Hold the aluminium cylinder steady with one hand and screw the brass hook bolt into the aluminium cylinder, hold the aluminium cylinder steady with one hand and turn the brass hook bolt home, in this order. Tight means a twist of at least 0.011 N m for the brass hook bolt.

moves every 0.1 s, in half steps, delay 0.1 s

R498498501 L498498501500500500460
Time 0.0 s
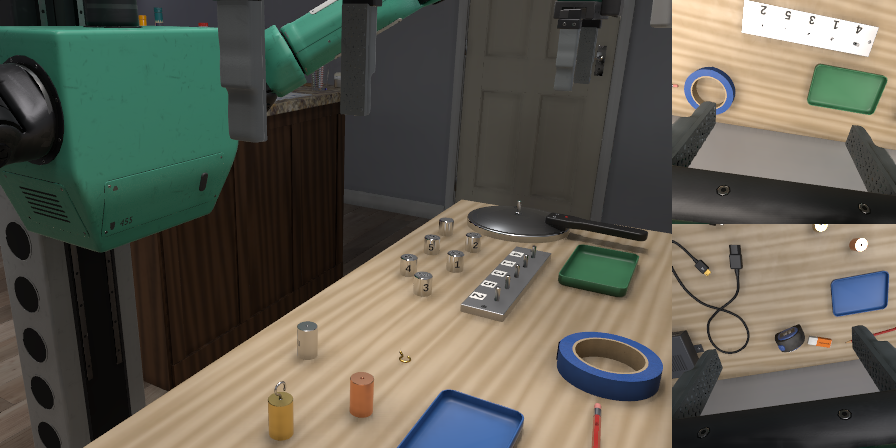C518 R498515349500600500551500586110e405474342 L578519457500600501551500586110e541477542

L493504498500502500460
L484514493500506500460
L468530483500514500460
L452546470500520500460
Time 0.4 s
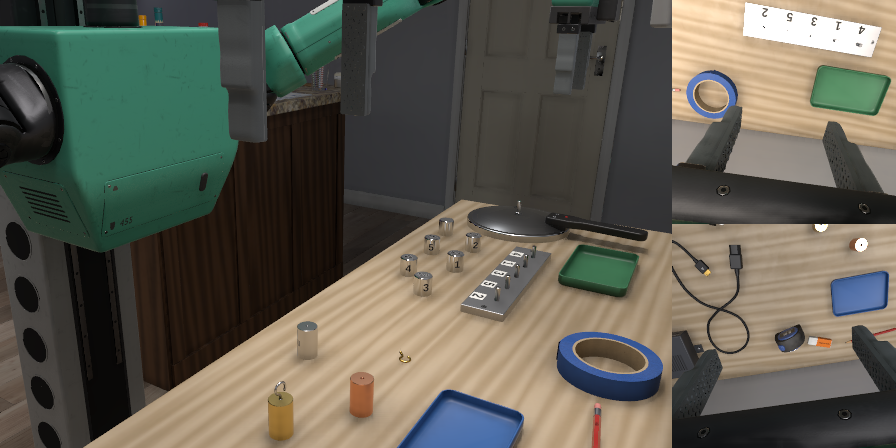C518 R498515349500600500551500586110e405474342 L576522456500600501554499584058e541477542

L437562459500528500481
L426572452500532500500e512518474
L418578448498536501500e512518467
L417580447498536501500e511520460
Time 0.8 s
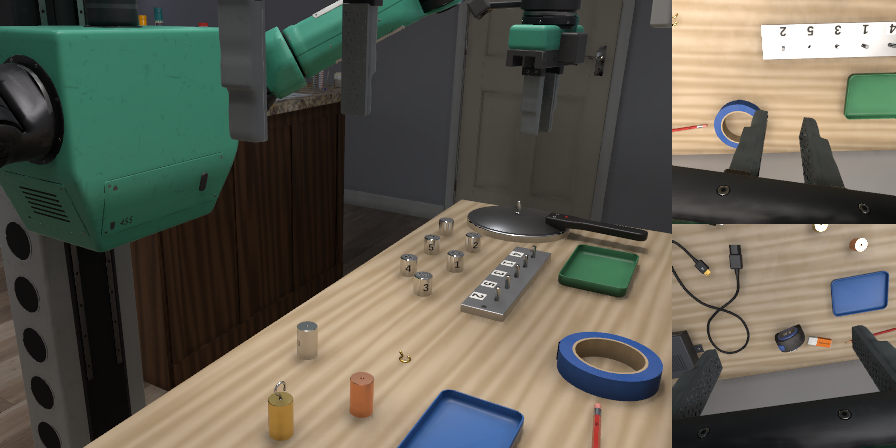C518 R498515349500600500551500586110e405474342 L563535447500600501570499571028e543481539

L417582447500536500500e513526453
L420582447499536498500e514528447
L420580447497536500500e511528441
L418582448498536501500e509532433
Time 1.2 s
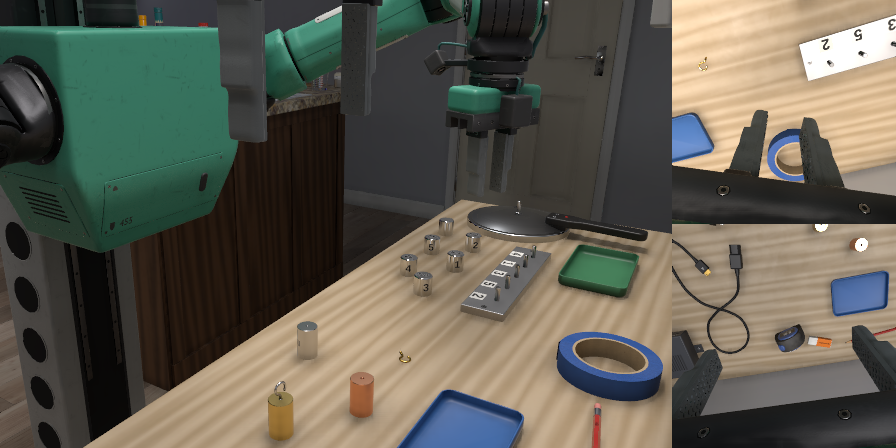C518 R498515349500600500551500586110e405474342 L546553436501600500586499550028e546485530

L420582450500534500500e507534430
L424582452500534500500e505538428
L436582460498528501500e503540435
L452582470498522501500e504542445
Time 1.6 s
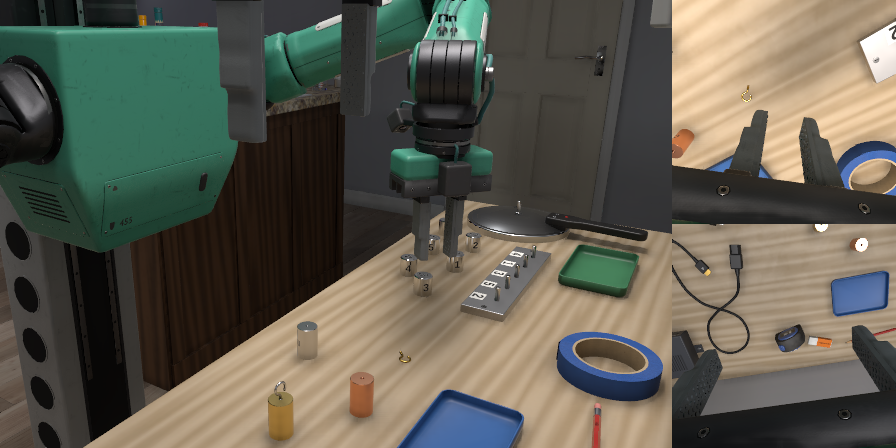C518 R498515349500600500551500586110e405474342 L529570425500600501596500528028e547491516

L470578483499514498500e504542458
L486568493e505538475
L494554499e506532485
L498536501498500501500e504524489
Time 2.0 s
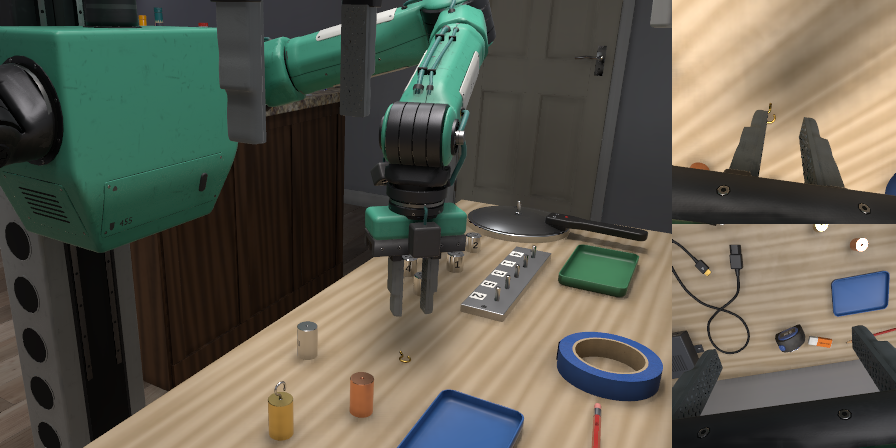C518 R498515349500600500551500586110e405474342 L524586422501600500598499520028e547499507

L498518501
hold
hold
hold
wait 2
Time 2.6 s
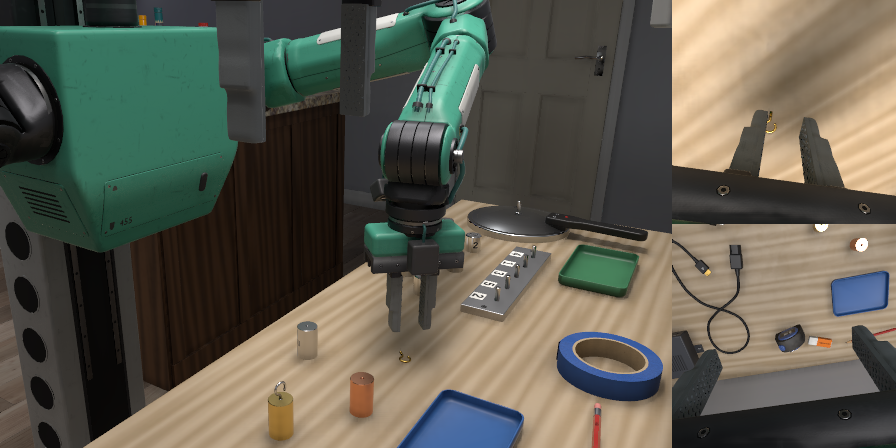C518 R498515349500600500551500586110e405474342 L524590421500600500598500519028e548502506

L501496504
hold
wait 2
L497500503
L497502503
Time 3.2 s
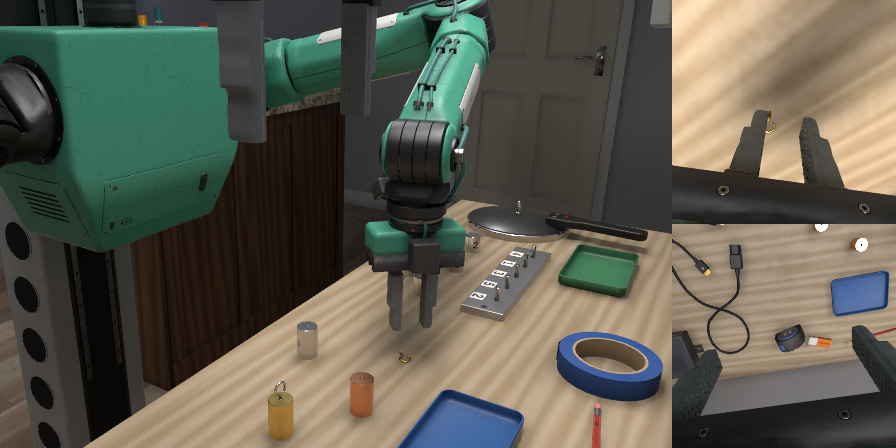C518 R498515349500600500551500586110e405474342 L524589422500600500598500520028e548502506

L496506501500498500500
L496508501
L494510499500498500500
L496510498500498500500
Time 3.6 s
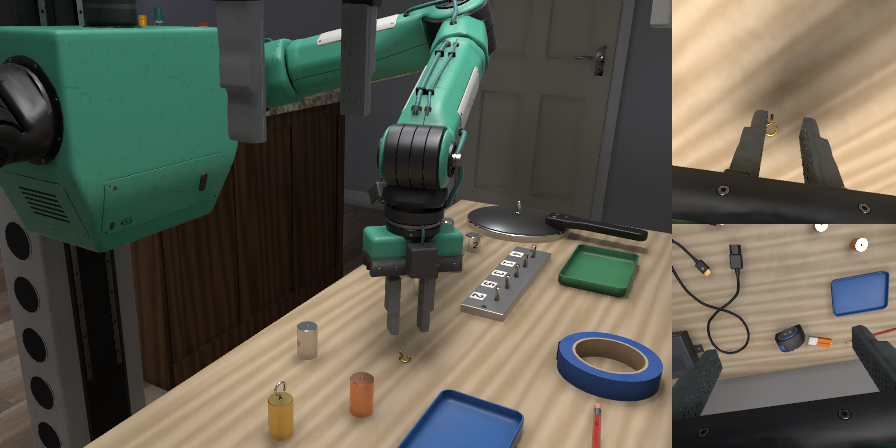C518 R498515349500600500551500586110e405474342 L523591422500600500598500520028e548502506

L496508498500496500500
L496508501
L496508501
L496510501500498500500
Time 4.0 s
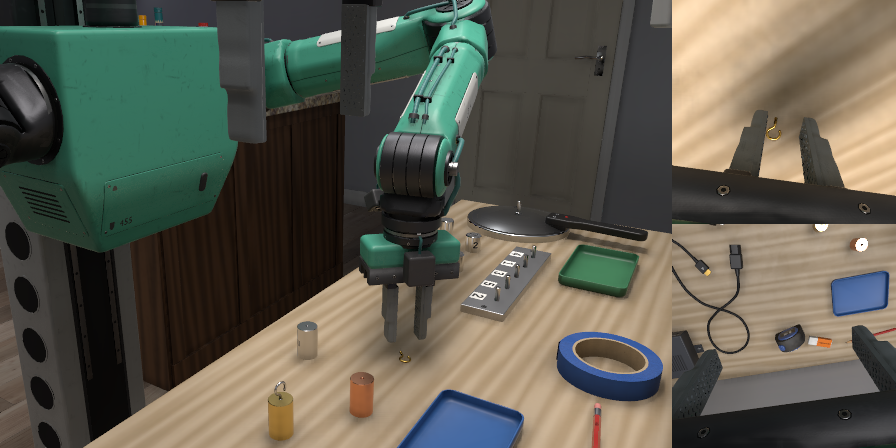C518 R498515349500600500551500586110e405474342 L522593421500600500597500522028e548504504

L494510499500496500500
L494510499
L494508499499498498500
L496508501499498498500
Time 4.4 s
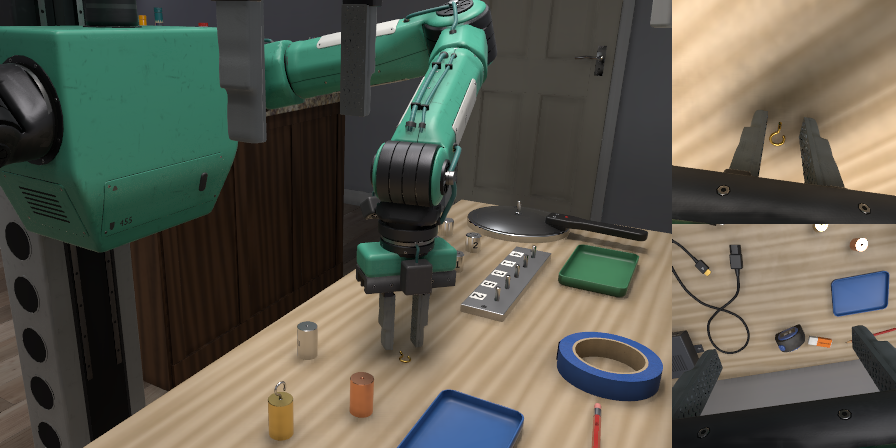C518 R498515349500600500551500586110e405474342 L521596420500600500597500524028e548505503

L496508501500498500500
L497508500
L500506500
L500506503
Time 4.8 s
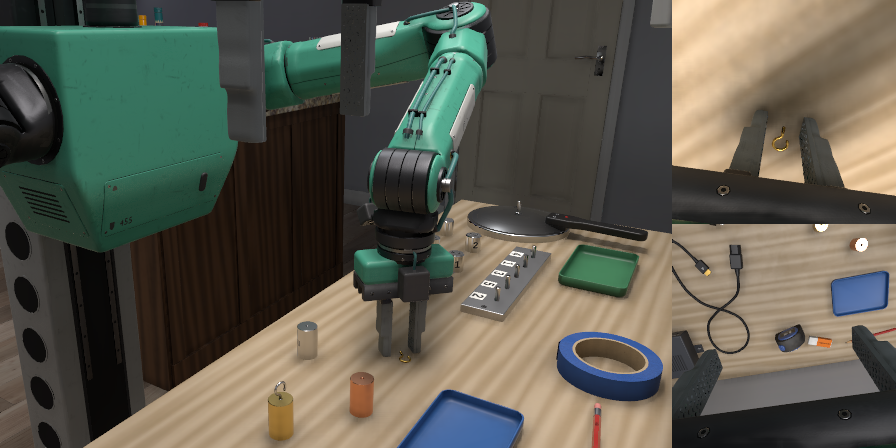C518 R498515349500600500551500586110e405474342 L521598420500600500597500525028e548506502

L500498503
hold
hold
hold
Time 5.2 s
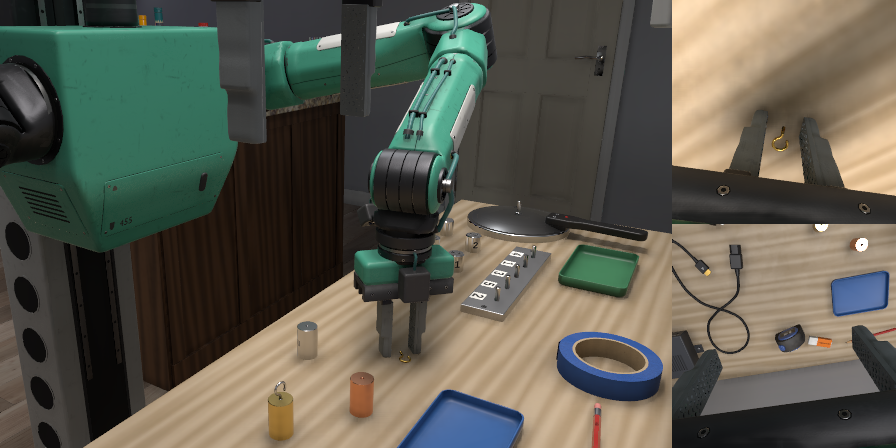C518 R498515349500600500551500586110e405474342 L521598420500600500597500525028e548506502

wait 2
L498498501500500500472
hold
L500498503
hold
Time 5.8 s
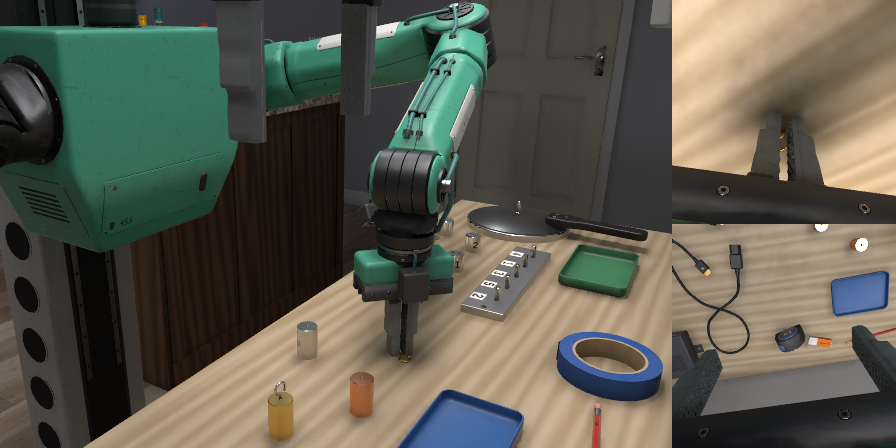C518 R498515349500600500551500586110e405474342 L521598420500600500597500525002e548506502

hold
hold
R497506518503498497460 L498488501
R495516535507498496460 L498476501
R492530559516496494460 L498458501497500500500
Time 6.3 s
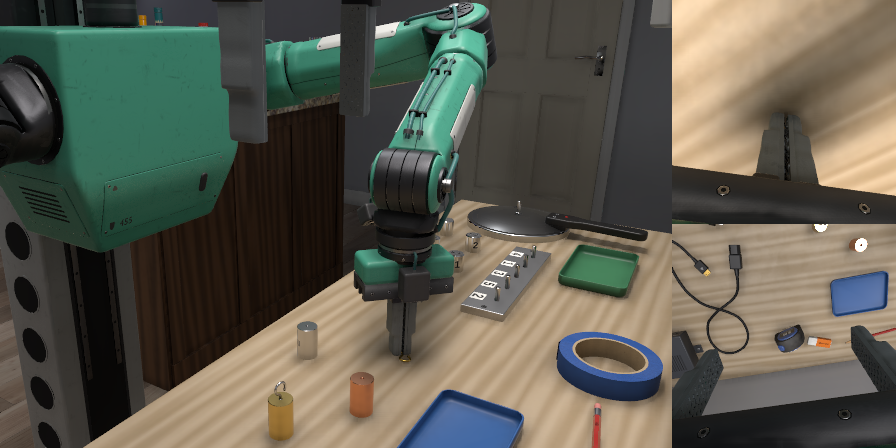C518 R498515350500600501550499586098e405475342 L521597420500600500597500525001e548506502

R489544581522494492460 L497444503496500498500
R486558602527492488467e482534478 L491440505489506499500
R485564616530490486500e479536478 L482444507479514497500
R484566625534490485500e484542477 L472456510465522495500
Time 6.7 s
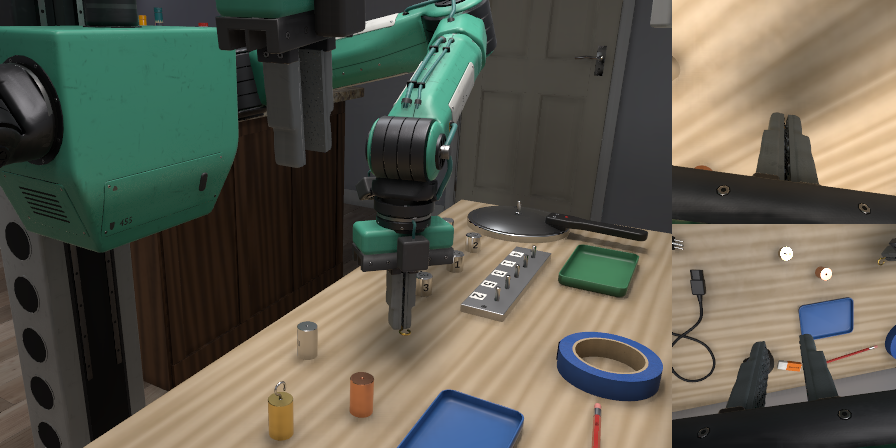C518 R496525365506599515546484587025e401480338 L520587420501600496597500524001e548501506

R484568628534490485500e491548476 L464470509452530493500
R484568625533490483500e495548478 L454482510444536495500
R486566621533492483500e503546482 L448486512439538498500
R491568611527494486500e516544484 L443486513436540504500
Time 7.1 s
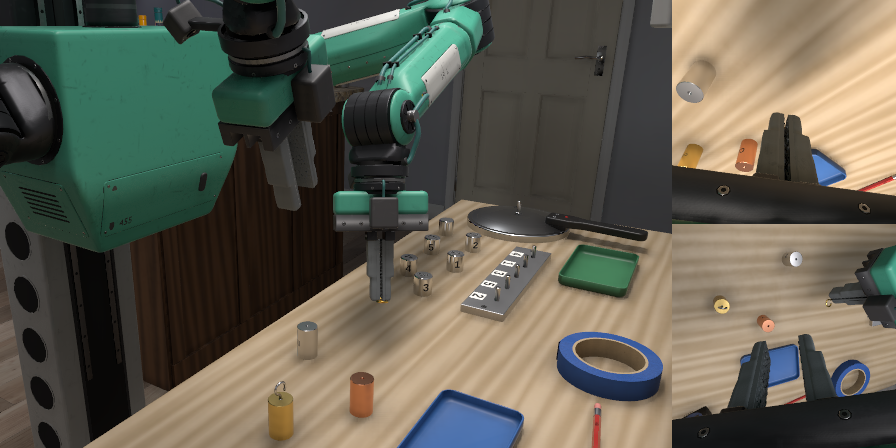C518 R493539390514592537537460584025e398488334 L513580422501594465600500503001e550500521

R495570600522494489500e531536490 L442486514438540507500
R505572584515496493500e543526496 L447486515445536509500
R510572569509498495500e554518502 L456486513454530510500
R512566552e554512505 L469490510468522508500
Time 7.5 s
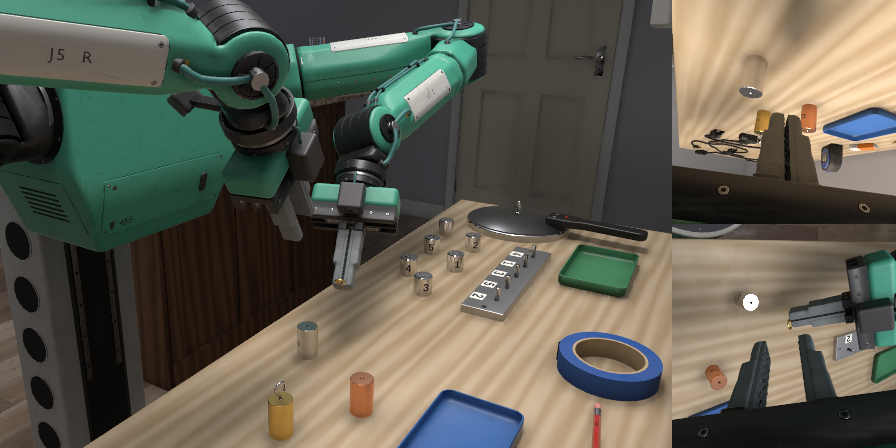C518 R492554411520583552530445578025e403495332 L501577424483571431597500476001e554514541

R510556541e549508506 L481494508479514507500
R507542528e539506507 L488498505490506503500
R505526519
R502512509
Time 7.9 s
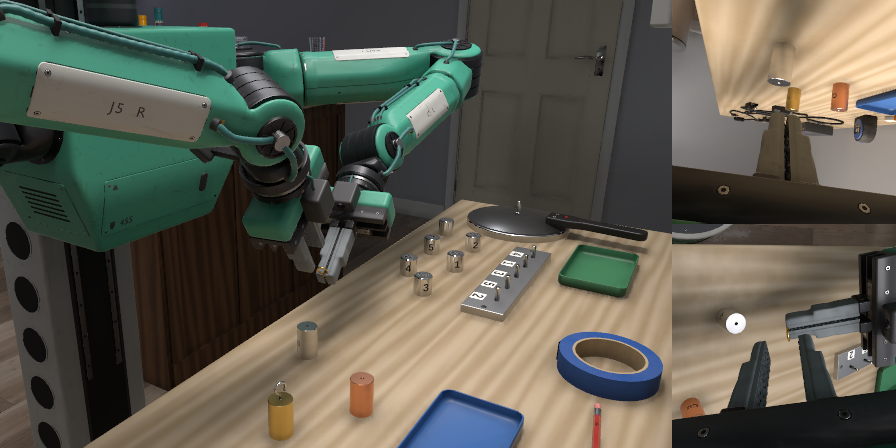C518 R495566420520582553529443577025e413497333 L497576426471557423594500465001e554521549

R498502504
hold
hold
hold
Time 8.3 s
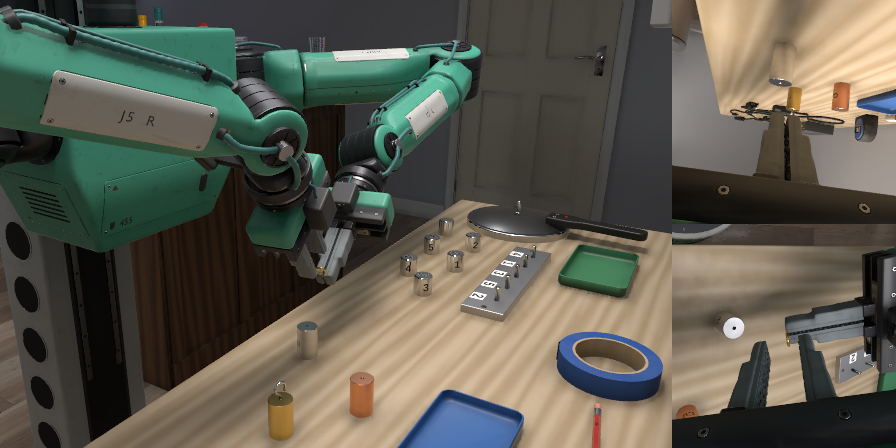C518 R495567421520582553529443577025e415497334 L497576426471557423594500465001e554522549

hold
L497500500
L496500498
R498498501
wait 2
R501502504
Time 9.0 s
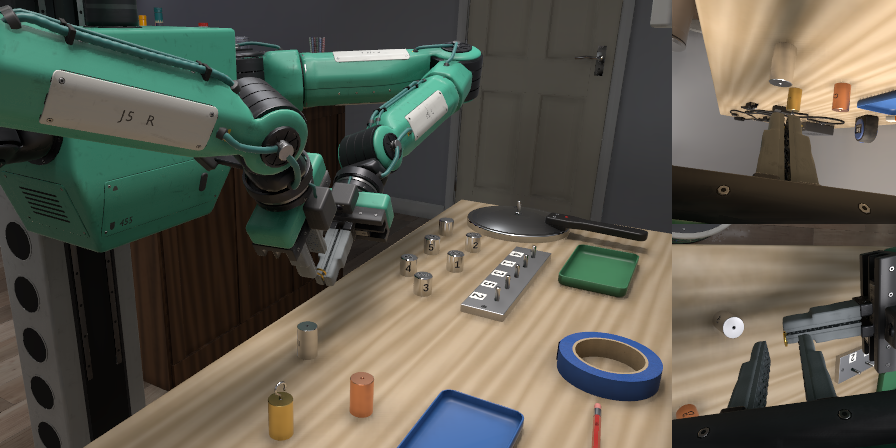C518 R495567421520582553529443577025e415497334 L497576425471557423594500465001e554522548

R505508509
R506518513
R507522518
R504520515
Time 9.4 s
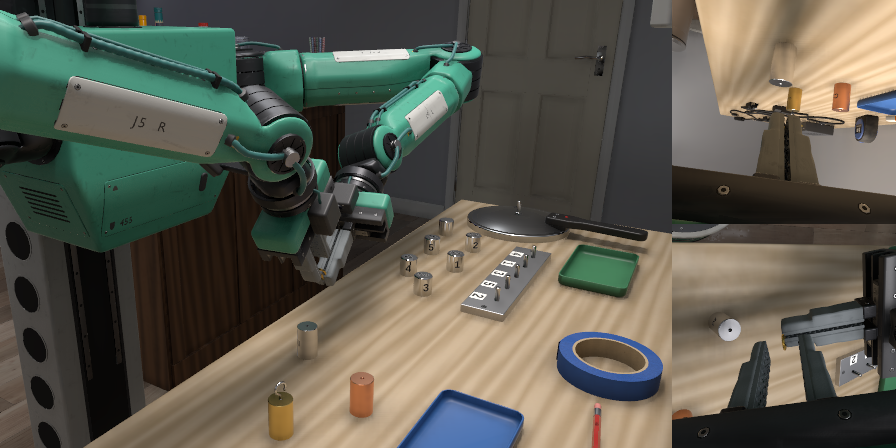C518 R496570423520582553529443577025e417497334 L497576426471557423594500465001e554522548

R503514510
R499506506
hold
hold
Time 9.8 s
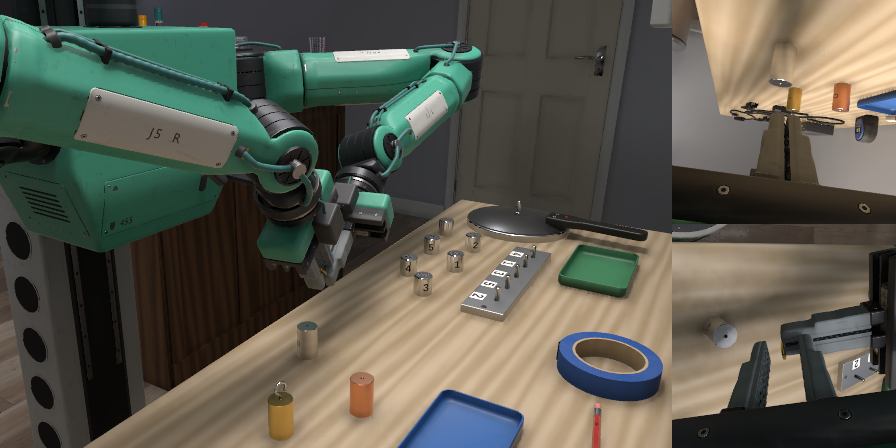C518 R497573424520582553529443577025e420498335 L497576426471557423594500465001e554522548

hold
R498498501500500500475
hold
hold
hold
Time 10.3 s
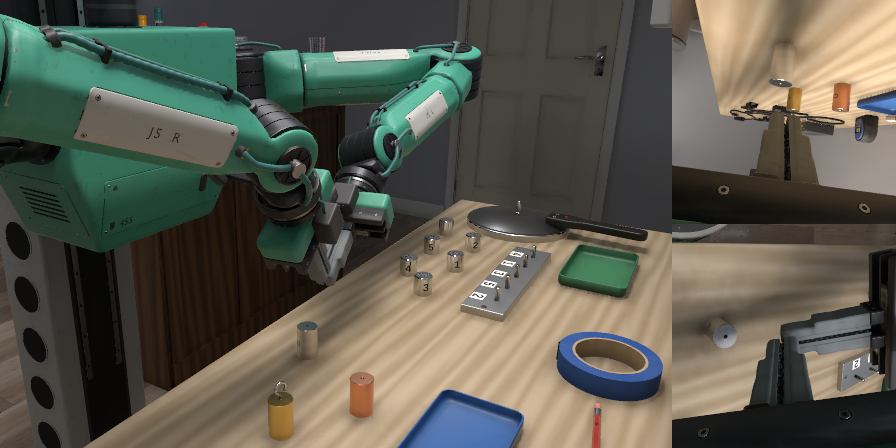C518 R497573424520582553530443577002e420498335 L497576426471557423594500465001e554522548

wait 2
L498500501500500500540
L498498501500500500540
L498498501500500500540
L497498500500500500523
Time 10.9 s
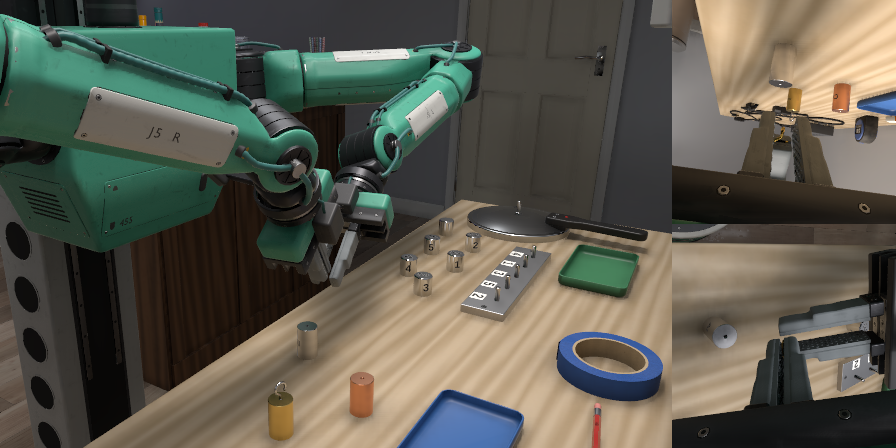C518 R497573425520582553529443577002e420498335 L497576426471557423594500465027e554522548

hold
hold
R497500500497498500500 L497502500
R497502497493500501500 L495506494
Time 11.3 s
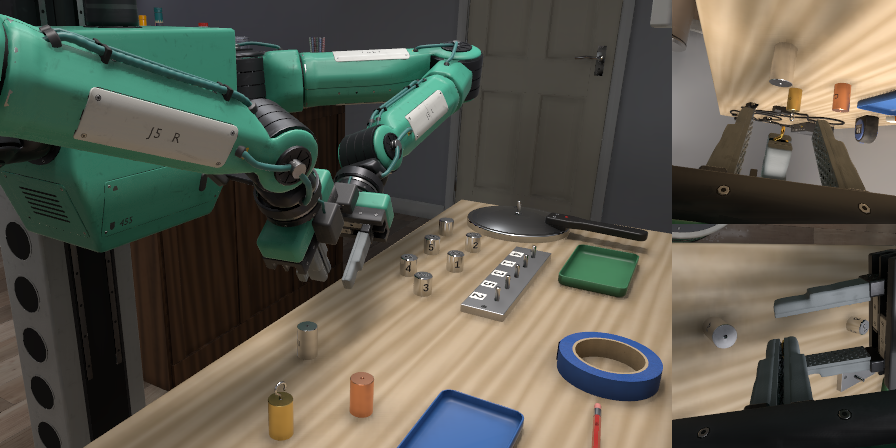C518 R497573424520582553529443577002e420498335 L497576425471557423594500465050e554522548

R496506495485500504500 L490512488
R492510494476500509500e530454527 L485518479
R492512491471500511500e540442539 L483524473
R491514489466500512500 L481526471
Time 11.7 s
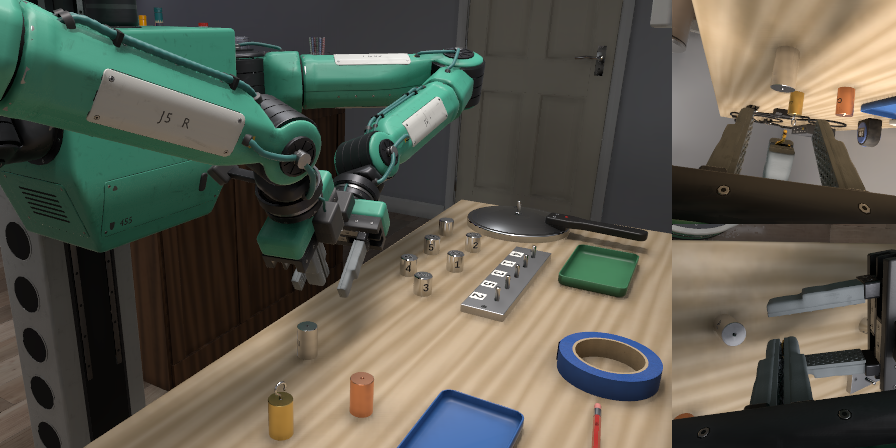C518 R496574423517588545531452582002e424493338 L495579423471557423594500465050e554526544

R490516488465500514500 L481530474
R490514488463500512500 L485534479500502500500
R491514489466500512500 L490536488
R491514489466500512500 L495540494
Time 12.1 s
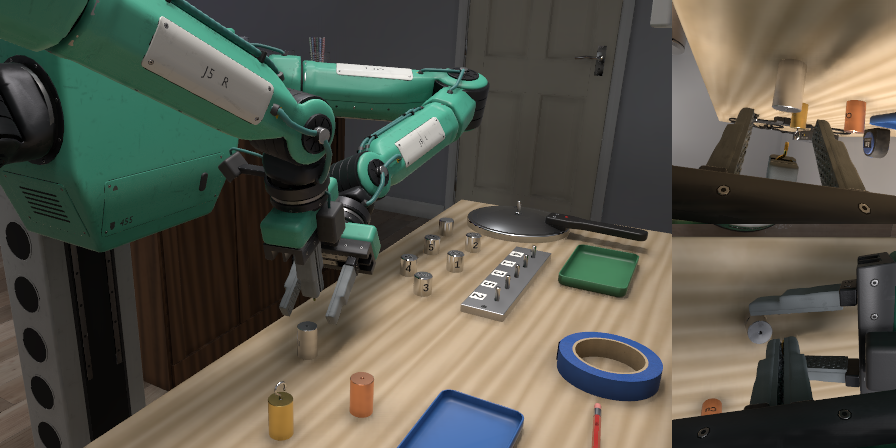C518 R495578421509597522534476591002e433481348 L492585417471557423593500464050e555534537

R492512491472500510500 L499536498
R495506494479500507500 L498526501
R496502495488500505500 L498514501
R496500498
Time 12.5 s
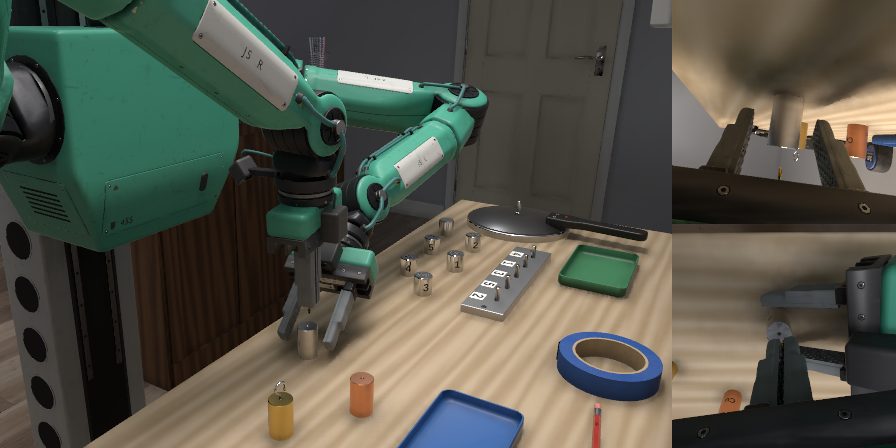C518 R493580419501600503535497594002e441475357 L491592416470557423593500464050e554540536

hold
hold
hold
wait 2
Re502494506
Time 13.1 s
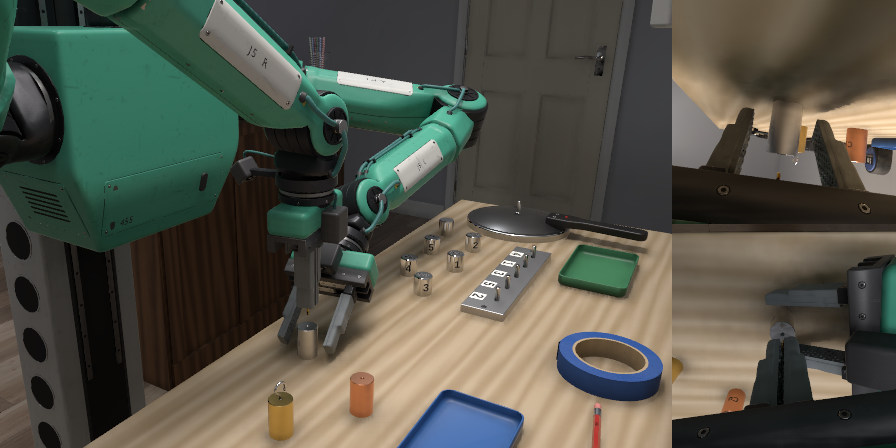C518 R493580418500600501535499594002e442475358 L491593416470557423593500464050e554541536

R496500501
hold
R498500501
hold
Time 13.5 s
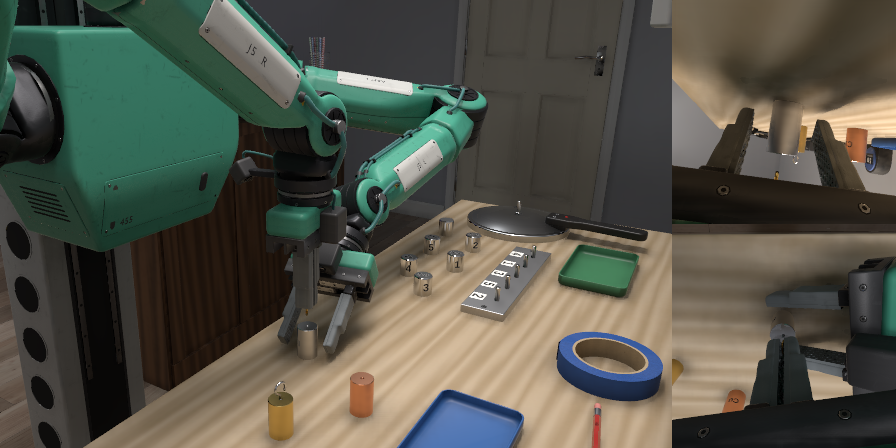C518 R493581419500600501535499594002e442474359 L491593416470557423593500464050e554541536

L497498500499500498460
L497498500499500498460
L497498503500500500465
hold
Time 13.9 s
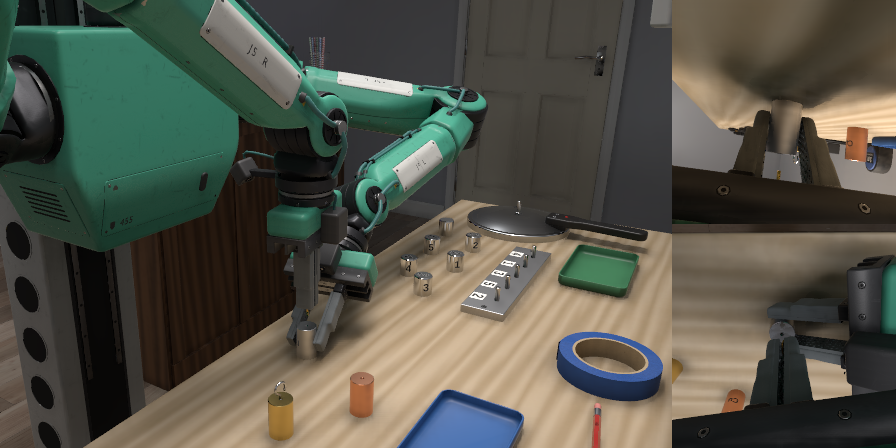C518 R493581419500600501535499594002e442474359 L491593416471557423593500464024e554541536

L498500501
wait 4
R497502500
R497508500
R496512501
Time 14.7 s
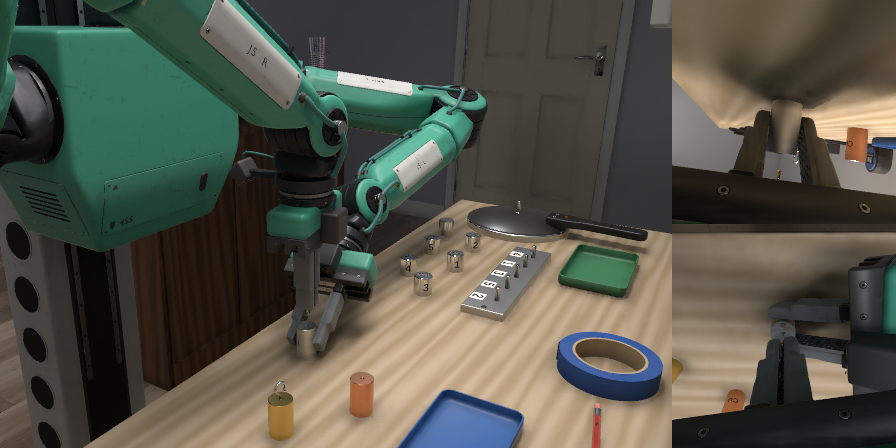C518 R493581418500600501535499594002e442474359 L491593416470557423593500464024e554541536

R496510501
R497506500
hold
hold
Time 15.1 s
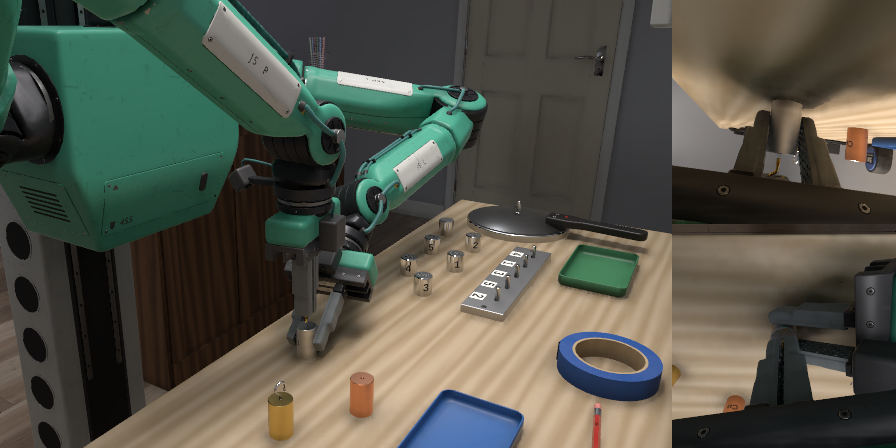C518 R492583418500600501535499594002e443475359 L491593416470557423593500464024e554541536

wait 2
R498500501
R500502500
R500504500
R497504500
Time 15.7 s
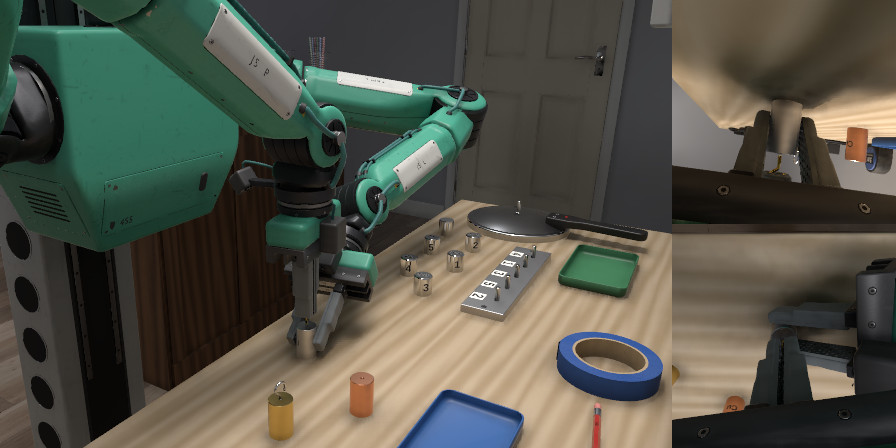C518 R493584418500600501535499594002e444475359 L491593416470557423593500464024e554541536

R497502500
R498498501
hold
hold
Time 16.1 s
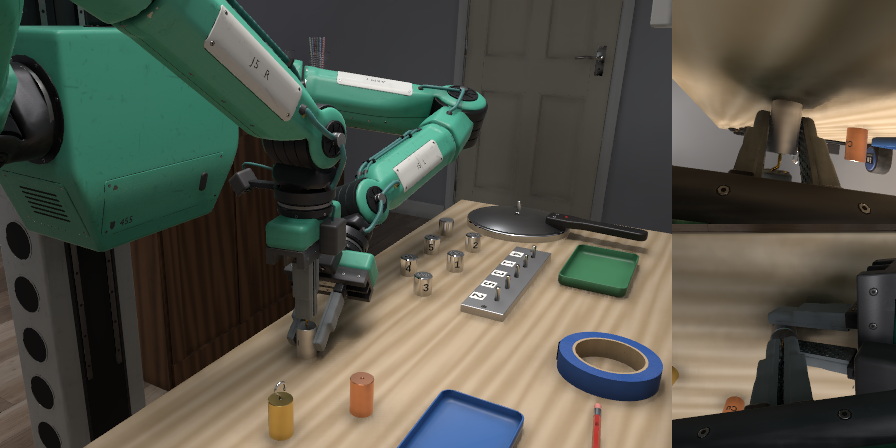C518 R493584418500600500535499594002e444475359 L491593416470557423593500464024e554541536

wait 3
R497498500500520500500
R497498500500542500500
R498500501500566500500e503504500
R498500501500584500500
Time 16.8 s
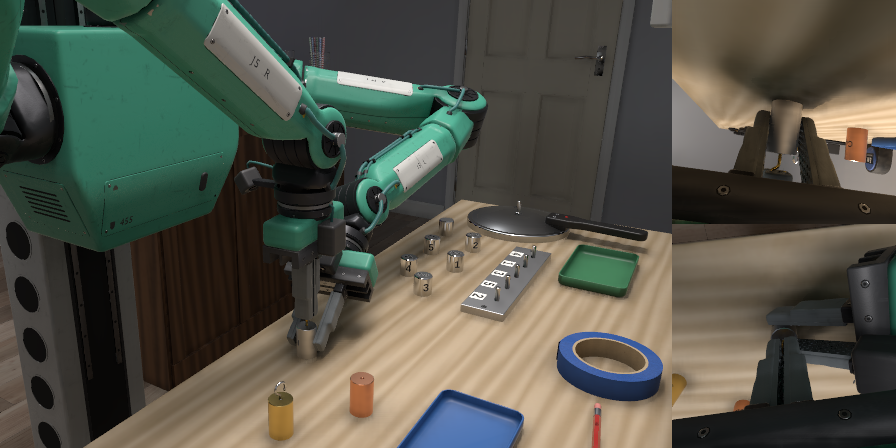C518 R493584418501600500548499588002e444474360 L491593416470557423593500464024e554541536

R498500501500590500500e504498505
R498500501500588500500e502512490
R498500501502584499500
R499500498503586500500
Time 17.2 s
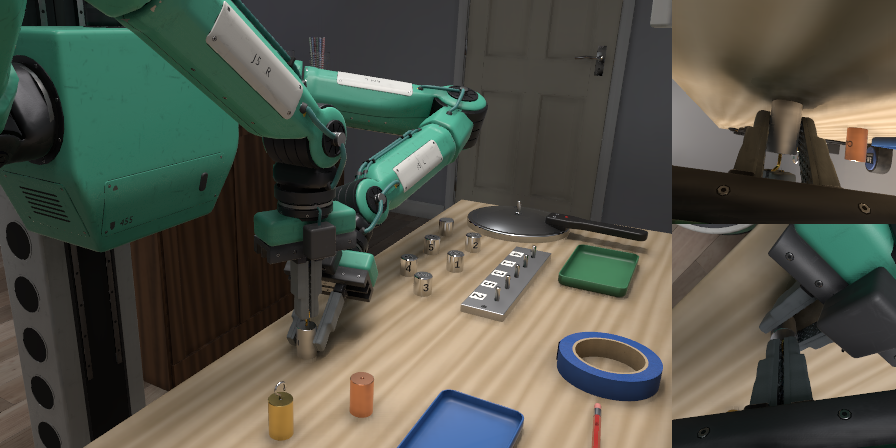C518 R493584419500600499590500544002e444474360 L491593416471557423593500464024e554541536

R500500500503586500500
R500500500500580500500e504478520
R500498500499550498500
R498496501500520500500
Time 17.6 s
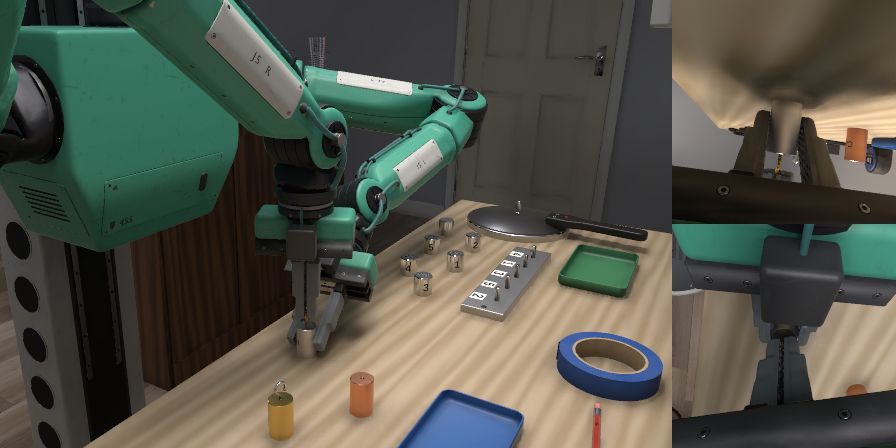C518 R493584418500600500599500485002e444472362 L491593416470557423593500464024e554541536

R498494501
hold
R498492501
hold
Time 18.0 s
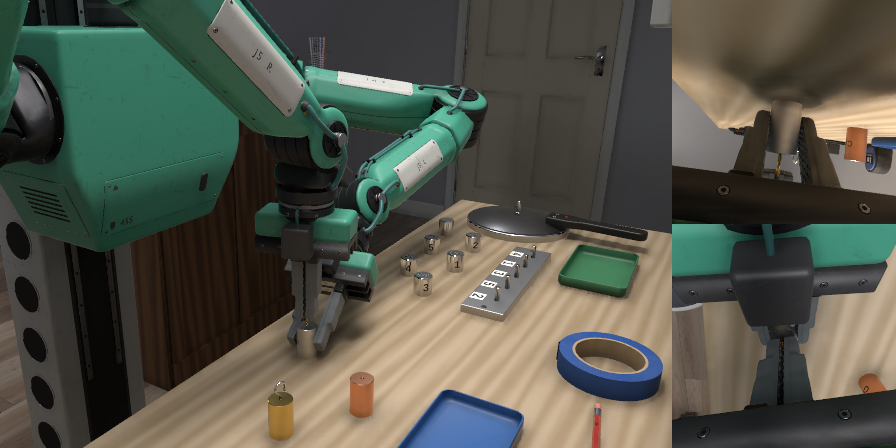C518 R493584418500600500597500476002e445471363 L491593416470557423593500464024e554541536

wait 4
R498492501
hold
R500492500
hold
hold
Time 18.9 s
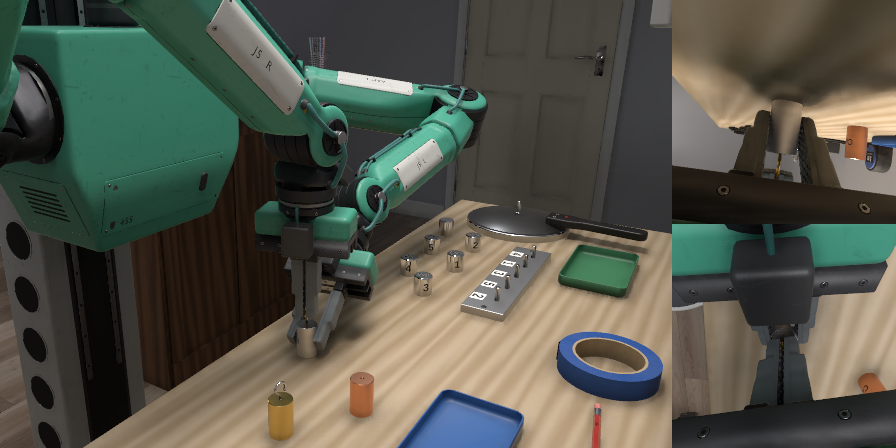C518 R493584418500600500597500476002e444471363 L491592416471557423593500464024e554541536

R497492500500500497519
hold
R497494500500500500500
hold
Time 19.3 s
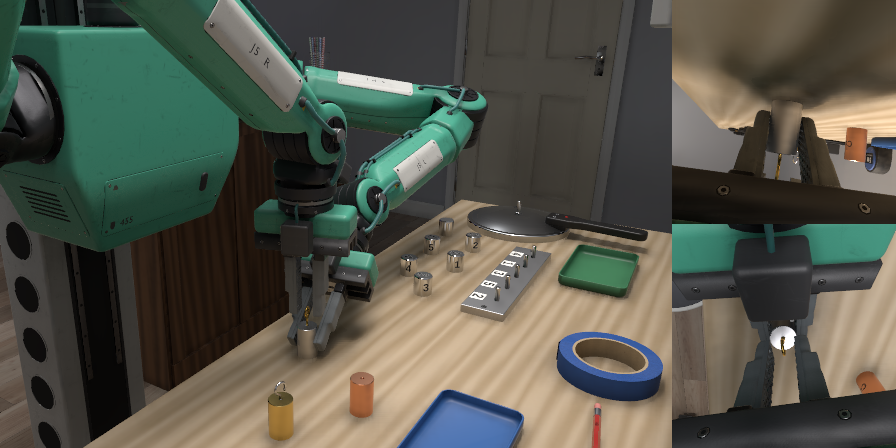C518 R493583418501600500597499476021e443470363 L491593416471557423593500464024e554541536

R498500501500498500500
R498500501500482500500
R498500501500462500500
R497500500500436500500e500522482
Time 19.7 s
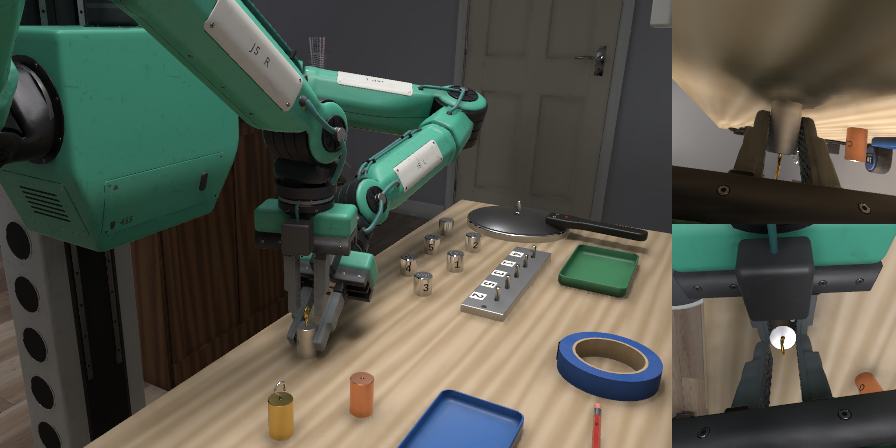C518 R493583418500600500598500481021e444471362 L491593416471557423593500464024e554541536

R497500500499416498500
R497498500499400498500
R497500500498390501500e501536473
R497500500498384501500
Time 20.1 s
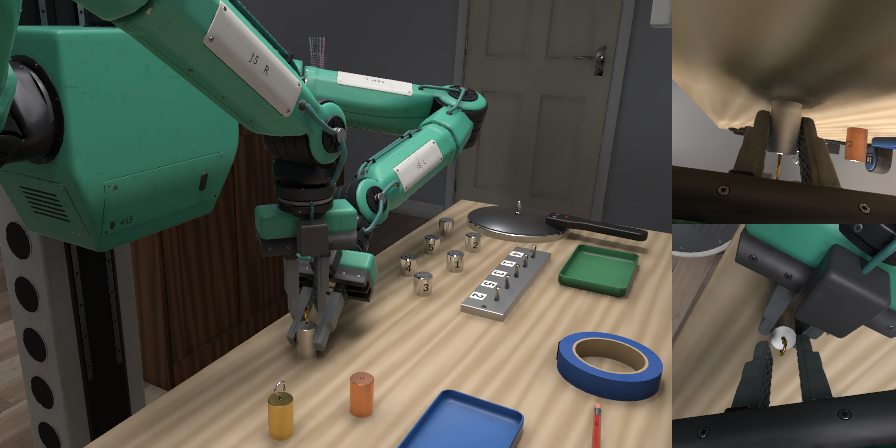C518 R493583418501600500593499536021e443476358 L491593416471557423593500464024e554541536

R498500501500384500500e501530479
R498498501500384500500
R498498501499384498500
R497500500499384498500e500530484
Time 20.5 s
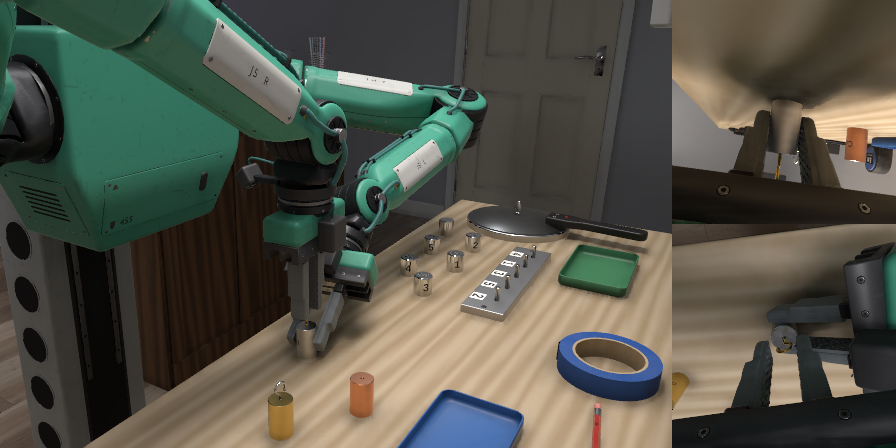C518 R493583418500600500535499594021e443482353 L491593416471557423593500464024e554541536

R497500500500384500500
R498498501498386501500e501522489
R498498501497384500500
R498500501499382498500e502522490
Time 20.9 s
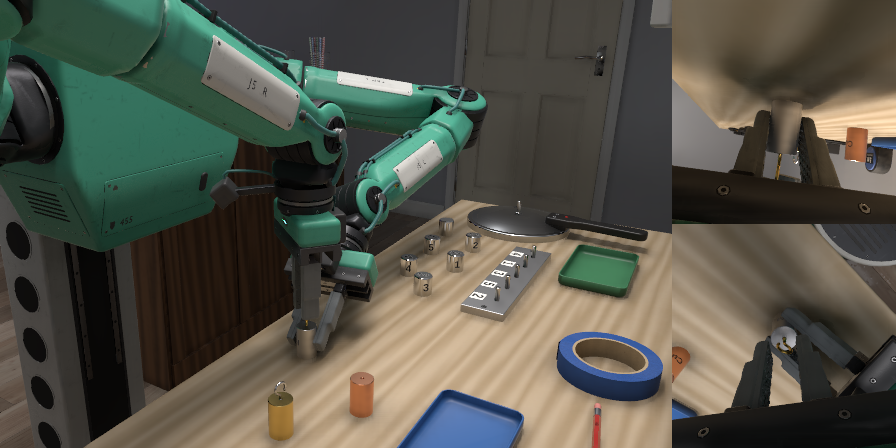C518 R493583418500600501455500589021e443488350 L491593416471557423593500464024e554541536

R497500500500384500500
R499500498500386500500
R500498500499384498500e501522492
R498500501499382498500
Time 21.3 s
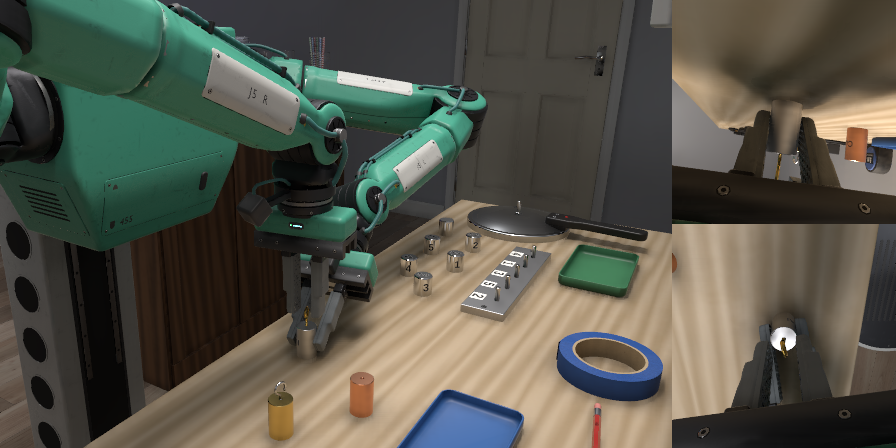C518 R493583418500600501404500526021e442493347 L491593416471557423593500464024e554541536

R498498501497384500500e502514496
R498500501498384501500
R498498501500384500500e501518494
R497498500500384500500
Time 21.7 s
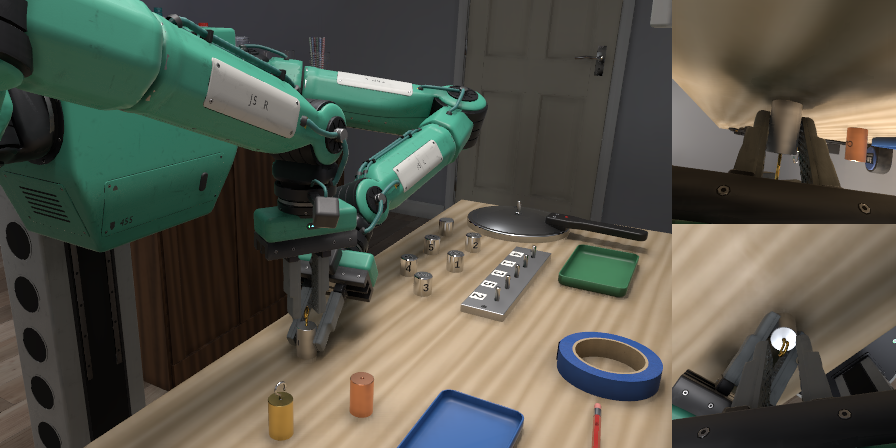C518 R493583418500600500416500445021e443496346 L491593416471557423593500464024e554541536

R497498500499386498500e499516493
R498500501499386498500
R498500501500384500500e502516496
R498500501500384500500
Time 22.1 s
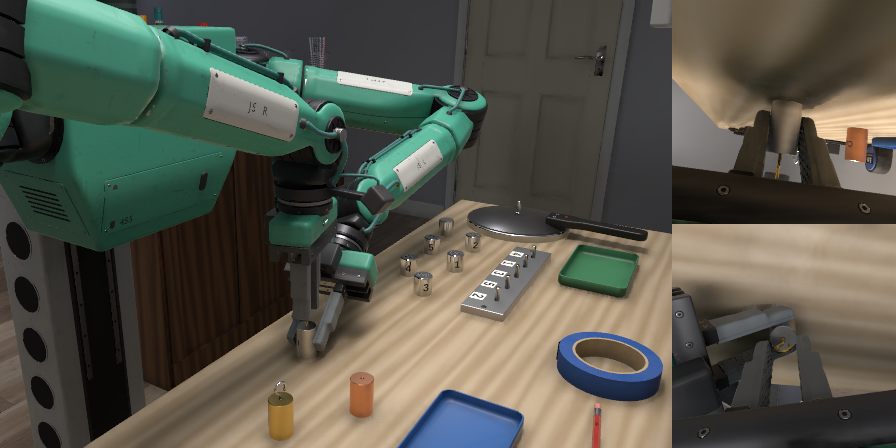C518 R493583418501600500484500401021e442500345 L491593416471557423593500464024e554541536

R498498501500390500500e500512497
R498498501500426500500
R500498500500468500500
hold
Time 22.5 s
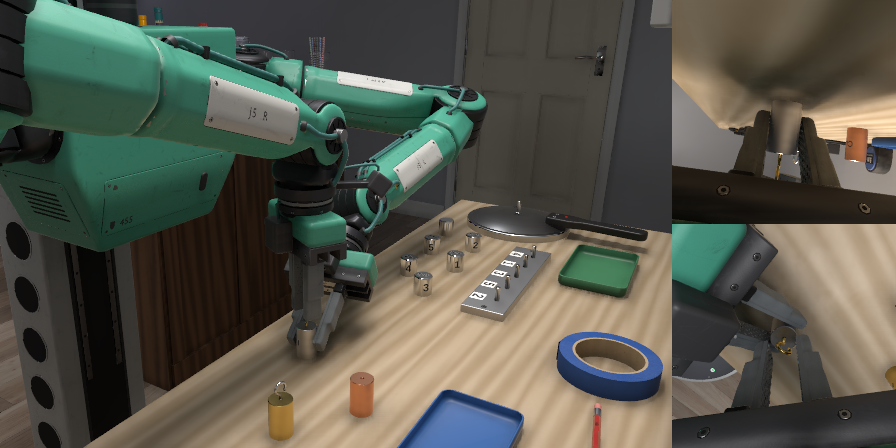C518 R493583419500600500554500416021e442502344 L491593416471557423593500464024e554541536

hold
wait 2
R497500500
R497502500
hold
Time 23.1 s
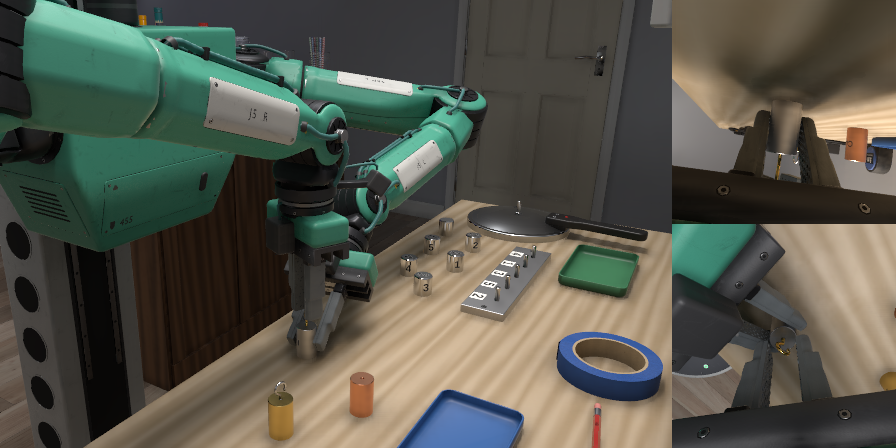C518 R493583418500600501556500417021e442502344 L491593416470557423593500464024e554541536

R498500501
R498500501
hold
R498498501499508498479
R498498501499526498500
R498498501500548500500
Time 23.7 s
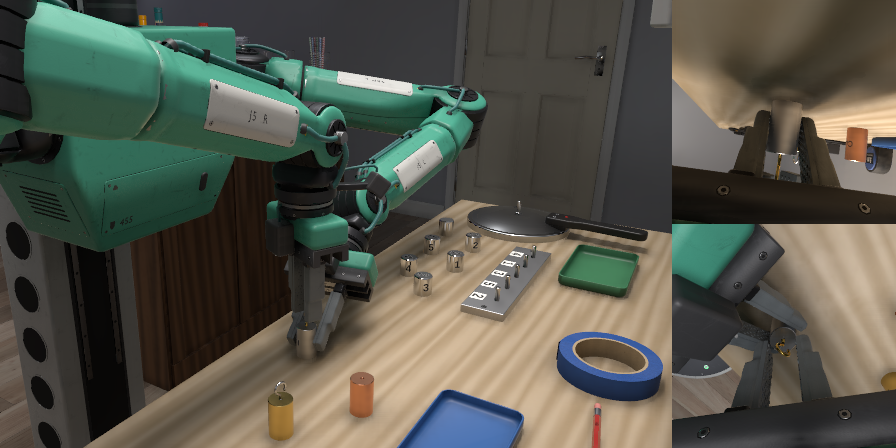C518 R493584418500600500554500416013e442503344 L491593416470557423593500464024e554541536

R498500501500572500500e503494503
R498500501500590500500
R498500501500604500500e501486504
R498500501502612499500
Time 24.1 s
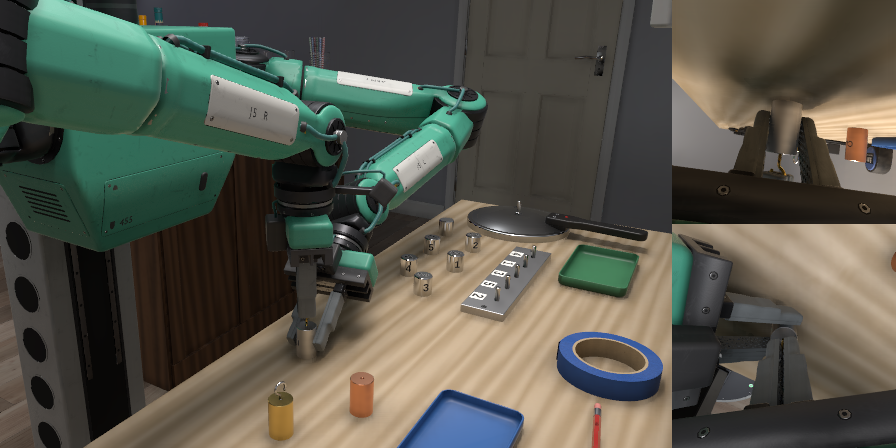C518 R493584419501600500510500400002e443501344 L491593416471557423593500464024e554541536

R498500501502614499500e501488504
R498500501500614500500e502484506
R498500501501614502500
R498500501501614502500e502486506
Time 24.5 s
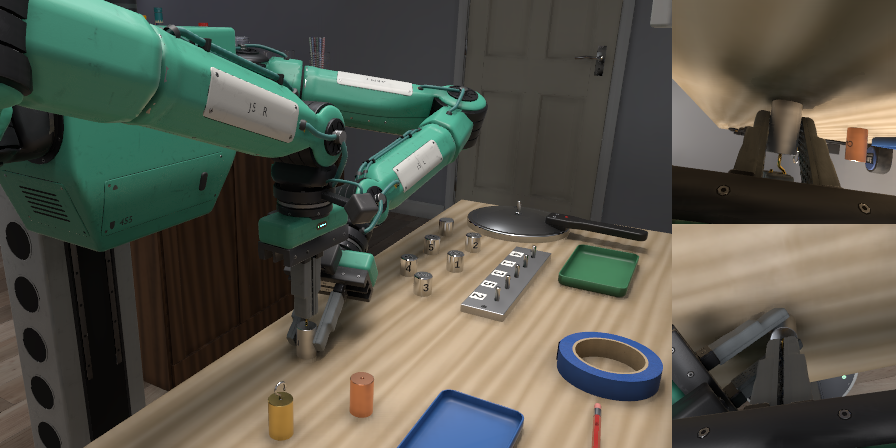C518 R493584419501600500434500424002e443498346 L491593416471557423593500464024e554541536

R498500501502614499500
R498500501500614500500e502486506
R498500501500614500500e502484509
R498500501501616502500
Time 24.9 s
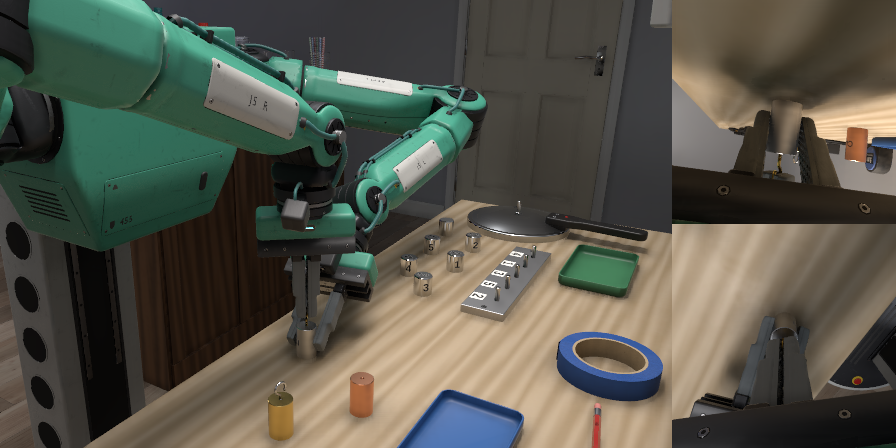C518 R493584419501600500400501496002e443495347 L491593416471557423593500464024e554541536

R498500501502614499500e501484507
R498500501502614499500
R498500501502614499500e502480512
R498500501503614500500
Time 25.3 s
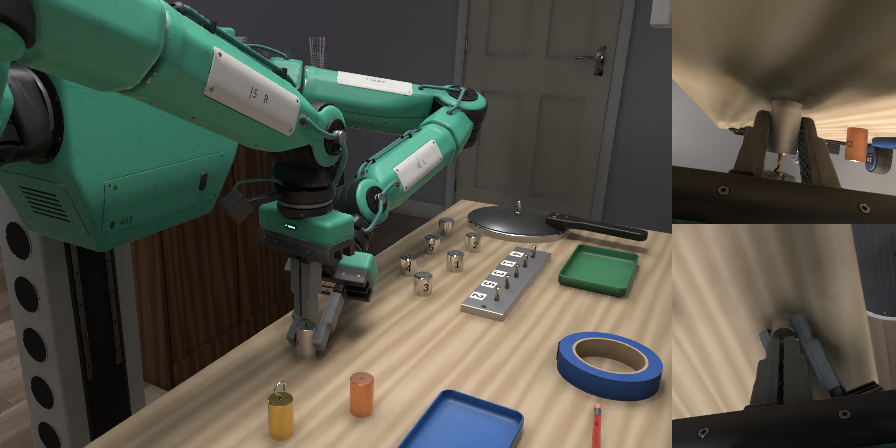C518 R493584419501600500430501571002e443491349 L491593416471557423593500464024e554541536

R498500501503614500500e502480512
R498500501500612500500
R498500501500614500500e504478515
R498500501500614500500
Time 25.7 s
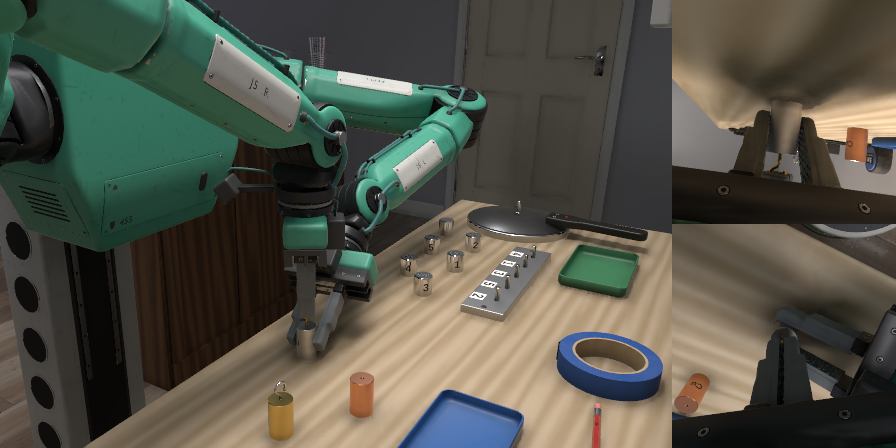C518 R493584419500600500504500600002e443486351 L491593416471557423593500464024e554541536

R498500501502614499500e501474517
R498500501502614499500
R498500501502616499500e504474520
R498500501500614500500
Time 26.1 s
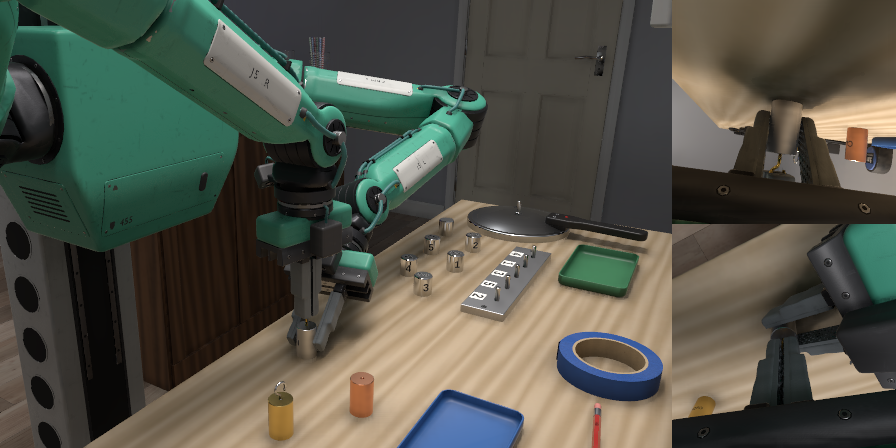C518 R493584419501600500576499564002e444481355 L491593416471557423593500464024e554541536

R498500501500614500500e505472525
R498500501500596500500
R498500501502554499500
hold
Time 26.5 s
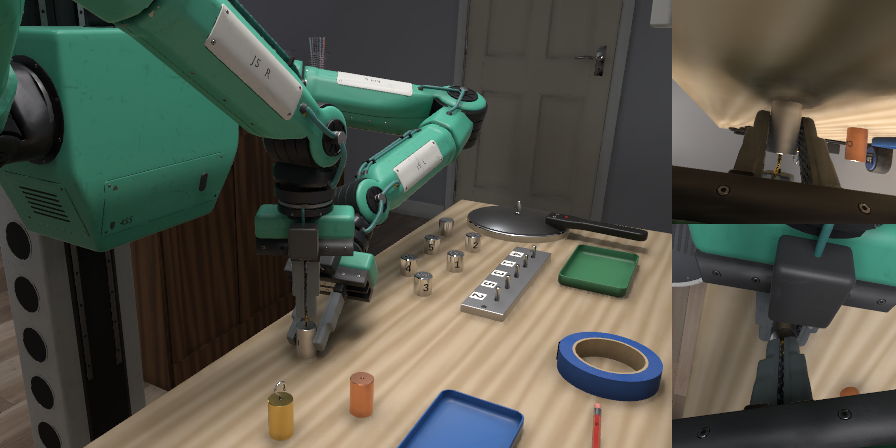C518 R493584418500600500600500492002e444475359 L491593416470557423593500464024e554541536

R498500501500502500500
hold
hold
R498500501500478500519e502506496
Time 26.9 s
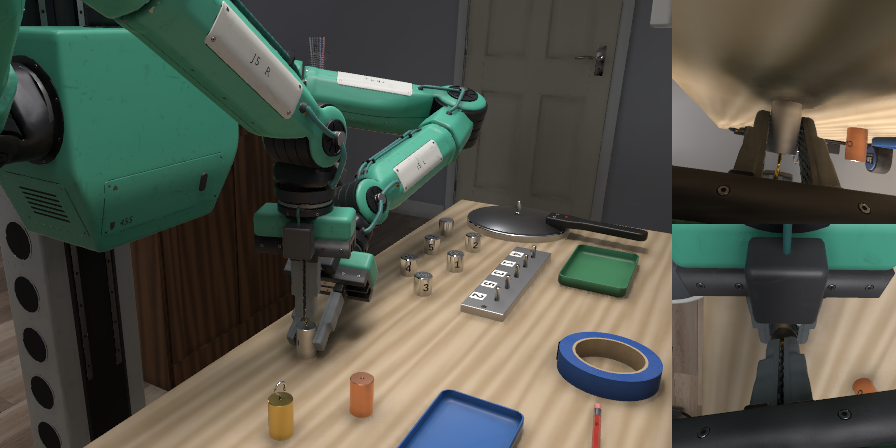C518 R493584419500600500599500483002e444474360 L491593416470557423593500464024e554541536

R498500501500456500500
R500500500500432500500
R499500498500414500500e499528477
R497500500500398500500
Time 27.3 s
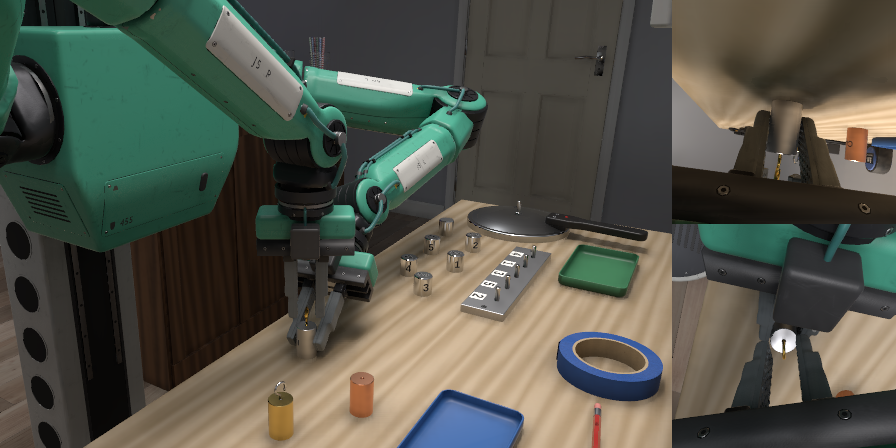C518 R493584419500600500599500512021e444477358 L491593416470557423593500464024e554541536

R497498500499388498500e498528478
R498500501500386500500
R500500500500386500500e500530482
R500500500500384500500
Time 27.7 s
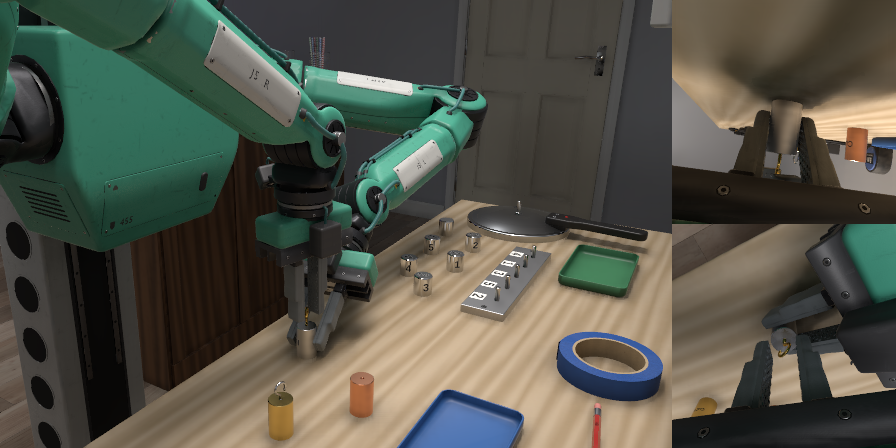C518 R493584419501600500563499578021e444482354 L491593416471557423593500464024e554541536

R498498501499384498500e501526486
R497498500499384498500
R497498500497384500500e501524489
R497500500497384500500
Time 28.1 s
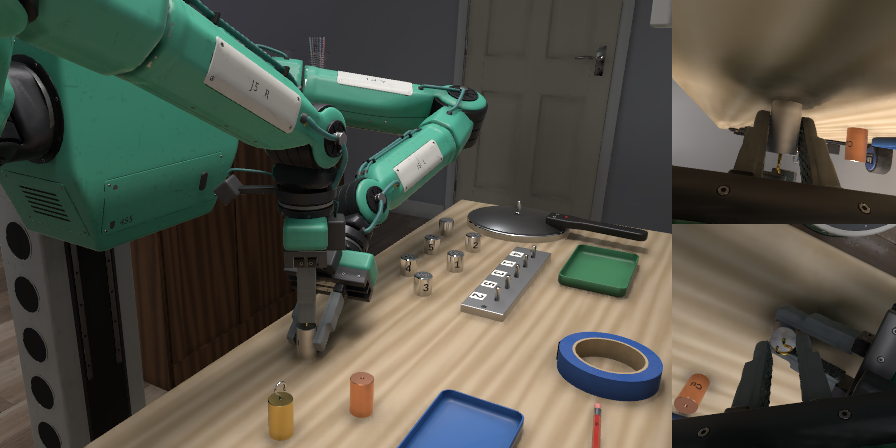C518 R493584419501600501484500599021e443488350 L491593416470557423593500464024e554541536

R498500501500384500500e501522492
R498500501500384500500
R500498500499384498500e502520493
R498500501497384500500
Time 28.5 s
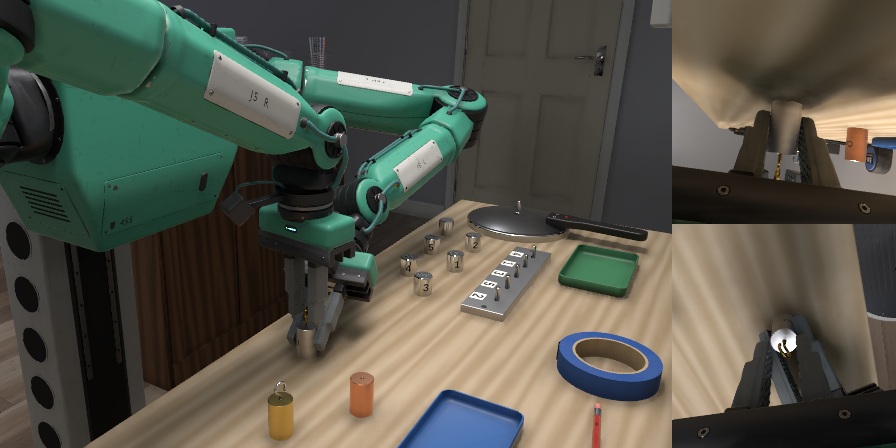C518 R493584418500600501416500554021e443492348 L491593416470557423593500464024e554541536

R498500501498384501500e502518493
R498500501500386500500
R497498500500386500500e499518493
R497498500499384498500
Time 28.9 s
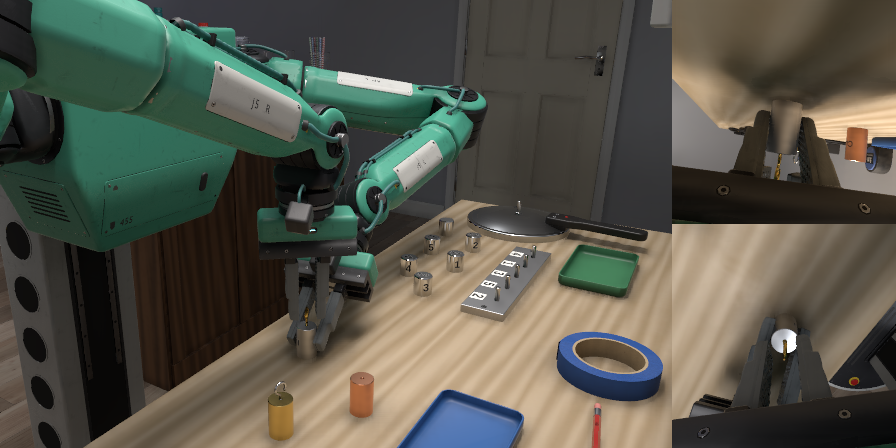C518 R493584419500600500403500474021e443496346 L491593416470557423593500464024e554541536

R500498500499384498500e501516494
R498500501500384500500
R498500501500384500500e500512497
R498500501499384498500
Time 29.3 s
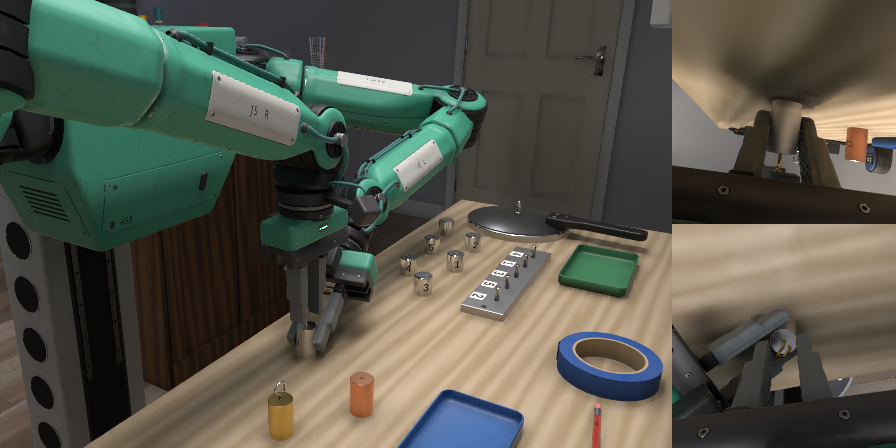C518 R493584418500600500454500411021e443500345 L491593416471557423593500464024e554541536

R498498501499384498500
R497498500500384500500e499512496
R499500498500392500500
R500498500499430498500
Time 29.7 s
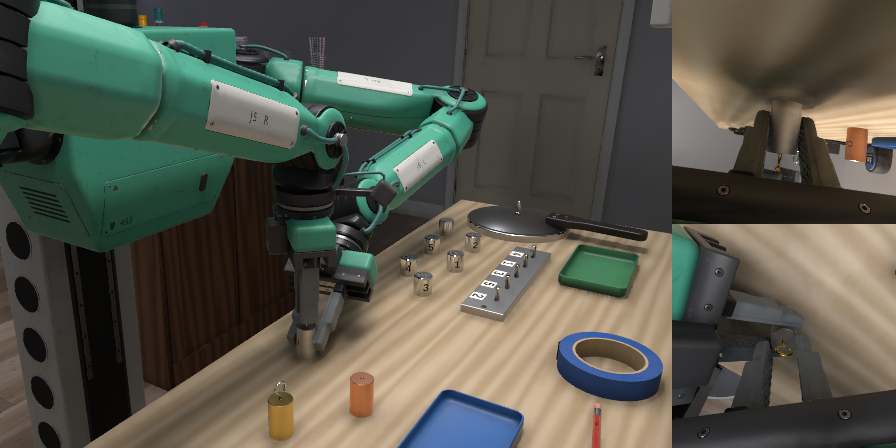C518 R493584418500600501535500406021e443502344 L491593416470557423593500464024e554541536

R498498501500474500500
hold
R498500501500500500500
R498500501500504500479
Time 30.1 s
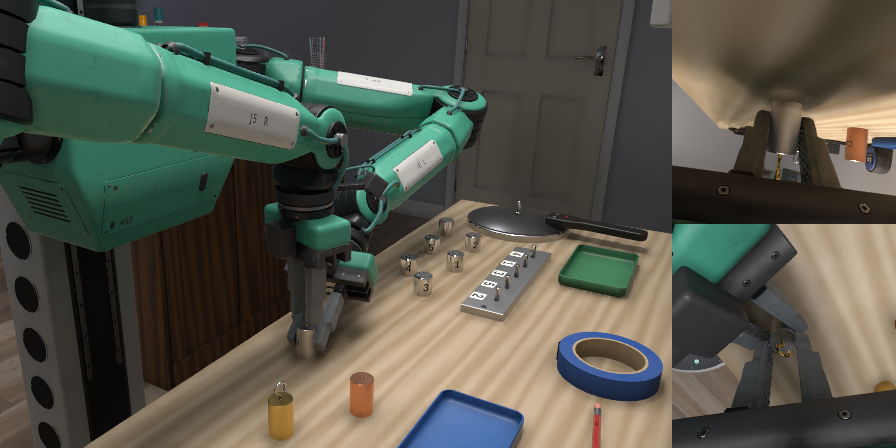C518 R493584418500600501563500422021e442503344 L491593416471557423593500464024e554541536

R498500501500520500500
R497498500500540500500
R497498500500566500500e501492504
R497498500500588500500
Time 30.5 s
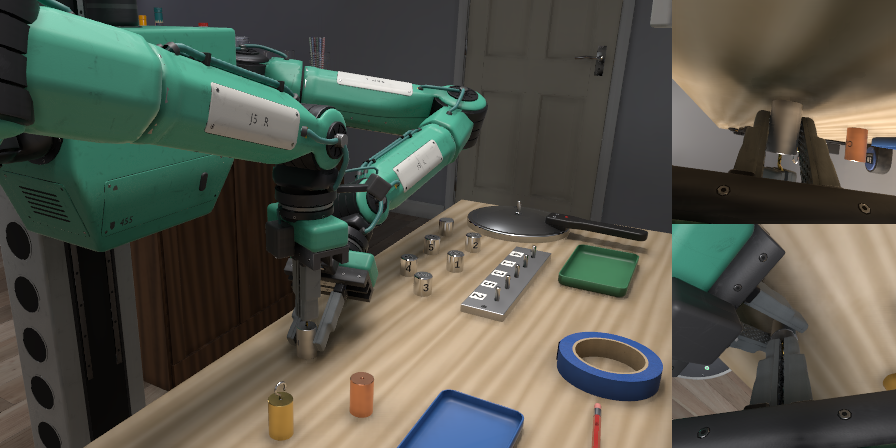C518 R493584419500600501551500414002e443503344 L491593416471557423593500464024e554541536

R498498501500602500500e502486506 L498498501
R498498501500610500500
R498498501500614500500e502486506
R498498501500616500500
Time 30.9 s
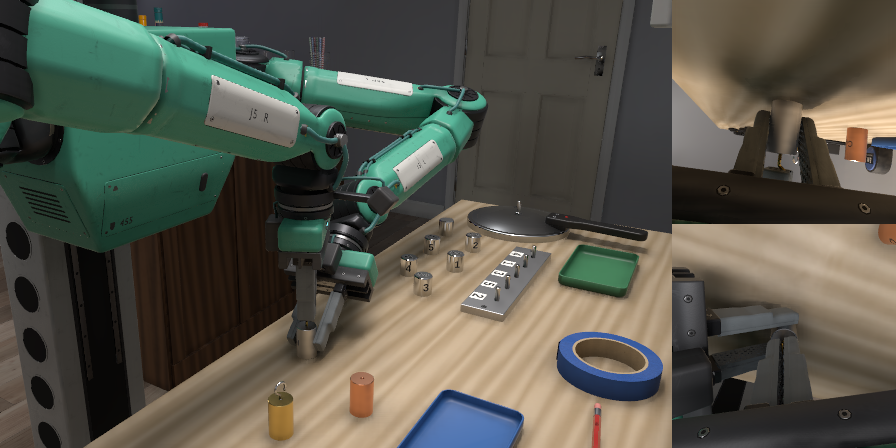C518 R493584418500600500483500401002e443500345 L491593416471557423593500464024e554541536

R498498501500616500500e502486506
R498498501500616500500
R498498501502618499500e502488506
R498498501502616499500e501484507
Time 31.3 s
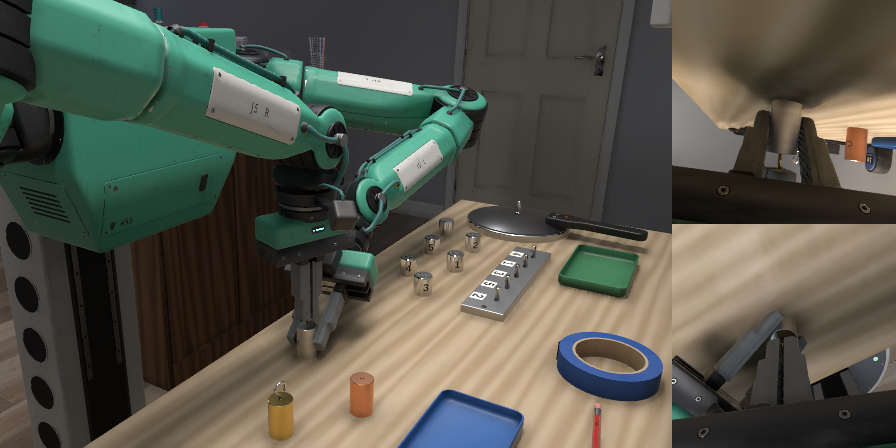C518 R493584418500600500416500446002e443498346 L491593416471557423593500464024e554541536

R498498501500616500500
R498498501501614502500e502484509
R498498501502616499500
R498498501502616499500e502482509
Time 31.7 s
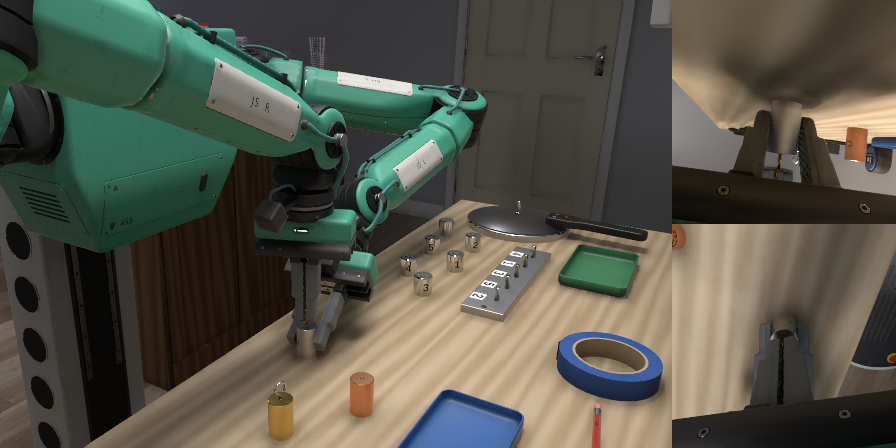C518 R493584418500600500404500527002e443494348 L491593416471557423593500464024e554541536

R498498501500616500500
R500498500501616502500e503482510
R498500501502616499500
R498498501502616499500e499482508
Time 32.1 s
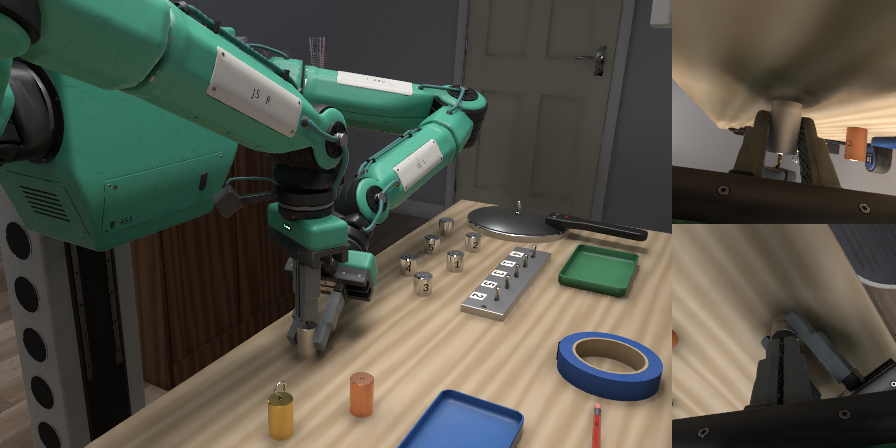C518 R493584418500600500455500589002e444490350 L491593416471557423593500464024e554541536

R498498501502616499500
R498498501500616500500e503476516
R498498501500618500500
R498498501502616499500e502472519
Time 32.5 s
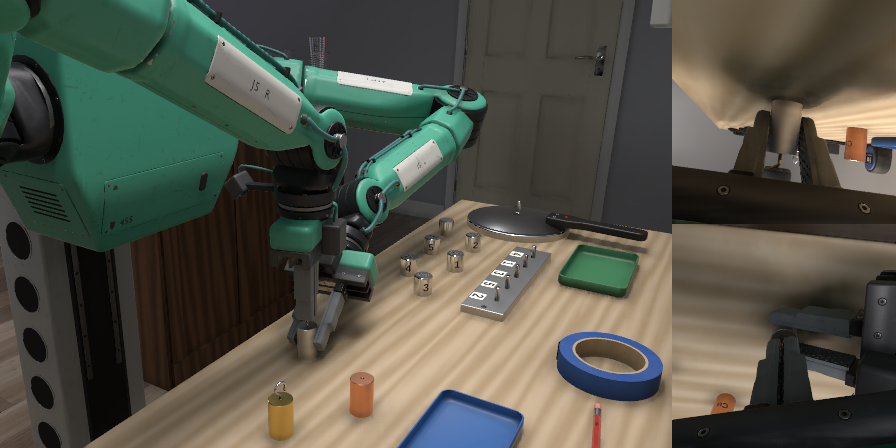C518 R493584418500600500536500593002e444485352 L491593416471557423593500464024e554541536

R498498501502616499500
R498498501500616500500
R500498500500618500500e503472523
R500498500500610500500
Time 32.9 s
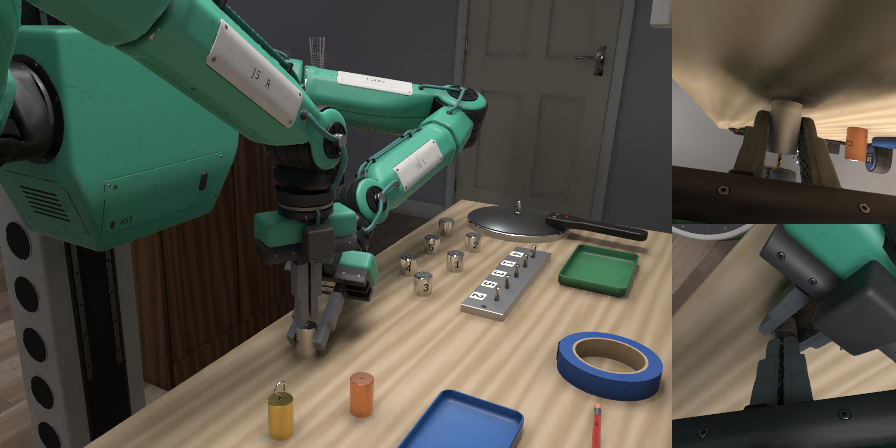C518 R493584419500600500593500536002e444480356 L491593416471557423593500464024e554541536

R498498501500568500500
hold
R497498500500504497500 L497500500
hold
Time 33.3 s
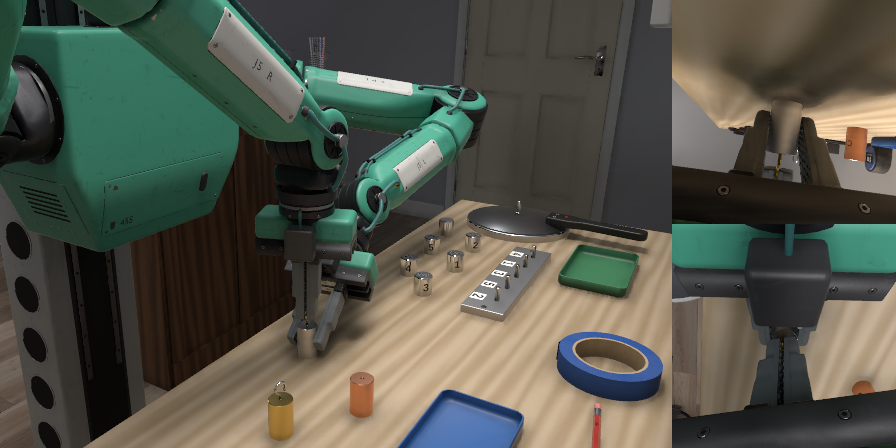C518 R493584419500600500599500485002e444476359 L491593416471557423593500464024e554541536

R498498501500500500500
hold
hold
R498498501500480500519
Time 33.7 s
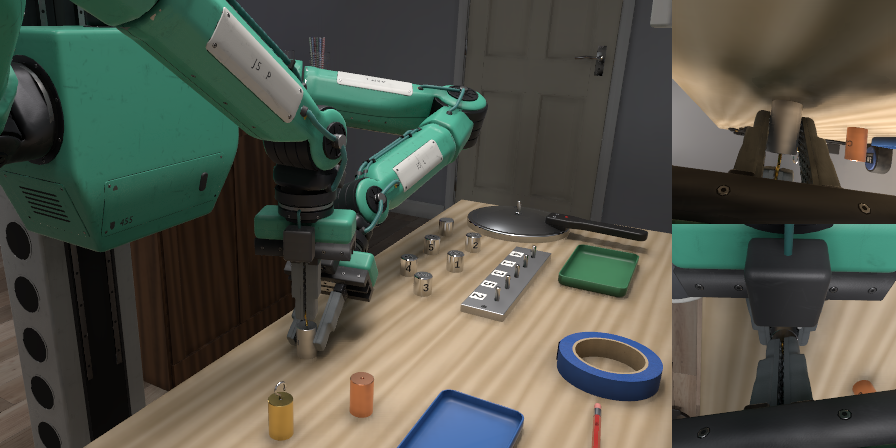C518 R493584419500600500599500484002e444476359 L491593416471557423593500464024e554541536

R497498500500458500500e501510492
R499498498500434500500
R500498500499414498500
R498498501499398498500e498530478
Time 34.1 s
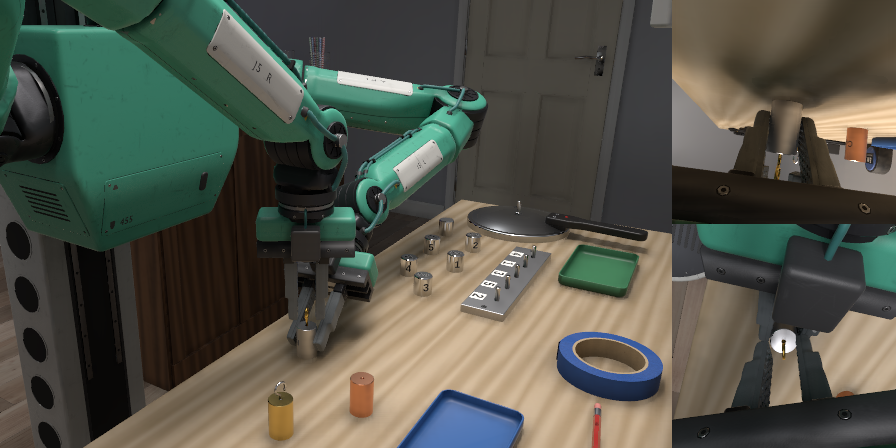C518 R493584418500600500599500512021e444477357 L491593416471557423593500464024e554541536

R497498500500388500500
R497498500500384500500e498528481
R497500500500384500500
R498500501499384498500
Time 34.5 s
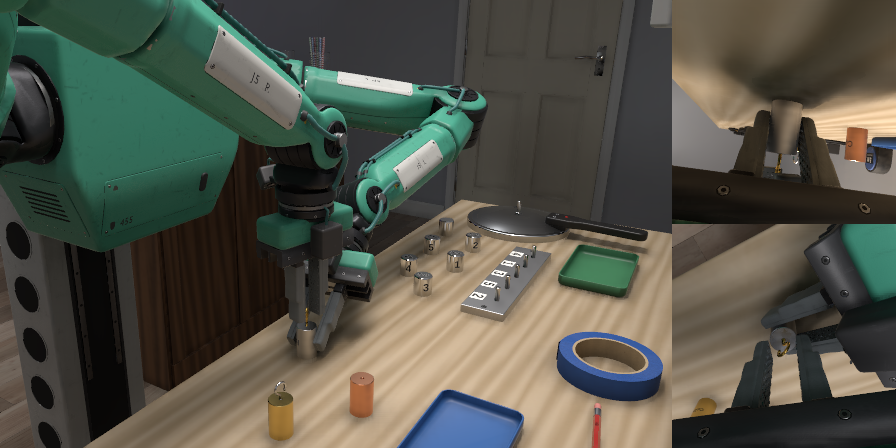C518 R493584418500600501563499578021e443483353 L491593416471557423593500464024e554541536

R498498501497386500500e501526486
R498498501497384500500
R498498501498382501500e501522489
R500500500500384500500
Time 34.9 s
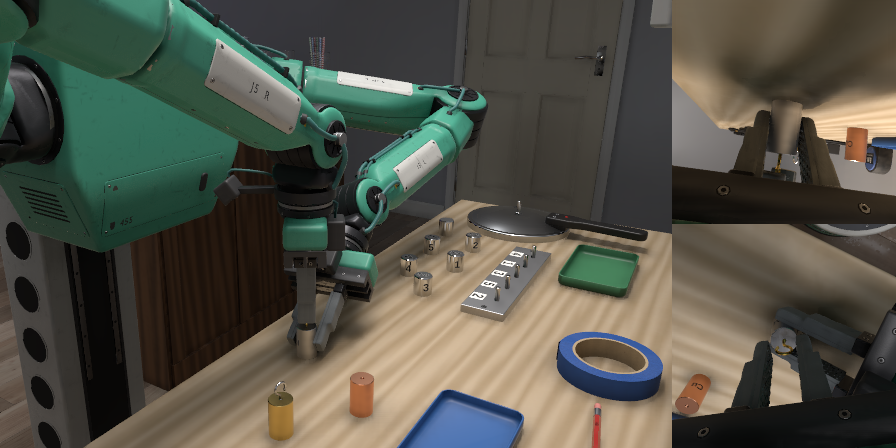C518 R493584418501600500485500599021e443489350 L491593416471557423593500464024e554541536

R500498500500384500500e500520490
R497498500500386500500
R497498500499384498500e499516493
R497500500499384498500
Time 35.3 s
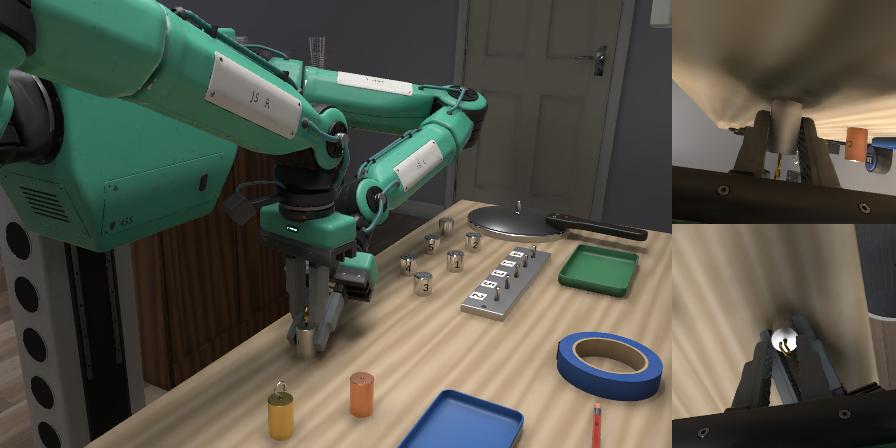C518 R493584418500600501416500555021e443493348 L491593416471557423593500464024e554541536

R498498501499382498500
R498498501497384500500e503518495
R498500501497384500500
R498498501500384500500e502516496
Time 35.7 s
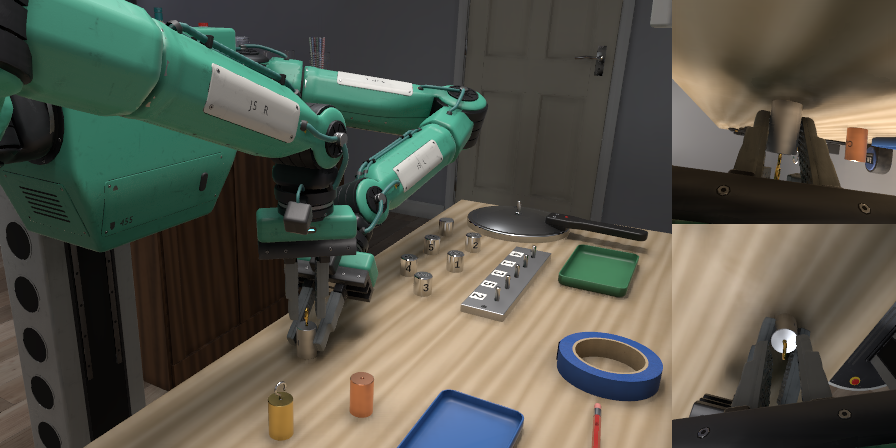C518 R493584418501600500403501474021e443497346 L491593416471557423593500464024e554541536

R498498501500386500500
R498498501500386500500e499512496
R498500501499384498500
R498498501499384498500
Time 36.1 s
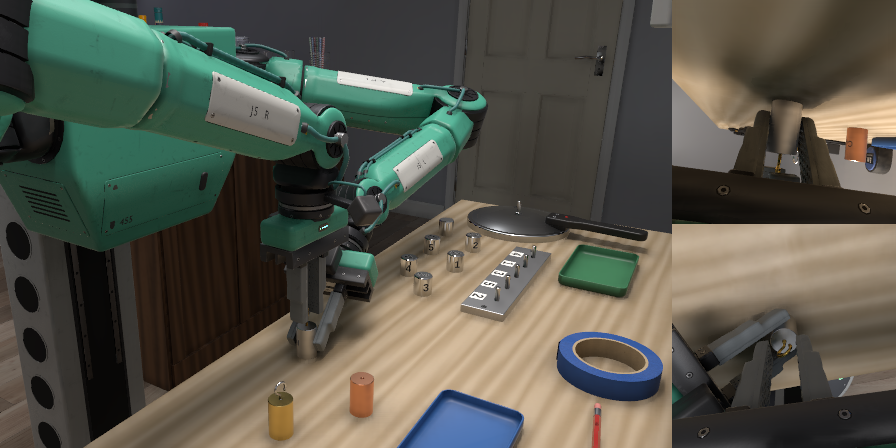C518 R493584418500600500454501411021e443500345 L491593416471557423593500464024e554541536

R497498500500384500500e499512496
R497498500498384501500
R498498501499392498500
R498498501500432500500
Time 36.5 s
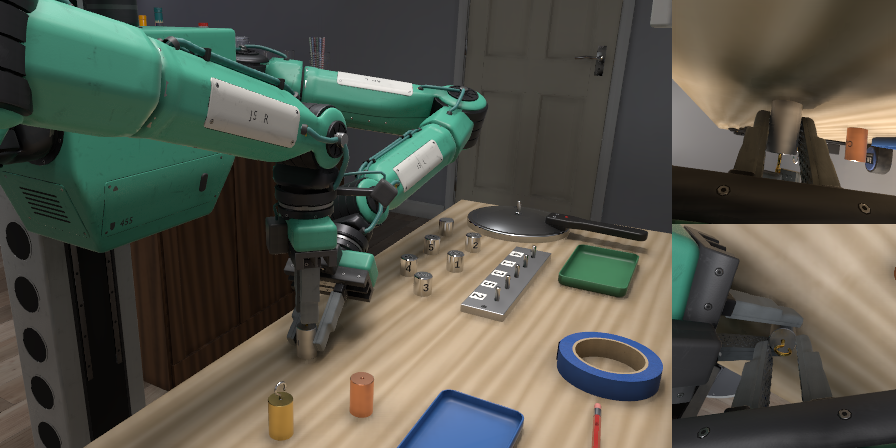C518 R493584418500600500536500407021e443502344 L491593416471557423593500464024e554541536

R500498500500472500500
hold
R498500501
R498500501500504500479
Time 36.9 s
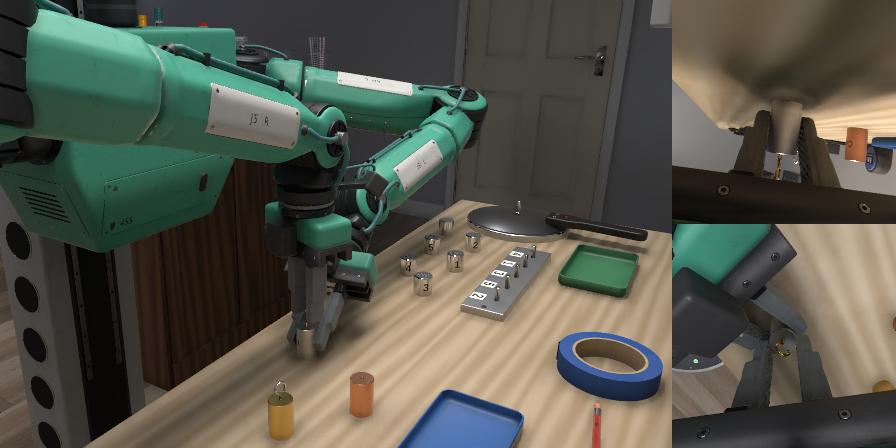C518 R493584418500600500563500422021e443504344 L491593416471557423593500464024e554541536

R497500500500520500500
R498498501500540500500e501492502
R497498500500566500500
R498498501500586500500e501486504
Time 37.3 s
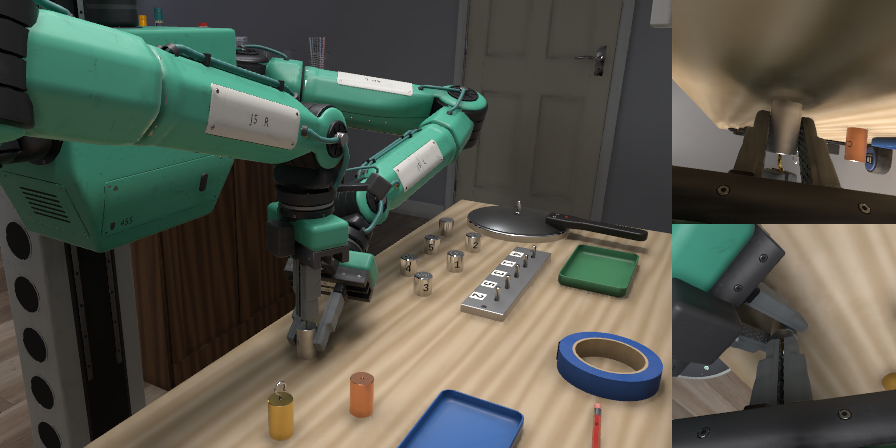C518 R493584418500600500551500414002e443503344 L491593416471557423593500464024e554541536

R498498501500602500500
R498498501500612500500
R498498501500616500500e501486504
R498498501500616500500
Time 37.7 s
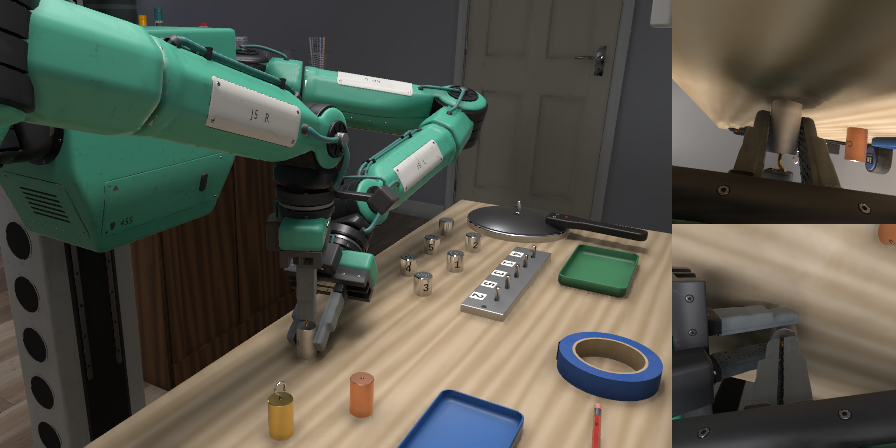C518 R493584418500600500484500401002e443501344 L491593416471557423593500464024e554541536

R497498503500616500500e502484506
R498498501502616499500
R498498501502616499500e499484506
R498500501500616500500
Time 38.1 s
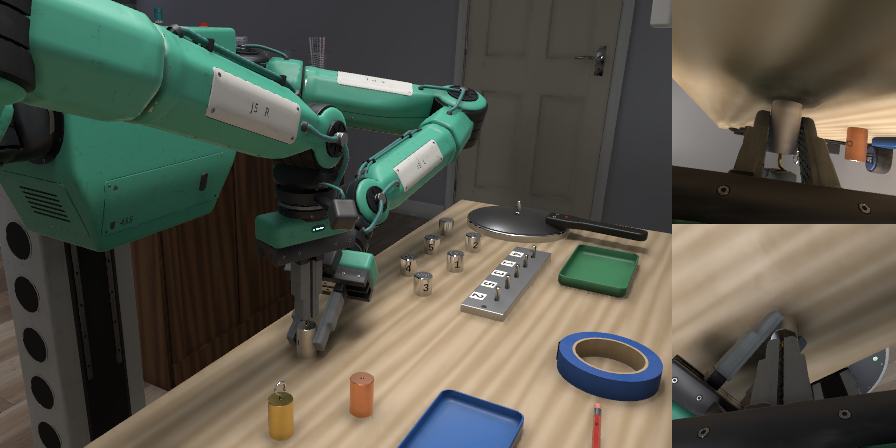C518 R493584418501600500416501446002e443498346 L491593416471557423593500464024e554541536

R498498501500618500500
R498498501500616500500e502486506
R498498501502616499500e502482509
R498498501502614499500
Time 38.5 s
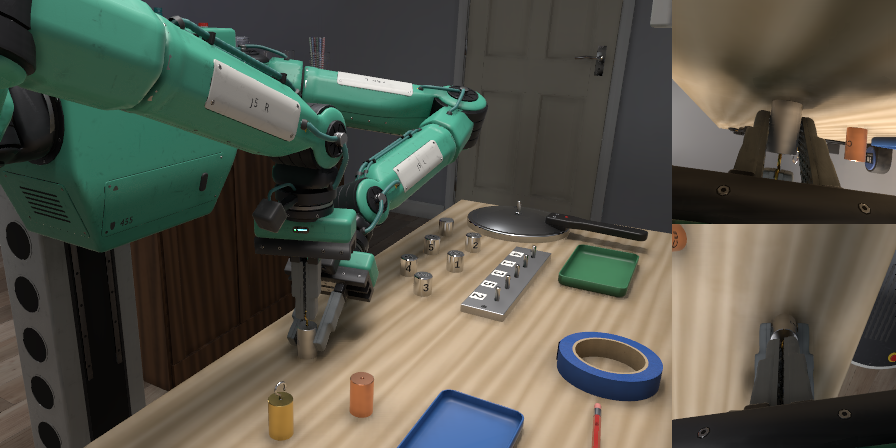C518 R493584418500600500404500527002e443495347 L491593416471557423593500464024e554541536

R498498501503614500500e500480510
R498500501503616500500
R498500501500616500500
R498500501500616500500e505482512
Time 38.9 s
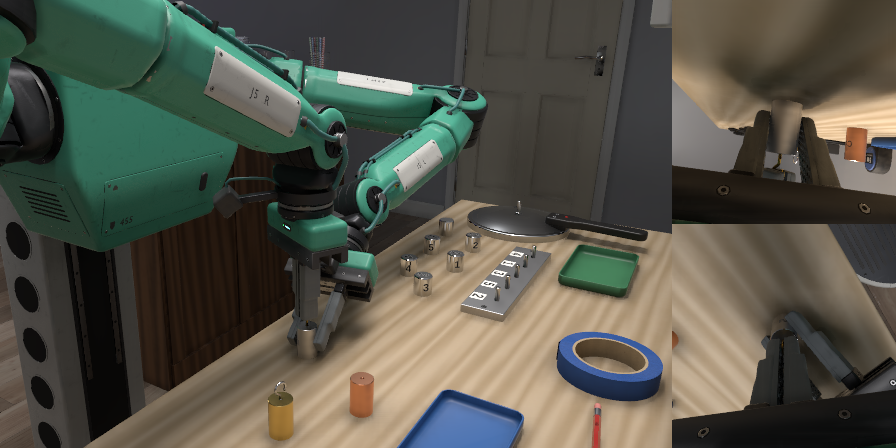C518 R493584418500600500455500589002e443490349 L491593416471557423593500464024e554541536

R498500501502616499500
R498500501502614499500e501478514
R498500501500616500500
R498500501500618500500e504476517
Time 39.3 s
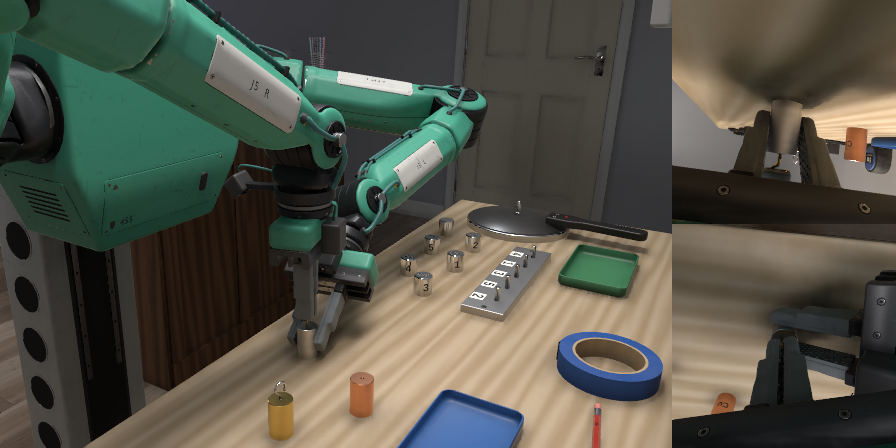C518 R493584419501600500536500593002e444486352 L491593416471557423593500464024e554541536

R498500501502616499500
R498500501502614499500e502474519
R498500501500614500500
R498500501500610500500e505472522
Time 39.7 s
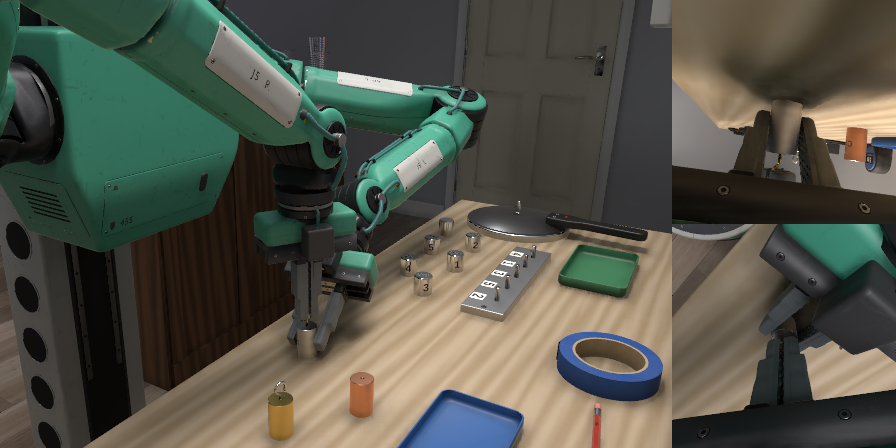C518 R493584419500600500593499536002e444480355 L491593416471557423593500464024e554541536

R498500501502570499500
R497500500502526499500
R497500500500504500500
hold
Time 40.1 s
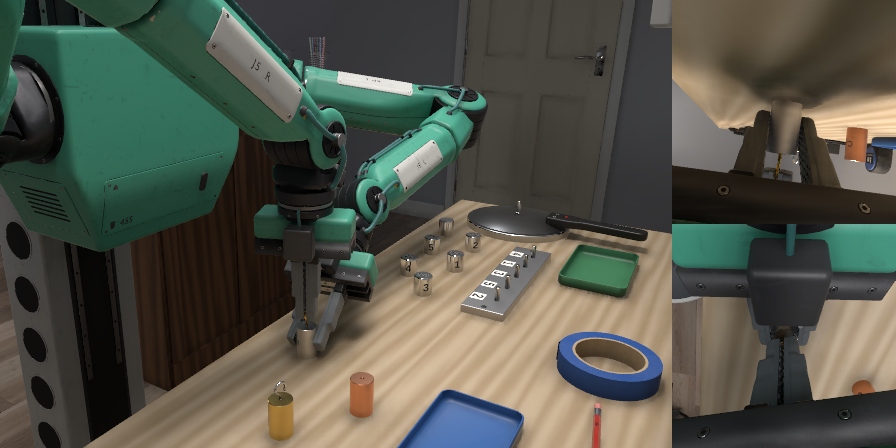C518 R493584419501600500599499484002e444476358 L491593416471557423593500464024e554541536

R498500501500496500519
R500500500500480500500
R500498500500460500500
R499498498500434500500e500518487
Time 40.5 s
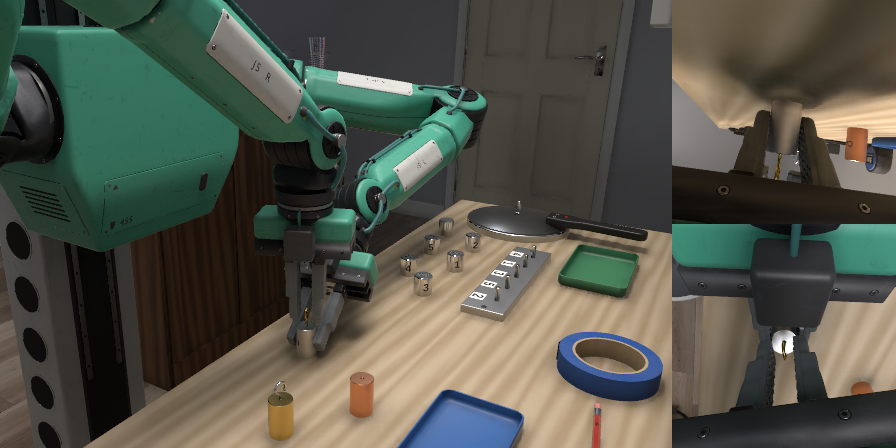C518 R493584419500600500599500490021e444477358 L491593416471557423593500464024e554541536

R497498500499414498500
R498498501499398498500
R498498501500390500500e500530482
R499498498498384501500
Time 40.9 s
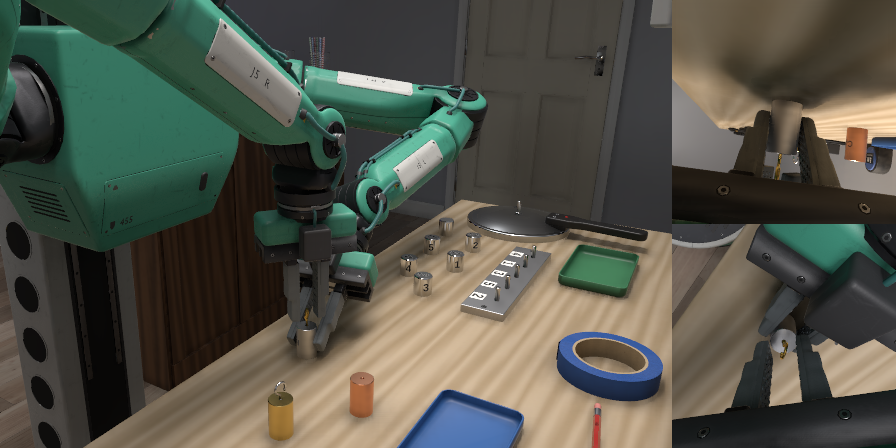C518 R493584419501600500589499546021e444481355 L491593416471557423593500464024e554541536

R497498500497386500500
R498500501499384498500e500528484
R498500501500384500500
R498498501500384500500e501524489
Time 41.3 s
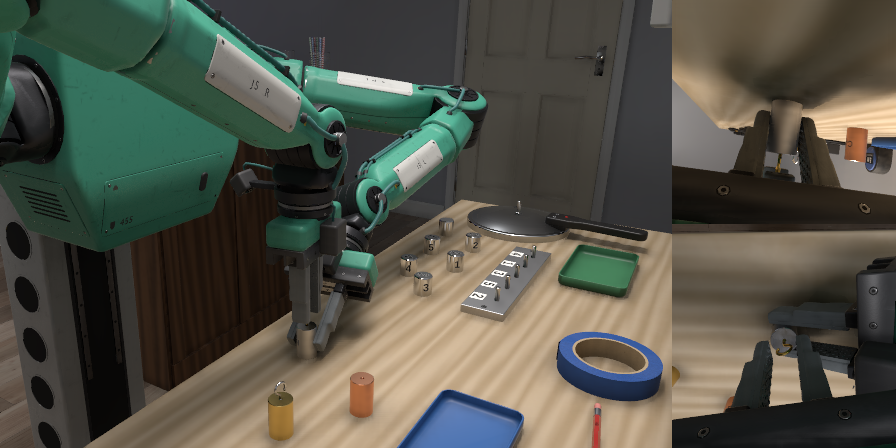C518 R493584418501600500526500597021e443487351 L491593416471557423593500464024e554541536

R498498501498384501500
R498498501499384498500e501522492
R497500500499384498500
R497498500499384498500e498518491
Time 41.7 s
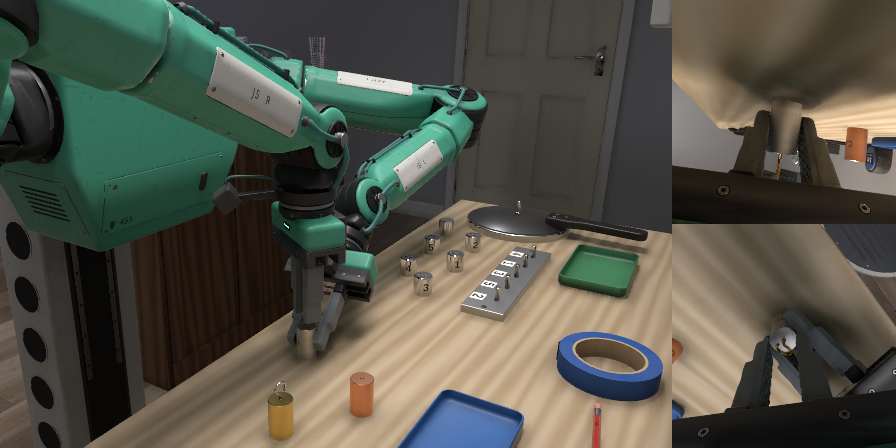C518 R493584419500600500446500584021e443491349 L491593416471557423593500464024e554541536

R498498501498384501500
R498498501498384501500
R500500500500384500500e501520492
R497500500499384498500
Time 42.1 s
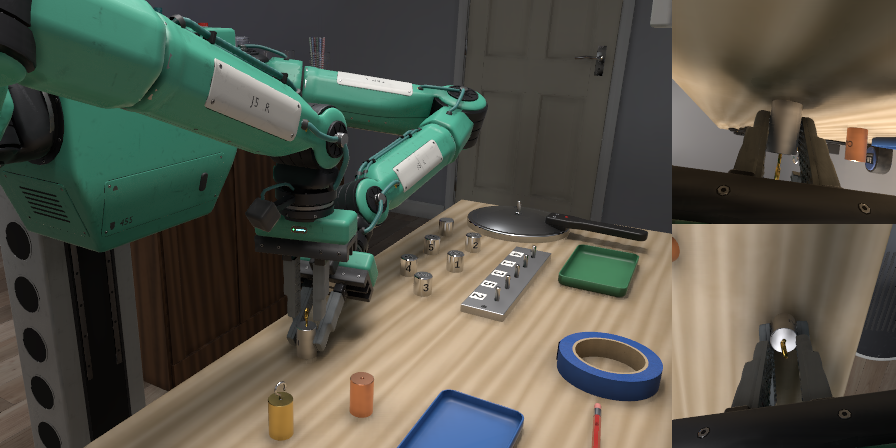C518 R493584418500600500401500516021e443496347 L491593416471557423593500464024e554541536

R498498501499384498500e501514494
R498498501499384498500
R500498500500384500500e501518494
R497500500500384500500
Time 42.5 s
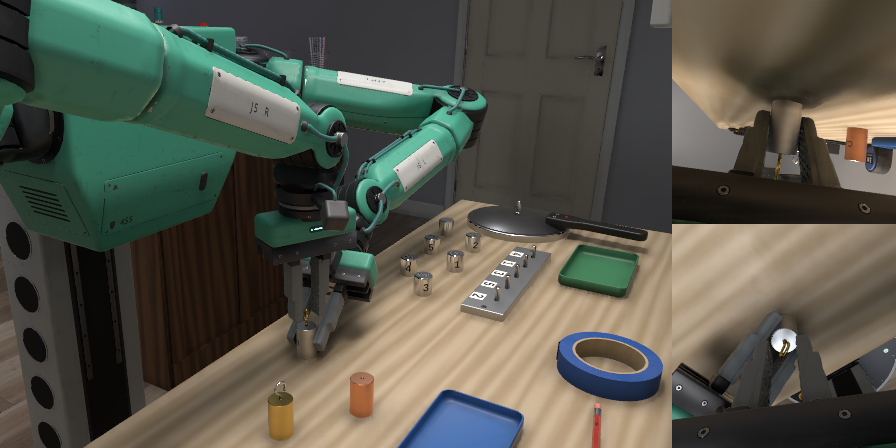C518 R493584418501600500422501437021e443499345 L491593416471557423593500464024e554541536

R498498501499384498500e500512497
R498498501499384498500
R498498501498384501500
R497498500498384501500e502516496
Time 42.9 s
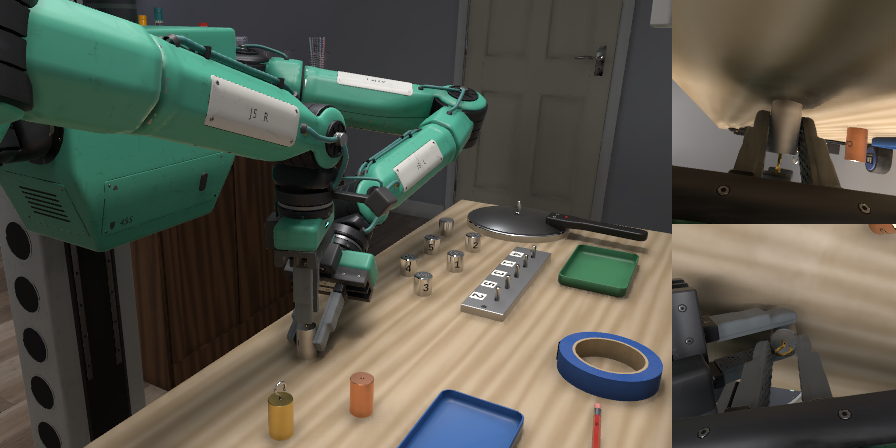C518 R493584418501600500494500400021e443501344 L491593416471557423593500464024e554541536

R498498501500392500500
R498498501500430500500e499502498
R498500501500472500500
hold
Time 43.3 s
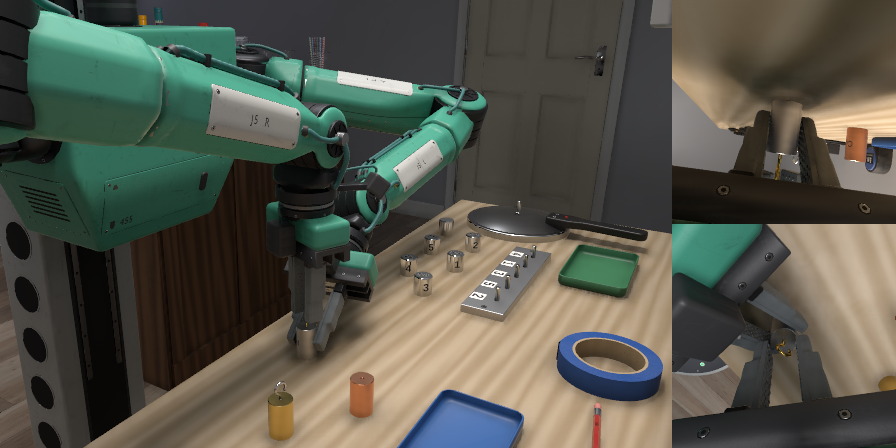C518 R493584418500600500561500421021e443504344 L491593416471557423593500464024e554541536

hold
R497498500500520500479
R497498500500542500500
R498498501502568499500
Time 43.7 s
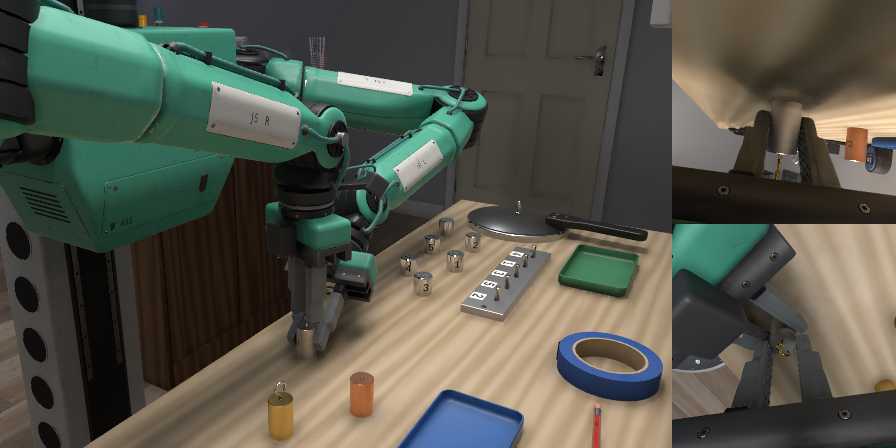C518 R493584418500600500559500419020e443503344 L491593416471557423593500464024e554541536

R498500501502588499500e500490503
R498500501500602500500
R498500501500610500500
R498500501500616500500e504492505
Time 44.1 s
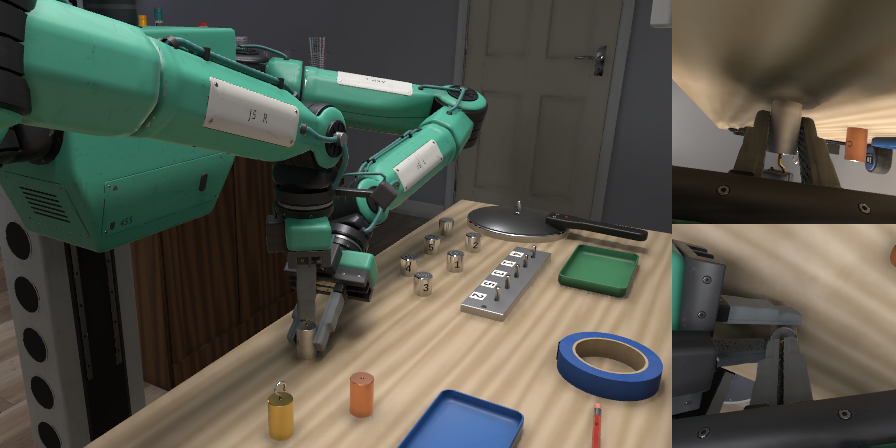C518 R493584418500600501504501400002e442501344 L491593416471557423593500464024e554541536

R498500501500616500500
R498500501500616500500e502484506
R498500501500616500500
R498500501500614500500e502486506
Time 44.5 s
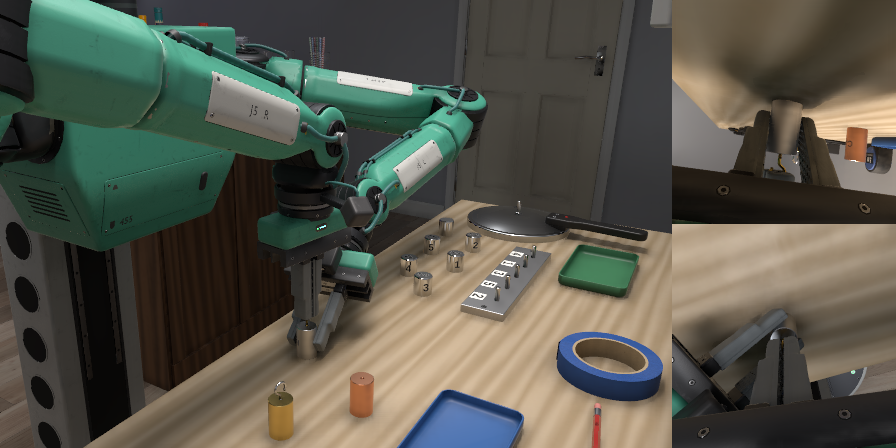C518 R493584418500600500428500430002e443499345 L491593416471557423593500464024e554541536

R498498501500616500500
R498498501500616500500e501482507
R498498501502616499500
R498498501502616499500e501482507
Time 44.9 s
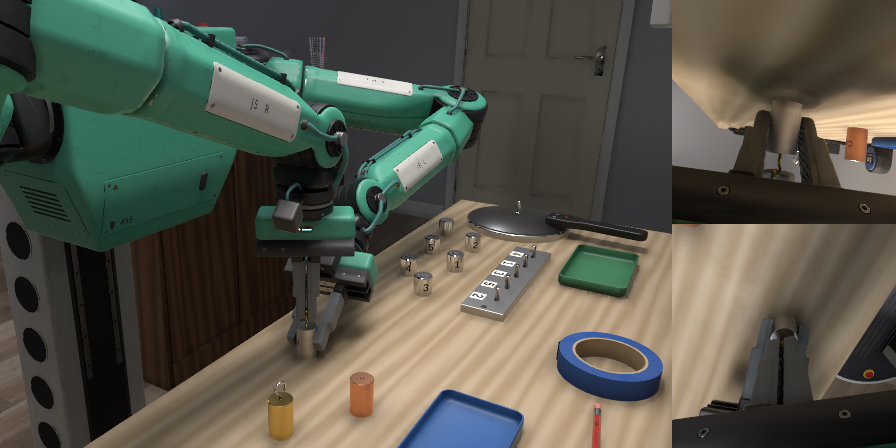C518 R493584418500600500400500507002e443496347 L491593416471557423593500464024e554541536

R497498500500616500500
R498498501501616502500e503482510
R498500501501616502500
R498498501502616499500e502480512
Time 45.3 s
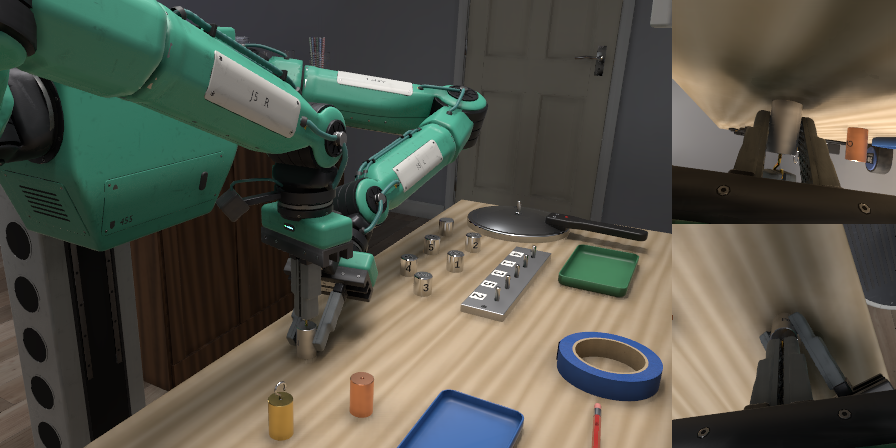C518 R493584418500600500438500579002e443492348 L491593416470557423593500464024e554541536

R498498501502616499500
R498498501500616500500e503478513
R498498501500616500500
R498498501500616500500e501476514
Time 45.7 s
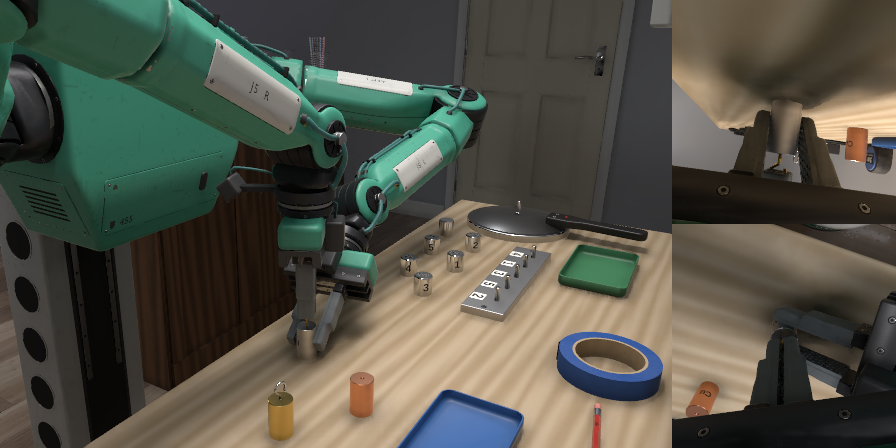C518 R493584418500600500516500599002e443487351 L491593416471557423593500464024e554541536

R498498501502616499500
R498498501502616499500e501474517
R498498501502616499500
R498498501500616500500e504472520
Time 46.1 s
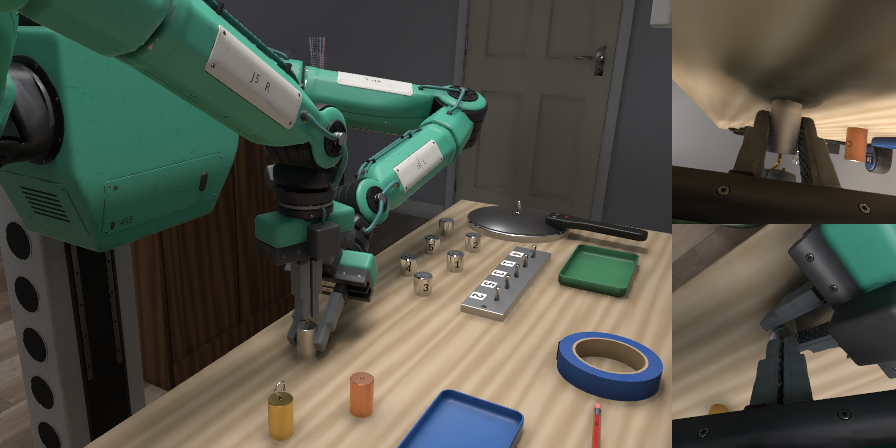C518 R493584418500600500584500554002e444482354 L491593416471557423593500464024e554541536

R498498501500608500500
R498498501500570500500e503484513
hold
R497498500502504499500
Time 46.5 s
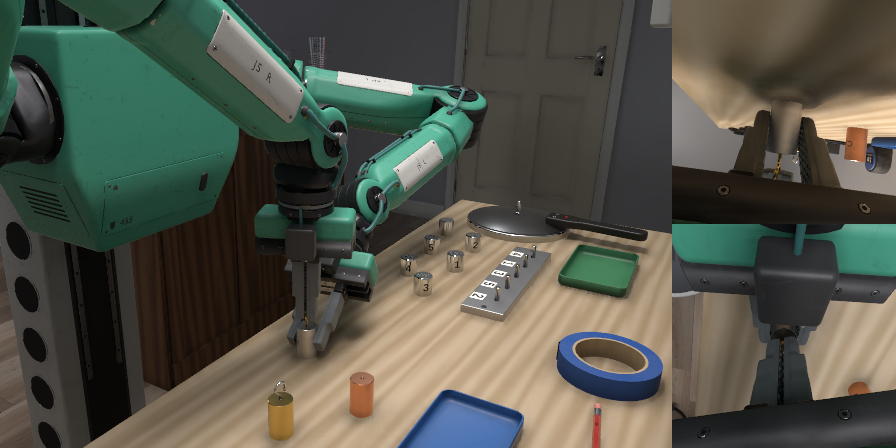C518 R493584418500600500599500486002e444477358 L491593416471557423593500464024e554541536

hold
hold
R498498501500480500519
R498498501500458500500e502508496
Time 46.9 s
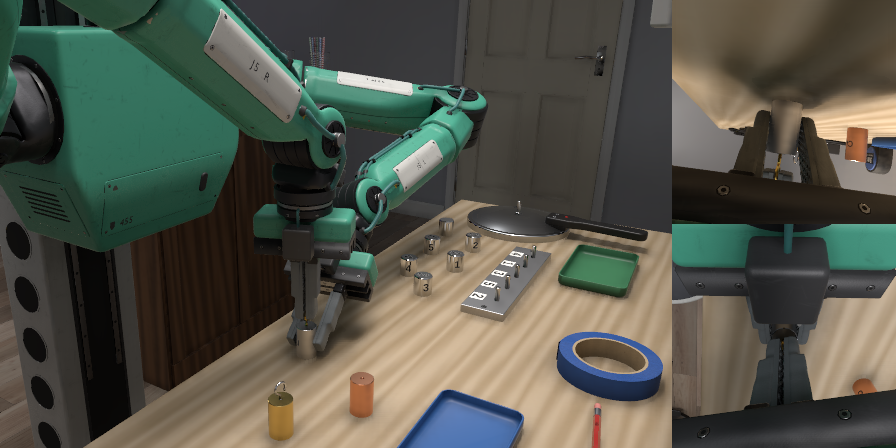C518 R493584418501600500599499484002e444477358 L491593416471557423593500464024e554541536

R500498500500432500500
R500498500499414498500
R497500500499400498500
R497500500498390501500e502530483
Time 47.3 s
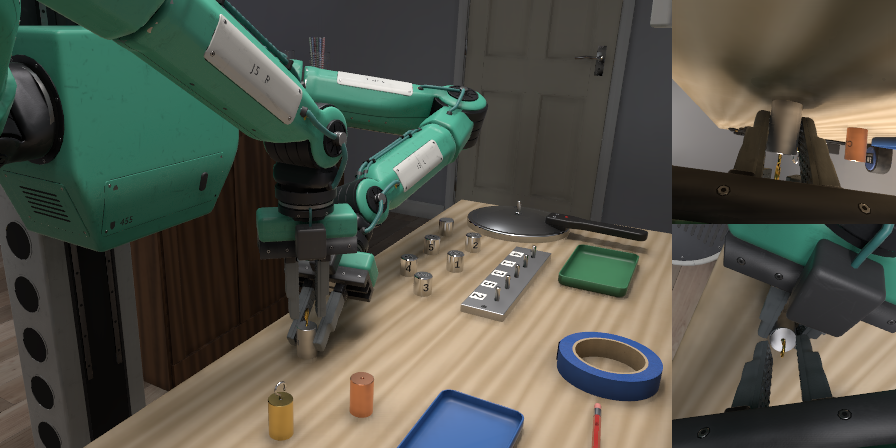C518 R493584418501600500596499528021e444480355 L491593416471557423593500464024e554541536

R498500501498384501500
R498498501499384498500e501526486
R498498501499384498500
R497498500500384500500
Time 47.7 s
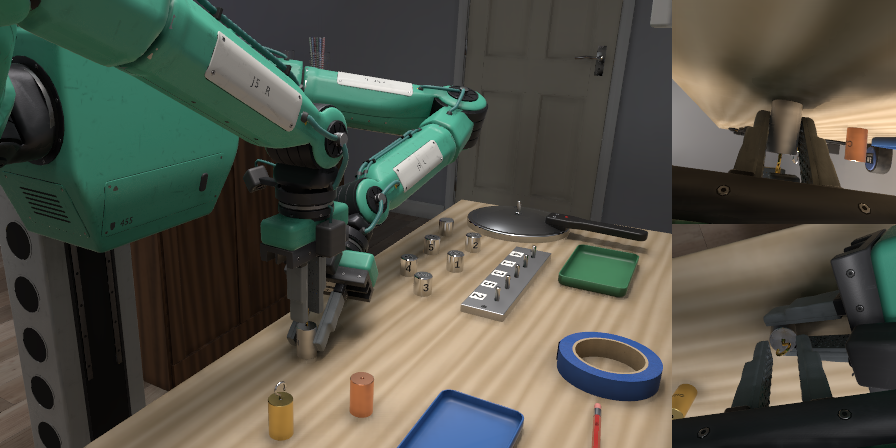C518 R493584418501600500546499589021e443485352 L491593416471557423593500464024e554541536

R498500501498384501500e503528487
R500500500497384500500
R498498501499384498500e499516493
R497498500500384500500
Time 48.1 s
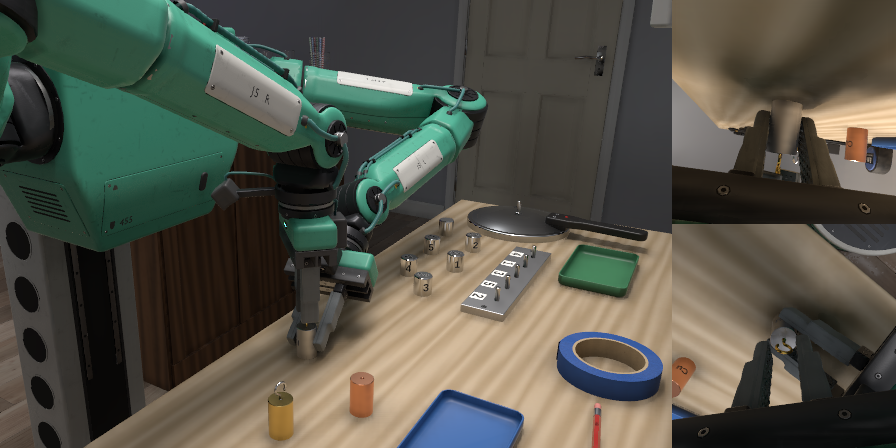C518 R493584418500600500464500593021e443491349 L491593416471557423593500464024e554541536

R497498500500384500500
R498500501497384500500e504522492
R498500501499384498500
R498498501500384500500e501514494
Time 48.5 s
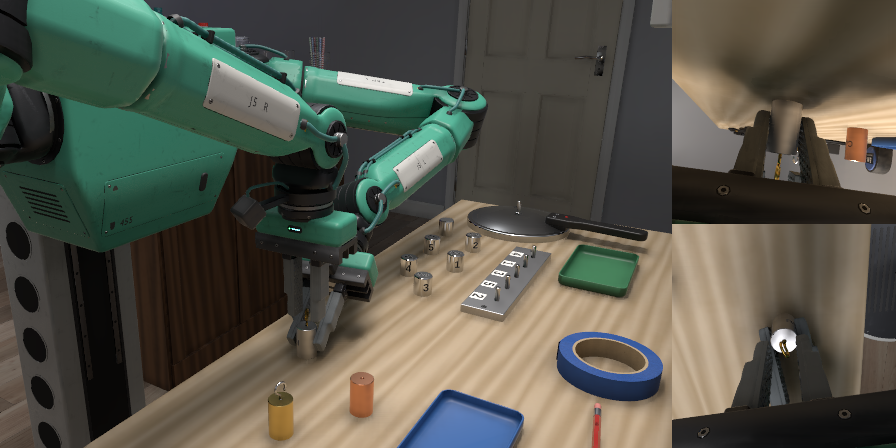C518 R493584418500600500407500536021e443495347 L491593416471557423593500464024e554541536

R497500500500386500500
R498498501499386498500
R498498501499384498500e502518496
R500498500497384500500
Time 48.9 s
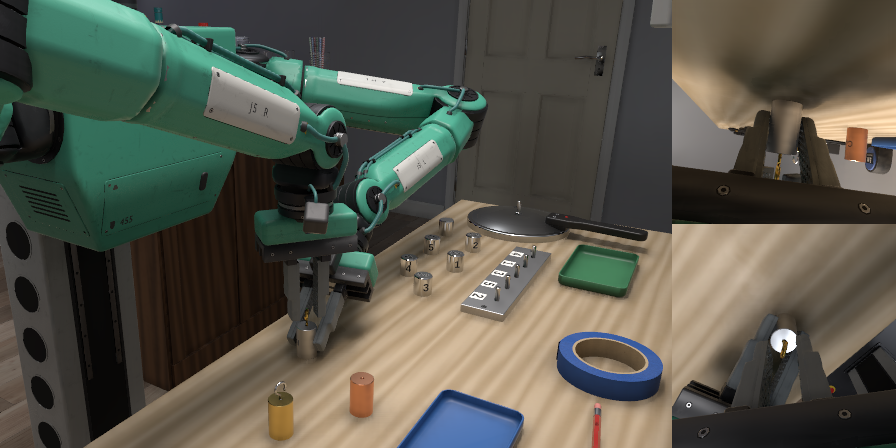C518 R493584418500600501411501455021e443498345 L491593416471557423593500464024e554541536

R500498500499384498500e500512497
R498500501500382500500
R496500501500384500500e499514496
R497500500500386500500
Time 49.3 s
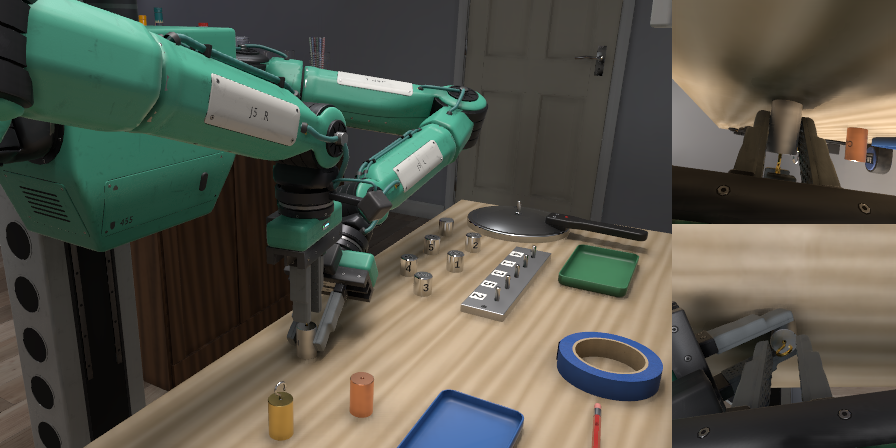C518 R493584418501600500474500403021e443501344 L491593416471557423593500464024e554541536

R498498501499384498500
R498498501499392498500e502512499
R498498501500430500500
R498498501500472500500
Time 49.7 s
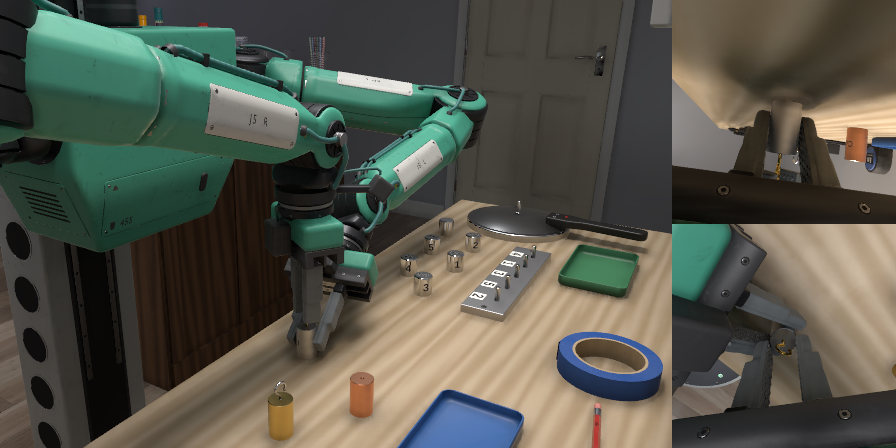C518 R493584418501600500552500415021e442504343 L491593416471557423593500464024e554541536

hold
hold
R498498501500520500479
R498498501500542500500
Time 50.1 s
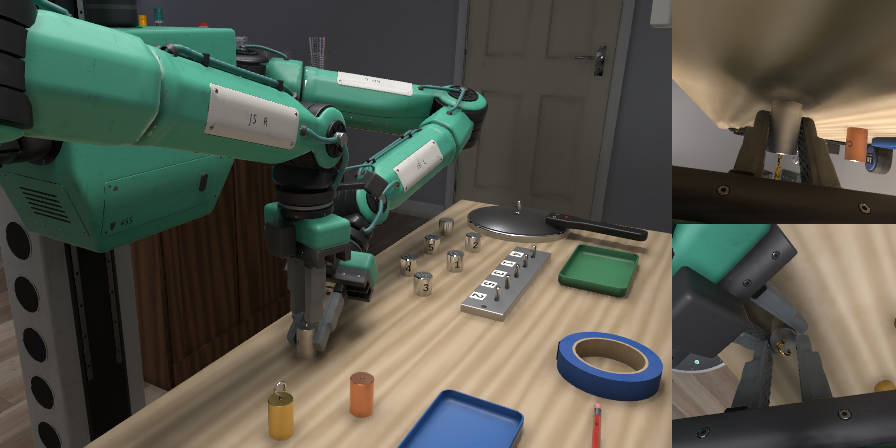C518 R493584418501600500562500422021e442504343 L491593416471557423593500464024e554541536

R498498501500568500500e503492503
R498498501500586500500
R498498501500602500500e503492503
R498498501500612500500e501488504
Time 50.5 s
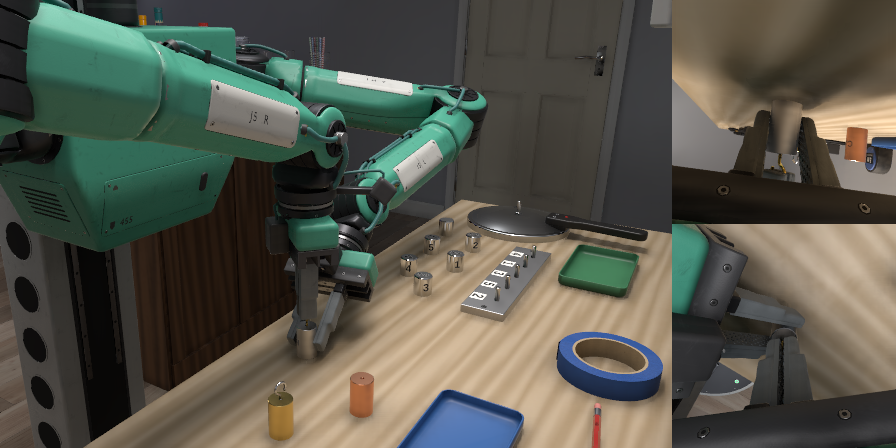C518 R493584418500600500523500403002e443503344 L491593416471557423593500464024e554541536

R498498501500614500500
R498498501500614500500e501488504
R498498501502614499500
R498498501502616499500e499482506
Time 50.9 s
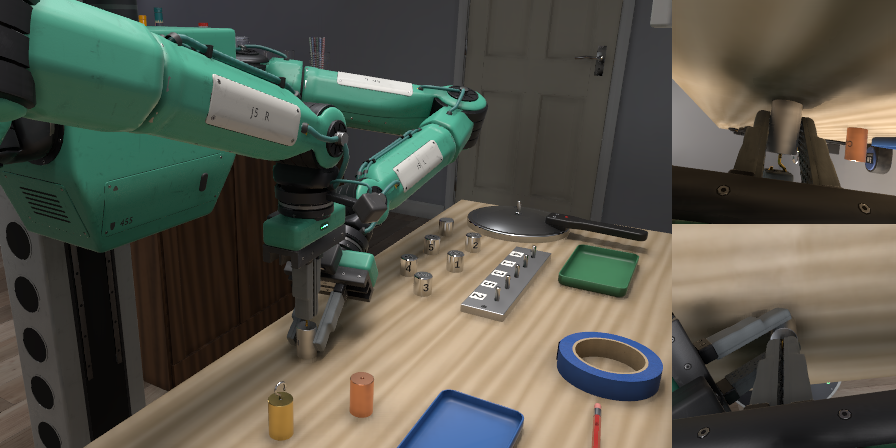C518 R493584418500600500445500416002e443500345 L491593416471557423593500464024e554541536

R498498501500616500500
R498498501500616500500
R498498501500616500500e501488504
R498498501502616499500e501482507
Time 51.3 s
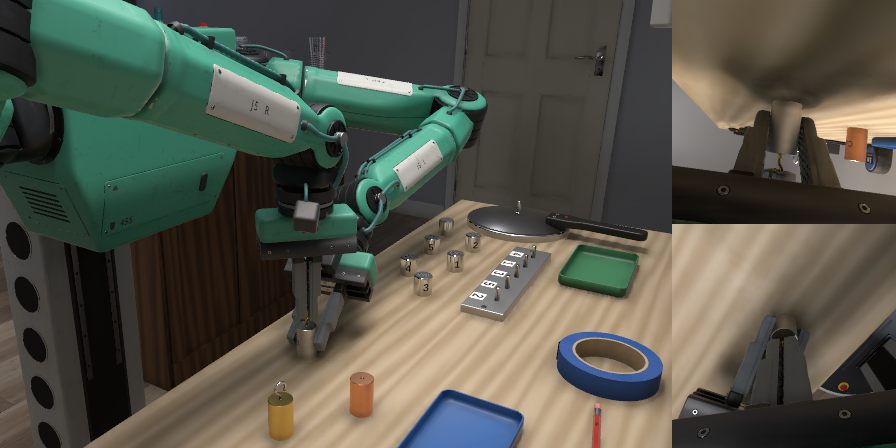C518 R493584419500600500401500485002e443497346 L491593416471557423593500464024e554541536

R498498501502616499500
R498498501503614500500e501484507
R498498501501614502500
R498498501500616500500e503482510
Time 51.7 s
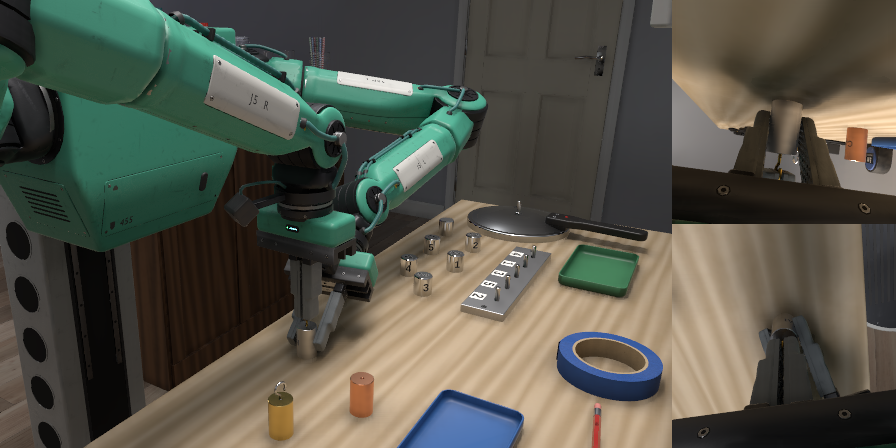C518 R493584418501600500423500563002e443493348 L491593416471557423593500464024e554541536

R498498501500616500500
R498498501502616499500e500480510
R498498501502616499500
R498498501502616499500e501476514
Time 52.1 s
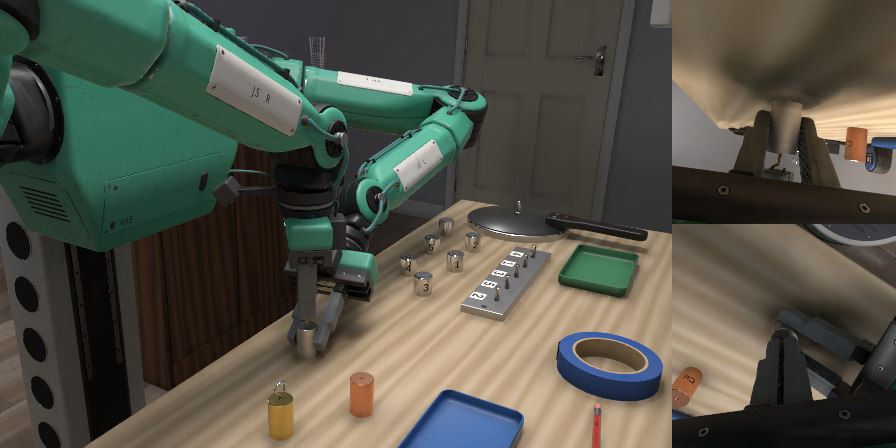C518 R493584418500600500495500600002e443489350 L491593416471557423593500464024e554541536

R498498501502614499500
R498498501500616500500e503476516
R498498501500616500500
R498498501502616499500e502474519
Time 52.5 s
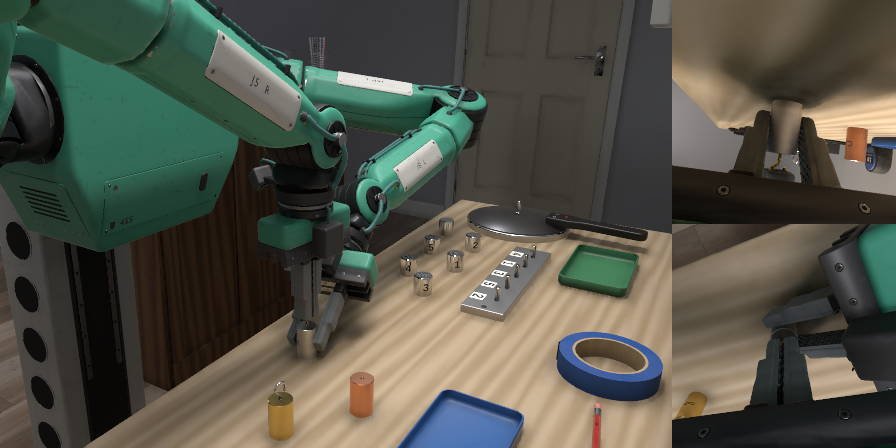C518 R493584418500600500571500570002e444484353 L491593416471557423593500464024e554541536

R498498501502618499500
R498498501500608500500e504474520
R498498501500568500500
hold
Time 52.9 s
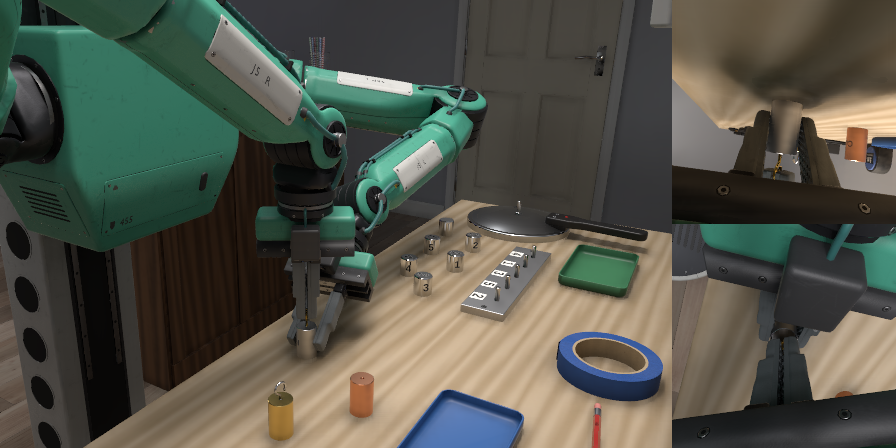C518 R493584418500600500600500496002e444478357 L491593416471557423593500464024e554541536

R497498500500504500500
hold
R500498500500496500519
R498498501500480500500
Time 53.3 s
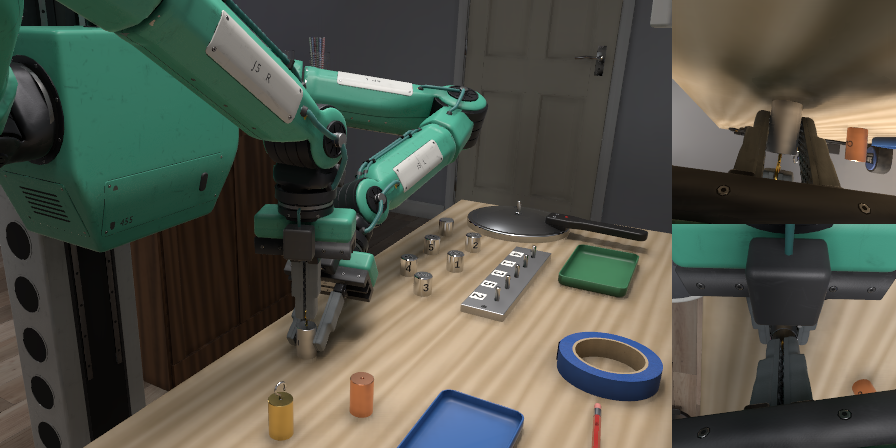C518 R493584418500600500599500484002e444477358 L491593416470557423593500464024e554541536

R498498501500460500500
R497498500500434500500e500518487
R499498498500414500500
R497498500499398498500
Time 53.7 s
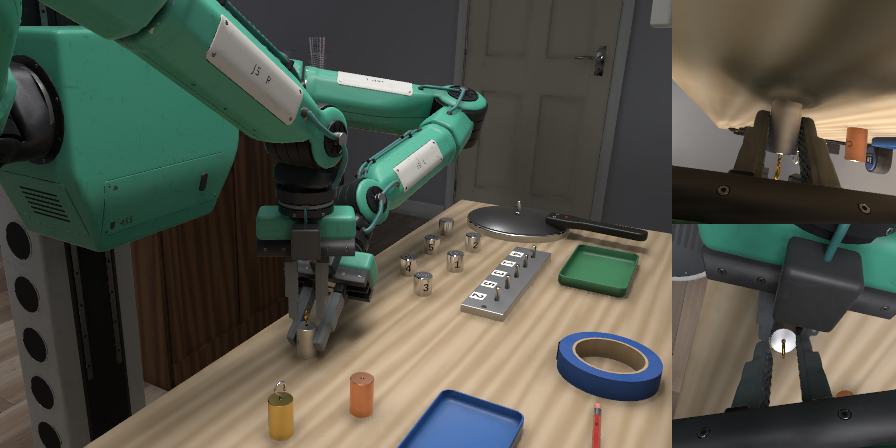C518 R493584418500600500599500512021e444479356 L491593416471557423593500464024e554541536

R498500501499390498500e500528482
R498500501500386500500
R500498500500384500500e500524487
R499500498498384501500
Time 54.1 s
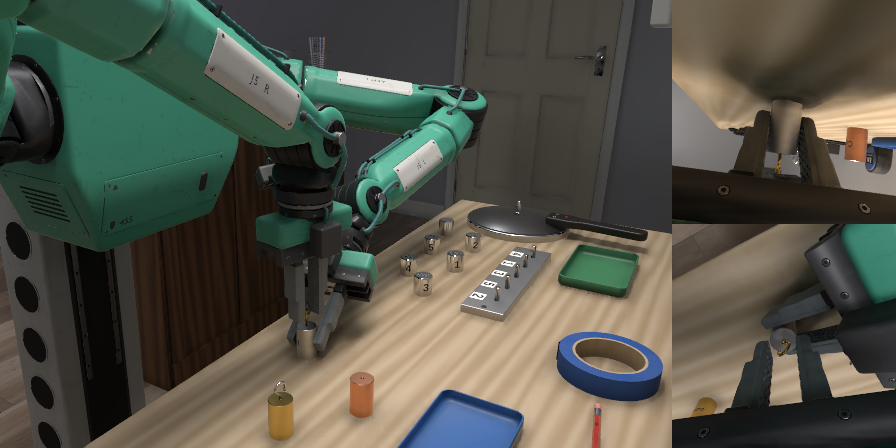C518 R493584418501600500563499578021e443485352 L491593416471557423593500464024e554541536

R497498500497384500500
R498498501499384498500e500526487
R498500501500384500500
R498500501500384500500e501520492
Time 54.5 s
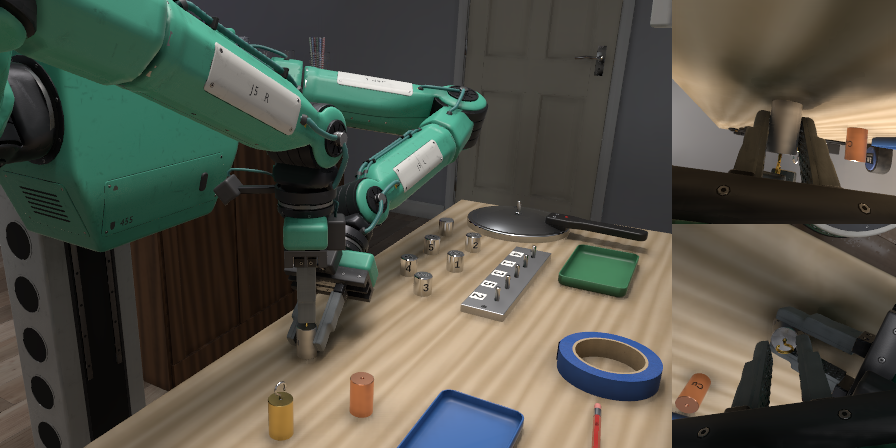C518 R493584418501600500484500599021e443490349 L491593416471557423593500464024e554541536

R497500500500384500500
R498498501499384498500
R498498501497382500500e504522492
R498498501497384500500
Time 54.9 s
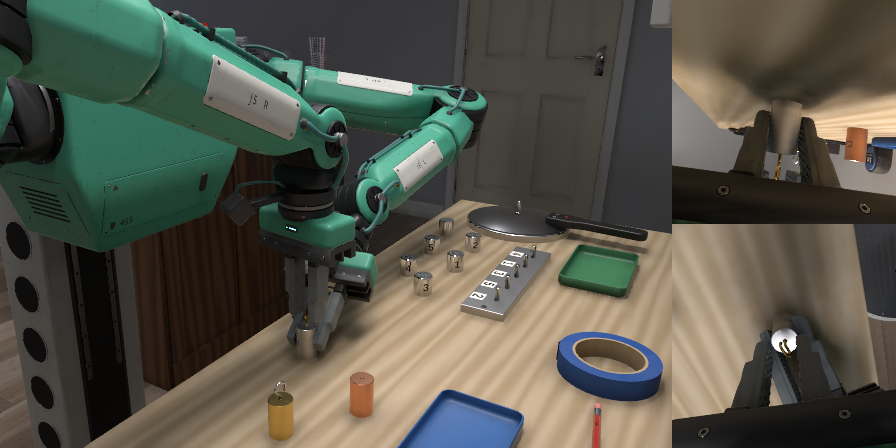C518 R493584418500600501416500554021e443494347 L491593416471557423593500464024e554541536

R498498501500384500500e501514494
R497500500500386500500
R497498500499384498500
R498500501499384498500e501516494
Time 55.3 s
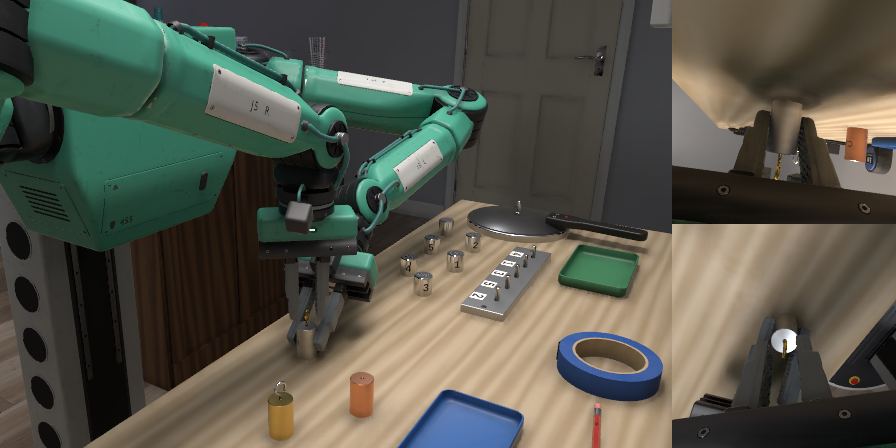C518 R493584418500600500403500474021e443497346 L491593416471557423593500464024e554541536

R498500501500384500500
R498498501500384500500e500512497
R497498500499384498500
R498498501499382498500
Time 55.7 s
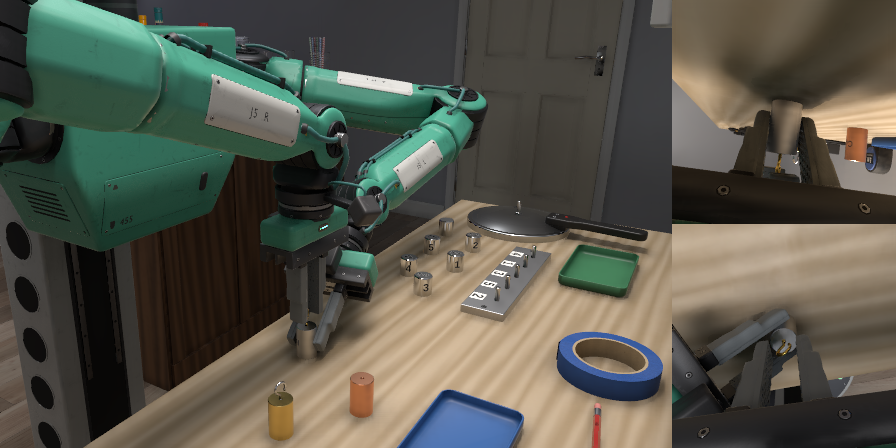C518 R493584418500600501454501411021e443501344 L491593416471557423593500464024e554541536

R498498501498384501500e502514496
R500498500500384500500
R498500501499392498500e500510497
R497500500499430498500
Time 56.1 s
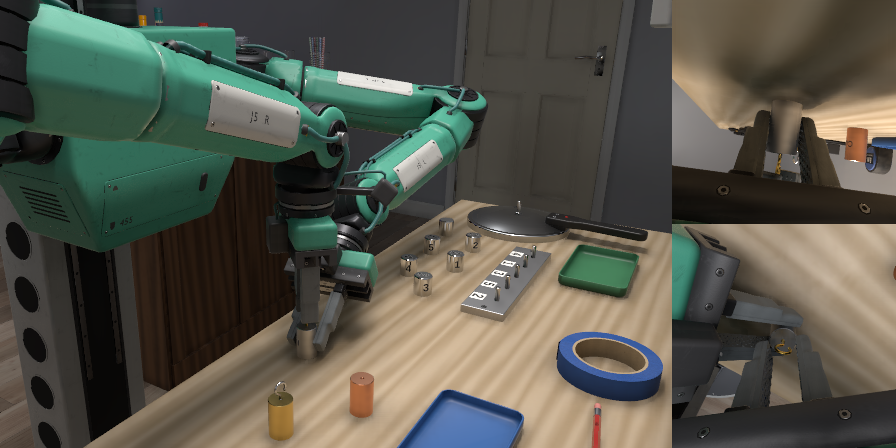C518 R493584418500600500536500407021e442503344 L491593416471557423593500464024e554541536

hold
R498498501500496500500
hold
R498498501500504500479
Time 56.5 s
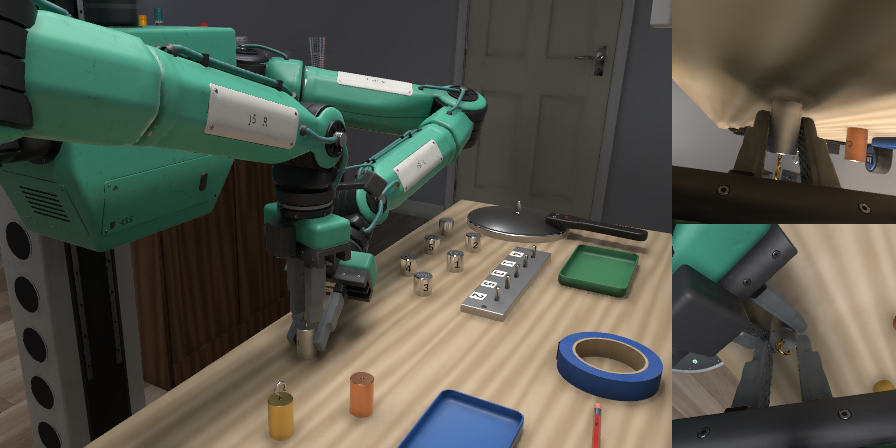C518 R493584418501600500563500422021e442504343 L491593416471557423593500464024e554541536

R498498501500520500500
R498498501500540500500
R500500500500566500500e501494502
R500500500502588499500
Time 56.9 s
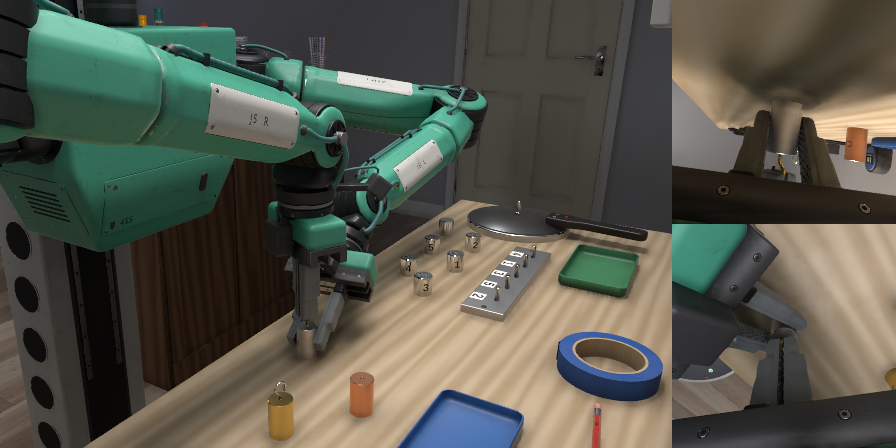C518 R493584418500600500546500411002e443504344 L491593416471557423593500464024e554541536

R498500501502602499500e500490503
R498498501500610500500
R498498501500614500500e502488506
R498498501500614500500
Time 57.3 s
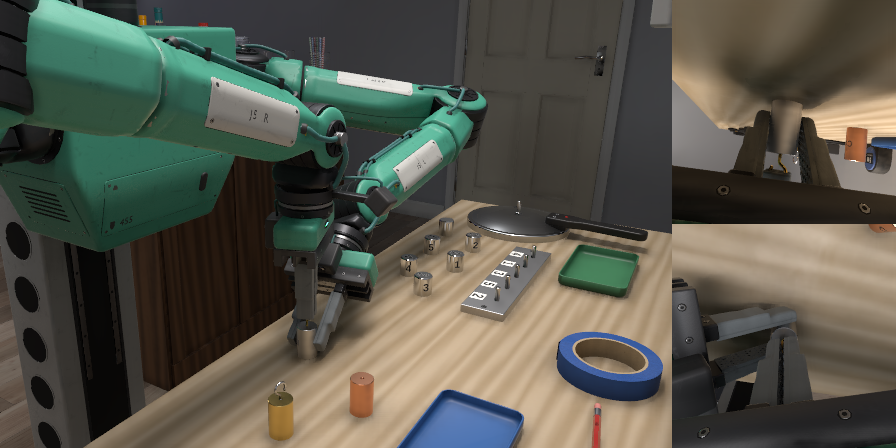C518 R493584418500600500473500404002e443502344 L491593416471557423593500464024e554541536

R498498501502616499500e501484507
R498498501500616500500
R500498500500616500500
R500498500500616500500e502488506
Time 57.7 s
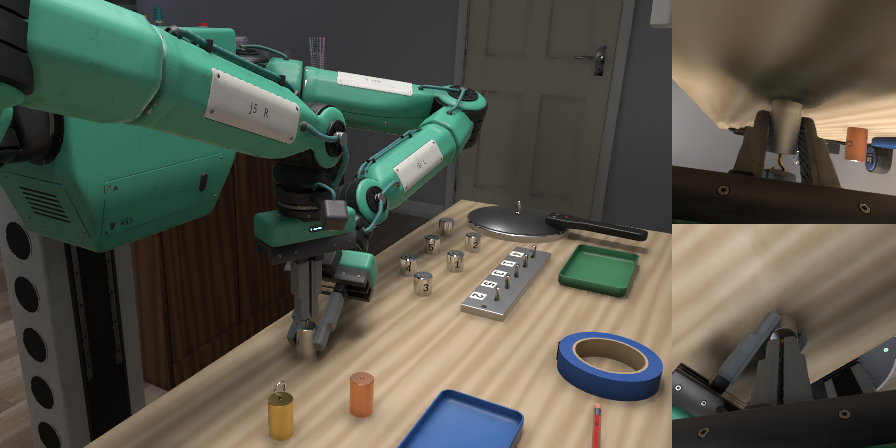C518 R493584419500600500411500455002e443498345 L491593416471557423593500464024e554541536

R500498500502618499500
R498498501500616500500e504484507
R498498501500616500500
R498498501500616500500e502480509
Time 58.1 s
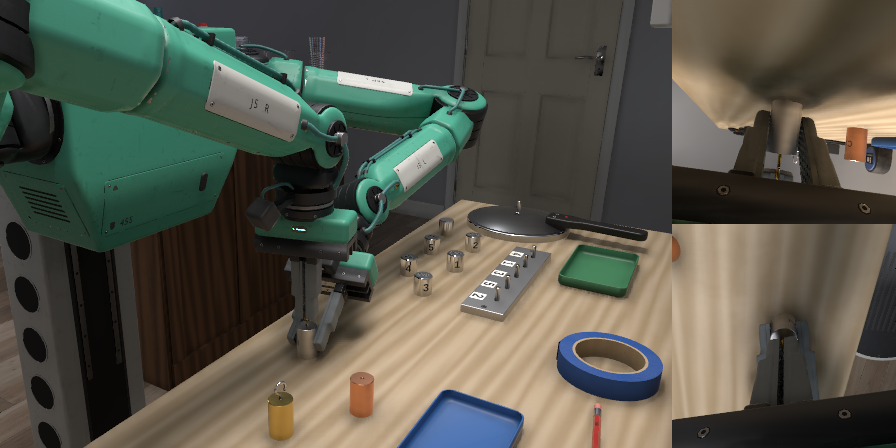C518 R493584418500600500407500536002e443496347 L491593416471557423593500464024e554541536

R498498501502616499500
R498498501502616499500e500480510
R498498501500616500500
R498498501500616500500e503478513
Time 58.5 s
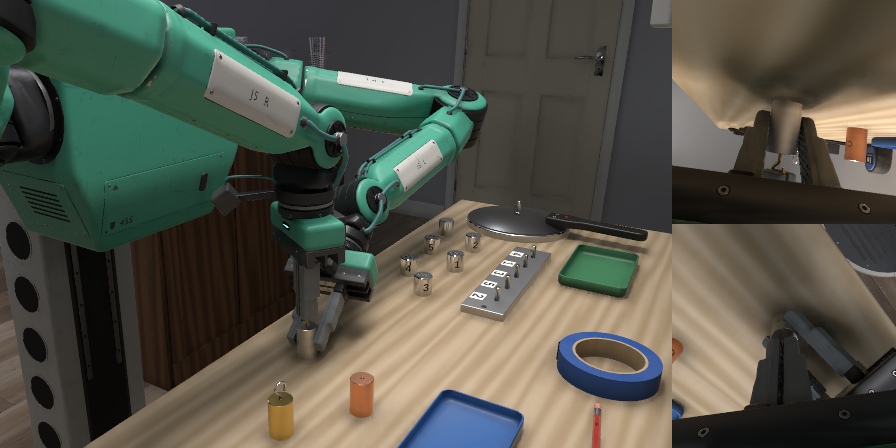C518 R493584418500600500464500593002e443492348 L491593416471557423593500464024e554541536

R498498501502618499500
R498498501502616499500e502480512
R498498501502614499500
R498498501500616500500e504474517
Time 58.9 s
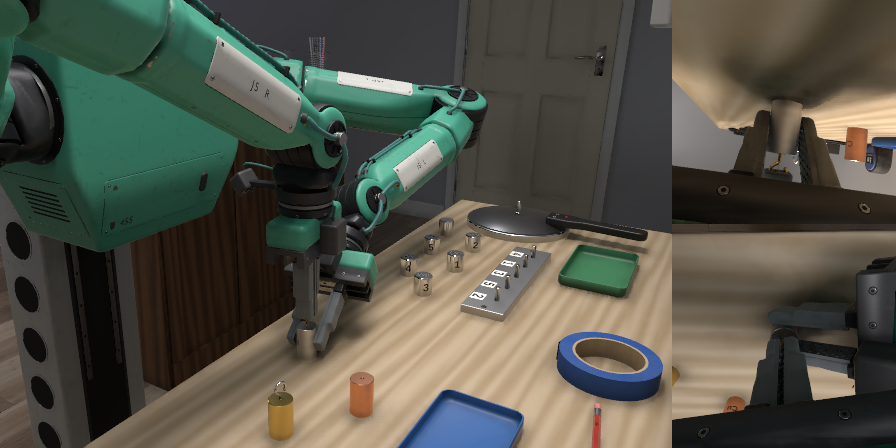C518 R493584418500600500545500589002e443487351 L491593416471557423593500464024e554541536

R498498501502616499500
R498498501502614499500e501476517
R498498501502616499500
R498498501500610500500e504474520
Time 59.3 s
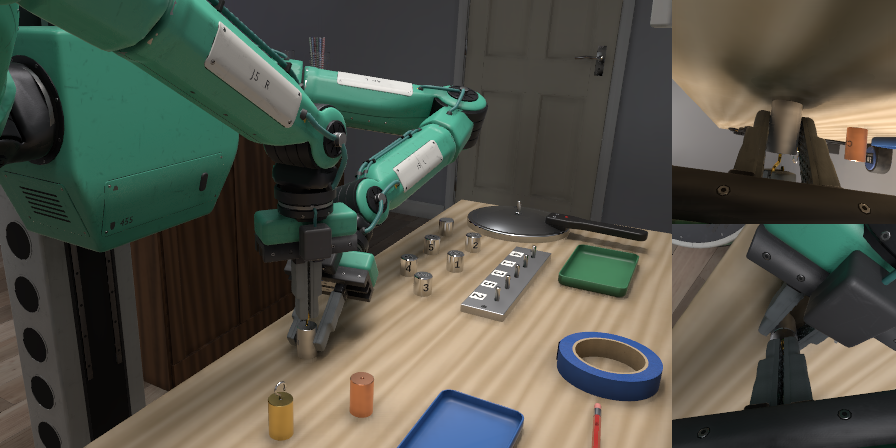C518 R493584418500600500596499526002e444482354 L491593416471557423593500464024e554541536

R498498501500570500500
hold
hold
hold
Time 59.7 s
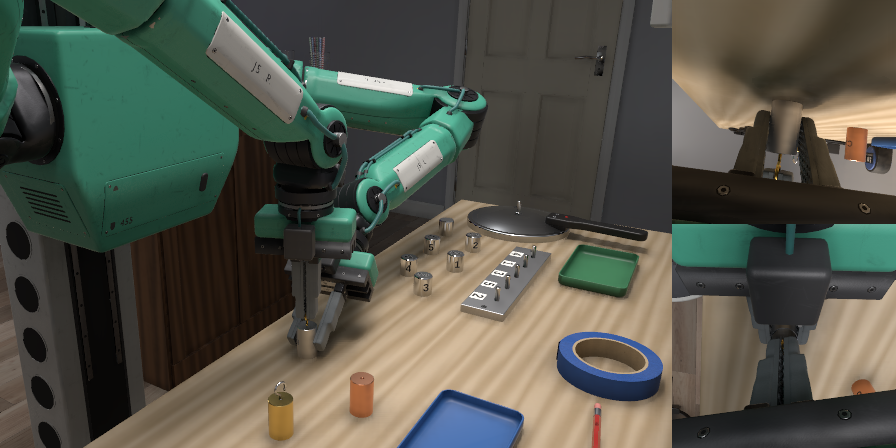C518 R493584418500600500599500485002e444478357 L491593416471557423593500464024e554541536

R498498501500480500519
R498498501500458500500
R498498501500434500500e501516489
R498498501500414500500
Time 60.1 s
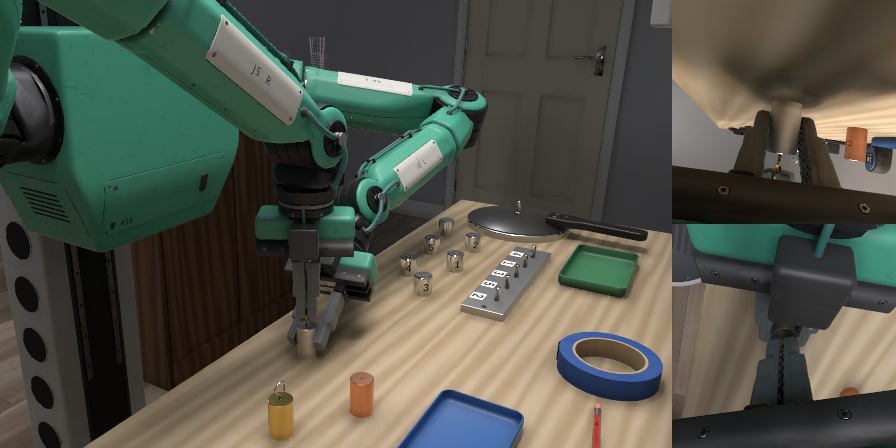C518 R493584418500600500600500505002e444479356 L491593416471557423593500464024e554541536

R498498501500398500500
R499500498500388500500e499530480
R499500498500386500500
R498498501499384498500
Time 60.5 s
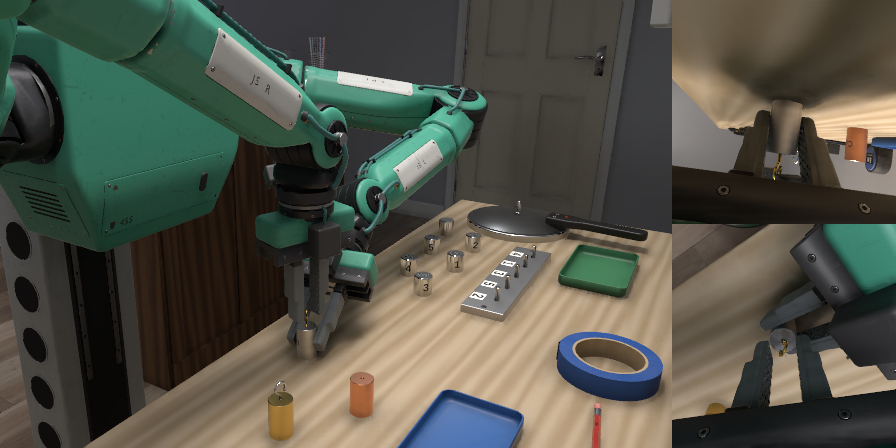C518 R493584418500600500570500571021e444484353 L491593416471557423593500464024e554541536

R497498500499384498500e499526486
R497500500498384501500
R498500501498384501500e502522490
R498500501500384500500
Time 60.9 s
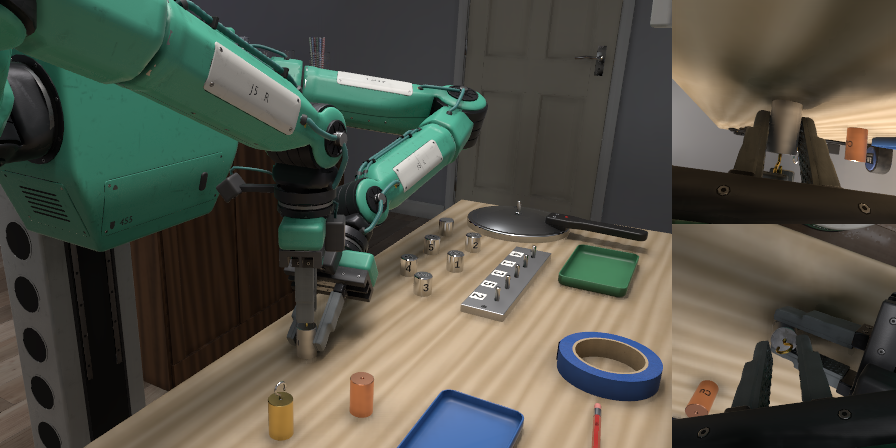C518 R493584418500600500494500600021e443489350 L491593416471557423593500464024e554541536

R498498501499384498500e500520490
R497498500499384498500
R498498501499384498500e499516493
R498500501498384501500
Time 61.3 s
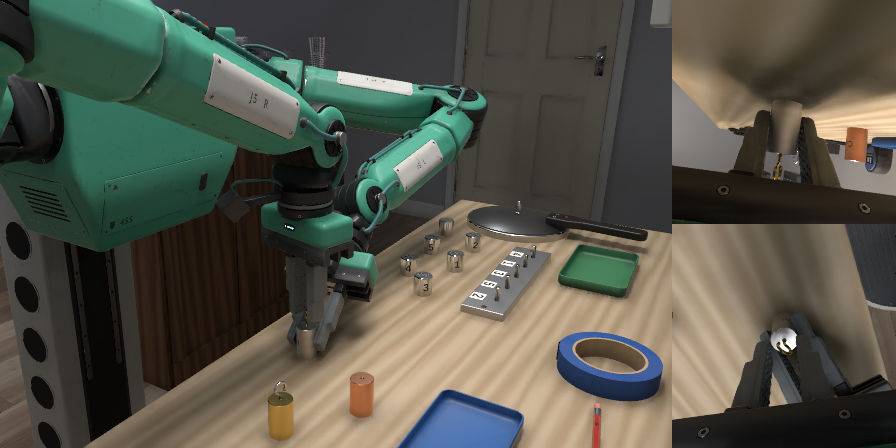C518 R493584418501600500422500562021e443493347 L491593416471557423593500464024e554541536

R498498501498386501500
R498498501500386500500e499516493
R497500500499384498500
R497498500499384498500
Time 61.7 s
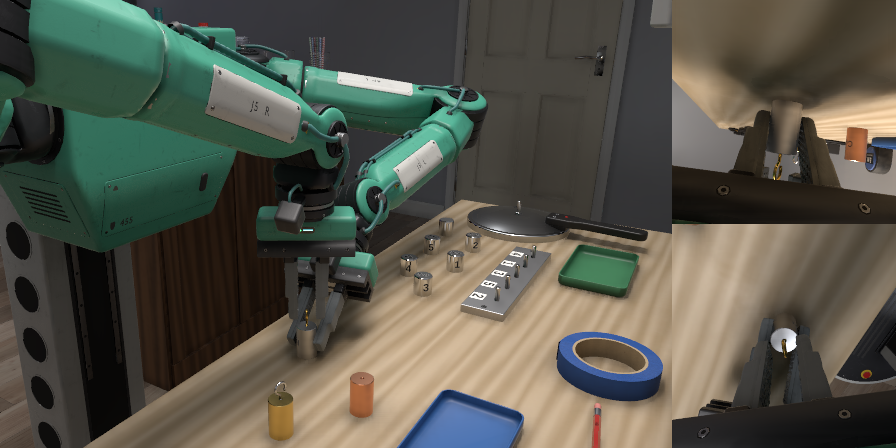C518 R493584418500600501401500484021e443497346 L491593416471557423593500464024e554541536

R498498501500384500500e501518494
R500498500500384500500
R500498500499384498500e502516496
R497500500499384498500
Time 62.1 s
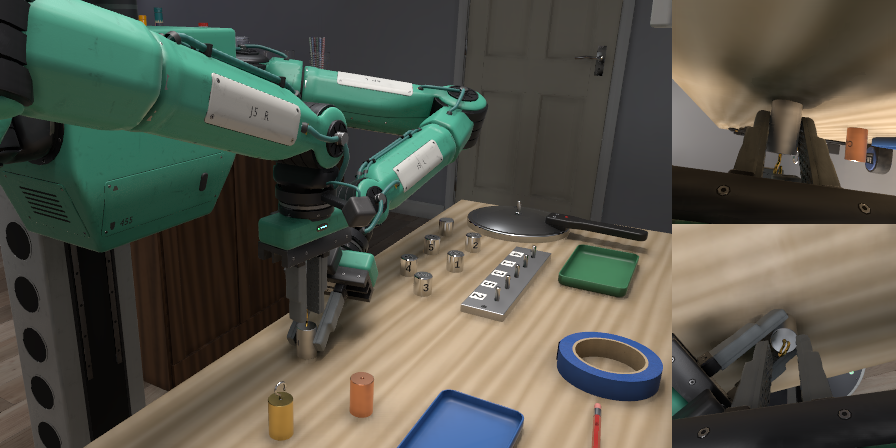C518 R493584418500600501446501416021e443500345 L491593416471557423593500464024e554541536

R498500501500384500500e500510497
R498498501500384500500
R498498501499384498500
R498498501499394498500e500510497
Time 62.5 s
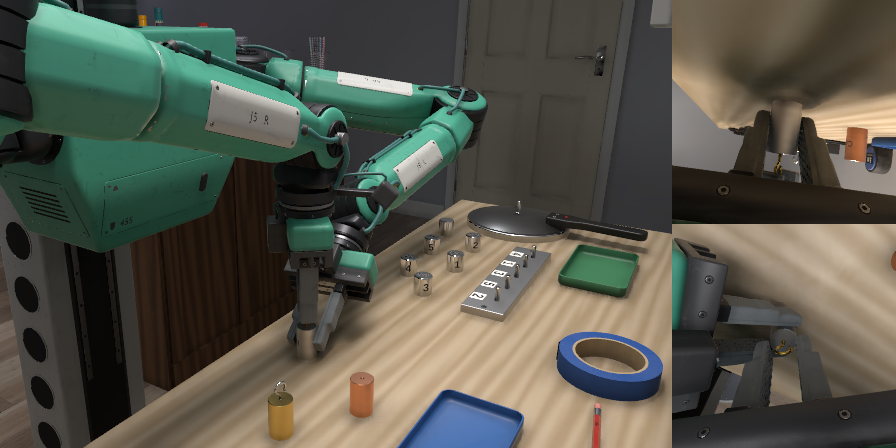C518 R493584418500600501526500404021e442503344 L491593416471557423593500464024e554541536

R498500501500430500500
R498498501500472500500
hold
hold
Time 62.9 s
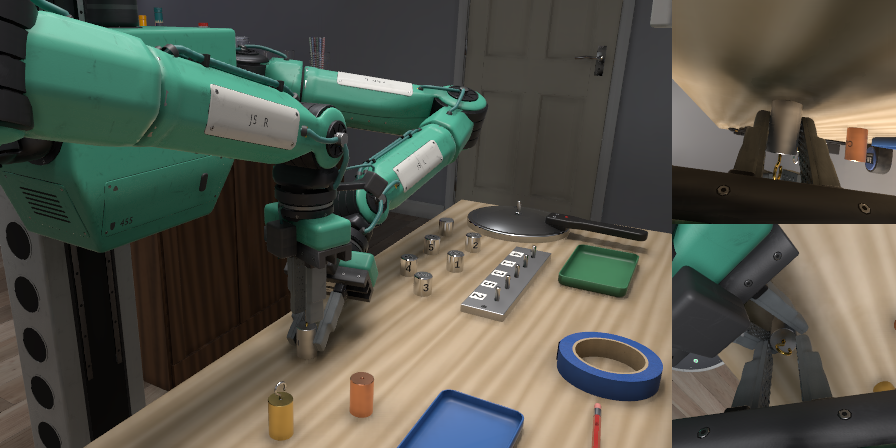C518 R493584418500600500563500423021e442504343 L491593416471557423593500464024e554541536

R498498501500500500479
hold
hold
hold
R500500500500512500500
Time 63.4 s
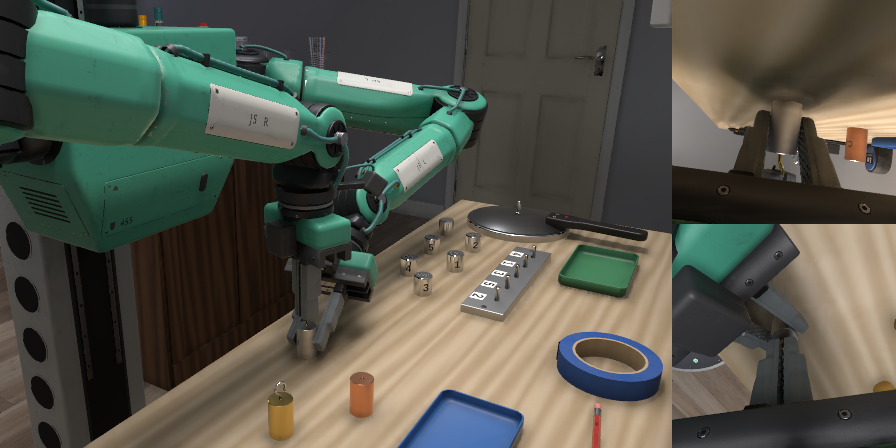C518 R493584418500600500563500423002e442504343 L491593416471557423593500464024e554541536

R500500500500530500500
R498500501500552500500
R498500501499576498500e501492502
R498498501500596500500
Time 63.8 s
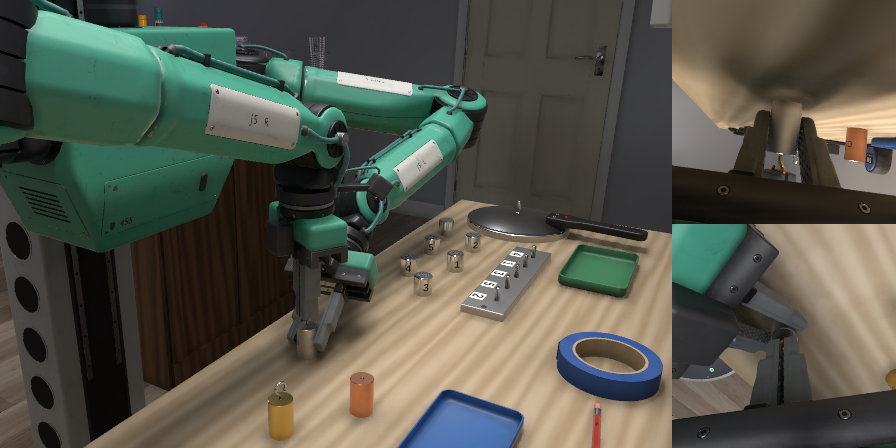C518 R493584418500600501546501411002e443504343 L491593416471557423593500464024e554541536

R498498501500608500500e501486504
R498498501500614500500
R498498501500616500500
R498498501500616500500e503490503
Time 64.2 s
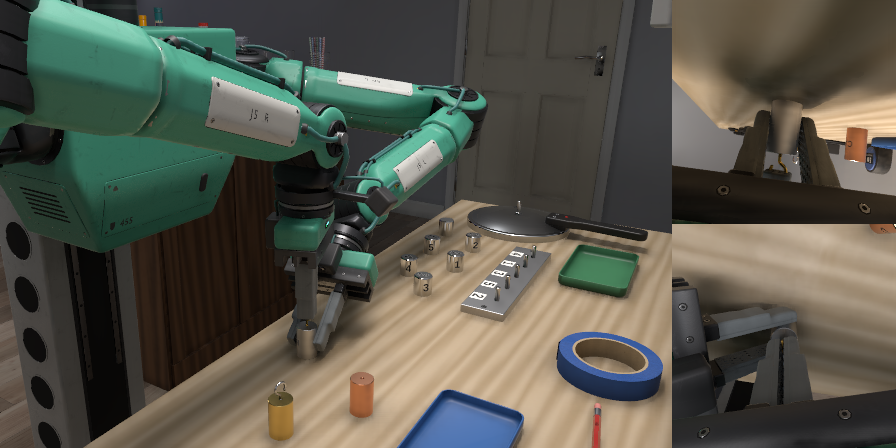C518 R493584418500600500474500403002e443501344 L491593416471557423593500464024e554541536

R498498501502614499500e502486506
R498498501500616500500
R498498501500616500500e502488506
R500498500500616500500e501482507
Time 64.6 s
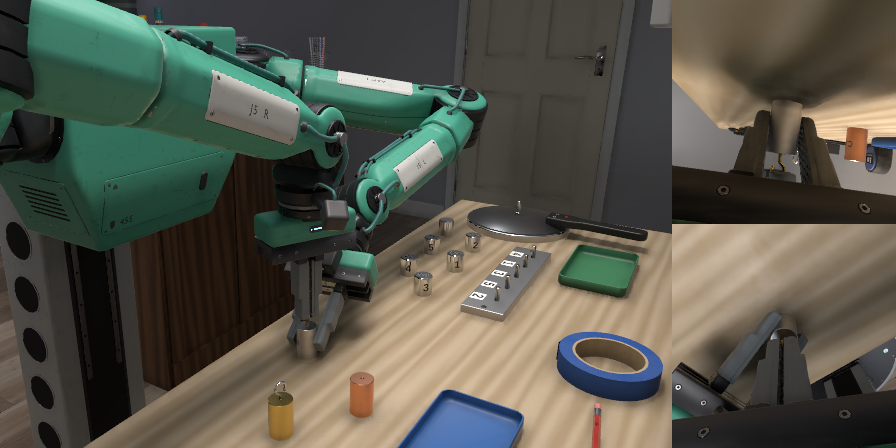C518 R493584419500600500411500455002e443499345 L491593416471557423593500464024e554541536

R498498501502616499500
R498498501502616499500e499484506
R498498501502616499500
R498498501500614500500e504486507
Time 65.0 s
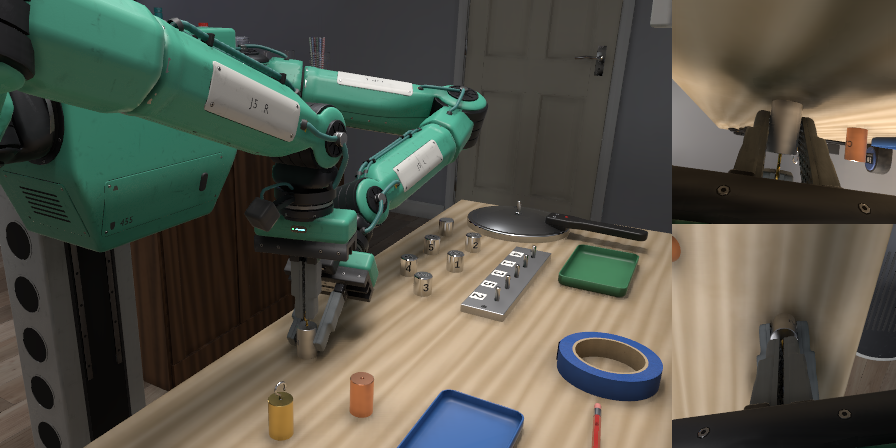C518 R493584418501600500407501536002e443495347 L491593416471557423593500464024e554541536

R498498501500616500500e502482509
R498498501502618499500
R498498501502616499500e499482508
R500498500502616499500
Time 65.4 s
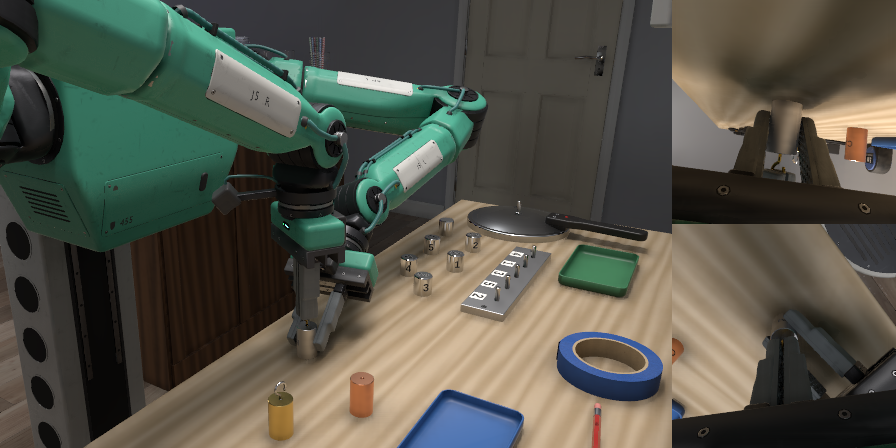C518 R493584418500600500464500593002e443491349 L491593416471557423593500464024e554541536

R500498500502616499500e502478512
R498498501502616499500
R498498501500616500500e502476512
R498498501500616500500e503476516
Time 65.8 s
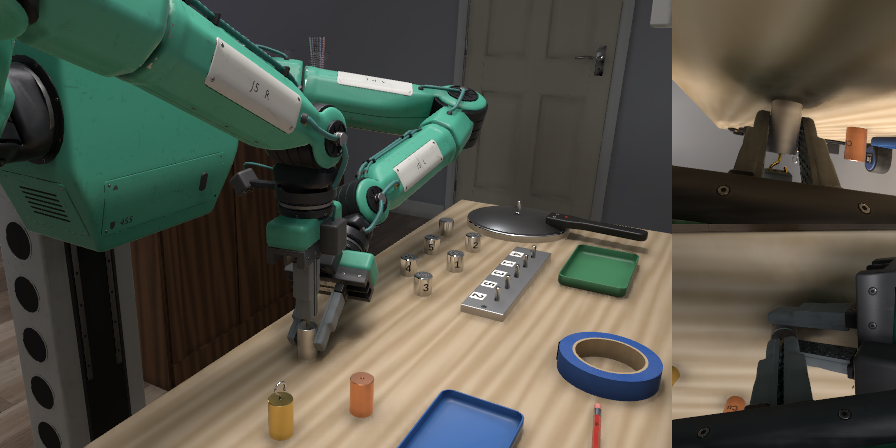C518 R493584418500600500546500589002e443487351 L491593416471557423593500464024e554541536

R498498501502616499500
R498498501502614499500e501474517
R498498501500614500500
R498498501500590500500
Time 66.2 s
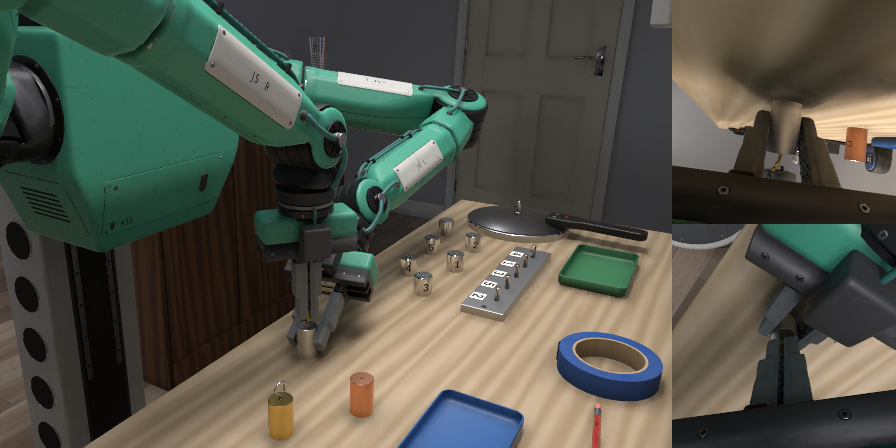C518 R493584418500600500597500526002e444482354 L491593416471557423593500464024e554541536

R498498501500546500500
hold
hold
R498498501502480499519
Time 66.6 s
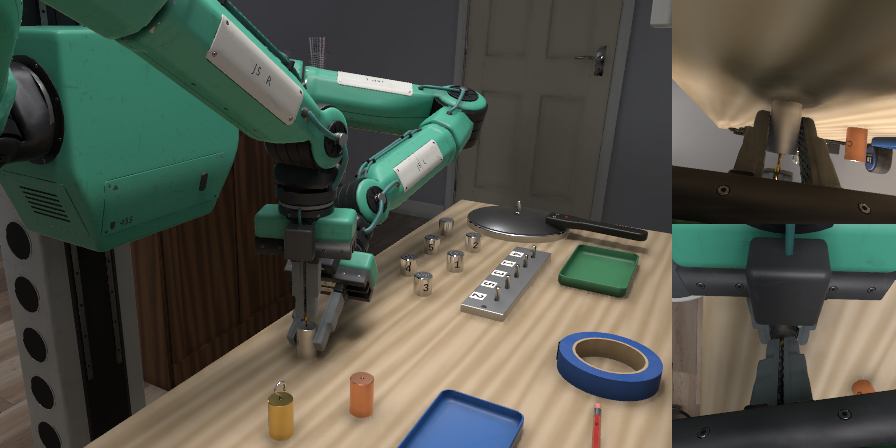C518 R493584418500600500599500485002e444479356 L491593416471557423593500464024e554541536

R498498501500458500500e501512492
R497498500499434498500
R499498498499414498500e500520487
R499500498500398500500
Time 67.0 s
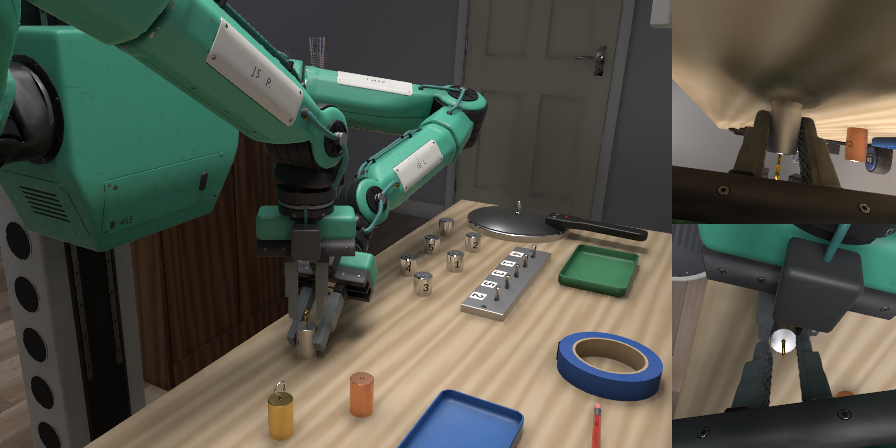C518 R493584419500600500599500512021e444481355 L491593416471557423593500464024e554541536

R500500500500388500500e500528484
R498500501500384500500
R498498501499382498500
R497498500497384500500e501524486
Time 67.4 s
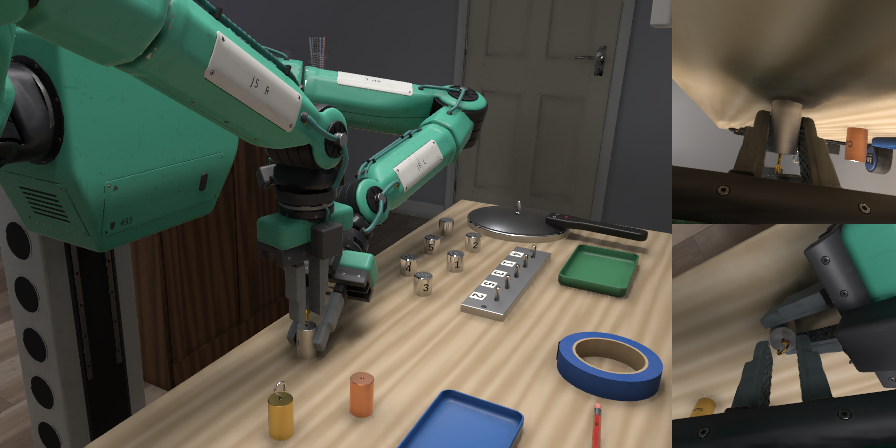C518 R493584418500600501563499578021e443486351 L491593416470557423593500464024e554541536

R497498500497384500500
R498498501500384500500e501520492
R498500501500384500500
R498500501499384498500
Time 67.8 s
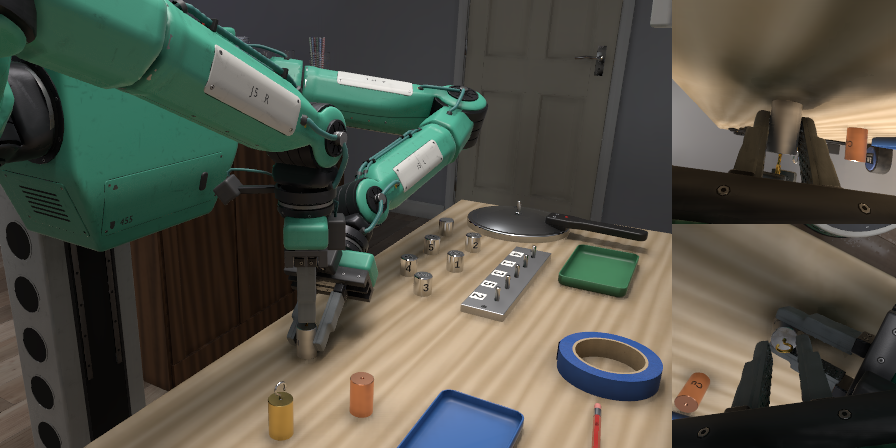C518 R493584418500600500483500599021e443491349 L491593416471557423593500464024e554541536

R497498500499384498500e501522492
R497498500498384501500
R498498501498384501500e503518495
R498500501499384498500
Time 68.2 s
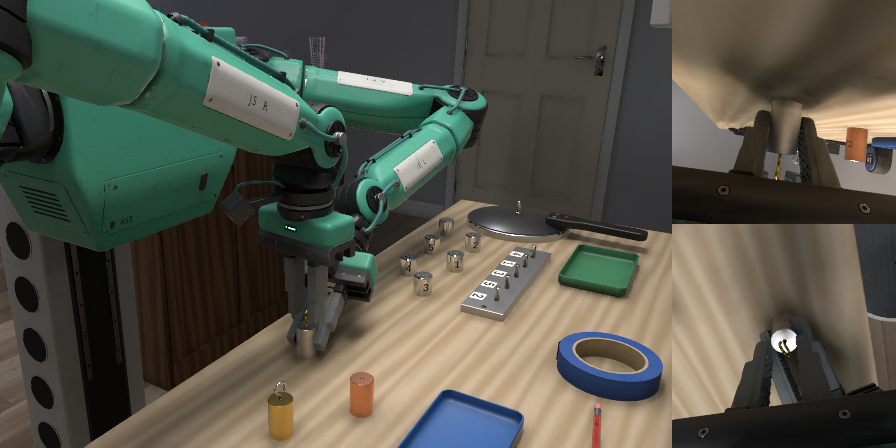C518 R493584418500600500416500554021e443495347 L491593416471557423593500464024e554541536

R498500501499384498500e501516494
R497498500499384498500
R500498500500384500500e500512497
R500500500500386500500
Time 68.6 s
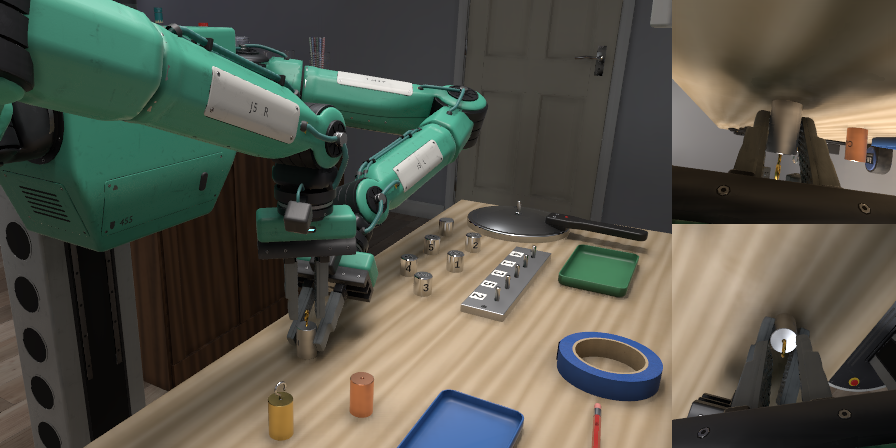C518 R493584418501600500404501473021e443498345 L491593416471557423593500464024e554541536

R498498501499384498500
R498498501499384498500e502514496
R497498500497382500500
R498500501498384501500
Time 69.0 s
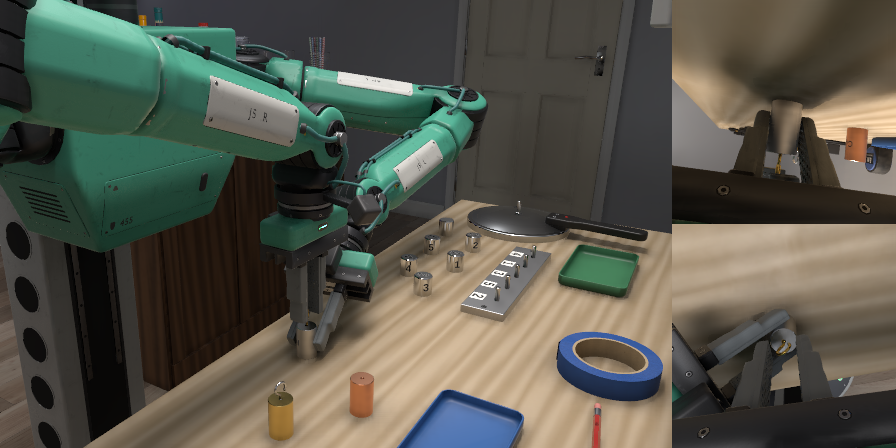C518 R493584418501600500455501411021e442501344 L491593416471557423593500464024e554541536

R498500501500386500500e499514496
R498498501500384500500
R497498500499392498500
R498498501500430500500
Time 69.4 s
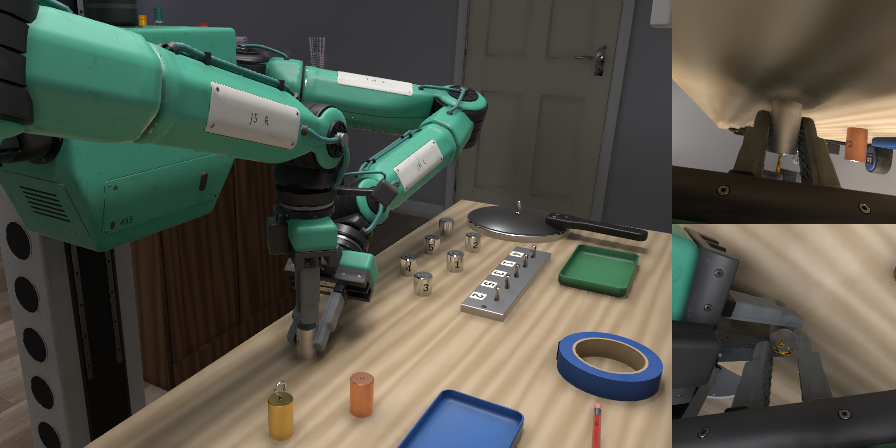C518 R493584418500600500536500407021e443504344 L491593416471557423593500464024e554541536

R498498501500472500500
hold
hold
R498498501500522500479e501496502
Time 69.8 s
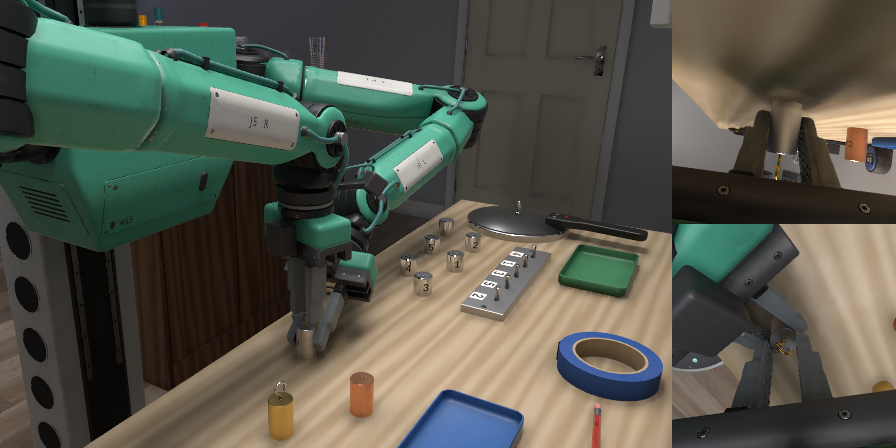C518 R493584418500600500563500423021e443505343 L491593416471557423593500464024e554541536

R498498501500544500500
R498498501500566500500e500488503
R497500500500586500500
R498500501500604500500
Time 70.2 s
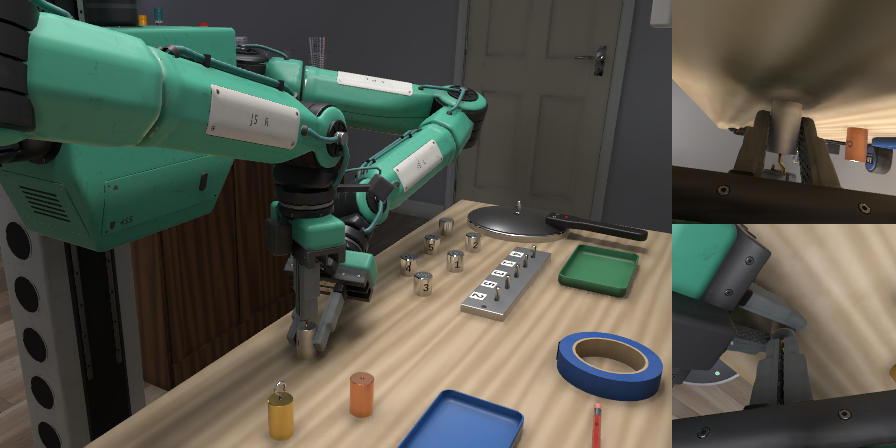C518 R493584418500600500540500408002e443504344 L491593416471557423593500464024e554541536

R498500501500610500500e503490503
R498500501502614499500
R498500501502616499500e500488503
R498500501500618500500
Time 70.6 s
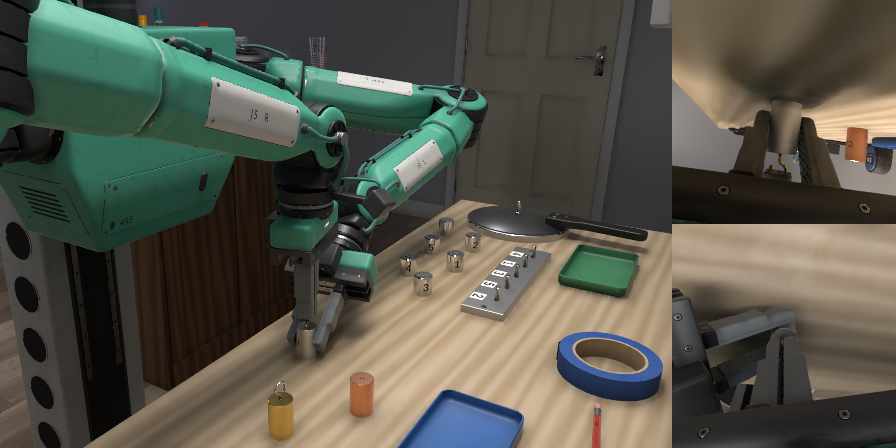C518 R493584418500600500464500407002e443502344 L491593416471557423593500464024e554541536

R498500501500616500500e504486507
R498500501500616500500
R498498501500614500500e502486506
R498498501502616499500
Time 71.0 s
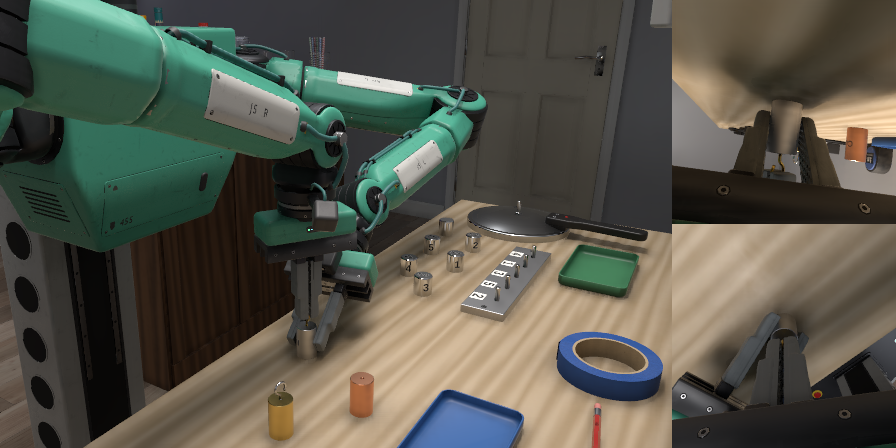C518 R493584418501600500407501464002e443499345 L491593416471557423593500464024e554541536

R498498501502616499500e501484507
R498498501503616500500
R498498501501616502500e502482509
R498498501500616500500
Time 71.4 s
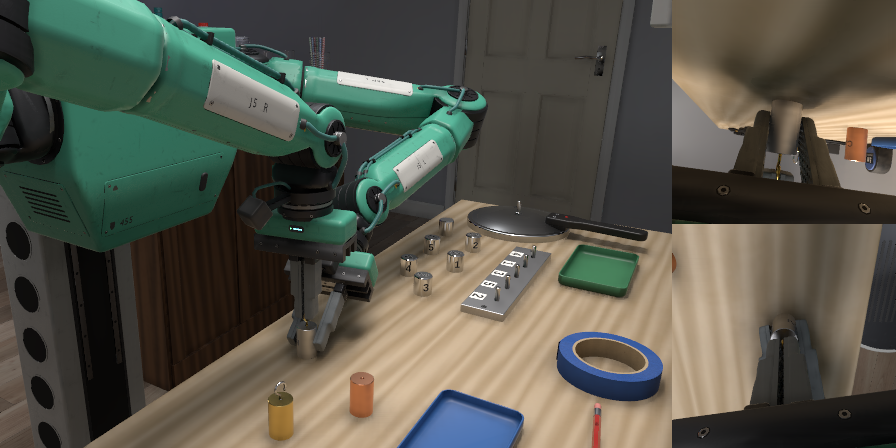C518 R493584418501600500411500545002e443495347 L491593416471557423593500464024e554541536

R498498501500616500500e503482510
R498498501502616499500
R498498501502616499500e500480510
R498498501502616499500
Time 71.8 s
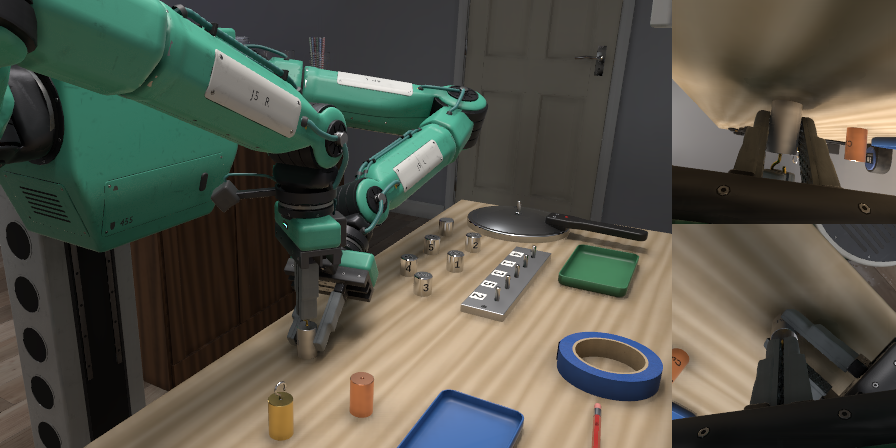C518 R493584418500600500474500597002e443491349 L491593416471557423593500464024e554541536

R498498501502616499500e502478512
R500498500500616500500
R500498500500616500500e504478515
R498498501502618499500
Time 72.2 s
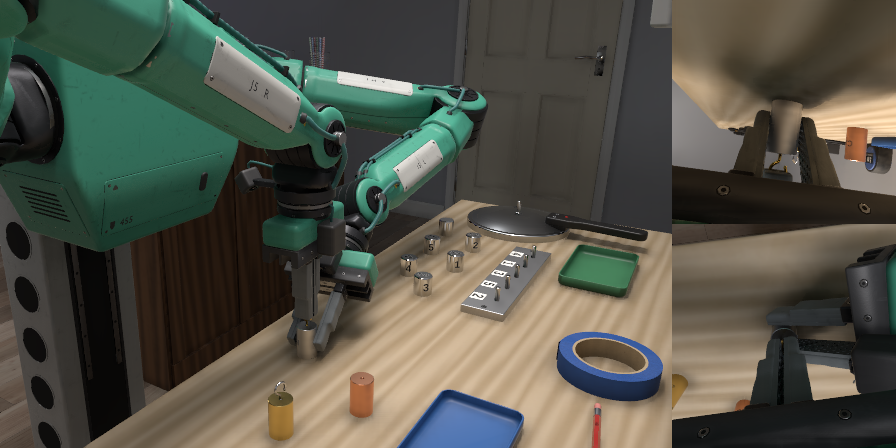C518 R493584418500600500554500584002e443487351 L491593416471557423593500464024e554541536

R498498501502614499500e500474516
R497498500500614500500
R498498501500608500500e504474520
R500498500500570500500
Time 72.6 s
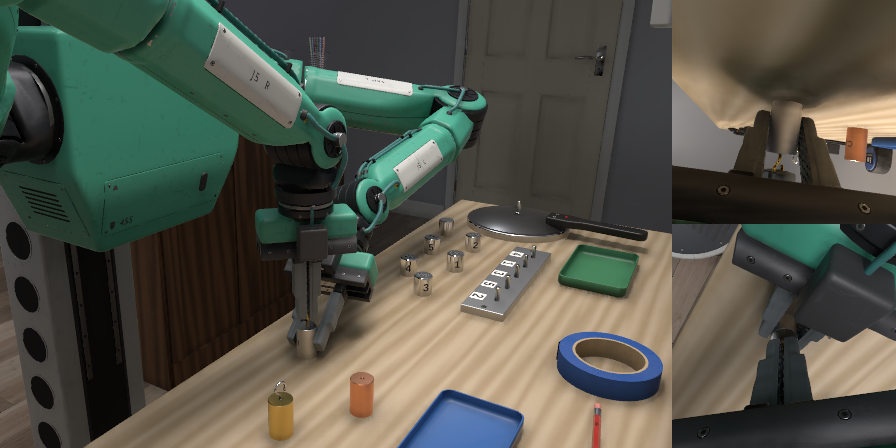C518 R493584418500600500599500516002e444481354 L491593416471557423593500464024e554541536

R500498500500528500500
hold
hold
R497498500499480498519
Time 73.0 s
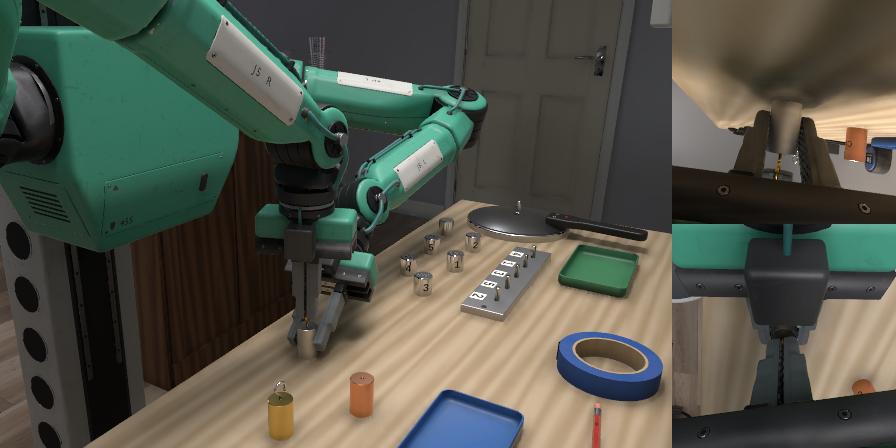C518 R493584418500600500599500484002e444479356 L491593416471557423593500464024e554541536

R497498500499456498500
R498498501500432500500e500518487
R498500501500414500500
R498500501500398500500
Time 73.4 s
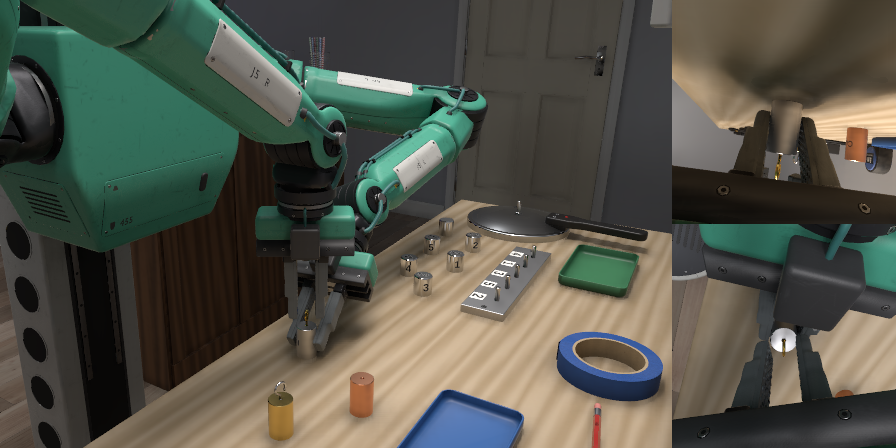C518 R493584418500600500599500512021e444481355 L491593416471557423593500464024e554541536

R497500500500390500500e499528483
R497498500499386498500
R497498500499384498500e500524487
R498498501498384501500
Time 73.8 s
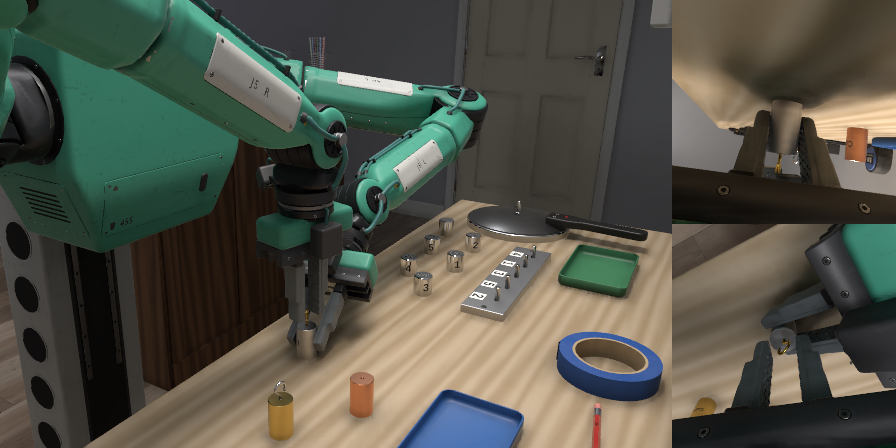C518 R493584418501600500562499578021e443486351 L491593416471557423593500464024e554541536

R500498500498384501500e504526489
R498500501500384500500
R498500501499386498500e500520490
R497500500499384498500
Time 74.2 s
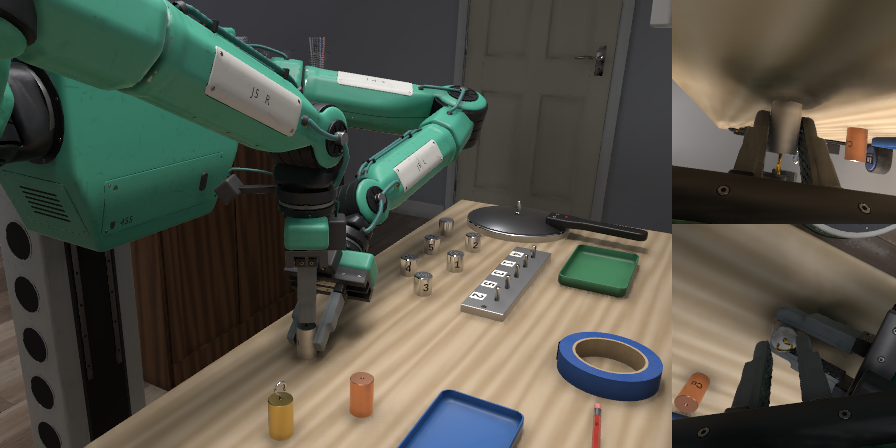C518 R493584418500600500484500599021e443491348 L491593416471557423593500464024e554541536

R498498501499382498500e499516493
R498498501498382501500
R498498501498386501500
R498498501500384500500e499516493
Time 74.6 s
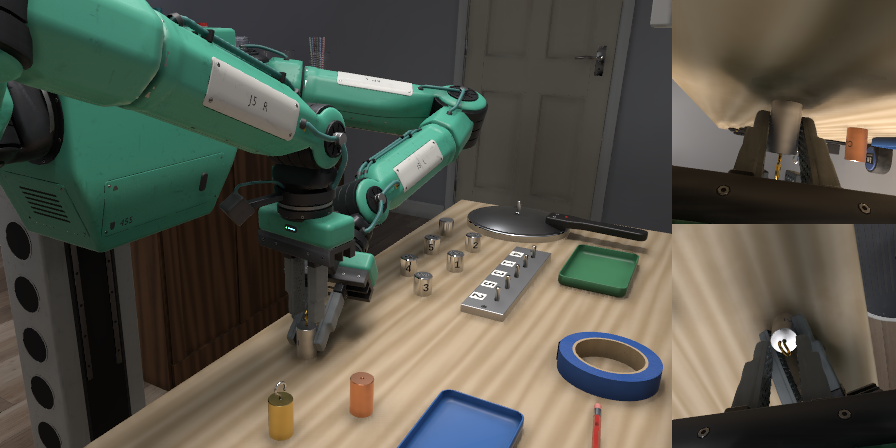C518 R493584418500600500416500554021e443495347 L491593416471557423593500464024e554541536

R497500500499384498500
R497498500499384498500
R498498501500384500500e501518494
R500500500500384500500
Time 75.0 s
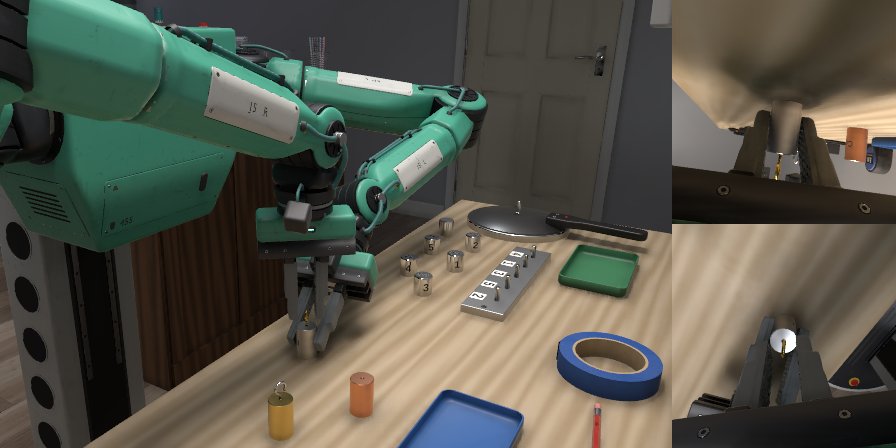C518 R493584418500600500404501473021e443499345 L491593416471557423593500464024e554541536

R498498501499384498500e502516496
R497498500499386498500
R498498501499384498500e500512497
R498500501500384500500
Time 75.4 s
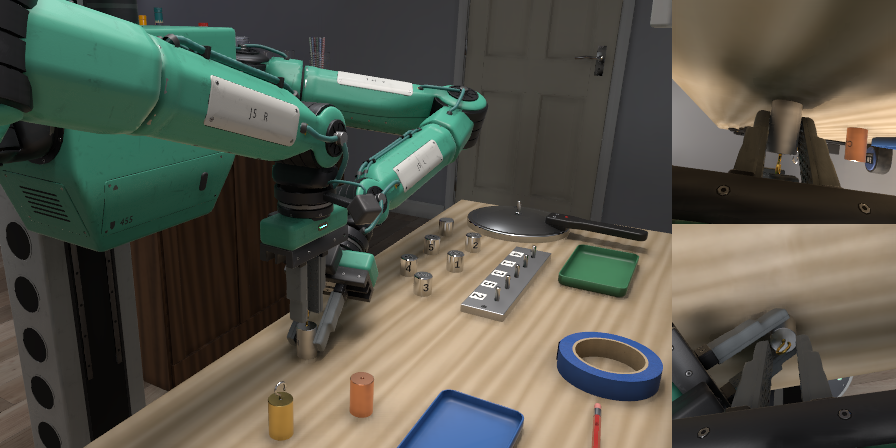C518 R493584418500600500455501411021e442502344 L491593416471557423593500464024e554541536

R498498501498384501500e503512497
R497498500497384500500
R498500501499392498500e500510497
R498500501500430500500
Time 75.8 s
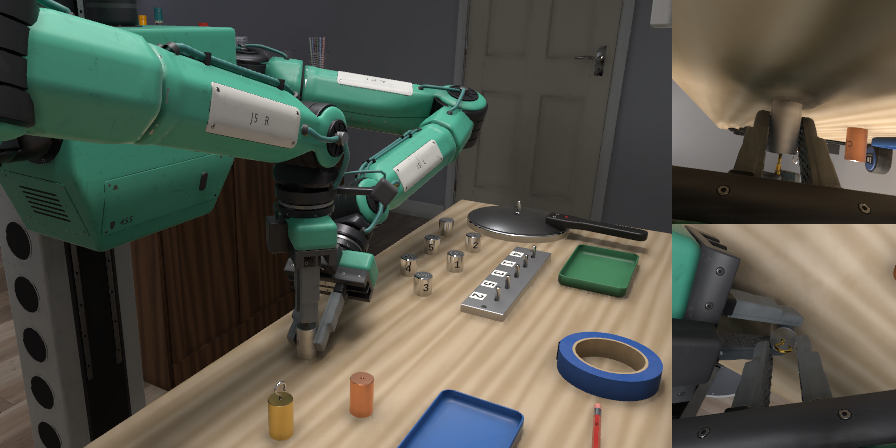C518 R493584418500600500536500407021e443504343 L491593416471557423593500464024e554541536

hold
hold
hold
R498498501500520500479
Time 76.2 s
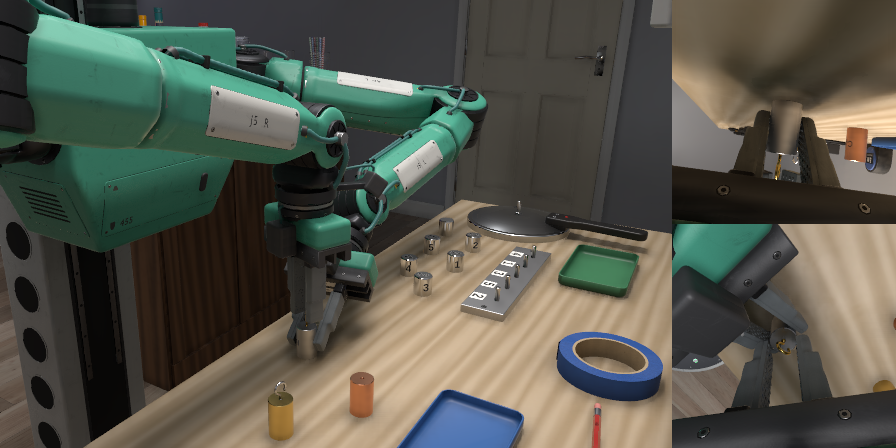C518 R493584418500600500563500422021e443505343 L491593416471557423593500464024e554541536

R498498501500542500500
R498498501502566499500e498492501
R498500501502586499500
R498500501500602500500
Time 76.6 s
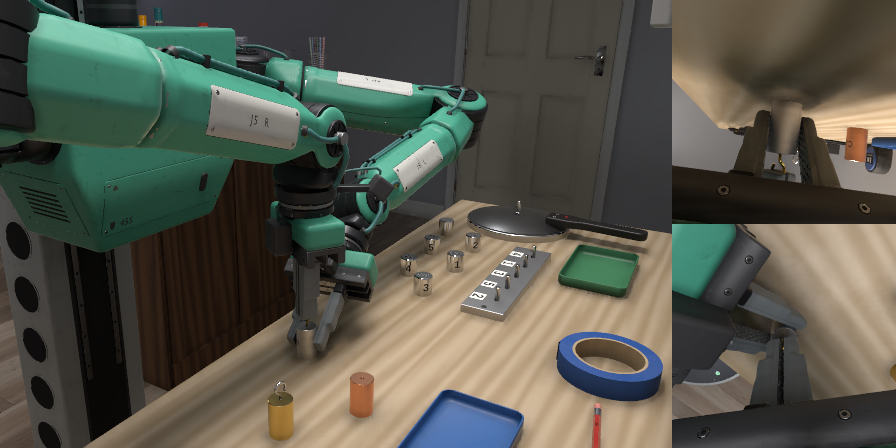C518 R493584418500600500540500408002e442504343 L491593416471557423593500464024e554541536

R498498501500612500500e504492505
R498498501500616500500e501484504
R498498501500616500500
R498498501500616500500e501488504
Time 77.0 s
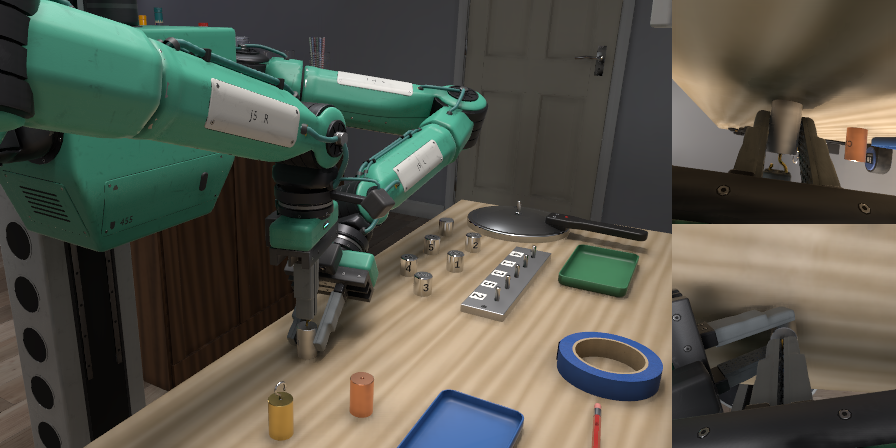C518 R493584418500600500463500407002e443502344 L491593416471557423593500464024e554541536

R498498501500616500500
R498498501502616499500e501488504
R497498500502616499500
R497498500500616500500e501482507
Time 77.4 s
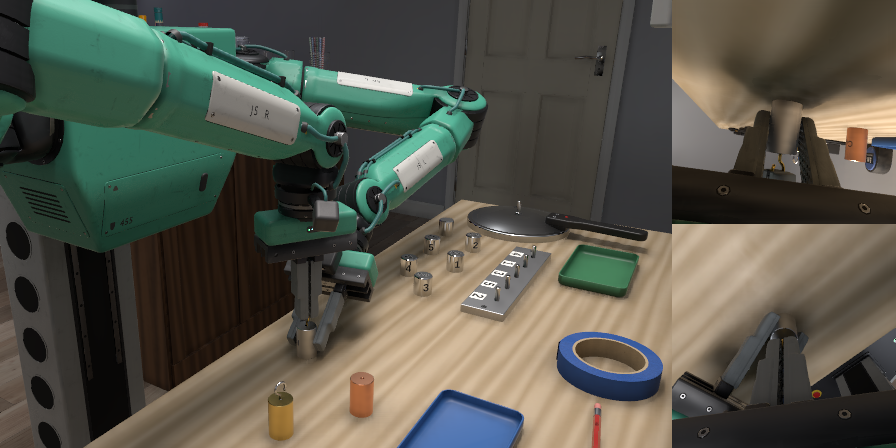C518 R493584419500600500406500465002e443499345 L491593416471557423593500464024e554541536

R498500501501616502500
R498498501500616500500e502482509
R498498501500616500500
R498498501500616500500e504484507
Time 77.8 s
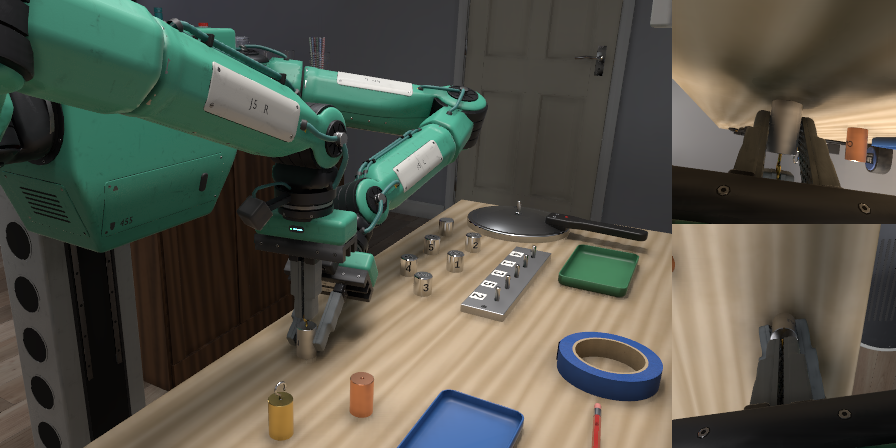C518 R493584418501600500411500546002e443495347 L491593416470557423593500464024e554541536

R498498501502614499500e502482509
R498498501502616499500
R498498501503616500500e500484510
R498498501503616500500
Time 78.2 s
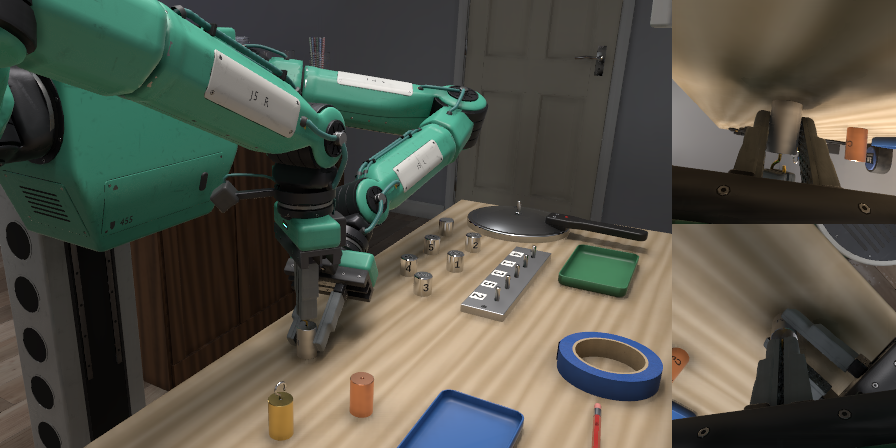C518 R493584418501600500474500597002e443492348 L491593416471557423593500464024e554541536

R498498501500616500500e503482510
R497498500500614500500e503478513
R498498501500614500500
R498498501502616499500e501476514
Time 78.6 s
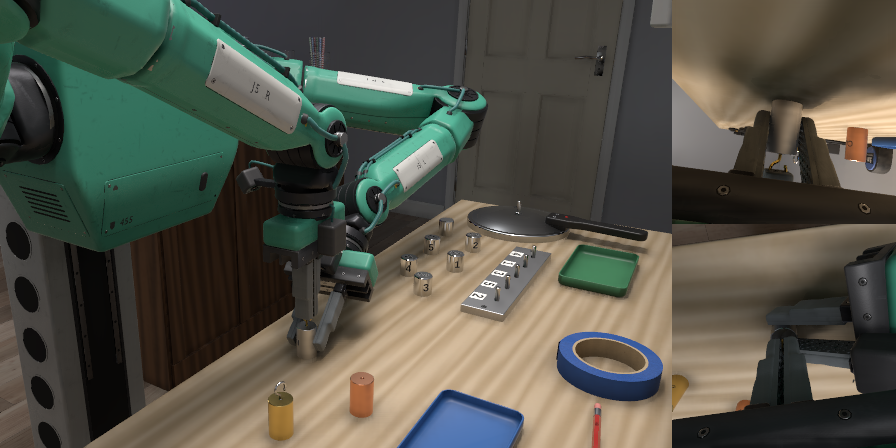C518 R493584418500600500554500584002e443487351 L491593416471557423593500464024e554541536

R498498501502616499500
R498498501502616499500e501474517
R498498501500608500500
R498498501500570500500
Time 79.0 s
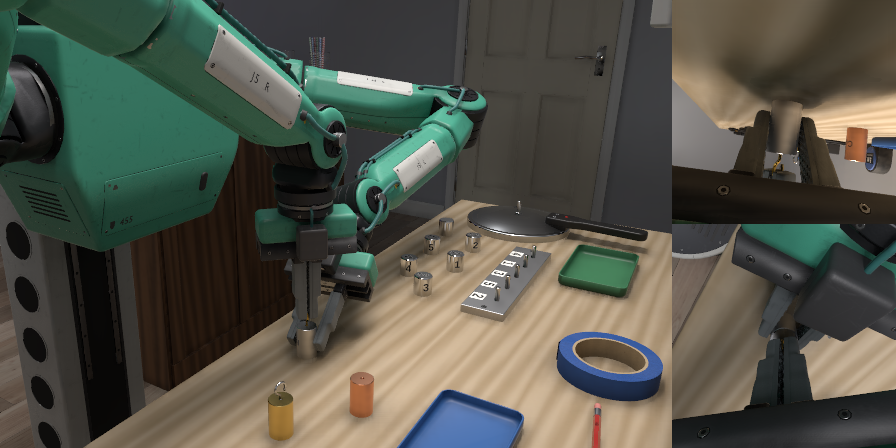C518 R493584418501600500599499516002e444482354 L491593416471557423593500464024e554541536

hold
hold
R497498500500500500500
R498498501500498500519
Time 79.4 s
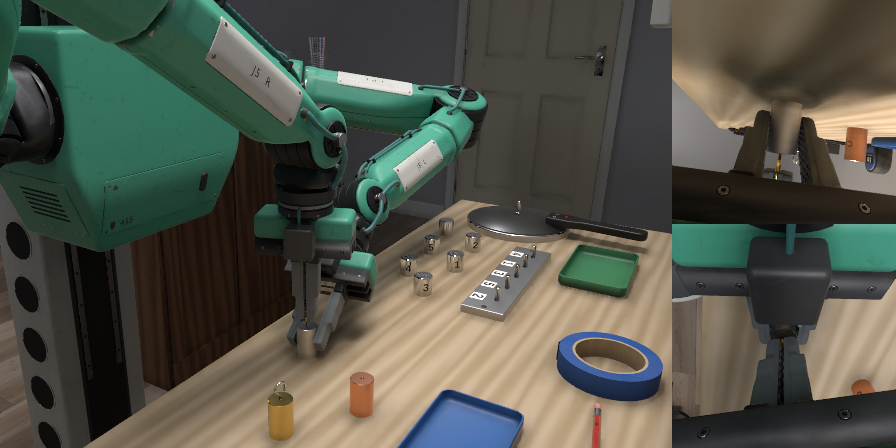C518 R493584418500600500599500485002e444480356 L491593416471557423593500464024e554541536

R498498501500480500500
R498498501500460500500
R497498500500434500500e498516488
R497498500500414500500
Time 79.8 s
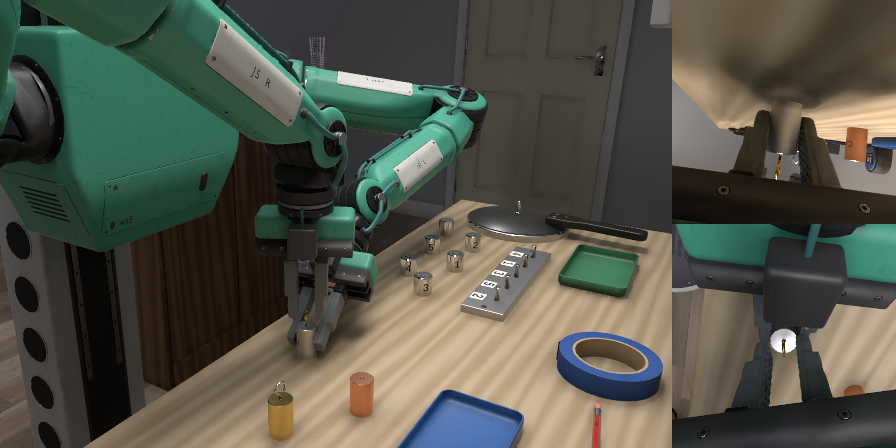C518 R493584419500600500600500499021e444481355 L491593416471557423593500464024e554541536

R497500500500396500500
R498500501500388500500e502528483
R500500500499384498500
R500498500499384498500e501522489
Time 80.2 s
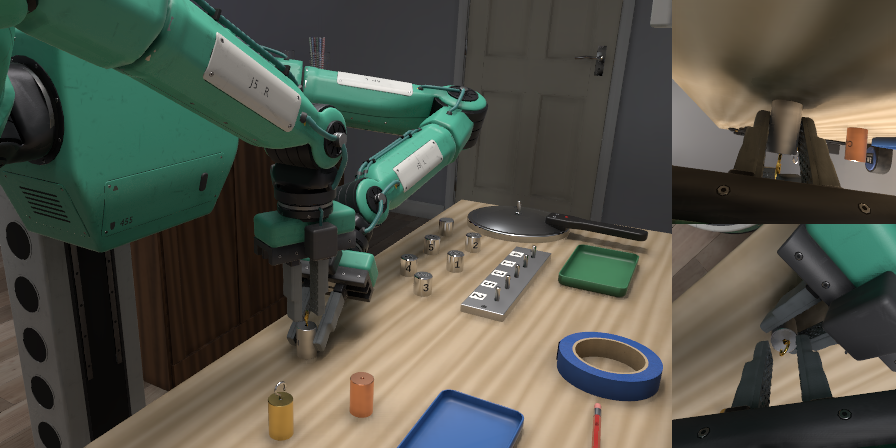C518 R493584418500600501577500564021e443486351 L491593416471557423593500464024e554541536

R497498500498386501500
R498498501497384500500e501524489
R498500501499386498500e500522490
R498500501500384500500
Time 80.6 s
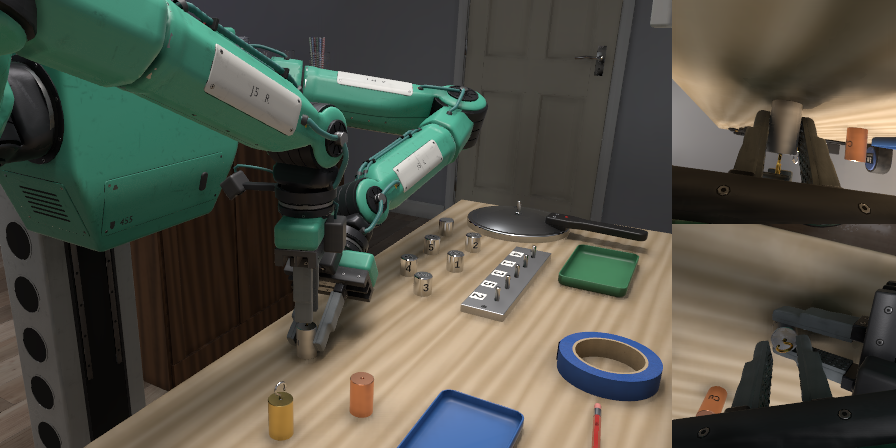C518 R493584418500600500505500600021e443490349 L491593416471557423593500464024e554541536

R497498500500386500500e500522490
R497498500500384500500
R498498501499384498500e501514494
R498500501497382500500
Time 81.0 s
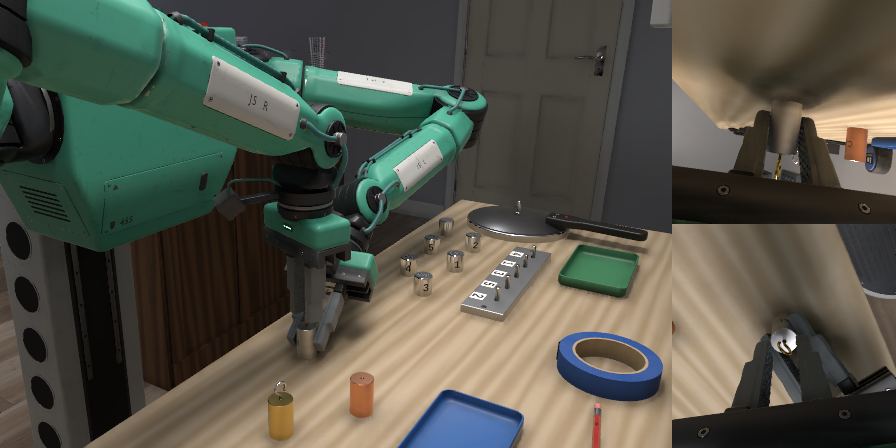C518 R493584418500600501429500571021e443495347 L491593416471557423593500464024e554541536

R498500501497384500500
R498500501500384500500e499518493
R500498500500384500500
R497498500499384498500
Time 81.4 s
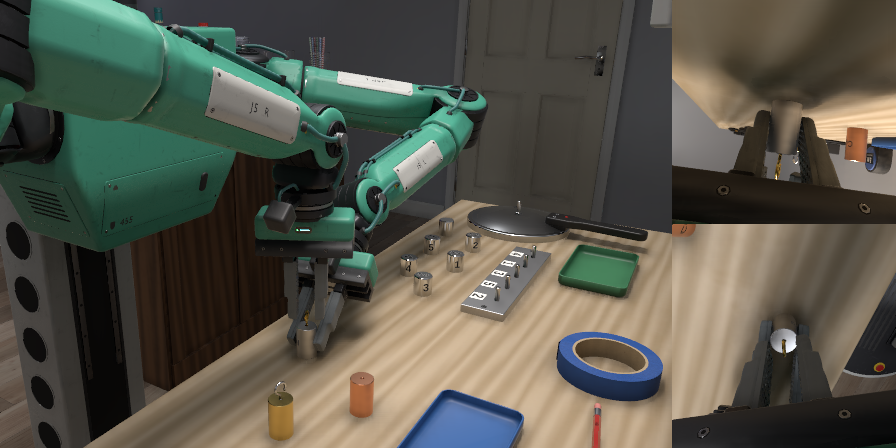C518 R493584418500600500400500495021e443498346 L491593416470557423593500464024e554541536

R497498500499384498500e501518494
R498498501499384498500
R498498501498384501500e503512497
R498500501498386501500
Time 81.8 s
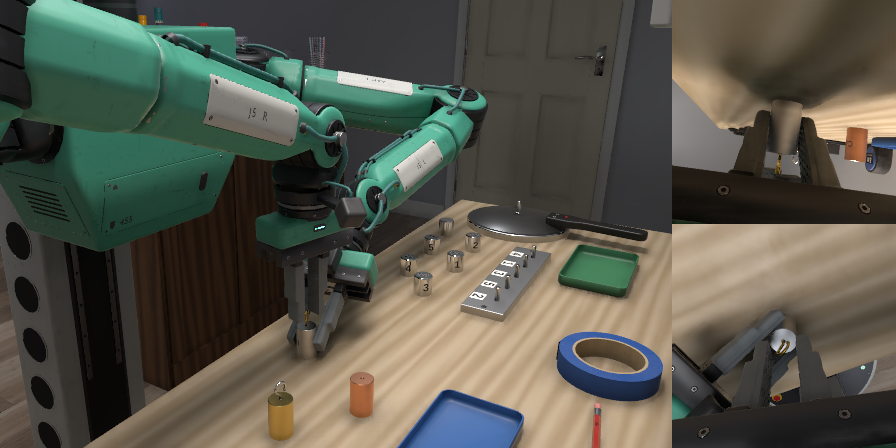C518 R493584418501600500438501422021e442501344 L491593416471557423593500464024e554541536

R498498501500384500500e500512497
R498498501500382500500
R498498501499384498500e499510496
R498500501499392498500
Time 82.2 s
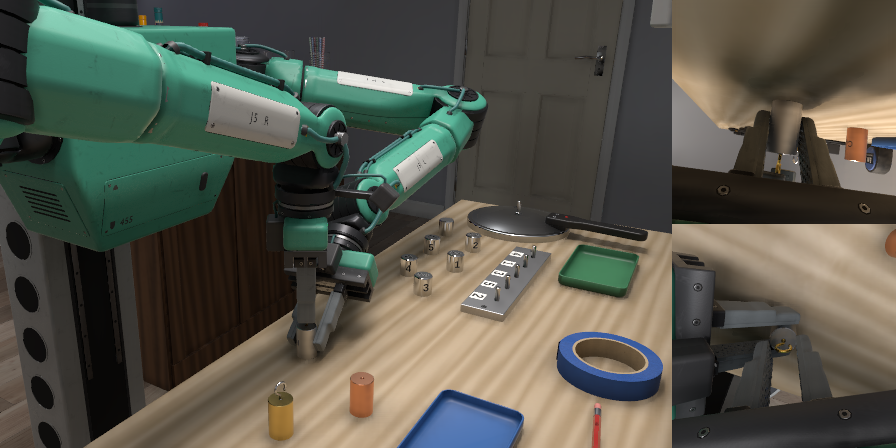C518 R493584418500600500516500401021e443504344 L491593416471557423593500464024e554541536

R498498501500430500500
hold
R499498498500496500500
R497500500
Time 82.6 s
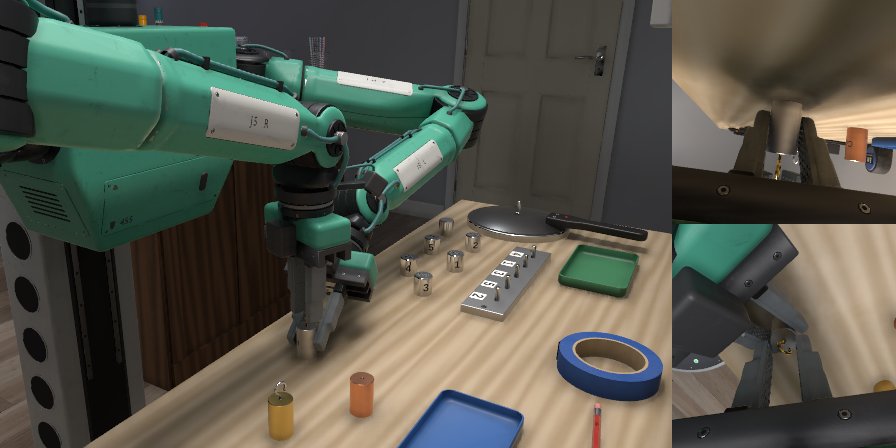C518 R493584418500600500563500422021e443505343 L491593416471557423593500464024e554541536

R497500500500504500479
R498500501500520500500
R498498501500540500500e501496502
R498498501500566500500
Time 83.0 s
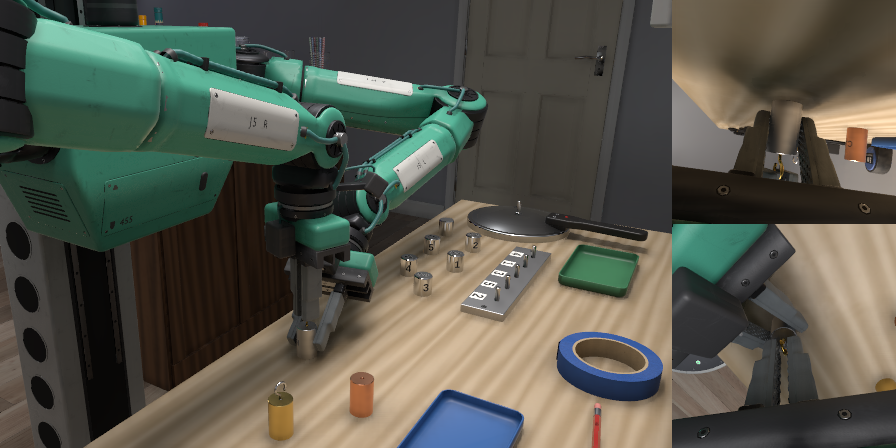C518 R493584418500600500558500419002e442505343 L491593416471557423593500464024e554541536

R498498501500586500500e501488504
R498498501502602499500
R500498500502612499500e501490504
R500498500500614500500
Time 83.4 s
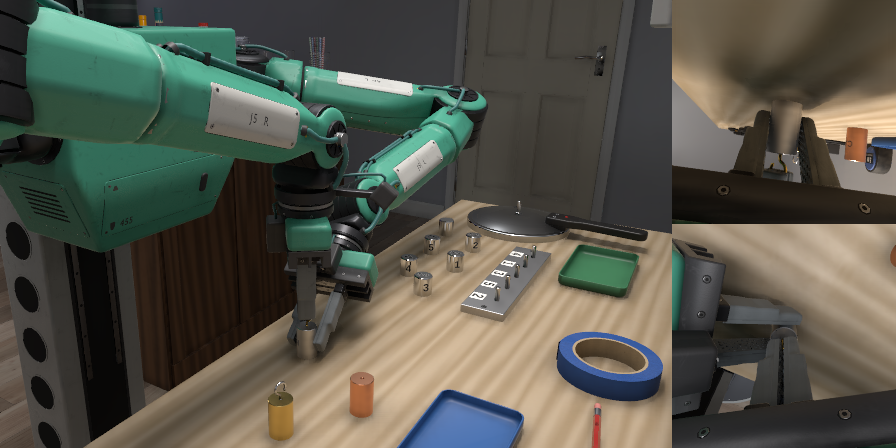C518 R493584418500600500504500400002e442503344 L491593416471557423593500464024e554541536

R500498500500616500500e502486506
R498500501500616500500
R498498501500616500500e502486506
R497498500500616500500
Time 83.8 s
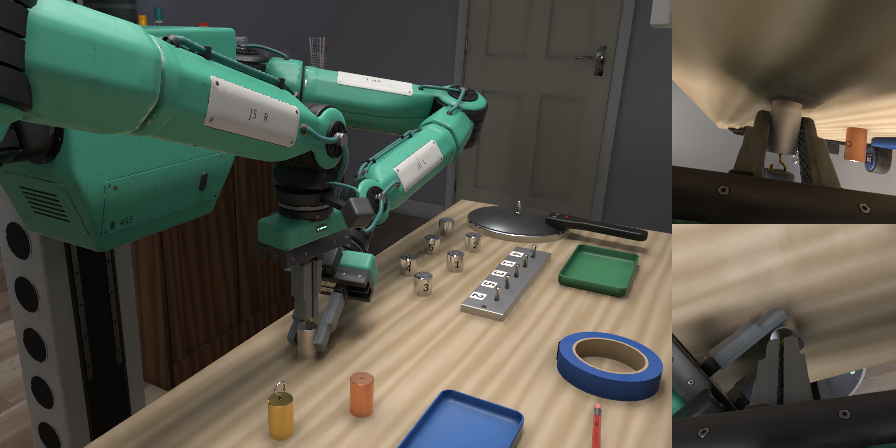C518 R493584418500600501429501430002e442501344 L491593416471557423593500464024e554541536

R497500500500616500500e501482507
R499500498500616500500
R500500500500616500500
R499500498500616500500e504488507
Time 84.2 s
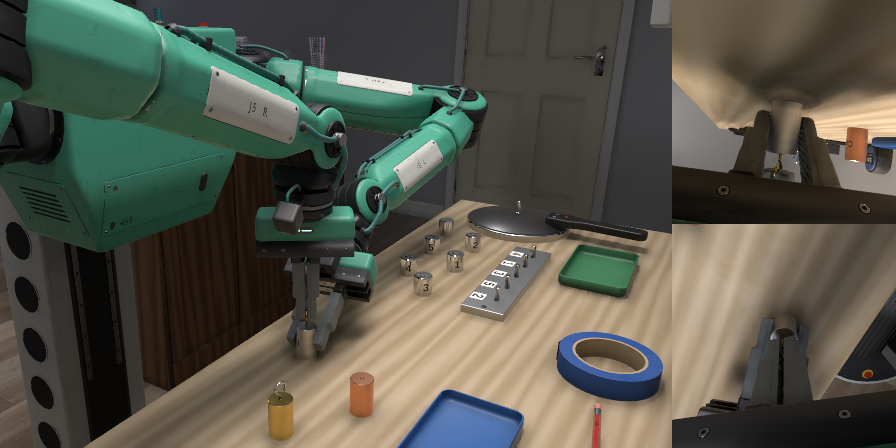C518 R493584418501600501400501505002e443497346 L491593416471557423593500464024e554541536

R497500500500616500500
R497500500500618500500e502482509
R498500501500616500500
R498500501501616502500e503482510
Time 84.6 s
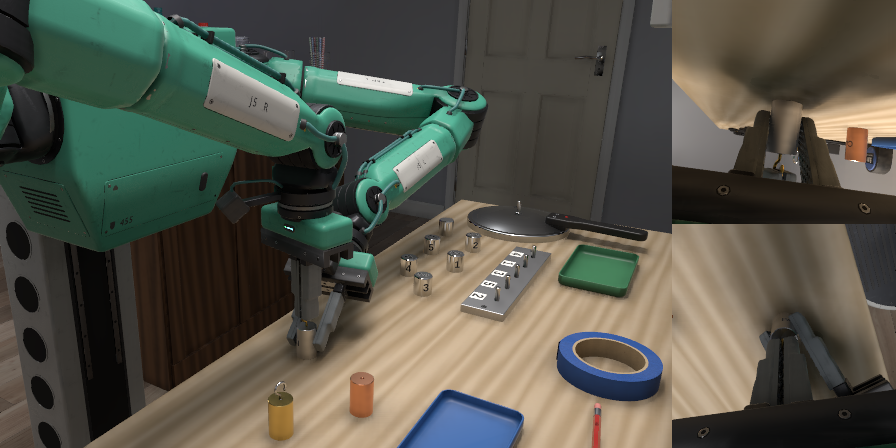C518 R493584418501600500437500578002e443494347 L491593416471557423593500464024e554541536

R498500501503616500500
R497500500502616499500e500480510
R497500500500616500500
R498500501500614500500
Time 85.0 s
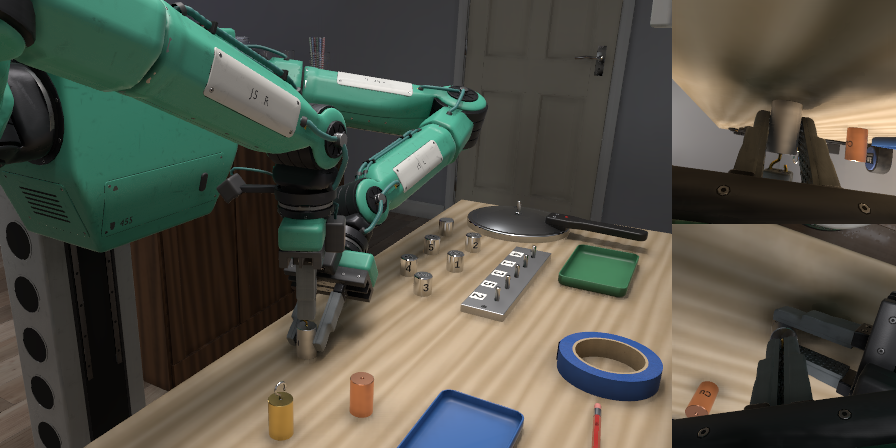C518 R493584418501600500516499599002e443490349 L491593416471557423593500464024e554541536

R498500501500616500500e505482512
R498500501502616499500e503476516
R498500501502616499500
R498500501500616500500e503476516
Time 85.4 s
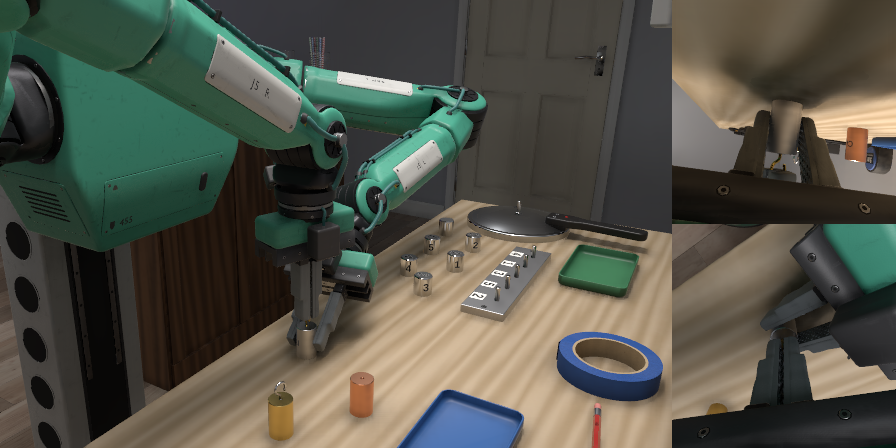C518 R493584418500600500584500555002e443485352 L491593416471557423593500464024e554541536

R498500501500608500500
R498500501500570500500
hold
R498500501502504499500
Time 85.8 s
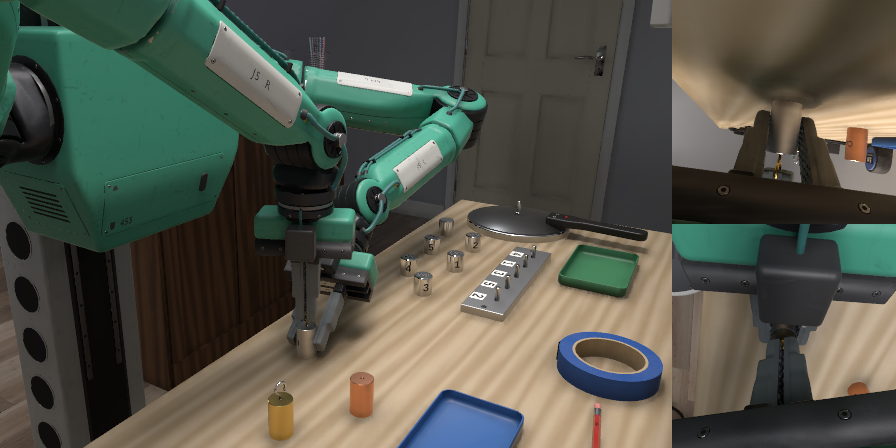C518 R493584418500600500599500487002e444481355 L491593416470557423593500464024e554541536

hold
R498500501500500500500
R498500501500496500519
R498500501500480500500
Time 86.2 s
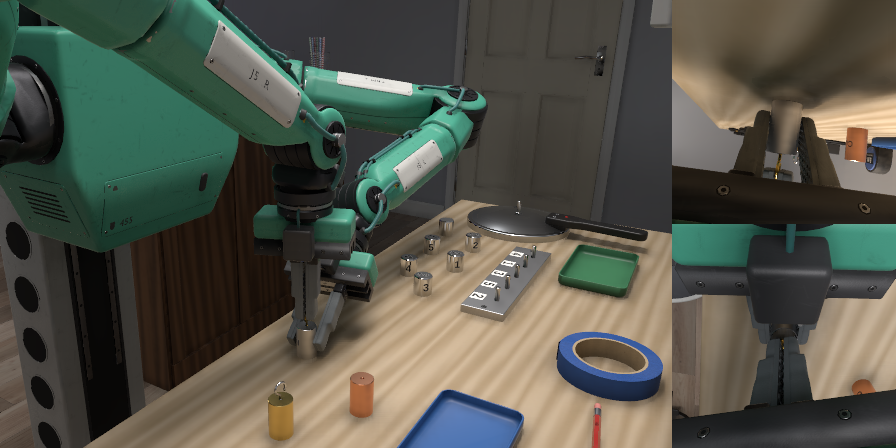C518 R493584418501600500599500485002e444481355 L491593416471557423593500464024e554541536

R498498501500460500500e501508494
R500498500500434500500
R500498500500412500500
R497500500500398500500e500524484
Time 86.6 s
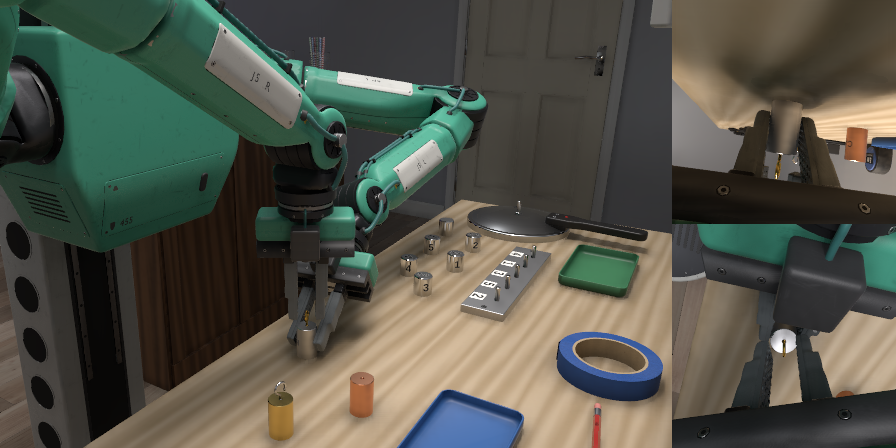C518 R493584418500600500599500512021e444483354 L491593416471557423593500464024e554541536

R497498500499390498500
R498498501499384498500
R498498501498386501500e503528487
R498498501498384501500e502522490
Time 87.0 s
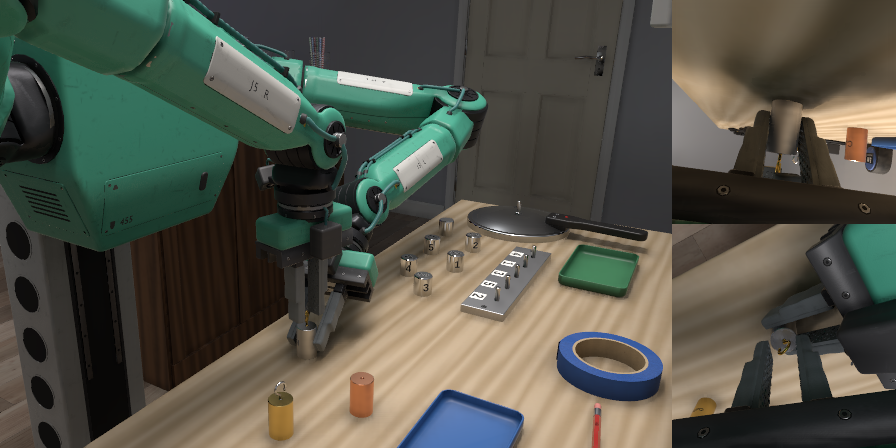C518 R493584418501600500562499578021e443488350 L491593416471557423593500464024e554541536

R498498501499384498500
R498500501499384498500e500522490
R497500500500384500500
R500498500498384501500e501518492
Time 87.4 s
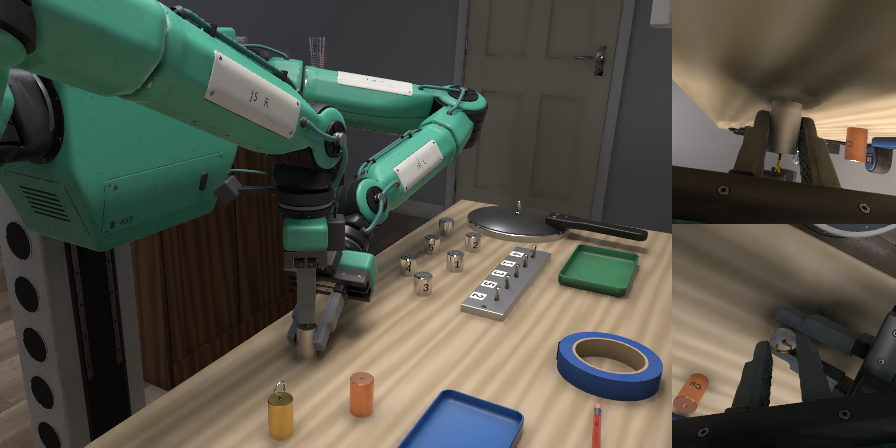C518 R493584418501600500484500599021e443492348 L491593416471557423593500464024e554541536

R500498500500386500500
R498498501499386498500e501516494
R496500501499384498500
R498498501497384500500e502512496
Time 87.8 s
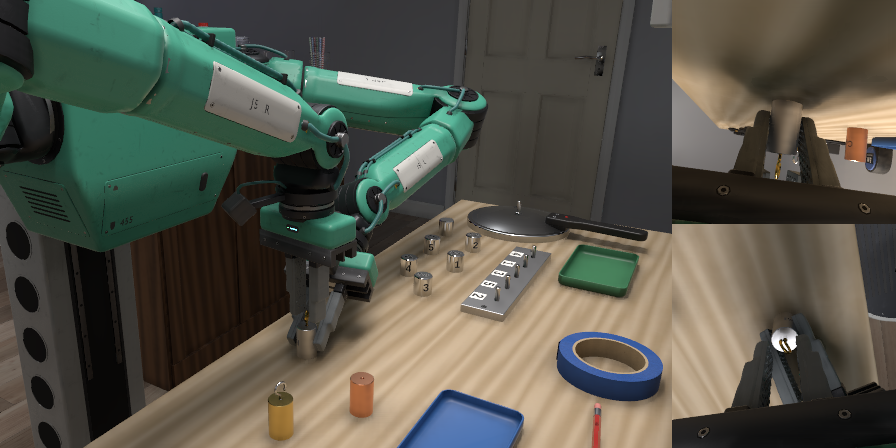C518 R493584418500600501416500554021e443496346 L491593416471557423593500464024e554541536

R498498501498384501500
R498498501500386500500e501516494
R497500500500386500500
R499498498499384498500e499512496
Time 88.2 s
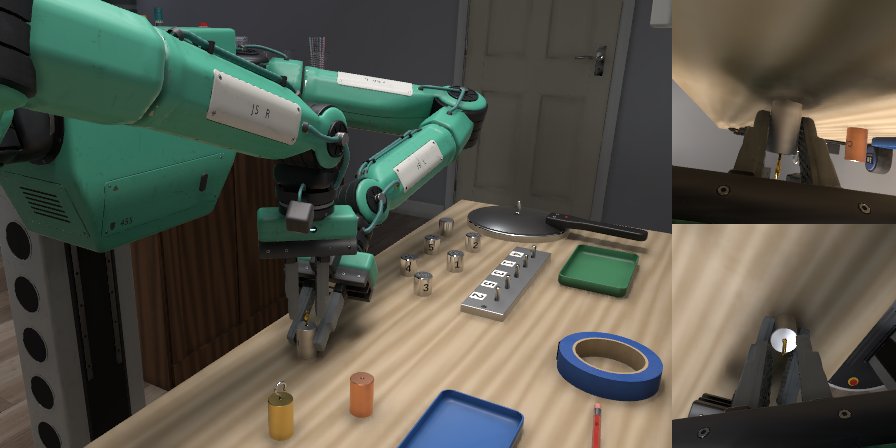C518 R493584418500600500404500474021e443499345 L491593416471557423593500464024e554541536

R498498501499382498500
R498498501500384500500
R498500501500384500500e502516496
R498498501499384498500
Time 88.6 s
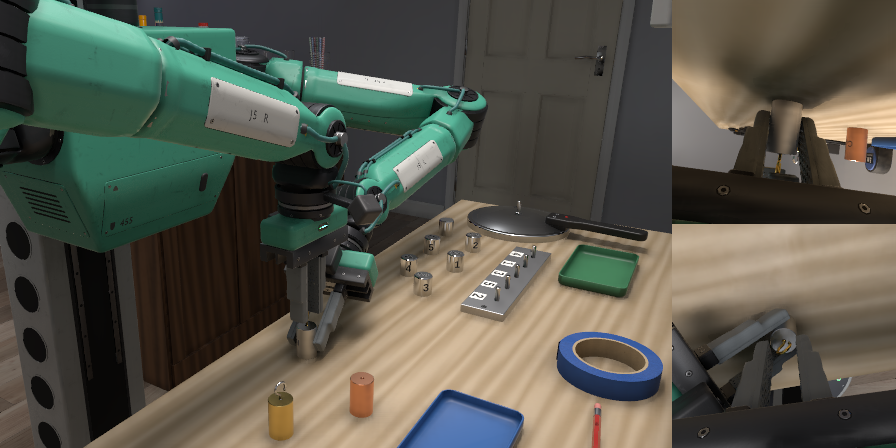C518 R493584418500600500455500411021e443502344 L491593416471557423593500464024e554541536

R498498501499384498500e500510497
R497500500500384500500
R498498501500392500500e500512497
R498498501500430500500
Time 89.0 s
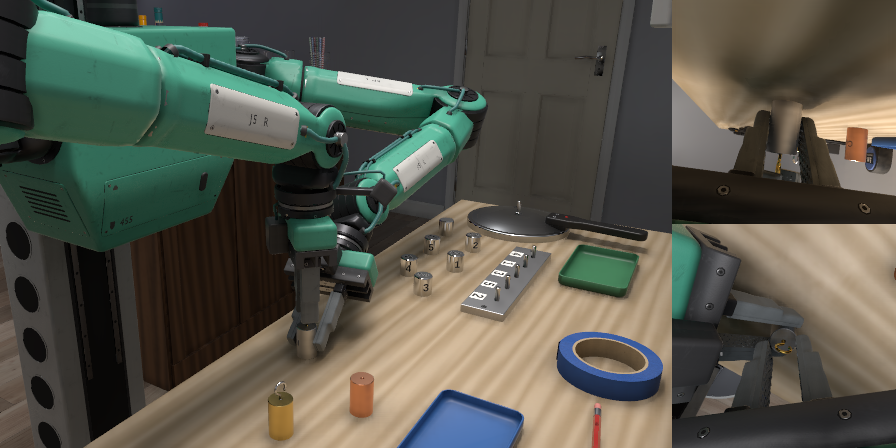C518 R493584418500600500536500407021e442505343 L491593416471557423593500464024e554541536

hold
hold
hold
R497498500500520500479
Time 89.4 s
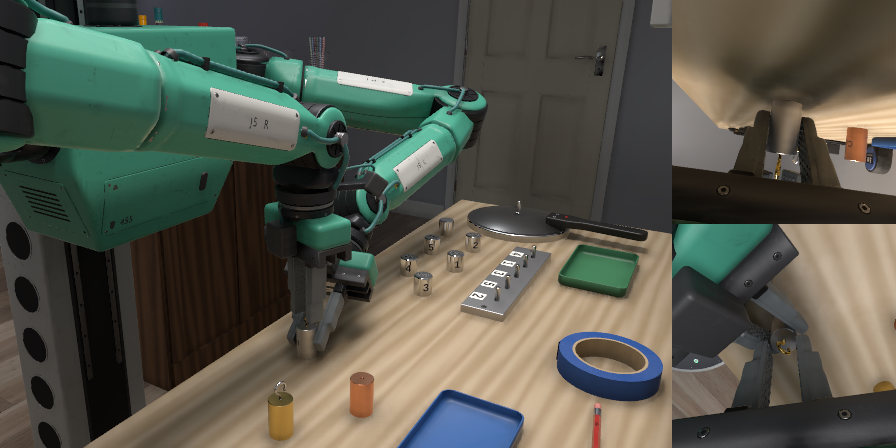C518 R493584418500600501563500422021e442505343 L491593416471557423593500464024e554541536

R498498501500542500500
R498498501500568500500e501490504
R500500500500586500500
R498500501500602500500
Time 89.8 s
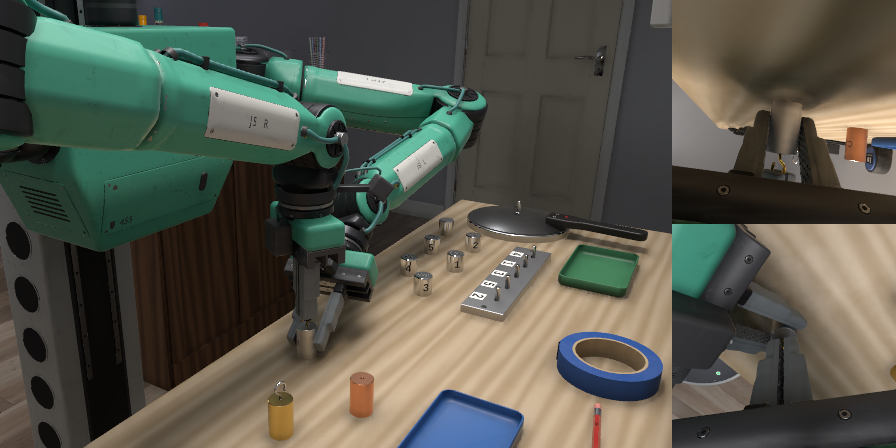C518 R493584418500600501539501408002e442504343 L491593416471557423593500464024e554541536

R498500501500610500500e503490503
R498500501500616500500
R498500501500616500500
R498500501500614500500e501488504
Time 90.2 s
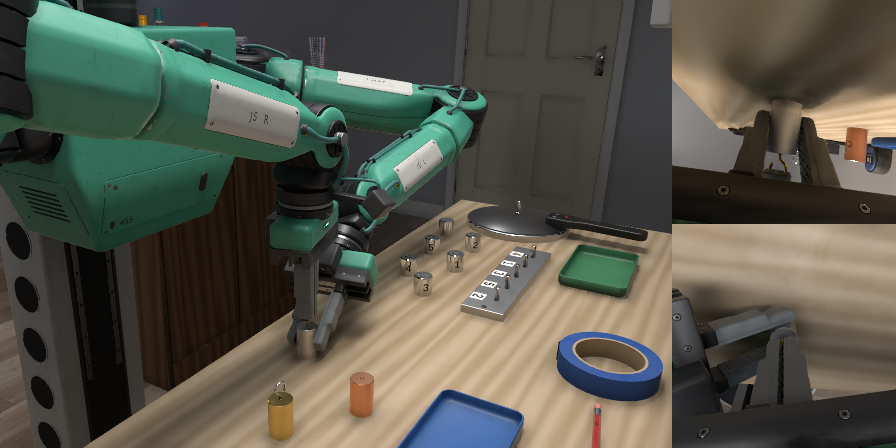C518 R493584418500600501463501407002e443502344 L491593416471557423593500464024e554541536

R498498501500614500500
R498498501500616500500e502484506
R499498498500616500500
R499498498500616500500e501488504
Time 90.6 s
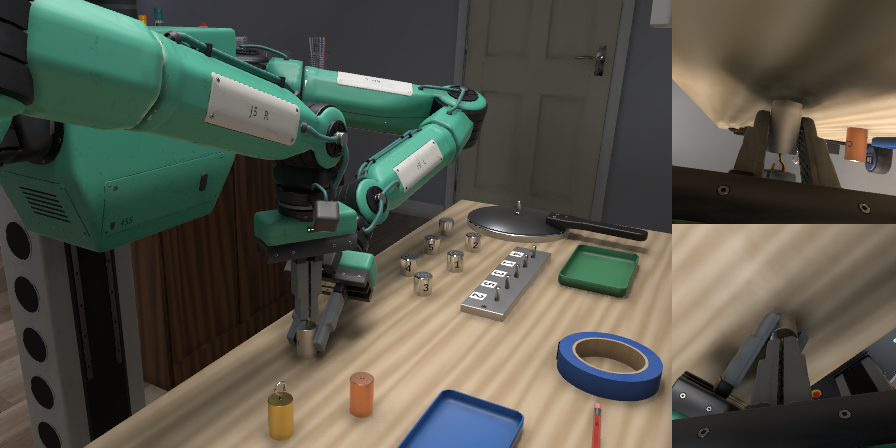C518 R493584419500600500407500464002e443499345 L491593416471557423593500464024e554541536

R498500501500616500500e502486506
R498498501500616500500
R498498501500616500500e501484507
R498498501502616499500
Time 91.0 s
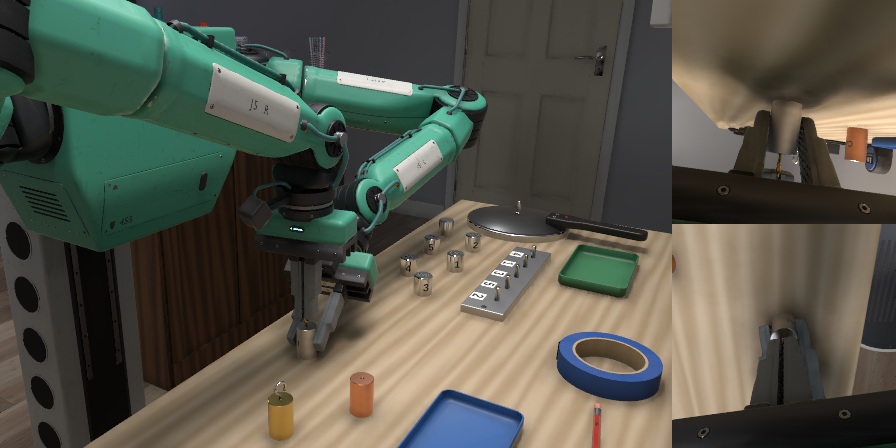C518 R493584418500600500411500546002e443496346 L491593416471557423593500464024e554541536

R498498501502616499500e502482509
R498498501500618500500
R498498501501616502500e503480510
R498500501502616499500
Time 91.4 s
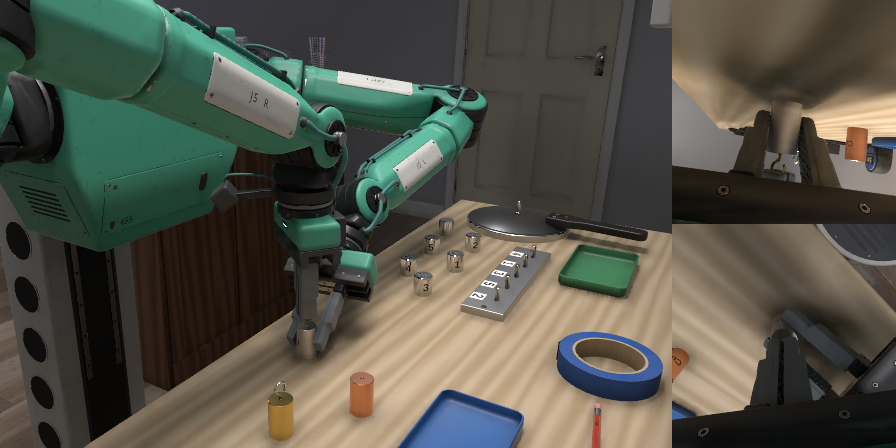C518 R493584418500600500474500597002e443492348 L491593416471557423593500464024e554541536

R498498501502616499500e499482508
R497498500500614500500
R498498501500616500500e502478512
R498498501500616500500
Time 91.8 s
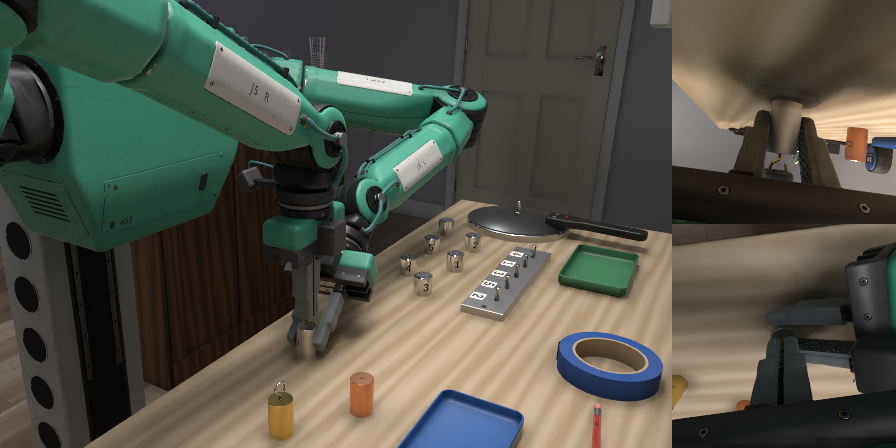C518 R493584418500600500554500584002e443488350 L491593416471557423593500464024e554541536

R498498501502618499500e501472517
R498498501502618499500
R498498501500608500500
R498498501500570500500
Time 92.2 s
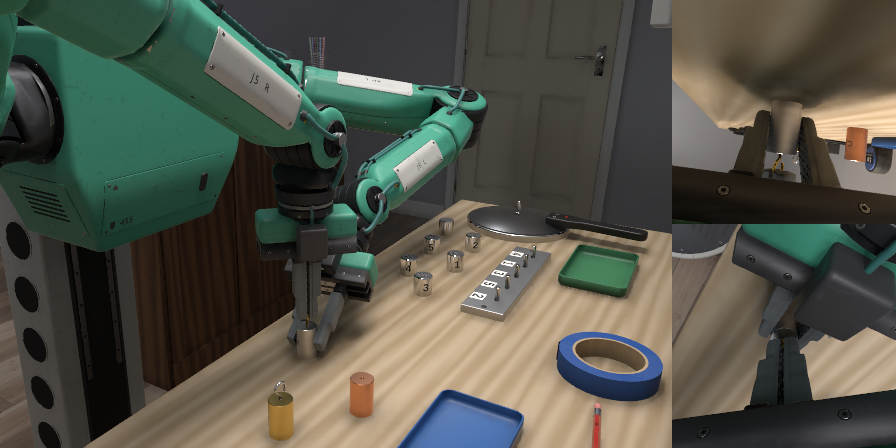C518 R493584418501600500599499516002e443483353 L491593416471557423593500464024e554541536

hold
hold
R497498500500500500500
R498498501500498500519
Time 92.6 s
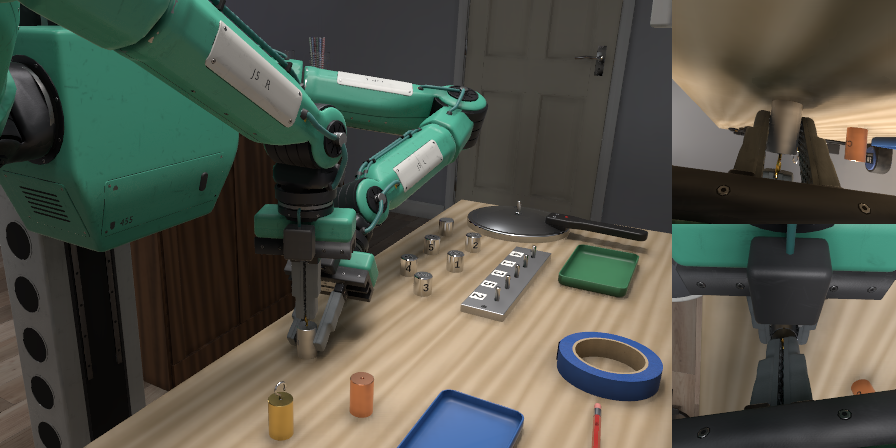C518 R493584418500600500599500485002e444481355 L491593416471557423593500464024e554541536

R498498501500482500500e502502499
R498498501500460500500
R499498498500434500500
R499500498500414500500e499524486
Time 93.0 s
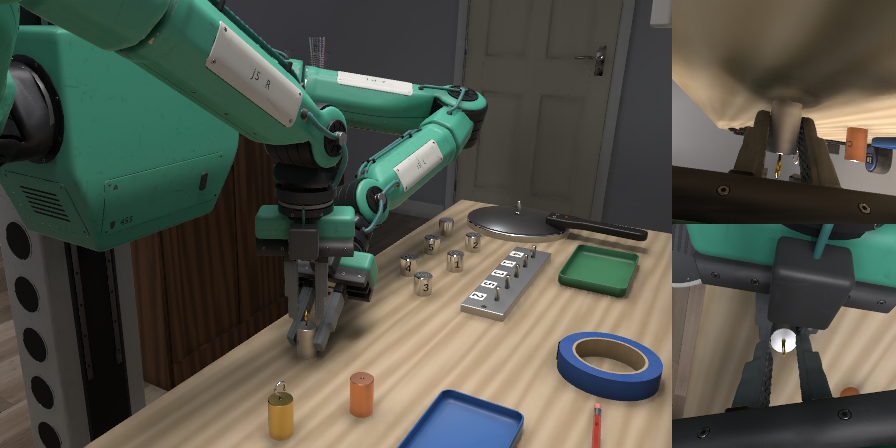C518 R493584419500600500600500504021e444482354 L491593416471557423593500464024e554541536

R497500500500396500500
R498498501499388498500e500528484
R498498501499384498500
R498498501500384500500e501522489
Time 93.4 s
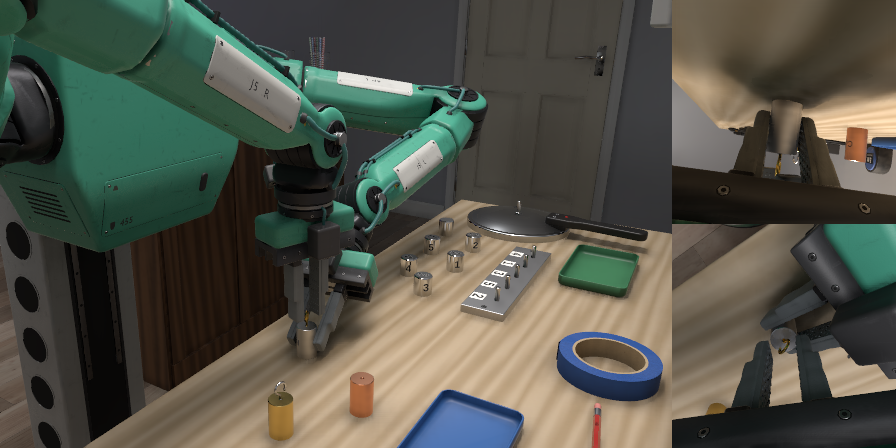C518 R493584418501600500571499571021e443487351 L491593416471557423593500464024e554541536

R497500500498382501500
R500498500497384500500
R498500501499386498500e501522492
R498500501500384500500
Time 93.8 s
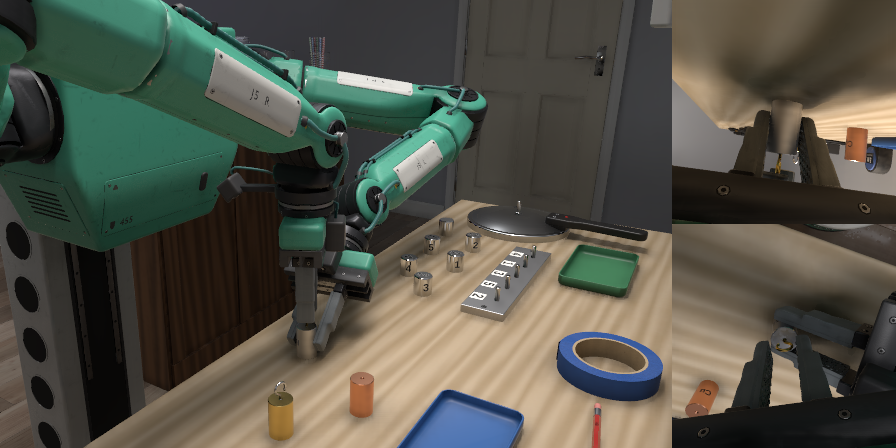C518 R493584418500600500494500600021e443491348 L491593416471557423593500464024e554541536

R497498500500384500500e499518493
R497498500499384498500
R498498501499382498500
R498500501497384500500e503518495
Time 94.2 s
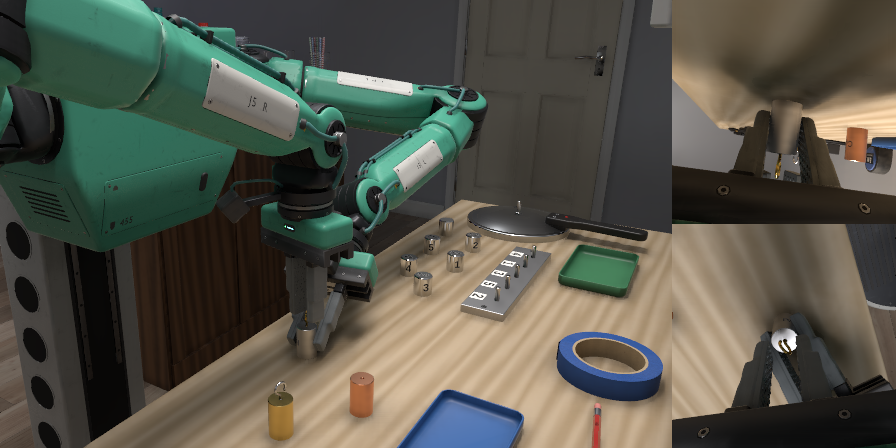C518 R493584418501600501422500563021e442495346 L491593416471557423593500464024e554541536

R500500500498384501500
R498498501500384500500e502516496
R498498501500384500500
R497498500499384498500e499514496
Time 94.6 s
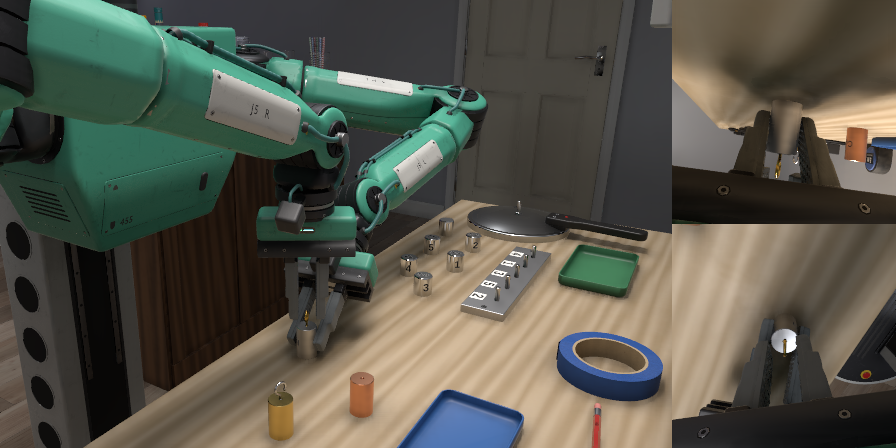C518 R493584418500600501401500484021e443499345 L491593416471557423593500464024e554541536

R497498500499384498500
R498498501499384498500e500512497
R498500501500384500500
R498500501500386500500
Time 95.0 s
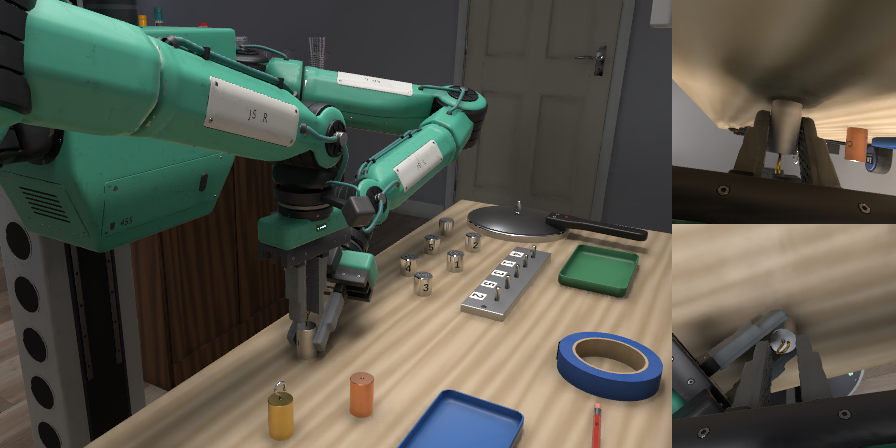C518 R493584418501600500446501416021e442501344 L491593416471557423593500464024e554541536

R498500501499386498500e500510497
R498498501499384498500
R498498501497382500500
R497498500498392501500e501516494
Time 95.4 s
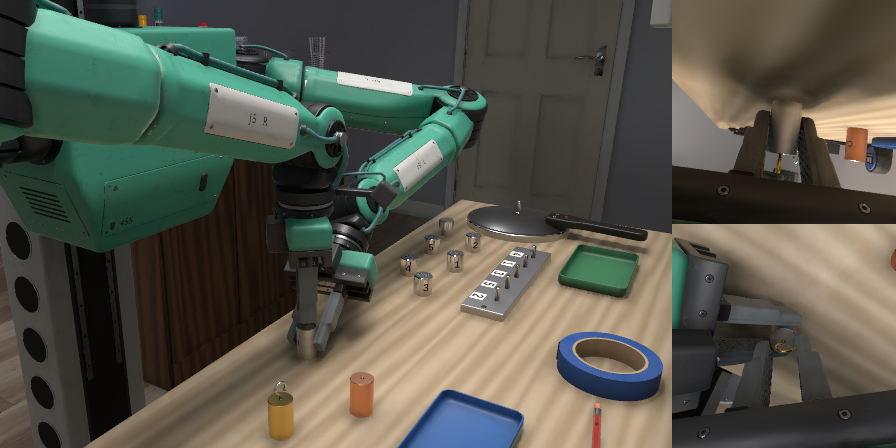C518 R493584418501600500526500404021e442504343 L491593416471557423593500464024e554541536

R500498500500432500500
R498498501500474500500
R498500501500496500500
hold
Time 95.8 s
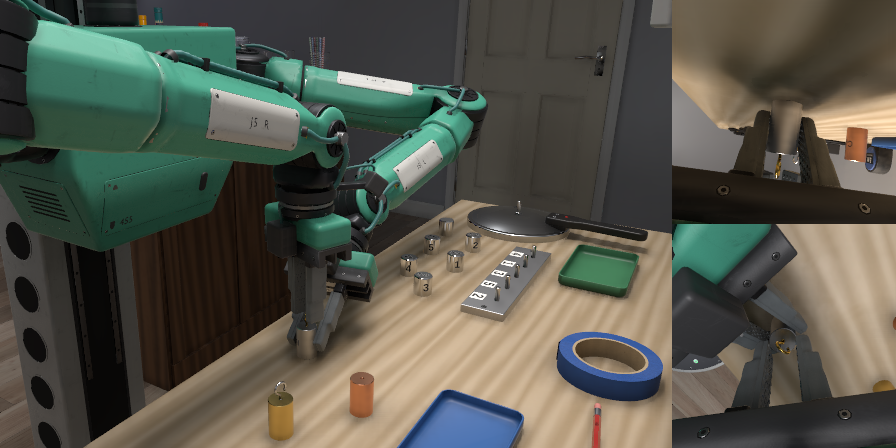C518 R493584418500600500563500422021e443506343 L491593416471557423593500464024e554541536

hold
R497498500500500500479
hold
hold
hold
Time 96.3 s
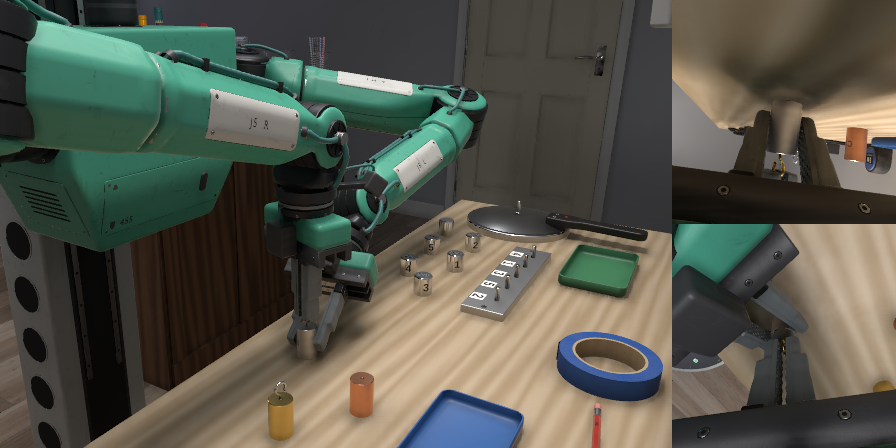C518 R493584418500600500563500422002e442506343 L491593416471557423593500464024e554541536

R498500501500508500500
R498500501500544500500e501496502
R498500501500584500500
R498500501500604500500e501488504
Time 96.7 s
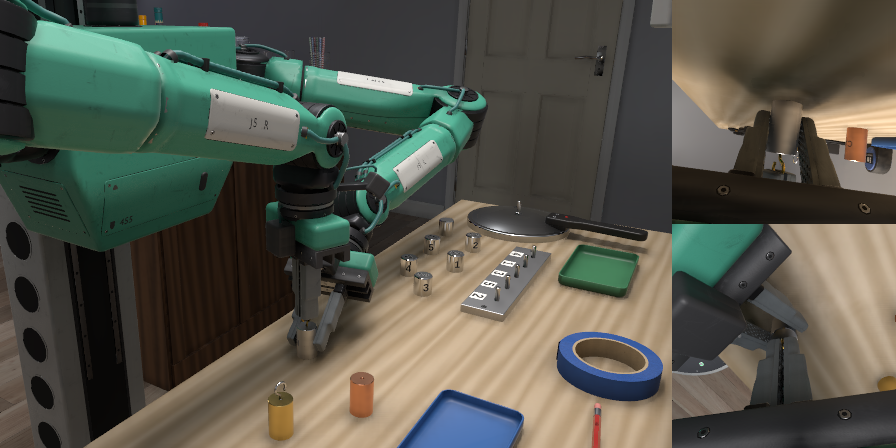C518 R493584418500600500553500415002e443505343 L491593416471557423593500464024e554541536

R498498501500608500500
R498498501500608500500
R498498501500608500500e501486504
R498498501499610498500
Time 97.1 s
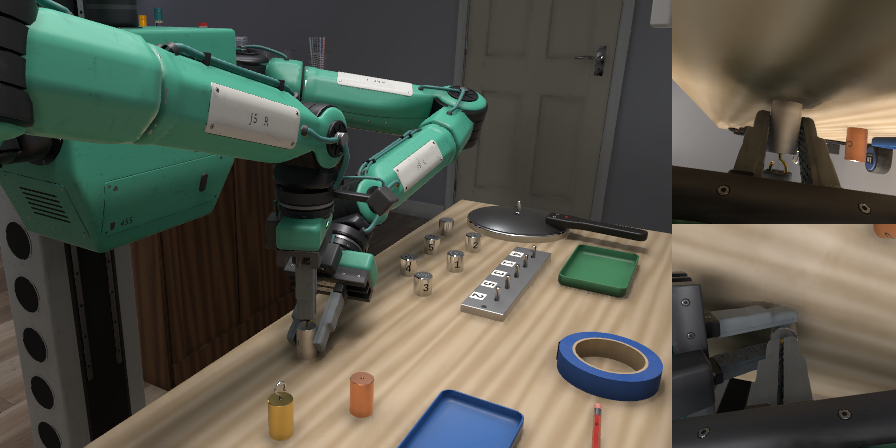C518 R493584418500600501479500402002e442504344 L491593416471557423593500464024e554541536

R498498501499608498500
R498498501500608500500e503492503
R499498498502610499500
R497498500500608500500e501486504
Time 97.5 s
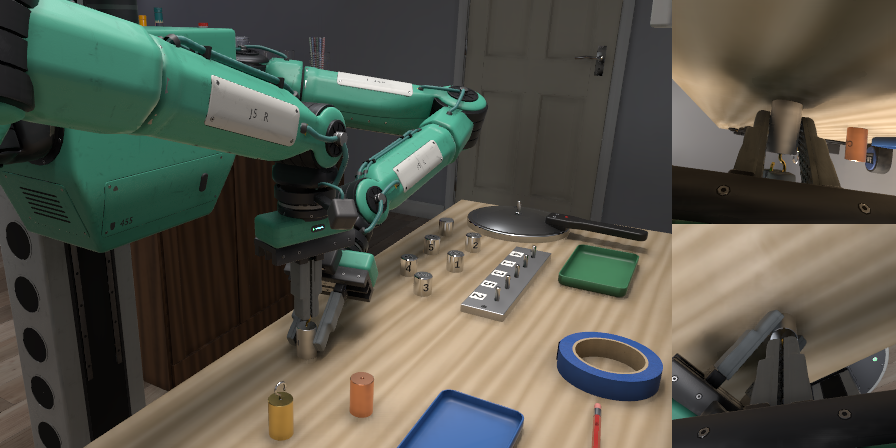C518 R493584418500600500416500445002e443501345 L491593416471557423593500464024e554541536

R497498500500608500500
R498498501500608500500e504486507
R500498500500608500500
R498498501500608500500e504486507
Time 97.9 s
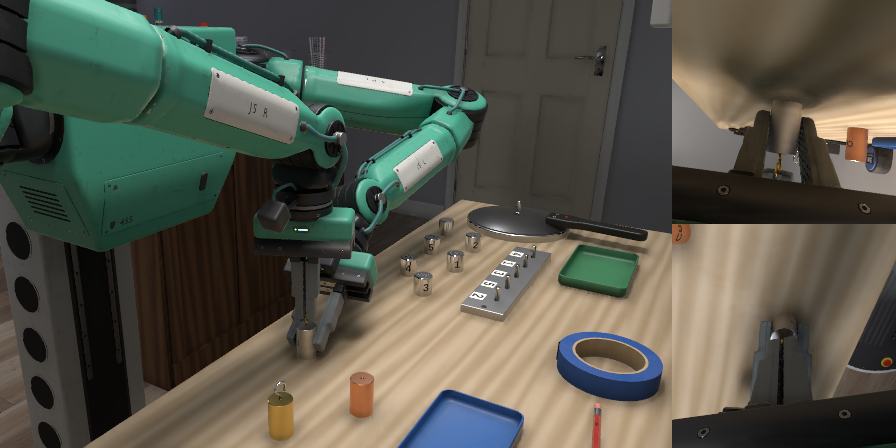C518 R493584418501600500402501521002e443498346 L491593416471557423593500464024e554541536

R498498501500608500500e501482507
R498498501502608499500
R498498501502608499500e501484507
R497498500500594500500
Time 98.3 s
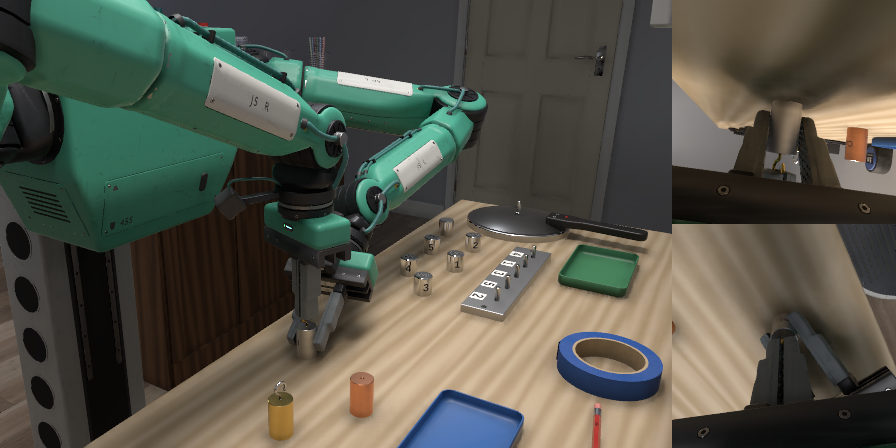C518 R493584418501600500445500584002e443494347 L491593416471557423593500464024e554541536

R498498501500578500500
R498498501500560500500e501492504
R498498501502544499500
R498498501502532499500
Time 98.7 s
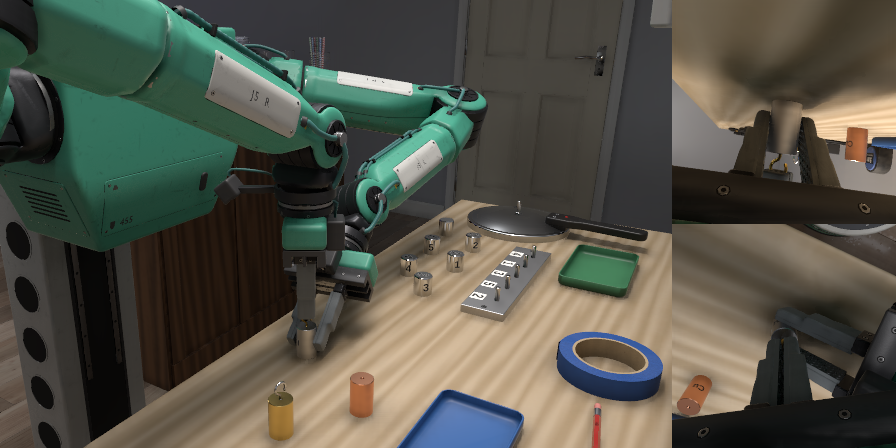C518 R493584418500600500501500600002e443492349 L491593416471557423593500464024e554541536

R497498500500524500500
R497498500500518500500
R498498501500514500500
R498498501500512500500
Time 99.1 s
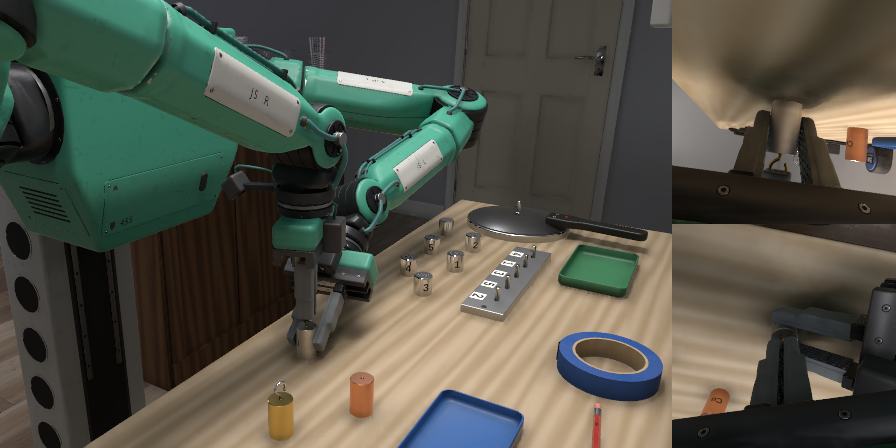C518 R493584418501600500520500598002e443491349 L491593416471557423593500464024e554541536

R498498501500512500500
R498498501500512500500e501496502
R497498500500512500500
R498498501500510500500
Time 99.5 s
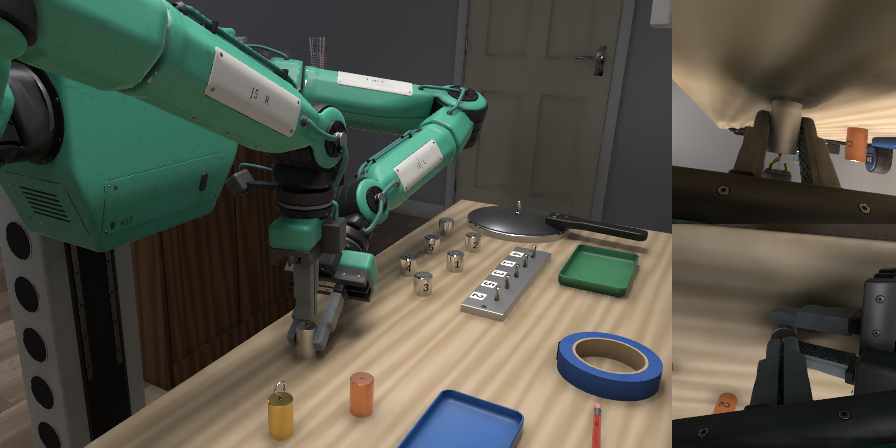C518 R493584418500600500528500596002e443490349 L491593416471557423593500464024e554541536

R498498501500510500500
R498498501500512500500
R498498501500512500500
R497498500500512500500
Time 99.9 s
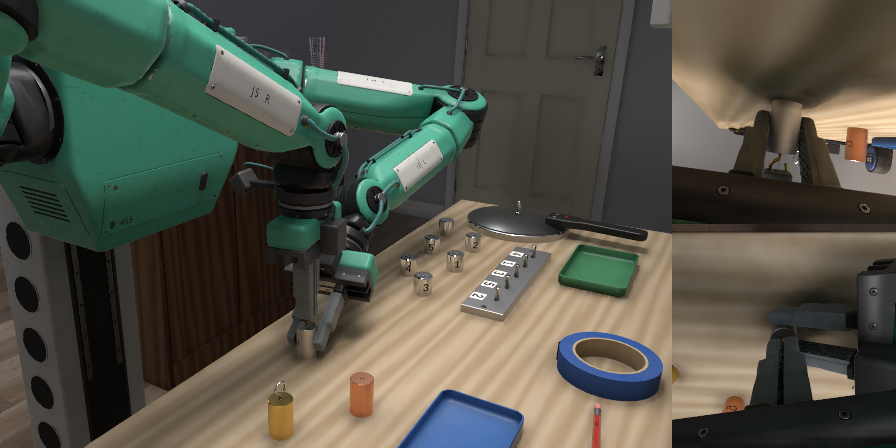C518 R493584418500600500536500593002e443490349 L491593416471557423593500464024e554541536

R498498501500498500500
hold
hold
hold
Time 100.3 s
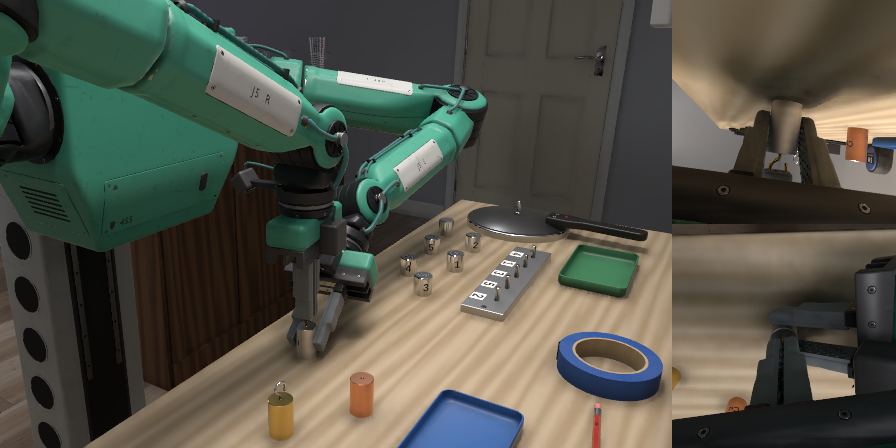C518 R493584418500600500537500593002e443490349 L491593416470557423593500464024e554541536

hold
R498498501500502500524 L498498501500500500531
hold
hold
hold
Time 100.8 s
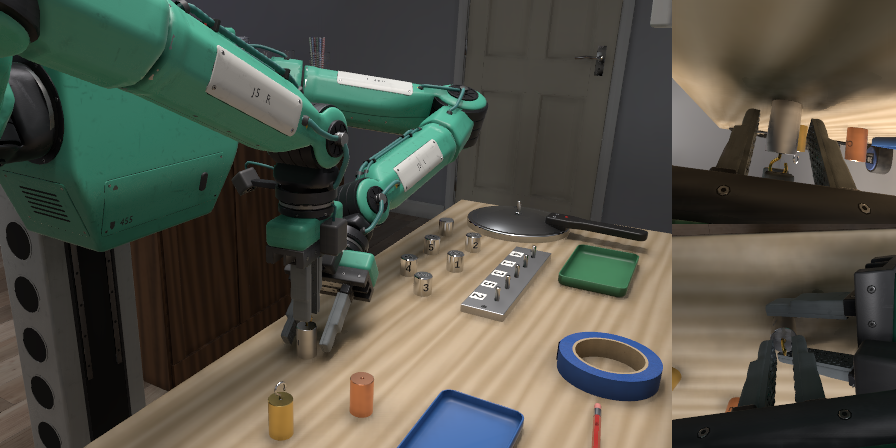C518 R493584419500600500538500593025e443490349 L491593416470557423593500464051e554541536

R497498500 L497498500
R497490500 L498490501
R497478500 L498480504
R498460501 L502466512
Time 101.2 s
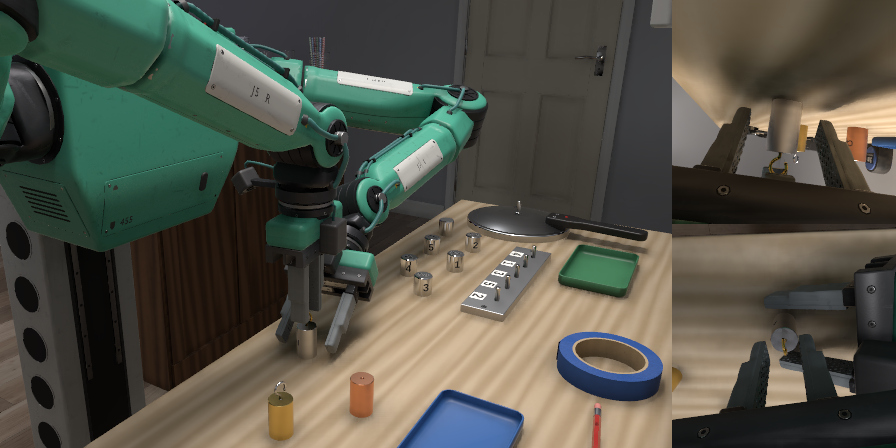C518 R493583418500600500538500593026e443490349 L491592416470557423593500464055e554540536

R498444501 L505454519
R498428501e476466502 L508444532
R498418501e471462503 L510442541
R498420501e474468503 L514450545
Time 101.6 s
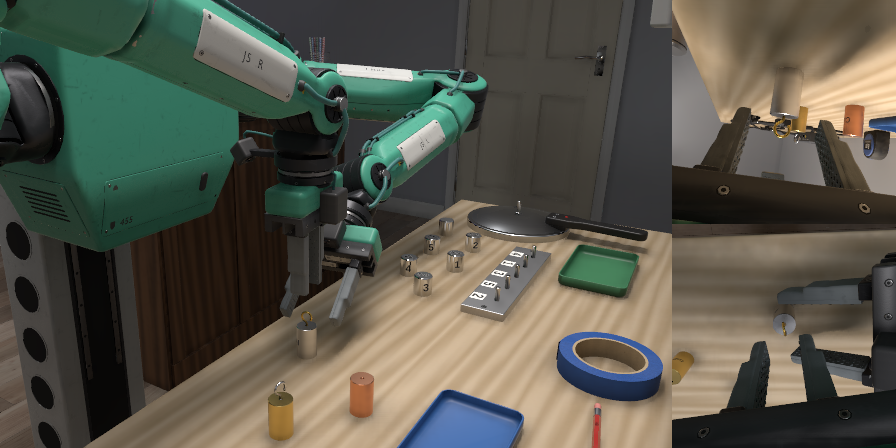C518 R493573418500600500538500593026e439485349 L493584420470557423593500464055e555532541

R498432501e478474502 L513460544
R499450498500500500500 L511472535
R498466501 L506482523
R497484500 L502490512
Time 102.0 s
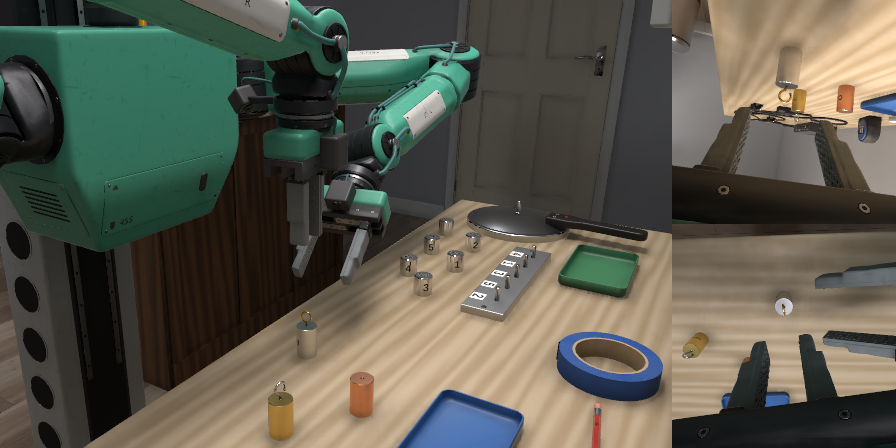C518 R493559419500600500538500593026e434479350 L496575429471557423593500464055e553521551

hold
hold
R498498501 L497500500
hold
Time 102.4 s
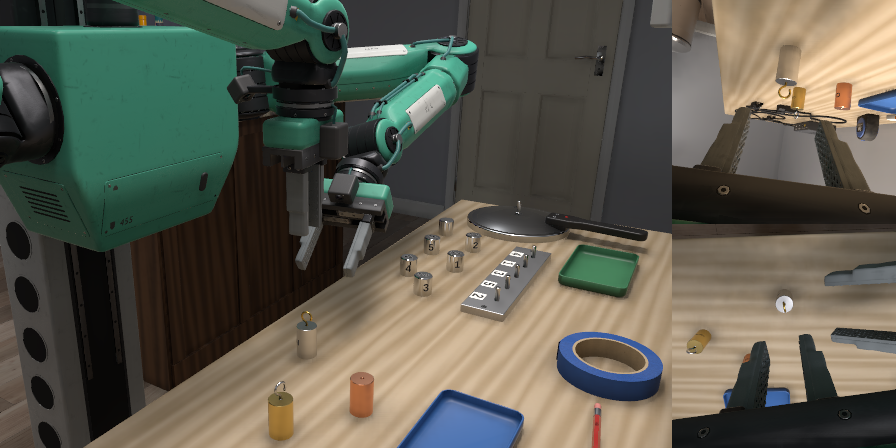C518 R493557418500600500538500593026e433478350 L496574430470557423593500464055e553520553

hold
hold
hold
hold
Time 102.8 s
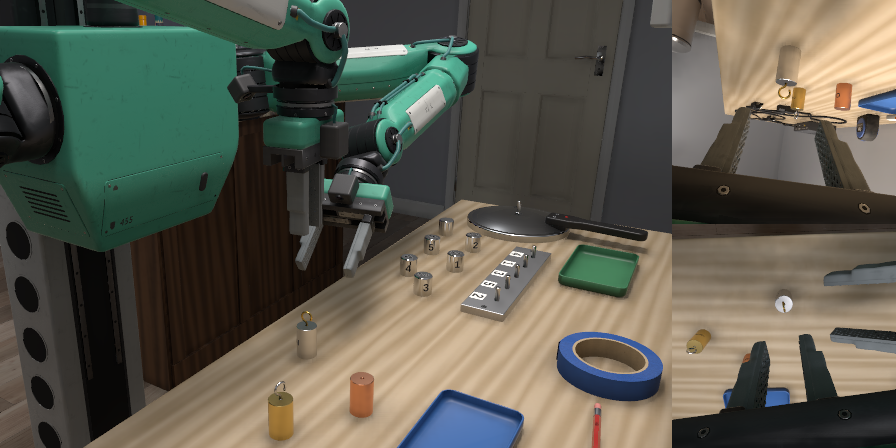C518 R493556418500600500538500593026e433478350 L496574430470557423593500464055e553520553

hold
hold
hold
hold
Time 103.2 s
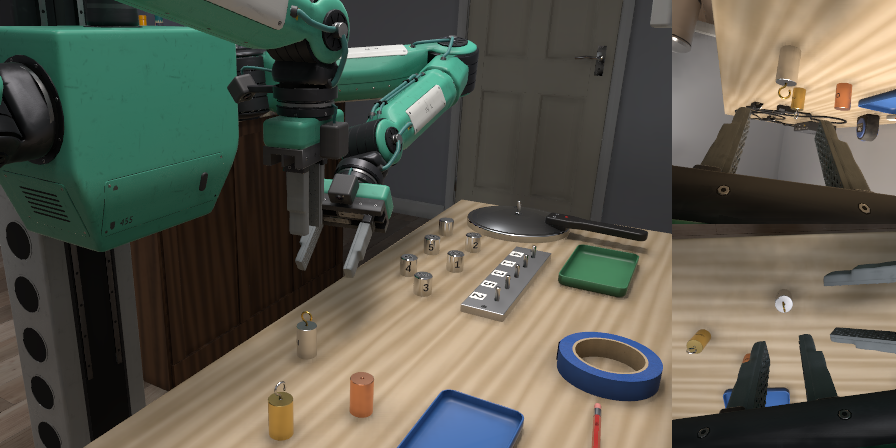C518 R493556418500600500538500593026e433478350 L496574430470557423593500464055e553520553

done
